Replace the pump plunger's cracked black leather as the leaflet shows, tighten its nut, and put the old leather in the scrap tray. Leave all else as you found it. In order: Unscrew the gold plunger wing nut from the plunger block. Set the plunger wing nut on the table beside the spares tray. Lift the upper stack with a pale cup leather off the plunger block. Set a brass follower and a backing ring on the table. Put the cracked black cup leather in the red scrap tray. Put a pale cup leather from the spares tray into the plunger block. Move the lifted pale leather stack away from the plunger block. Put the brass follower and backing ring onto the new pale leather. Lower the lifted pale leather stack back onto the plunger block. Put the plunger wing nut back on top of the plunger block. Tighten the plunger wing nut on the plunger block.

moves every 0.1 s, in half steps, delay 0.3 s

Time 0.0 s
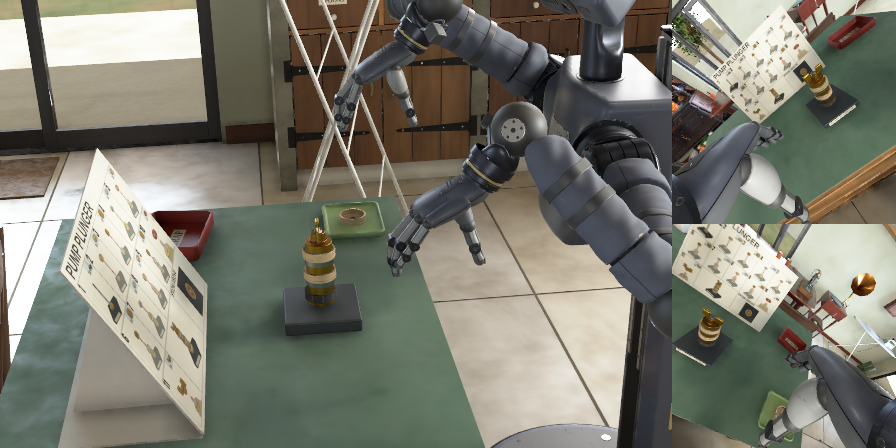C525 R512645658500600500400500497096t515488623i521606624m504606625r487607622l472604602e531613738 L530666573500600500600500503096t515512623i521394624m504394625r487393622l472396602e606667538

hold
R500496500 L500496500
R500484500e500484500 L500484500e500484500
R500470500e500468500 L500470500e500470500
R502456501e500458500 L502456501e500458500
R502448501e503454500 L502448501e498450499
R502448501e503454500 L500448500e498448499
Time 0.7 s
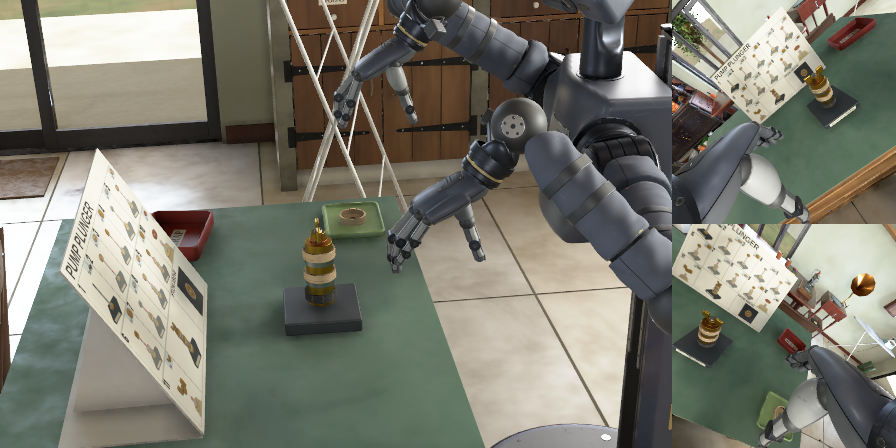C525 R512641658500600500400500497096t515488623i521606624m504606625r487607622l472604602e532610738 L529663573500600500600500503096t515512623i521394624m504394625r487393622l472396602e606664538

R500456500e500458500 L500454500e500456500
R500460500e500460500 L500460500e500460500
R500460500e500460500 L500462500e500462500
R500460500e500460500 L502462501e500462500
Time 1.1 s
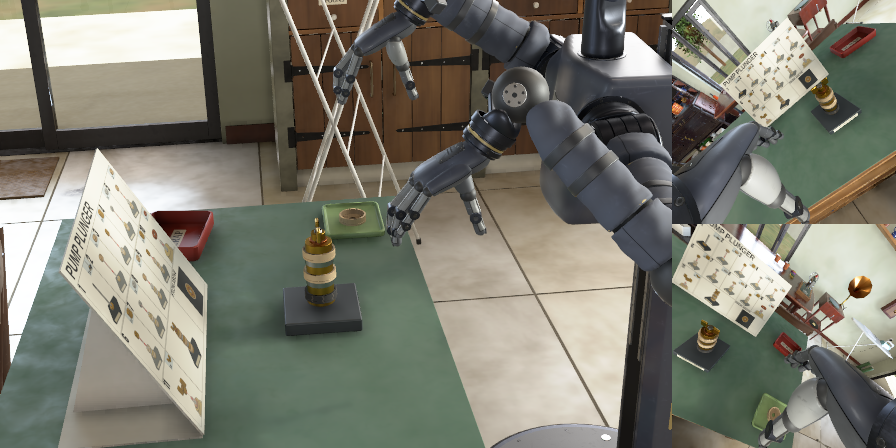C525 R512631658500600500400500497096t515488623i521606624m504606625r487607622l472604602e532600738 L530652573500600500600500503096t515512623i521394624m504394625r487393622l472396602e606654538

R500460500e500460500 L502460501e500460500
R500462500e500462500 L499462502e500460500
R502464501e499462502 L499462502e500462500
R502466501e499462502 L500464500e502466501
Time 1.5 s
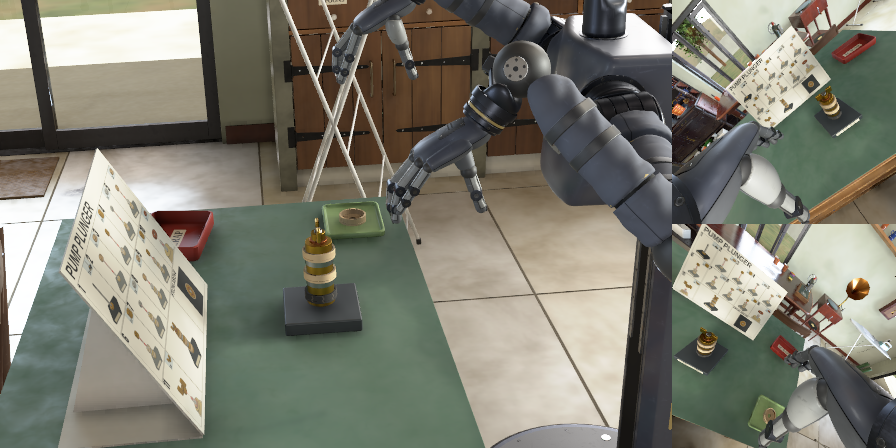C525 R512622658500600500400500497096t515488623i521606624m504606625r487607622l472604602e532592737 L530644573500600500600500503096t515512623i521394624m504394625r487393622l472396602e606645538

R499474502e496466502 L500474500e502474501
R500488500 L500488500
hold
L500500500
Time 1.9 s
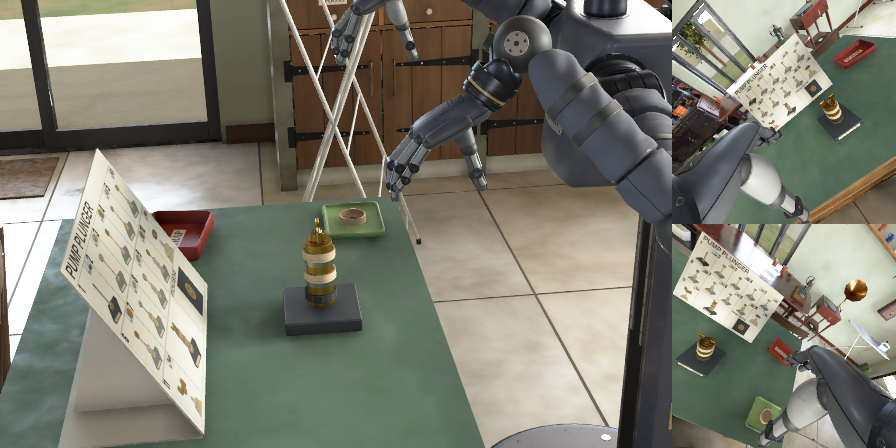C525 R512615658500600500400500497096t515488623i521606624m504606625r487607622l472604602e532584738 L530637573500600500600500503096t515512623i521394624m504394625r487393622l472396602e606638538

hold
hold
hold
B501500508
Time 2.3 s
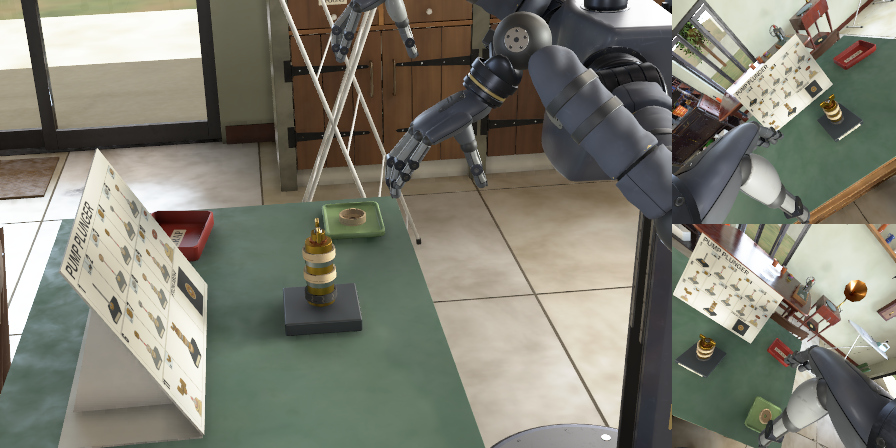C525 R512615658500600500400500497096t515488623i521606624m504606625r487607622l472604602e531583738 L530637573500600500600500503096t515512623i521394624m504394625r487393622l472396602e606638538

B503500522
L501500498 B505500539
B507500553
R501498496 B509501564
R501498496 L502500497 B510501569
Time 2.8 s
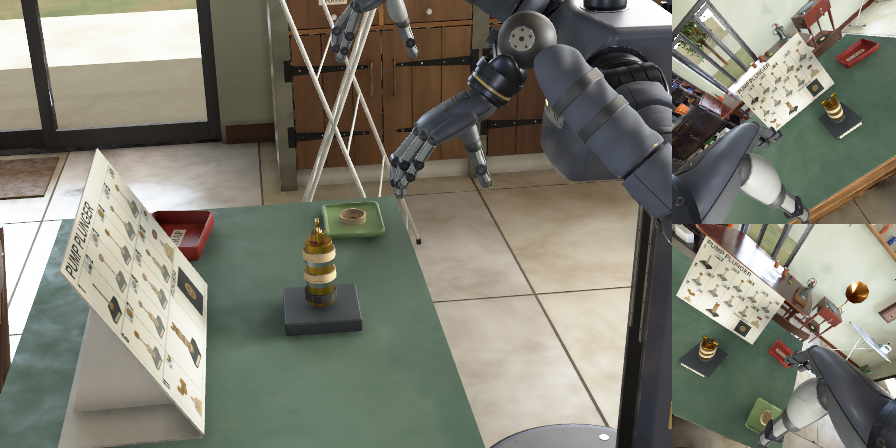C525 R512615654500600500400500493096t515488623i521606624m504606625r487607622l472604602e527583732 L533636570500600500600500507096t515512623i521394624m504394625r487393622l472396602e613638537

B510501569
B509501564
B508500557
B506500544
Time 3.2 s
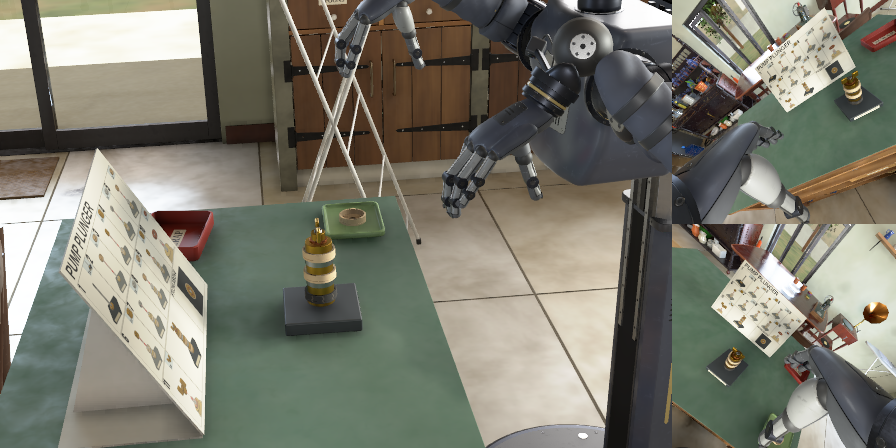C525 R515615632500600500403500474096t515488623i521606624m504606625r487607622l472604602e514583712 L551637554500600500597500526096t515512623i521394624m504394625r487393622l472396602e636638538

B504500529
R499500504 L498498503 B502500512
R498500506 L496498505
hold
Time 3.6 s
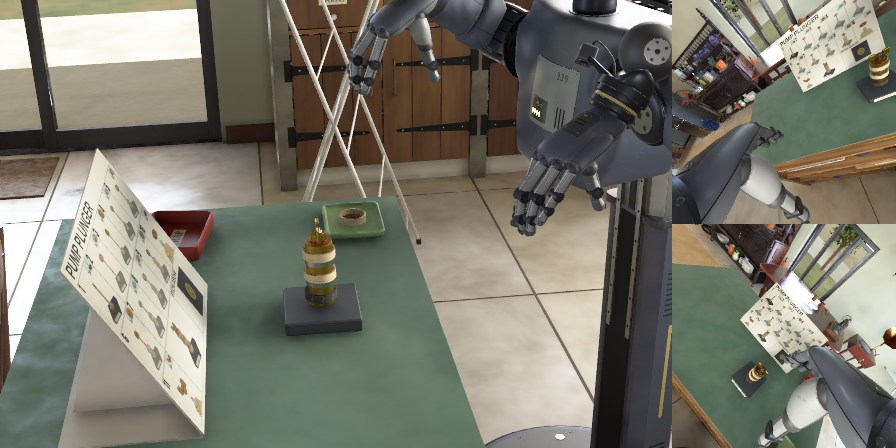C525 R520615616500600500409500460096t515488623i521606624m504606625r487607622l472604602e507583697 L568637544500600500592500540096t515512623i521394624m504394625r487393622l472396602e652638541

hold
hold
hold
hold
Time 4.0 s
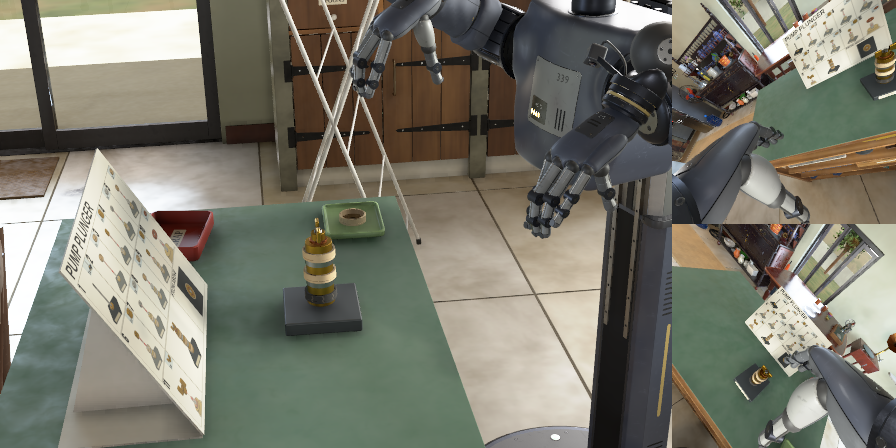C525 R520615616500600500409500459096t515488623i521606624m504606625r487607622l472604602e507583697 L569636545500600500591500541096t515512623i521394624m504394625r487393622l472396602e653638541

Li501500500r500508501l500501501
Li502500500m501500500r500538496l502520507
Lm502500500r502562471l505552498
Li502500500r502552451l507562471
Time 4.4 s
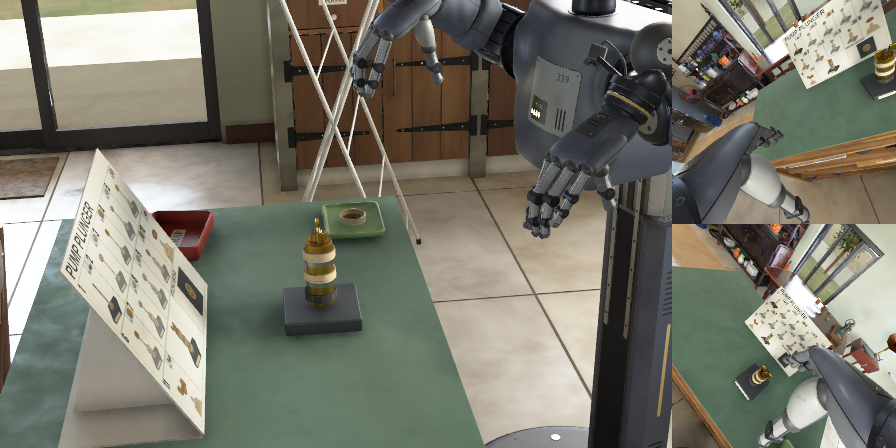C525 R520615615500600500409500459096t515488623i521606624m504606625r487607622l472604602e507583697 L569637544500600500591500541096t515512623i521394624m504394625r487393622l472396602e653638541

Lr503525452l505540452
hold
hold
Ll501500498
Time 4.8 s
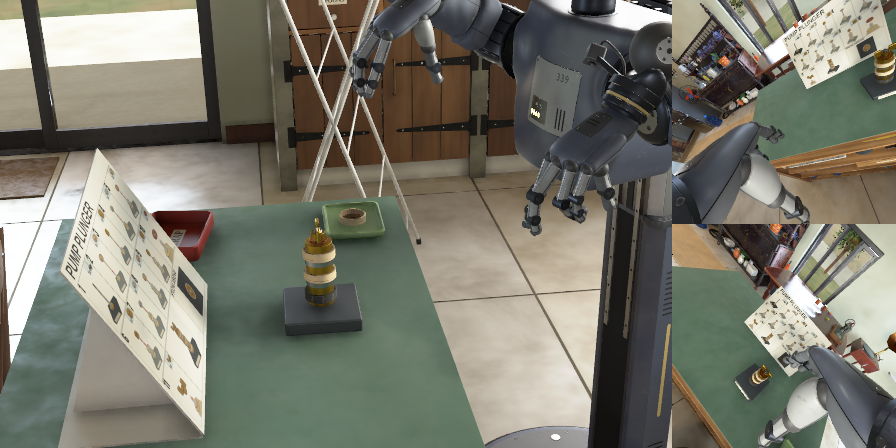C525 R520615615500600500409500459096t515488623i521606624m504606625r487607622l472604602e507583697 L569636544500600500591500541096t515512623i524395624m506394625r490459583l478458588e653638541

Rm500499500 Ll501500498
Ri498500500m500485500r500492501l500499501
Ri496500500m500453485r500462496l502480507 Lr500499499l500499498
Ri495500500m501445465r502438471l505448498
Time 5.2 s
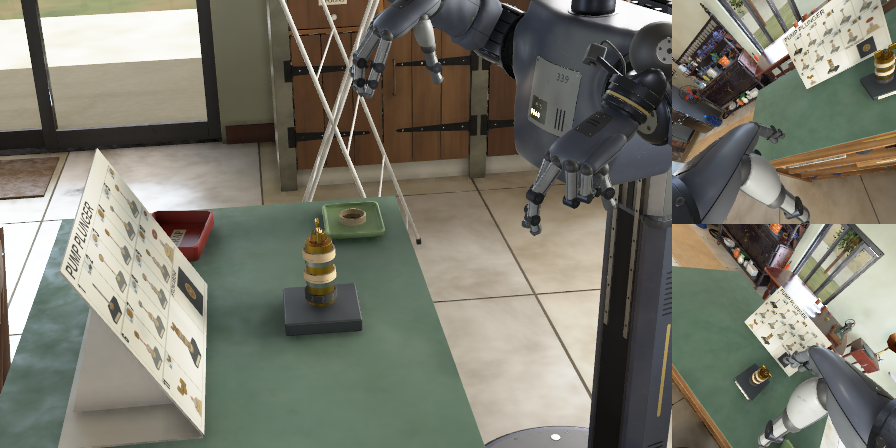C525 R520615615500600500409500459096t515488623i521606624m504606625r487607622l472604602e507583697 L569636544500600500591500541096t515512623i524395624m506394625r490460567l479462562e653638541

Rm502460454r502448450l507438471
Ri498500500m502484465r503476452l505460452
Rr501496474
Rl500501483
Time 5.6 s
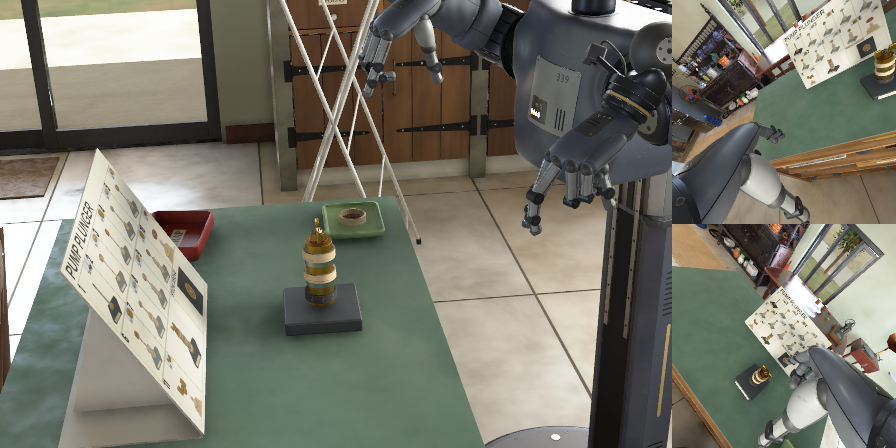C525 R520615615500600500409500459073t515488623i516604624m505548591r489544593l477551599e507583697 L569636544500600500591500541096t515512623i524395624m506394625r490460566l479461560e653638541

Rr500500498l501500498
R496500509r500500499l501500498e499496512
R490500523e501484531
R482500544e496484552
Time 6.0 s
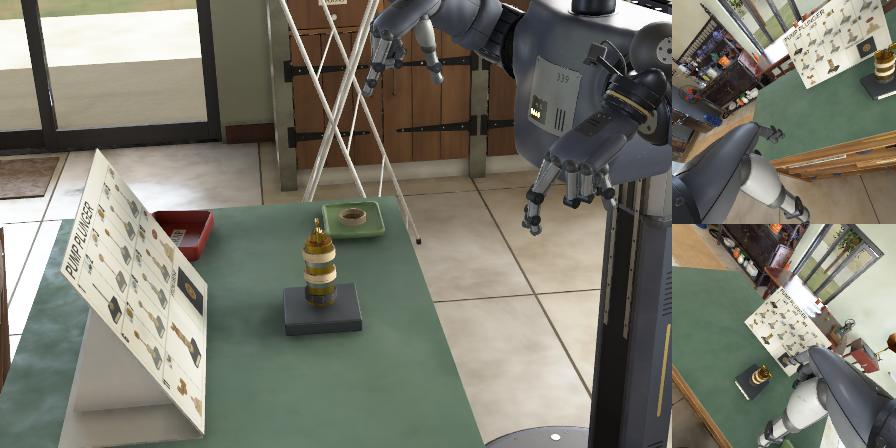C525 R520615615500600500409500459072t515488623i515605624m506544575r490540567l479538561e507583697 L569636544500600500591500541096t515512623i524395624m506394625r490460566l479461560e653638541

R471498564l500501499e486498567
R466498574
R466500574
R471500561
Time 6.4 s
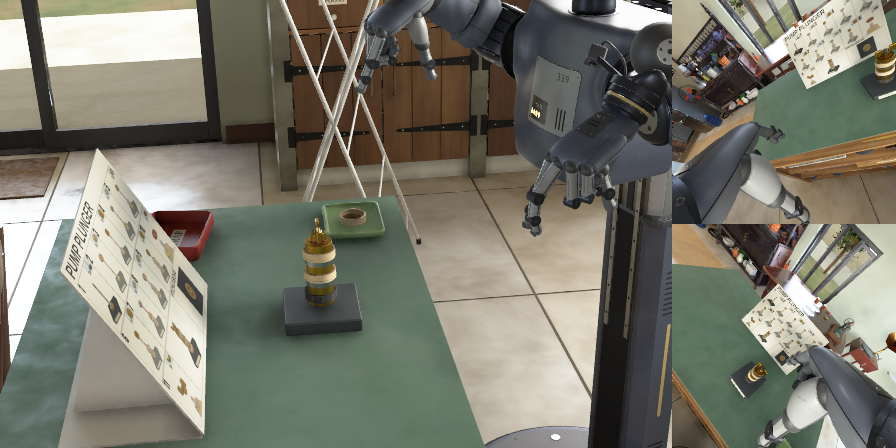C525 R516615624500600500409500459072t515488623i515606624m506544574r490540566l479539560e506581707 L569636544500600500591500541096t515512623i524395624m506394625r490460566l479461560e653638541

R480500543
R491500526
R497500510
hold
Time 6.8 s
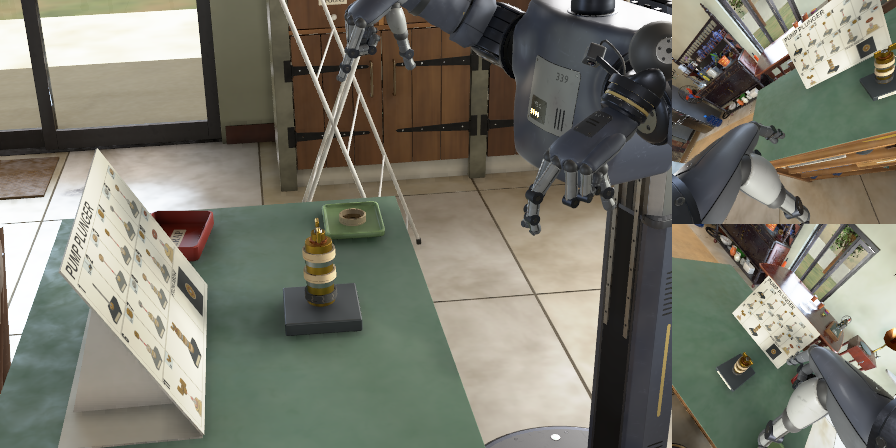C525 R510615637500600500409500459072t515488623i515606624m506544574r490540566l479539559e503585720 L569636545500600500591500541096t515512623i524395624m506394625r490460566l479461560e653638541

hold
hold
R503504500498500496500
R508510496496502489500e499502504
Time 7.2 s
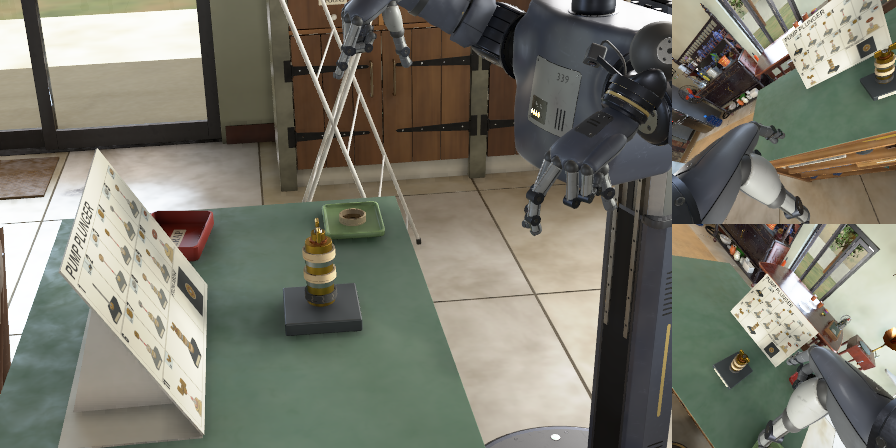C525 R510615638500600500409500459072t515488623i515606624m506544574r490540566l479539559e503585722 L569636544500600500591500541096t515512623i524395624m506394625r490460566l479461560e653638541

R513518493492504484500e498504506
R520522487490506477500e497506508
R527528485487508467500e494512508
R533532483484512458500e493514512
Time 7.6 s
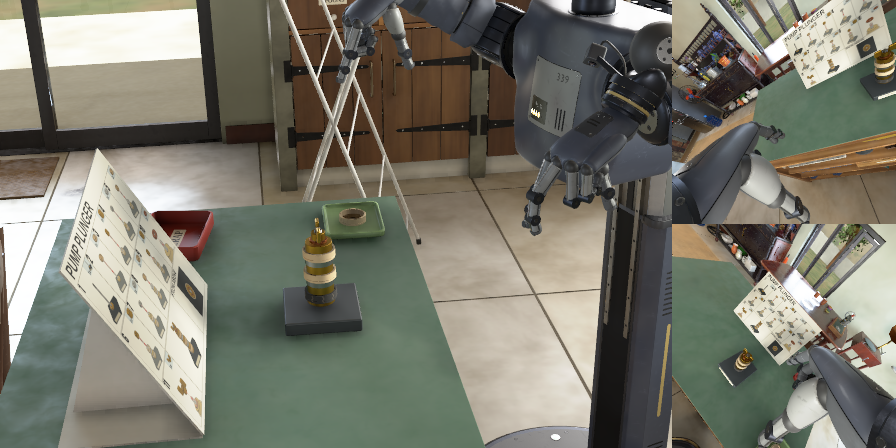C525 R512617637507600497409505460072t515488623i515606624m506544574r490540566l479539559e502586723 L569636544500600500591500541096t515512623i524395624m506394625r490460566l479461560e653638541

R540532480482516451500e492516517
R546528480481522443500e491518518
R550524478480528434500e491522521
R551516476480534424500e490526523
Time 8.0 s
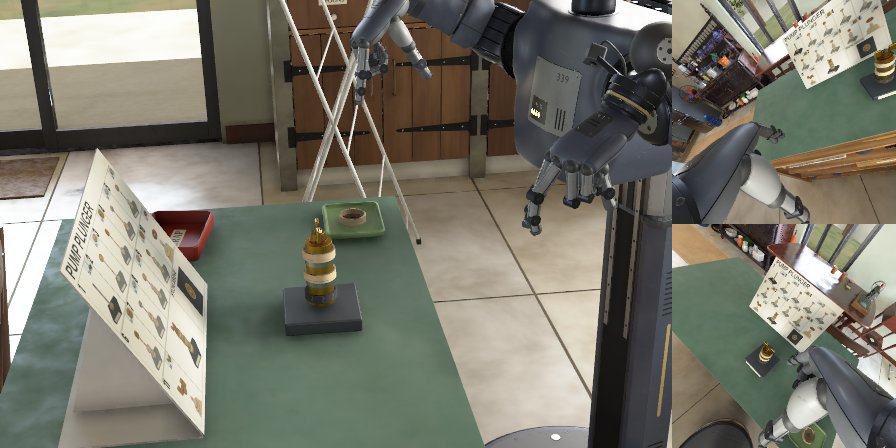C525 R520623633534593484410527466072t515488623i515606624m506544574r490540566l479539559e501588725 L569636544500600500591500541096t515512623i524395624m506394625r490460566l479461560e653638541

R551506473483542417500e491526526
R543494470486550409500e491526526
R531484469488556400500e492530527
R513474467493562394500e491534531
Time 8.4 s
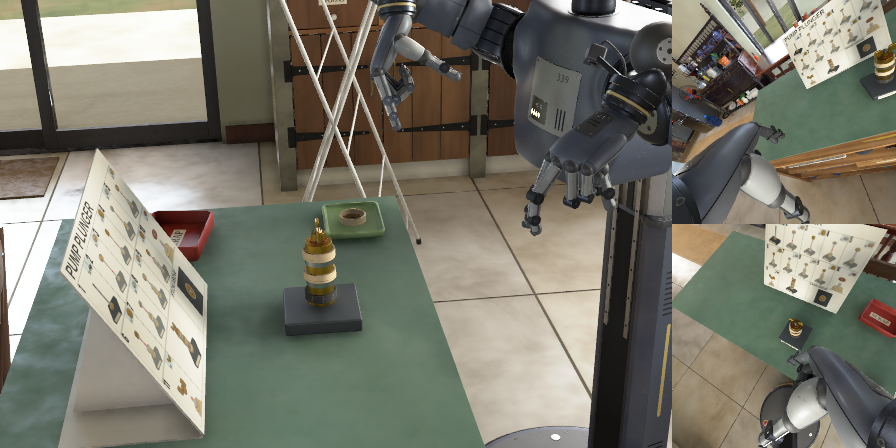C525 R532625626569560459429568480072t515488623i515606624m506544574r490540566l479539559e499593729 L569636544500600500591500541096t515512623i524395624m506394625r490460566l479461560e653638541

R490470464498568388500e493534532
R464470465504574380500e494534534
R435478470509578373500e496536535
R411486472508578370500e497536530
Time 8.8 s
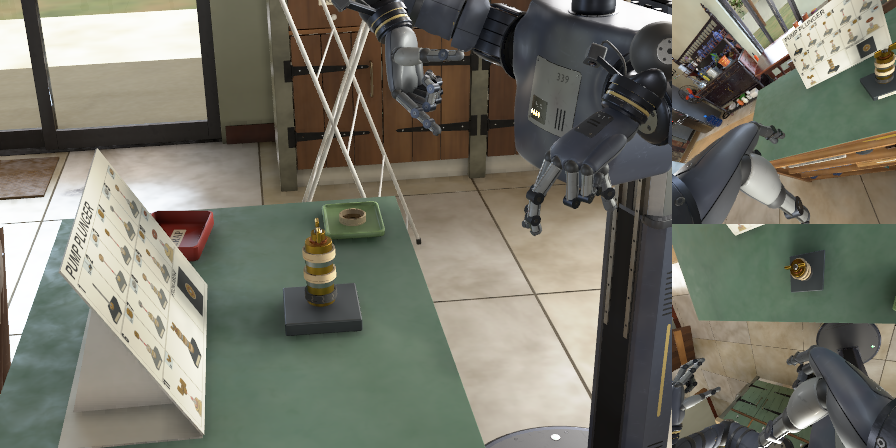C525 R535618618565501424492600495072t515488623i515606624m506544574r490540566l479539559e498599735 L569636544500600500591500541096t515512623i524395624m506394625r490460566l479461560e653638541

R413464459500568382500e494528505
R431428442487556399500e488520473
R443412433482550408500
R442422438482546408500
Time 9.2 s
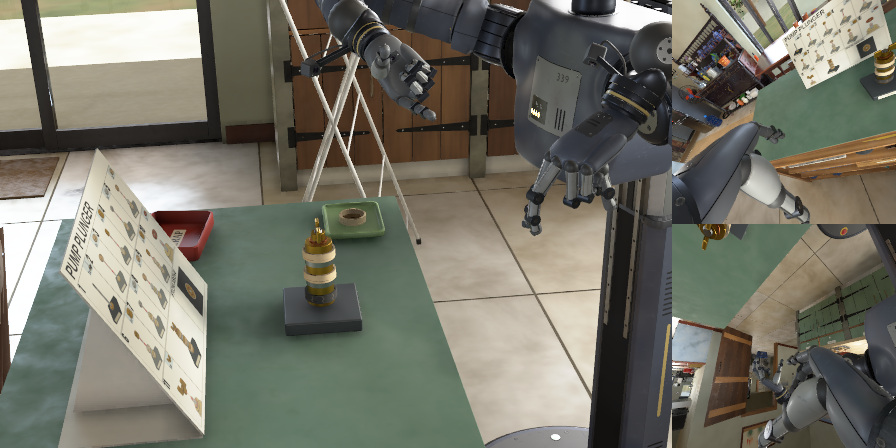C525 R516611609500472404569569480072t515488623i515606624m506544574r490540566l479539559e497606739 L569636545500600500591500541096t515512623i524395624m506394625r490460566l479461560e653638541

R439442448486544406500
R438464460489542406500e490520444
R442484471493540407500e491522446
R453506476498538408500e493524447
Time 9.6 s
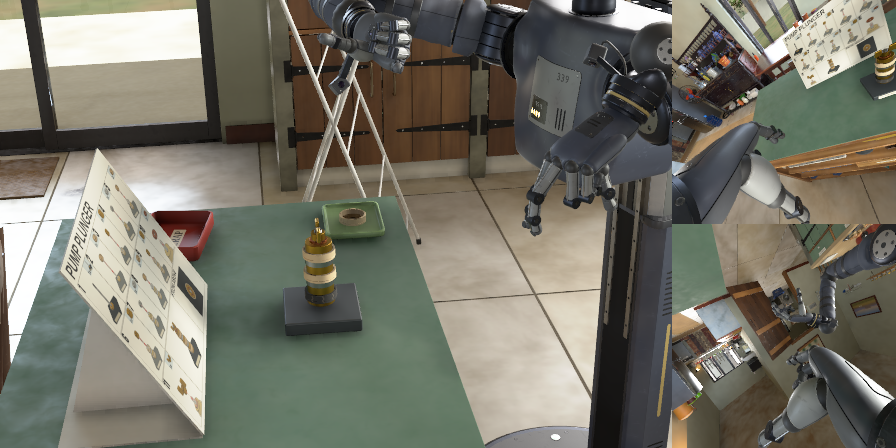C525 R501596597449481416584509447072t515488623i515606624m506544574r490540566l479539559e494608729 L569637544500600500591500541096t515512623i524395624m506394625r490460566l479461560e653638541

R465522480501536410500e494524448
R477536485506534414500e497522448
R486548492510532412500e499518452
R494562498511530410500e500518460
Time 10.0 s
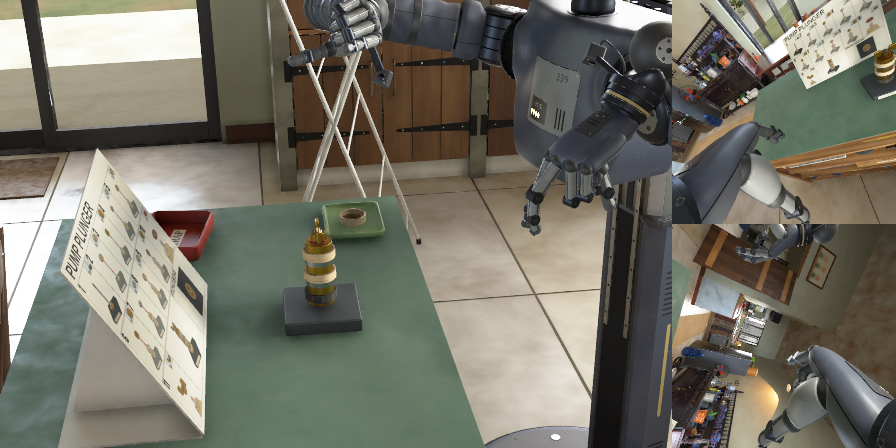C525 R490599592428523435553458426072t515488623i515606624m506544574r490540566l479539559e493612718 L569636544500600500591500541096t515512623i524395624m506394625r490460566l479461560e653638541

R497584508517532415500e500522467
R496602522527532425500e500524477
R500604533531530436500e499524484
R508596536530526445500
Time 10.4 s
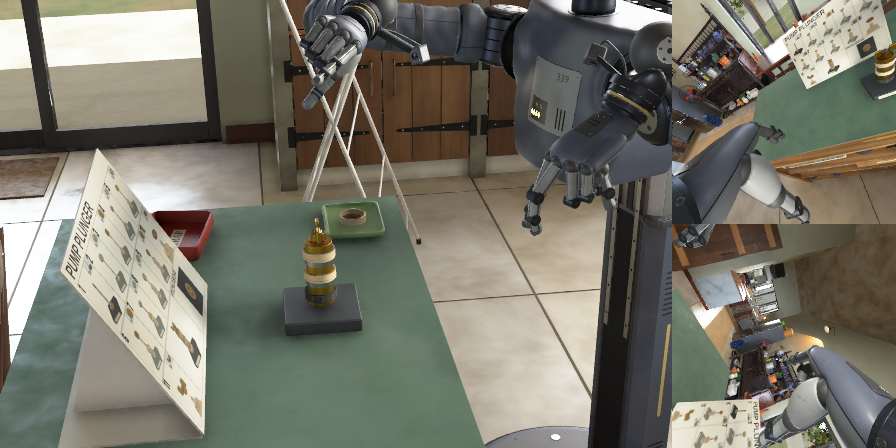C525 R488614592447571454501447415072t515488623i515606624m506544574r490540566l479539559e492616709 L569636544500600500591500541096t515512623i524395624m506394625r490460566l479461560e653638541

R515582537529522452500
R518568536529520459500
R518554532526516467500
R518542526521512473500
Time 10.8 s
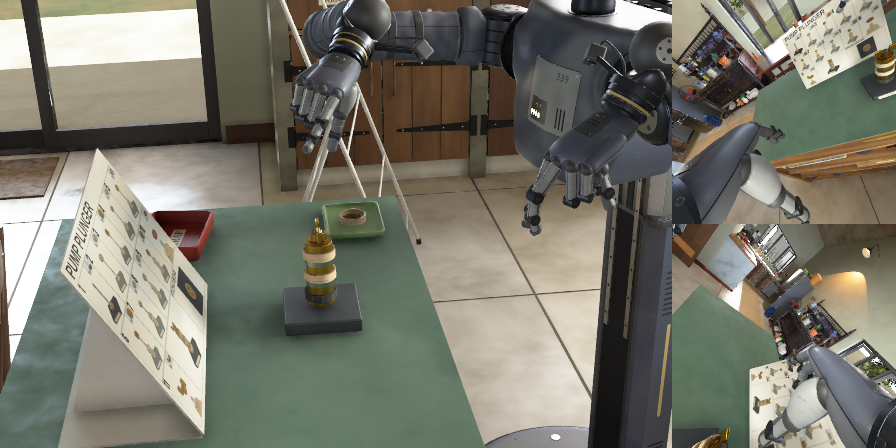C525 R491636601477595481466474410072t515488623i515606624m506544574r490540566l479539559e492621707 L569636544500600500591500541096t515512623i524395624m506394625r490460566l479461560e653638541

R516532522516510479500
R511520516511506486500
R506510509506504492500
R502502504
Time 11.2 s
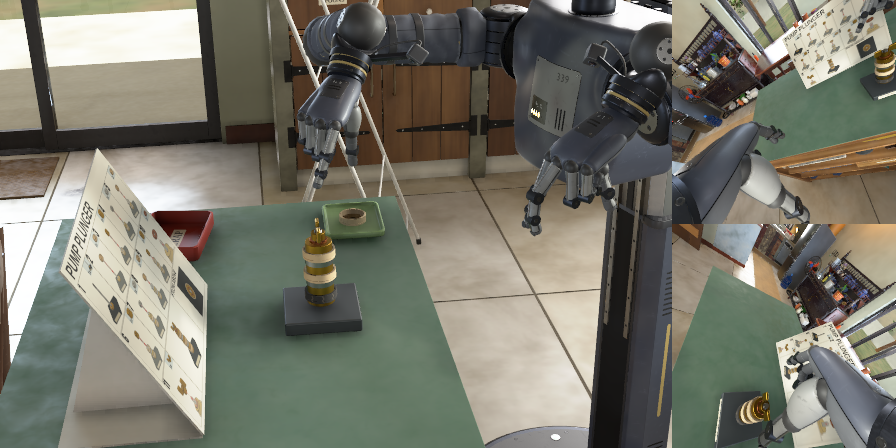C525 R495646607497600497454496412072t515488623i515606624m506544574r490540566l479539559e492623706 L569636544500600500591500541096t515512623i524395624m506394625r490460566l479461560e653638541

hold
hold
R485510496t500504501i500496501 Lt500496501i500507501m500504500
R469524491t500512502i500489502 Lt500488501i500515501m500512500
R457538487t500511501i500488501 Li500514500m500512500
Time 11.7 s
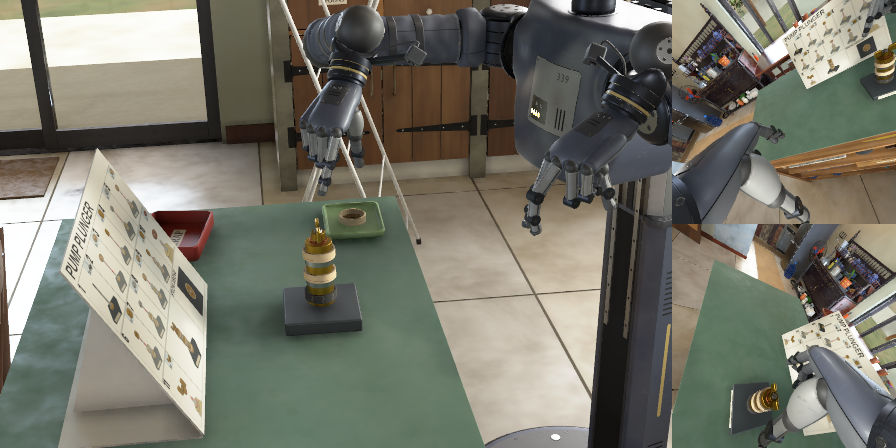C525 R496647608500600500452500412072t515488623i515606624m506544574r490540566l479539559e492624706 L569636544500600500591500541096t515512623i524395624m506394625r490460566l479461560e653638541

R454548485t500512500i500487500 Lt500487500i500510500m500512500
R469548491t500510500i500489500 Lt500495500m500505500
R490538497t500511500i500488500 Lt500494500m500505500
R500520500t500512500i500494500 Lt500495500i500502500m500502500
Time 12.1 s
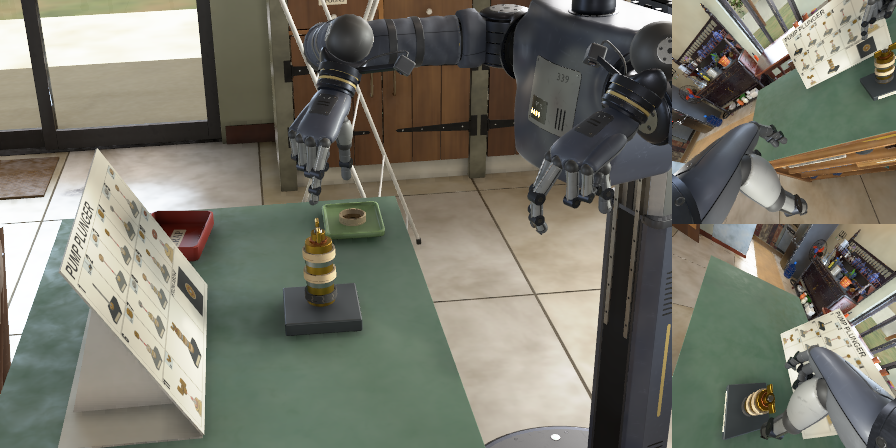C525 R489653606500600500452500412054t515499625i515593626m506544574r490540566l479539559e492628705 L569636544500600500591500541078t515501624i524410625m506406625r490460566l479461560e653638541

Rt500510499i500490499m500500499r500500499 Lt500485500i499507500m500506500r500500498l500500498
Rt500500499i500497500m500499500r500500499 Lt500496500i500502500m500502500r499500500l500500499
Rt500499500r499500500 Lt500503500i500498500r500500501l500500501
Rt501516498i501484498m500500498r500500499l500500499 Ll500500501
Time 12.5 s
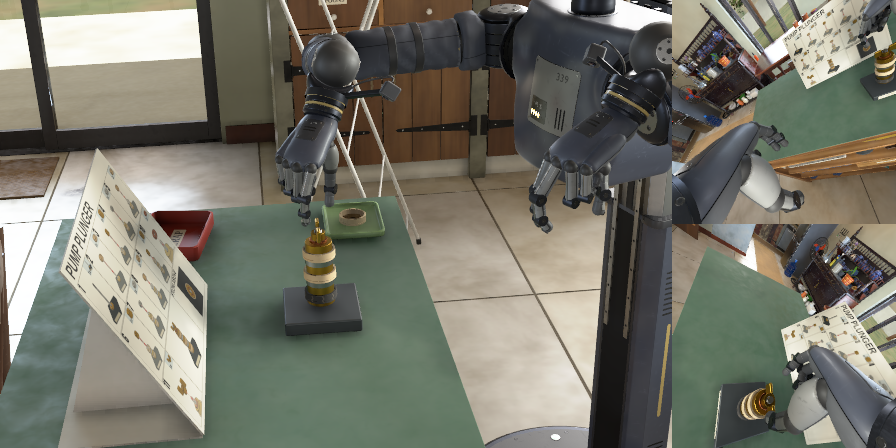C525 R487660606500600500452500412034t515513625i515581625m506544574r490540566l479539559e492631705 L569636544500600500591500541065t515493624i524414626m506411625r490460566l479461560e653638541

Rt500503500i499500500m500501500r500500501l500500501
R499502502l500500501
R498516499t499493501m500500501r500500501
R500532497i500503500
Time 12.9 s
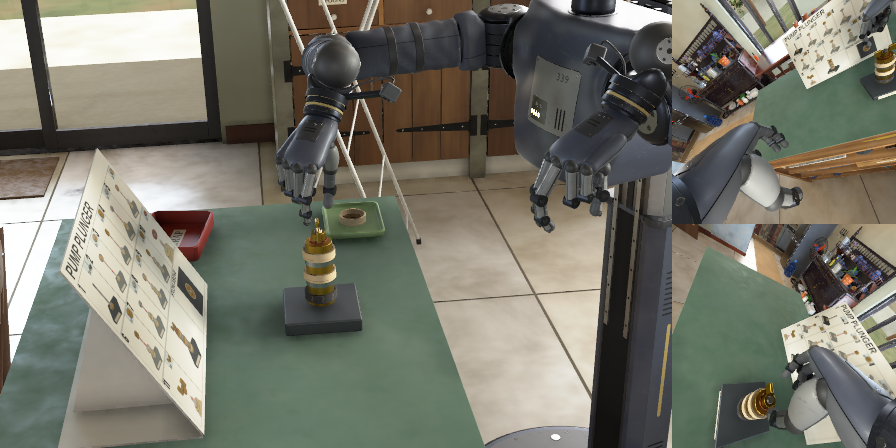C525 R487660606500600500452500412019t516522624i516569625m506543573r490540565l479539559e492631705 L569636544500600500591500541064t515492624i524414626m506413625r490460566l479461560e653638541

R501538496
R500534497
R493520502
R487508507
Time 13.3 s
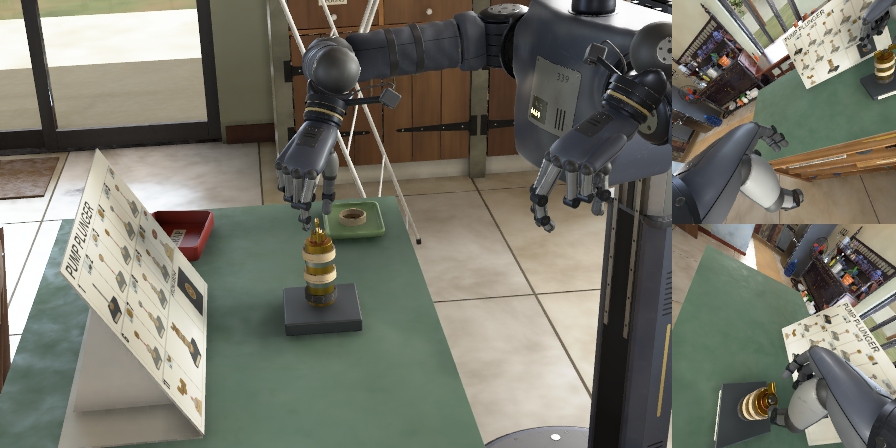C525 R487664605500600500452500412029t515516624i515577625m506544574r490540566l478539560e492634706 L569636544500600500591500541064t515493624i524414626m506413625r490460566l478461560e653638541

R486500509
R485500506
R483500502
R480500500
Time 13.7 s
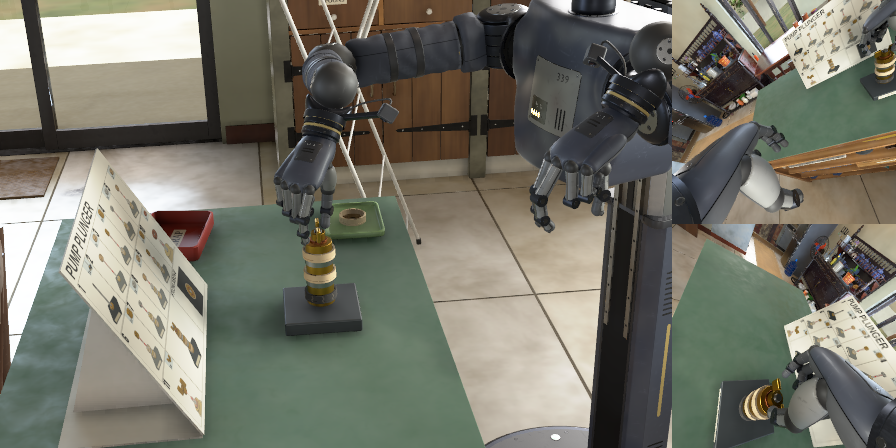C525 R485668606500600500452500412030t515516624i515577625m506544574r490540566l478539560e492636707 L569636544500600500591500541064t515493624i524414626m506413625r490460566l478461560e653638541

R477500497t496501500
R476500495t495502499
R484500495
Rt495504499
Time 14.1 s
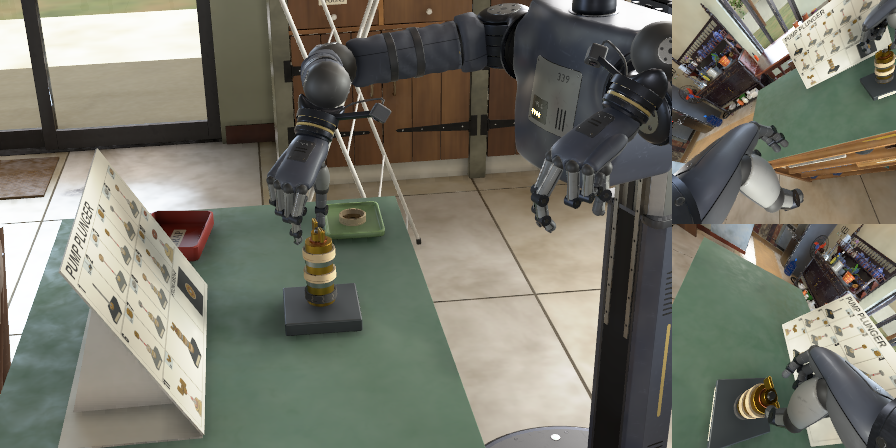C525 R482668606501600500452500412031t518515625i515577625m506544574r490540566l478539560e493636707 L569636544500600500591500541064t515493624i524414626m506413625r490460566l478461560e653638541

Rt497504500
Rt498504500
Rt499504500
R497500498t499504500
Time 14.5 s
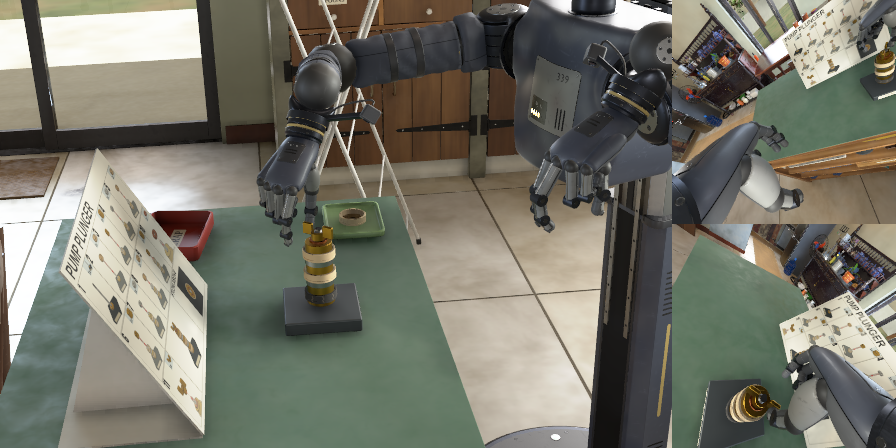C525 R479668605500600500452500412031t514514624i515577625m506544574r490540566l478539560e493636706 L569636544500600500591500541064t515493624i524414626m506413625r490460566l478461560e653638541

R491500486t499504500
R487498470
R494498462t500505500
R506500462
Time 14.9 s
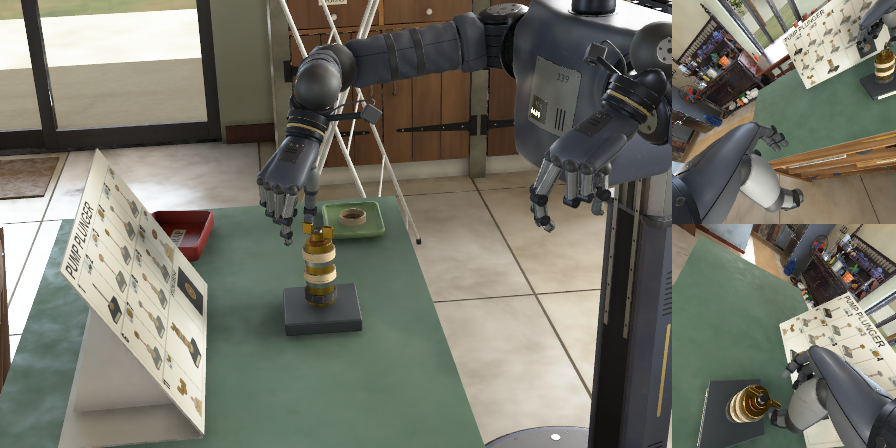C525 R479668605500600500452500412030t514515624i515577625m506544574r490540566l478539560e493635705 L569636545500600500591500541064t515493624i524414626m506413625r490460566l478461560e653638541

R521500469t502505499
R531500479t503504499
R538498494
R541500506t505502500
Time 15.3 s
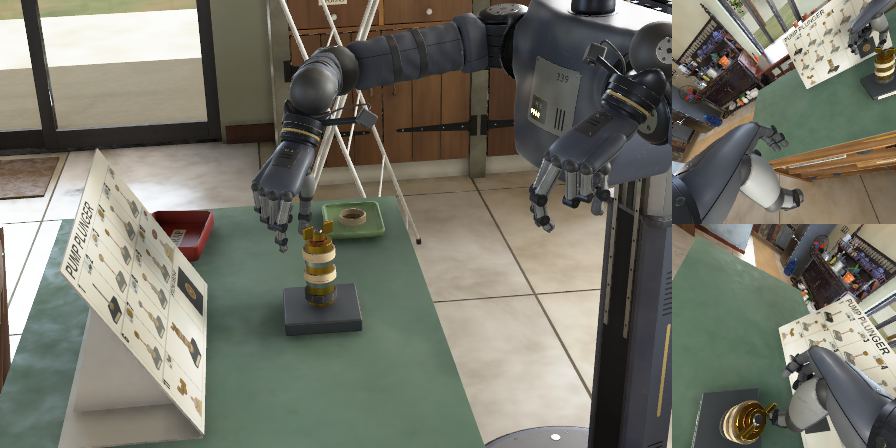C525 R479668598501600500452500412029t512516625i515577625m506544574r490540566l478539560e494635698 L569636544500600500591500541064t515493624i524414626m506413625r490460566l478461560e653638541

R535500520t505499501
R527502531t505496501e493498530
R508502539t504494501
R494500541t502493501
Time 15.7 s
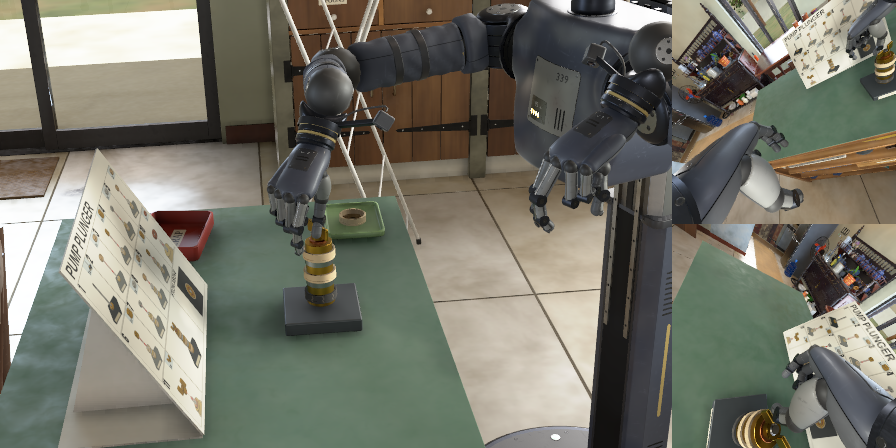C525 R486668597500600500452500412023t513523623i515577625m506544574r490540566l478539560e494635698 L569636544500600500591500541064t515493624i524414626m506413625r490460566l478461560e653638541

R479500534t500492501
R469500524t498492501
R461500508t496493500
R461500495t495495500
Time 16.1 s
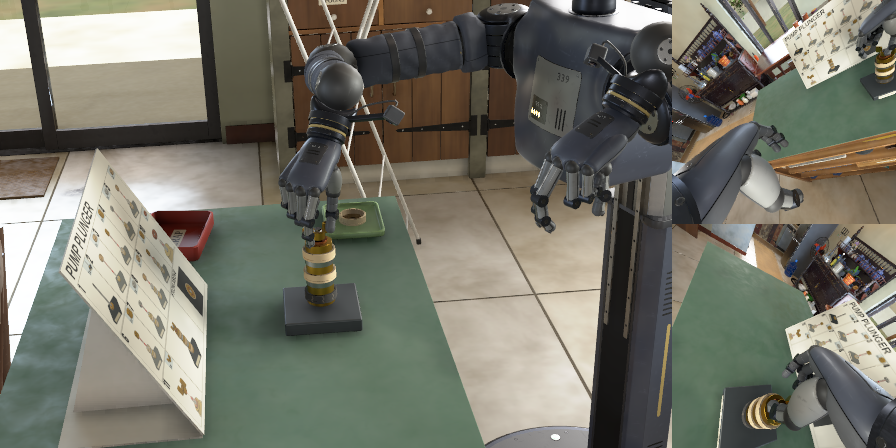C525 R487668604500600500452500412026t519520624i515577625m506544574r490540566l478539560e493635705 L569636544500600500591500541064t515493624i524414626m506413625r490460566l478461560e653638541

R467500480t494498499
R475498471t494502499
R490498464t494505500
R504498462t496508500
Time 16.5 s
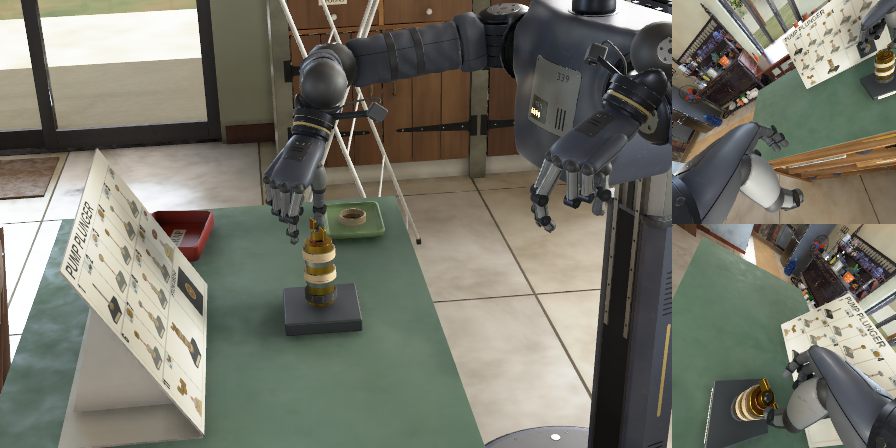C525 R480668605501600500452500412035t519510625i515577625m506544574r490540566l478539560e493635705 L569636544500600500591500541064t515493624i524414626m506413625r490460566l478461560e653638541

R520500467t498509500
R531500476t501510500
R539500489t504509500
R543498503t506507500
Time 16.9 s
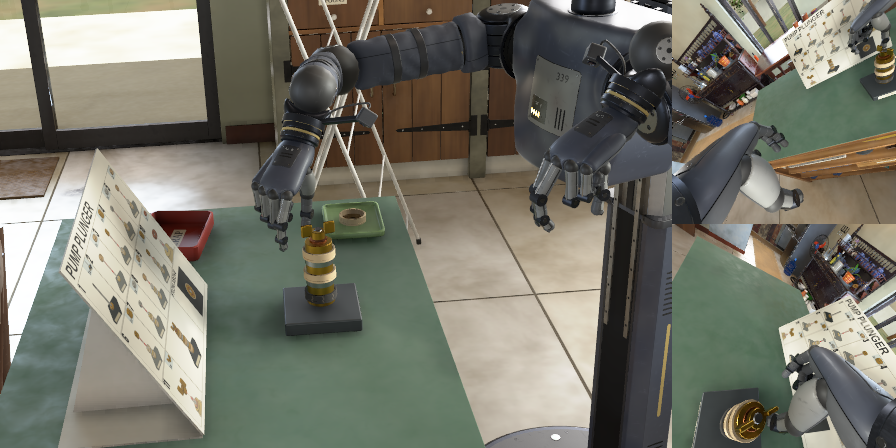C525 R478667598501600500452500412035t510510624i515577625m506544574r490540566l478539560e494635698 L569636545500600500591500541064t515493624i524414626m506413625r490460566l478461560e653638541

R538500516t508504500e495498516 L503500500
R528502529t508499500e493498530
R512500540t507496501
R496500542t504493501
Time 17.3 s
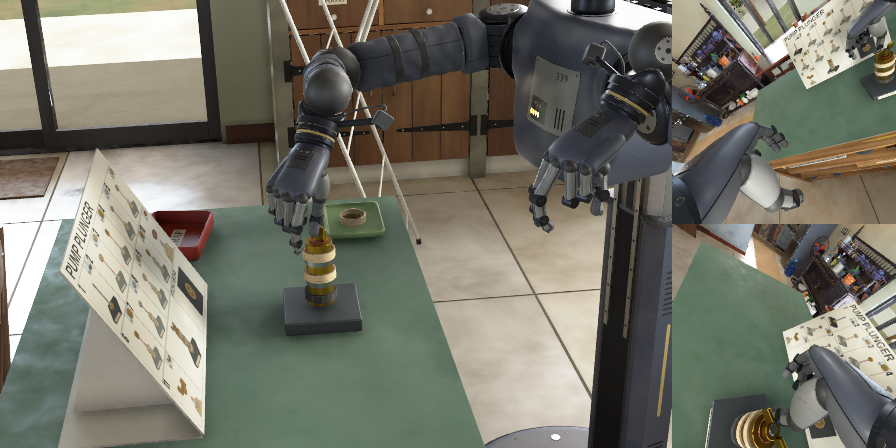C525 R485667597500600500452500412023t510523623i515577625m506544574r490540566l478539560e494635698 L569637544500600500591500541064t515493624i524414626m506413625r490460566l478461560e653638541

R478502536t501491501 L498500503
R469502524t499491501
R463500509t497492501
R460498497t495494500
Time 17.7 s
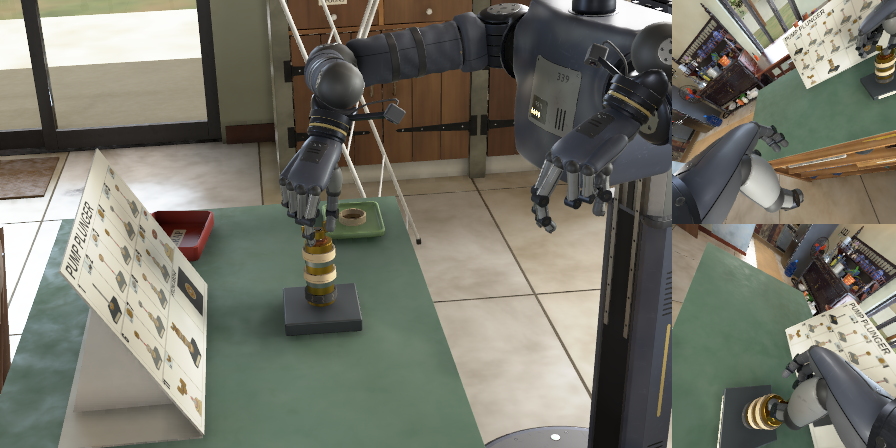C525 R487667604500600500452500412023t520522624i515577625m506544574r490540566l478539560e493635705 L569636544500600500591500541064t515493624i524414626m506413625r490460566l478461560e653638541

R466498482t493497500
R475498471t492501500
R488500463t493504500
R502500461t495507499
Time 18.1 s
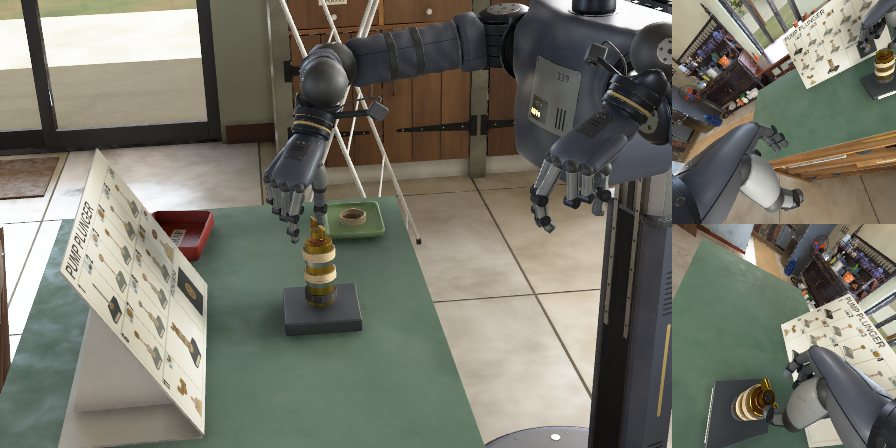C525 R480667605501600500452500412035t520511625i515577625m506544574r490540566l478539560e493635705 L569637544500600500591500541064t515493624i524414626m506413625r490460566l478461560e653638541

R520500467t498509499
R531498476t501510499
R539498489t504509500 L503500500
R543498500t506507500
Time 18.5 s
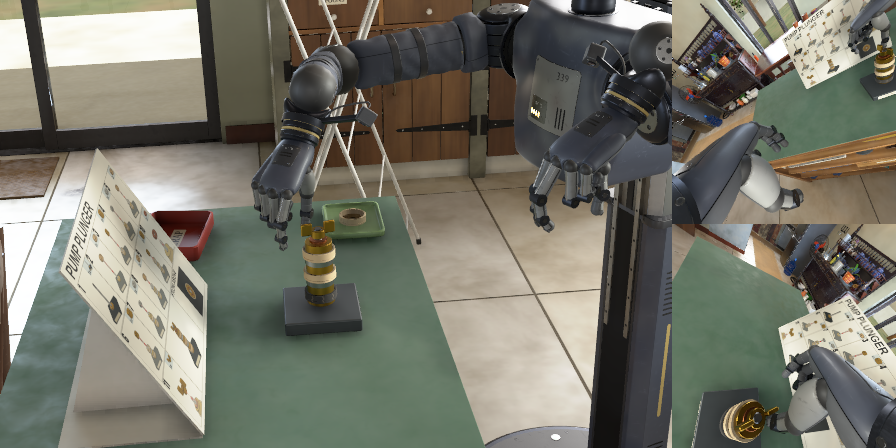C525 R478667598501600500452500412036t510510624i515577625m506544574r490540566l478539560e494634698 L569636545500600500591500541064t515493624i524414626m506413625r490460566l478461560e653638541

R538500516t508504501e495498516
R528500529t508499501e493498530
R512500540t507495501e492500534 L499498502
R496500542t504493501e492502537
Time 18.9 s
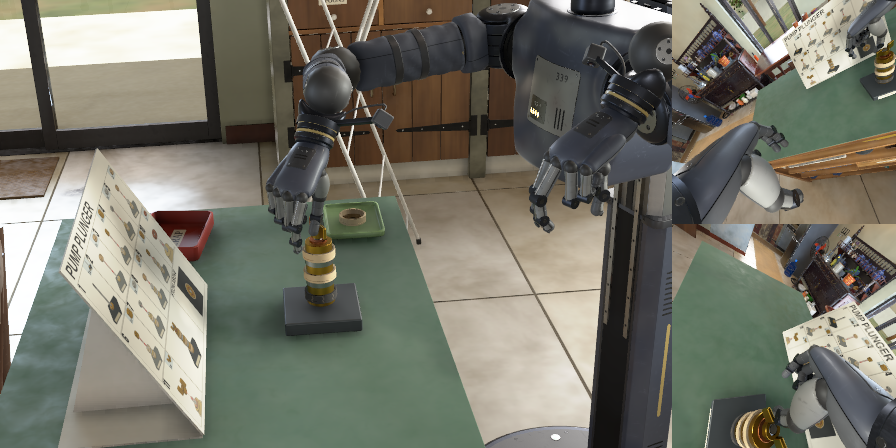C525 R485667596500600500452500412023t510523623i515577625m506544574r490540566l478539560e494634698 L569637544500600500591500541064t515493624i524414626m506413625r490460566l478461560e653638541

R480502535t502491501
R469500524t499491501
R463500509t497492500
R460500497t494494500
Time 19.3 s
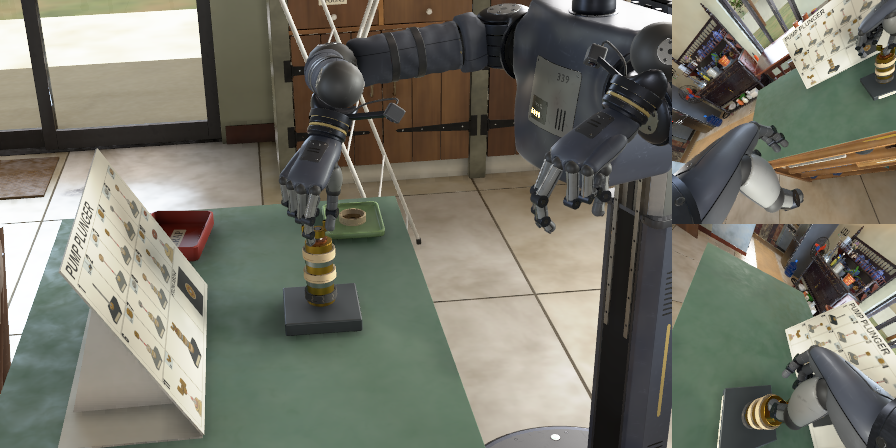C525 R487667604500600500452500412024t520522624i515577625m506544574r490540566l478539560e493635705 L569637544500600500591500541064t515493624i524414626m506413625r490460566l478461560e653638541

R465500483t493497500
R473498472t492501500
R488498463t493504500
R503498460t495507500
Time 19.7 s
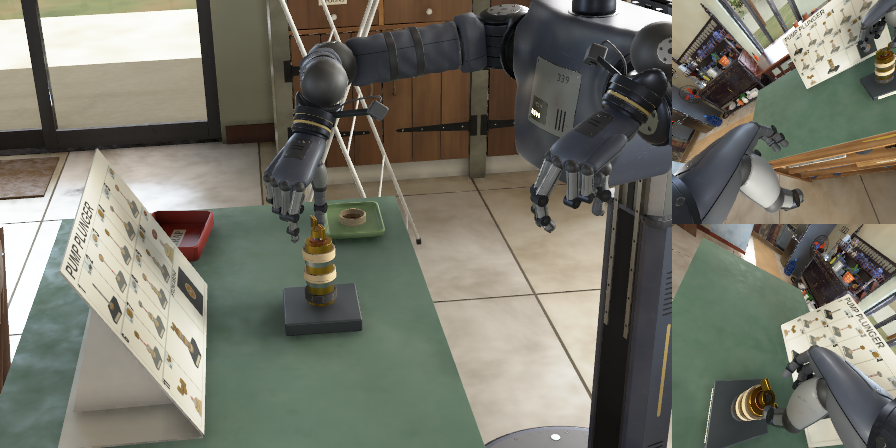C525 R480667605501600500452500412035t520511625i515577625m506544574r490540566l478539560e493635705 L569636544500600500591500541064t515493624i524414626m506413625r490460566l478461560e653638541

R521498466t498508499
R531498476t501510499
R539500489t504509500 L503500500
R542500502t506507500
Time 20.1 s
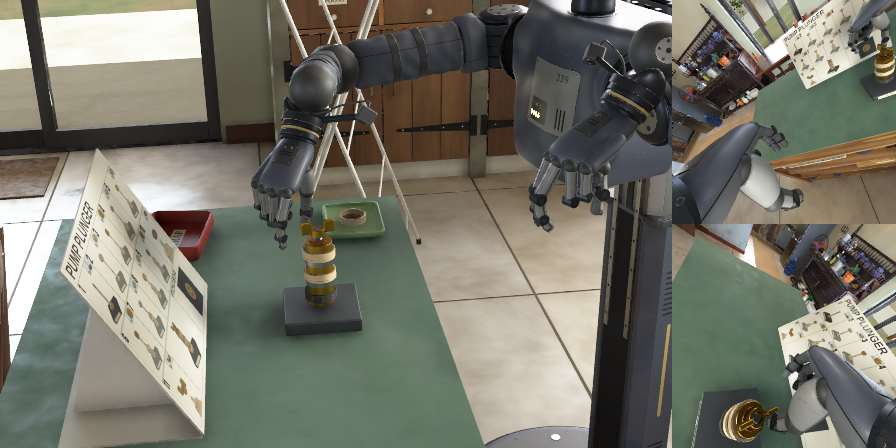C525 R478667598500600500452500412036t510510624i515577625m506544574r490540566l478539560e494634698 L569636545500600500591500541064t515493624i524414626m506413625r490460566l478461560e652638541

R538500516t508504501
R528500529t508499501e493496530
R512500540t507495501 L500498503
R497500540t505493501
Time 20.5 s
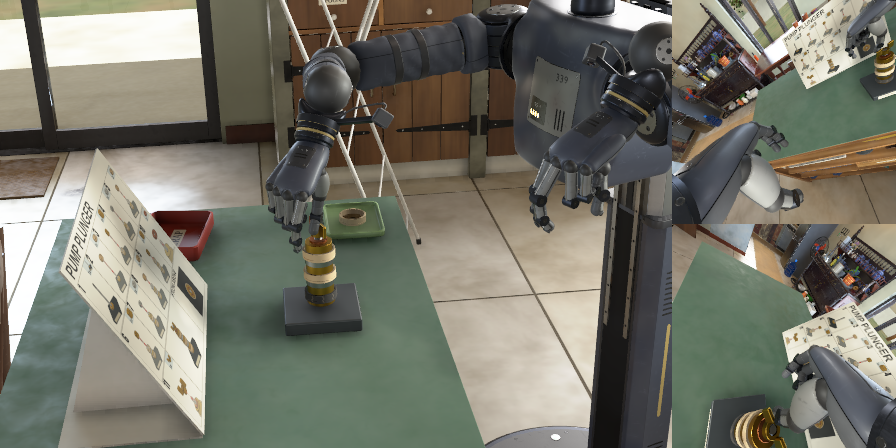C525 R485666596500600500452500412023t510523623i515577625m506544574r490540566l478539560e494634698 L569637544500600500591500541064t515493624i524414626m506413625r490460566l478461560e653638541

R480502535t502491501
R471502525t499491500
R464500510t496492500 L498500499
R460500497t494494500
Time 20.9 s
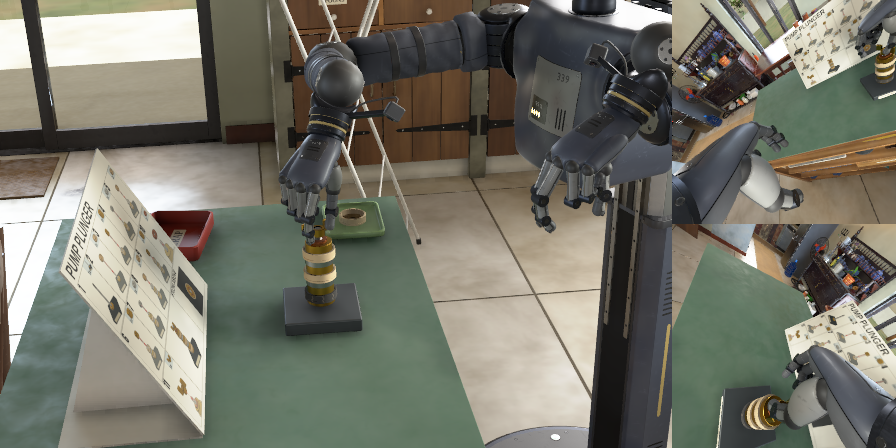C525 R487666603500600500452500412024t520522624i515577625m506544574r490540566l478539560e493634705 L569636544500600500591500541064t515493624i524414626m506413625r490460566l478461560e653638541

R465498483t493497500
R477498477t496501500
R498502499t499503500
R519504527
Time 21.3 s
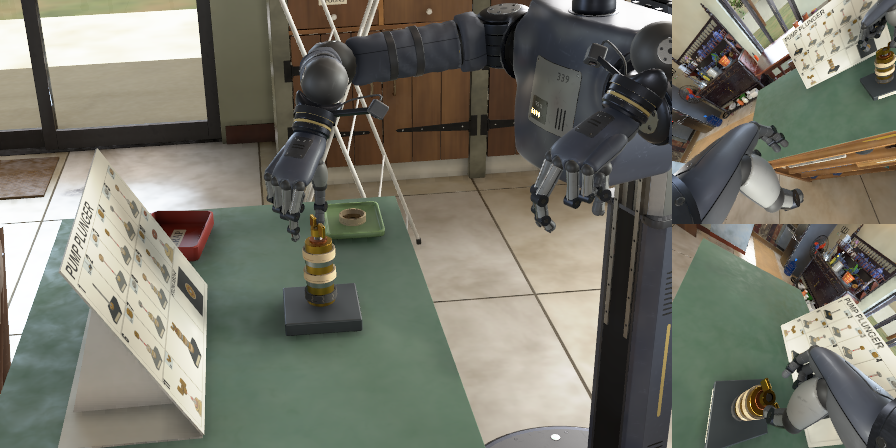C525 R480667605500600500452500412033t517513624i515577625m506544574r490540566l478539560e493634705 L569636544500600500591500541064t515493624i524414626m506413625r490460566l478461560e653638541

R538506532t500502500
R548506516t500504500i500496500
R533506503t500505500i500495500
R512504497t500505500i500495500
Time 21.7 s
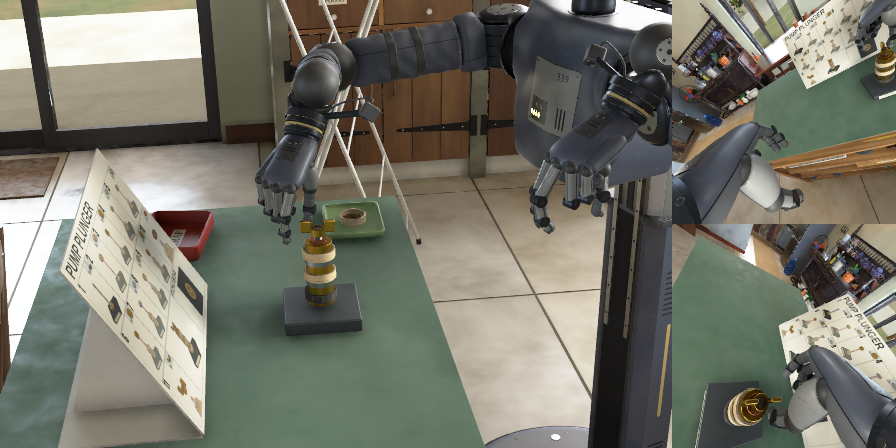C525 R481667606500600500452500412031t515515624i515577625m506544574r490540566l478539560e492635708 L569637544500600500591500541064t515493624i524414626m506413625r490460566l478461560e653638541

R501502498t500504500i500495500
Rt500504500i500495500
Rt500504500i500495500
Rt500504500i500495500
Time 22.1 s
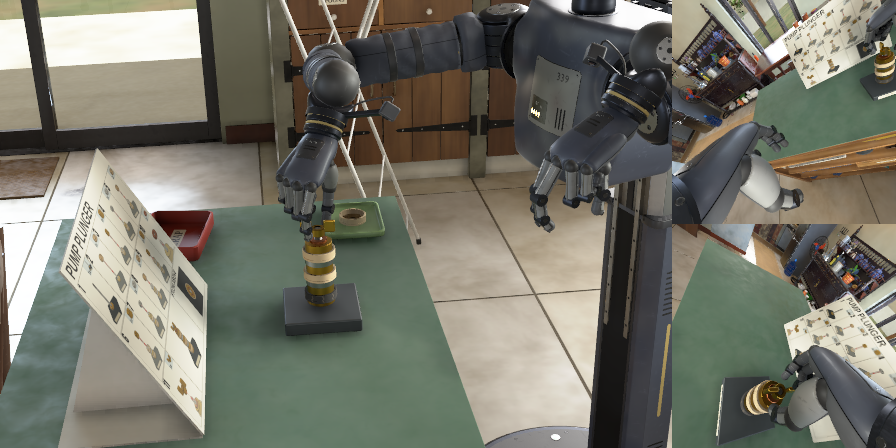C525 R486668607500600500452500412023t515520624i515572625m506544574r490540566l478539560e492636708 L569637544500600500591500541064t515493624i524414626m506413625r490460566l478461560e653638541

Rt500505500i500495500
Rt500505500i500495500
Rt500505500i500495500
Rt500505500i501495500
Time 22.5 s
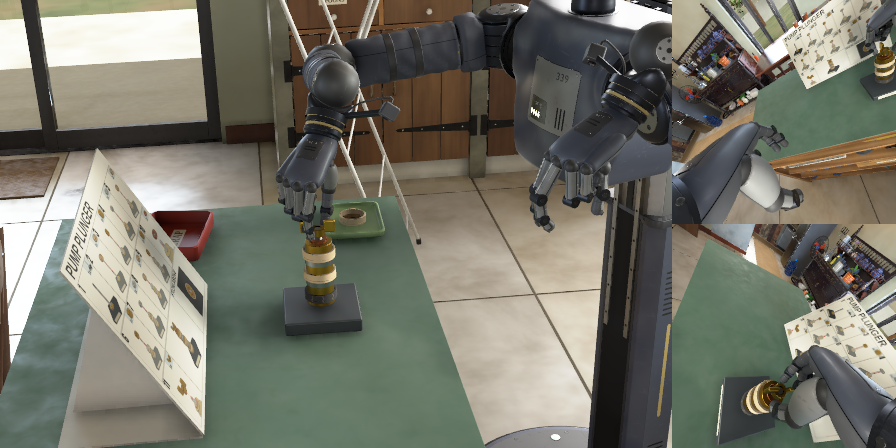C525 R486668607500600500452500412015t515525625i515566625m506544574r490540566l478539560e492636708 L569636544500600500591500541064t515493624i524414626m506413625r490460566l478461560e653638541

Rt500501500i500499500
Rt500506498i501494498m500500499r500500499l500500499
Rt501511496i502488496m500500497r500500497l501500497
Rt501515495i502486495
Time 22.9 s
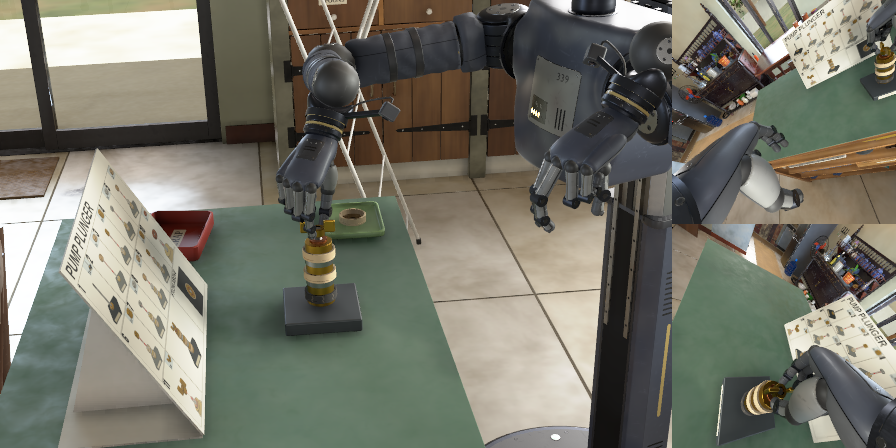C525 R486668607500600500452500412010t515528625i516563626m506544574r490540566l478539560e492636708 L569636544500600500591500541064t515493624i524414626m506413625r490460566l478461560e653638541

Rt501514496m500500497r500500497l501501497
R500498500t501512497i502488496m500500497r500500497l501500497
R500496500t500508498i501493498m500500497r500500497l500500498
R500494500t500506499i500494499m500500497r500500497l500500498
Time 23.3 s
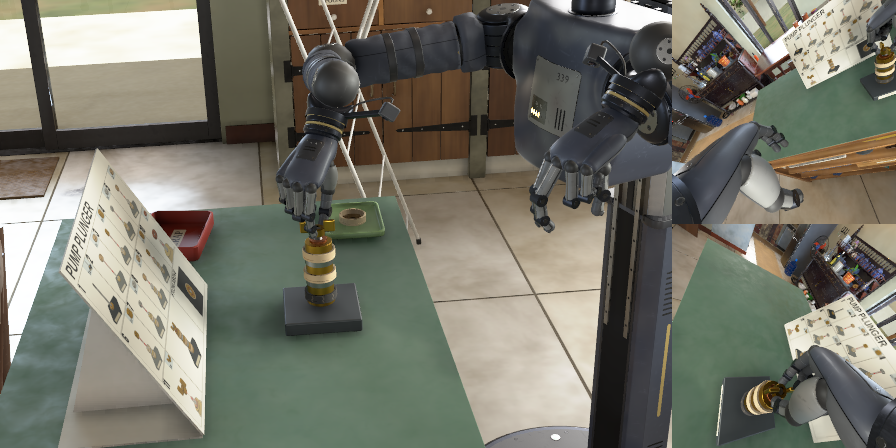C525 R486668607500600500452500412008t515530624i516561625m507544571r490540563l479540557e492636708 L569636544500600500591500541064t515493624i524414626m506413625r490460566l478461560e653638541

R500492500m500500497r500501497l500501498
R500488500m500500497
R500482500i501494498l500501499
R500474500e498480499
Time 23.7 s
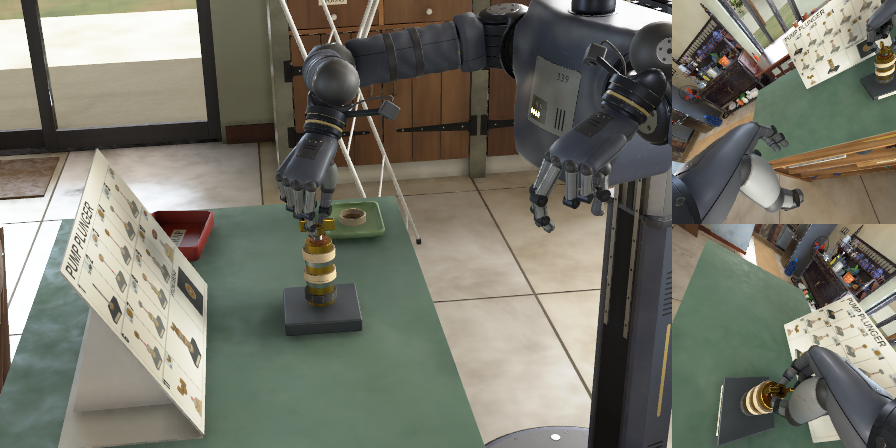C525 R486667607500600500452500412009t515529624i515562626m507544567r490540560l479540554e492636708 L569636544500600500591500541064t515493624i524414626m506413625r490460566l478461560e653638541

R500468503r500502499
R500466510
R500468520
R499474537
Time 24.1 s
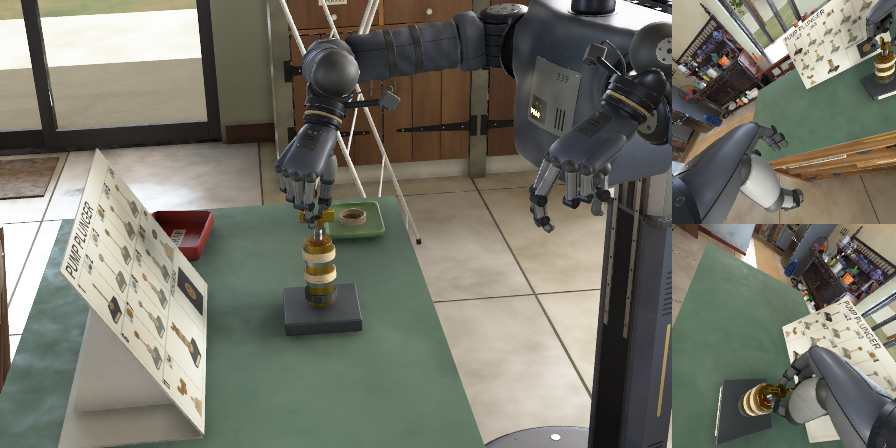C525 R486662607500600500452500412009t515529624i515562625m507544565r490541558l478541553e492632708 L569636544500600500591500541064t515493624i524414626m506413625r490460566l478461560e653638541

R499484557
R496502580500498500500
R495522595t501508498i501493498
R495546595e509522597
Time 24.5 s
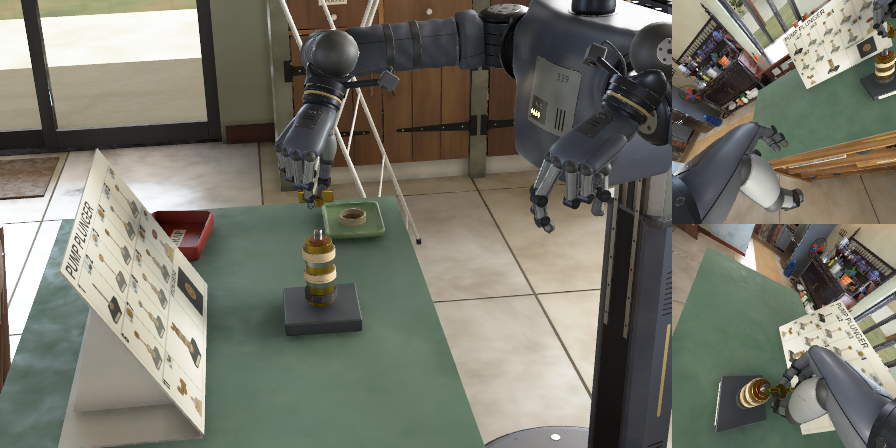C525 R486657615500600500452500412009t515529624i515562625m507544565r490543558l478541553e491630714 L569637544500600500591500541064t515493624i524414626m506413625r490460566l478461560e653638541

R498568584501498498500t501509498i501492498m500501499l500500499
R498582574t501507498i501493498r499500499
R499588567
R499590564500498500500
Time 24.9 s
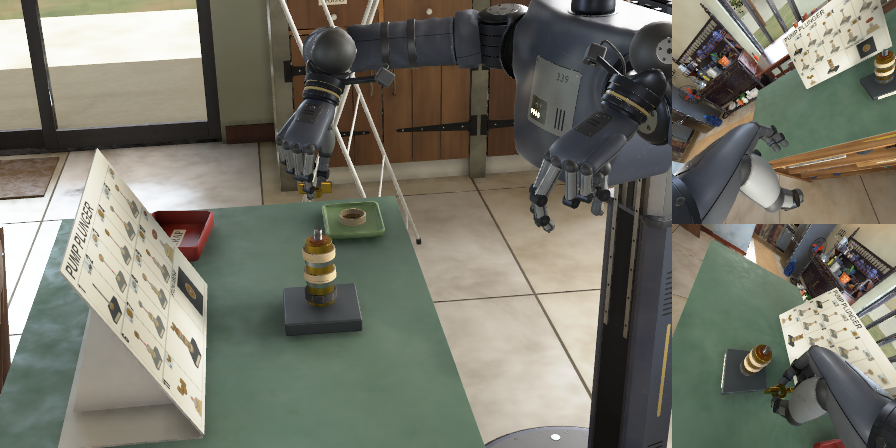C525 R485666634500600499453499412009t515529624i515562625m507544565r490543558l478541553e493636734 L569636545500600500591500541064t515493624i524414626m506413625r490460566l478461560e653638541

R499590564
R498588562500498500500m500500501r500500501l501500501
R498584559
R499568547
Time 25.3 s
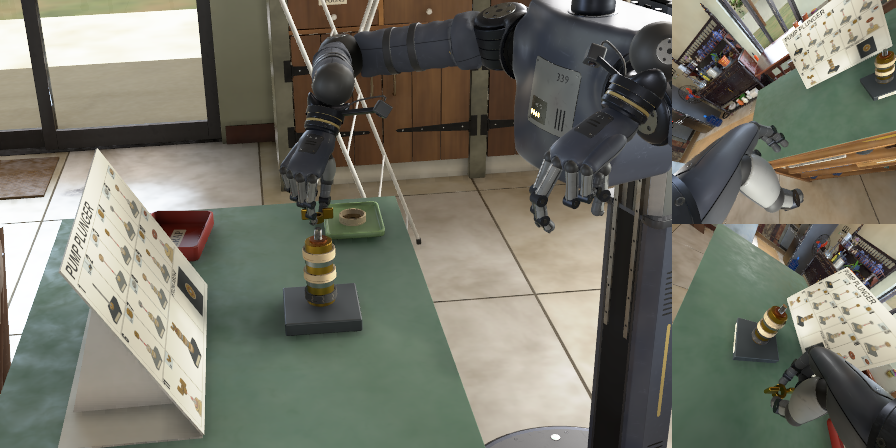C525 R485685648500600499454499411009t516529624i515562625m507545564r490542557l478541552e499644750 L569636544500600500591500541064t515493624i524414626m506413625r490460566l478461560e653638541

R500552533
R501538518
R500530507t500505499i501495499e504502505
R499520502t500502500i500498500
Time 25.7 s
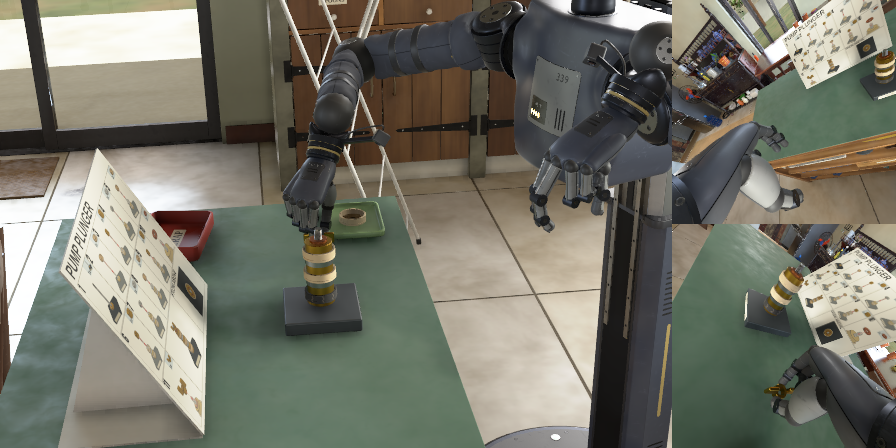C525 R485700658500600499455500411009t516529624i515562625m507545565r490542558l479541553e506648760 L569636544500600500591500541064t515493624i524414626m506413625r490460566l478461560e653638541

R500510500t500499500i500501500
R500504500t500498500i500502500
Rt500497500i500504500
Rt500496500i499505500
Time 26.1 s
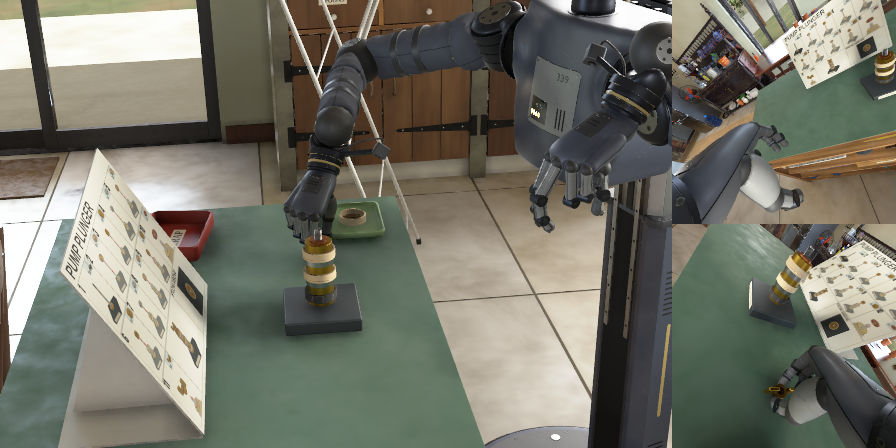C525 R485704659500600499454499411011t516528625i515562626m507545565r490542558l479541553e506649761 L569636544500600500591500541064t515493624i524414626m506413625r490460566l478461560e653638541

Rt500493500i500510500m500499503r500498503l500499502
Rt499492500i499511500m500499505r500498504l500499504
Rt499492500i499510500m499501504r500499502
Rm499500505r500500502l500500503
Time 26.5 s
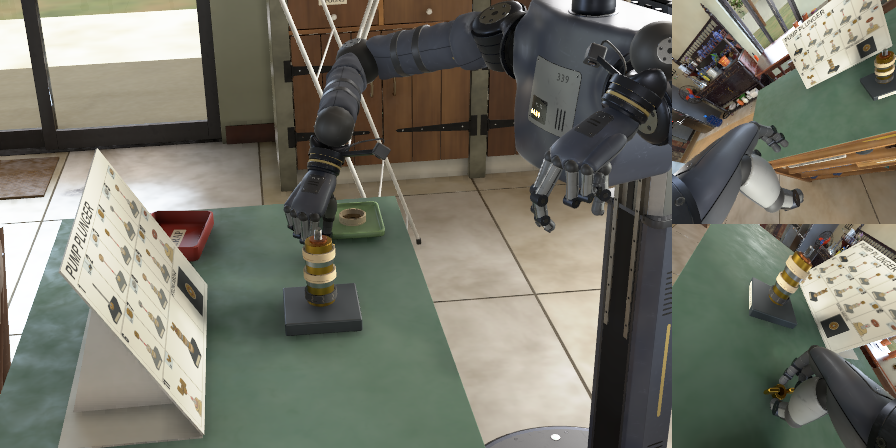C525 R485704659500600499455499411016t516525624i515566625m507545566r490542559l478541553e506649761 L569636544500600500591500541064t515493624i524414626m506413625r490460566l478461560e653638541

Rt500499500i500503500m500499505r500500505l501499503
Rt501508499i501494499m500499503r500500504 L497502500502500501500
Rt501514498i502488498m500500498r500500499l501500499 L493506500503498502500
Rt501517497i502485497m500500497 L490508500506498502500e496508499
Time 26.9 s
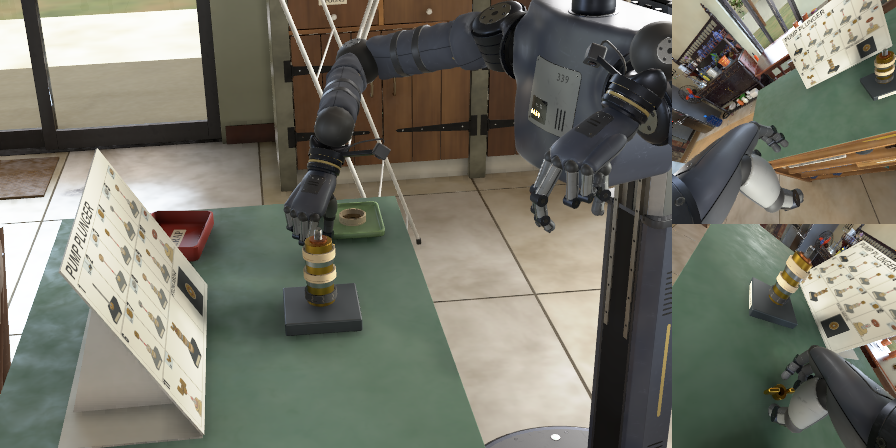C525 R485704659500600499455499411026t515519624i515575625m506544573r490540563l478540558e506649761 L569636544500600500591500541064t515493624i524414626m506413625r490460566l478461560e653638541

Ri501490498m500500497r500500497l501500497 L486510499506498502500e490512497
Rt500504500i500496500m500500497r500500497l501500498 L483512499508498503500e487516497
Rt500496502i499504502m500500497l501500498 L480514500509498504500e484518498
Rt500495501i499505501m500500497r500501497l500500498 L476516502511498506500e484520498
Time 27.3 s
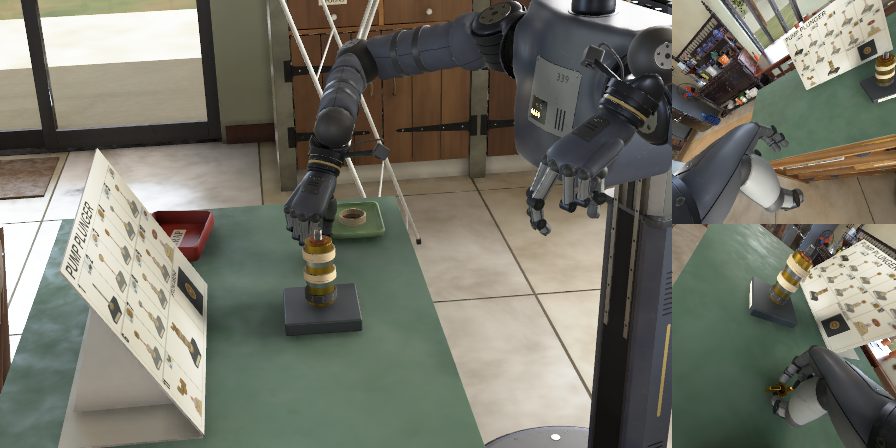C525 R485705659500600500455500411008t516531622i516564623m506543571r490540562l479540557e506649761 L567638544499600503591500542064t515493624i524414626m506413625r490460566l478461560e652639541

Rm500500499r500501499l500501499 L469516504511498506500e478520496
R500502500t499494501i499504501m500500502r500501501l500500501 L465518506511500506500e475520496
Rm500500504r500500503l500500503 L460518510511500506500e471520495
Rm500500504r500499504 L455518513514500505500e465520493
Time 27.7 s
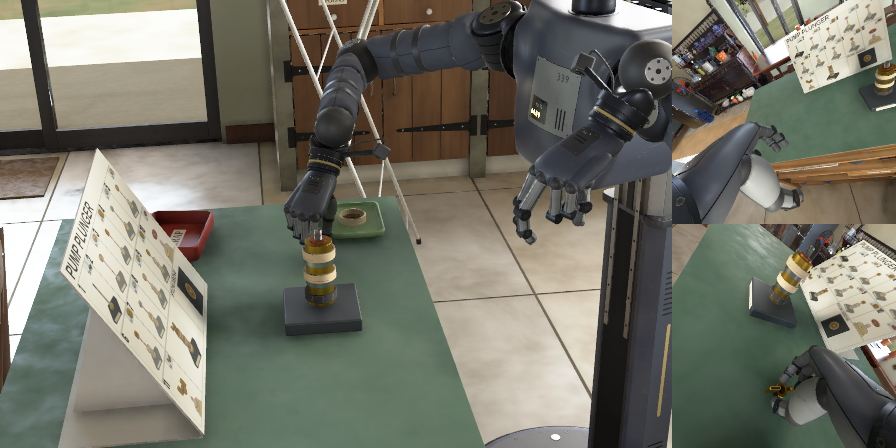C525 R485704659500600500455500411013t516528624i516568625m506544567r490541559l479540554e506649761 L562641545495599511590500544064t515493624i524414626m506413625r490460566l478461560e648643540

Rt500498500l500500502 L449516517514502505500e460516492
Rm500500502 L446516521511502506500e462514494
Rr500500501 L443514525509504504500e455510493
Rl500500501 L443512529508504503500e450508492
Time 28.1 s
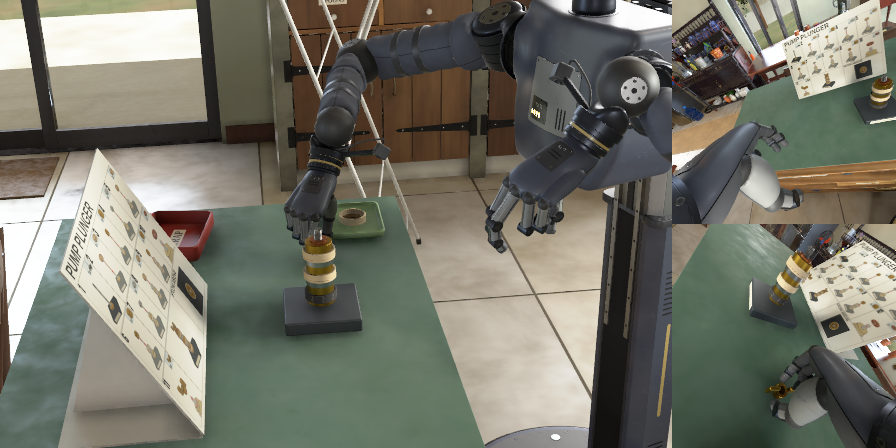C525 R485704659500600499455500411017t515525624i515569625m506543571r490540564l479540557e506649761 L552645548492598520590499543064t515493624i524414626m506413625r490460566l478461560e641647539

L440510532506504502500e452502491
L440508535505506504500e450494492
L442506536503506502500e452492494
L445504536502506501500e452486494
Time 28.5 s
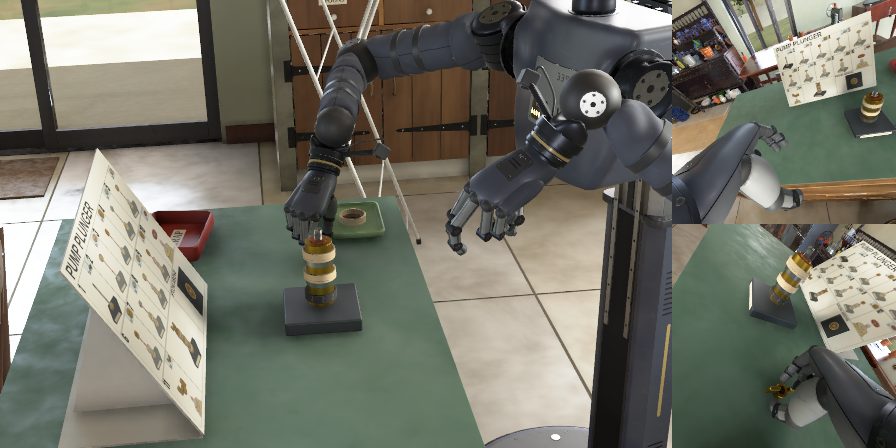C525 R485704659500600499455499411017t515524624i515569625m506543572r490540564l478540558e506649761 L540648555491596526592498540064t515493624i524414626m506413625r490460566l478461560e631648537

L448502536500506500500e455478493
L452502536497504500500e459478494
L456502534496504499500e457476497
L460502530494504501500e464476498
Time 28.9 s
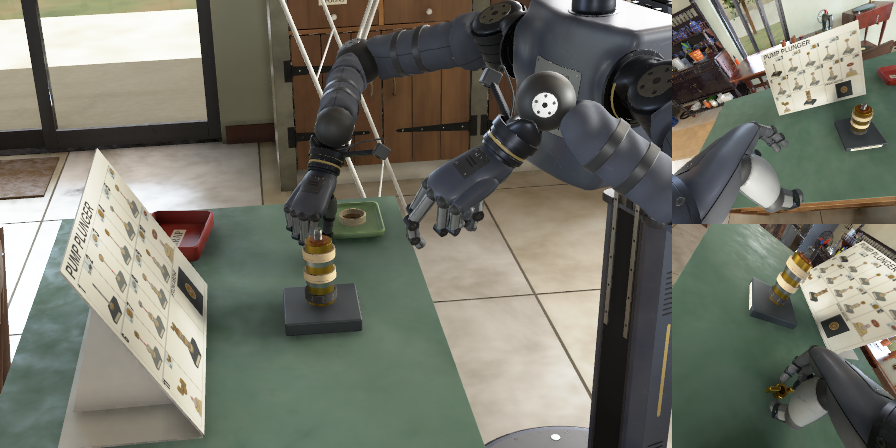C525 R485704659500600499455499411018t515524624i515569625m506543572r490540564l478540558e506649761 L528649562492596528594498535064t515493624i524414626m506413625r490460566l478461560e620645536

L463500525494504501500e466472499
L470500523493502500500e471472498
L474500518493502500500e478472499
L479500514496502499500e483476499
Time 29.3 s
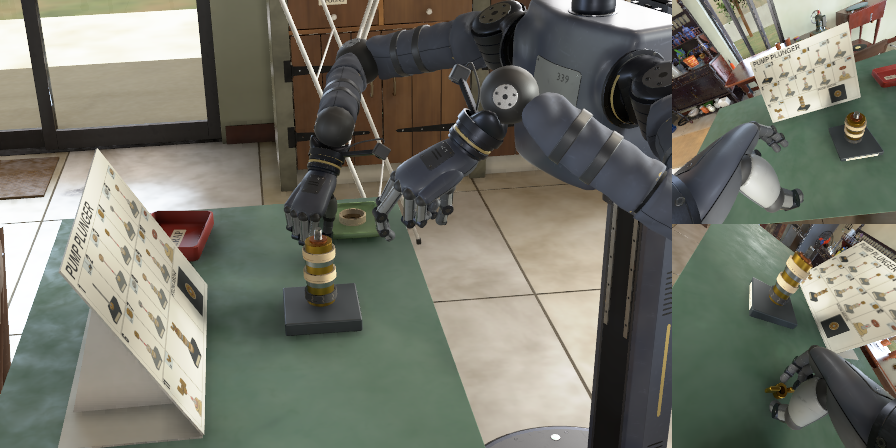C525 R485704659500600499455499411018t515523624i515569625m506543572r490540564l478540558e506649761 L519649569493597524595499533064t515493624i524414626m506413625r490460566l478461560e611640535

L483498512496502499500e482480501
L488500509496500499500e487484500
L491500506497500500500e492488501
L493500502497500500500e494490501
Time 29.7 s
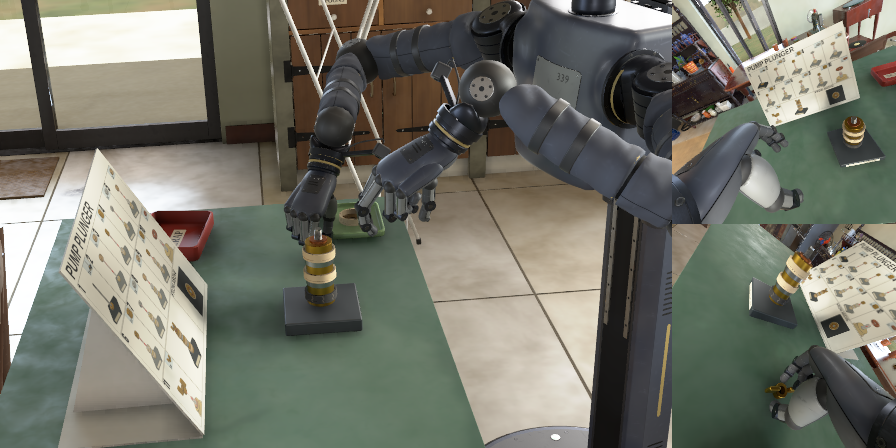C525 R485704659500600499455499411018t515523624i515569625m506543572r490540564l478540558e506649761 L515649572494598520595499531064t515493624i524414626m506413625r490460566l478461560e607634535

Le497496500
hold
hold
L490512510
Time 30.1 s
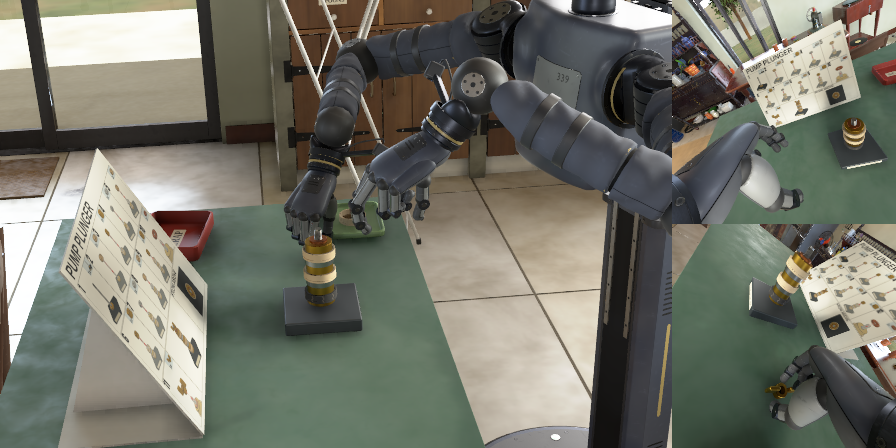C525 R485704659500600499455499411018t515523624i515569625m506543572r490540564l478540558e506649761 L513649573494598518595500531064t515493624i524414626m506413625r490460566l478461560e605632535

L477528520
L462546534
L450560542
L444570550
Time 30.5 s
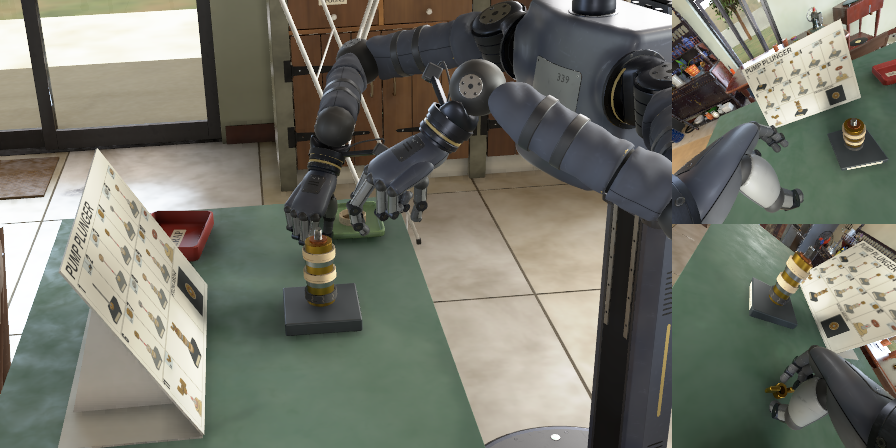C525 R485704659500600499455499411018t515523624i515569625m506543572r490540564l478540558e506649761 L511651575494598518595500531064t515493624i524414626m506413625r490460566l478461560e603634536

L441574553
L444570550
L449562544
L462546534
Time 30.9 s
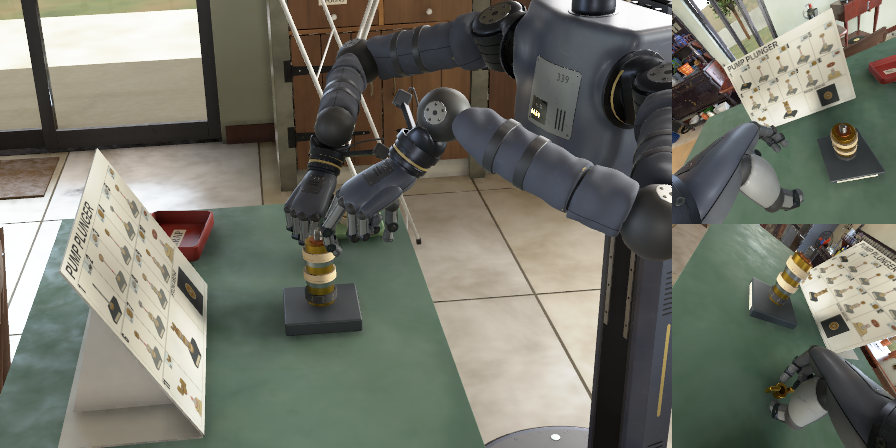C525 R485704659500600499455499411018t515523624i515569625m506543572r490540564l478540558e506649761 L500666585494598518595500531064t515493624i524414626m506413625r490460566l478461560e591640540

L475530523
L487516510
hold
L500500500
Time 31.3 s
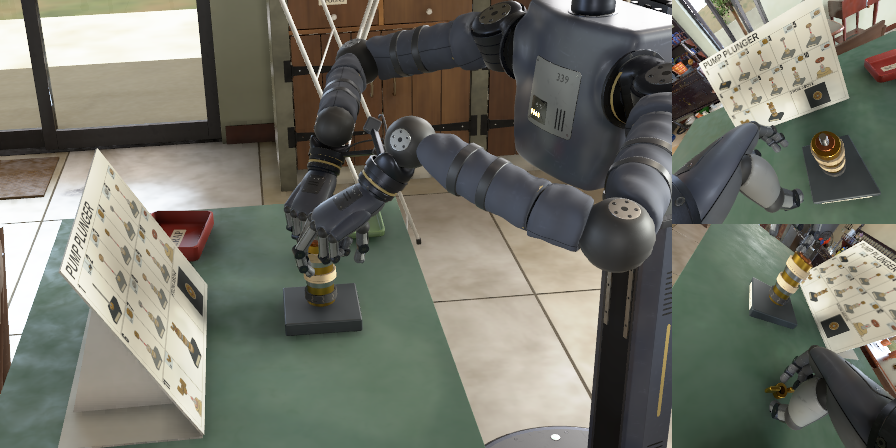C525 R485704659500600499455499411018t515523624i515569625m506543572r490540564l478540558e506649761 L492676592494598518595500531064t515493624i524414626m506413625r490460566l478461560e583646545

hold
hold
R500486500 L496506512t500498500
R498468499t500497500i500504500m500500501r500500501 L489516527t500499500i500501500m501501500e481502511
R492450494500502497500t500492500i500508500l501499501 L486524545
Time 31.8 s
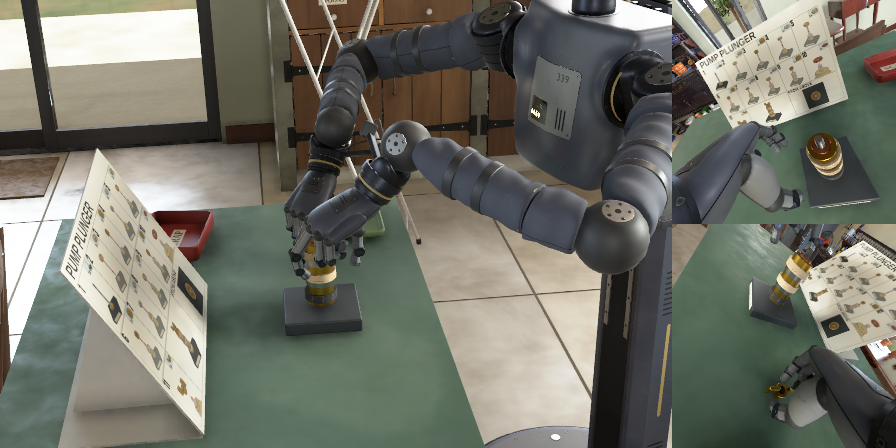C525 R485704659500600499455499411018t515523624i515569625m506543572r490540564l478540558e506649761 L491677593494598518595500531064t515493624i524414626m506413625r490460566l478461560e582646546

R484444488495506494500t500489500i500510500m500500502r500500501 L483528552
R471448475490512487500i500508500 L486530547
R458460466486518482500 L489524537
R452466458484522478500 L492520524
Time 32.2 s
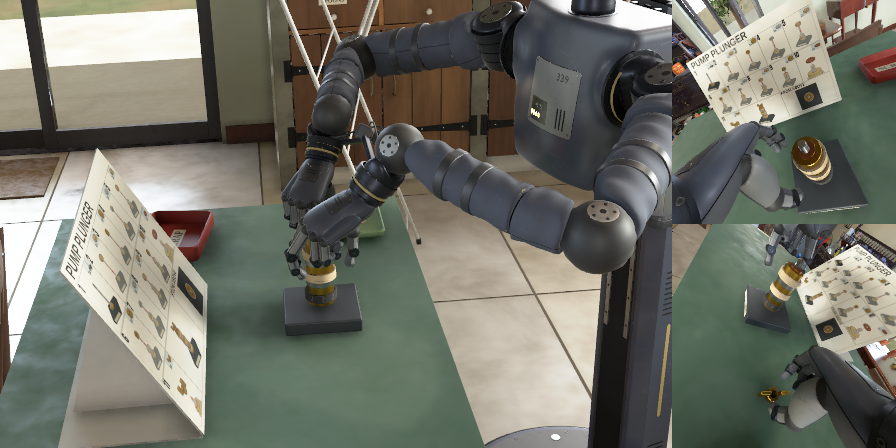C525 R483695658502600498453499412029t515516624i515577626m506543574r490540565l479539559e505646760 L488681601494598518595500531063t515492624i524414626m507414625r490460566l478461560e577648549

R450468457483522477500 L495518516t500496500i500504500m500504500
R452466458481522478500 L498512506t500495500m500505500
R453468459483522479500 L500506503t500495500i500505500m500505500
R453468459483522479500 Lt500496500i500505500m500505500
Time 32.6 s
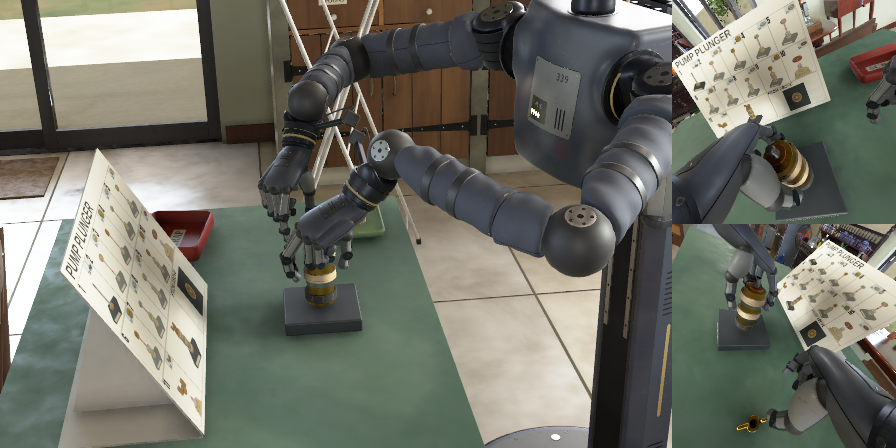C525 R474687649516598486440498420035t515512624i515581626m506543575r490540566l479539559e501646754 L486686607494598518595500531061t515491624i524415626m507415625r490460566l478461560e573651553

R455470460485522481500 Lt500496500i500505500m500505500
R463476469487518485500e489496471 Lt500496500i500505500m500505500
R474484478490512490500 Lt500501500i500505500m500505500
R487492487494506495500 Li500505500m500505500
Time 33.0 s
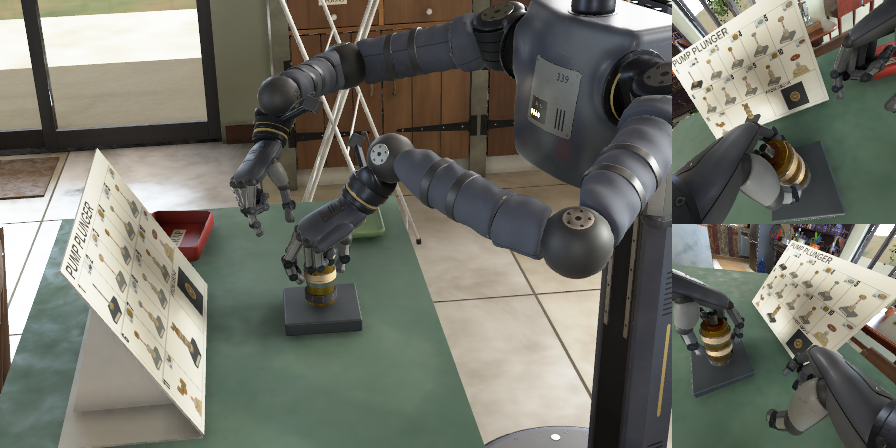C525 R465680640528591470428499431035t515512624i515581626m506543575r490540566l479539559e498647746 L486687608494598518595500531049t515486624i524422626m507422625r490460566l478461560e573652553

Lt500495499i500502499m500502499
Lt501484498i499505499m499505498r500500497l500500498
Lt501475496i499509498m499509497l501500497
Lt502474495i499512498m499511497r500500497
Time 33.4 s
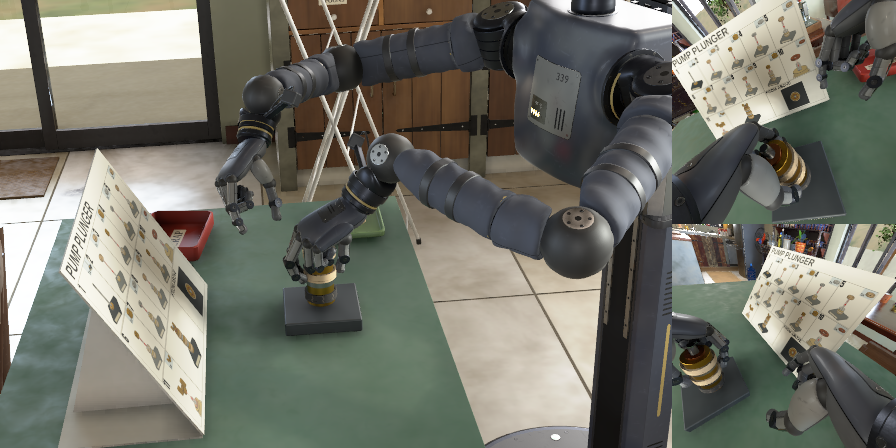C525 R461678636531588464424500435035t515512624i515581626m506543575r490540566l479539559e497647743 L486687607494598518595500531047t515487624i524425626m507426626r490460566l478461560e573652553

Lt502474495i499513498m500512497r500500497l501499497
Rt500498500i500502500 Li498514498m500513497
Lr500500497l500500498
Rt500499500i500501500 L500496500r500500497l500500498
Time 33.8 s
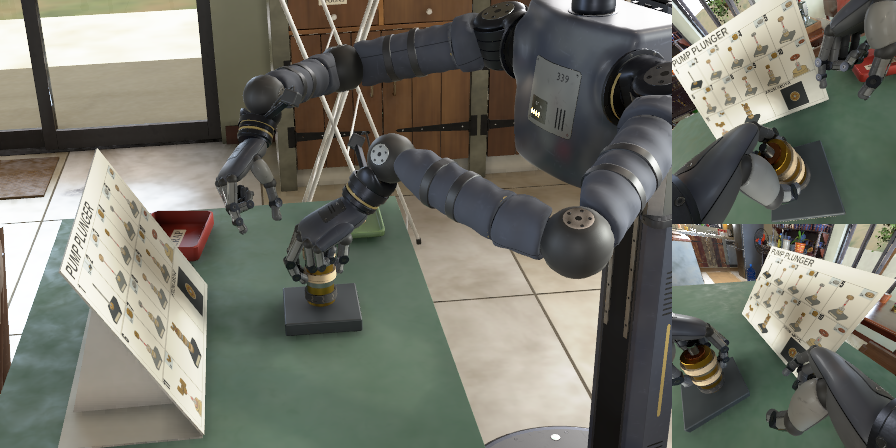C525 R461678637530588464424500435035t515512624i515581626m506543575r490540566l479539559e497647743 L486687608494598518595500531043t515484624i524425625m506426625r490460562l479461556e573652553

L500494500
R500498500 L500492500t502474494i499513497m500512496r500499497l500499498
L500490500
L500484500
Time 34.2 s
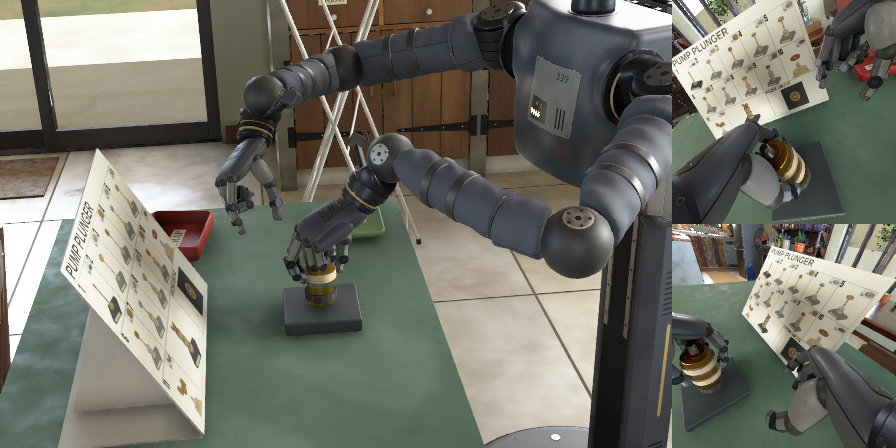C525 R461678637530588464424500435037t515511624i515583626m506543575r490540566l479539559e497647743 L486686608494598518595500531043t515484624i524426626m506426626r491460559l479460553e573652553

L502474501r499499499l500499499
L502466501
R502500501 L500450500
L500438500r500499499
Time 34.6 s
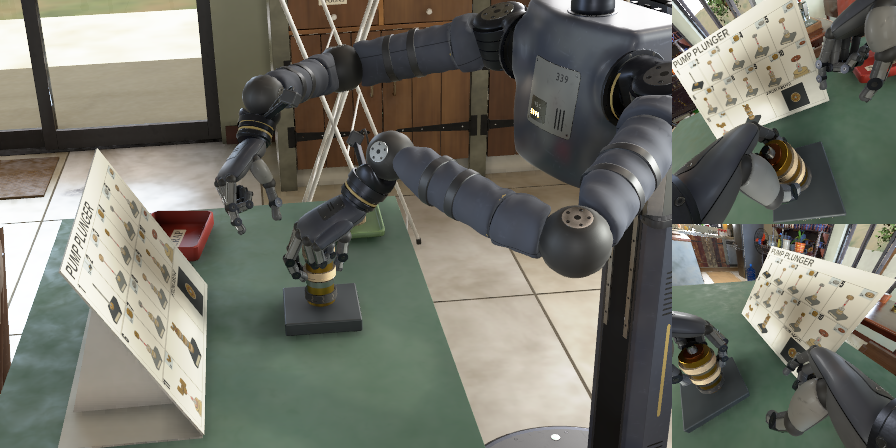C525 R461678637530588464424500435037t515511624i515583626m506543575r490540566l479539559e497647743 L486684607494598518595500532043t515484624i524426626m506426625r490459557l478459552e573651553

L502430501498500499500e487460497
L502430501e486458499
L500430500e487462500
L501436498e489466501
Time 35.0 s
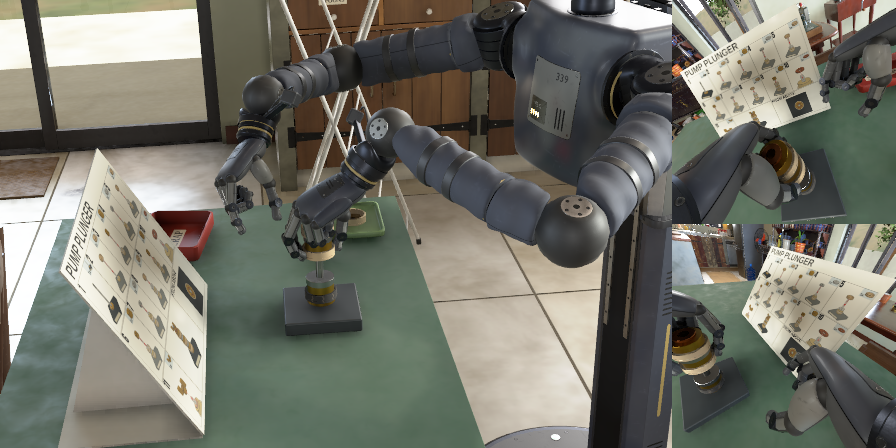C525 R461678637530588464424500435037t515511624i515583626m506543575r490540566l479539559e497647743 L486673608494598518595500532043t515484624i524426626m506426625r490458556l478458551e571645553

L506446492
L513460487
L521470476
R504498498 L528478466
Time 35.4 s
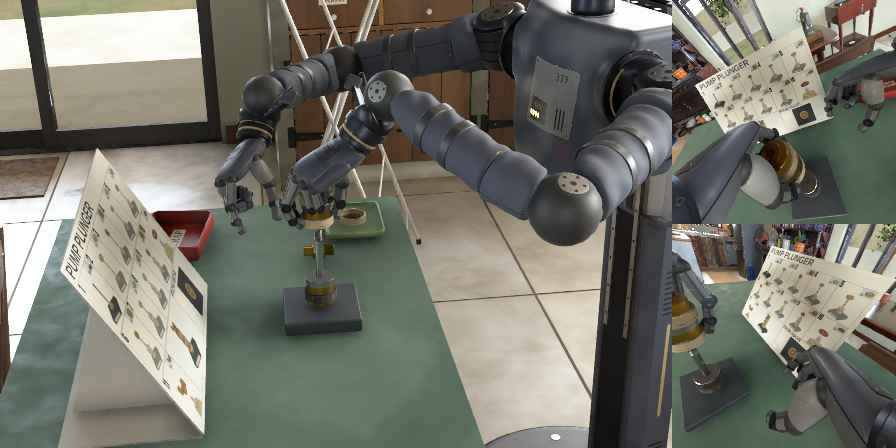C525 R461678637530588464424500435037t515511624i515583626m506543575r490540566l479539559e497647743 L487661607495598517595500532043t515484624i524426626m506426625r490457556l478458551e569638553

R511500489 L541488453
R524504475 L549496442
R537508458 L555500431
R550510445 L557502428
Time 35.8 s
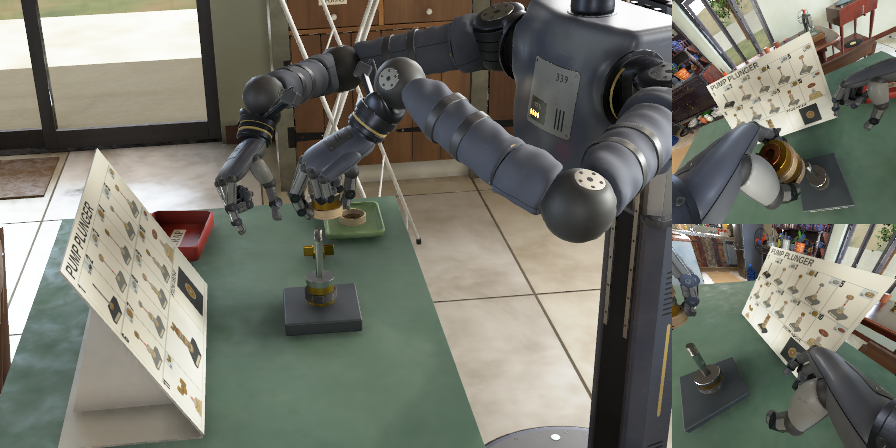C525 R462678636530588464424500435037t515511624i515583626m506543575r490540566l479539559e497647743 L492657600494598517595500532043t515484624i524426626m506426625r490457556l478458551e575637548

R552512442 L558502431e582498465
R549512446 L555502434e584494469
R538508461 L548500444e577496476
R526504472 L540500455e559498485
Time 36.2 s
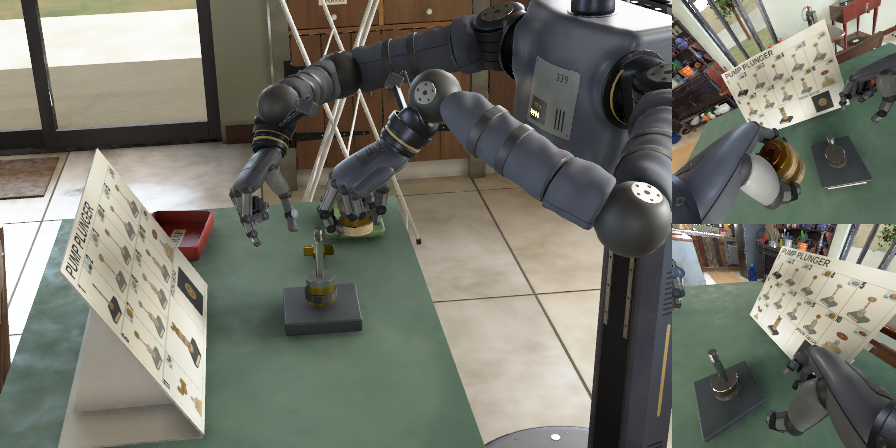C525 R471680625530588464424500435037t515511624i515583626m506543575r490540566l479539559e496649736 L504658585494598517595500532043t515484624i524426626m506426625r490457556l478458551e592638539

R513502487 L528498466t503474494i498513497e543496490
L520498477e530492493
hold
R500498503 L504496498
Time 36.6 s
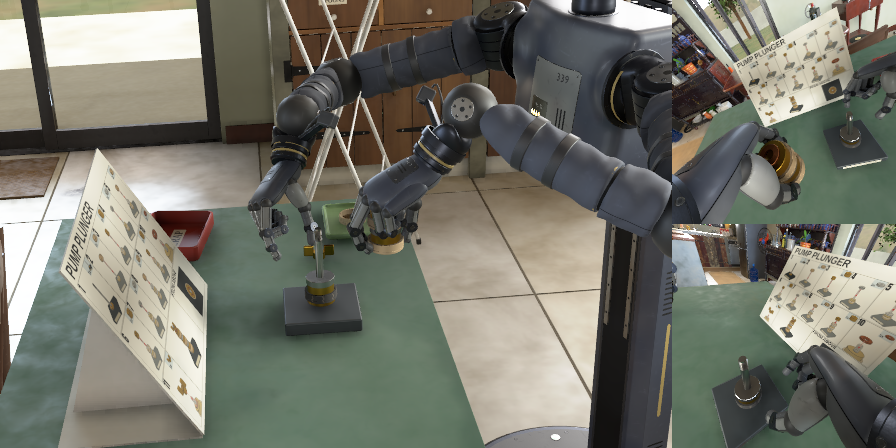C525 R477682618530588464424500435037t515511624i515583626m506543575r490540566l479539559e495650731 L512659575494598517595500531043t515484624i524426626m506426625r490457556l478458551e605637536

L500494500
hold
R503500500t500502500
R510506490t500501500i500499500
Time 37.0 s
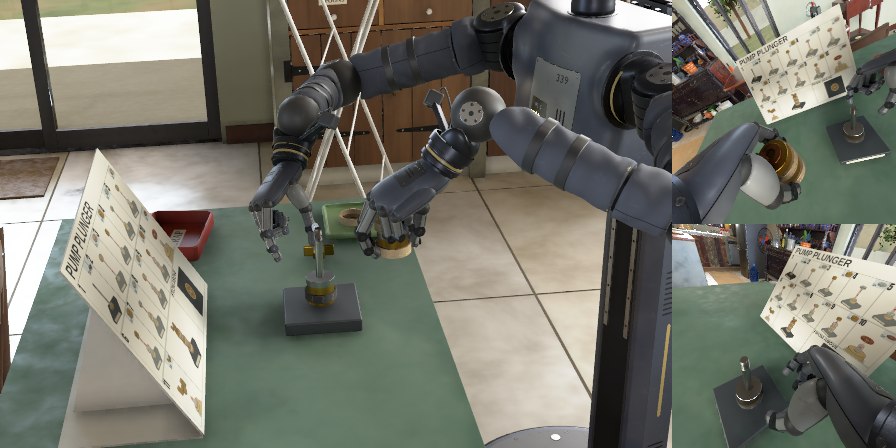C525 R476682619530588464424500435037t515511624i515583626m506543575r490540566l479539559e495651731 L514659573495598517595500531043t515484624i524426626m506426625r490457556l478458551e607637535

R521514479e499502482
R532522464
R537524458
R532530464
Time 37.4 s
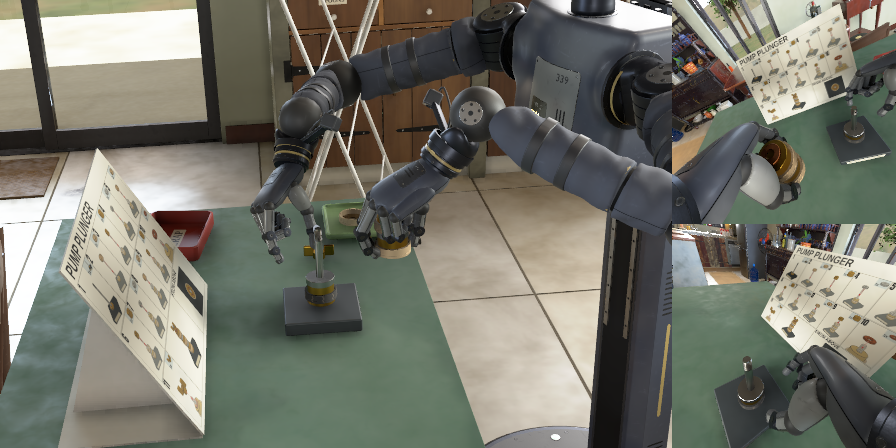C525 R479683616530588464424500435036t515512624i515582626m506543575r490540566l479539559e495651729 L513659573495598517595500531043t515484624i524426626m506426625r490457556l478458551e607637535

R523528477
R513524490
R506522495t500504500i500496500
R504514498t500505500i500495500
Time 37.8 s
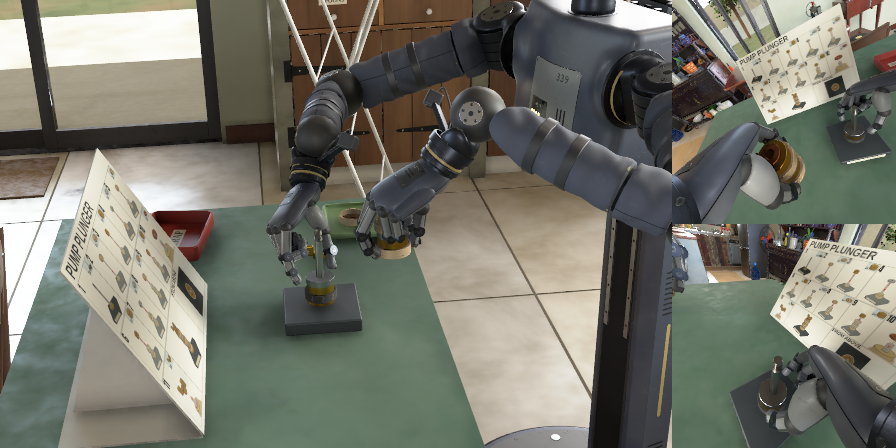C525 R485689609530588464424500435036t515512624i515582626m506543575r490540566l479539559e496655723 L514659573495598517595500532043t515484624i524426626m506426625r490457556l478458551e607636535

R503506500i500495500
Rt500504500i500495500
Rt500504500i500495500
Ri500494500
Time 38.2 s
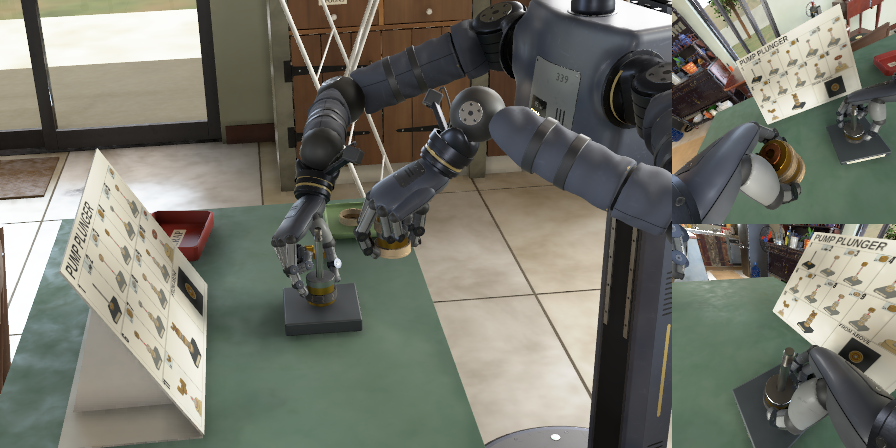C525 R486693608530588464424500435030t515516624i515578626m506543575r490540566l479539559e497657722 L513659573495598517595500532043t515484624i524426626m506426625r490457556l478458551e607636535

Rt500504500i500494500
Rt500499500i500494500
Ri500496500
Rt500507499i501493498m500500499
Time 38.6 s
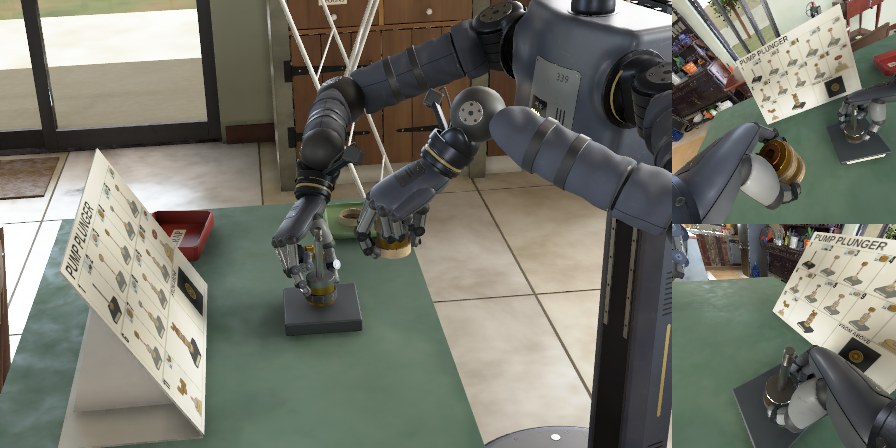C525 R486693608530588464424500435025t515518624i515572626m506543575r490540566l479539559e497657722 L514659573495598517595500532043t515484624i524426626m506426625r490457556l478458551e607636535

Rt501514498i502487496m500500497r500500497l500500498
Rt501519497i502482495
Rt500515498i501486497m500500497r500500497l501500497
Rt500509499i501491499m500500497r500500497
Rt500507499i501493499m500500497r500500497l501501497
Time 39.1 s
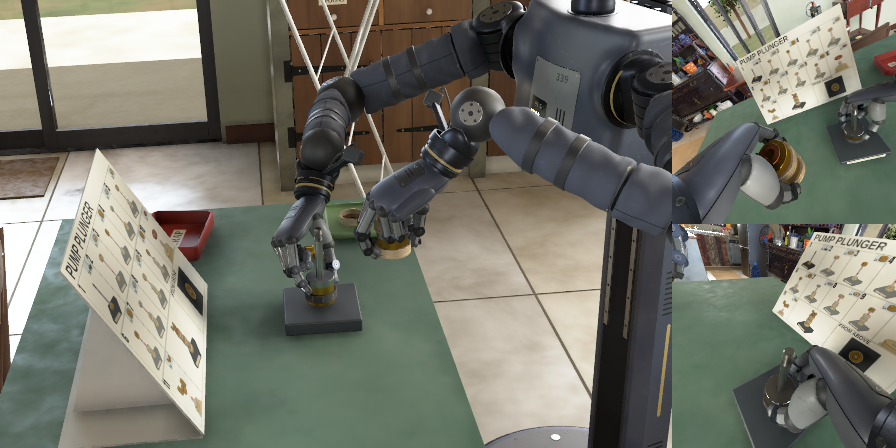C525 R486693608530588464424500435022t516519624i516569625m507543572r490540563l479539558e497657722 L514659573495598517595500532043t515484624i524426626m506426625r490457556l478458551e607636535

Rm500500497r500500497
R500498500m500500497r500500497l500500498
R500496500m500500497r500501498l500500498
R500494500
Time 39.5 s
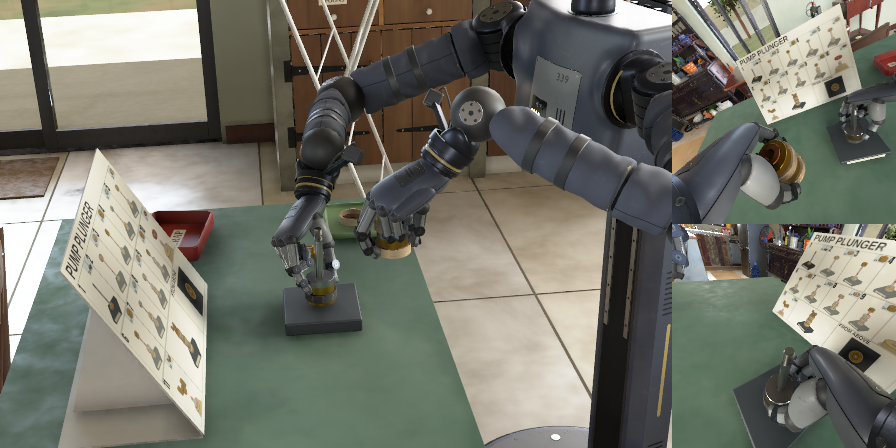C525 R486692608530588464424500435023t515519624i516570626m507543568r491540560l479540555e497656722 L514659573495598517595500532043t515484624i524426626m506426625r490457556l478458551e607636535

R502492501m500501498r499501499l500501499
R502488501t502508499i501492498m500501498r499501499l500501499
R502478501t502510498i501490497
R502464501t502512498i501488497m500501498r500501499l500501499
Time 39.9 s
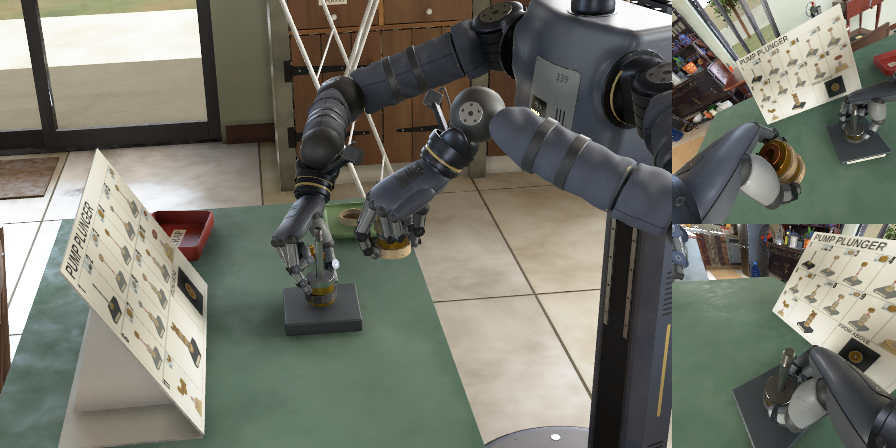C525 R486692608530588465424500435023t514519624i515570626m507544565r490541558l479540553e497656722 L513659573495598517595500532043t515484624i524426626m506426625r490457556l478458551e607636535

R502446501t502514498i501487497r500501499
R502424501t503516497i502485496r500501499l500501499e487460497
R502408501t503517497i503484496r500501499e485452493
R500402503e486450492
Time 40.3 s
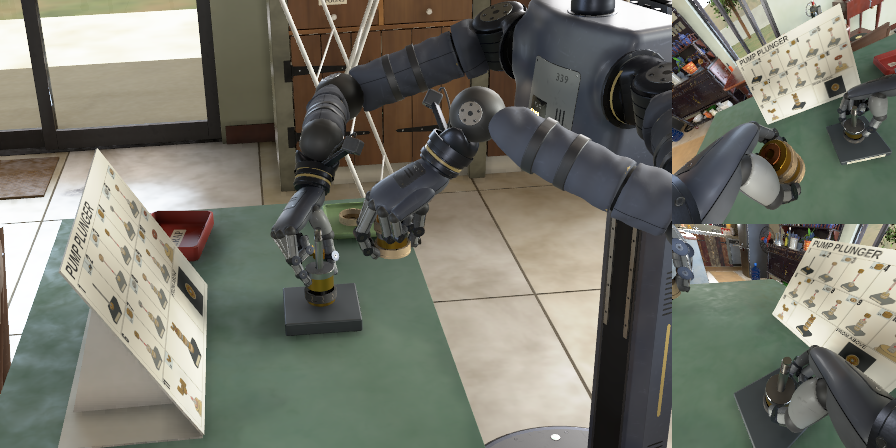C525 R486686608530588464424500435023t515519624i515569625m507545563r490542557l478541552e496654722 L513659573495598517595500532043t515484624i524426626m506426625r490457556l478458551e607636535

R502408501e489452491
R502418501
R499436504
R496452512
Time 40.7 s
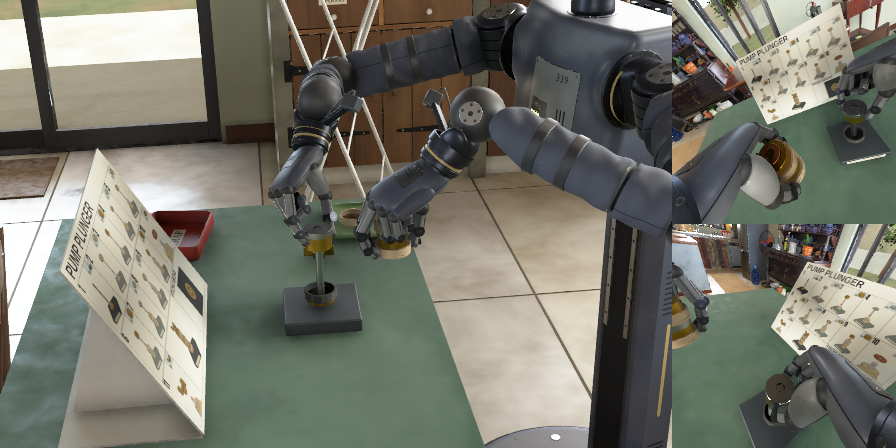C525 R486666608530588464424500435023t515519624i516569625m507545563r490543556l478542551e493643720 L513659573495598517595500531043t515484624i524426626m506426625r490457556l478458551e607637535

R491466526
R486478542
R478490559
R472504577
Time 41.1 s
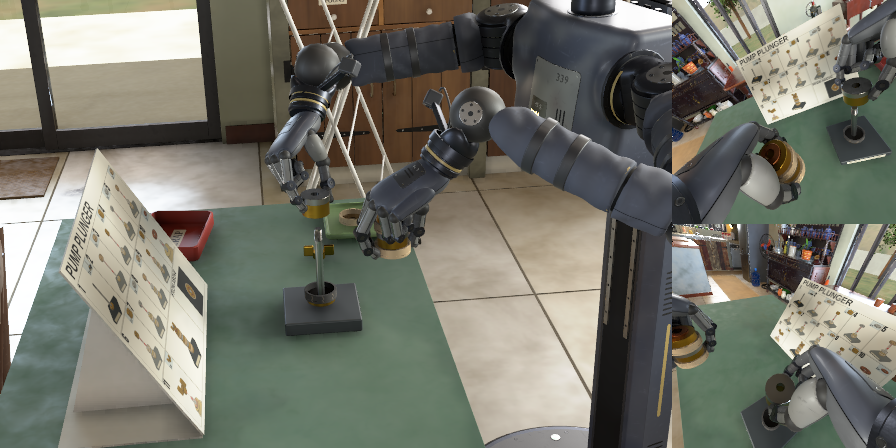C525 R484656610530588464424500435023t515519624i516569625m507545563r490543556l478542551e492638721 L513659573495598517595500532043t515484624i524426626m506426625r490457556l478458551e607637535

R469526580500498500500
R473552572
R480576555501498498500e519530557
R486588537e519530545
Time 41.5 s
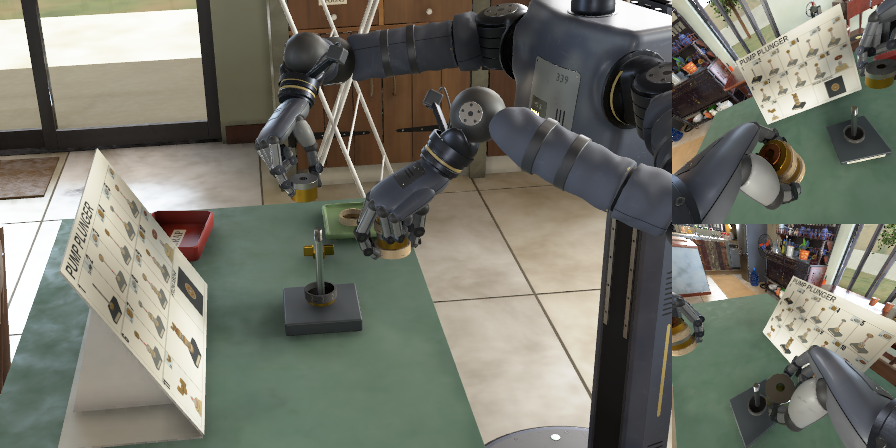C525 R479657624530588464424499435023t515519624i516569625m507545563r490543556l478542551e494640734 L513659573495598517595500531043t515484624i524426626m506426625r490457556l478458551e607637535

R491594528500498500500
R491594526
R491592526
R492586524
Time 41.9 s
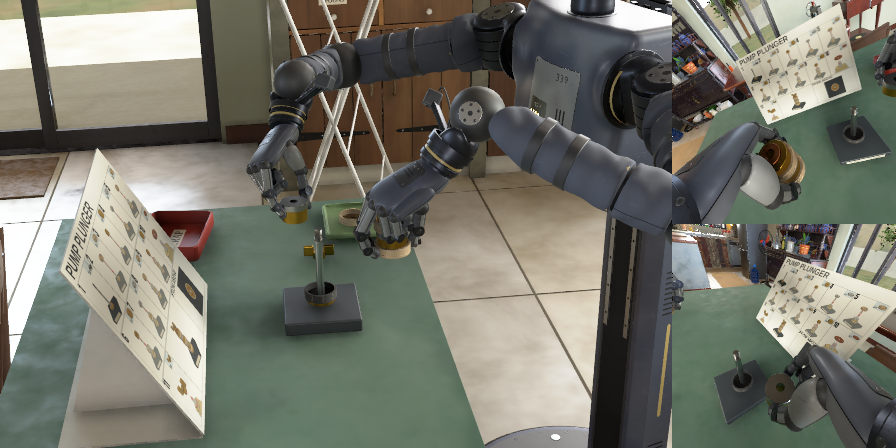C525 R475676633531588465425500434023t515519624i516569625m507545563r490543556l478542551e498647744 L513659573495598517595500532043t515484624i524426626m506426625r490457556l478458551e607637535

R494574521500500500500
R496554515
R498538509
R501528506t504517497i501484496
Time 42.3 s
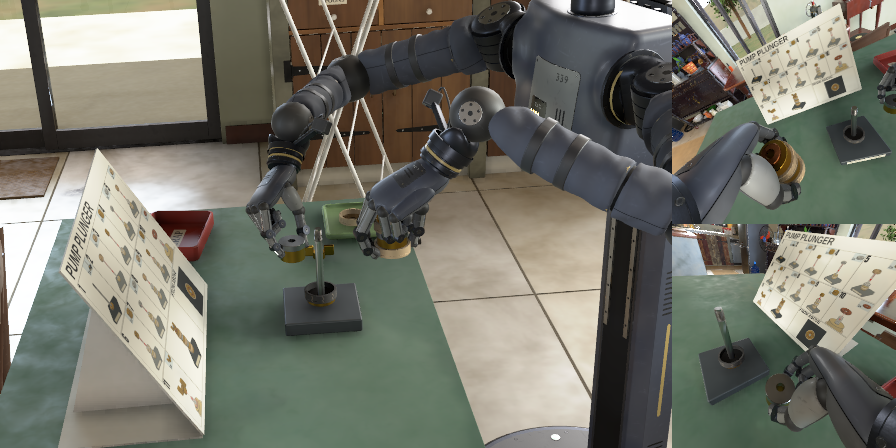C525 R473695638531588465425500433023t515519624i516569625m507545563r490543556l478542551e502655748 L513659573495598517595500532043t515484624i524426626m506426625r490457556l478458551e607637535

R503520502t502508498i500492498
R502510501t499500500i501500500
Rt499498500i501501500
Rt500498500i501503500
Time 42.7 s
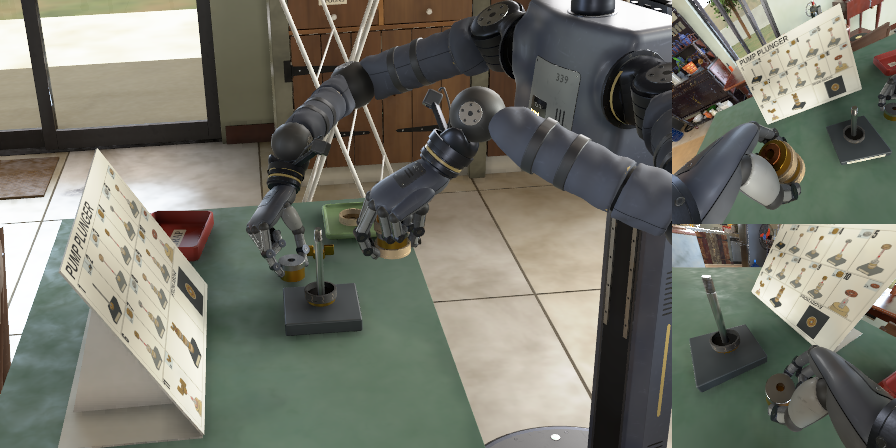C525 R473702639531588465425500433023t516519624i515570625m507545563r490543556l478542551e503658749 L513659573495598517595500532043t515484624i524426626m506426625r490457556l478458551e607637535

Rt500497500i500504500
Rt500493500i500509500m500499503r500499502l500499501
Ri499509500m500499506r500497503l500499503
Rt500497500r500498506l500499503
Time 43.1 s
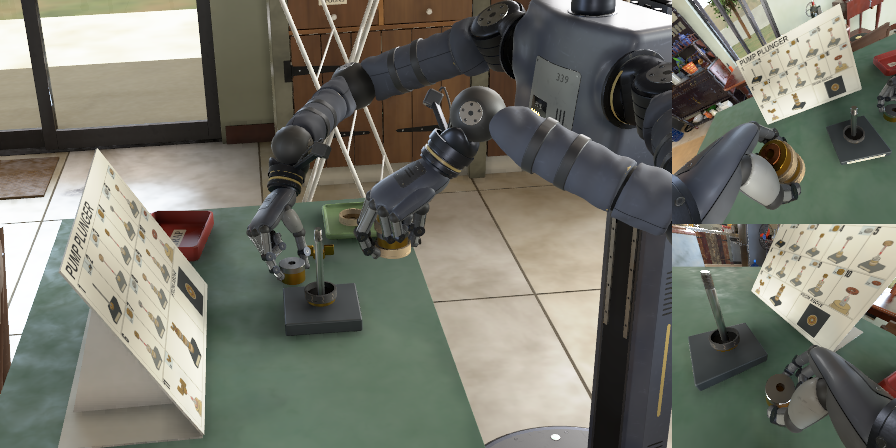C525 R473702639531588465425500433028t516516624i516573625m507545563r490543556l478542551e503658749 L514659573495598517595500532043t515484624i524426626m506426625r490457556l478458551e607637535

Rm500500506l501498506
Rm500500505r500500503
R502498501m500500505r500500502l500500503
R502486501r500500502l500500502
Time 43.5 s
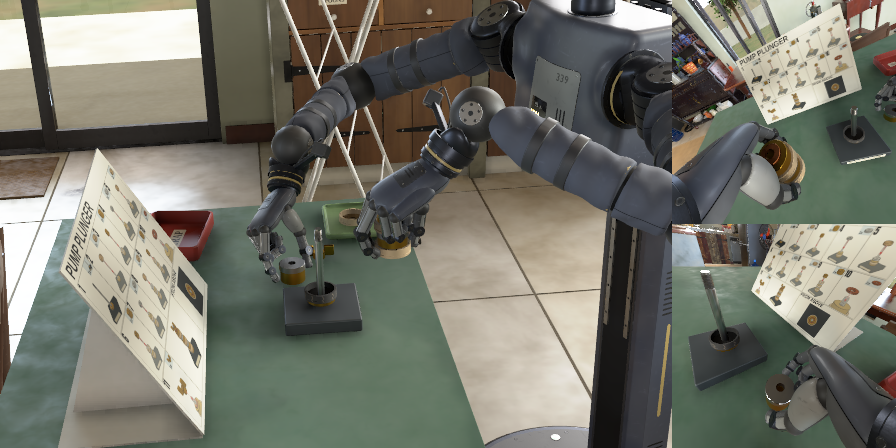C525 R473702639531588465425500433037t515511624i515582625m507544569r490540562l478540555e503658749 L514659573495598517595500532043t515484624i524426626m506426625r490457556l478458551e607637535

R500470500t500496500i500504500r500500502
R502454491i500505500r500500502e489478494
R507446478r500500502
R512454451
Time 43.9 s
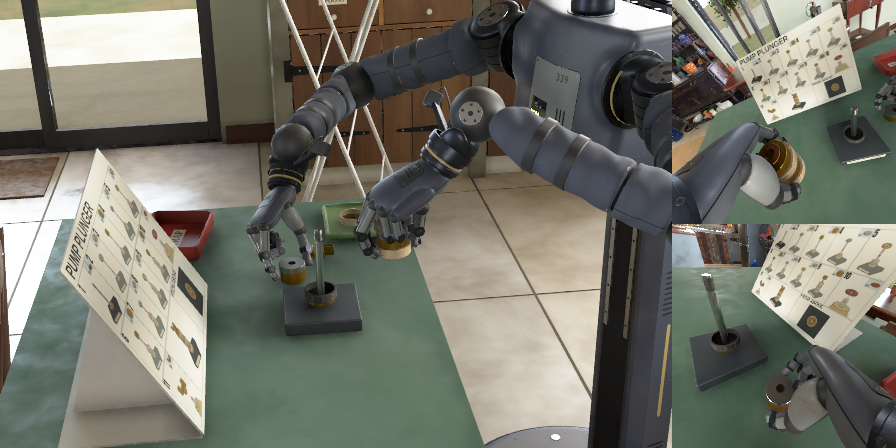C525 R473700639531588465425500433038t515510624i515583626m507544574r490540564l478539559e503657749 L513659573495598517595500532043t515484624i524426626m506426625r490457556l478458551e607637535

R513466430500502500500 Lt501474494i497514497m501511496
R514476425
R513480437500502500500
R510486454
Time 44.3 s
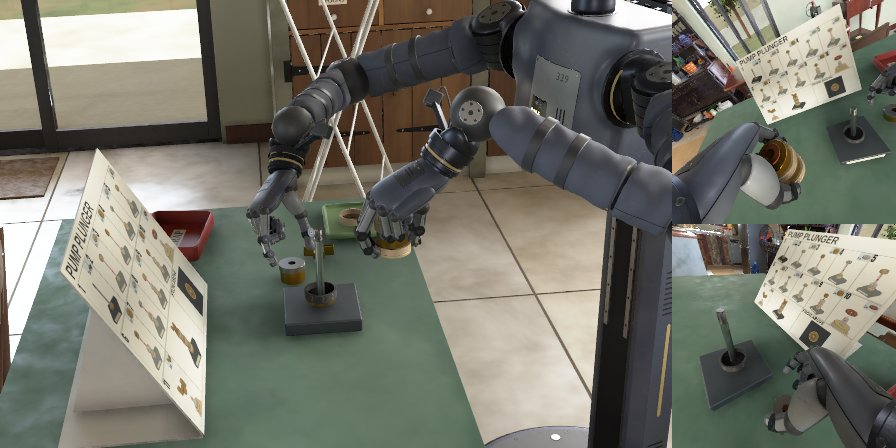C525 R475690630531588465425500434043t515507624i515586625m507544574r490540566l478539559e499654741 L514659573495598517595500532043t515484624i523426626m506426625r490457556l478458551e607636535

R506490472499502502500
R505494486
hold
hold
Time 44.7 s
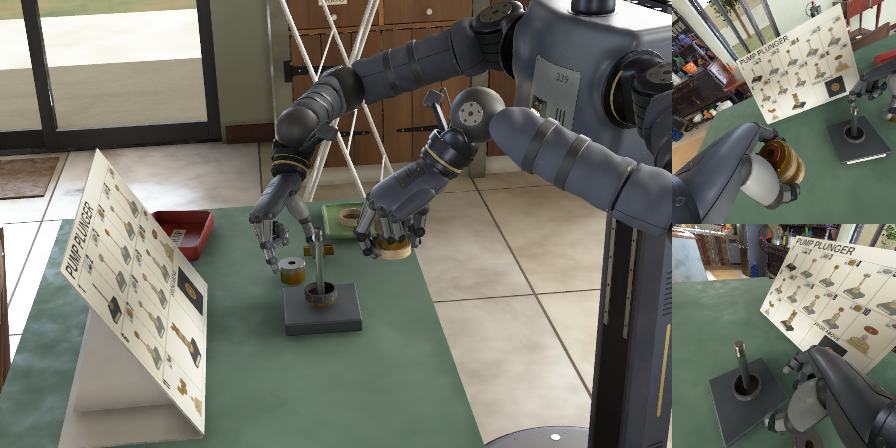C525 R476687619531588464424500435043t515507624i515586625m507544574r490540566l478539559e497654731 L514659573495598517595500532044t514484624i522426626m507426625r490457556l478458551e607636535

hold
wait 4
R510504493t500503500i500497500
R519510482t500508500i500492500m500500498r500500498l501500499 Lt503474495i499514497
R529518469t500503500i500497500m500499500r499500500l501500500e499508474
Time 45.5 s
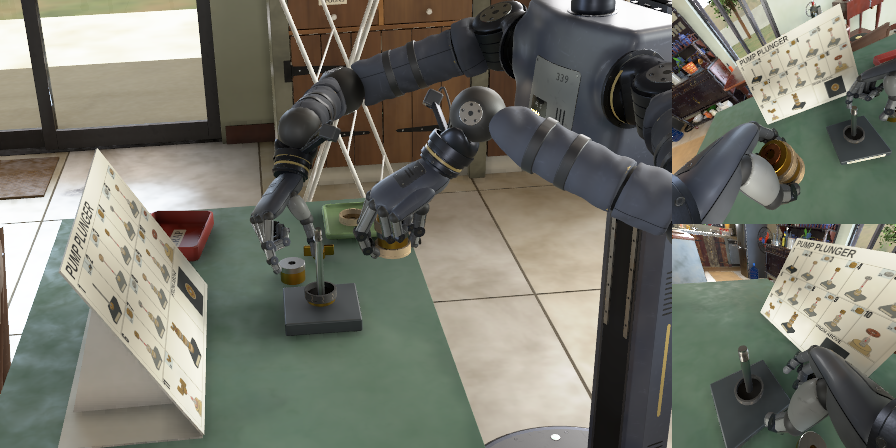C525 R477687619530588464424500435043t515507624i515586625m507544574r490540566l478539559e497654731 L513659573495598517595500532044t514484624i522426626m507426625r490457556l478458551e607636535

R534524463t500498500i500502500r500500501e500510467
R532524464r500500501l500500501
R525522474
R518520483
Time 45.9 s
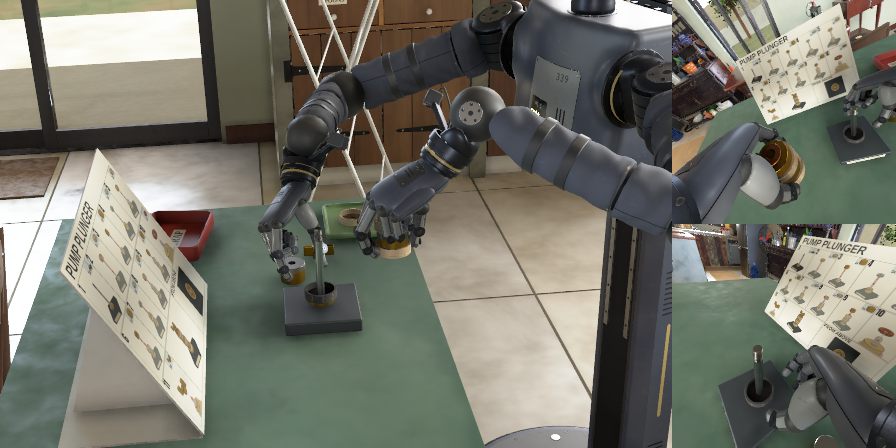C525 R482691613531588464424500435037t515511625i515583626m507543574r490540566l479539559e497656726 L514659573495598517595500532044t514484625i523426626m507426625r490457556l478458551e607637535

R510516490t500504500i500496500
R505510496t500505500i500495500
R502506501t500505500 Lt504474494
Rt500504500i500495500
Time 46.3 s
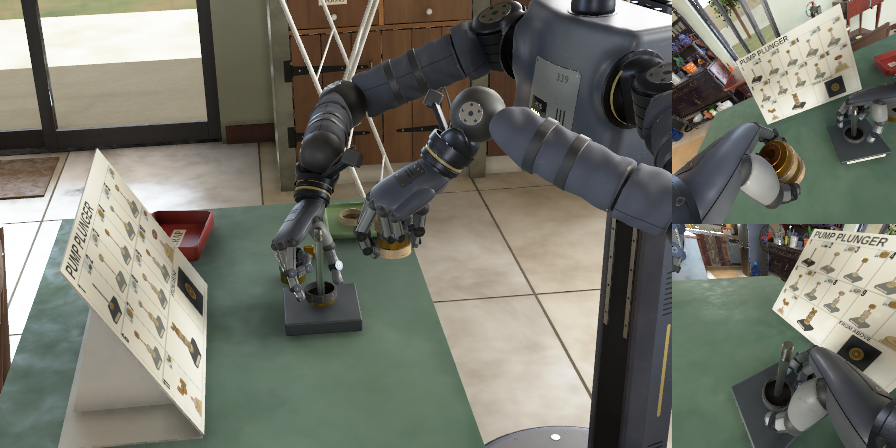C525 R486695608531588464424500435039t515509625i515584626m507543574r490540566l479539560e498659722 L514659573495598517595500532044t514484625i523426626m507426625r490457556l478458551e607636535

Rt500503500i500495500
Rt500503500i500495500
Rt500501500i500498500
Rt500507499i500493499m500500499r500500498l500500499
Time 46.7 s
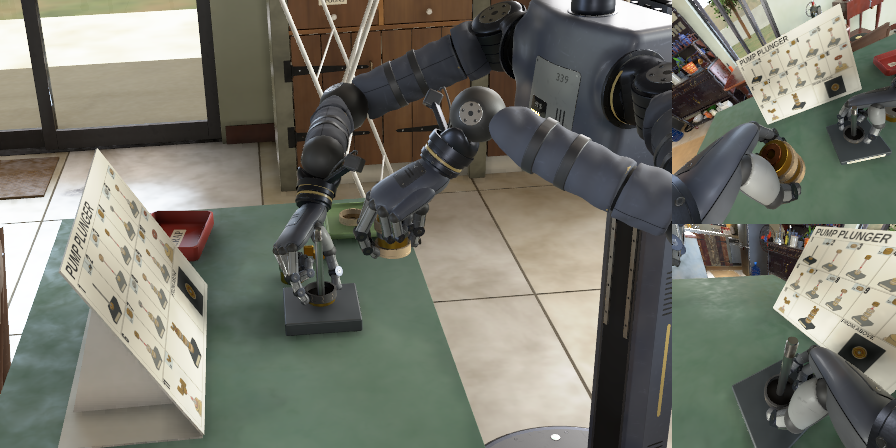C525 R486696608530588464424500435031t515514625i515578626m507543574r490540566l479539560e498660722 L514659573495598517595500532043t516484625i523426626m507426625r490457556l478458551e607636535

Rt501513498i501488498m500500497r500500497l500500497
Rt501514498i502486498r500500497l501500497
Rt501515497i502484497m500500497r500500497
R500496500t500515498m500500497r500500497l501501497
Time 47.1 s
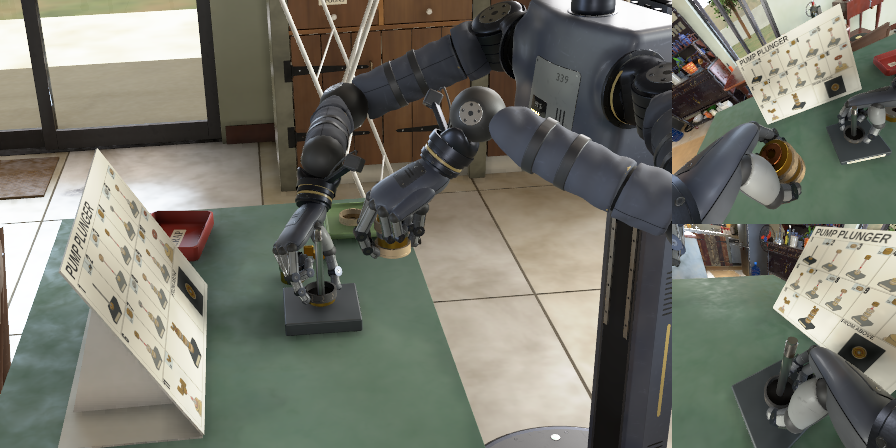C525 R486696608530588464424500435029t515516624i515576625m507543573r490540564l479539558e498660722 L514659573495598517595500532043t516484625i523426626m507426625r490457556l478458551e607636535

R500480500m500500497r500500497
R502458501m500500497r500500497l500500498
R500432503t501516498m500500497r500501497l500500498
R500412503
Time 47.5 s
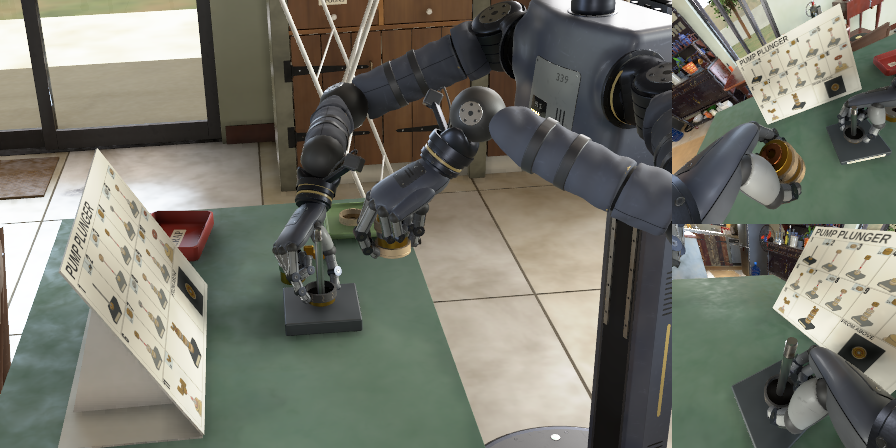C525 R486694608531588464424500435029t515516624i516576625m507543569r490540561l479540555e498659722 L513659573495598517595500532043t516484625i523426626m507426625r490457556l478458551e607637535

R502400501m500500497r500501498l500501498e482448491
R502398501 Lt501474494m499511497
R500408500
R499422502m500501499r499501499l500501499
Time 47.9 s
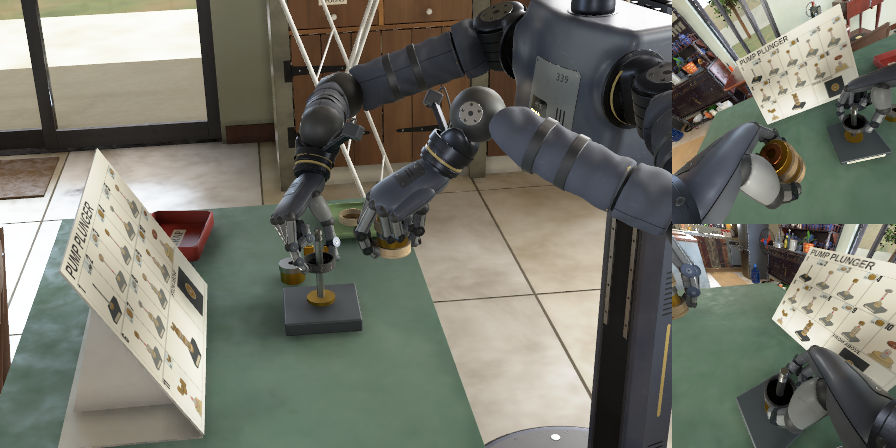C525 R486678608530588464424500435028t515516624i516576625m507543565r490541558l479540553e495651721 L514659573495598517595500532043t516484625i523426626m507426625r490457556l478458551e607637535

R495442506
R489460514
R477476530m500501499r500502499
R463484545
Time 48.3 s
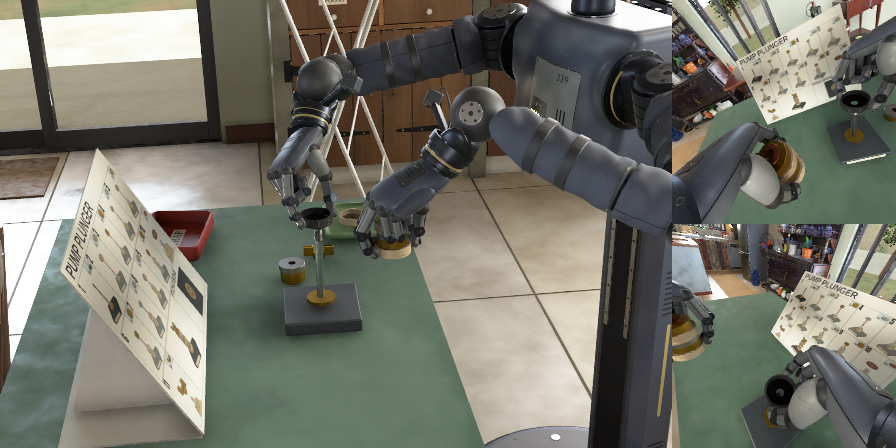C525 R485661608530588464424500435029t515516624i516576625m507544563r490542557l478541551e493643719 L514659573495598517595500532043t515484625i523426626m506426625r490457556l478458551e607637535

R447500563500500503500
R436514574499500504500e507502566
R431522581498500506500
R430526582498500506500
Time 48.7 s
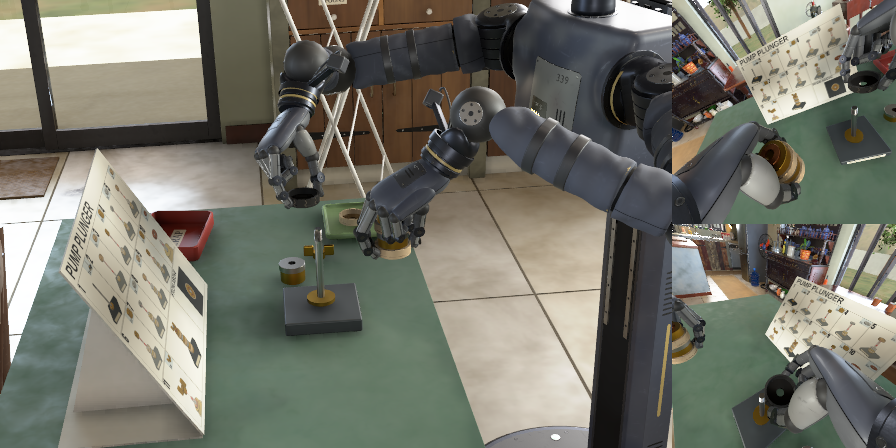C525 R478658617530589464424499435029t515516624i516576625m507545563r490543556l478542551e493642727 L514659573495598517595500531043t515484625i523426626m506426625r490457556l478458551e607637535

R430528582497500508500
R428528581498500509500
R428528581498500509500
R431528581500498507500
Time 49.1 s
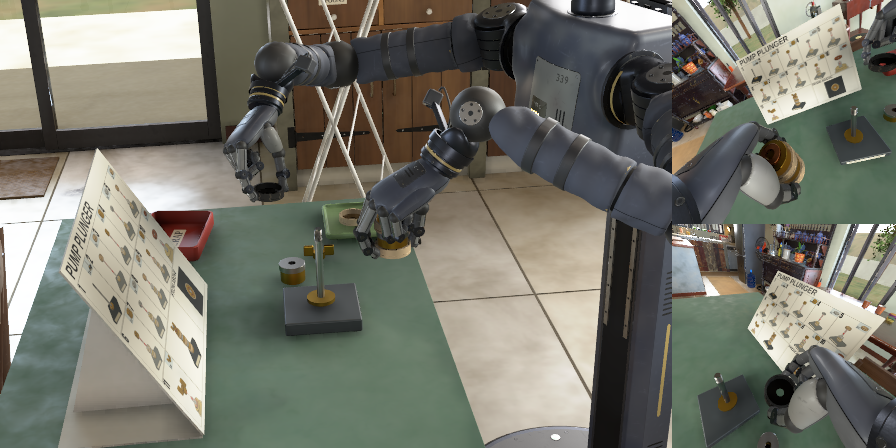C525 R462663634526589463424495435029t515516624i516576625m507545563r490543556l478542551e496644741 L513659573495598517595500531043t515484625i523426626m506426625r490457556l478458551e607637535

R431528581498498506500e516504538
R431528581497500508500t502515497
R430528582498500509500
R430528582498500509500
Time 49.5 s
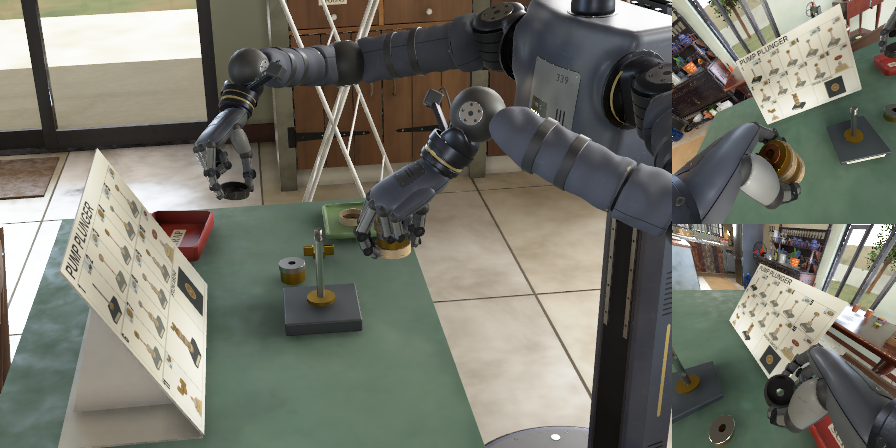C525 R447669651521590462425490434029t515516624i516576625m507545563r490543556l478542551e500646750 L513659573495598517595500532043t515484625i523426626m506426625r490457556l478458551e607637535

R429528579498500509500
R432530579498500509500
R439536569498500506500
R453544555499500504500
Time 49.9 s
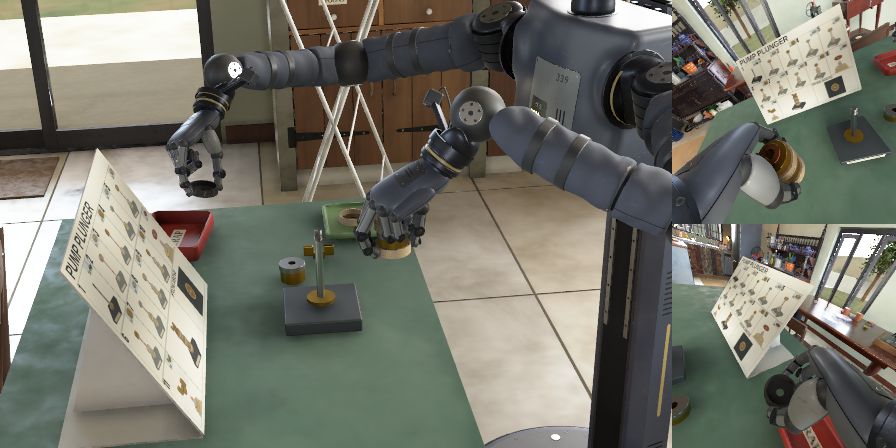C525 R431676669516591461426484435029t516516624i516576625m507545563r490543556l478542551e502648754 L514659573495598517595500532043t515484625i523426626m506426625r490457556l478458551e607637535

R474544531
R491538511500500503500
R502522501
hold
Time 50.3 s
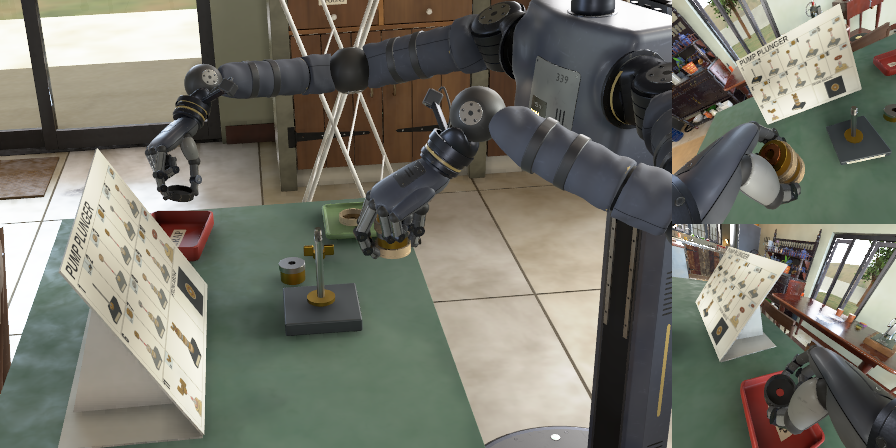C525 R421684680513591460427481434029t516516624i516576625m507545563r490543556l478542551e502652752 L513659573495598517595500532043t515484625i523426626m506426625r490457556l478458551e607637535

hold
hold
R500518500e500500500
R500538500
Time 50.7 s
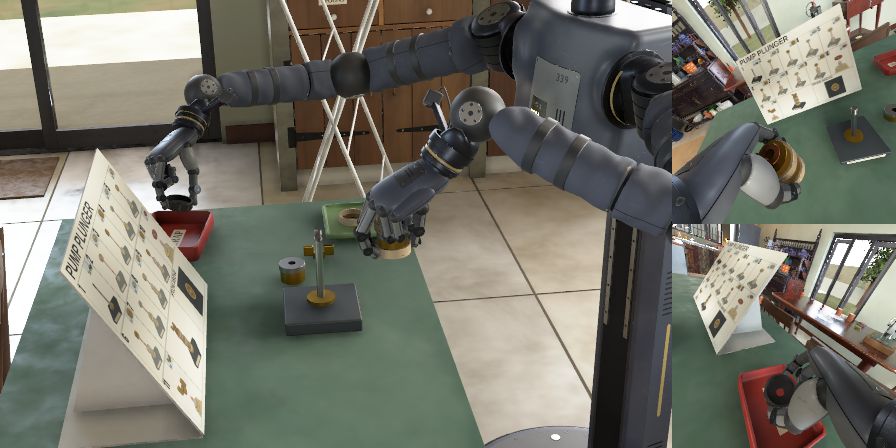C525 R421687680512591460427481435029t516516624i516576625m507545563r490543556l478542551e502653752 L514659573495598517595500532043t515484625i523426626m506426625r490457556l478458551e607637535

R502548501
R502548501
R502540501
R502530501t501512499i501489499
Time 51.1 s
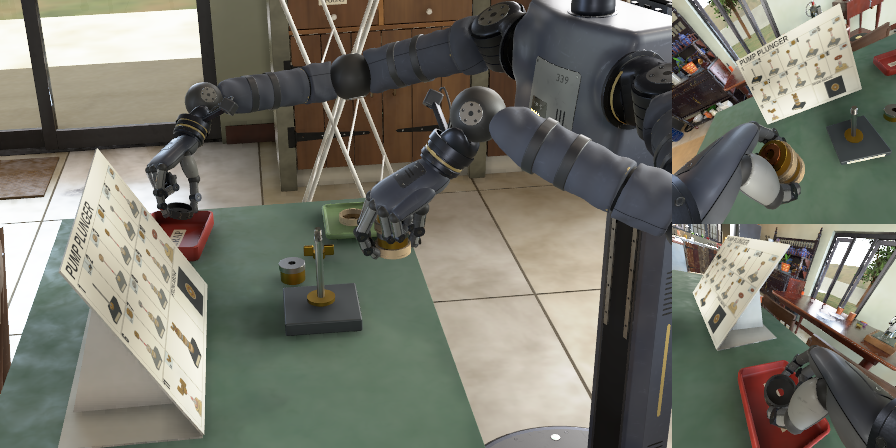C525 R421694680512591460427481434029t516516624i516576625m507545563r490543556l478542551e503655751 L513659573495598517595500532043t515484625i523426626m506426625r490457556l478458551e607637535

R500516500t500504500i500496500
R502508501t500499500i500501500
R502502501t500498500i500502500
Rt500497500i500503500
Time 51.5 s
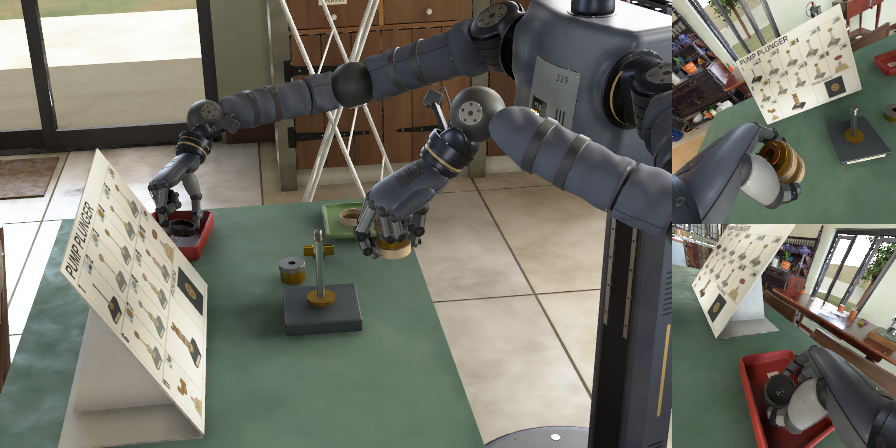C525 R421701680512591460427481434030t516516624i515576626m507545563r490543556l478542551e503658749 L513659573495598517595500532043t515484625i523426626m506426625r490457556l478458551e607637535

Rt500496500i500504500
Rt500494500i500506500m500499505r500498503l500499504
Rt500496500i500505500m500499506r500496505l500499503
Rm500500506r500499505l501498506
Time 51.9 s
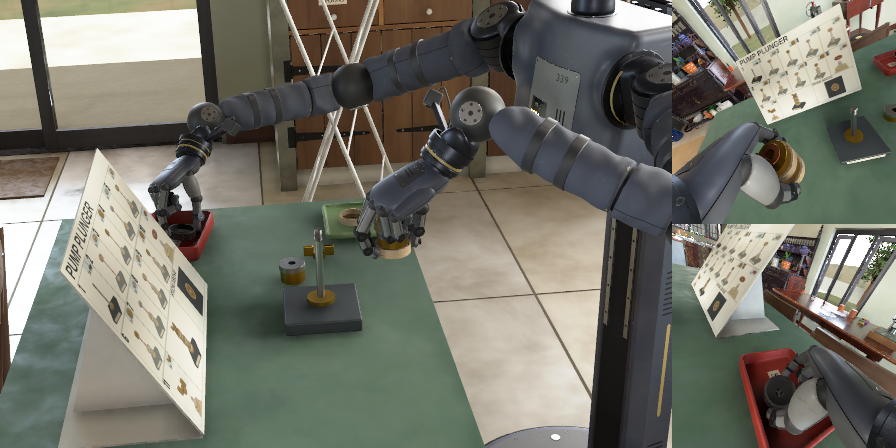C525 R421701680512591460427481435035t515512624i515580626m507545563r490543556l478542551e503658749 L513659573495598517595500531043t515484625i523426626m506426625r490457556l478458551e607637535

R502496501m500500506r500500503l500500503
R502480501i500501500m500500505r500500502l500500503
R502460501t500499500i500502500m500499504r500500502l500500502
R509438502r500500502
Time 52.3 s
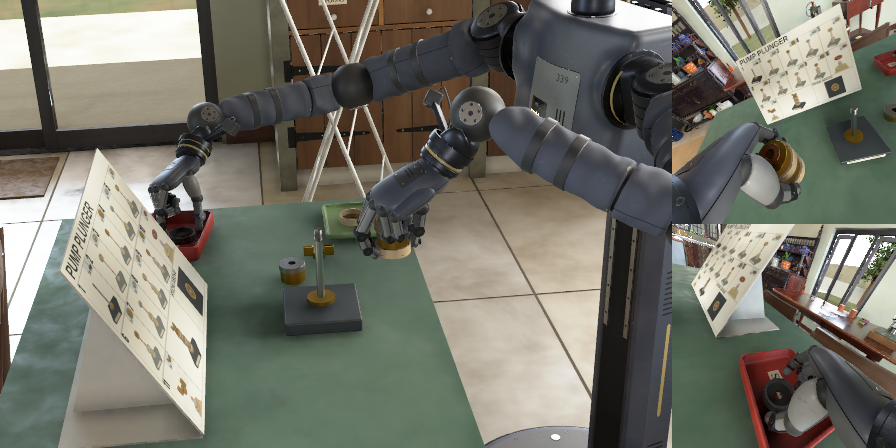C525 R421701680512591460427481435041t516508624i515585626m507544570r490541561l478540557e503658749 L513659573495598517595500532043t515484625i523426626m506426625r490457556l478458551e607637535

R524426505501498498500r500500502
R557444511501496496500r500500502l501500501
R586474516502494494500r500500502e534478574
R604496519502492491500l501499501
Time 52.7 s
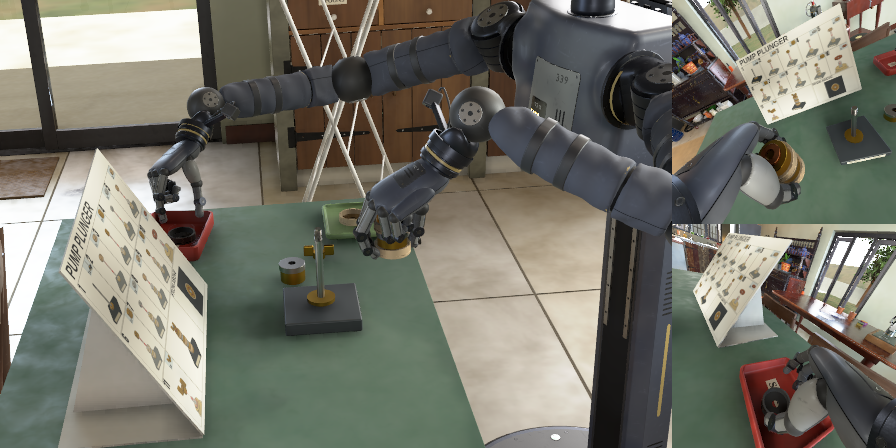C525 R423689681513591460427481434042t516507624i515586626m507543574r490541564l478540558e504654753 L513659573495598517595500532043t515484625i523426626m506426625r490457556l478458551e607637535

R608500520502492491500
R608504517503492490500
R605502517503492490500
R605502517502490491500
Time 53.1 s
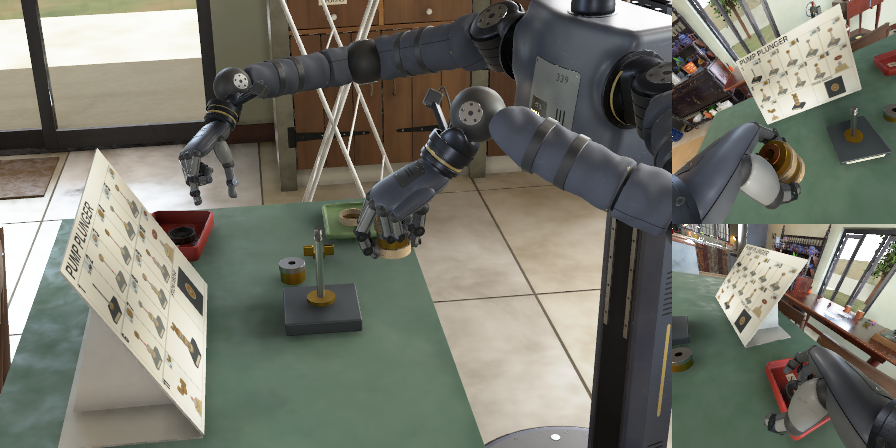C525 R443686684519591463429486431042t516507624i515586626m507543574r490541566l479539560e512649769 L514659573495598517595500531043t515484625i523426626m506426625r490457556l478458551e607637535

R607502519502490491500
R607502519503492490500
R607502519503492490500
R607502519502492491500
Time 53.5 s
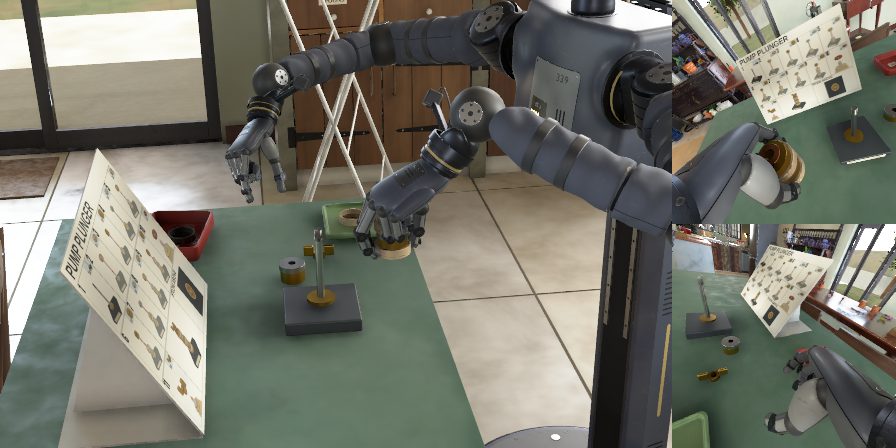C525 R466687688526590466433491426042t516507624i515586626m507543574r490541566l479539560e522643781 L513659573495598517595500531043t515484625i523426626m506426625r490457556l478458551e607637535

R605504517502492491500
R596508516502492491500
R580514514503492492500
R547524508
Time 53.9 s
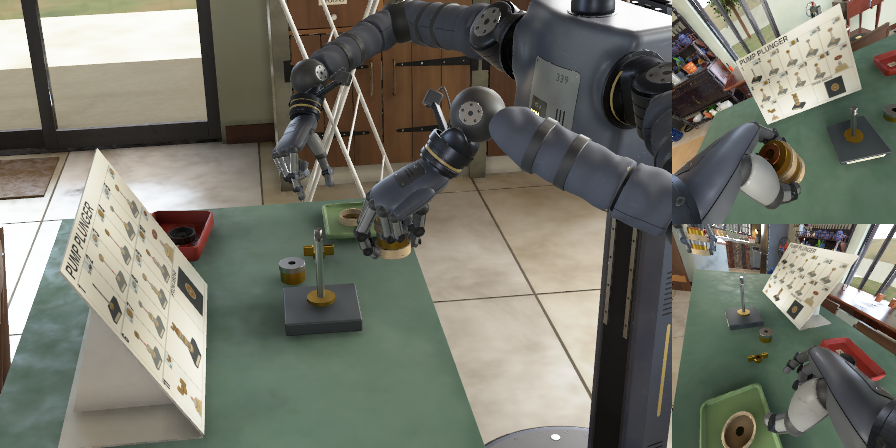C525 R489688692533589469437497423042t516507624i515586626m507543574r490541566l479539560e532632790 L514659573495598517595500531043t515484625i523426626m506426625r490457556l478458551e607637535

R518530503
R502522501498500499500
hold
hold
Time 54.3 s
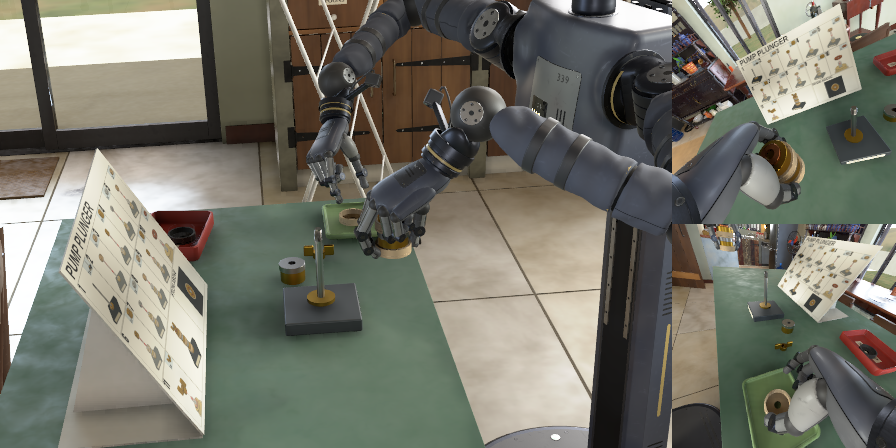C525 R500692693537589472439500421042t516507624i515586626m507543574r490541566l479539560e536628792 L514659573495598517595500532043t515484625i523426626m506426625r490457556l478458551e607637535

hold
hold
hold
hold
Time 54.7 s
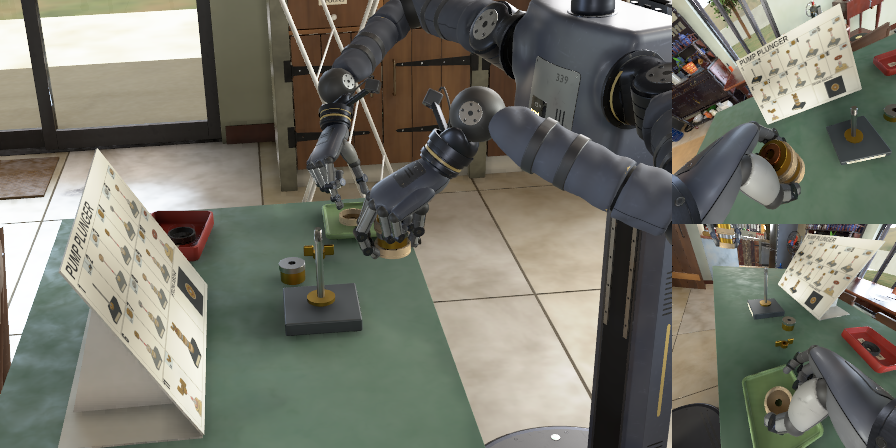C525 R500693693537588471439500421042t516507624i515586626m507543574r490541566l479539560e536628792 L514659573495598517595500532043t515484625i523426626m506426625r490457556l478458551e607637535

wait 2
R502512501t500502500i500499500
R500526503t500507500i500494500m500500499r500500499l500500499
R499534504t500502500i500498500m499500500r500499500l500501500
R498536506t500499500i500501500
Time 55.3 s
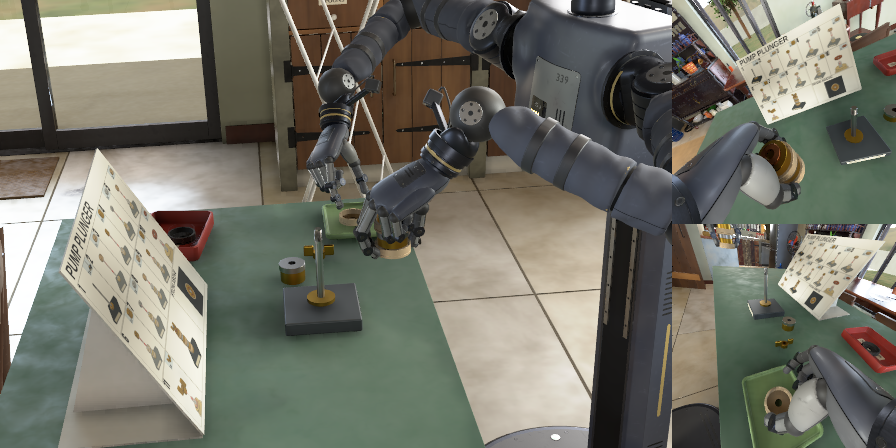C525 R500693693537588471439500421042t516507624i515586626m507543574r490541566l479539560e536629792 L514659573495598517595500532043t515484625i523426626m506426625r490457556l478458551e607637535

R499532504r500500501
R502522501t500503500i500496500
R502512501i500496500l500499500
Rt500505500i500496500
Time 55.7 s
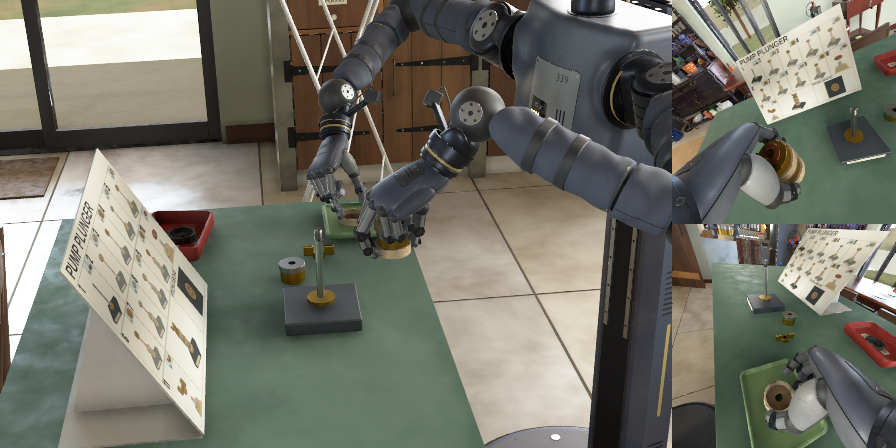C525 R500701694538588471439500421039t516510624i515585626m506543574r490540566l479540560e534631791 L513659573495598517595500532043t515484625i523426626m506426625r490457556l478458551e607637535

Rt500504500i500495500
R500500500
Rt500503500i500495500
Rt500502500
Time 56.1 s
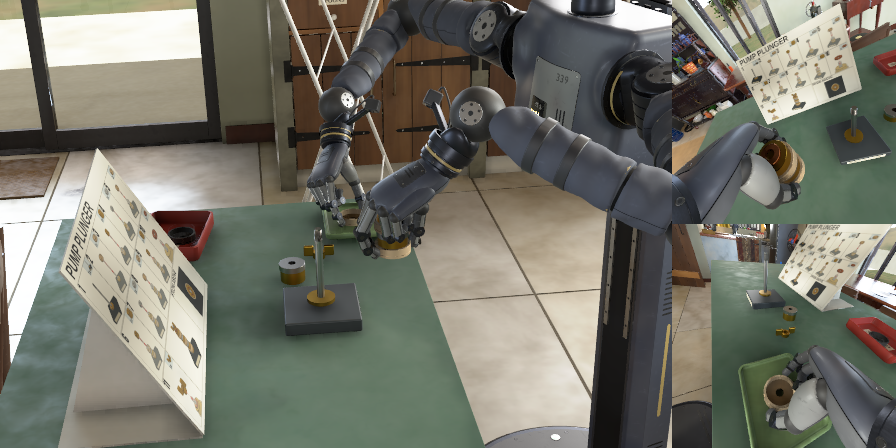C525 R500703694537588471439500421032t516514624i515580626m506543574r490540566l479539560e534632791 L514659573495598517595500532043t515484625i523426626m506426625r490457556l478458551e607637535

Rt500507499i501492499m501500499r500500498l500501498
Rt500513498i501487497m501500497r500500497l501500497
Rt500515498i501486497r500500497l501500497
Rt500516498i501485498m500500497r500500497l501501497
R502496501i501486498m500500497r500500497l501500497
R502482501m500500497r500500497l500500498
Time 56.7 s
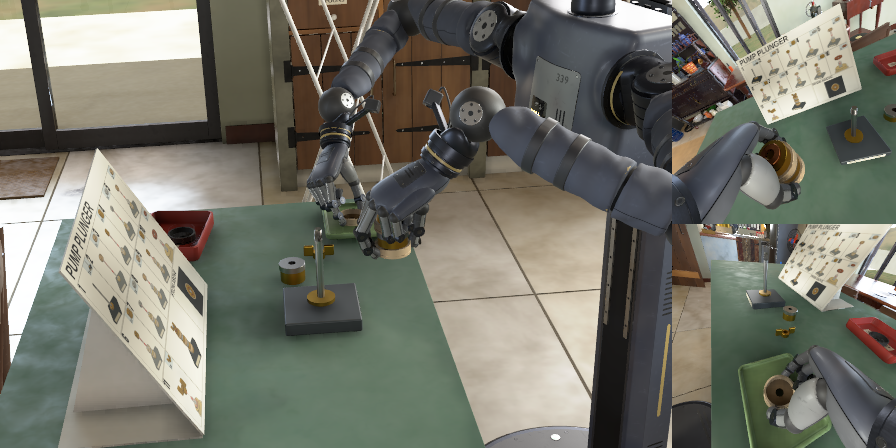C525 R499703694537588471439500421029t516515624i515576625m507543572r490540564l479539557e534632791 L514659573495598517595500532043t515484625i523426626m506426625r490457556l478458551e607637535

R501464498m500500497r500500497l500500498
R498446483500502500500
R495436464m500500497r500501497l500501498
R491440436500504500500
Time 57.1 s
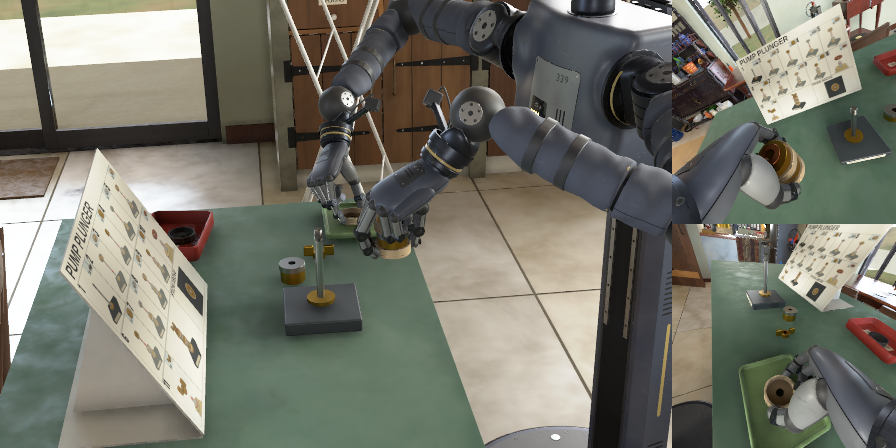C525 R500701694537588471439500421029t515516624i515576625m507543568r490540560l479539554e535631791 L513659573495598517595500532043t515484625i523426626m506426625r490457556l478458551e607637535

R487450415500506500500e450554464
R485454405500508500500m500501498r499501499l500501499
R485454405500508500500
R486456406500508500500
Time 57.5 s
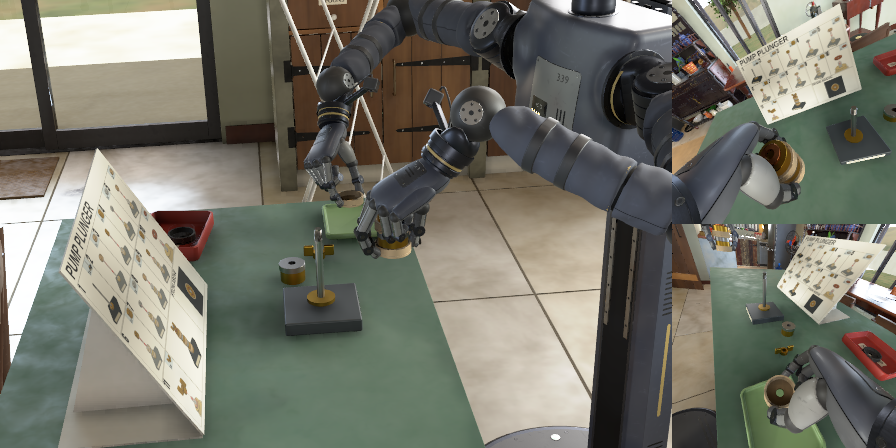C525 R498688684537588471437500422029t515516624i515576625m507543565r490541557l479540552e529637787 L514659573495598517595500532043t515484625i523426626m506426625r490457556l478458551e607637535

R488454407499506502500m500501499r500502499
R489454406499506502500
R488456407500508500500
R486456406500508500500
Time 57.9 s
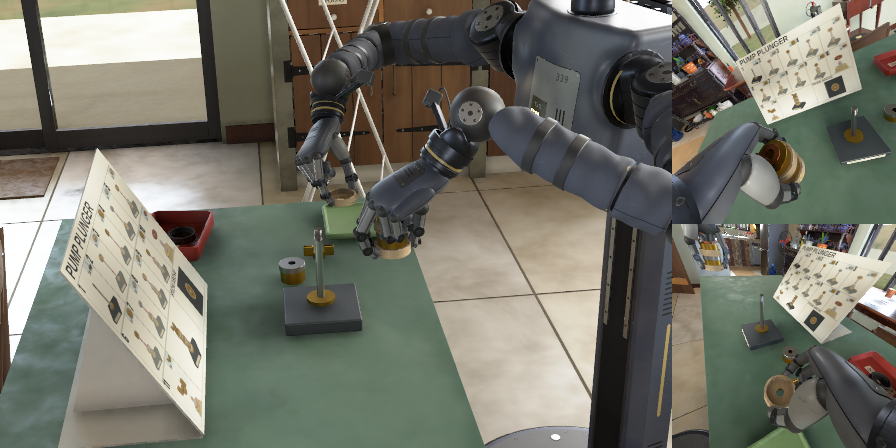C525 R494679664535588469433501426029t515516624i515576625m507544563r490542557l478541551e514649772 L513659573495598517595500532043t515484625i523426626m506426625r490457556l478458551e607636535

R486456406499508502500e449498403
R489456406499506502500
R488456407499506502500
R487464405500508500500
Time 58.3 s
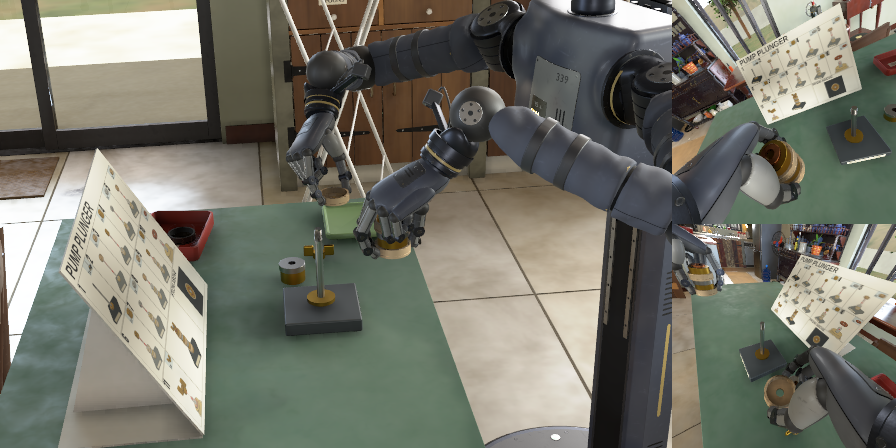C525 R491669643534588467430501429030t515516624i515576625m507545563r490543556l478541551e502651751 L513659573495598517595500532043t515484625i523426626m506426625r490457556l478458551e607637535

R486474403500508500500
R489486409499506502500
R490498421499506502500
R495514451
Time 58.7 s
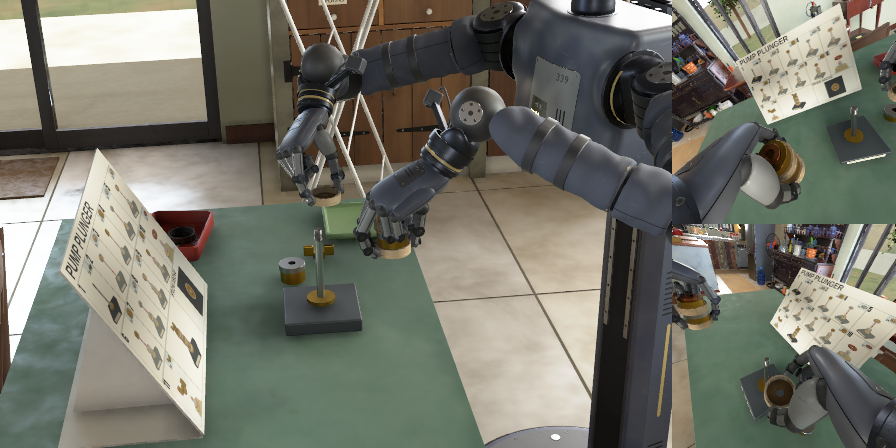C525 R488661622532588466426501433030t515516624i515576625m507545563r490543556l478541551e495649728 L514659573495598517595500532043t515484625i523426626m506426625r490457556l478458551e607637535

R497524480
R498518499
hold
R502500501
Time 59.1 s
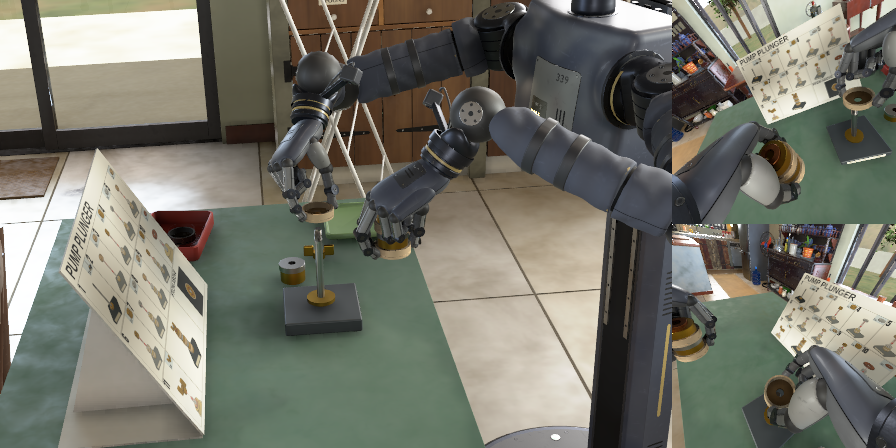C525 R486662608531588465424501435030t515516624i515576625m507545563r490543556l478541551e494649717 L514659573495598517595500532043t515484625i523426626m506426625r490457556l478458551e607637535

hold
hold
hold
hold
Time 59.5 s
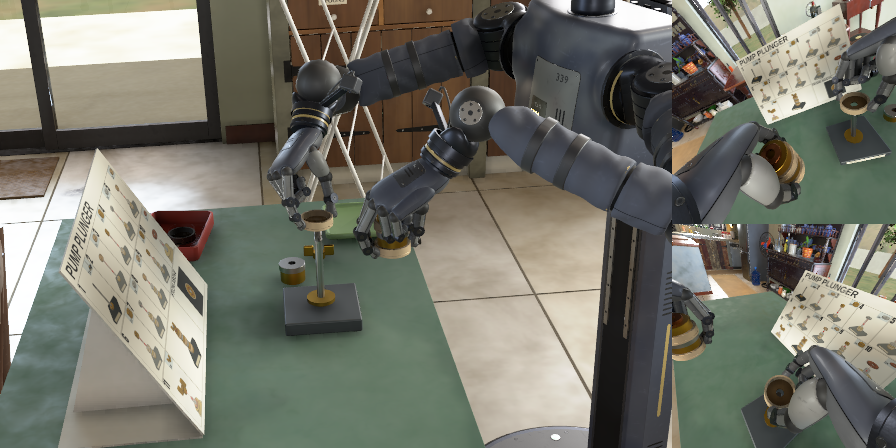C525 R486664608531588464424500435030t515516624i515576625m507545563r490543556l478541551e494650717 L513659573495598517595500531043t515484625i523426626m506426625r490457556l478458551e607637535

R500502503
R502506501 Lt501474494i499513497m501511497
R502510501
R502510501
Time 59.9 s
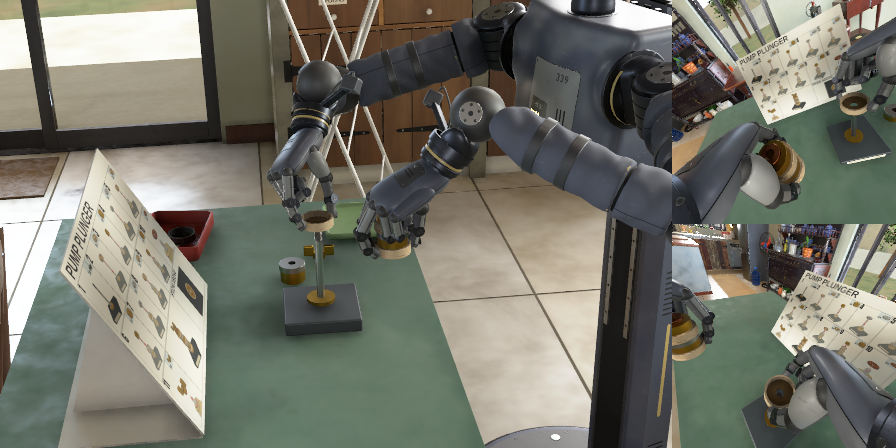C525 R486664608531588464424500435030t515516624i515576625m507545563r490543556l478541551e494650718 L513659573495598517595500532043t515484625i523426626m506426625r490457556l478458551e607637535

R502510501
R502510501
R502512501
R502512501
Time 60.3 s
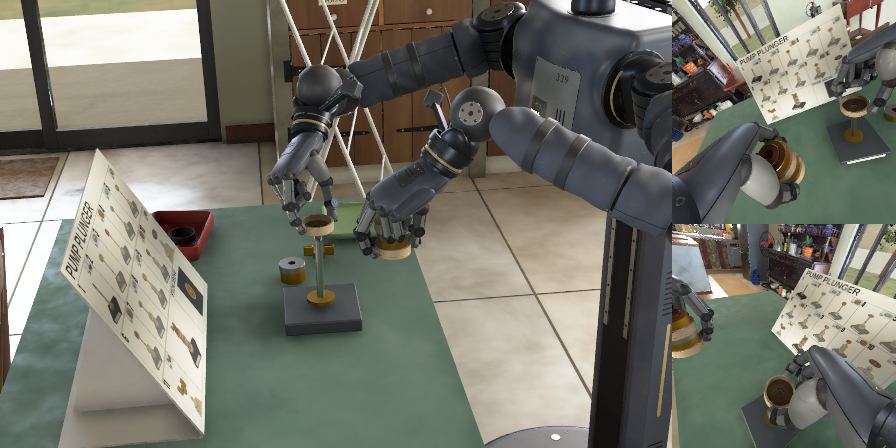C525 R486666608531588464424500435030t515516624i515576625m507545563r490543556l478541551e495651718 L514659573495598517595500532043t513484624i524426626m507425626r490457556l478458551e607637535

R502510501 Lt504474494
R500510503
R500510503
R502510501
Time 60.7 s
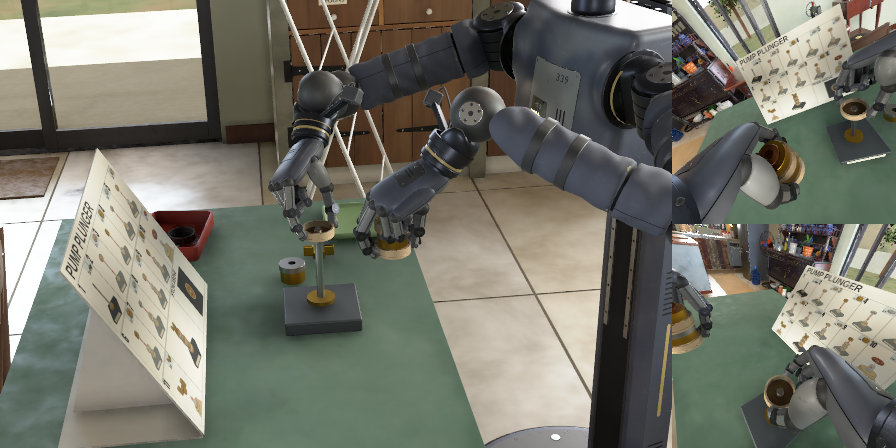C525 R486669608531588464424500435030t515516624i515576625m507545563r490543556l478541551e495653718 L514659573495598517595500532043t513484624i524426626m507425626r490457556l478458551e607637535

R502510501
hold
hold
hold
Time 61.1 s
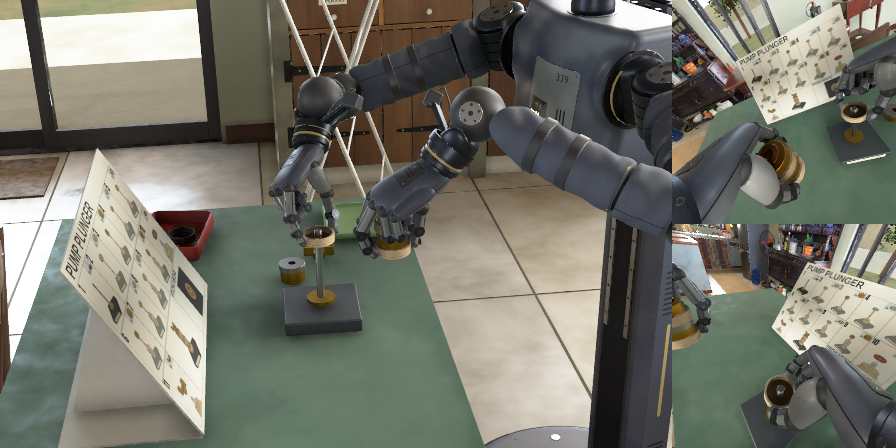C525 R486671608531588464424500435030t515516624i515576625m507545563r490543556l478541551e496654719 L514659573495598517595500532043t514484625i524426626m507425626r490457556l478458551e607637535

R500518500e501502506
R500540500
R500564503 Lt504475494i498514497m499512496
R502576501
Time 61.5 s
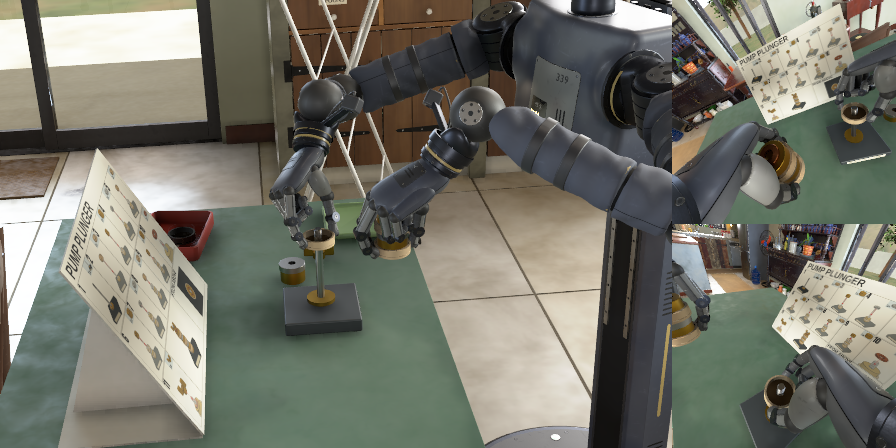C525 R486672608531588464424500435030t515516624i515576625m507545563r490543556l478541551e496654719 L514659573495598517595500532043t514484625i524426626m507425626r490457556l478458551e607637535

R502572501
R502560501
R502544501
R502530501t500512498i501489498
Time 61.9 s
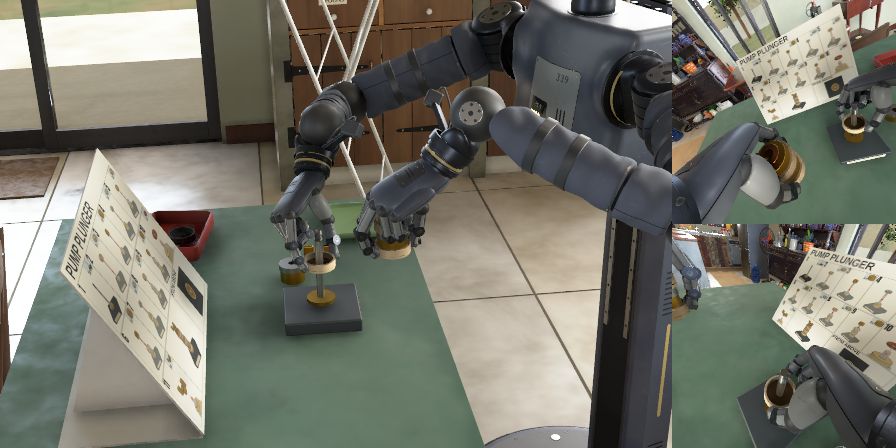C525 R486686608531588464424500435030t515516624i515576625m507545563r490543556l478541551e499661721 L513659573495598517595500532043t516484625i524426626m506426625r490457556l478458551e607637535

R502516501t500504500i501496500
R502506501t500499500i500501500
Rt500498500i500502500
Rt500497500i500503500
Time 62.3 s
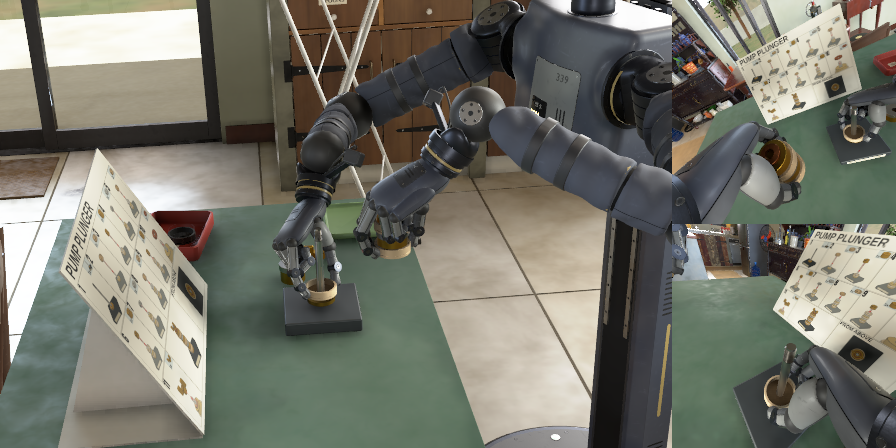C525 R486695608531588464424500435030t515516624i515576625m507545563r490543556l478541551e500665721 L514659573495598517595500532043t516484624i524426626m506426625r490457556l478458551e607637535

Rt500496500i500504500
Rt500493500i500507500m500499505r500498503l500499502
Rt500495500m500499506r500497504l500498505
Rm500500506r500499505l500499504
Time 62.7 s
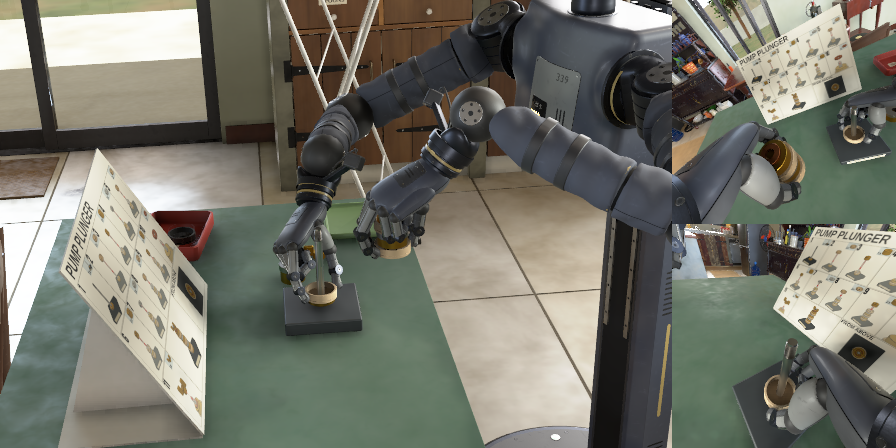C525 R486695608531588464424500435035t515512625i515580626m507545563r490543556l478541551e500665721 L514659573495598517595500532043t516484624i524426626m506426625r490457556l478458551e607637535

R499496502m500500506r500499503
R496486505m500499505r500500502l501500502
R490474513m500499504r500500502
R477468530r500500502
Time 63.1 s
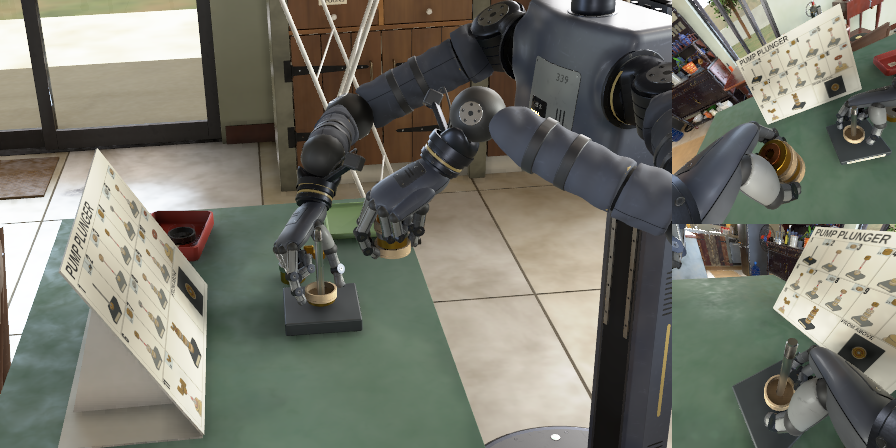C525 R486695608531588464424500435043t515507625i515586626m507544570r490541561l478540556e500665721 L514659573495598517595500532043t516484624i524426626m506426625r490457556l478458551e607637535

R464468548t500503500i500497500r500500504l500499503 Lt501474494
R459470567r500500503e493472555
R460474578500498500500t500502500r500500502e497472566
R470482585t500503500i501496500
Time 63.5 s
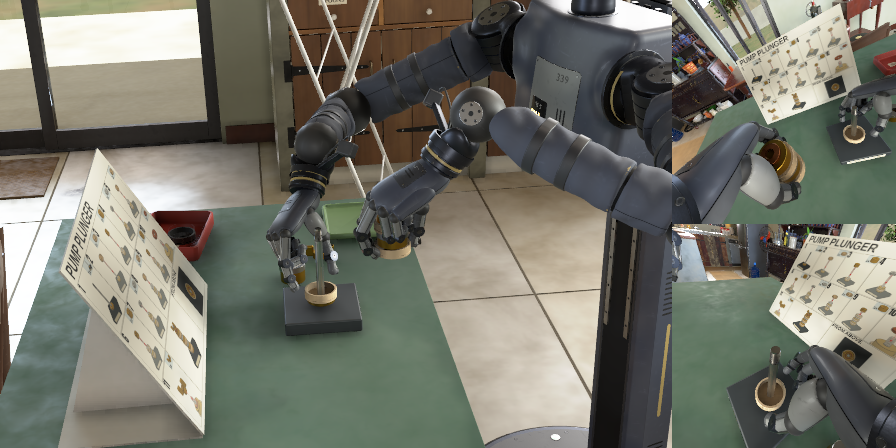C525 R481690614531588464424500435041t515508625i515585626m507543574r490540564l479539558e499662726 L514659573495598517595500531043t516484624i524426626m506426625r490457556l478458551e607637535

R480492588500496500500t500509499i501491499m500500498r500500498l501501498
R488504579t500501500i500501500m499500500r500500501l501500500
R491512561t500498500m500500501r500500501
R496522535l500500501
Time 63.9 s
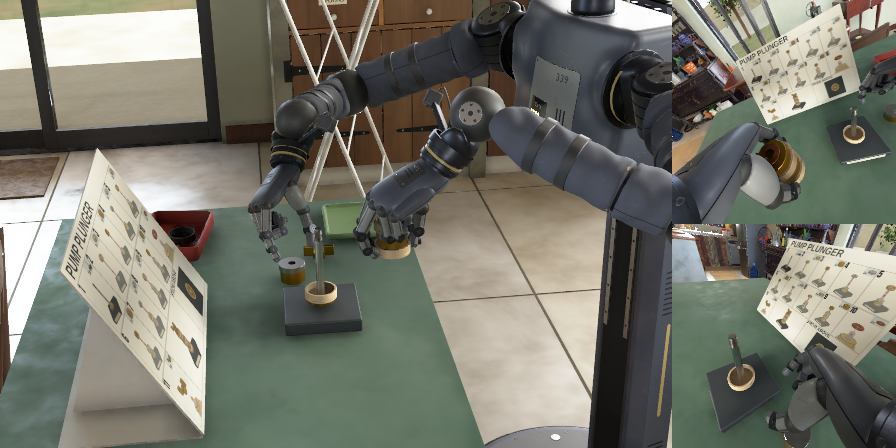C525 R474686631531588465425500434033t515513624i515579625m507543574r490540565l479539559e500657741 L513659573495598517595500531043t515484624i524426626m506426625r490457556l478458551e607637535

R497524510500498500500
R500518500
hold
R502500501
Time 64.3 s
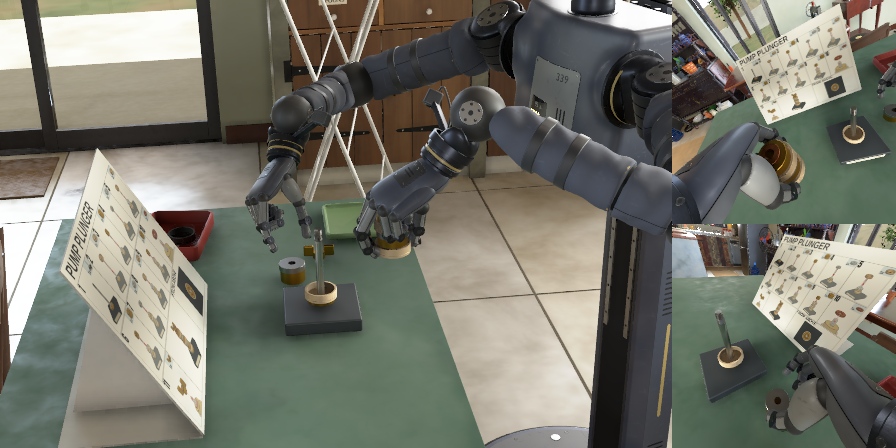C525 R473690640531588465426500433037t515511624i515583626m507543575r490540566l479539560e503658749 L514659573495598517595500532043t515484624i524426626m506426625r490457556l478458551e607637535

hold
R500502503t500501500i500499500
R502516501
R500532500
R502540501
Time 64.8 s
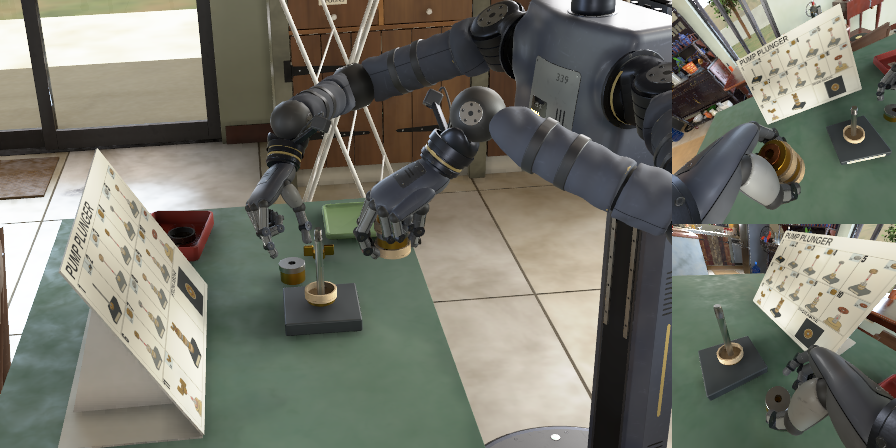C525 R473691640531588465426500433037t515511624i515583626m507543575r490540566l479539560e503658748 L514659573495598517595500532043t515484624i524426626m506426625r490457556l478458551e607637535

R500540503
R502534501
R503526500t500504500i500496500
R500514500i500495500
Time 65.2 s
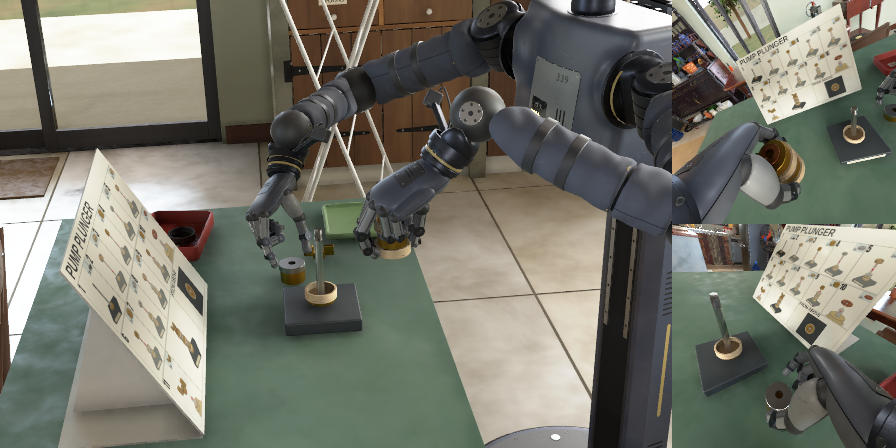C525 R473698640531588465426500433036t515512624i515582626m507543575r490540566l479539560e505661748 L513659573495598517595500532043t515484624i524426626m506426625r490457556l478458551e607637535

R500506500t500504500i500495500
R502502501t500504500i500495500
Rt500504500i500495500
Rt500504500i500494500
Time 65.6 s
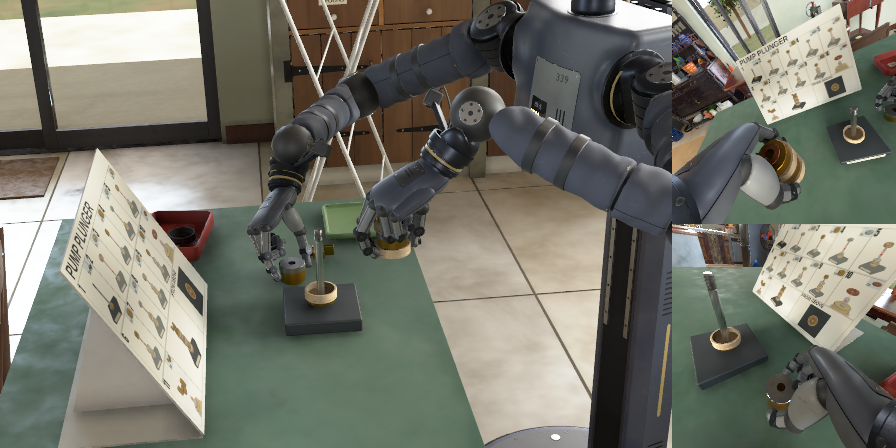C525 R473702640531588465426500433031t515515624i515578626m507543575r490540566l479539560e505663748 L514659573495598517595500532043t515484624i524426626m506426625r490457556l478458551e607637535

Rt500504500i500494500
Rt500499500i500494500
Rt500505499i501494499m500500499r500500499l500500499
Rt501513498i502488497m500500497r500500497l500500497
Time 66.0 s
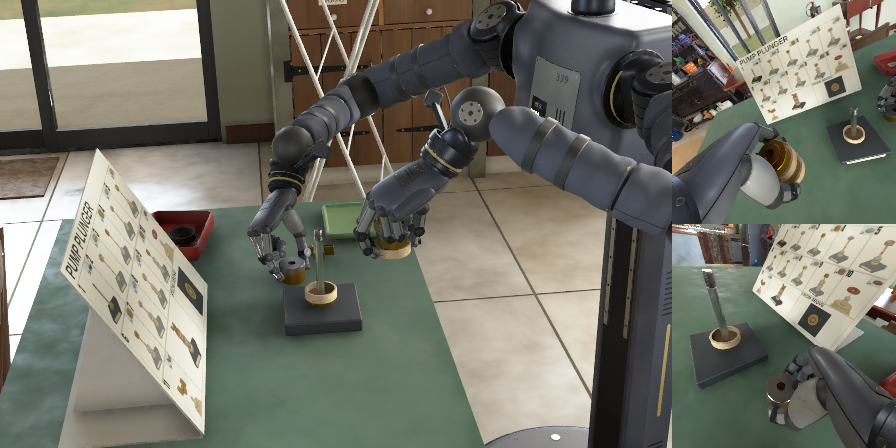C525 R473703640531588465426500433024t515519625i515572626m507543575r490540566l479539560e505663748 L514659573495598517595500532043t515484624i524426626m506426625r490457556l478458551e607637535

Rt501519496i502484495l501500497
Rm500500497r500500497
Rt501519496i502483495m500500497r500500497l501501497
Rt501518496m500500497
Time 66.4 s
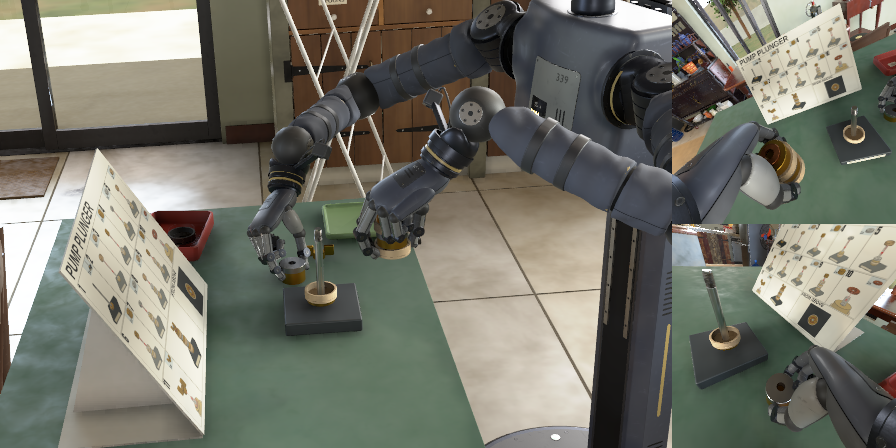C525 R473703640531588465426500433022t515520624i515570625m507543572r490540564l479539557e505663748 L513659573495598517595500532043t515484624i524426626m506426625r490457556l478458551e607637535

R500496500m500500497r500500497l500500498
R500494500m500500497r500500497l500500498
R500492500
R502490501t502518496m500500497r500501497l500501498
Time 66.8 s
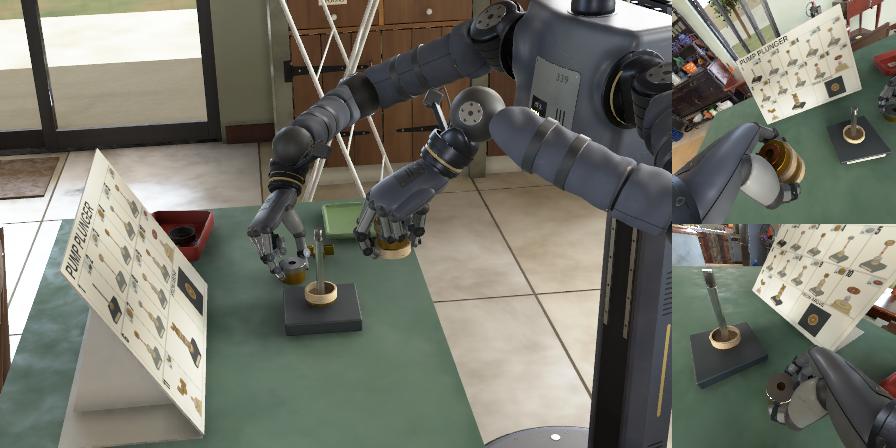C525 R473703640531588465426500433021t515520624i515570625m507543568r490540561l479540554e505663748 L513659573495598517595500532043t515484624i524426626m506426625r490457556l478458551e607637535

R502488501
R502486501
R502472501t503518496m500501498r499501499l500501499
R502454501e490478503
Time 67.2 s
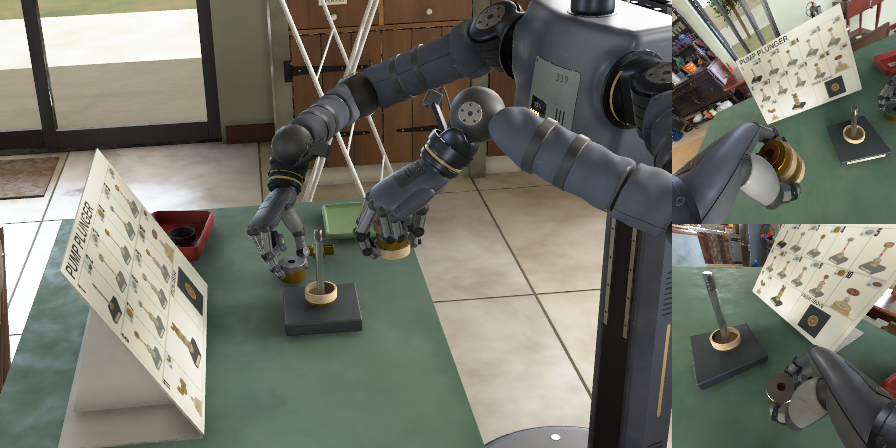C525 R473702639531588465426500433021t514520624i515570625m507543565r490541557l479541552e505662748 L513659573495598517595500532043t515484624i524426626m506426625r490457556l478458551e607637535

R506432489e483470492
R511416476m500501499r500502499e479470481
R516404462500502500500e476470466
R521402456e473468457
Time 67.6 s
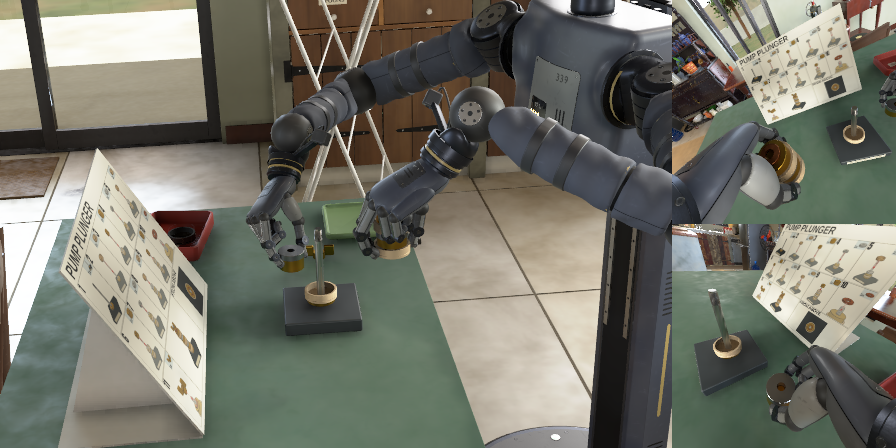C525 R473693639531588465426500433022t514520624i515570625m507544563r490542556l478542551e503659748 L513659573495598517595500531043t515484624i524426626m506426625r490457556l478458551e607637535

R521400453500502500500e472464451
R522402451500502500500e474464445
R527412442e475462433
R531428430500502500500e479464426
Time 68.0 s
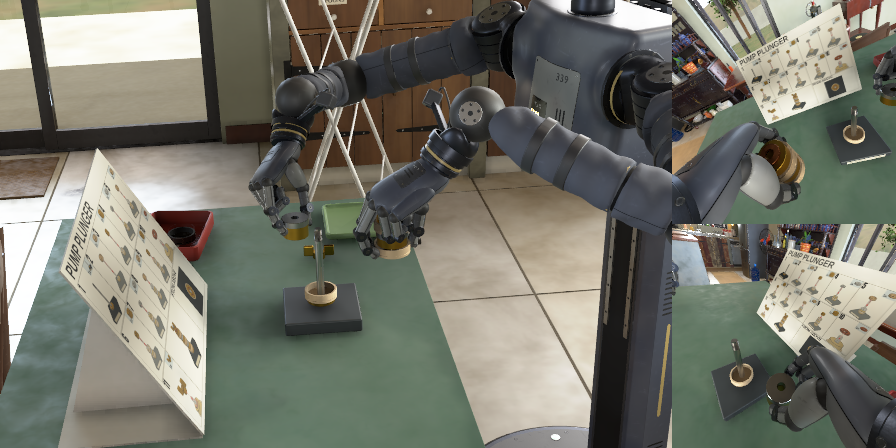C525 R477673630531588465425500434022t514521624i515570625m507545562r490543556l478542551e498652739 L513659573495598517595500532043t515484624i524426626m506426625r490457556l478458551e607637535

R533458424
R533486424
R523512450
R511522479
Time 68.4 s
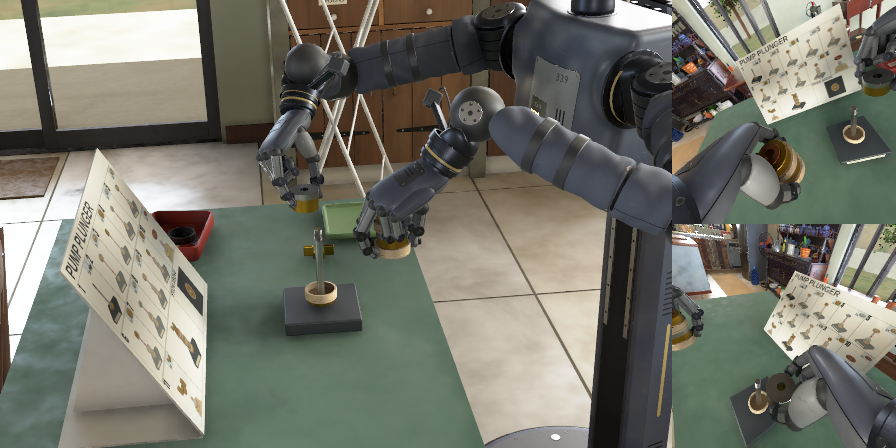C525 R483658615531588465424500435022t515521624i515570625m507545562r490543556l478542551e493645724 L513659573495598517595500532043t515484624i524426626m506426625r490457556l478458551e607637535

R503516500
hold
hold
hold
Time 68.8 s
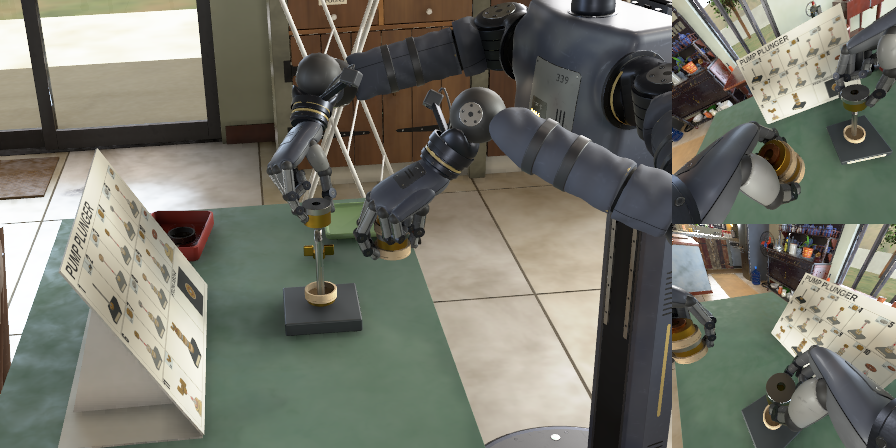C525 R486662608531588465424500435022t515520624i515570625m507545562r490543556l478542551e494647718 L513659573495598517595500532043t515484624i524426626m506426625r490457556l478458551e607637535

hold
hold
hold
R502500501
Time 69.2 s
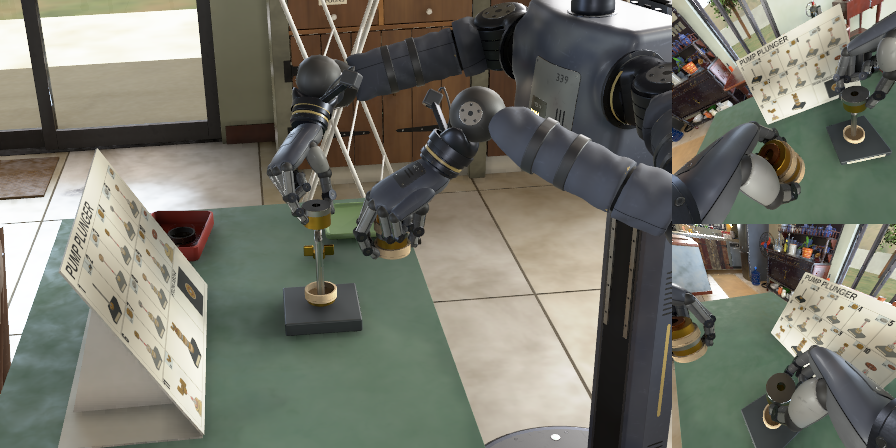C525 R486662608531588465424500435022t515520624i515570625m507545562r490543556l478542551e494647718 L513659573495598517595500532043t515484624i524426626m506426625r490457556l478458551e607637535

R501504498
R503508500t504518496i502483496
R502508501
R500508503
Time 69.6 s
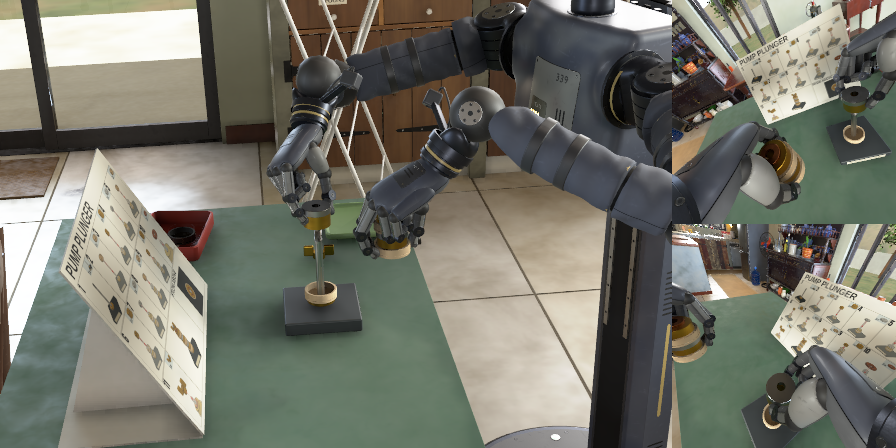C525 R486663608531588465424500435022t515520624i515570625m507545562r490543556l478542551e494647718 L513659573495598517595500532043t515484624i524426626m506426625r490457556l478458551e607637535

R500508503
R503508502
R502508501
R502508501
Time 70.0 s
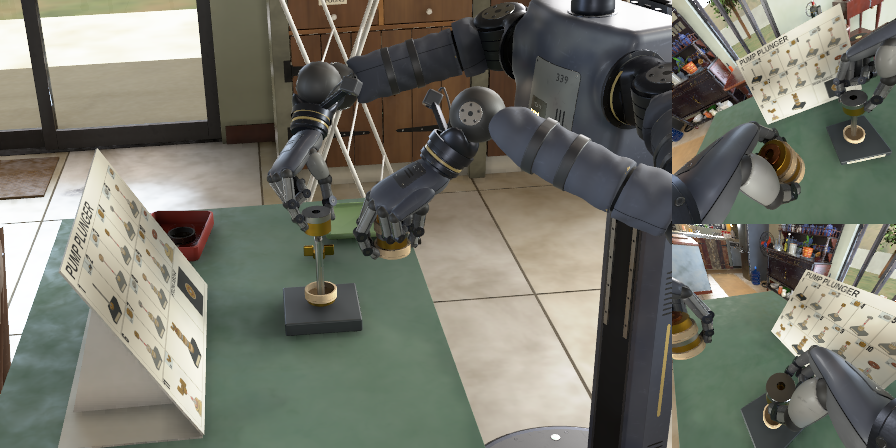C525 R486665608531588465424500435022t516521624i515570625m507545562r490543556l478542551e494649718 L513659573495598517595500532043t515484624i524426626m506426625r490457556l478458551e607637535

R502508501
R502508501t501518496
R502510501
R502508501
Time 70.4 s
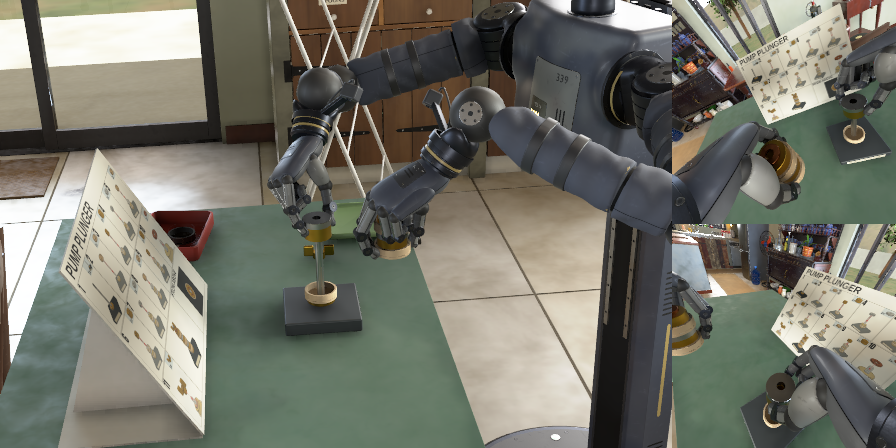C525 R486668608531588465424500435022t516521624i515570625m507545562r490543556l478542551e494650718 L513659573495598517595500532043t515484624i524426626m506426625r490457556l478458551e607637535

R502504501
hold
hold
hold
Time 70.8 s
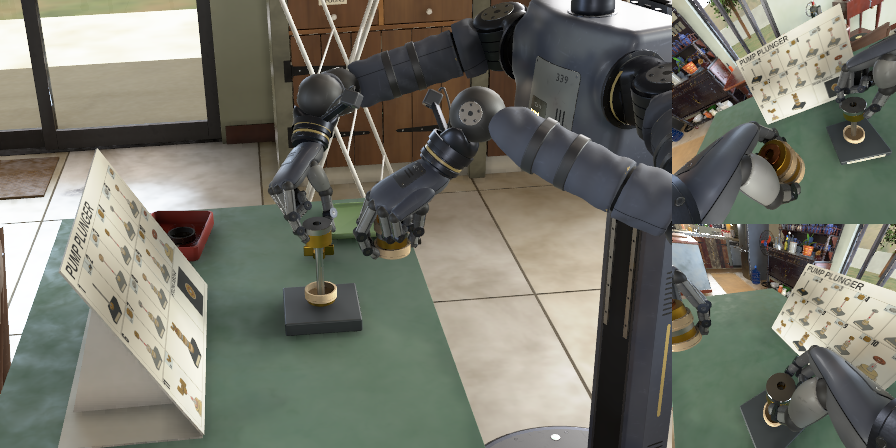C525 R486670608531588465424500435022t515521624i515570625m507545562r490543556l478542551e495651719 L513659573495598517595500532043t515484624i524426626m506426625r490457556l478458551e607637535

R500512503
R500528503
R502542501
R502546501
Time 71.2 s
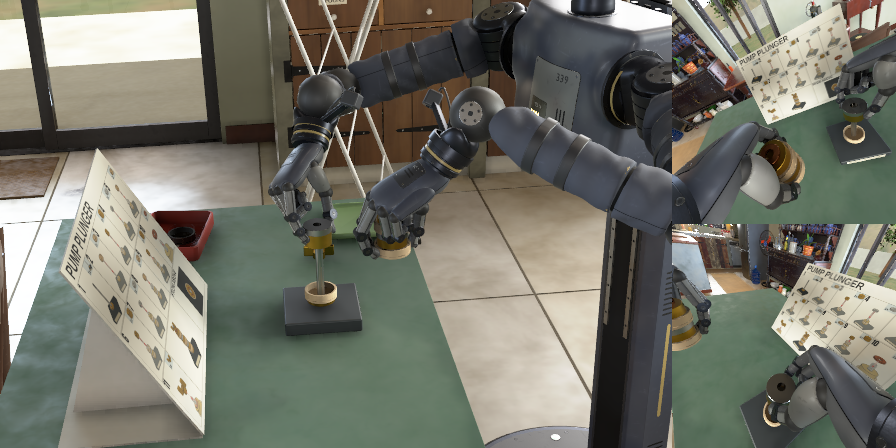C525 R486671608531588464424500435022t515521624i515570625m507545562r490543556l478542551e495652719 L513659573495598517595500532043t515484624i524426626m506426625r490457556l478458551e607637535

R502550501
R502550501e508520506
R502544501e507516508
R500538503e506516505
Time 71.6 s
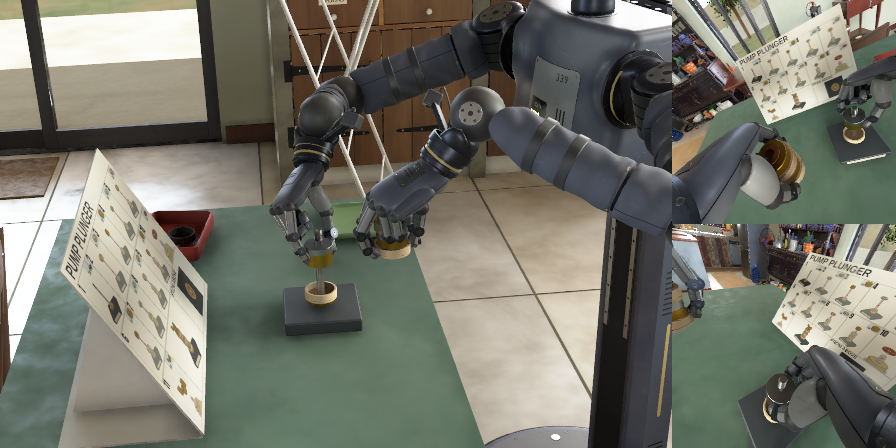C525 R486681608531588465424500435022t515521624i515570625m507545562r490543556l478542551e497657720 L513659573495598517595500532043t515484624i524426626m506426625r490457556l478458551e607637535

R500530503e506514505
R502524501t501513498i502486497e506512502
R502514501t501505499i501495499e503506500
Rt500499500i500501500
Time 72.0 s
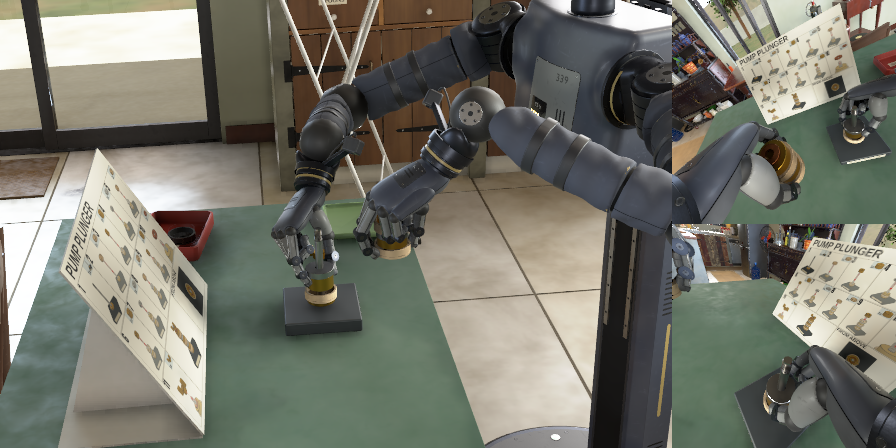C525 R486691608531588465424500435022t515521624i515570625m507545562r490543556l478542551e498661721 L513659573495598517595500532043t515484624i524426626m506426625r490457556l478458551e607637535

R502500501t500498500i500502500
Rt501497500i500504500
Rt501496500i500504500
Rt500491500i500511500m500499505r500498504l500499504
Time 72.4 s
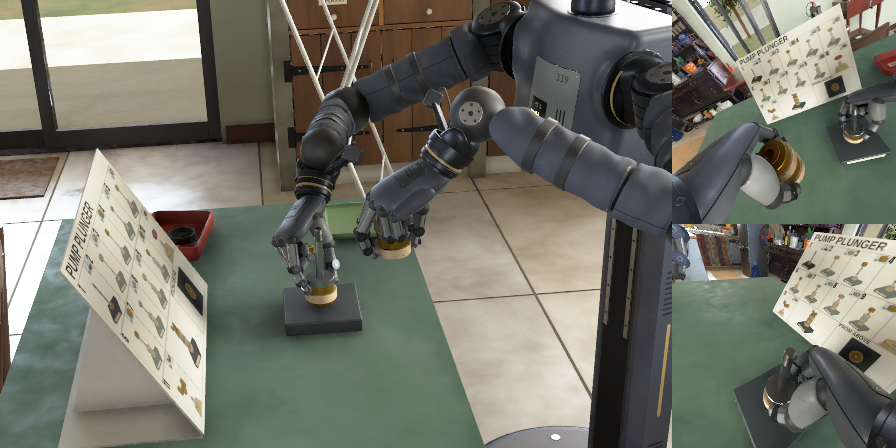C525 R486692608530588464424500435025t515518624i515572626m507545562r490543556l478542551e499661721 L514659573495598517595500532043t515484624i524426626m506426625r490457556l478458551e607637535

Rt500494500i500508500m500498507r500499503l500499503
Rm500499508r500498506l501498506
R500496503m500500506r500499504l500499503
R497484508m500500504r500500504l500500503
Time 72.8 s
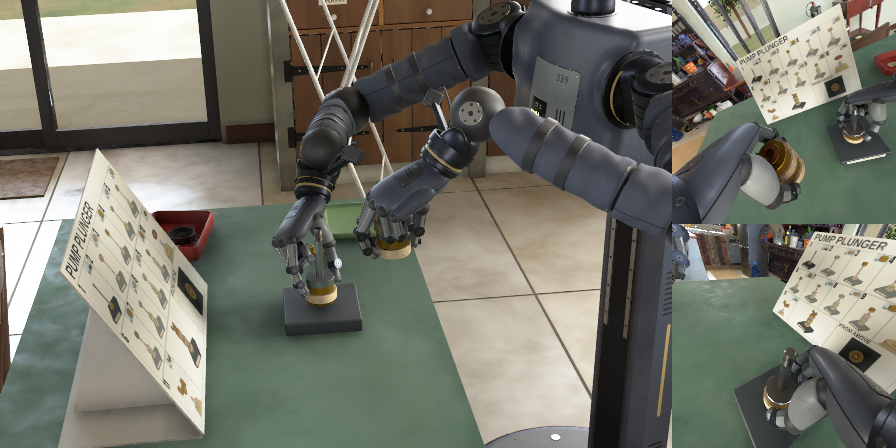C525 R486692608531588464424500435036t515511624i515581626m507544567r490542559l478541554e499661721 L514659573495598517595500532043t515484624i524426626m506426625r490457556l478458551e607637535

R489472514m499500503r500500502l500500502
R474466533r500500502 Lt503475494i498514497
R463466552t499499500i500502500m500500501r500500502 L500496503
R466476564504496505500r500500502l501500501 L493496512
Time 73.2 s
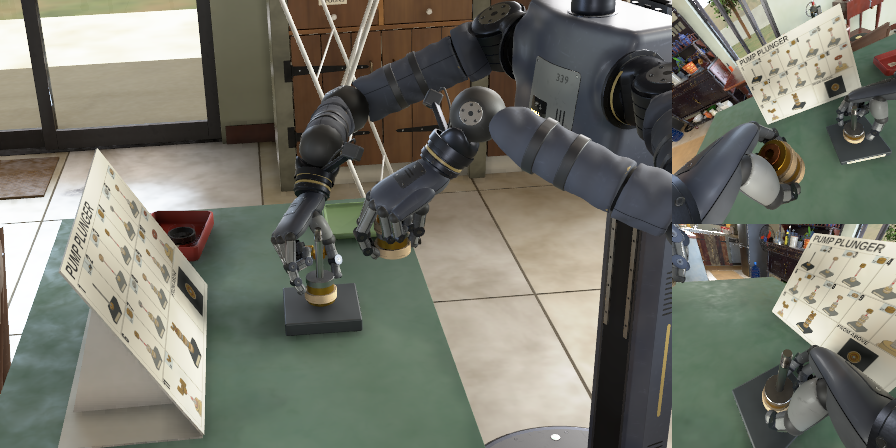C525 R485690609531588465424500435037t515510624i515582626m506543573r490541563l478540558e498660722 L514659573495598517595500532043t515484624i524426626m506426625r490457556l478458551e607637535

R479488570507490510500t500505500i500496500r500499502 L483496525
R497500573513484515500t500507500i500492500r500499501 L474496538
R510510576515480519500t501505500i501495500m500500499r500499500 L465496546
R517516576517478521500t500502500i500497500m499500500e508478562 L455498559
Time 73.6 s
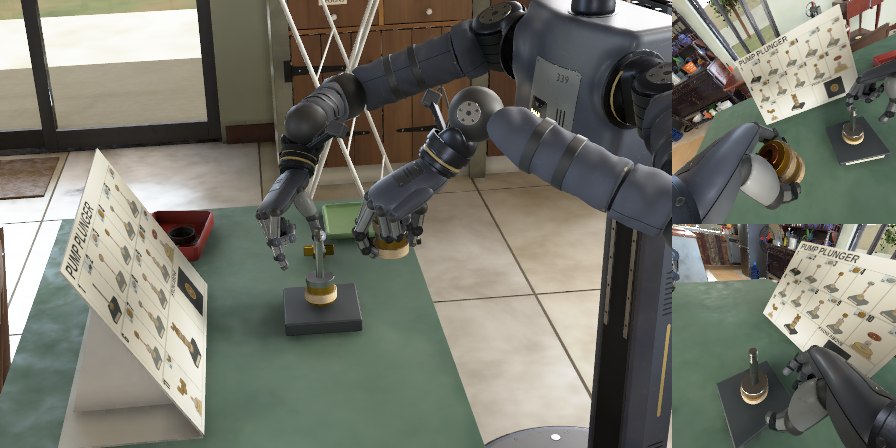C525 R478685622528590468426499433037t515511624i515583626m506543574r490541566l479539559e498656732 L512659575495598517595500531043t515484624i523426626m506426625r490457556l478458551e605637536

R519516577517478521500t500503500i500495500m500500501 L451500568
R519516577517478521500t500503500m500500501 L447500573
R519518577517478521500t500504500 L445498571499500502500
R520516573517478521500t500502500i500497500 L447498570
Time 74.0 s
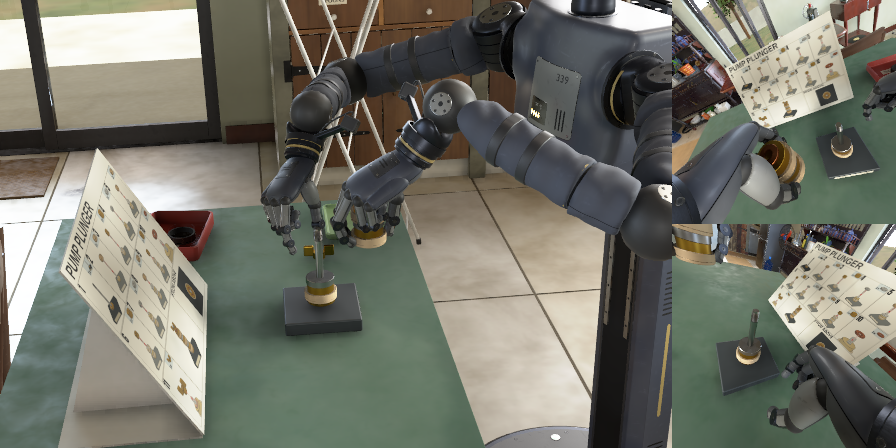C525 R481688638518597482438497422028t515516624i515576626m506543574r490540566l479539559e500652745 L503660587495598517595499531043t515484624i523425626m506426625r490457556l478458551e590639540

R519514567515480519500t500508499i501490498m500500498r500500498l500500499 L452498566
R514510554512484514500t500502500i500497500m500500499r500501500l500499500 L460500555
R509508537508490509500i500503500m500500501r500500501l500500501 L469504544
R507504518m500500501r500500501l500500501 L482512524e481500515
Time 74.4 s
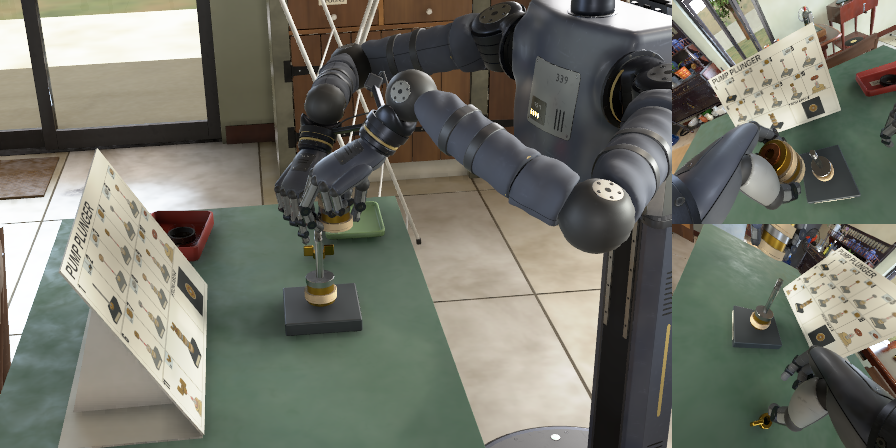C525 R484692654504600496451498413021t515521624i515570625m506543574r490540565l479539559e504649758 L491660602495598517595500531043t516484624i523425626m506426625r490457556l478458551e574639549

R504502505502498501500 L495516506
R501498498 L501510498
R501498498
hold
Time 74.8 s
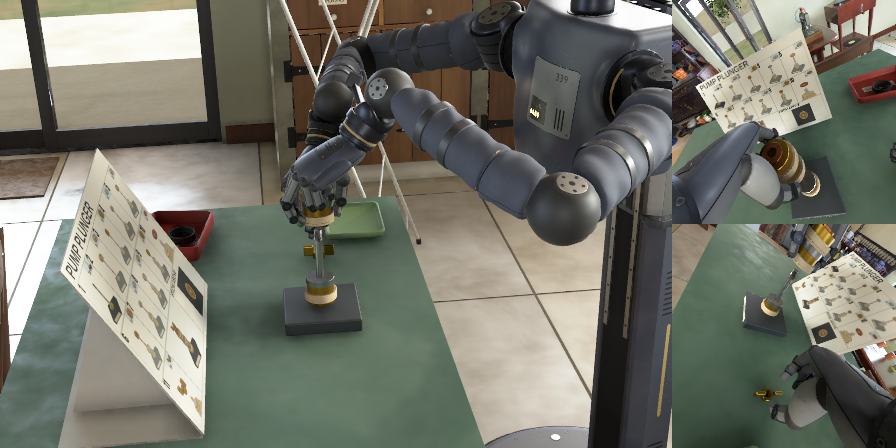C525 R485693660500600500455500411021t515522624i516572625m506543574r490540566l479539560e506648761 L486663608495598517595500531043t516484624i523425626m506426625r490457556l478458551e569640553

Lt501474494m501511497
hold
hold
hold
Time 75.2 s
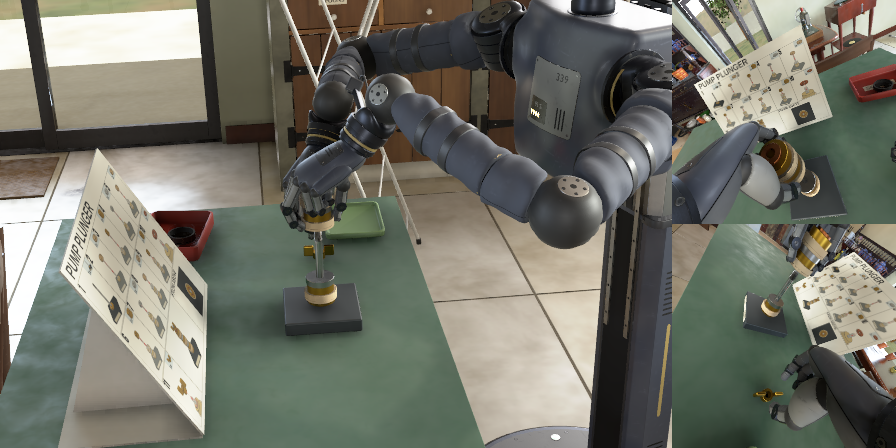C525 R485693660500600500455500411021t515521624i516572625m506543574r490540566l479539560e506648761 L487664608494598517595500531043t516484624i523426626m506426625r490457556l478458551e569640553

hold
hold
L503494500
hold
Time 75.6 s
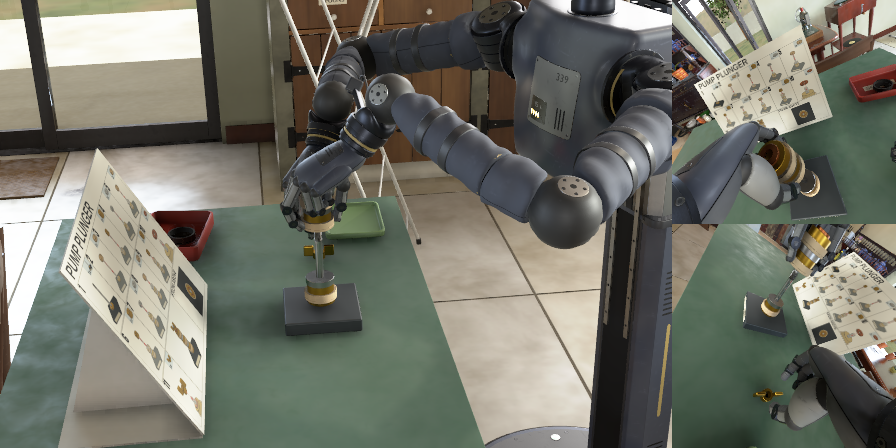C525 R485693660500600500455500411021t515521624i516572625m506543574r490540566l479539560e506648761 L487664608494598517595500531043t515484624i523425626m507425626r490457556l478458551e569640553

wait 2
L502496501
L500498503497500500500
L500502503496500499500
L502506501
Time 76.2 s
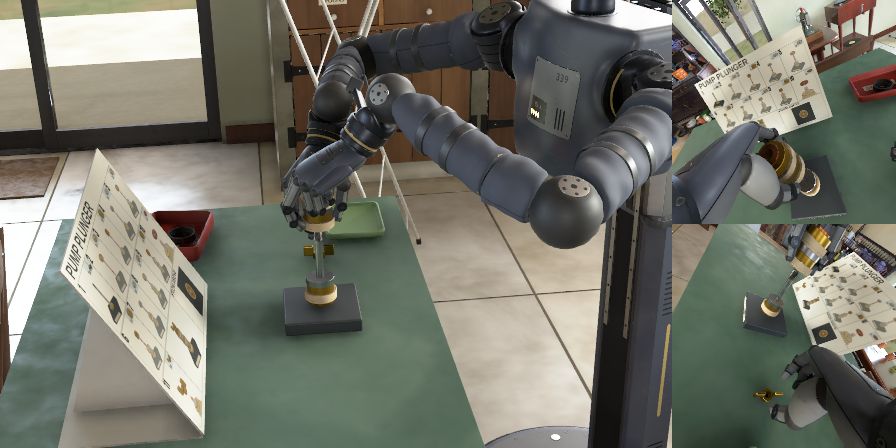C525 R485693659500600500455500411021t515521624i516572625m506543574r490540566l479539560e506648761 L487664608494598517595500531043t515484624i523425626m507425626r490457556l478458551e569640553

L502508501
L503508500
L502508501
L502506501
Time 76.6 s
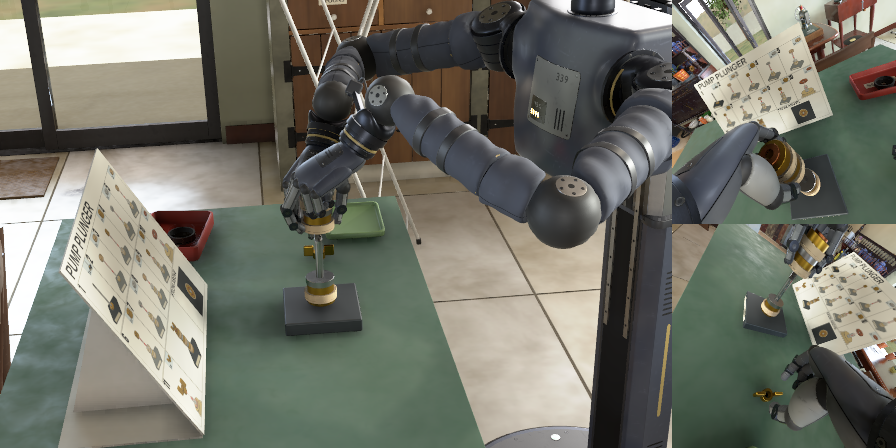C525 R485693660500600500455500411021t515521624i516572625m506543574r490540566l479539560e506648761 L487666608495599515595500532043t514484624i523425626m507425626r490457556l478458551e569641553

L502506501t503475495
L502506501
L502506501
L502506501
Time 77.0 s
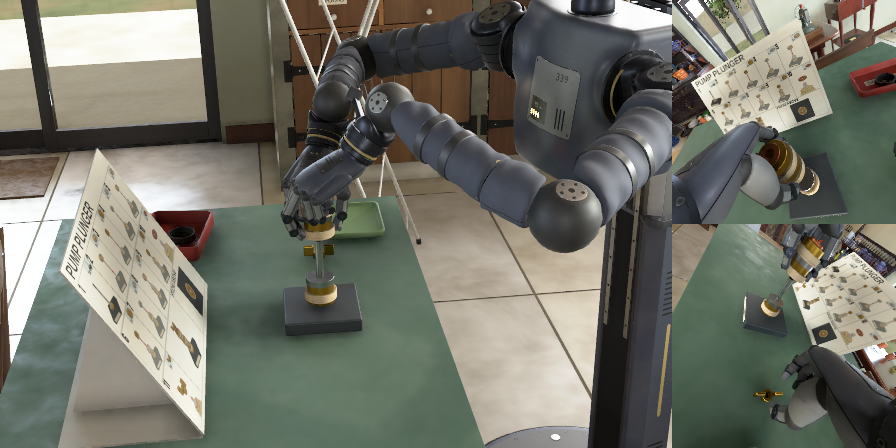C525 R485693659500600500455500411021t515521624i516572625m506543574r490540566l479539560e506648761 L487669608495599515595500532043t514484624i523426626m507425626r490457556l478458551e569642553

L502508501
L502506501t504474494m499512496
hold
L502496501
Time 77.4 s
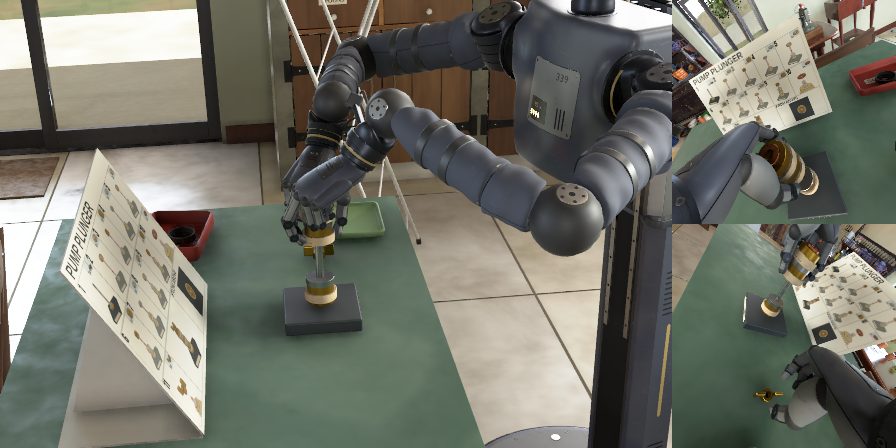C525 R485693659500600500455500411021t515521624i516572625m506543574r490540566l479539560e506648761 L486671608494599515595501531044t515484625i523426626m507425626r490457556l478458551e569643553

hold
L502496501
hold
hold
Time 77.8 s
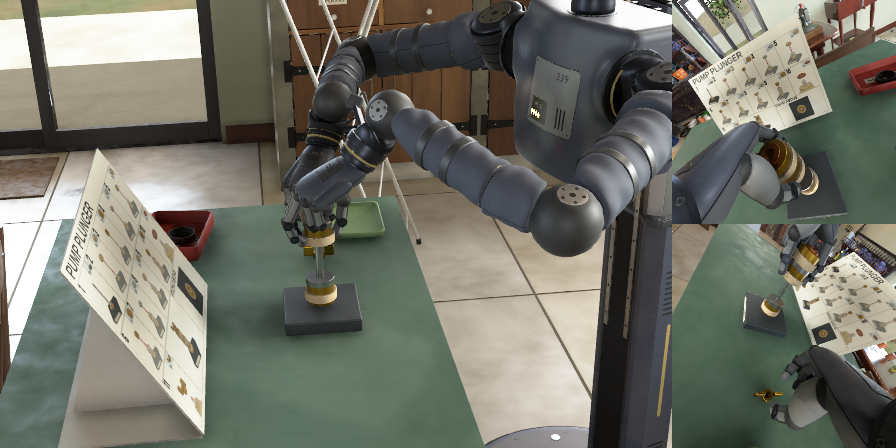C525 R485693659500600500455500411021t515521624i516572625m506543574r490540566l479539560e506648761 L487671608495599515595500531043t516484624i523426626m506426625r490457556l478458551e569643553

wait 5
L503496500
hold
L504498501t501475494
L503498502
hold
L500498503
hold
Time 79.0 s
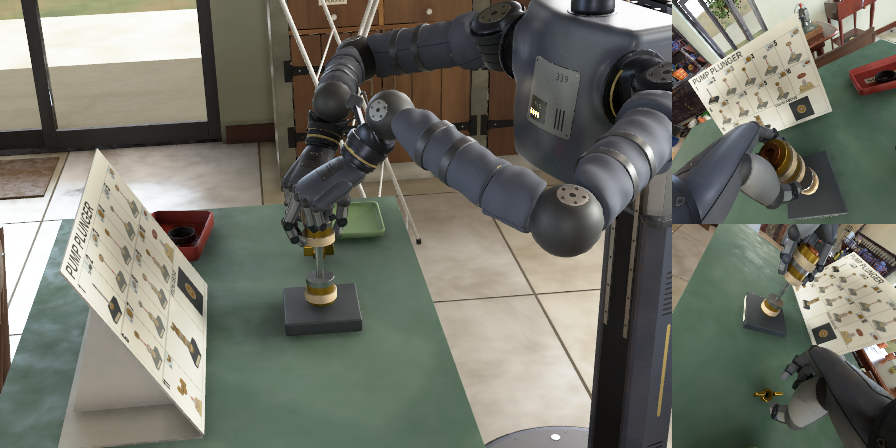C525 R485693659500600500455500411021t515521624i516572625m506543574r490540566l479539560e506648761 L487671608495599515595500531043t516484624i523425626m506425625r490457556l478458551e570644553

L502498501
L502498501
hold
L502496501
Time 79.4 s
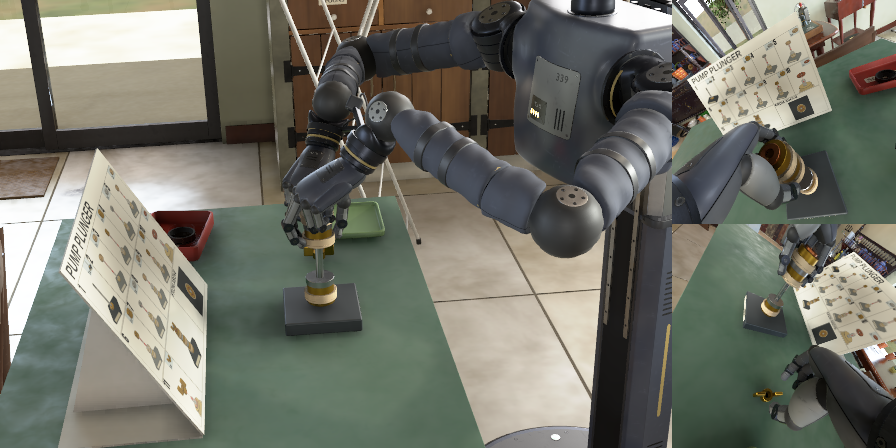C525 R485693659500600500455500411021t515521624i516572625m506543574r490540566l479539560e506648761 L487671608495599515595500532043t515484624i523425626m506425625r490457556l478458551e570644553

hold
hold
R502514501t500503500i500498500 L502510501t503478495i498513497m500511497
R502530501t500508499i500494499m500500498r500500498l500500499 L503524500t502480496i499512497m500510497
R502540501t500503500i500498500m500501500r499500500l501500500 L503532500t502481497i499511498m501509498
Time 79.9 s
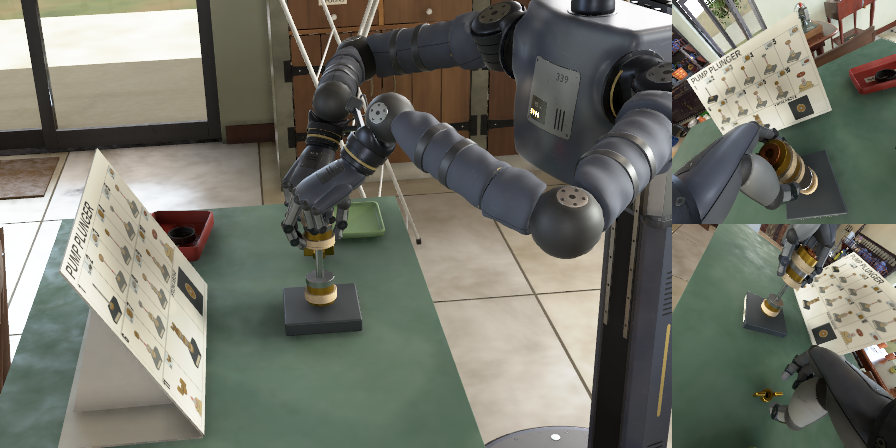C525 R485693659500600500455500411021t515521624i516572625m506543574r490540566l479539560e506648761 L487672608495599515595500531043t515484624i523425626m506425625r490457556l478458551e570644553

R503540500t500498500m500500501r500500501 L502532501t502482497
R503534500r500500501 L502532501t502483497i498510498m500508498
R502526501t500503500i499497500 L502532501
R502514501i499496500 L502528501t502484497
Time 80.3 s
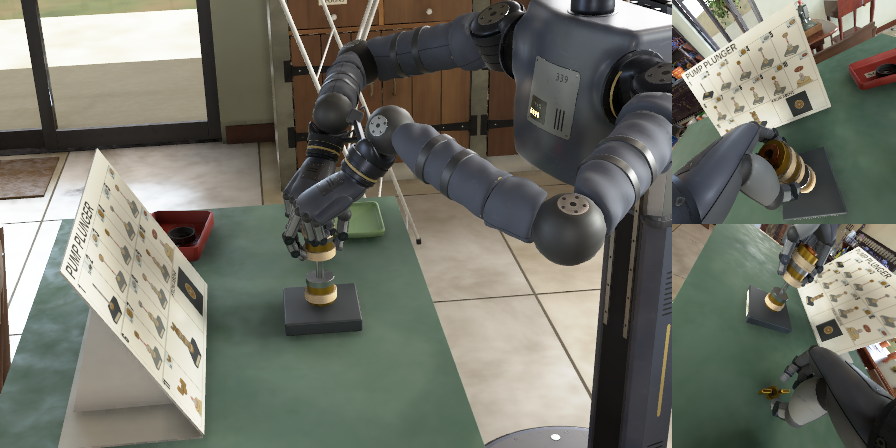C525 R485700659500600500455500411016t515525624i516570625m506544574r490540566l479539560e507651761 L487679608495599515595500531044t515484624i523425625m507425626r490457556l478458551e571648553

R502506501i500496500 L502526501t501488499i499507499m500506499
Rt500504500i500495500 L502514501t500496500i500502500m500502500
Ri500495500 L502504501t500501500i500499500m500499500
Rt500503500i500495500 Lt500502500i500498500m500498500
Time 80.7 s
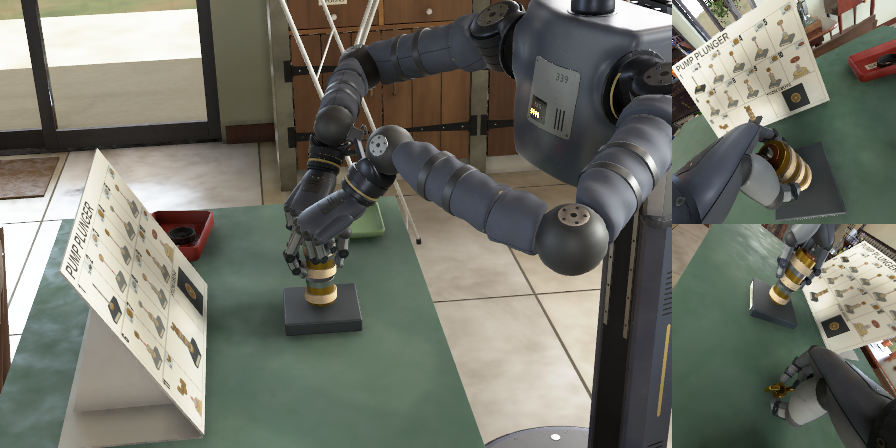C525 R485704659500600500455500411012t515528624i515567625m506543574r490540566l479539560e507652761 L487686608495599515595500531044t515484624i523425625m506425626r490457556l478458551e572651554

Rt499500500i500498500 Lt500503500i500497500m500497500
Rt500505498i501494498m500500499r500500499l500500499 Lt500504500i500496500m500496500
Rt501510497i502490496m500500497r500500497l500500497 Lt500507500i500491500m500490499r500500503l500501502
Rt501513496i502488496 Lm500492499r500501504l501502506
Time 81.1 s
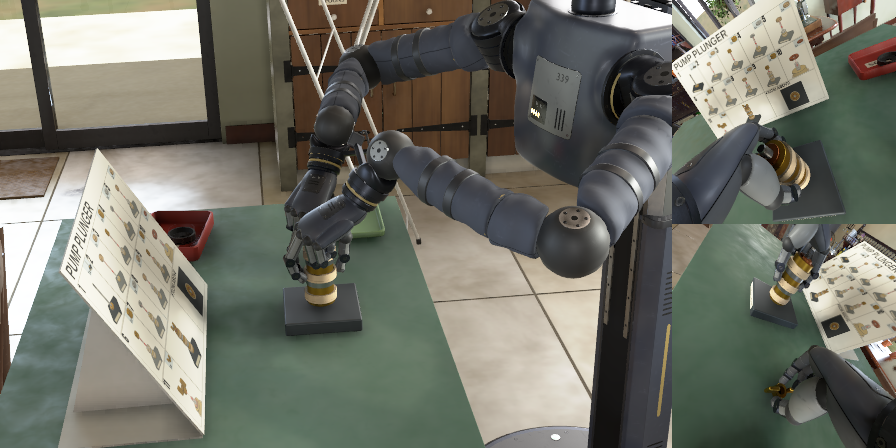C525 R485704659500600500455500411009t515529624i515564626m506543574r490540566l479539560e507652761 L487686608494599515595501531049t514487625i523422626m506422626r490457556l478458551e572652554

Rm500500497r500500497l501500497 Lt501503500i501495500r500502507
Rm500500497r500500497l501501497 Lr500501505l500501502
Rm500500497r500500497 Lr500499504l500500502
Rt502512497m500500497r500500497l500500498 Lr500500502
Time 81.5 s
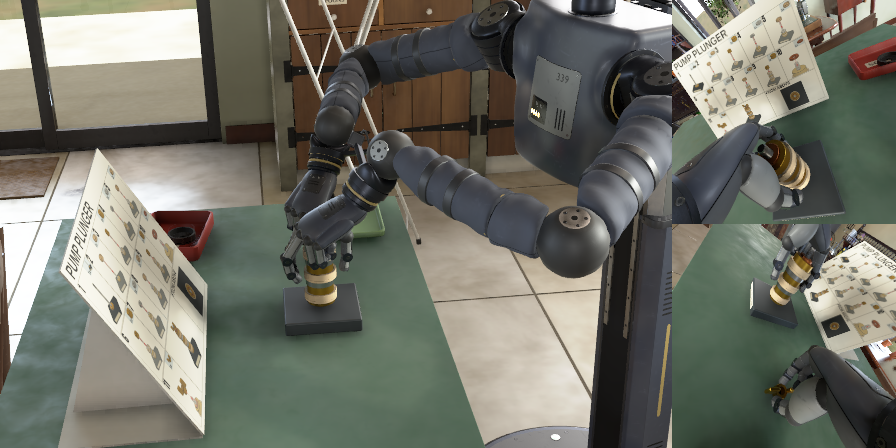C525 R485704659500600500455500411007t515531624i516562625m506543571r490540563l479539557e507652761 L487686608495599515595500531064t515493625i523414626m506414625r490459560l479460556e572652554

Rm500500497r500500497l500500498 Lr500500503
Lr500501503l500500502
Rm500500497r500501498l500501498 L500502500r500501503
Lr500501503
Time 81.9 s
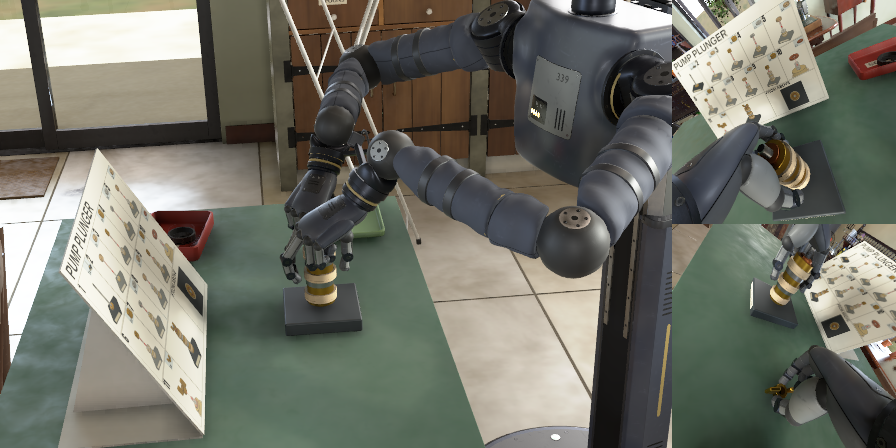C525 R485704659500600500455500411007t516531624i516562625m507544568r490540559l479540554e507652761 L487686608495599515595500531065t515493625i524414626m506413625r490459564l478461558e572652554

Ll501500500
Ri502488496m500501498r499501499l500501499 Lr500500501
hold
R500498500 L501492496
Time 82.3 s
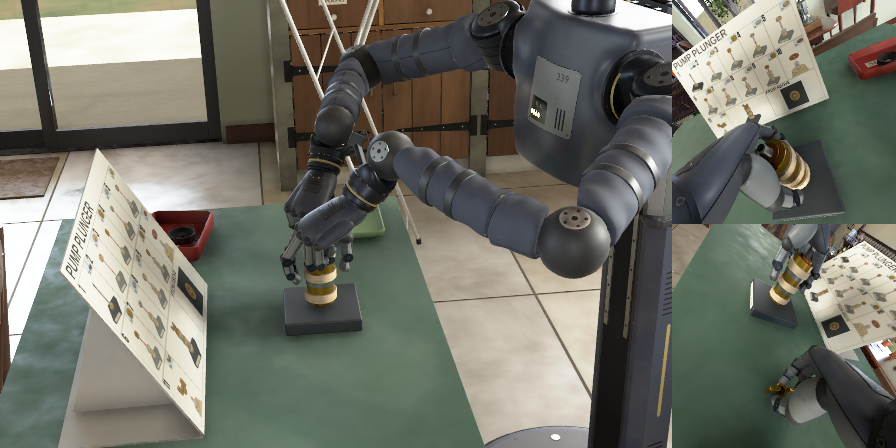C525 R485704659500600500455500411007t516531624i516563625m507544565r490541557l479541552e507652761 L487687608495599515595500531065t515493625i524414626m506413625r490460568l478461560e572652554

R500496500r500502499 L504478488r500500499
R500484500 L511466469
R501468498 L523462444e537472465
R502456497500498500500 L535460428r500500499
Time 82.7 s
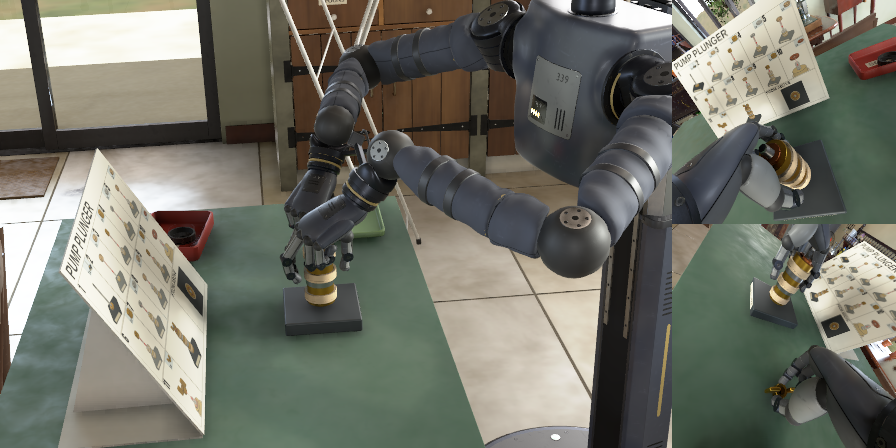C525 R485704660500600500455500411008t516531624i516562625m507545563r490542556l478542551e507652761 L487685607495599515595500532065t515493625i524414626m506413625r490460568l479461559e573651553

R502450491500492500500 L548460421
R501454486500482500500 L558464421
R501462478500472500500 L566468424
R501468473500464500500 L569472427
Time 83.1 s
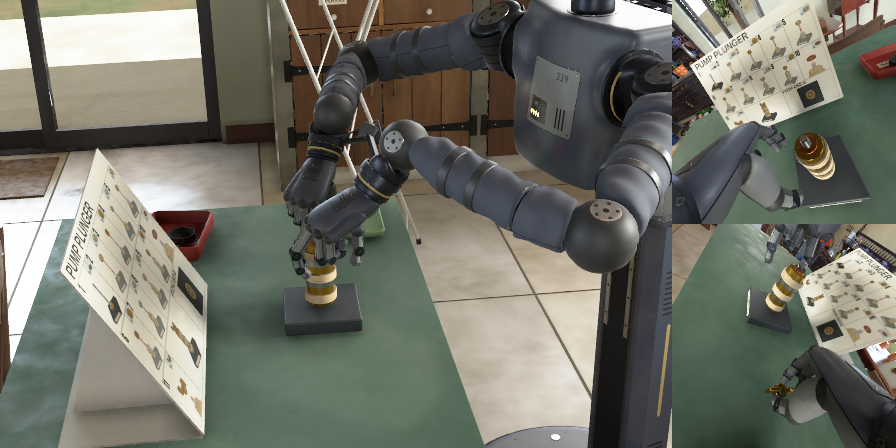C525 R485696659500600500458500409008t516531624i516562625m507545563r490543556l478542551e506649761 L494677593494599515595501532065t515493625i524414626m506413625r490460567l479461559e583646545

R500470470500462500500 L569474427e596472467
R500472470500462500500 L570474425
R503472470500462500500t501513496 L572472426500500500500
R503470470500462500500 L568474431
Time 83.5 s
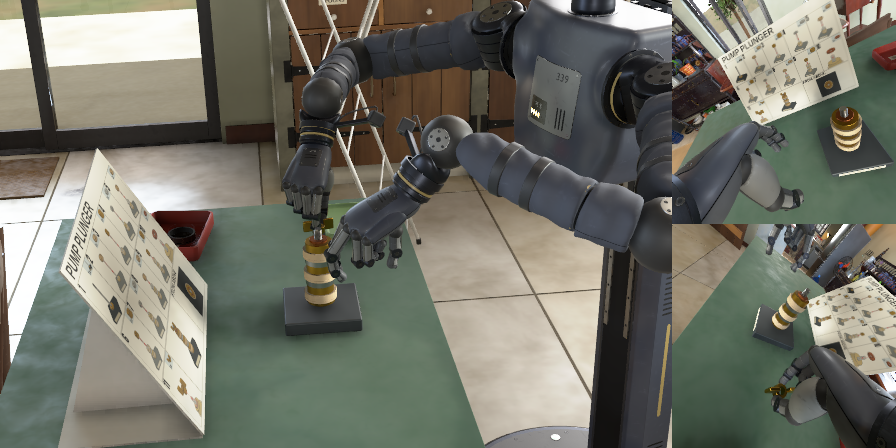C525 R485688653500600500480500402008t516531624i516562625m507545563r490543556l478542551e503647756 L508670577494599515595501531065t515493625i524414626m506413625r490460567l479461559e603641537

R500470470500462500500 L561476436
R500472470500462500500 L550480448
R500472470500462500500t501508498i501492498e481484453 L535486461
R500472470500464500500t501505499i500496499e484488452 L520494477
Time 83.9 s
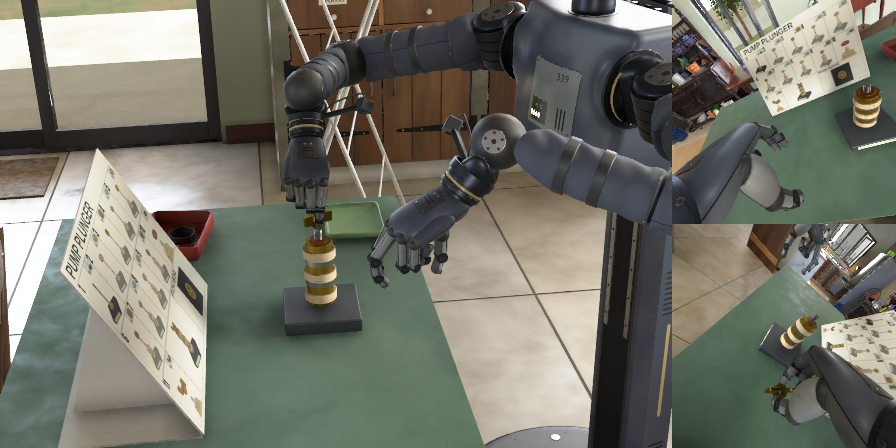C525 R486682647500600500509500400007t516531624i516562625m507545563r490543556l478542551e498646747 L522665562494599515595501531065t515493625i524414626m506413625r490460567l479461559e623636534

R500472470500464500500m500500501r500500501l500500501e484488448 L507496490
R502472471500462500500i500494499e485488443
R502470471500462500500t500506498 L500500500
R503470470500462500500t500507498i501492498
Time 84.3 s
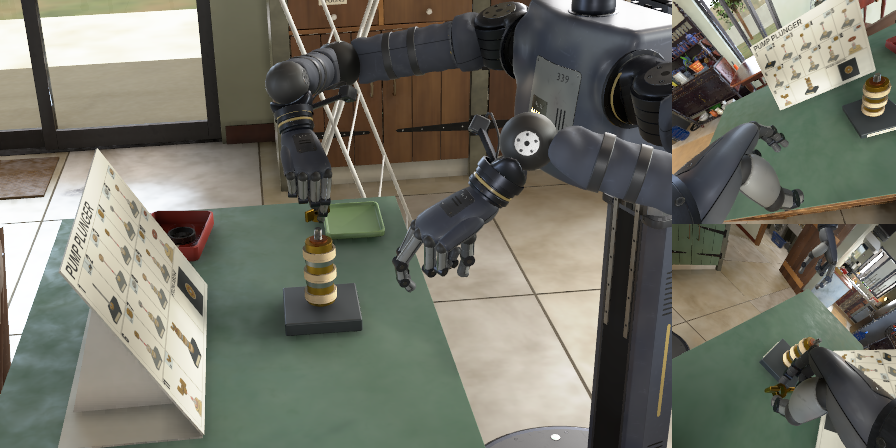C525 R486676640500600500536500407008t516530624i515563625m507545563r490543556l478542551e495643736 L528663556494599515595501531065t515493625i524414626m506413625r490460567l479461559e629633534

R502472468500462500500t500508498i501491497
R500472470500462500500m500500499r500500499l501500499
R500472470500462500500t500509498
R503472470502464501500i501491498l500500499
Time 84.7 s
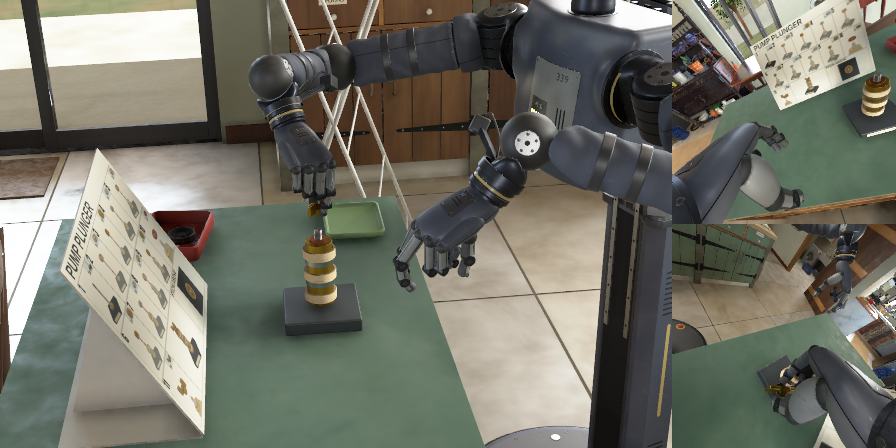C525 R486670634500600500561500421008t516531624i515563625m507544564r490543557l478542552e492641724 L528663556494599515595501531065t515493625i524414626m506413625r490460567l479461559e629633534

R503472470502464501500
R502474468500462500500t501510498m500501500
R502478468500462500500i502490497
R502482461500464500500i502489497
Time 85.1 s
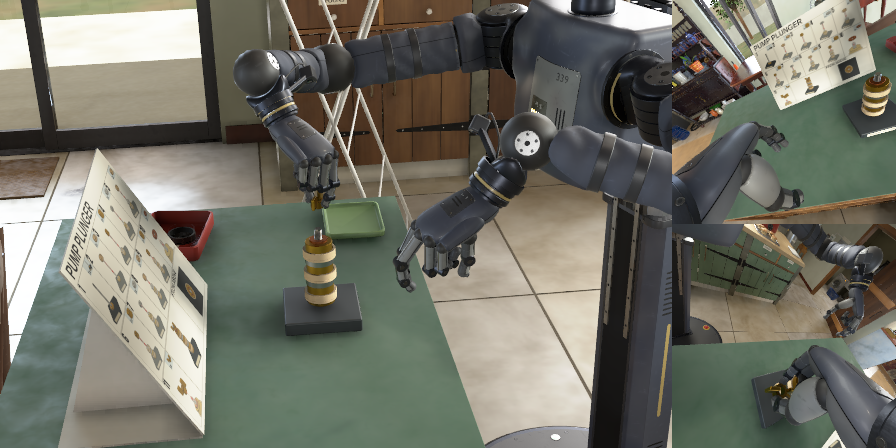C525 R486664627500600500580500440008t516531624i515563626m507544563r490543556l478542551e492636709 L527663556494599515595501532065t515493625i524414626m506413625r490460567l479461559e629633534

R502486451500464500500t501510497
R503492444502466501500t501511497
R504498442500468503500t501512496i502488496e546456397 Le500498500
R503504447500472503500t501513496i502486496e557452400
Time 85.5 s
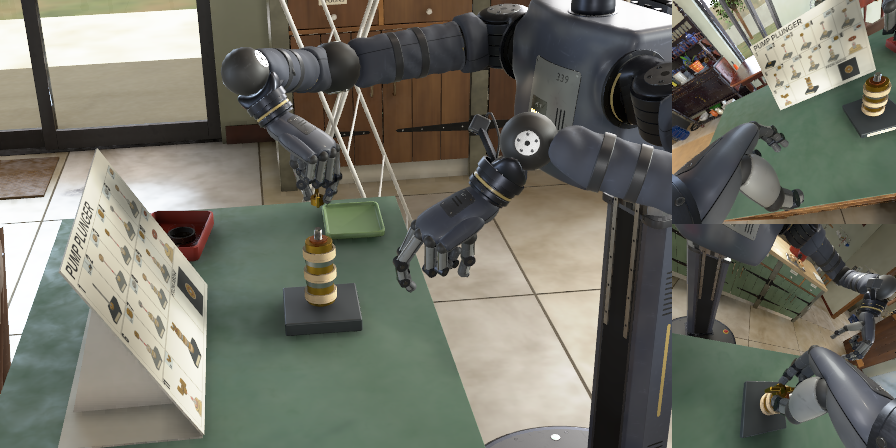C525 R487660619501600499593499464008t516531624i516563626m507545563r490543556l478542551e496631691 L527663556494599515595501532065t515493625i524414626m506413625r490460567l479461559e629633534

R501512466499482502500i502486495e544470426
R499522484500490500500t501512497i501487496e530490460
R497520498t501510497i501489496e512500484 Le498502499
Rt501506498i501494498
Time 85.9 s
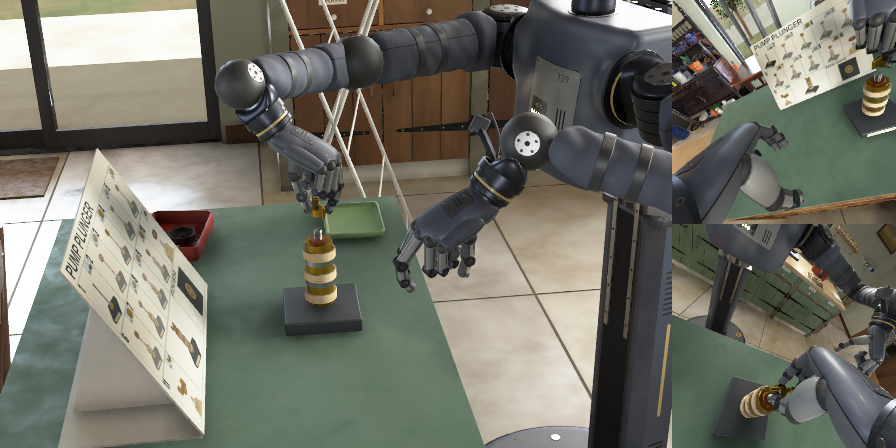C525 R488661608500600500599500484007t516531624i516562626m507545563r490543556l478542551e506622671 L528663556494599515595501531065t515493625i524414626m506413625r490460567l479461559e629633534

Rl501500501
Ri501494499m500499501r500500501
Rt500506499
Rm500499502l500499501
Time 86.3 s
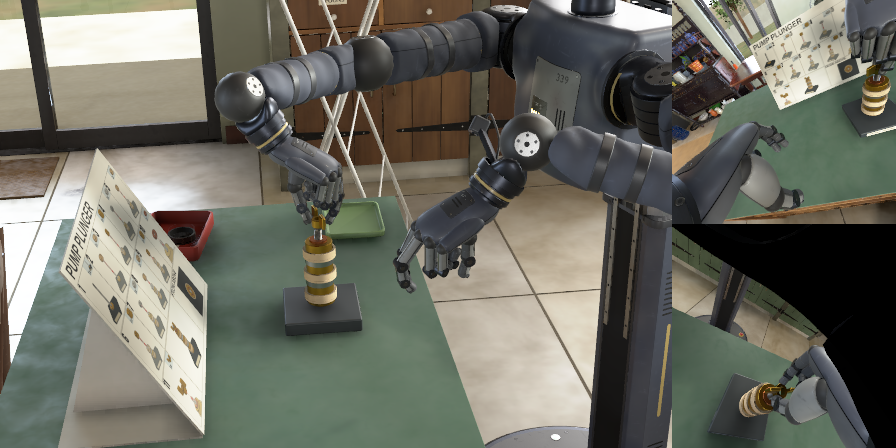C525 R487664608500600500599500485008t516531624i516563625m507545563r490543556l478542551e508622669 L527663556494599515595501531065t515493625i524414626m506413625r490460567l479461559e629633534

R499502502
R498506503
R499508502
R499510502
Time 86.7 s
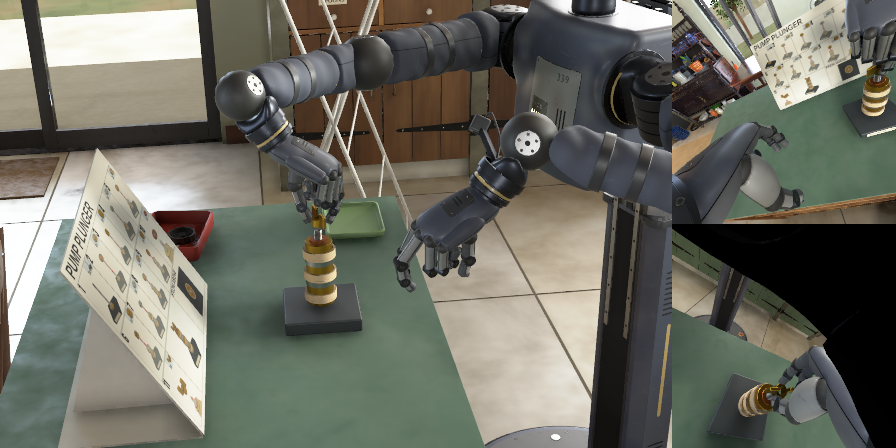C525 R487664608500600500599500485008t516530624i516563626m507544565r490543557l478541552e508623669 L527663556494599515595501531065t515493625i524414626m506413625r490460567l479461559e629633534

R500510500
R500512500
R502512501
hold
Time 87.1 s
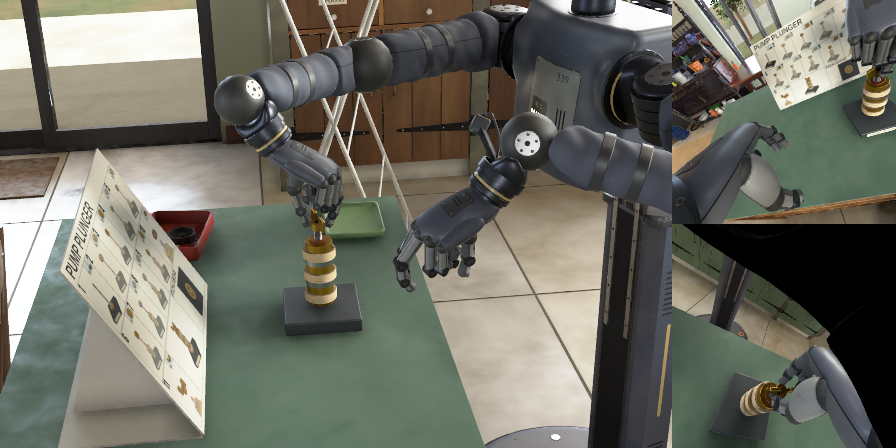C525 R487666608500600500599500485008t516530624i516563626m507544565r490543557l478541552e507624669 L528663556494599515595501531065t515493625i524414626m506413625r490460567l479461559e629633534

hold
hold
hold
Rt501508498r500500501
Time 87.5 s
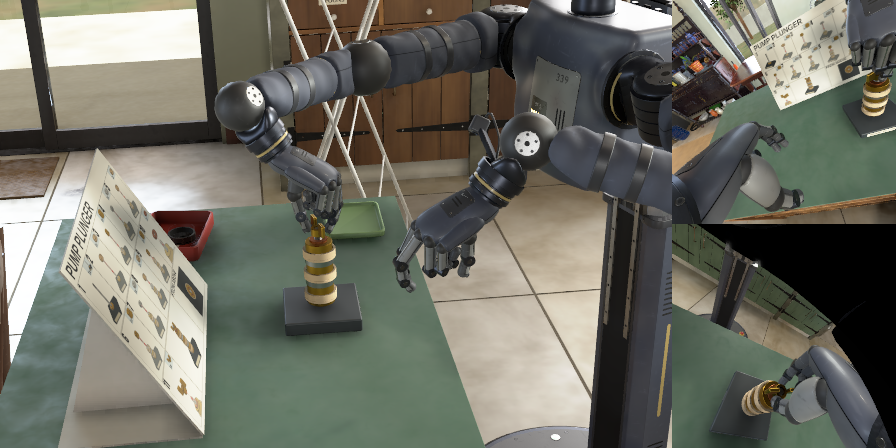C525 R487668608500600500599500485008t515530625i516562626m507544565r490543557l478541552e507625670 L527663556494599515595501531065t515493625i524414626m506413625r490460567l479461559e629633534

R500500500t501505499i500496499
Rt500501500i500499500r500500499
Rt500499500i500501500r500500499
Rt500497500i500502500
R500502500t500497500i500504500
Rt500495500i500506500m500500501r500500501l500500501
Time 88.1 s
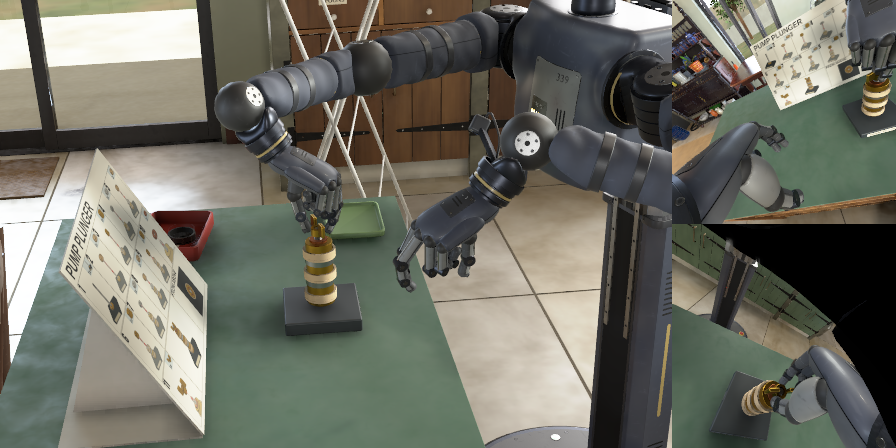C525 R487668608500600500599500485010t515529625i515563626m507544565r490543557l478541552e507625670 L528663556494599515595501531065t515493625i524414626m506413625r490460567l479461559e629633534

R502498504t500488500i500513500m500501503r500499504l500500503e487494517
R512492514499504502500t500490500m500499505l500499503e466490552 Le500500500
R522490524499506502500m499500506r500500504l500500503e455490572
R536496522501506498500m499499505r499500503l500500503e465498562
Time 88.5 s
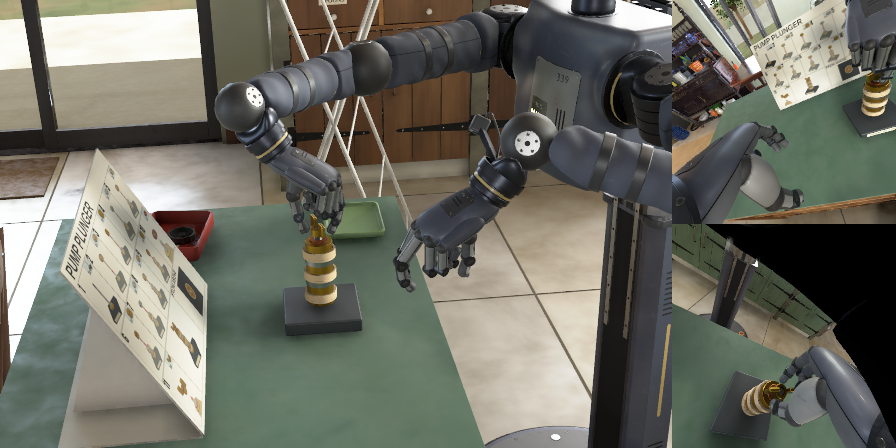C525 R487668608500600500599500485020t515522625i515571626m507544566r490542559l478541553e506624671 L527663556494599515595501531065t515493625i524414626m506413625r490460567l479461559e630632534

R542494507500506497500m500500504r500500502l501500502
R546500492500506497500t501502499m500500502r500500502l501500502
R543500477500506500500t501505499
R530500465500506500500l500500501
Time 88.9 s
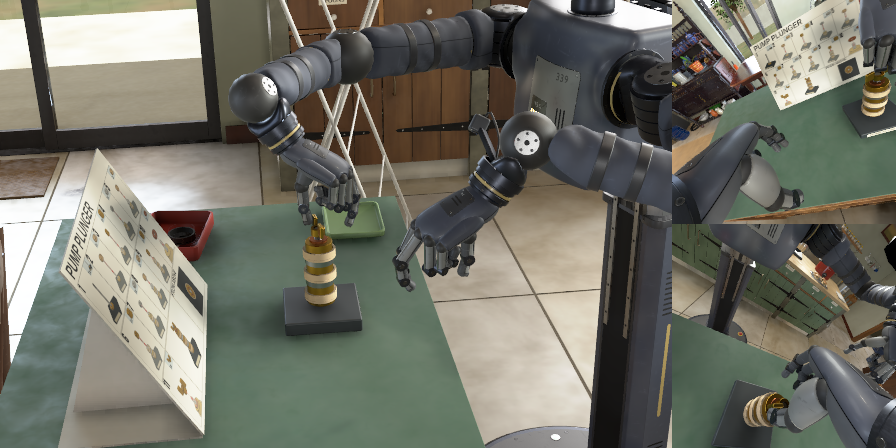C525 R493666612500600500598500481033t515513625i515578626m506543573r490542563l478540557e499623683 L527663556494599515595501531065t515493625i524414626m506413625r490460567l479461559e630632534

R513500460500506500500t499507499r500499501l500499501
R493500460498508499500t498507500
R480500464498506499500t496506500r500499501
R467500477500506500500t495503500r500499501
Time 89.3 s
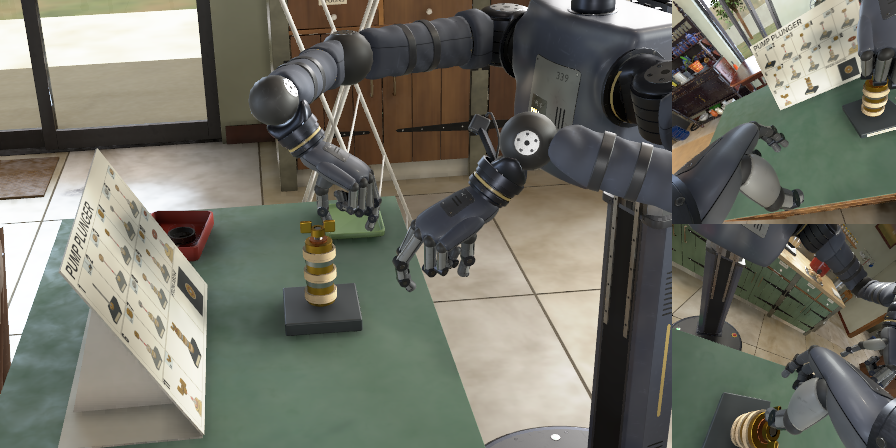C525 R499667606500600500597500476031t518514624i515578626m506544574r490542565l478540559e501624680 L527663556494599515595501531065t515493625i524414626m506413625r490460567l479461559e630633534

R460502490500506503500t495499500
R460502507499506502500t495496500
R465502523500506500500t496494500
R476502535500506500500t498493500
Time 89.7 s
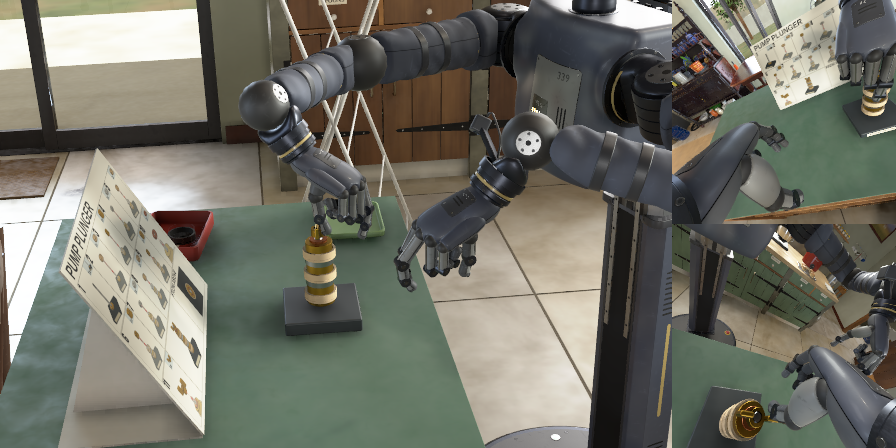C525 R494666600500600500596500471023t516523624i515578626m506544574r490540566l478539559e506623671 L528663556494599515595501532065t515493625i524414626m506413625r490460567l479461559e630633534

R491502538500506500500t500492501e465500562
R508500539500506500500t502493501
R523500533500506500500t504494501
R535500520500506500500t505496501
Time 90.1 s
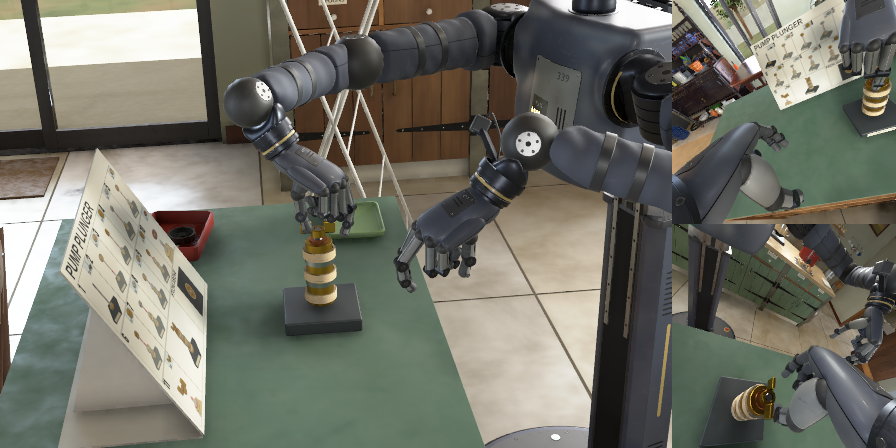C525 R489667606500600499595500467027t510519624i515578626m506544574r490540566l478539559e502624678 L528663556494599515595501532065t515493625i524414626m506413625r490460567l479461559e630633534

R541500506501506498500t507499500
R539500489501506498500t507502500
R532500474500506497500t506505500
R520500465498508499500t504508500
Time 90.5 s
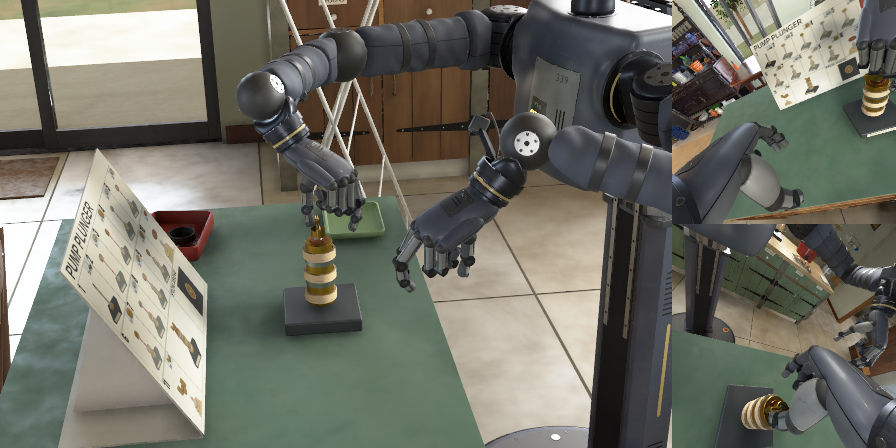C525 R495667610499600500593501463036t512510625i515578626m506544574r490540566l478539559e497624688 L527663556494599515595501531065t515493625i524414626m506413625r490460567l479461559e629633534

R506500459500508500500t502509500
R489500461500506500500t499510500
R476500466500504500500t495508499
R466500479500506500500t493507499
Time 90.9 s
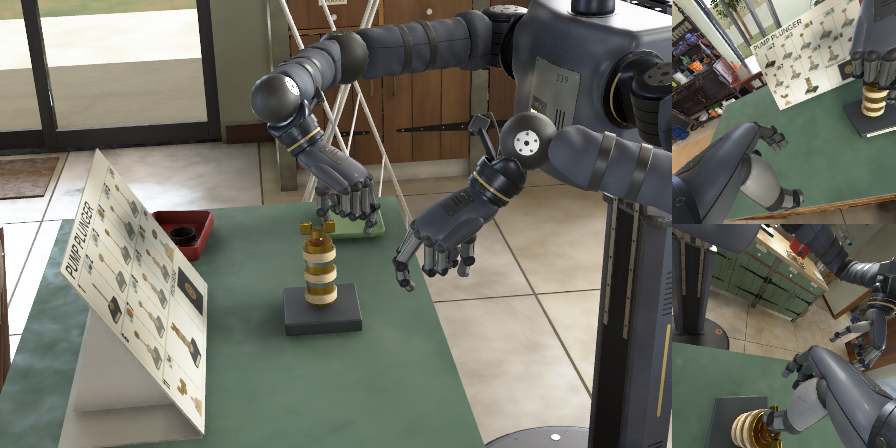C525 R498667604500600500591500458034t522512625i515578626m506544574r490540566l478539559e499625684 L527663556494599515595501531065t515493625i524414626m506413625r490460567l479461559e629633534

R461502495499506502500t491502499
R461502515499506502500t492498500
R468502528500506500500t494495501
R482502537500506500500t496492501
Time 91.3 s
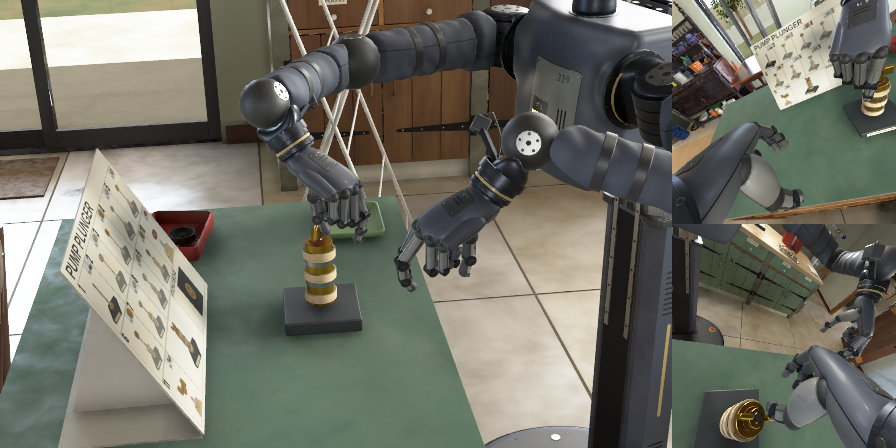C525 R493667599500600500589500454022t518524623i515578626m506544574r490540566l478539559e503624677 L528663556494599515595501532065t515493625i524414626m506413625r490460567l479461559e629633534

R495502539500506500500t499491501
R512500537500506500500t502491501
R527500528500506500500t504492501
R537500514498506499500t506495501e485498536
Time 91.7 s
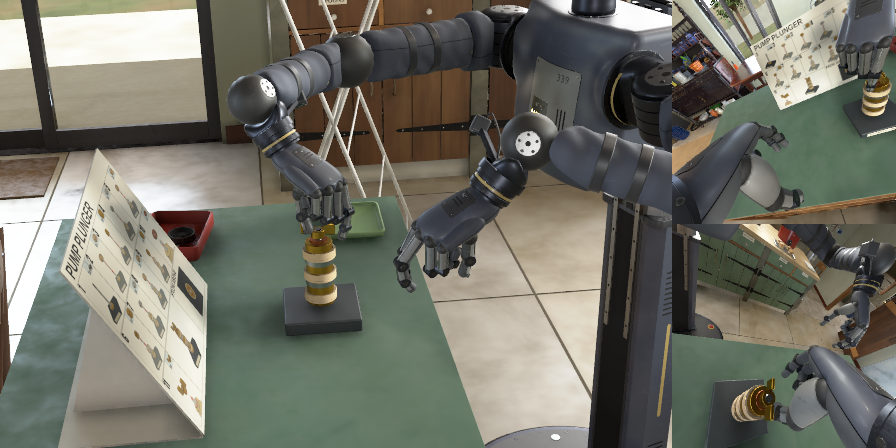C525 R489667605500600500587500450025t510520624i515578626m506544574r490540566l478539559e498625685 L528663556494599515595501532065t515493625i524414626m506413625r490460567l479461559e630633534

R541500499500506497500t507498500
R536500482501506498500t507502500
R527500471500506500500t506505500
R514500463500506500500t504508500
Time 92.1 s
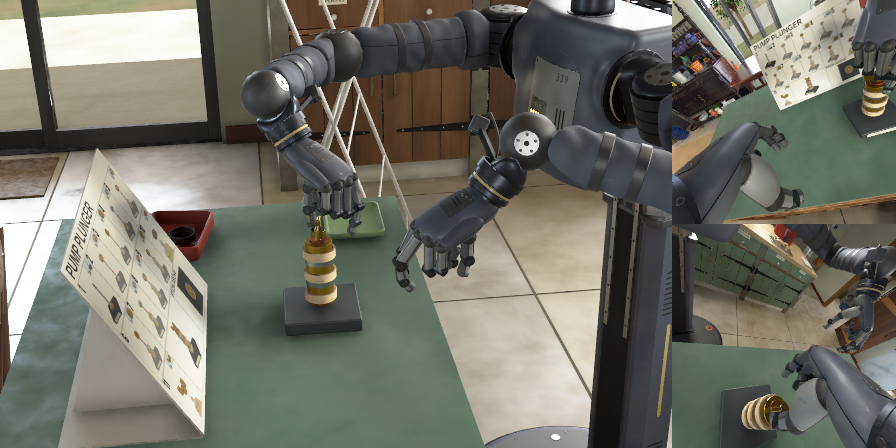C525 R495667608500600500584500447036t512509624i515578626m506544574r490540566l478539559e495625693 L527663556494599515595501531065t515493625i524414626m506413625r490460567l479461559e629633534

R498500460500506500500t502510500
R484500462500506500500t499510500
R471500473498506499500t495509500
R463500486497506500500t493507499
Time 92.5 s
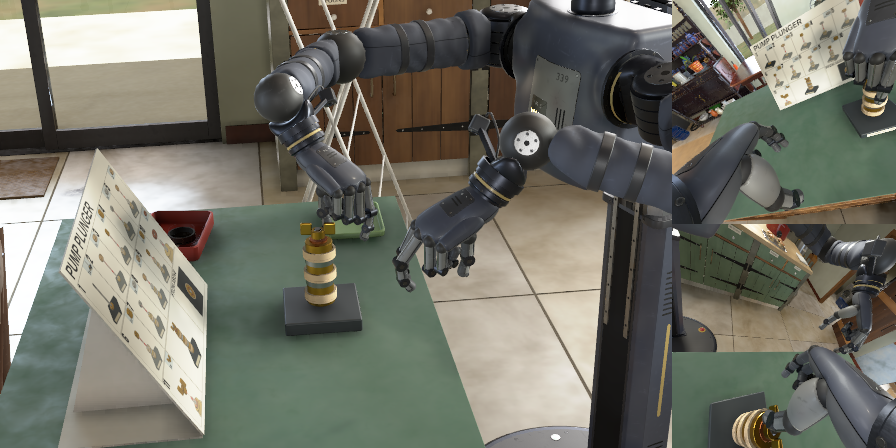C525 R497667602500600500582500443034t522512625i515578626m506544574r490540566l478539559e498625687 L527663556494599515595501531065t515493625i524414626m506413625r490460567l479461559e629633534

R458502503499506502500t492502499
R463502519500506500500t492498500
R473502532500506500500t494494500
R488502539500506500500t496492501e479496547
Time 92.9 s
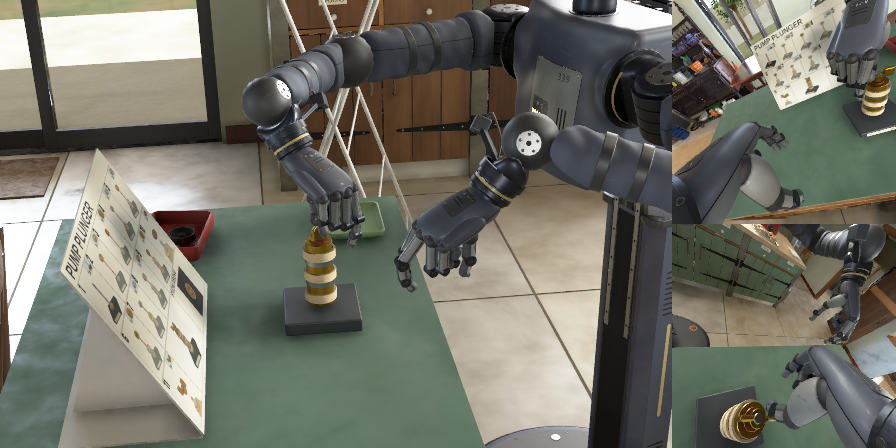C525 R491667598500600500579500439021t518525623i515578626m506544574r490540566l478539559e500625682 L528663556494599515595501532065t515493625i524414626m506413625r490460567l479461559e630633534

R502502540500506500500t498490501
R517502533500506500500t501490501
R530502523500506500500t504492501
R537500508500506500500t506495501
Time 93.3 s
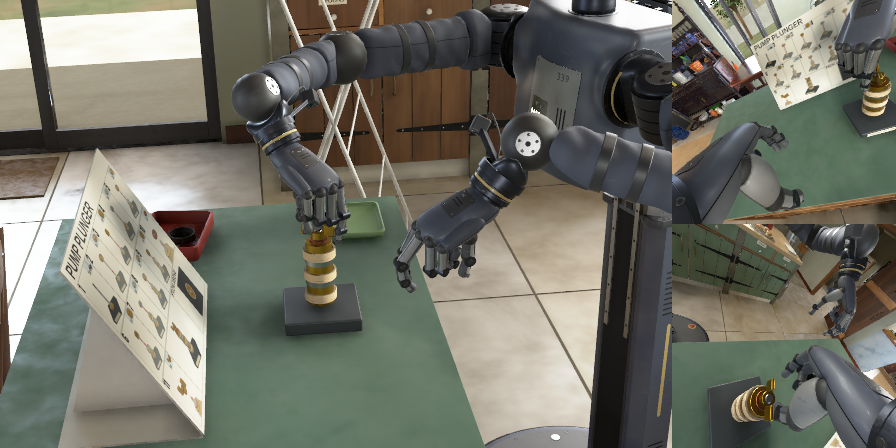C525 R488667605500600500576500435025t510521624i515578626m506544574r490540566l478539559e496625691 L527663556494599515595501532065t515493625i524414626m506413625r490460567l479461559e630633534

R538500494500506500500t507498501
R533500477501506498500t507502500
R523500467501506498500t506505500
R508500460500508500500t505508500
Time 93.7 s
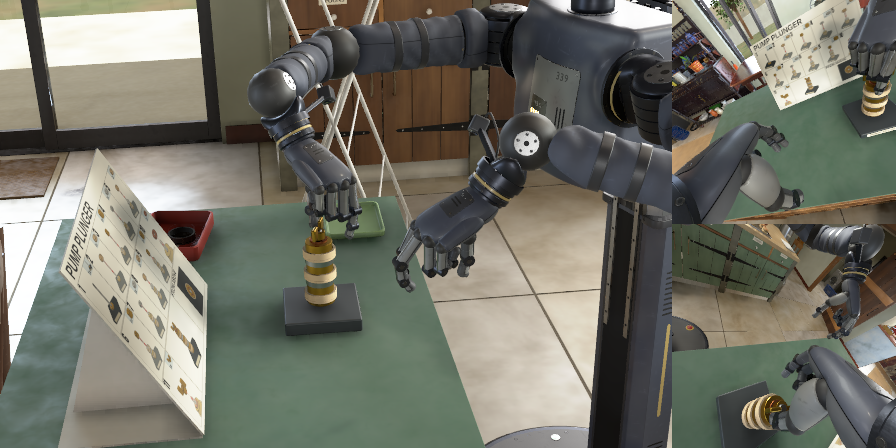C525 R494668607499600500573500432036t511510625i515578626m506544574r490540566l478539559e494625696 L527663556494599515595501531065t515493625i524414626m506413625r490460567l479461559e630633534

R495500461500508500500t503509500
R477500467498506499500t499511499
R465500476497506500500t496509499e511494473
R460500492499506502500t494507499
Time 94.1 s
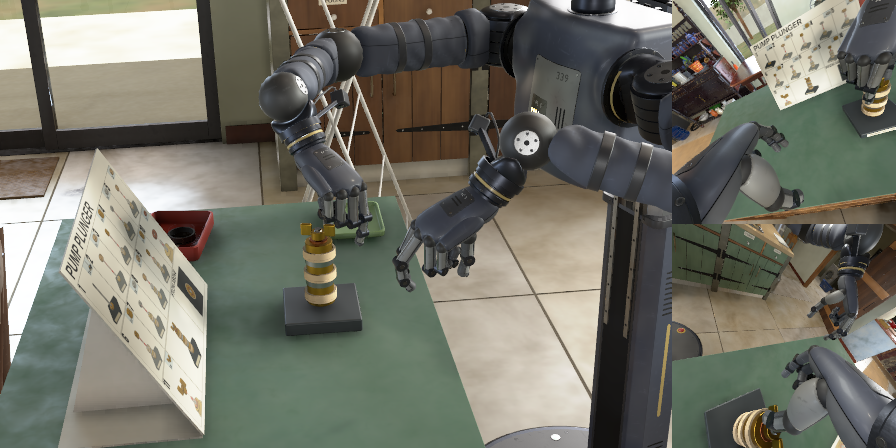C525 R496668600500600501569500428035t521511625i515578626m506544574r490540566l478539559e496625690 L528663556494599515595501531065t515493625i524414626m506413625r490460567l479461559e630633534

R460502510t492503500
R466502524500504500500t492499500
R476502535500506500500t493495501
R491502541500508500500t495492501
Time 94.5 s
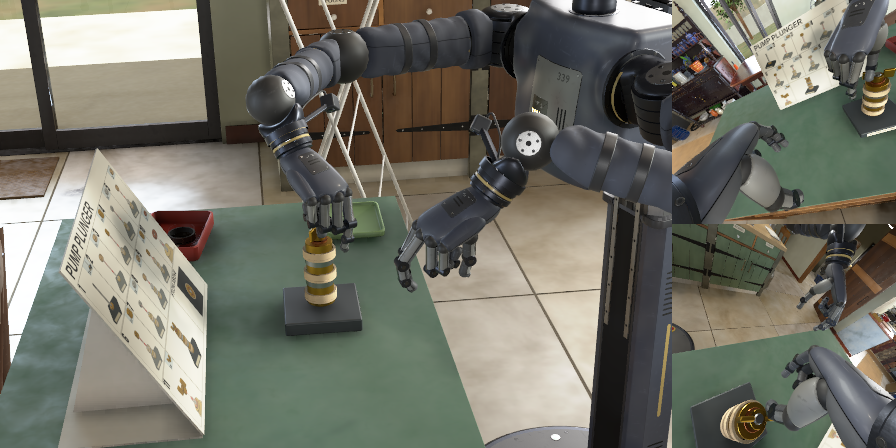C525 R490668598500600500567500425022t519524623i515578626m506544574r490540566l478539559e498625687 L528663556494599515595501532065t515493625i524414626m506413625r490460567l479461559e630633534

R508502539500506500500t498490501
R524502531500506500500t501490501
R530500520500506500500t503492501e490494533
R521498511t506494501e496490522
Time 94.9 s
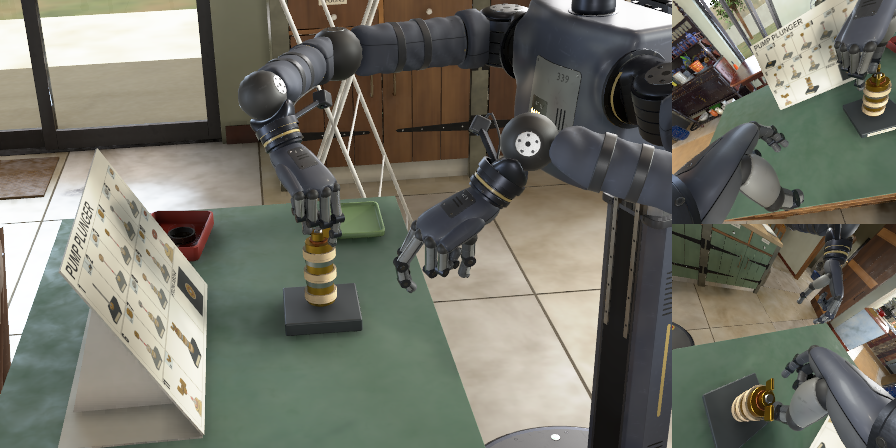C525 R488668604500600500563500422025t510521624i515578626m506544574r490540566l478539559e494625696 L527663556494599515595501531065t515493625i524414626m506413625r490460567l479461559e630633534

R505498504t508498501
R487500497t510500500
R477500497t507500500i499494499
R480502503t503501500
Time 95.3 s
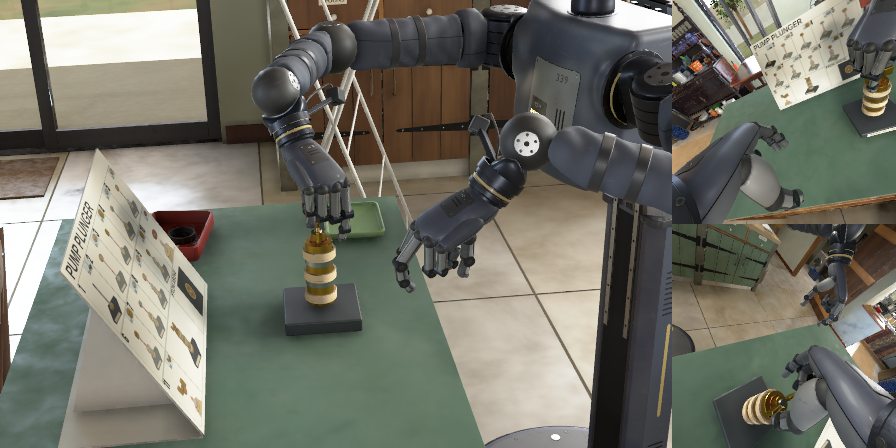C525 R491668607499600500561500421034t509512624i515578626m506544574r490540566l478539559e493624700 L527663556494599515595501531065t515493625i524414626m506413625r490460567l479461559e629634534

R488500506i500494500
Rt499501500i500496500
R499500502t499500500i500496500
Rt500506499i501496499
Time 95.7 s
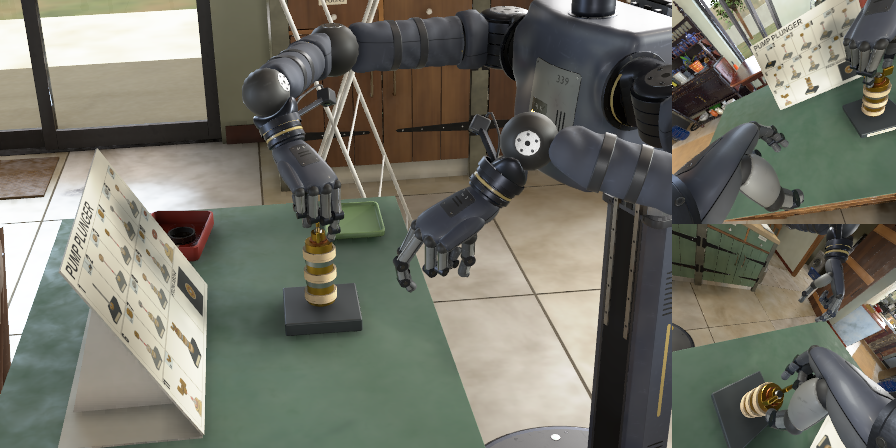C525 R487668607500600500561500421031t516512625i515573625m506544574r490540566l478539559e494625699 L527663556494599515595501531065t515493625i524414626m506413625r490460567l479461559e629634534

Rt500502500i500499500
Rt500509500i500499500
Rt500503500i500499500
Ri500499500
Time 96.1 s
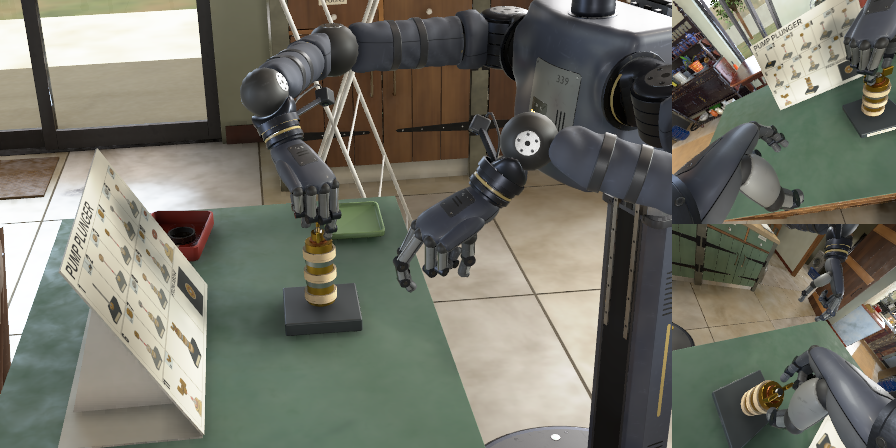C525 R487668607500600500561500421025t515516624i516569625m506544574r490540566l478539559e494625699 L528663556494599515595501531065t515493625i524414626m506413625r490460567l479461559e629634534

Rt500505500
Rt500505500
hold
R500500500500510500500t500503499i500496499
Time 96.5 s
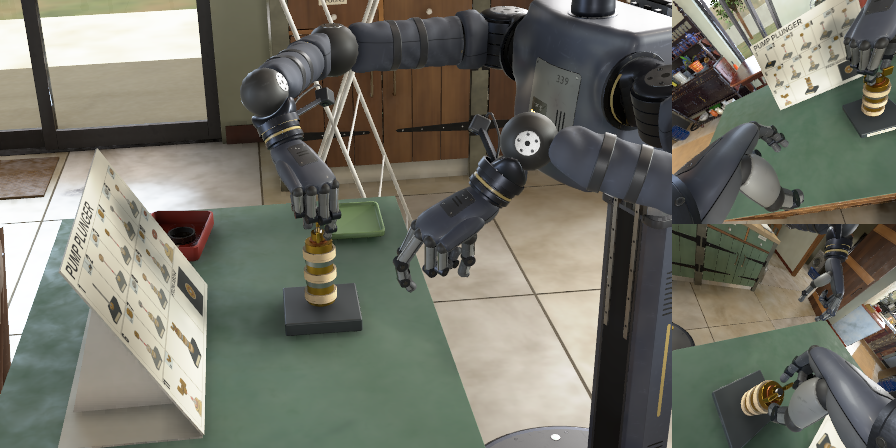C525 R487668607500600500561500421021t515520624i516569625m506544574r490540566l478539559e494625699 L528663556494599515595501531065t515493625i524414626m506413625r490460567l479461559e629634534

R500500500500540500500t499500500i499500500
R502500501500568500500t500505499i500495499m500500499r500500499
R500498503498580499500t501510498i501491498m500500497r500500497l501500497e493456555
R502498501498580499500t503514497i502487497
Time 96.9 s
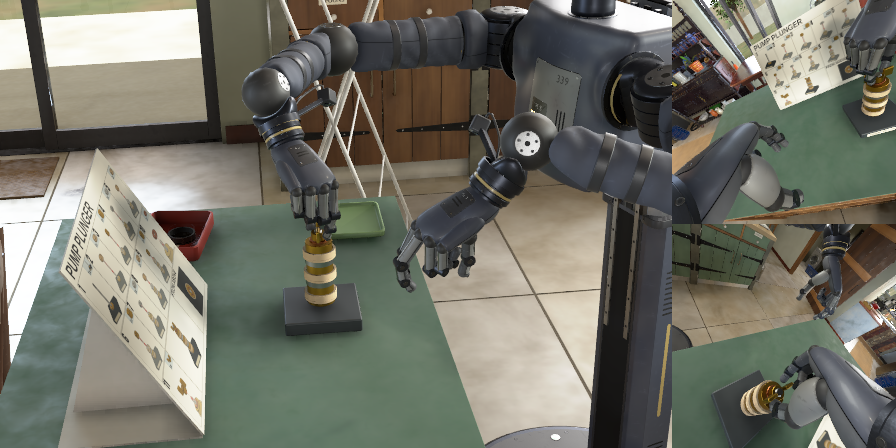C525 R487669607500600500550501414015t515525624i515567625m506544574r490540566l478539559e493624702 L527663556494599515595501531065t515493625i524414626m506413625r490460567l479461559e629634534

R503498500499580502500m500500497r500500497
R503498500499580502500t504510498i501493498m500500497r500500497l501501498
R501498498500578500500t504506499i499496499m500500497l501501498
R501498498500580500500t505503500i499499500m500500497r500500497l500500498e518442476
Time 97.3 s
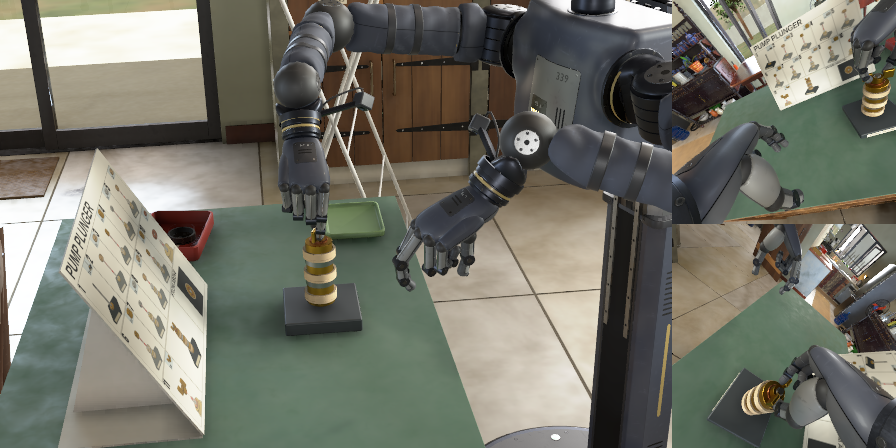C525 R487669607500600500495500400010t511528623i517562624m506544571r490540563l479539556e493613710 L527663556494599515595501531065t515493625i524414626m506413625r490460567l479461559e630633534

R500498500500582500500t506502500i499501500m500500497r500501498l500500498
R500498500500584500500t507501500i499502500m500500499l500501499e522460451
R498498499500578500500t508500501m500500501r500501501l500500501
R500498500500568500500i498502500m500500503r500500502l500500502
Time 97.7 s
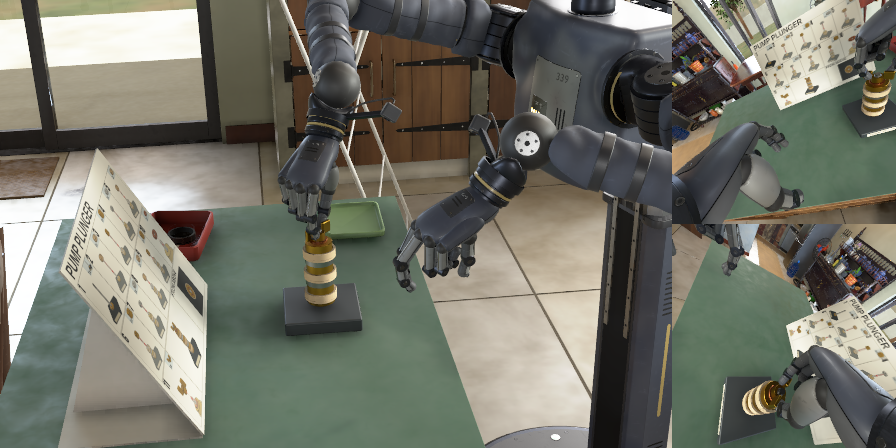C525 R487669607500600500441500419011t507528623i517563625m506544567r490540560l479540554e496602706 L528663556494599515595501531065t515493625i524414626m506413625r490460567l479461559e630633534

R499498502502554501500i498503501m500500503r500500503l500499503
R499498502502542501500t510499501m500500503e516488462
R500498503502524501500m500500503r500500502
Rl500500501
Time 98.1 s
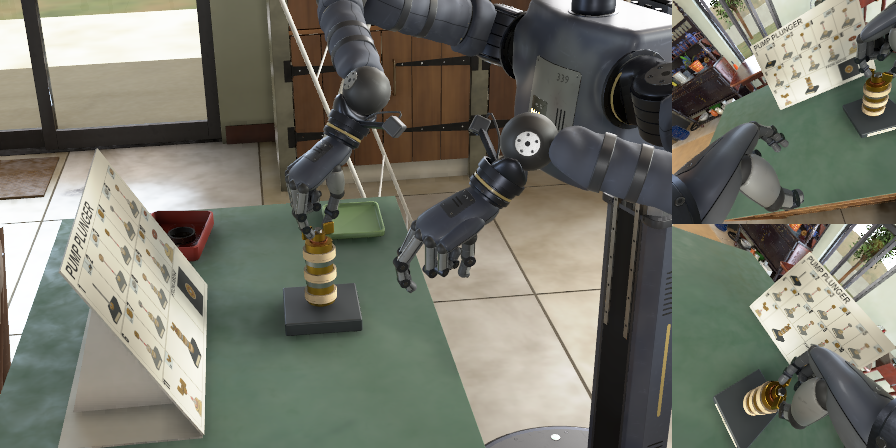C525 R487669607500600499411500455011t504528623i517564624m506544569r490541561l479540555e499598697 L528663556494599515595501532065t515493625i524414626m506413625r490460567l479461559e630633534

hold
Rm500500501r500500501l500500501
hold
hold
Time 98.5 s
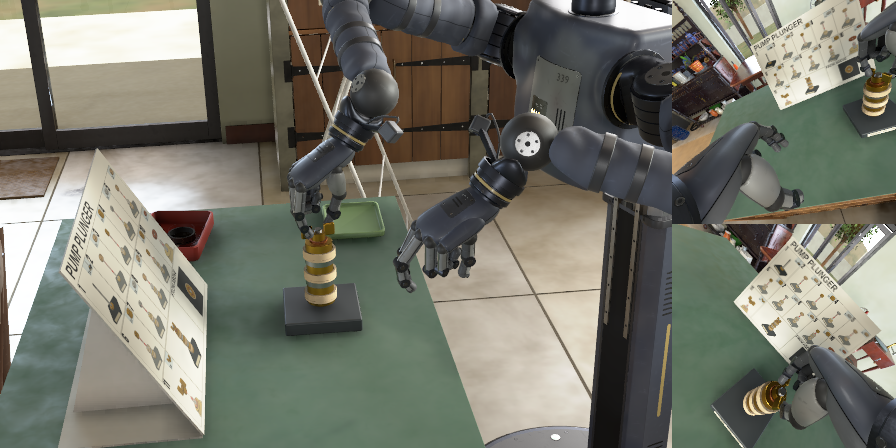C525 R487668607500600499407500463011t503528622i518564625m506544572r491541563l478540557e501597694 L527663556494599515595501531065t515493625i524414626m506413625r490460567l479461559e630633534

R500498503500460500500t511498502i498504501l501500501
R500496503500422500500t511497502i498505501m500500501r500500501e477514563
R500480503500434500500t509489501i498513500m500500502r499500502l500500501
R500462503500464500500t505483501i499518500l500500501
R506448509500474500500
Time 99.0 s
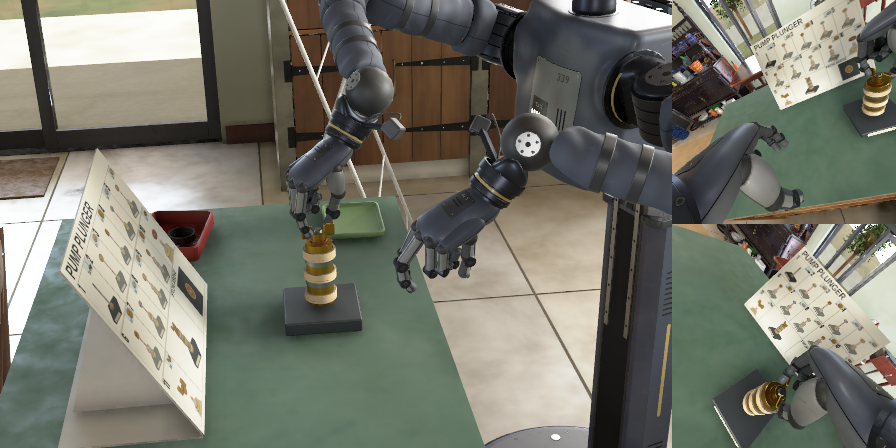C525 R487668607500600500421500439014t510526624i516567626m506543572r491541564l479539558e498599701 L528663556494599515595501531065t515493625i524414626m506413625r490460567l479461559e629633534

R511444526500470500500t501492500
R515456557500466500500
R519474580500464500500e497498593
R524486591500464500500e499506603
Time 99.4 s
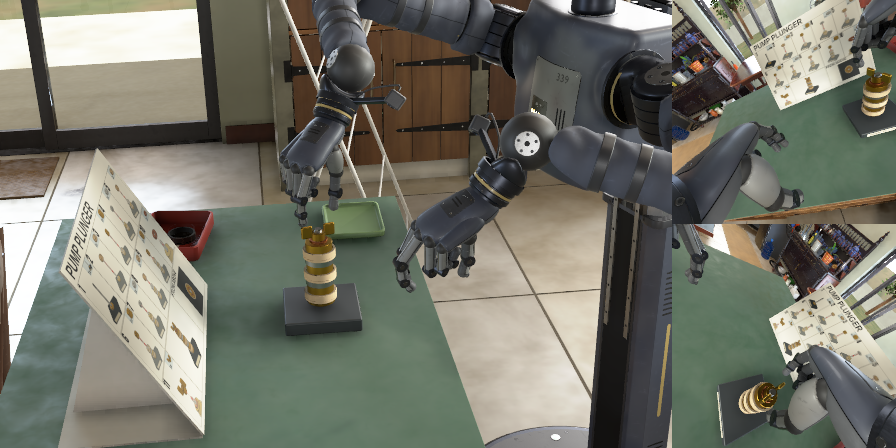C525 R488659610500600500439500420039t515510625i515584626m506543574r490541566l479539559e497597710 L528663556494599515595501531065t515493625i524414626m506413625r490460567l479461559e629633534

R525488589500462500500e504514604
R526488585501464498500e507520596
R523490578501466498500e510524586
R517494563501474498500e511520569
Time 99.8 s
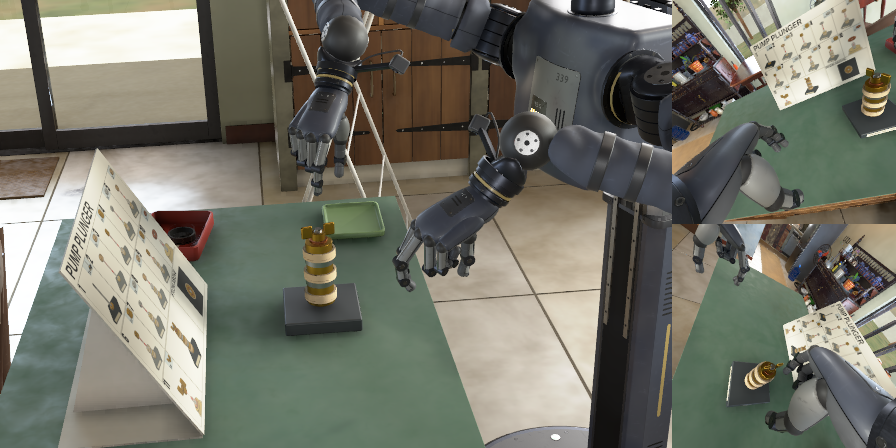C525 R492654628499600500463499407039t515510624i515584626m506543574r490541566l479539559e497598730 L527663556494599515595501531065t515493625i524414626m506413625r490460567l479461559e629633534

R512496544501482498500e509514544
R506498522501490498500e506506522 L500500500
hold
hold
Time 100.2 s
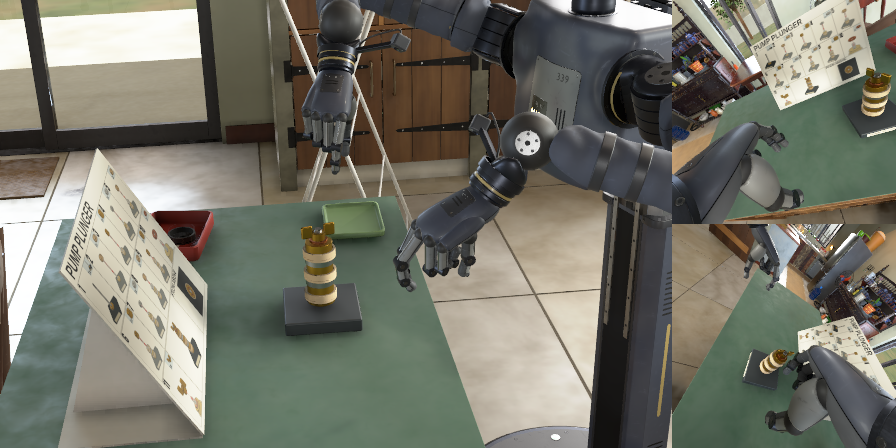C525 R496652641499600499482499402039t515510624i515584626m506543574r490541566l479539559e499602745 L527663556494599515595501531065t515493625i524414626m506413625r490460567l479461559e630633534

hold
hold
hold
hold
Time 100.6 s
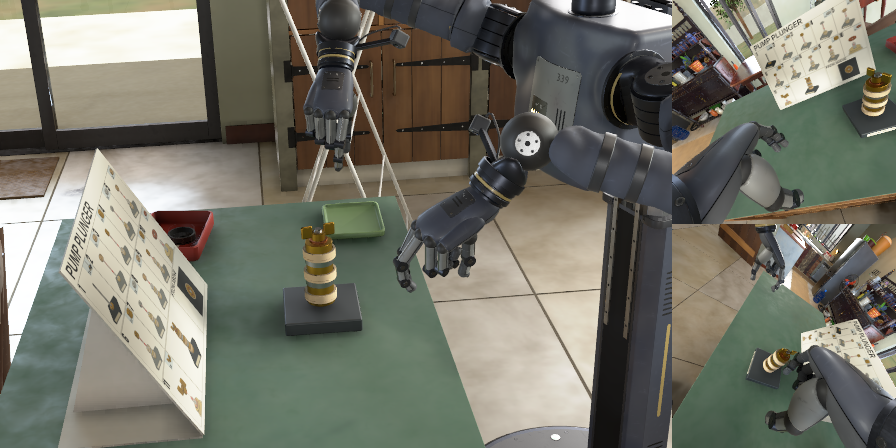C525 R497652642500600500484500401039t515510624i515584626m506543574r490541566l479539559e500602746 L528663556494599515595501532065t515493625i524414626m506413625r490460567l479461559e629633534

hold
hold
hold
hold
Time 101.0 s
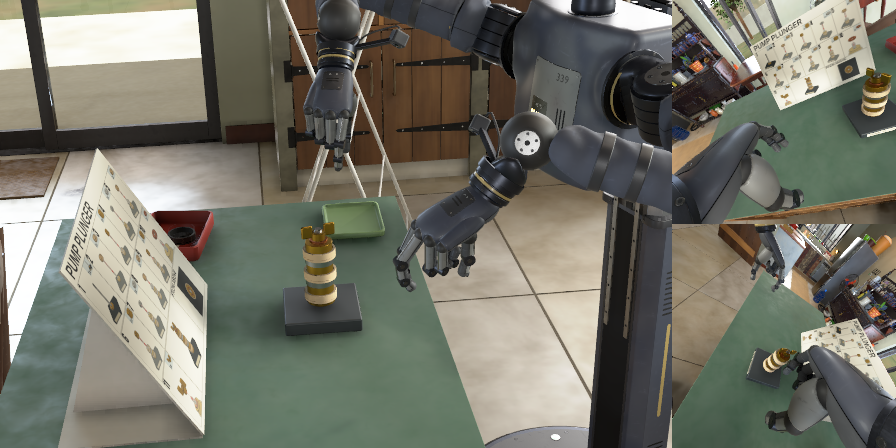C525 R497652642500600500483500401039t515510624i515584626m506543574r490541566l479539559e500602746 L528663556494599515595501531065t515493625i524414626m506413625r490460567l479461559e629633534

hold
hold
hold
hold
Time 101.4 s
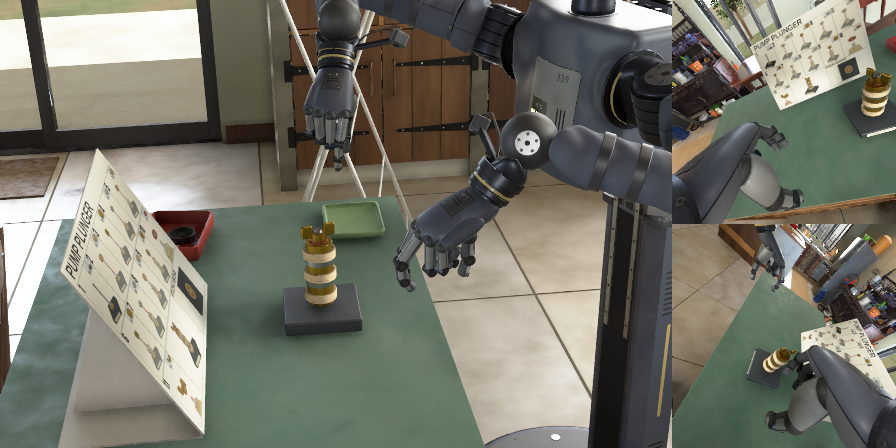C525 R497652642500600500483500401039t515510624i515584626m506543574r490541566l479539559e500602746 L527663556494599515595501531065t515493625i524414626m506413625r490460567l479461559e629633534

hold
hold
hold
hold
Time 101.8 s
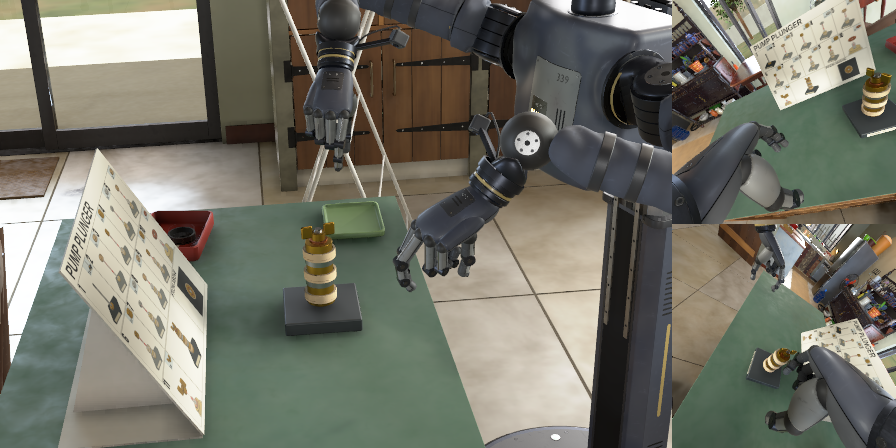C525 R497652642500600500483500401039t515510624i515584626m506543574r490541566l479539559e500602746 L527663556494599515595501531065t515493625i524414626m506413625r490460567l479461559e629633534

done
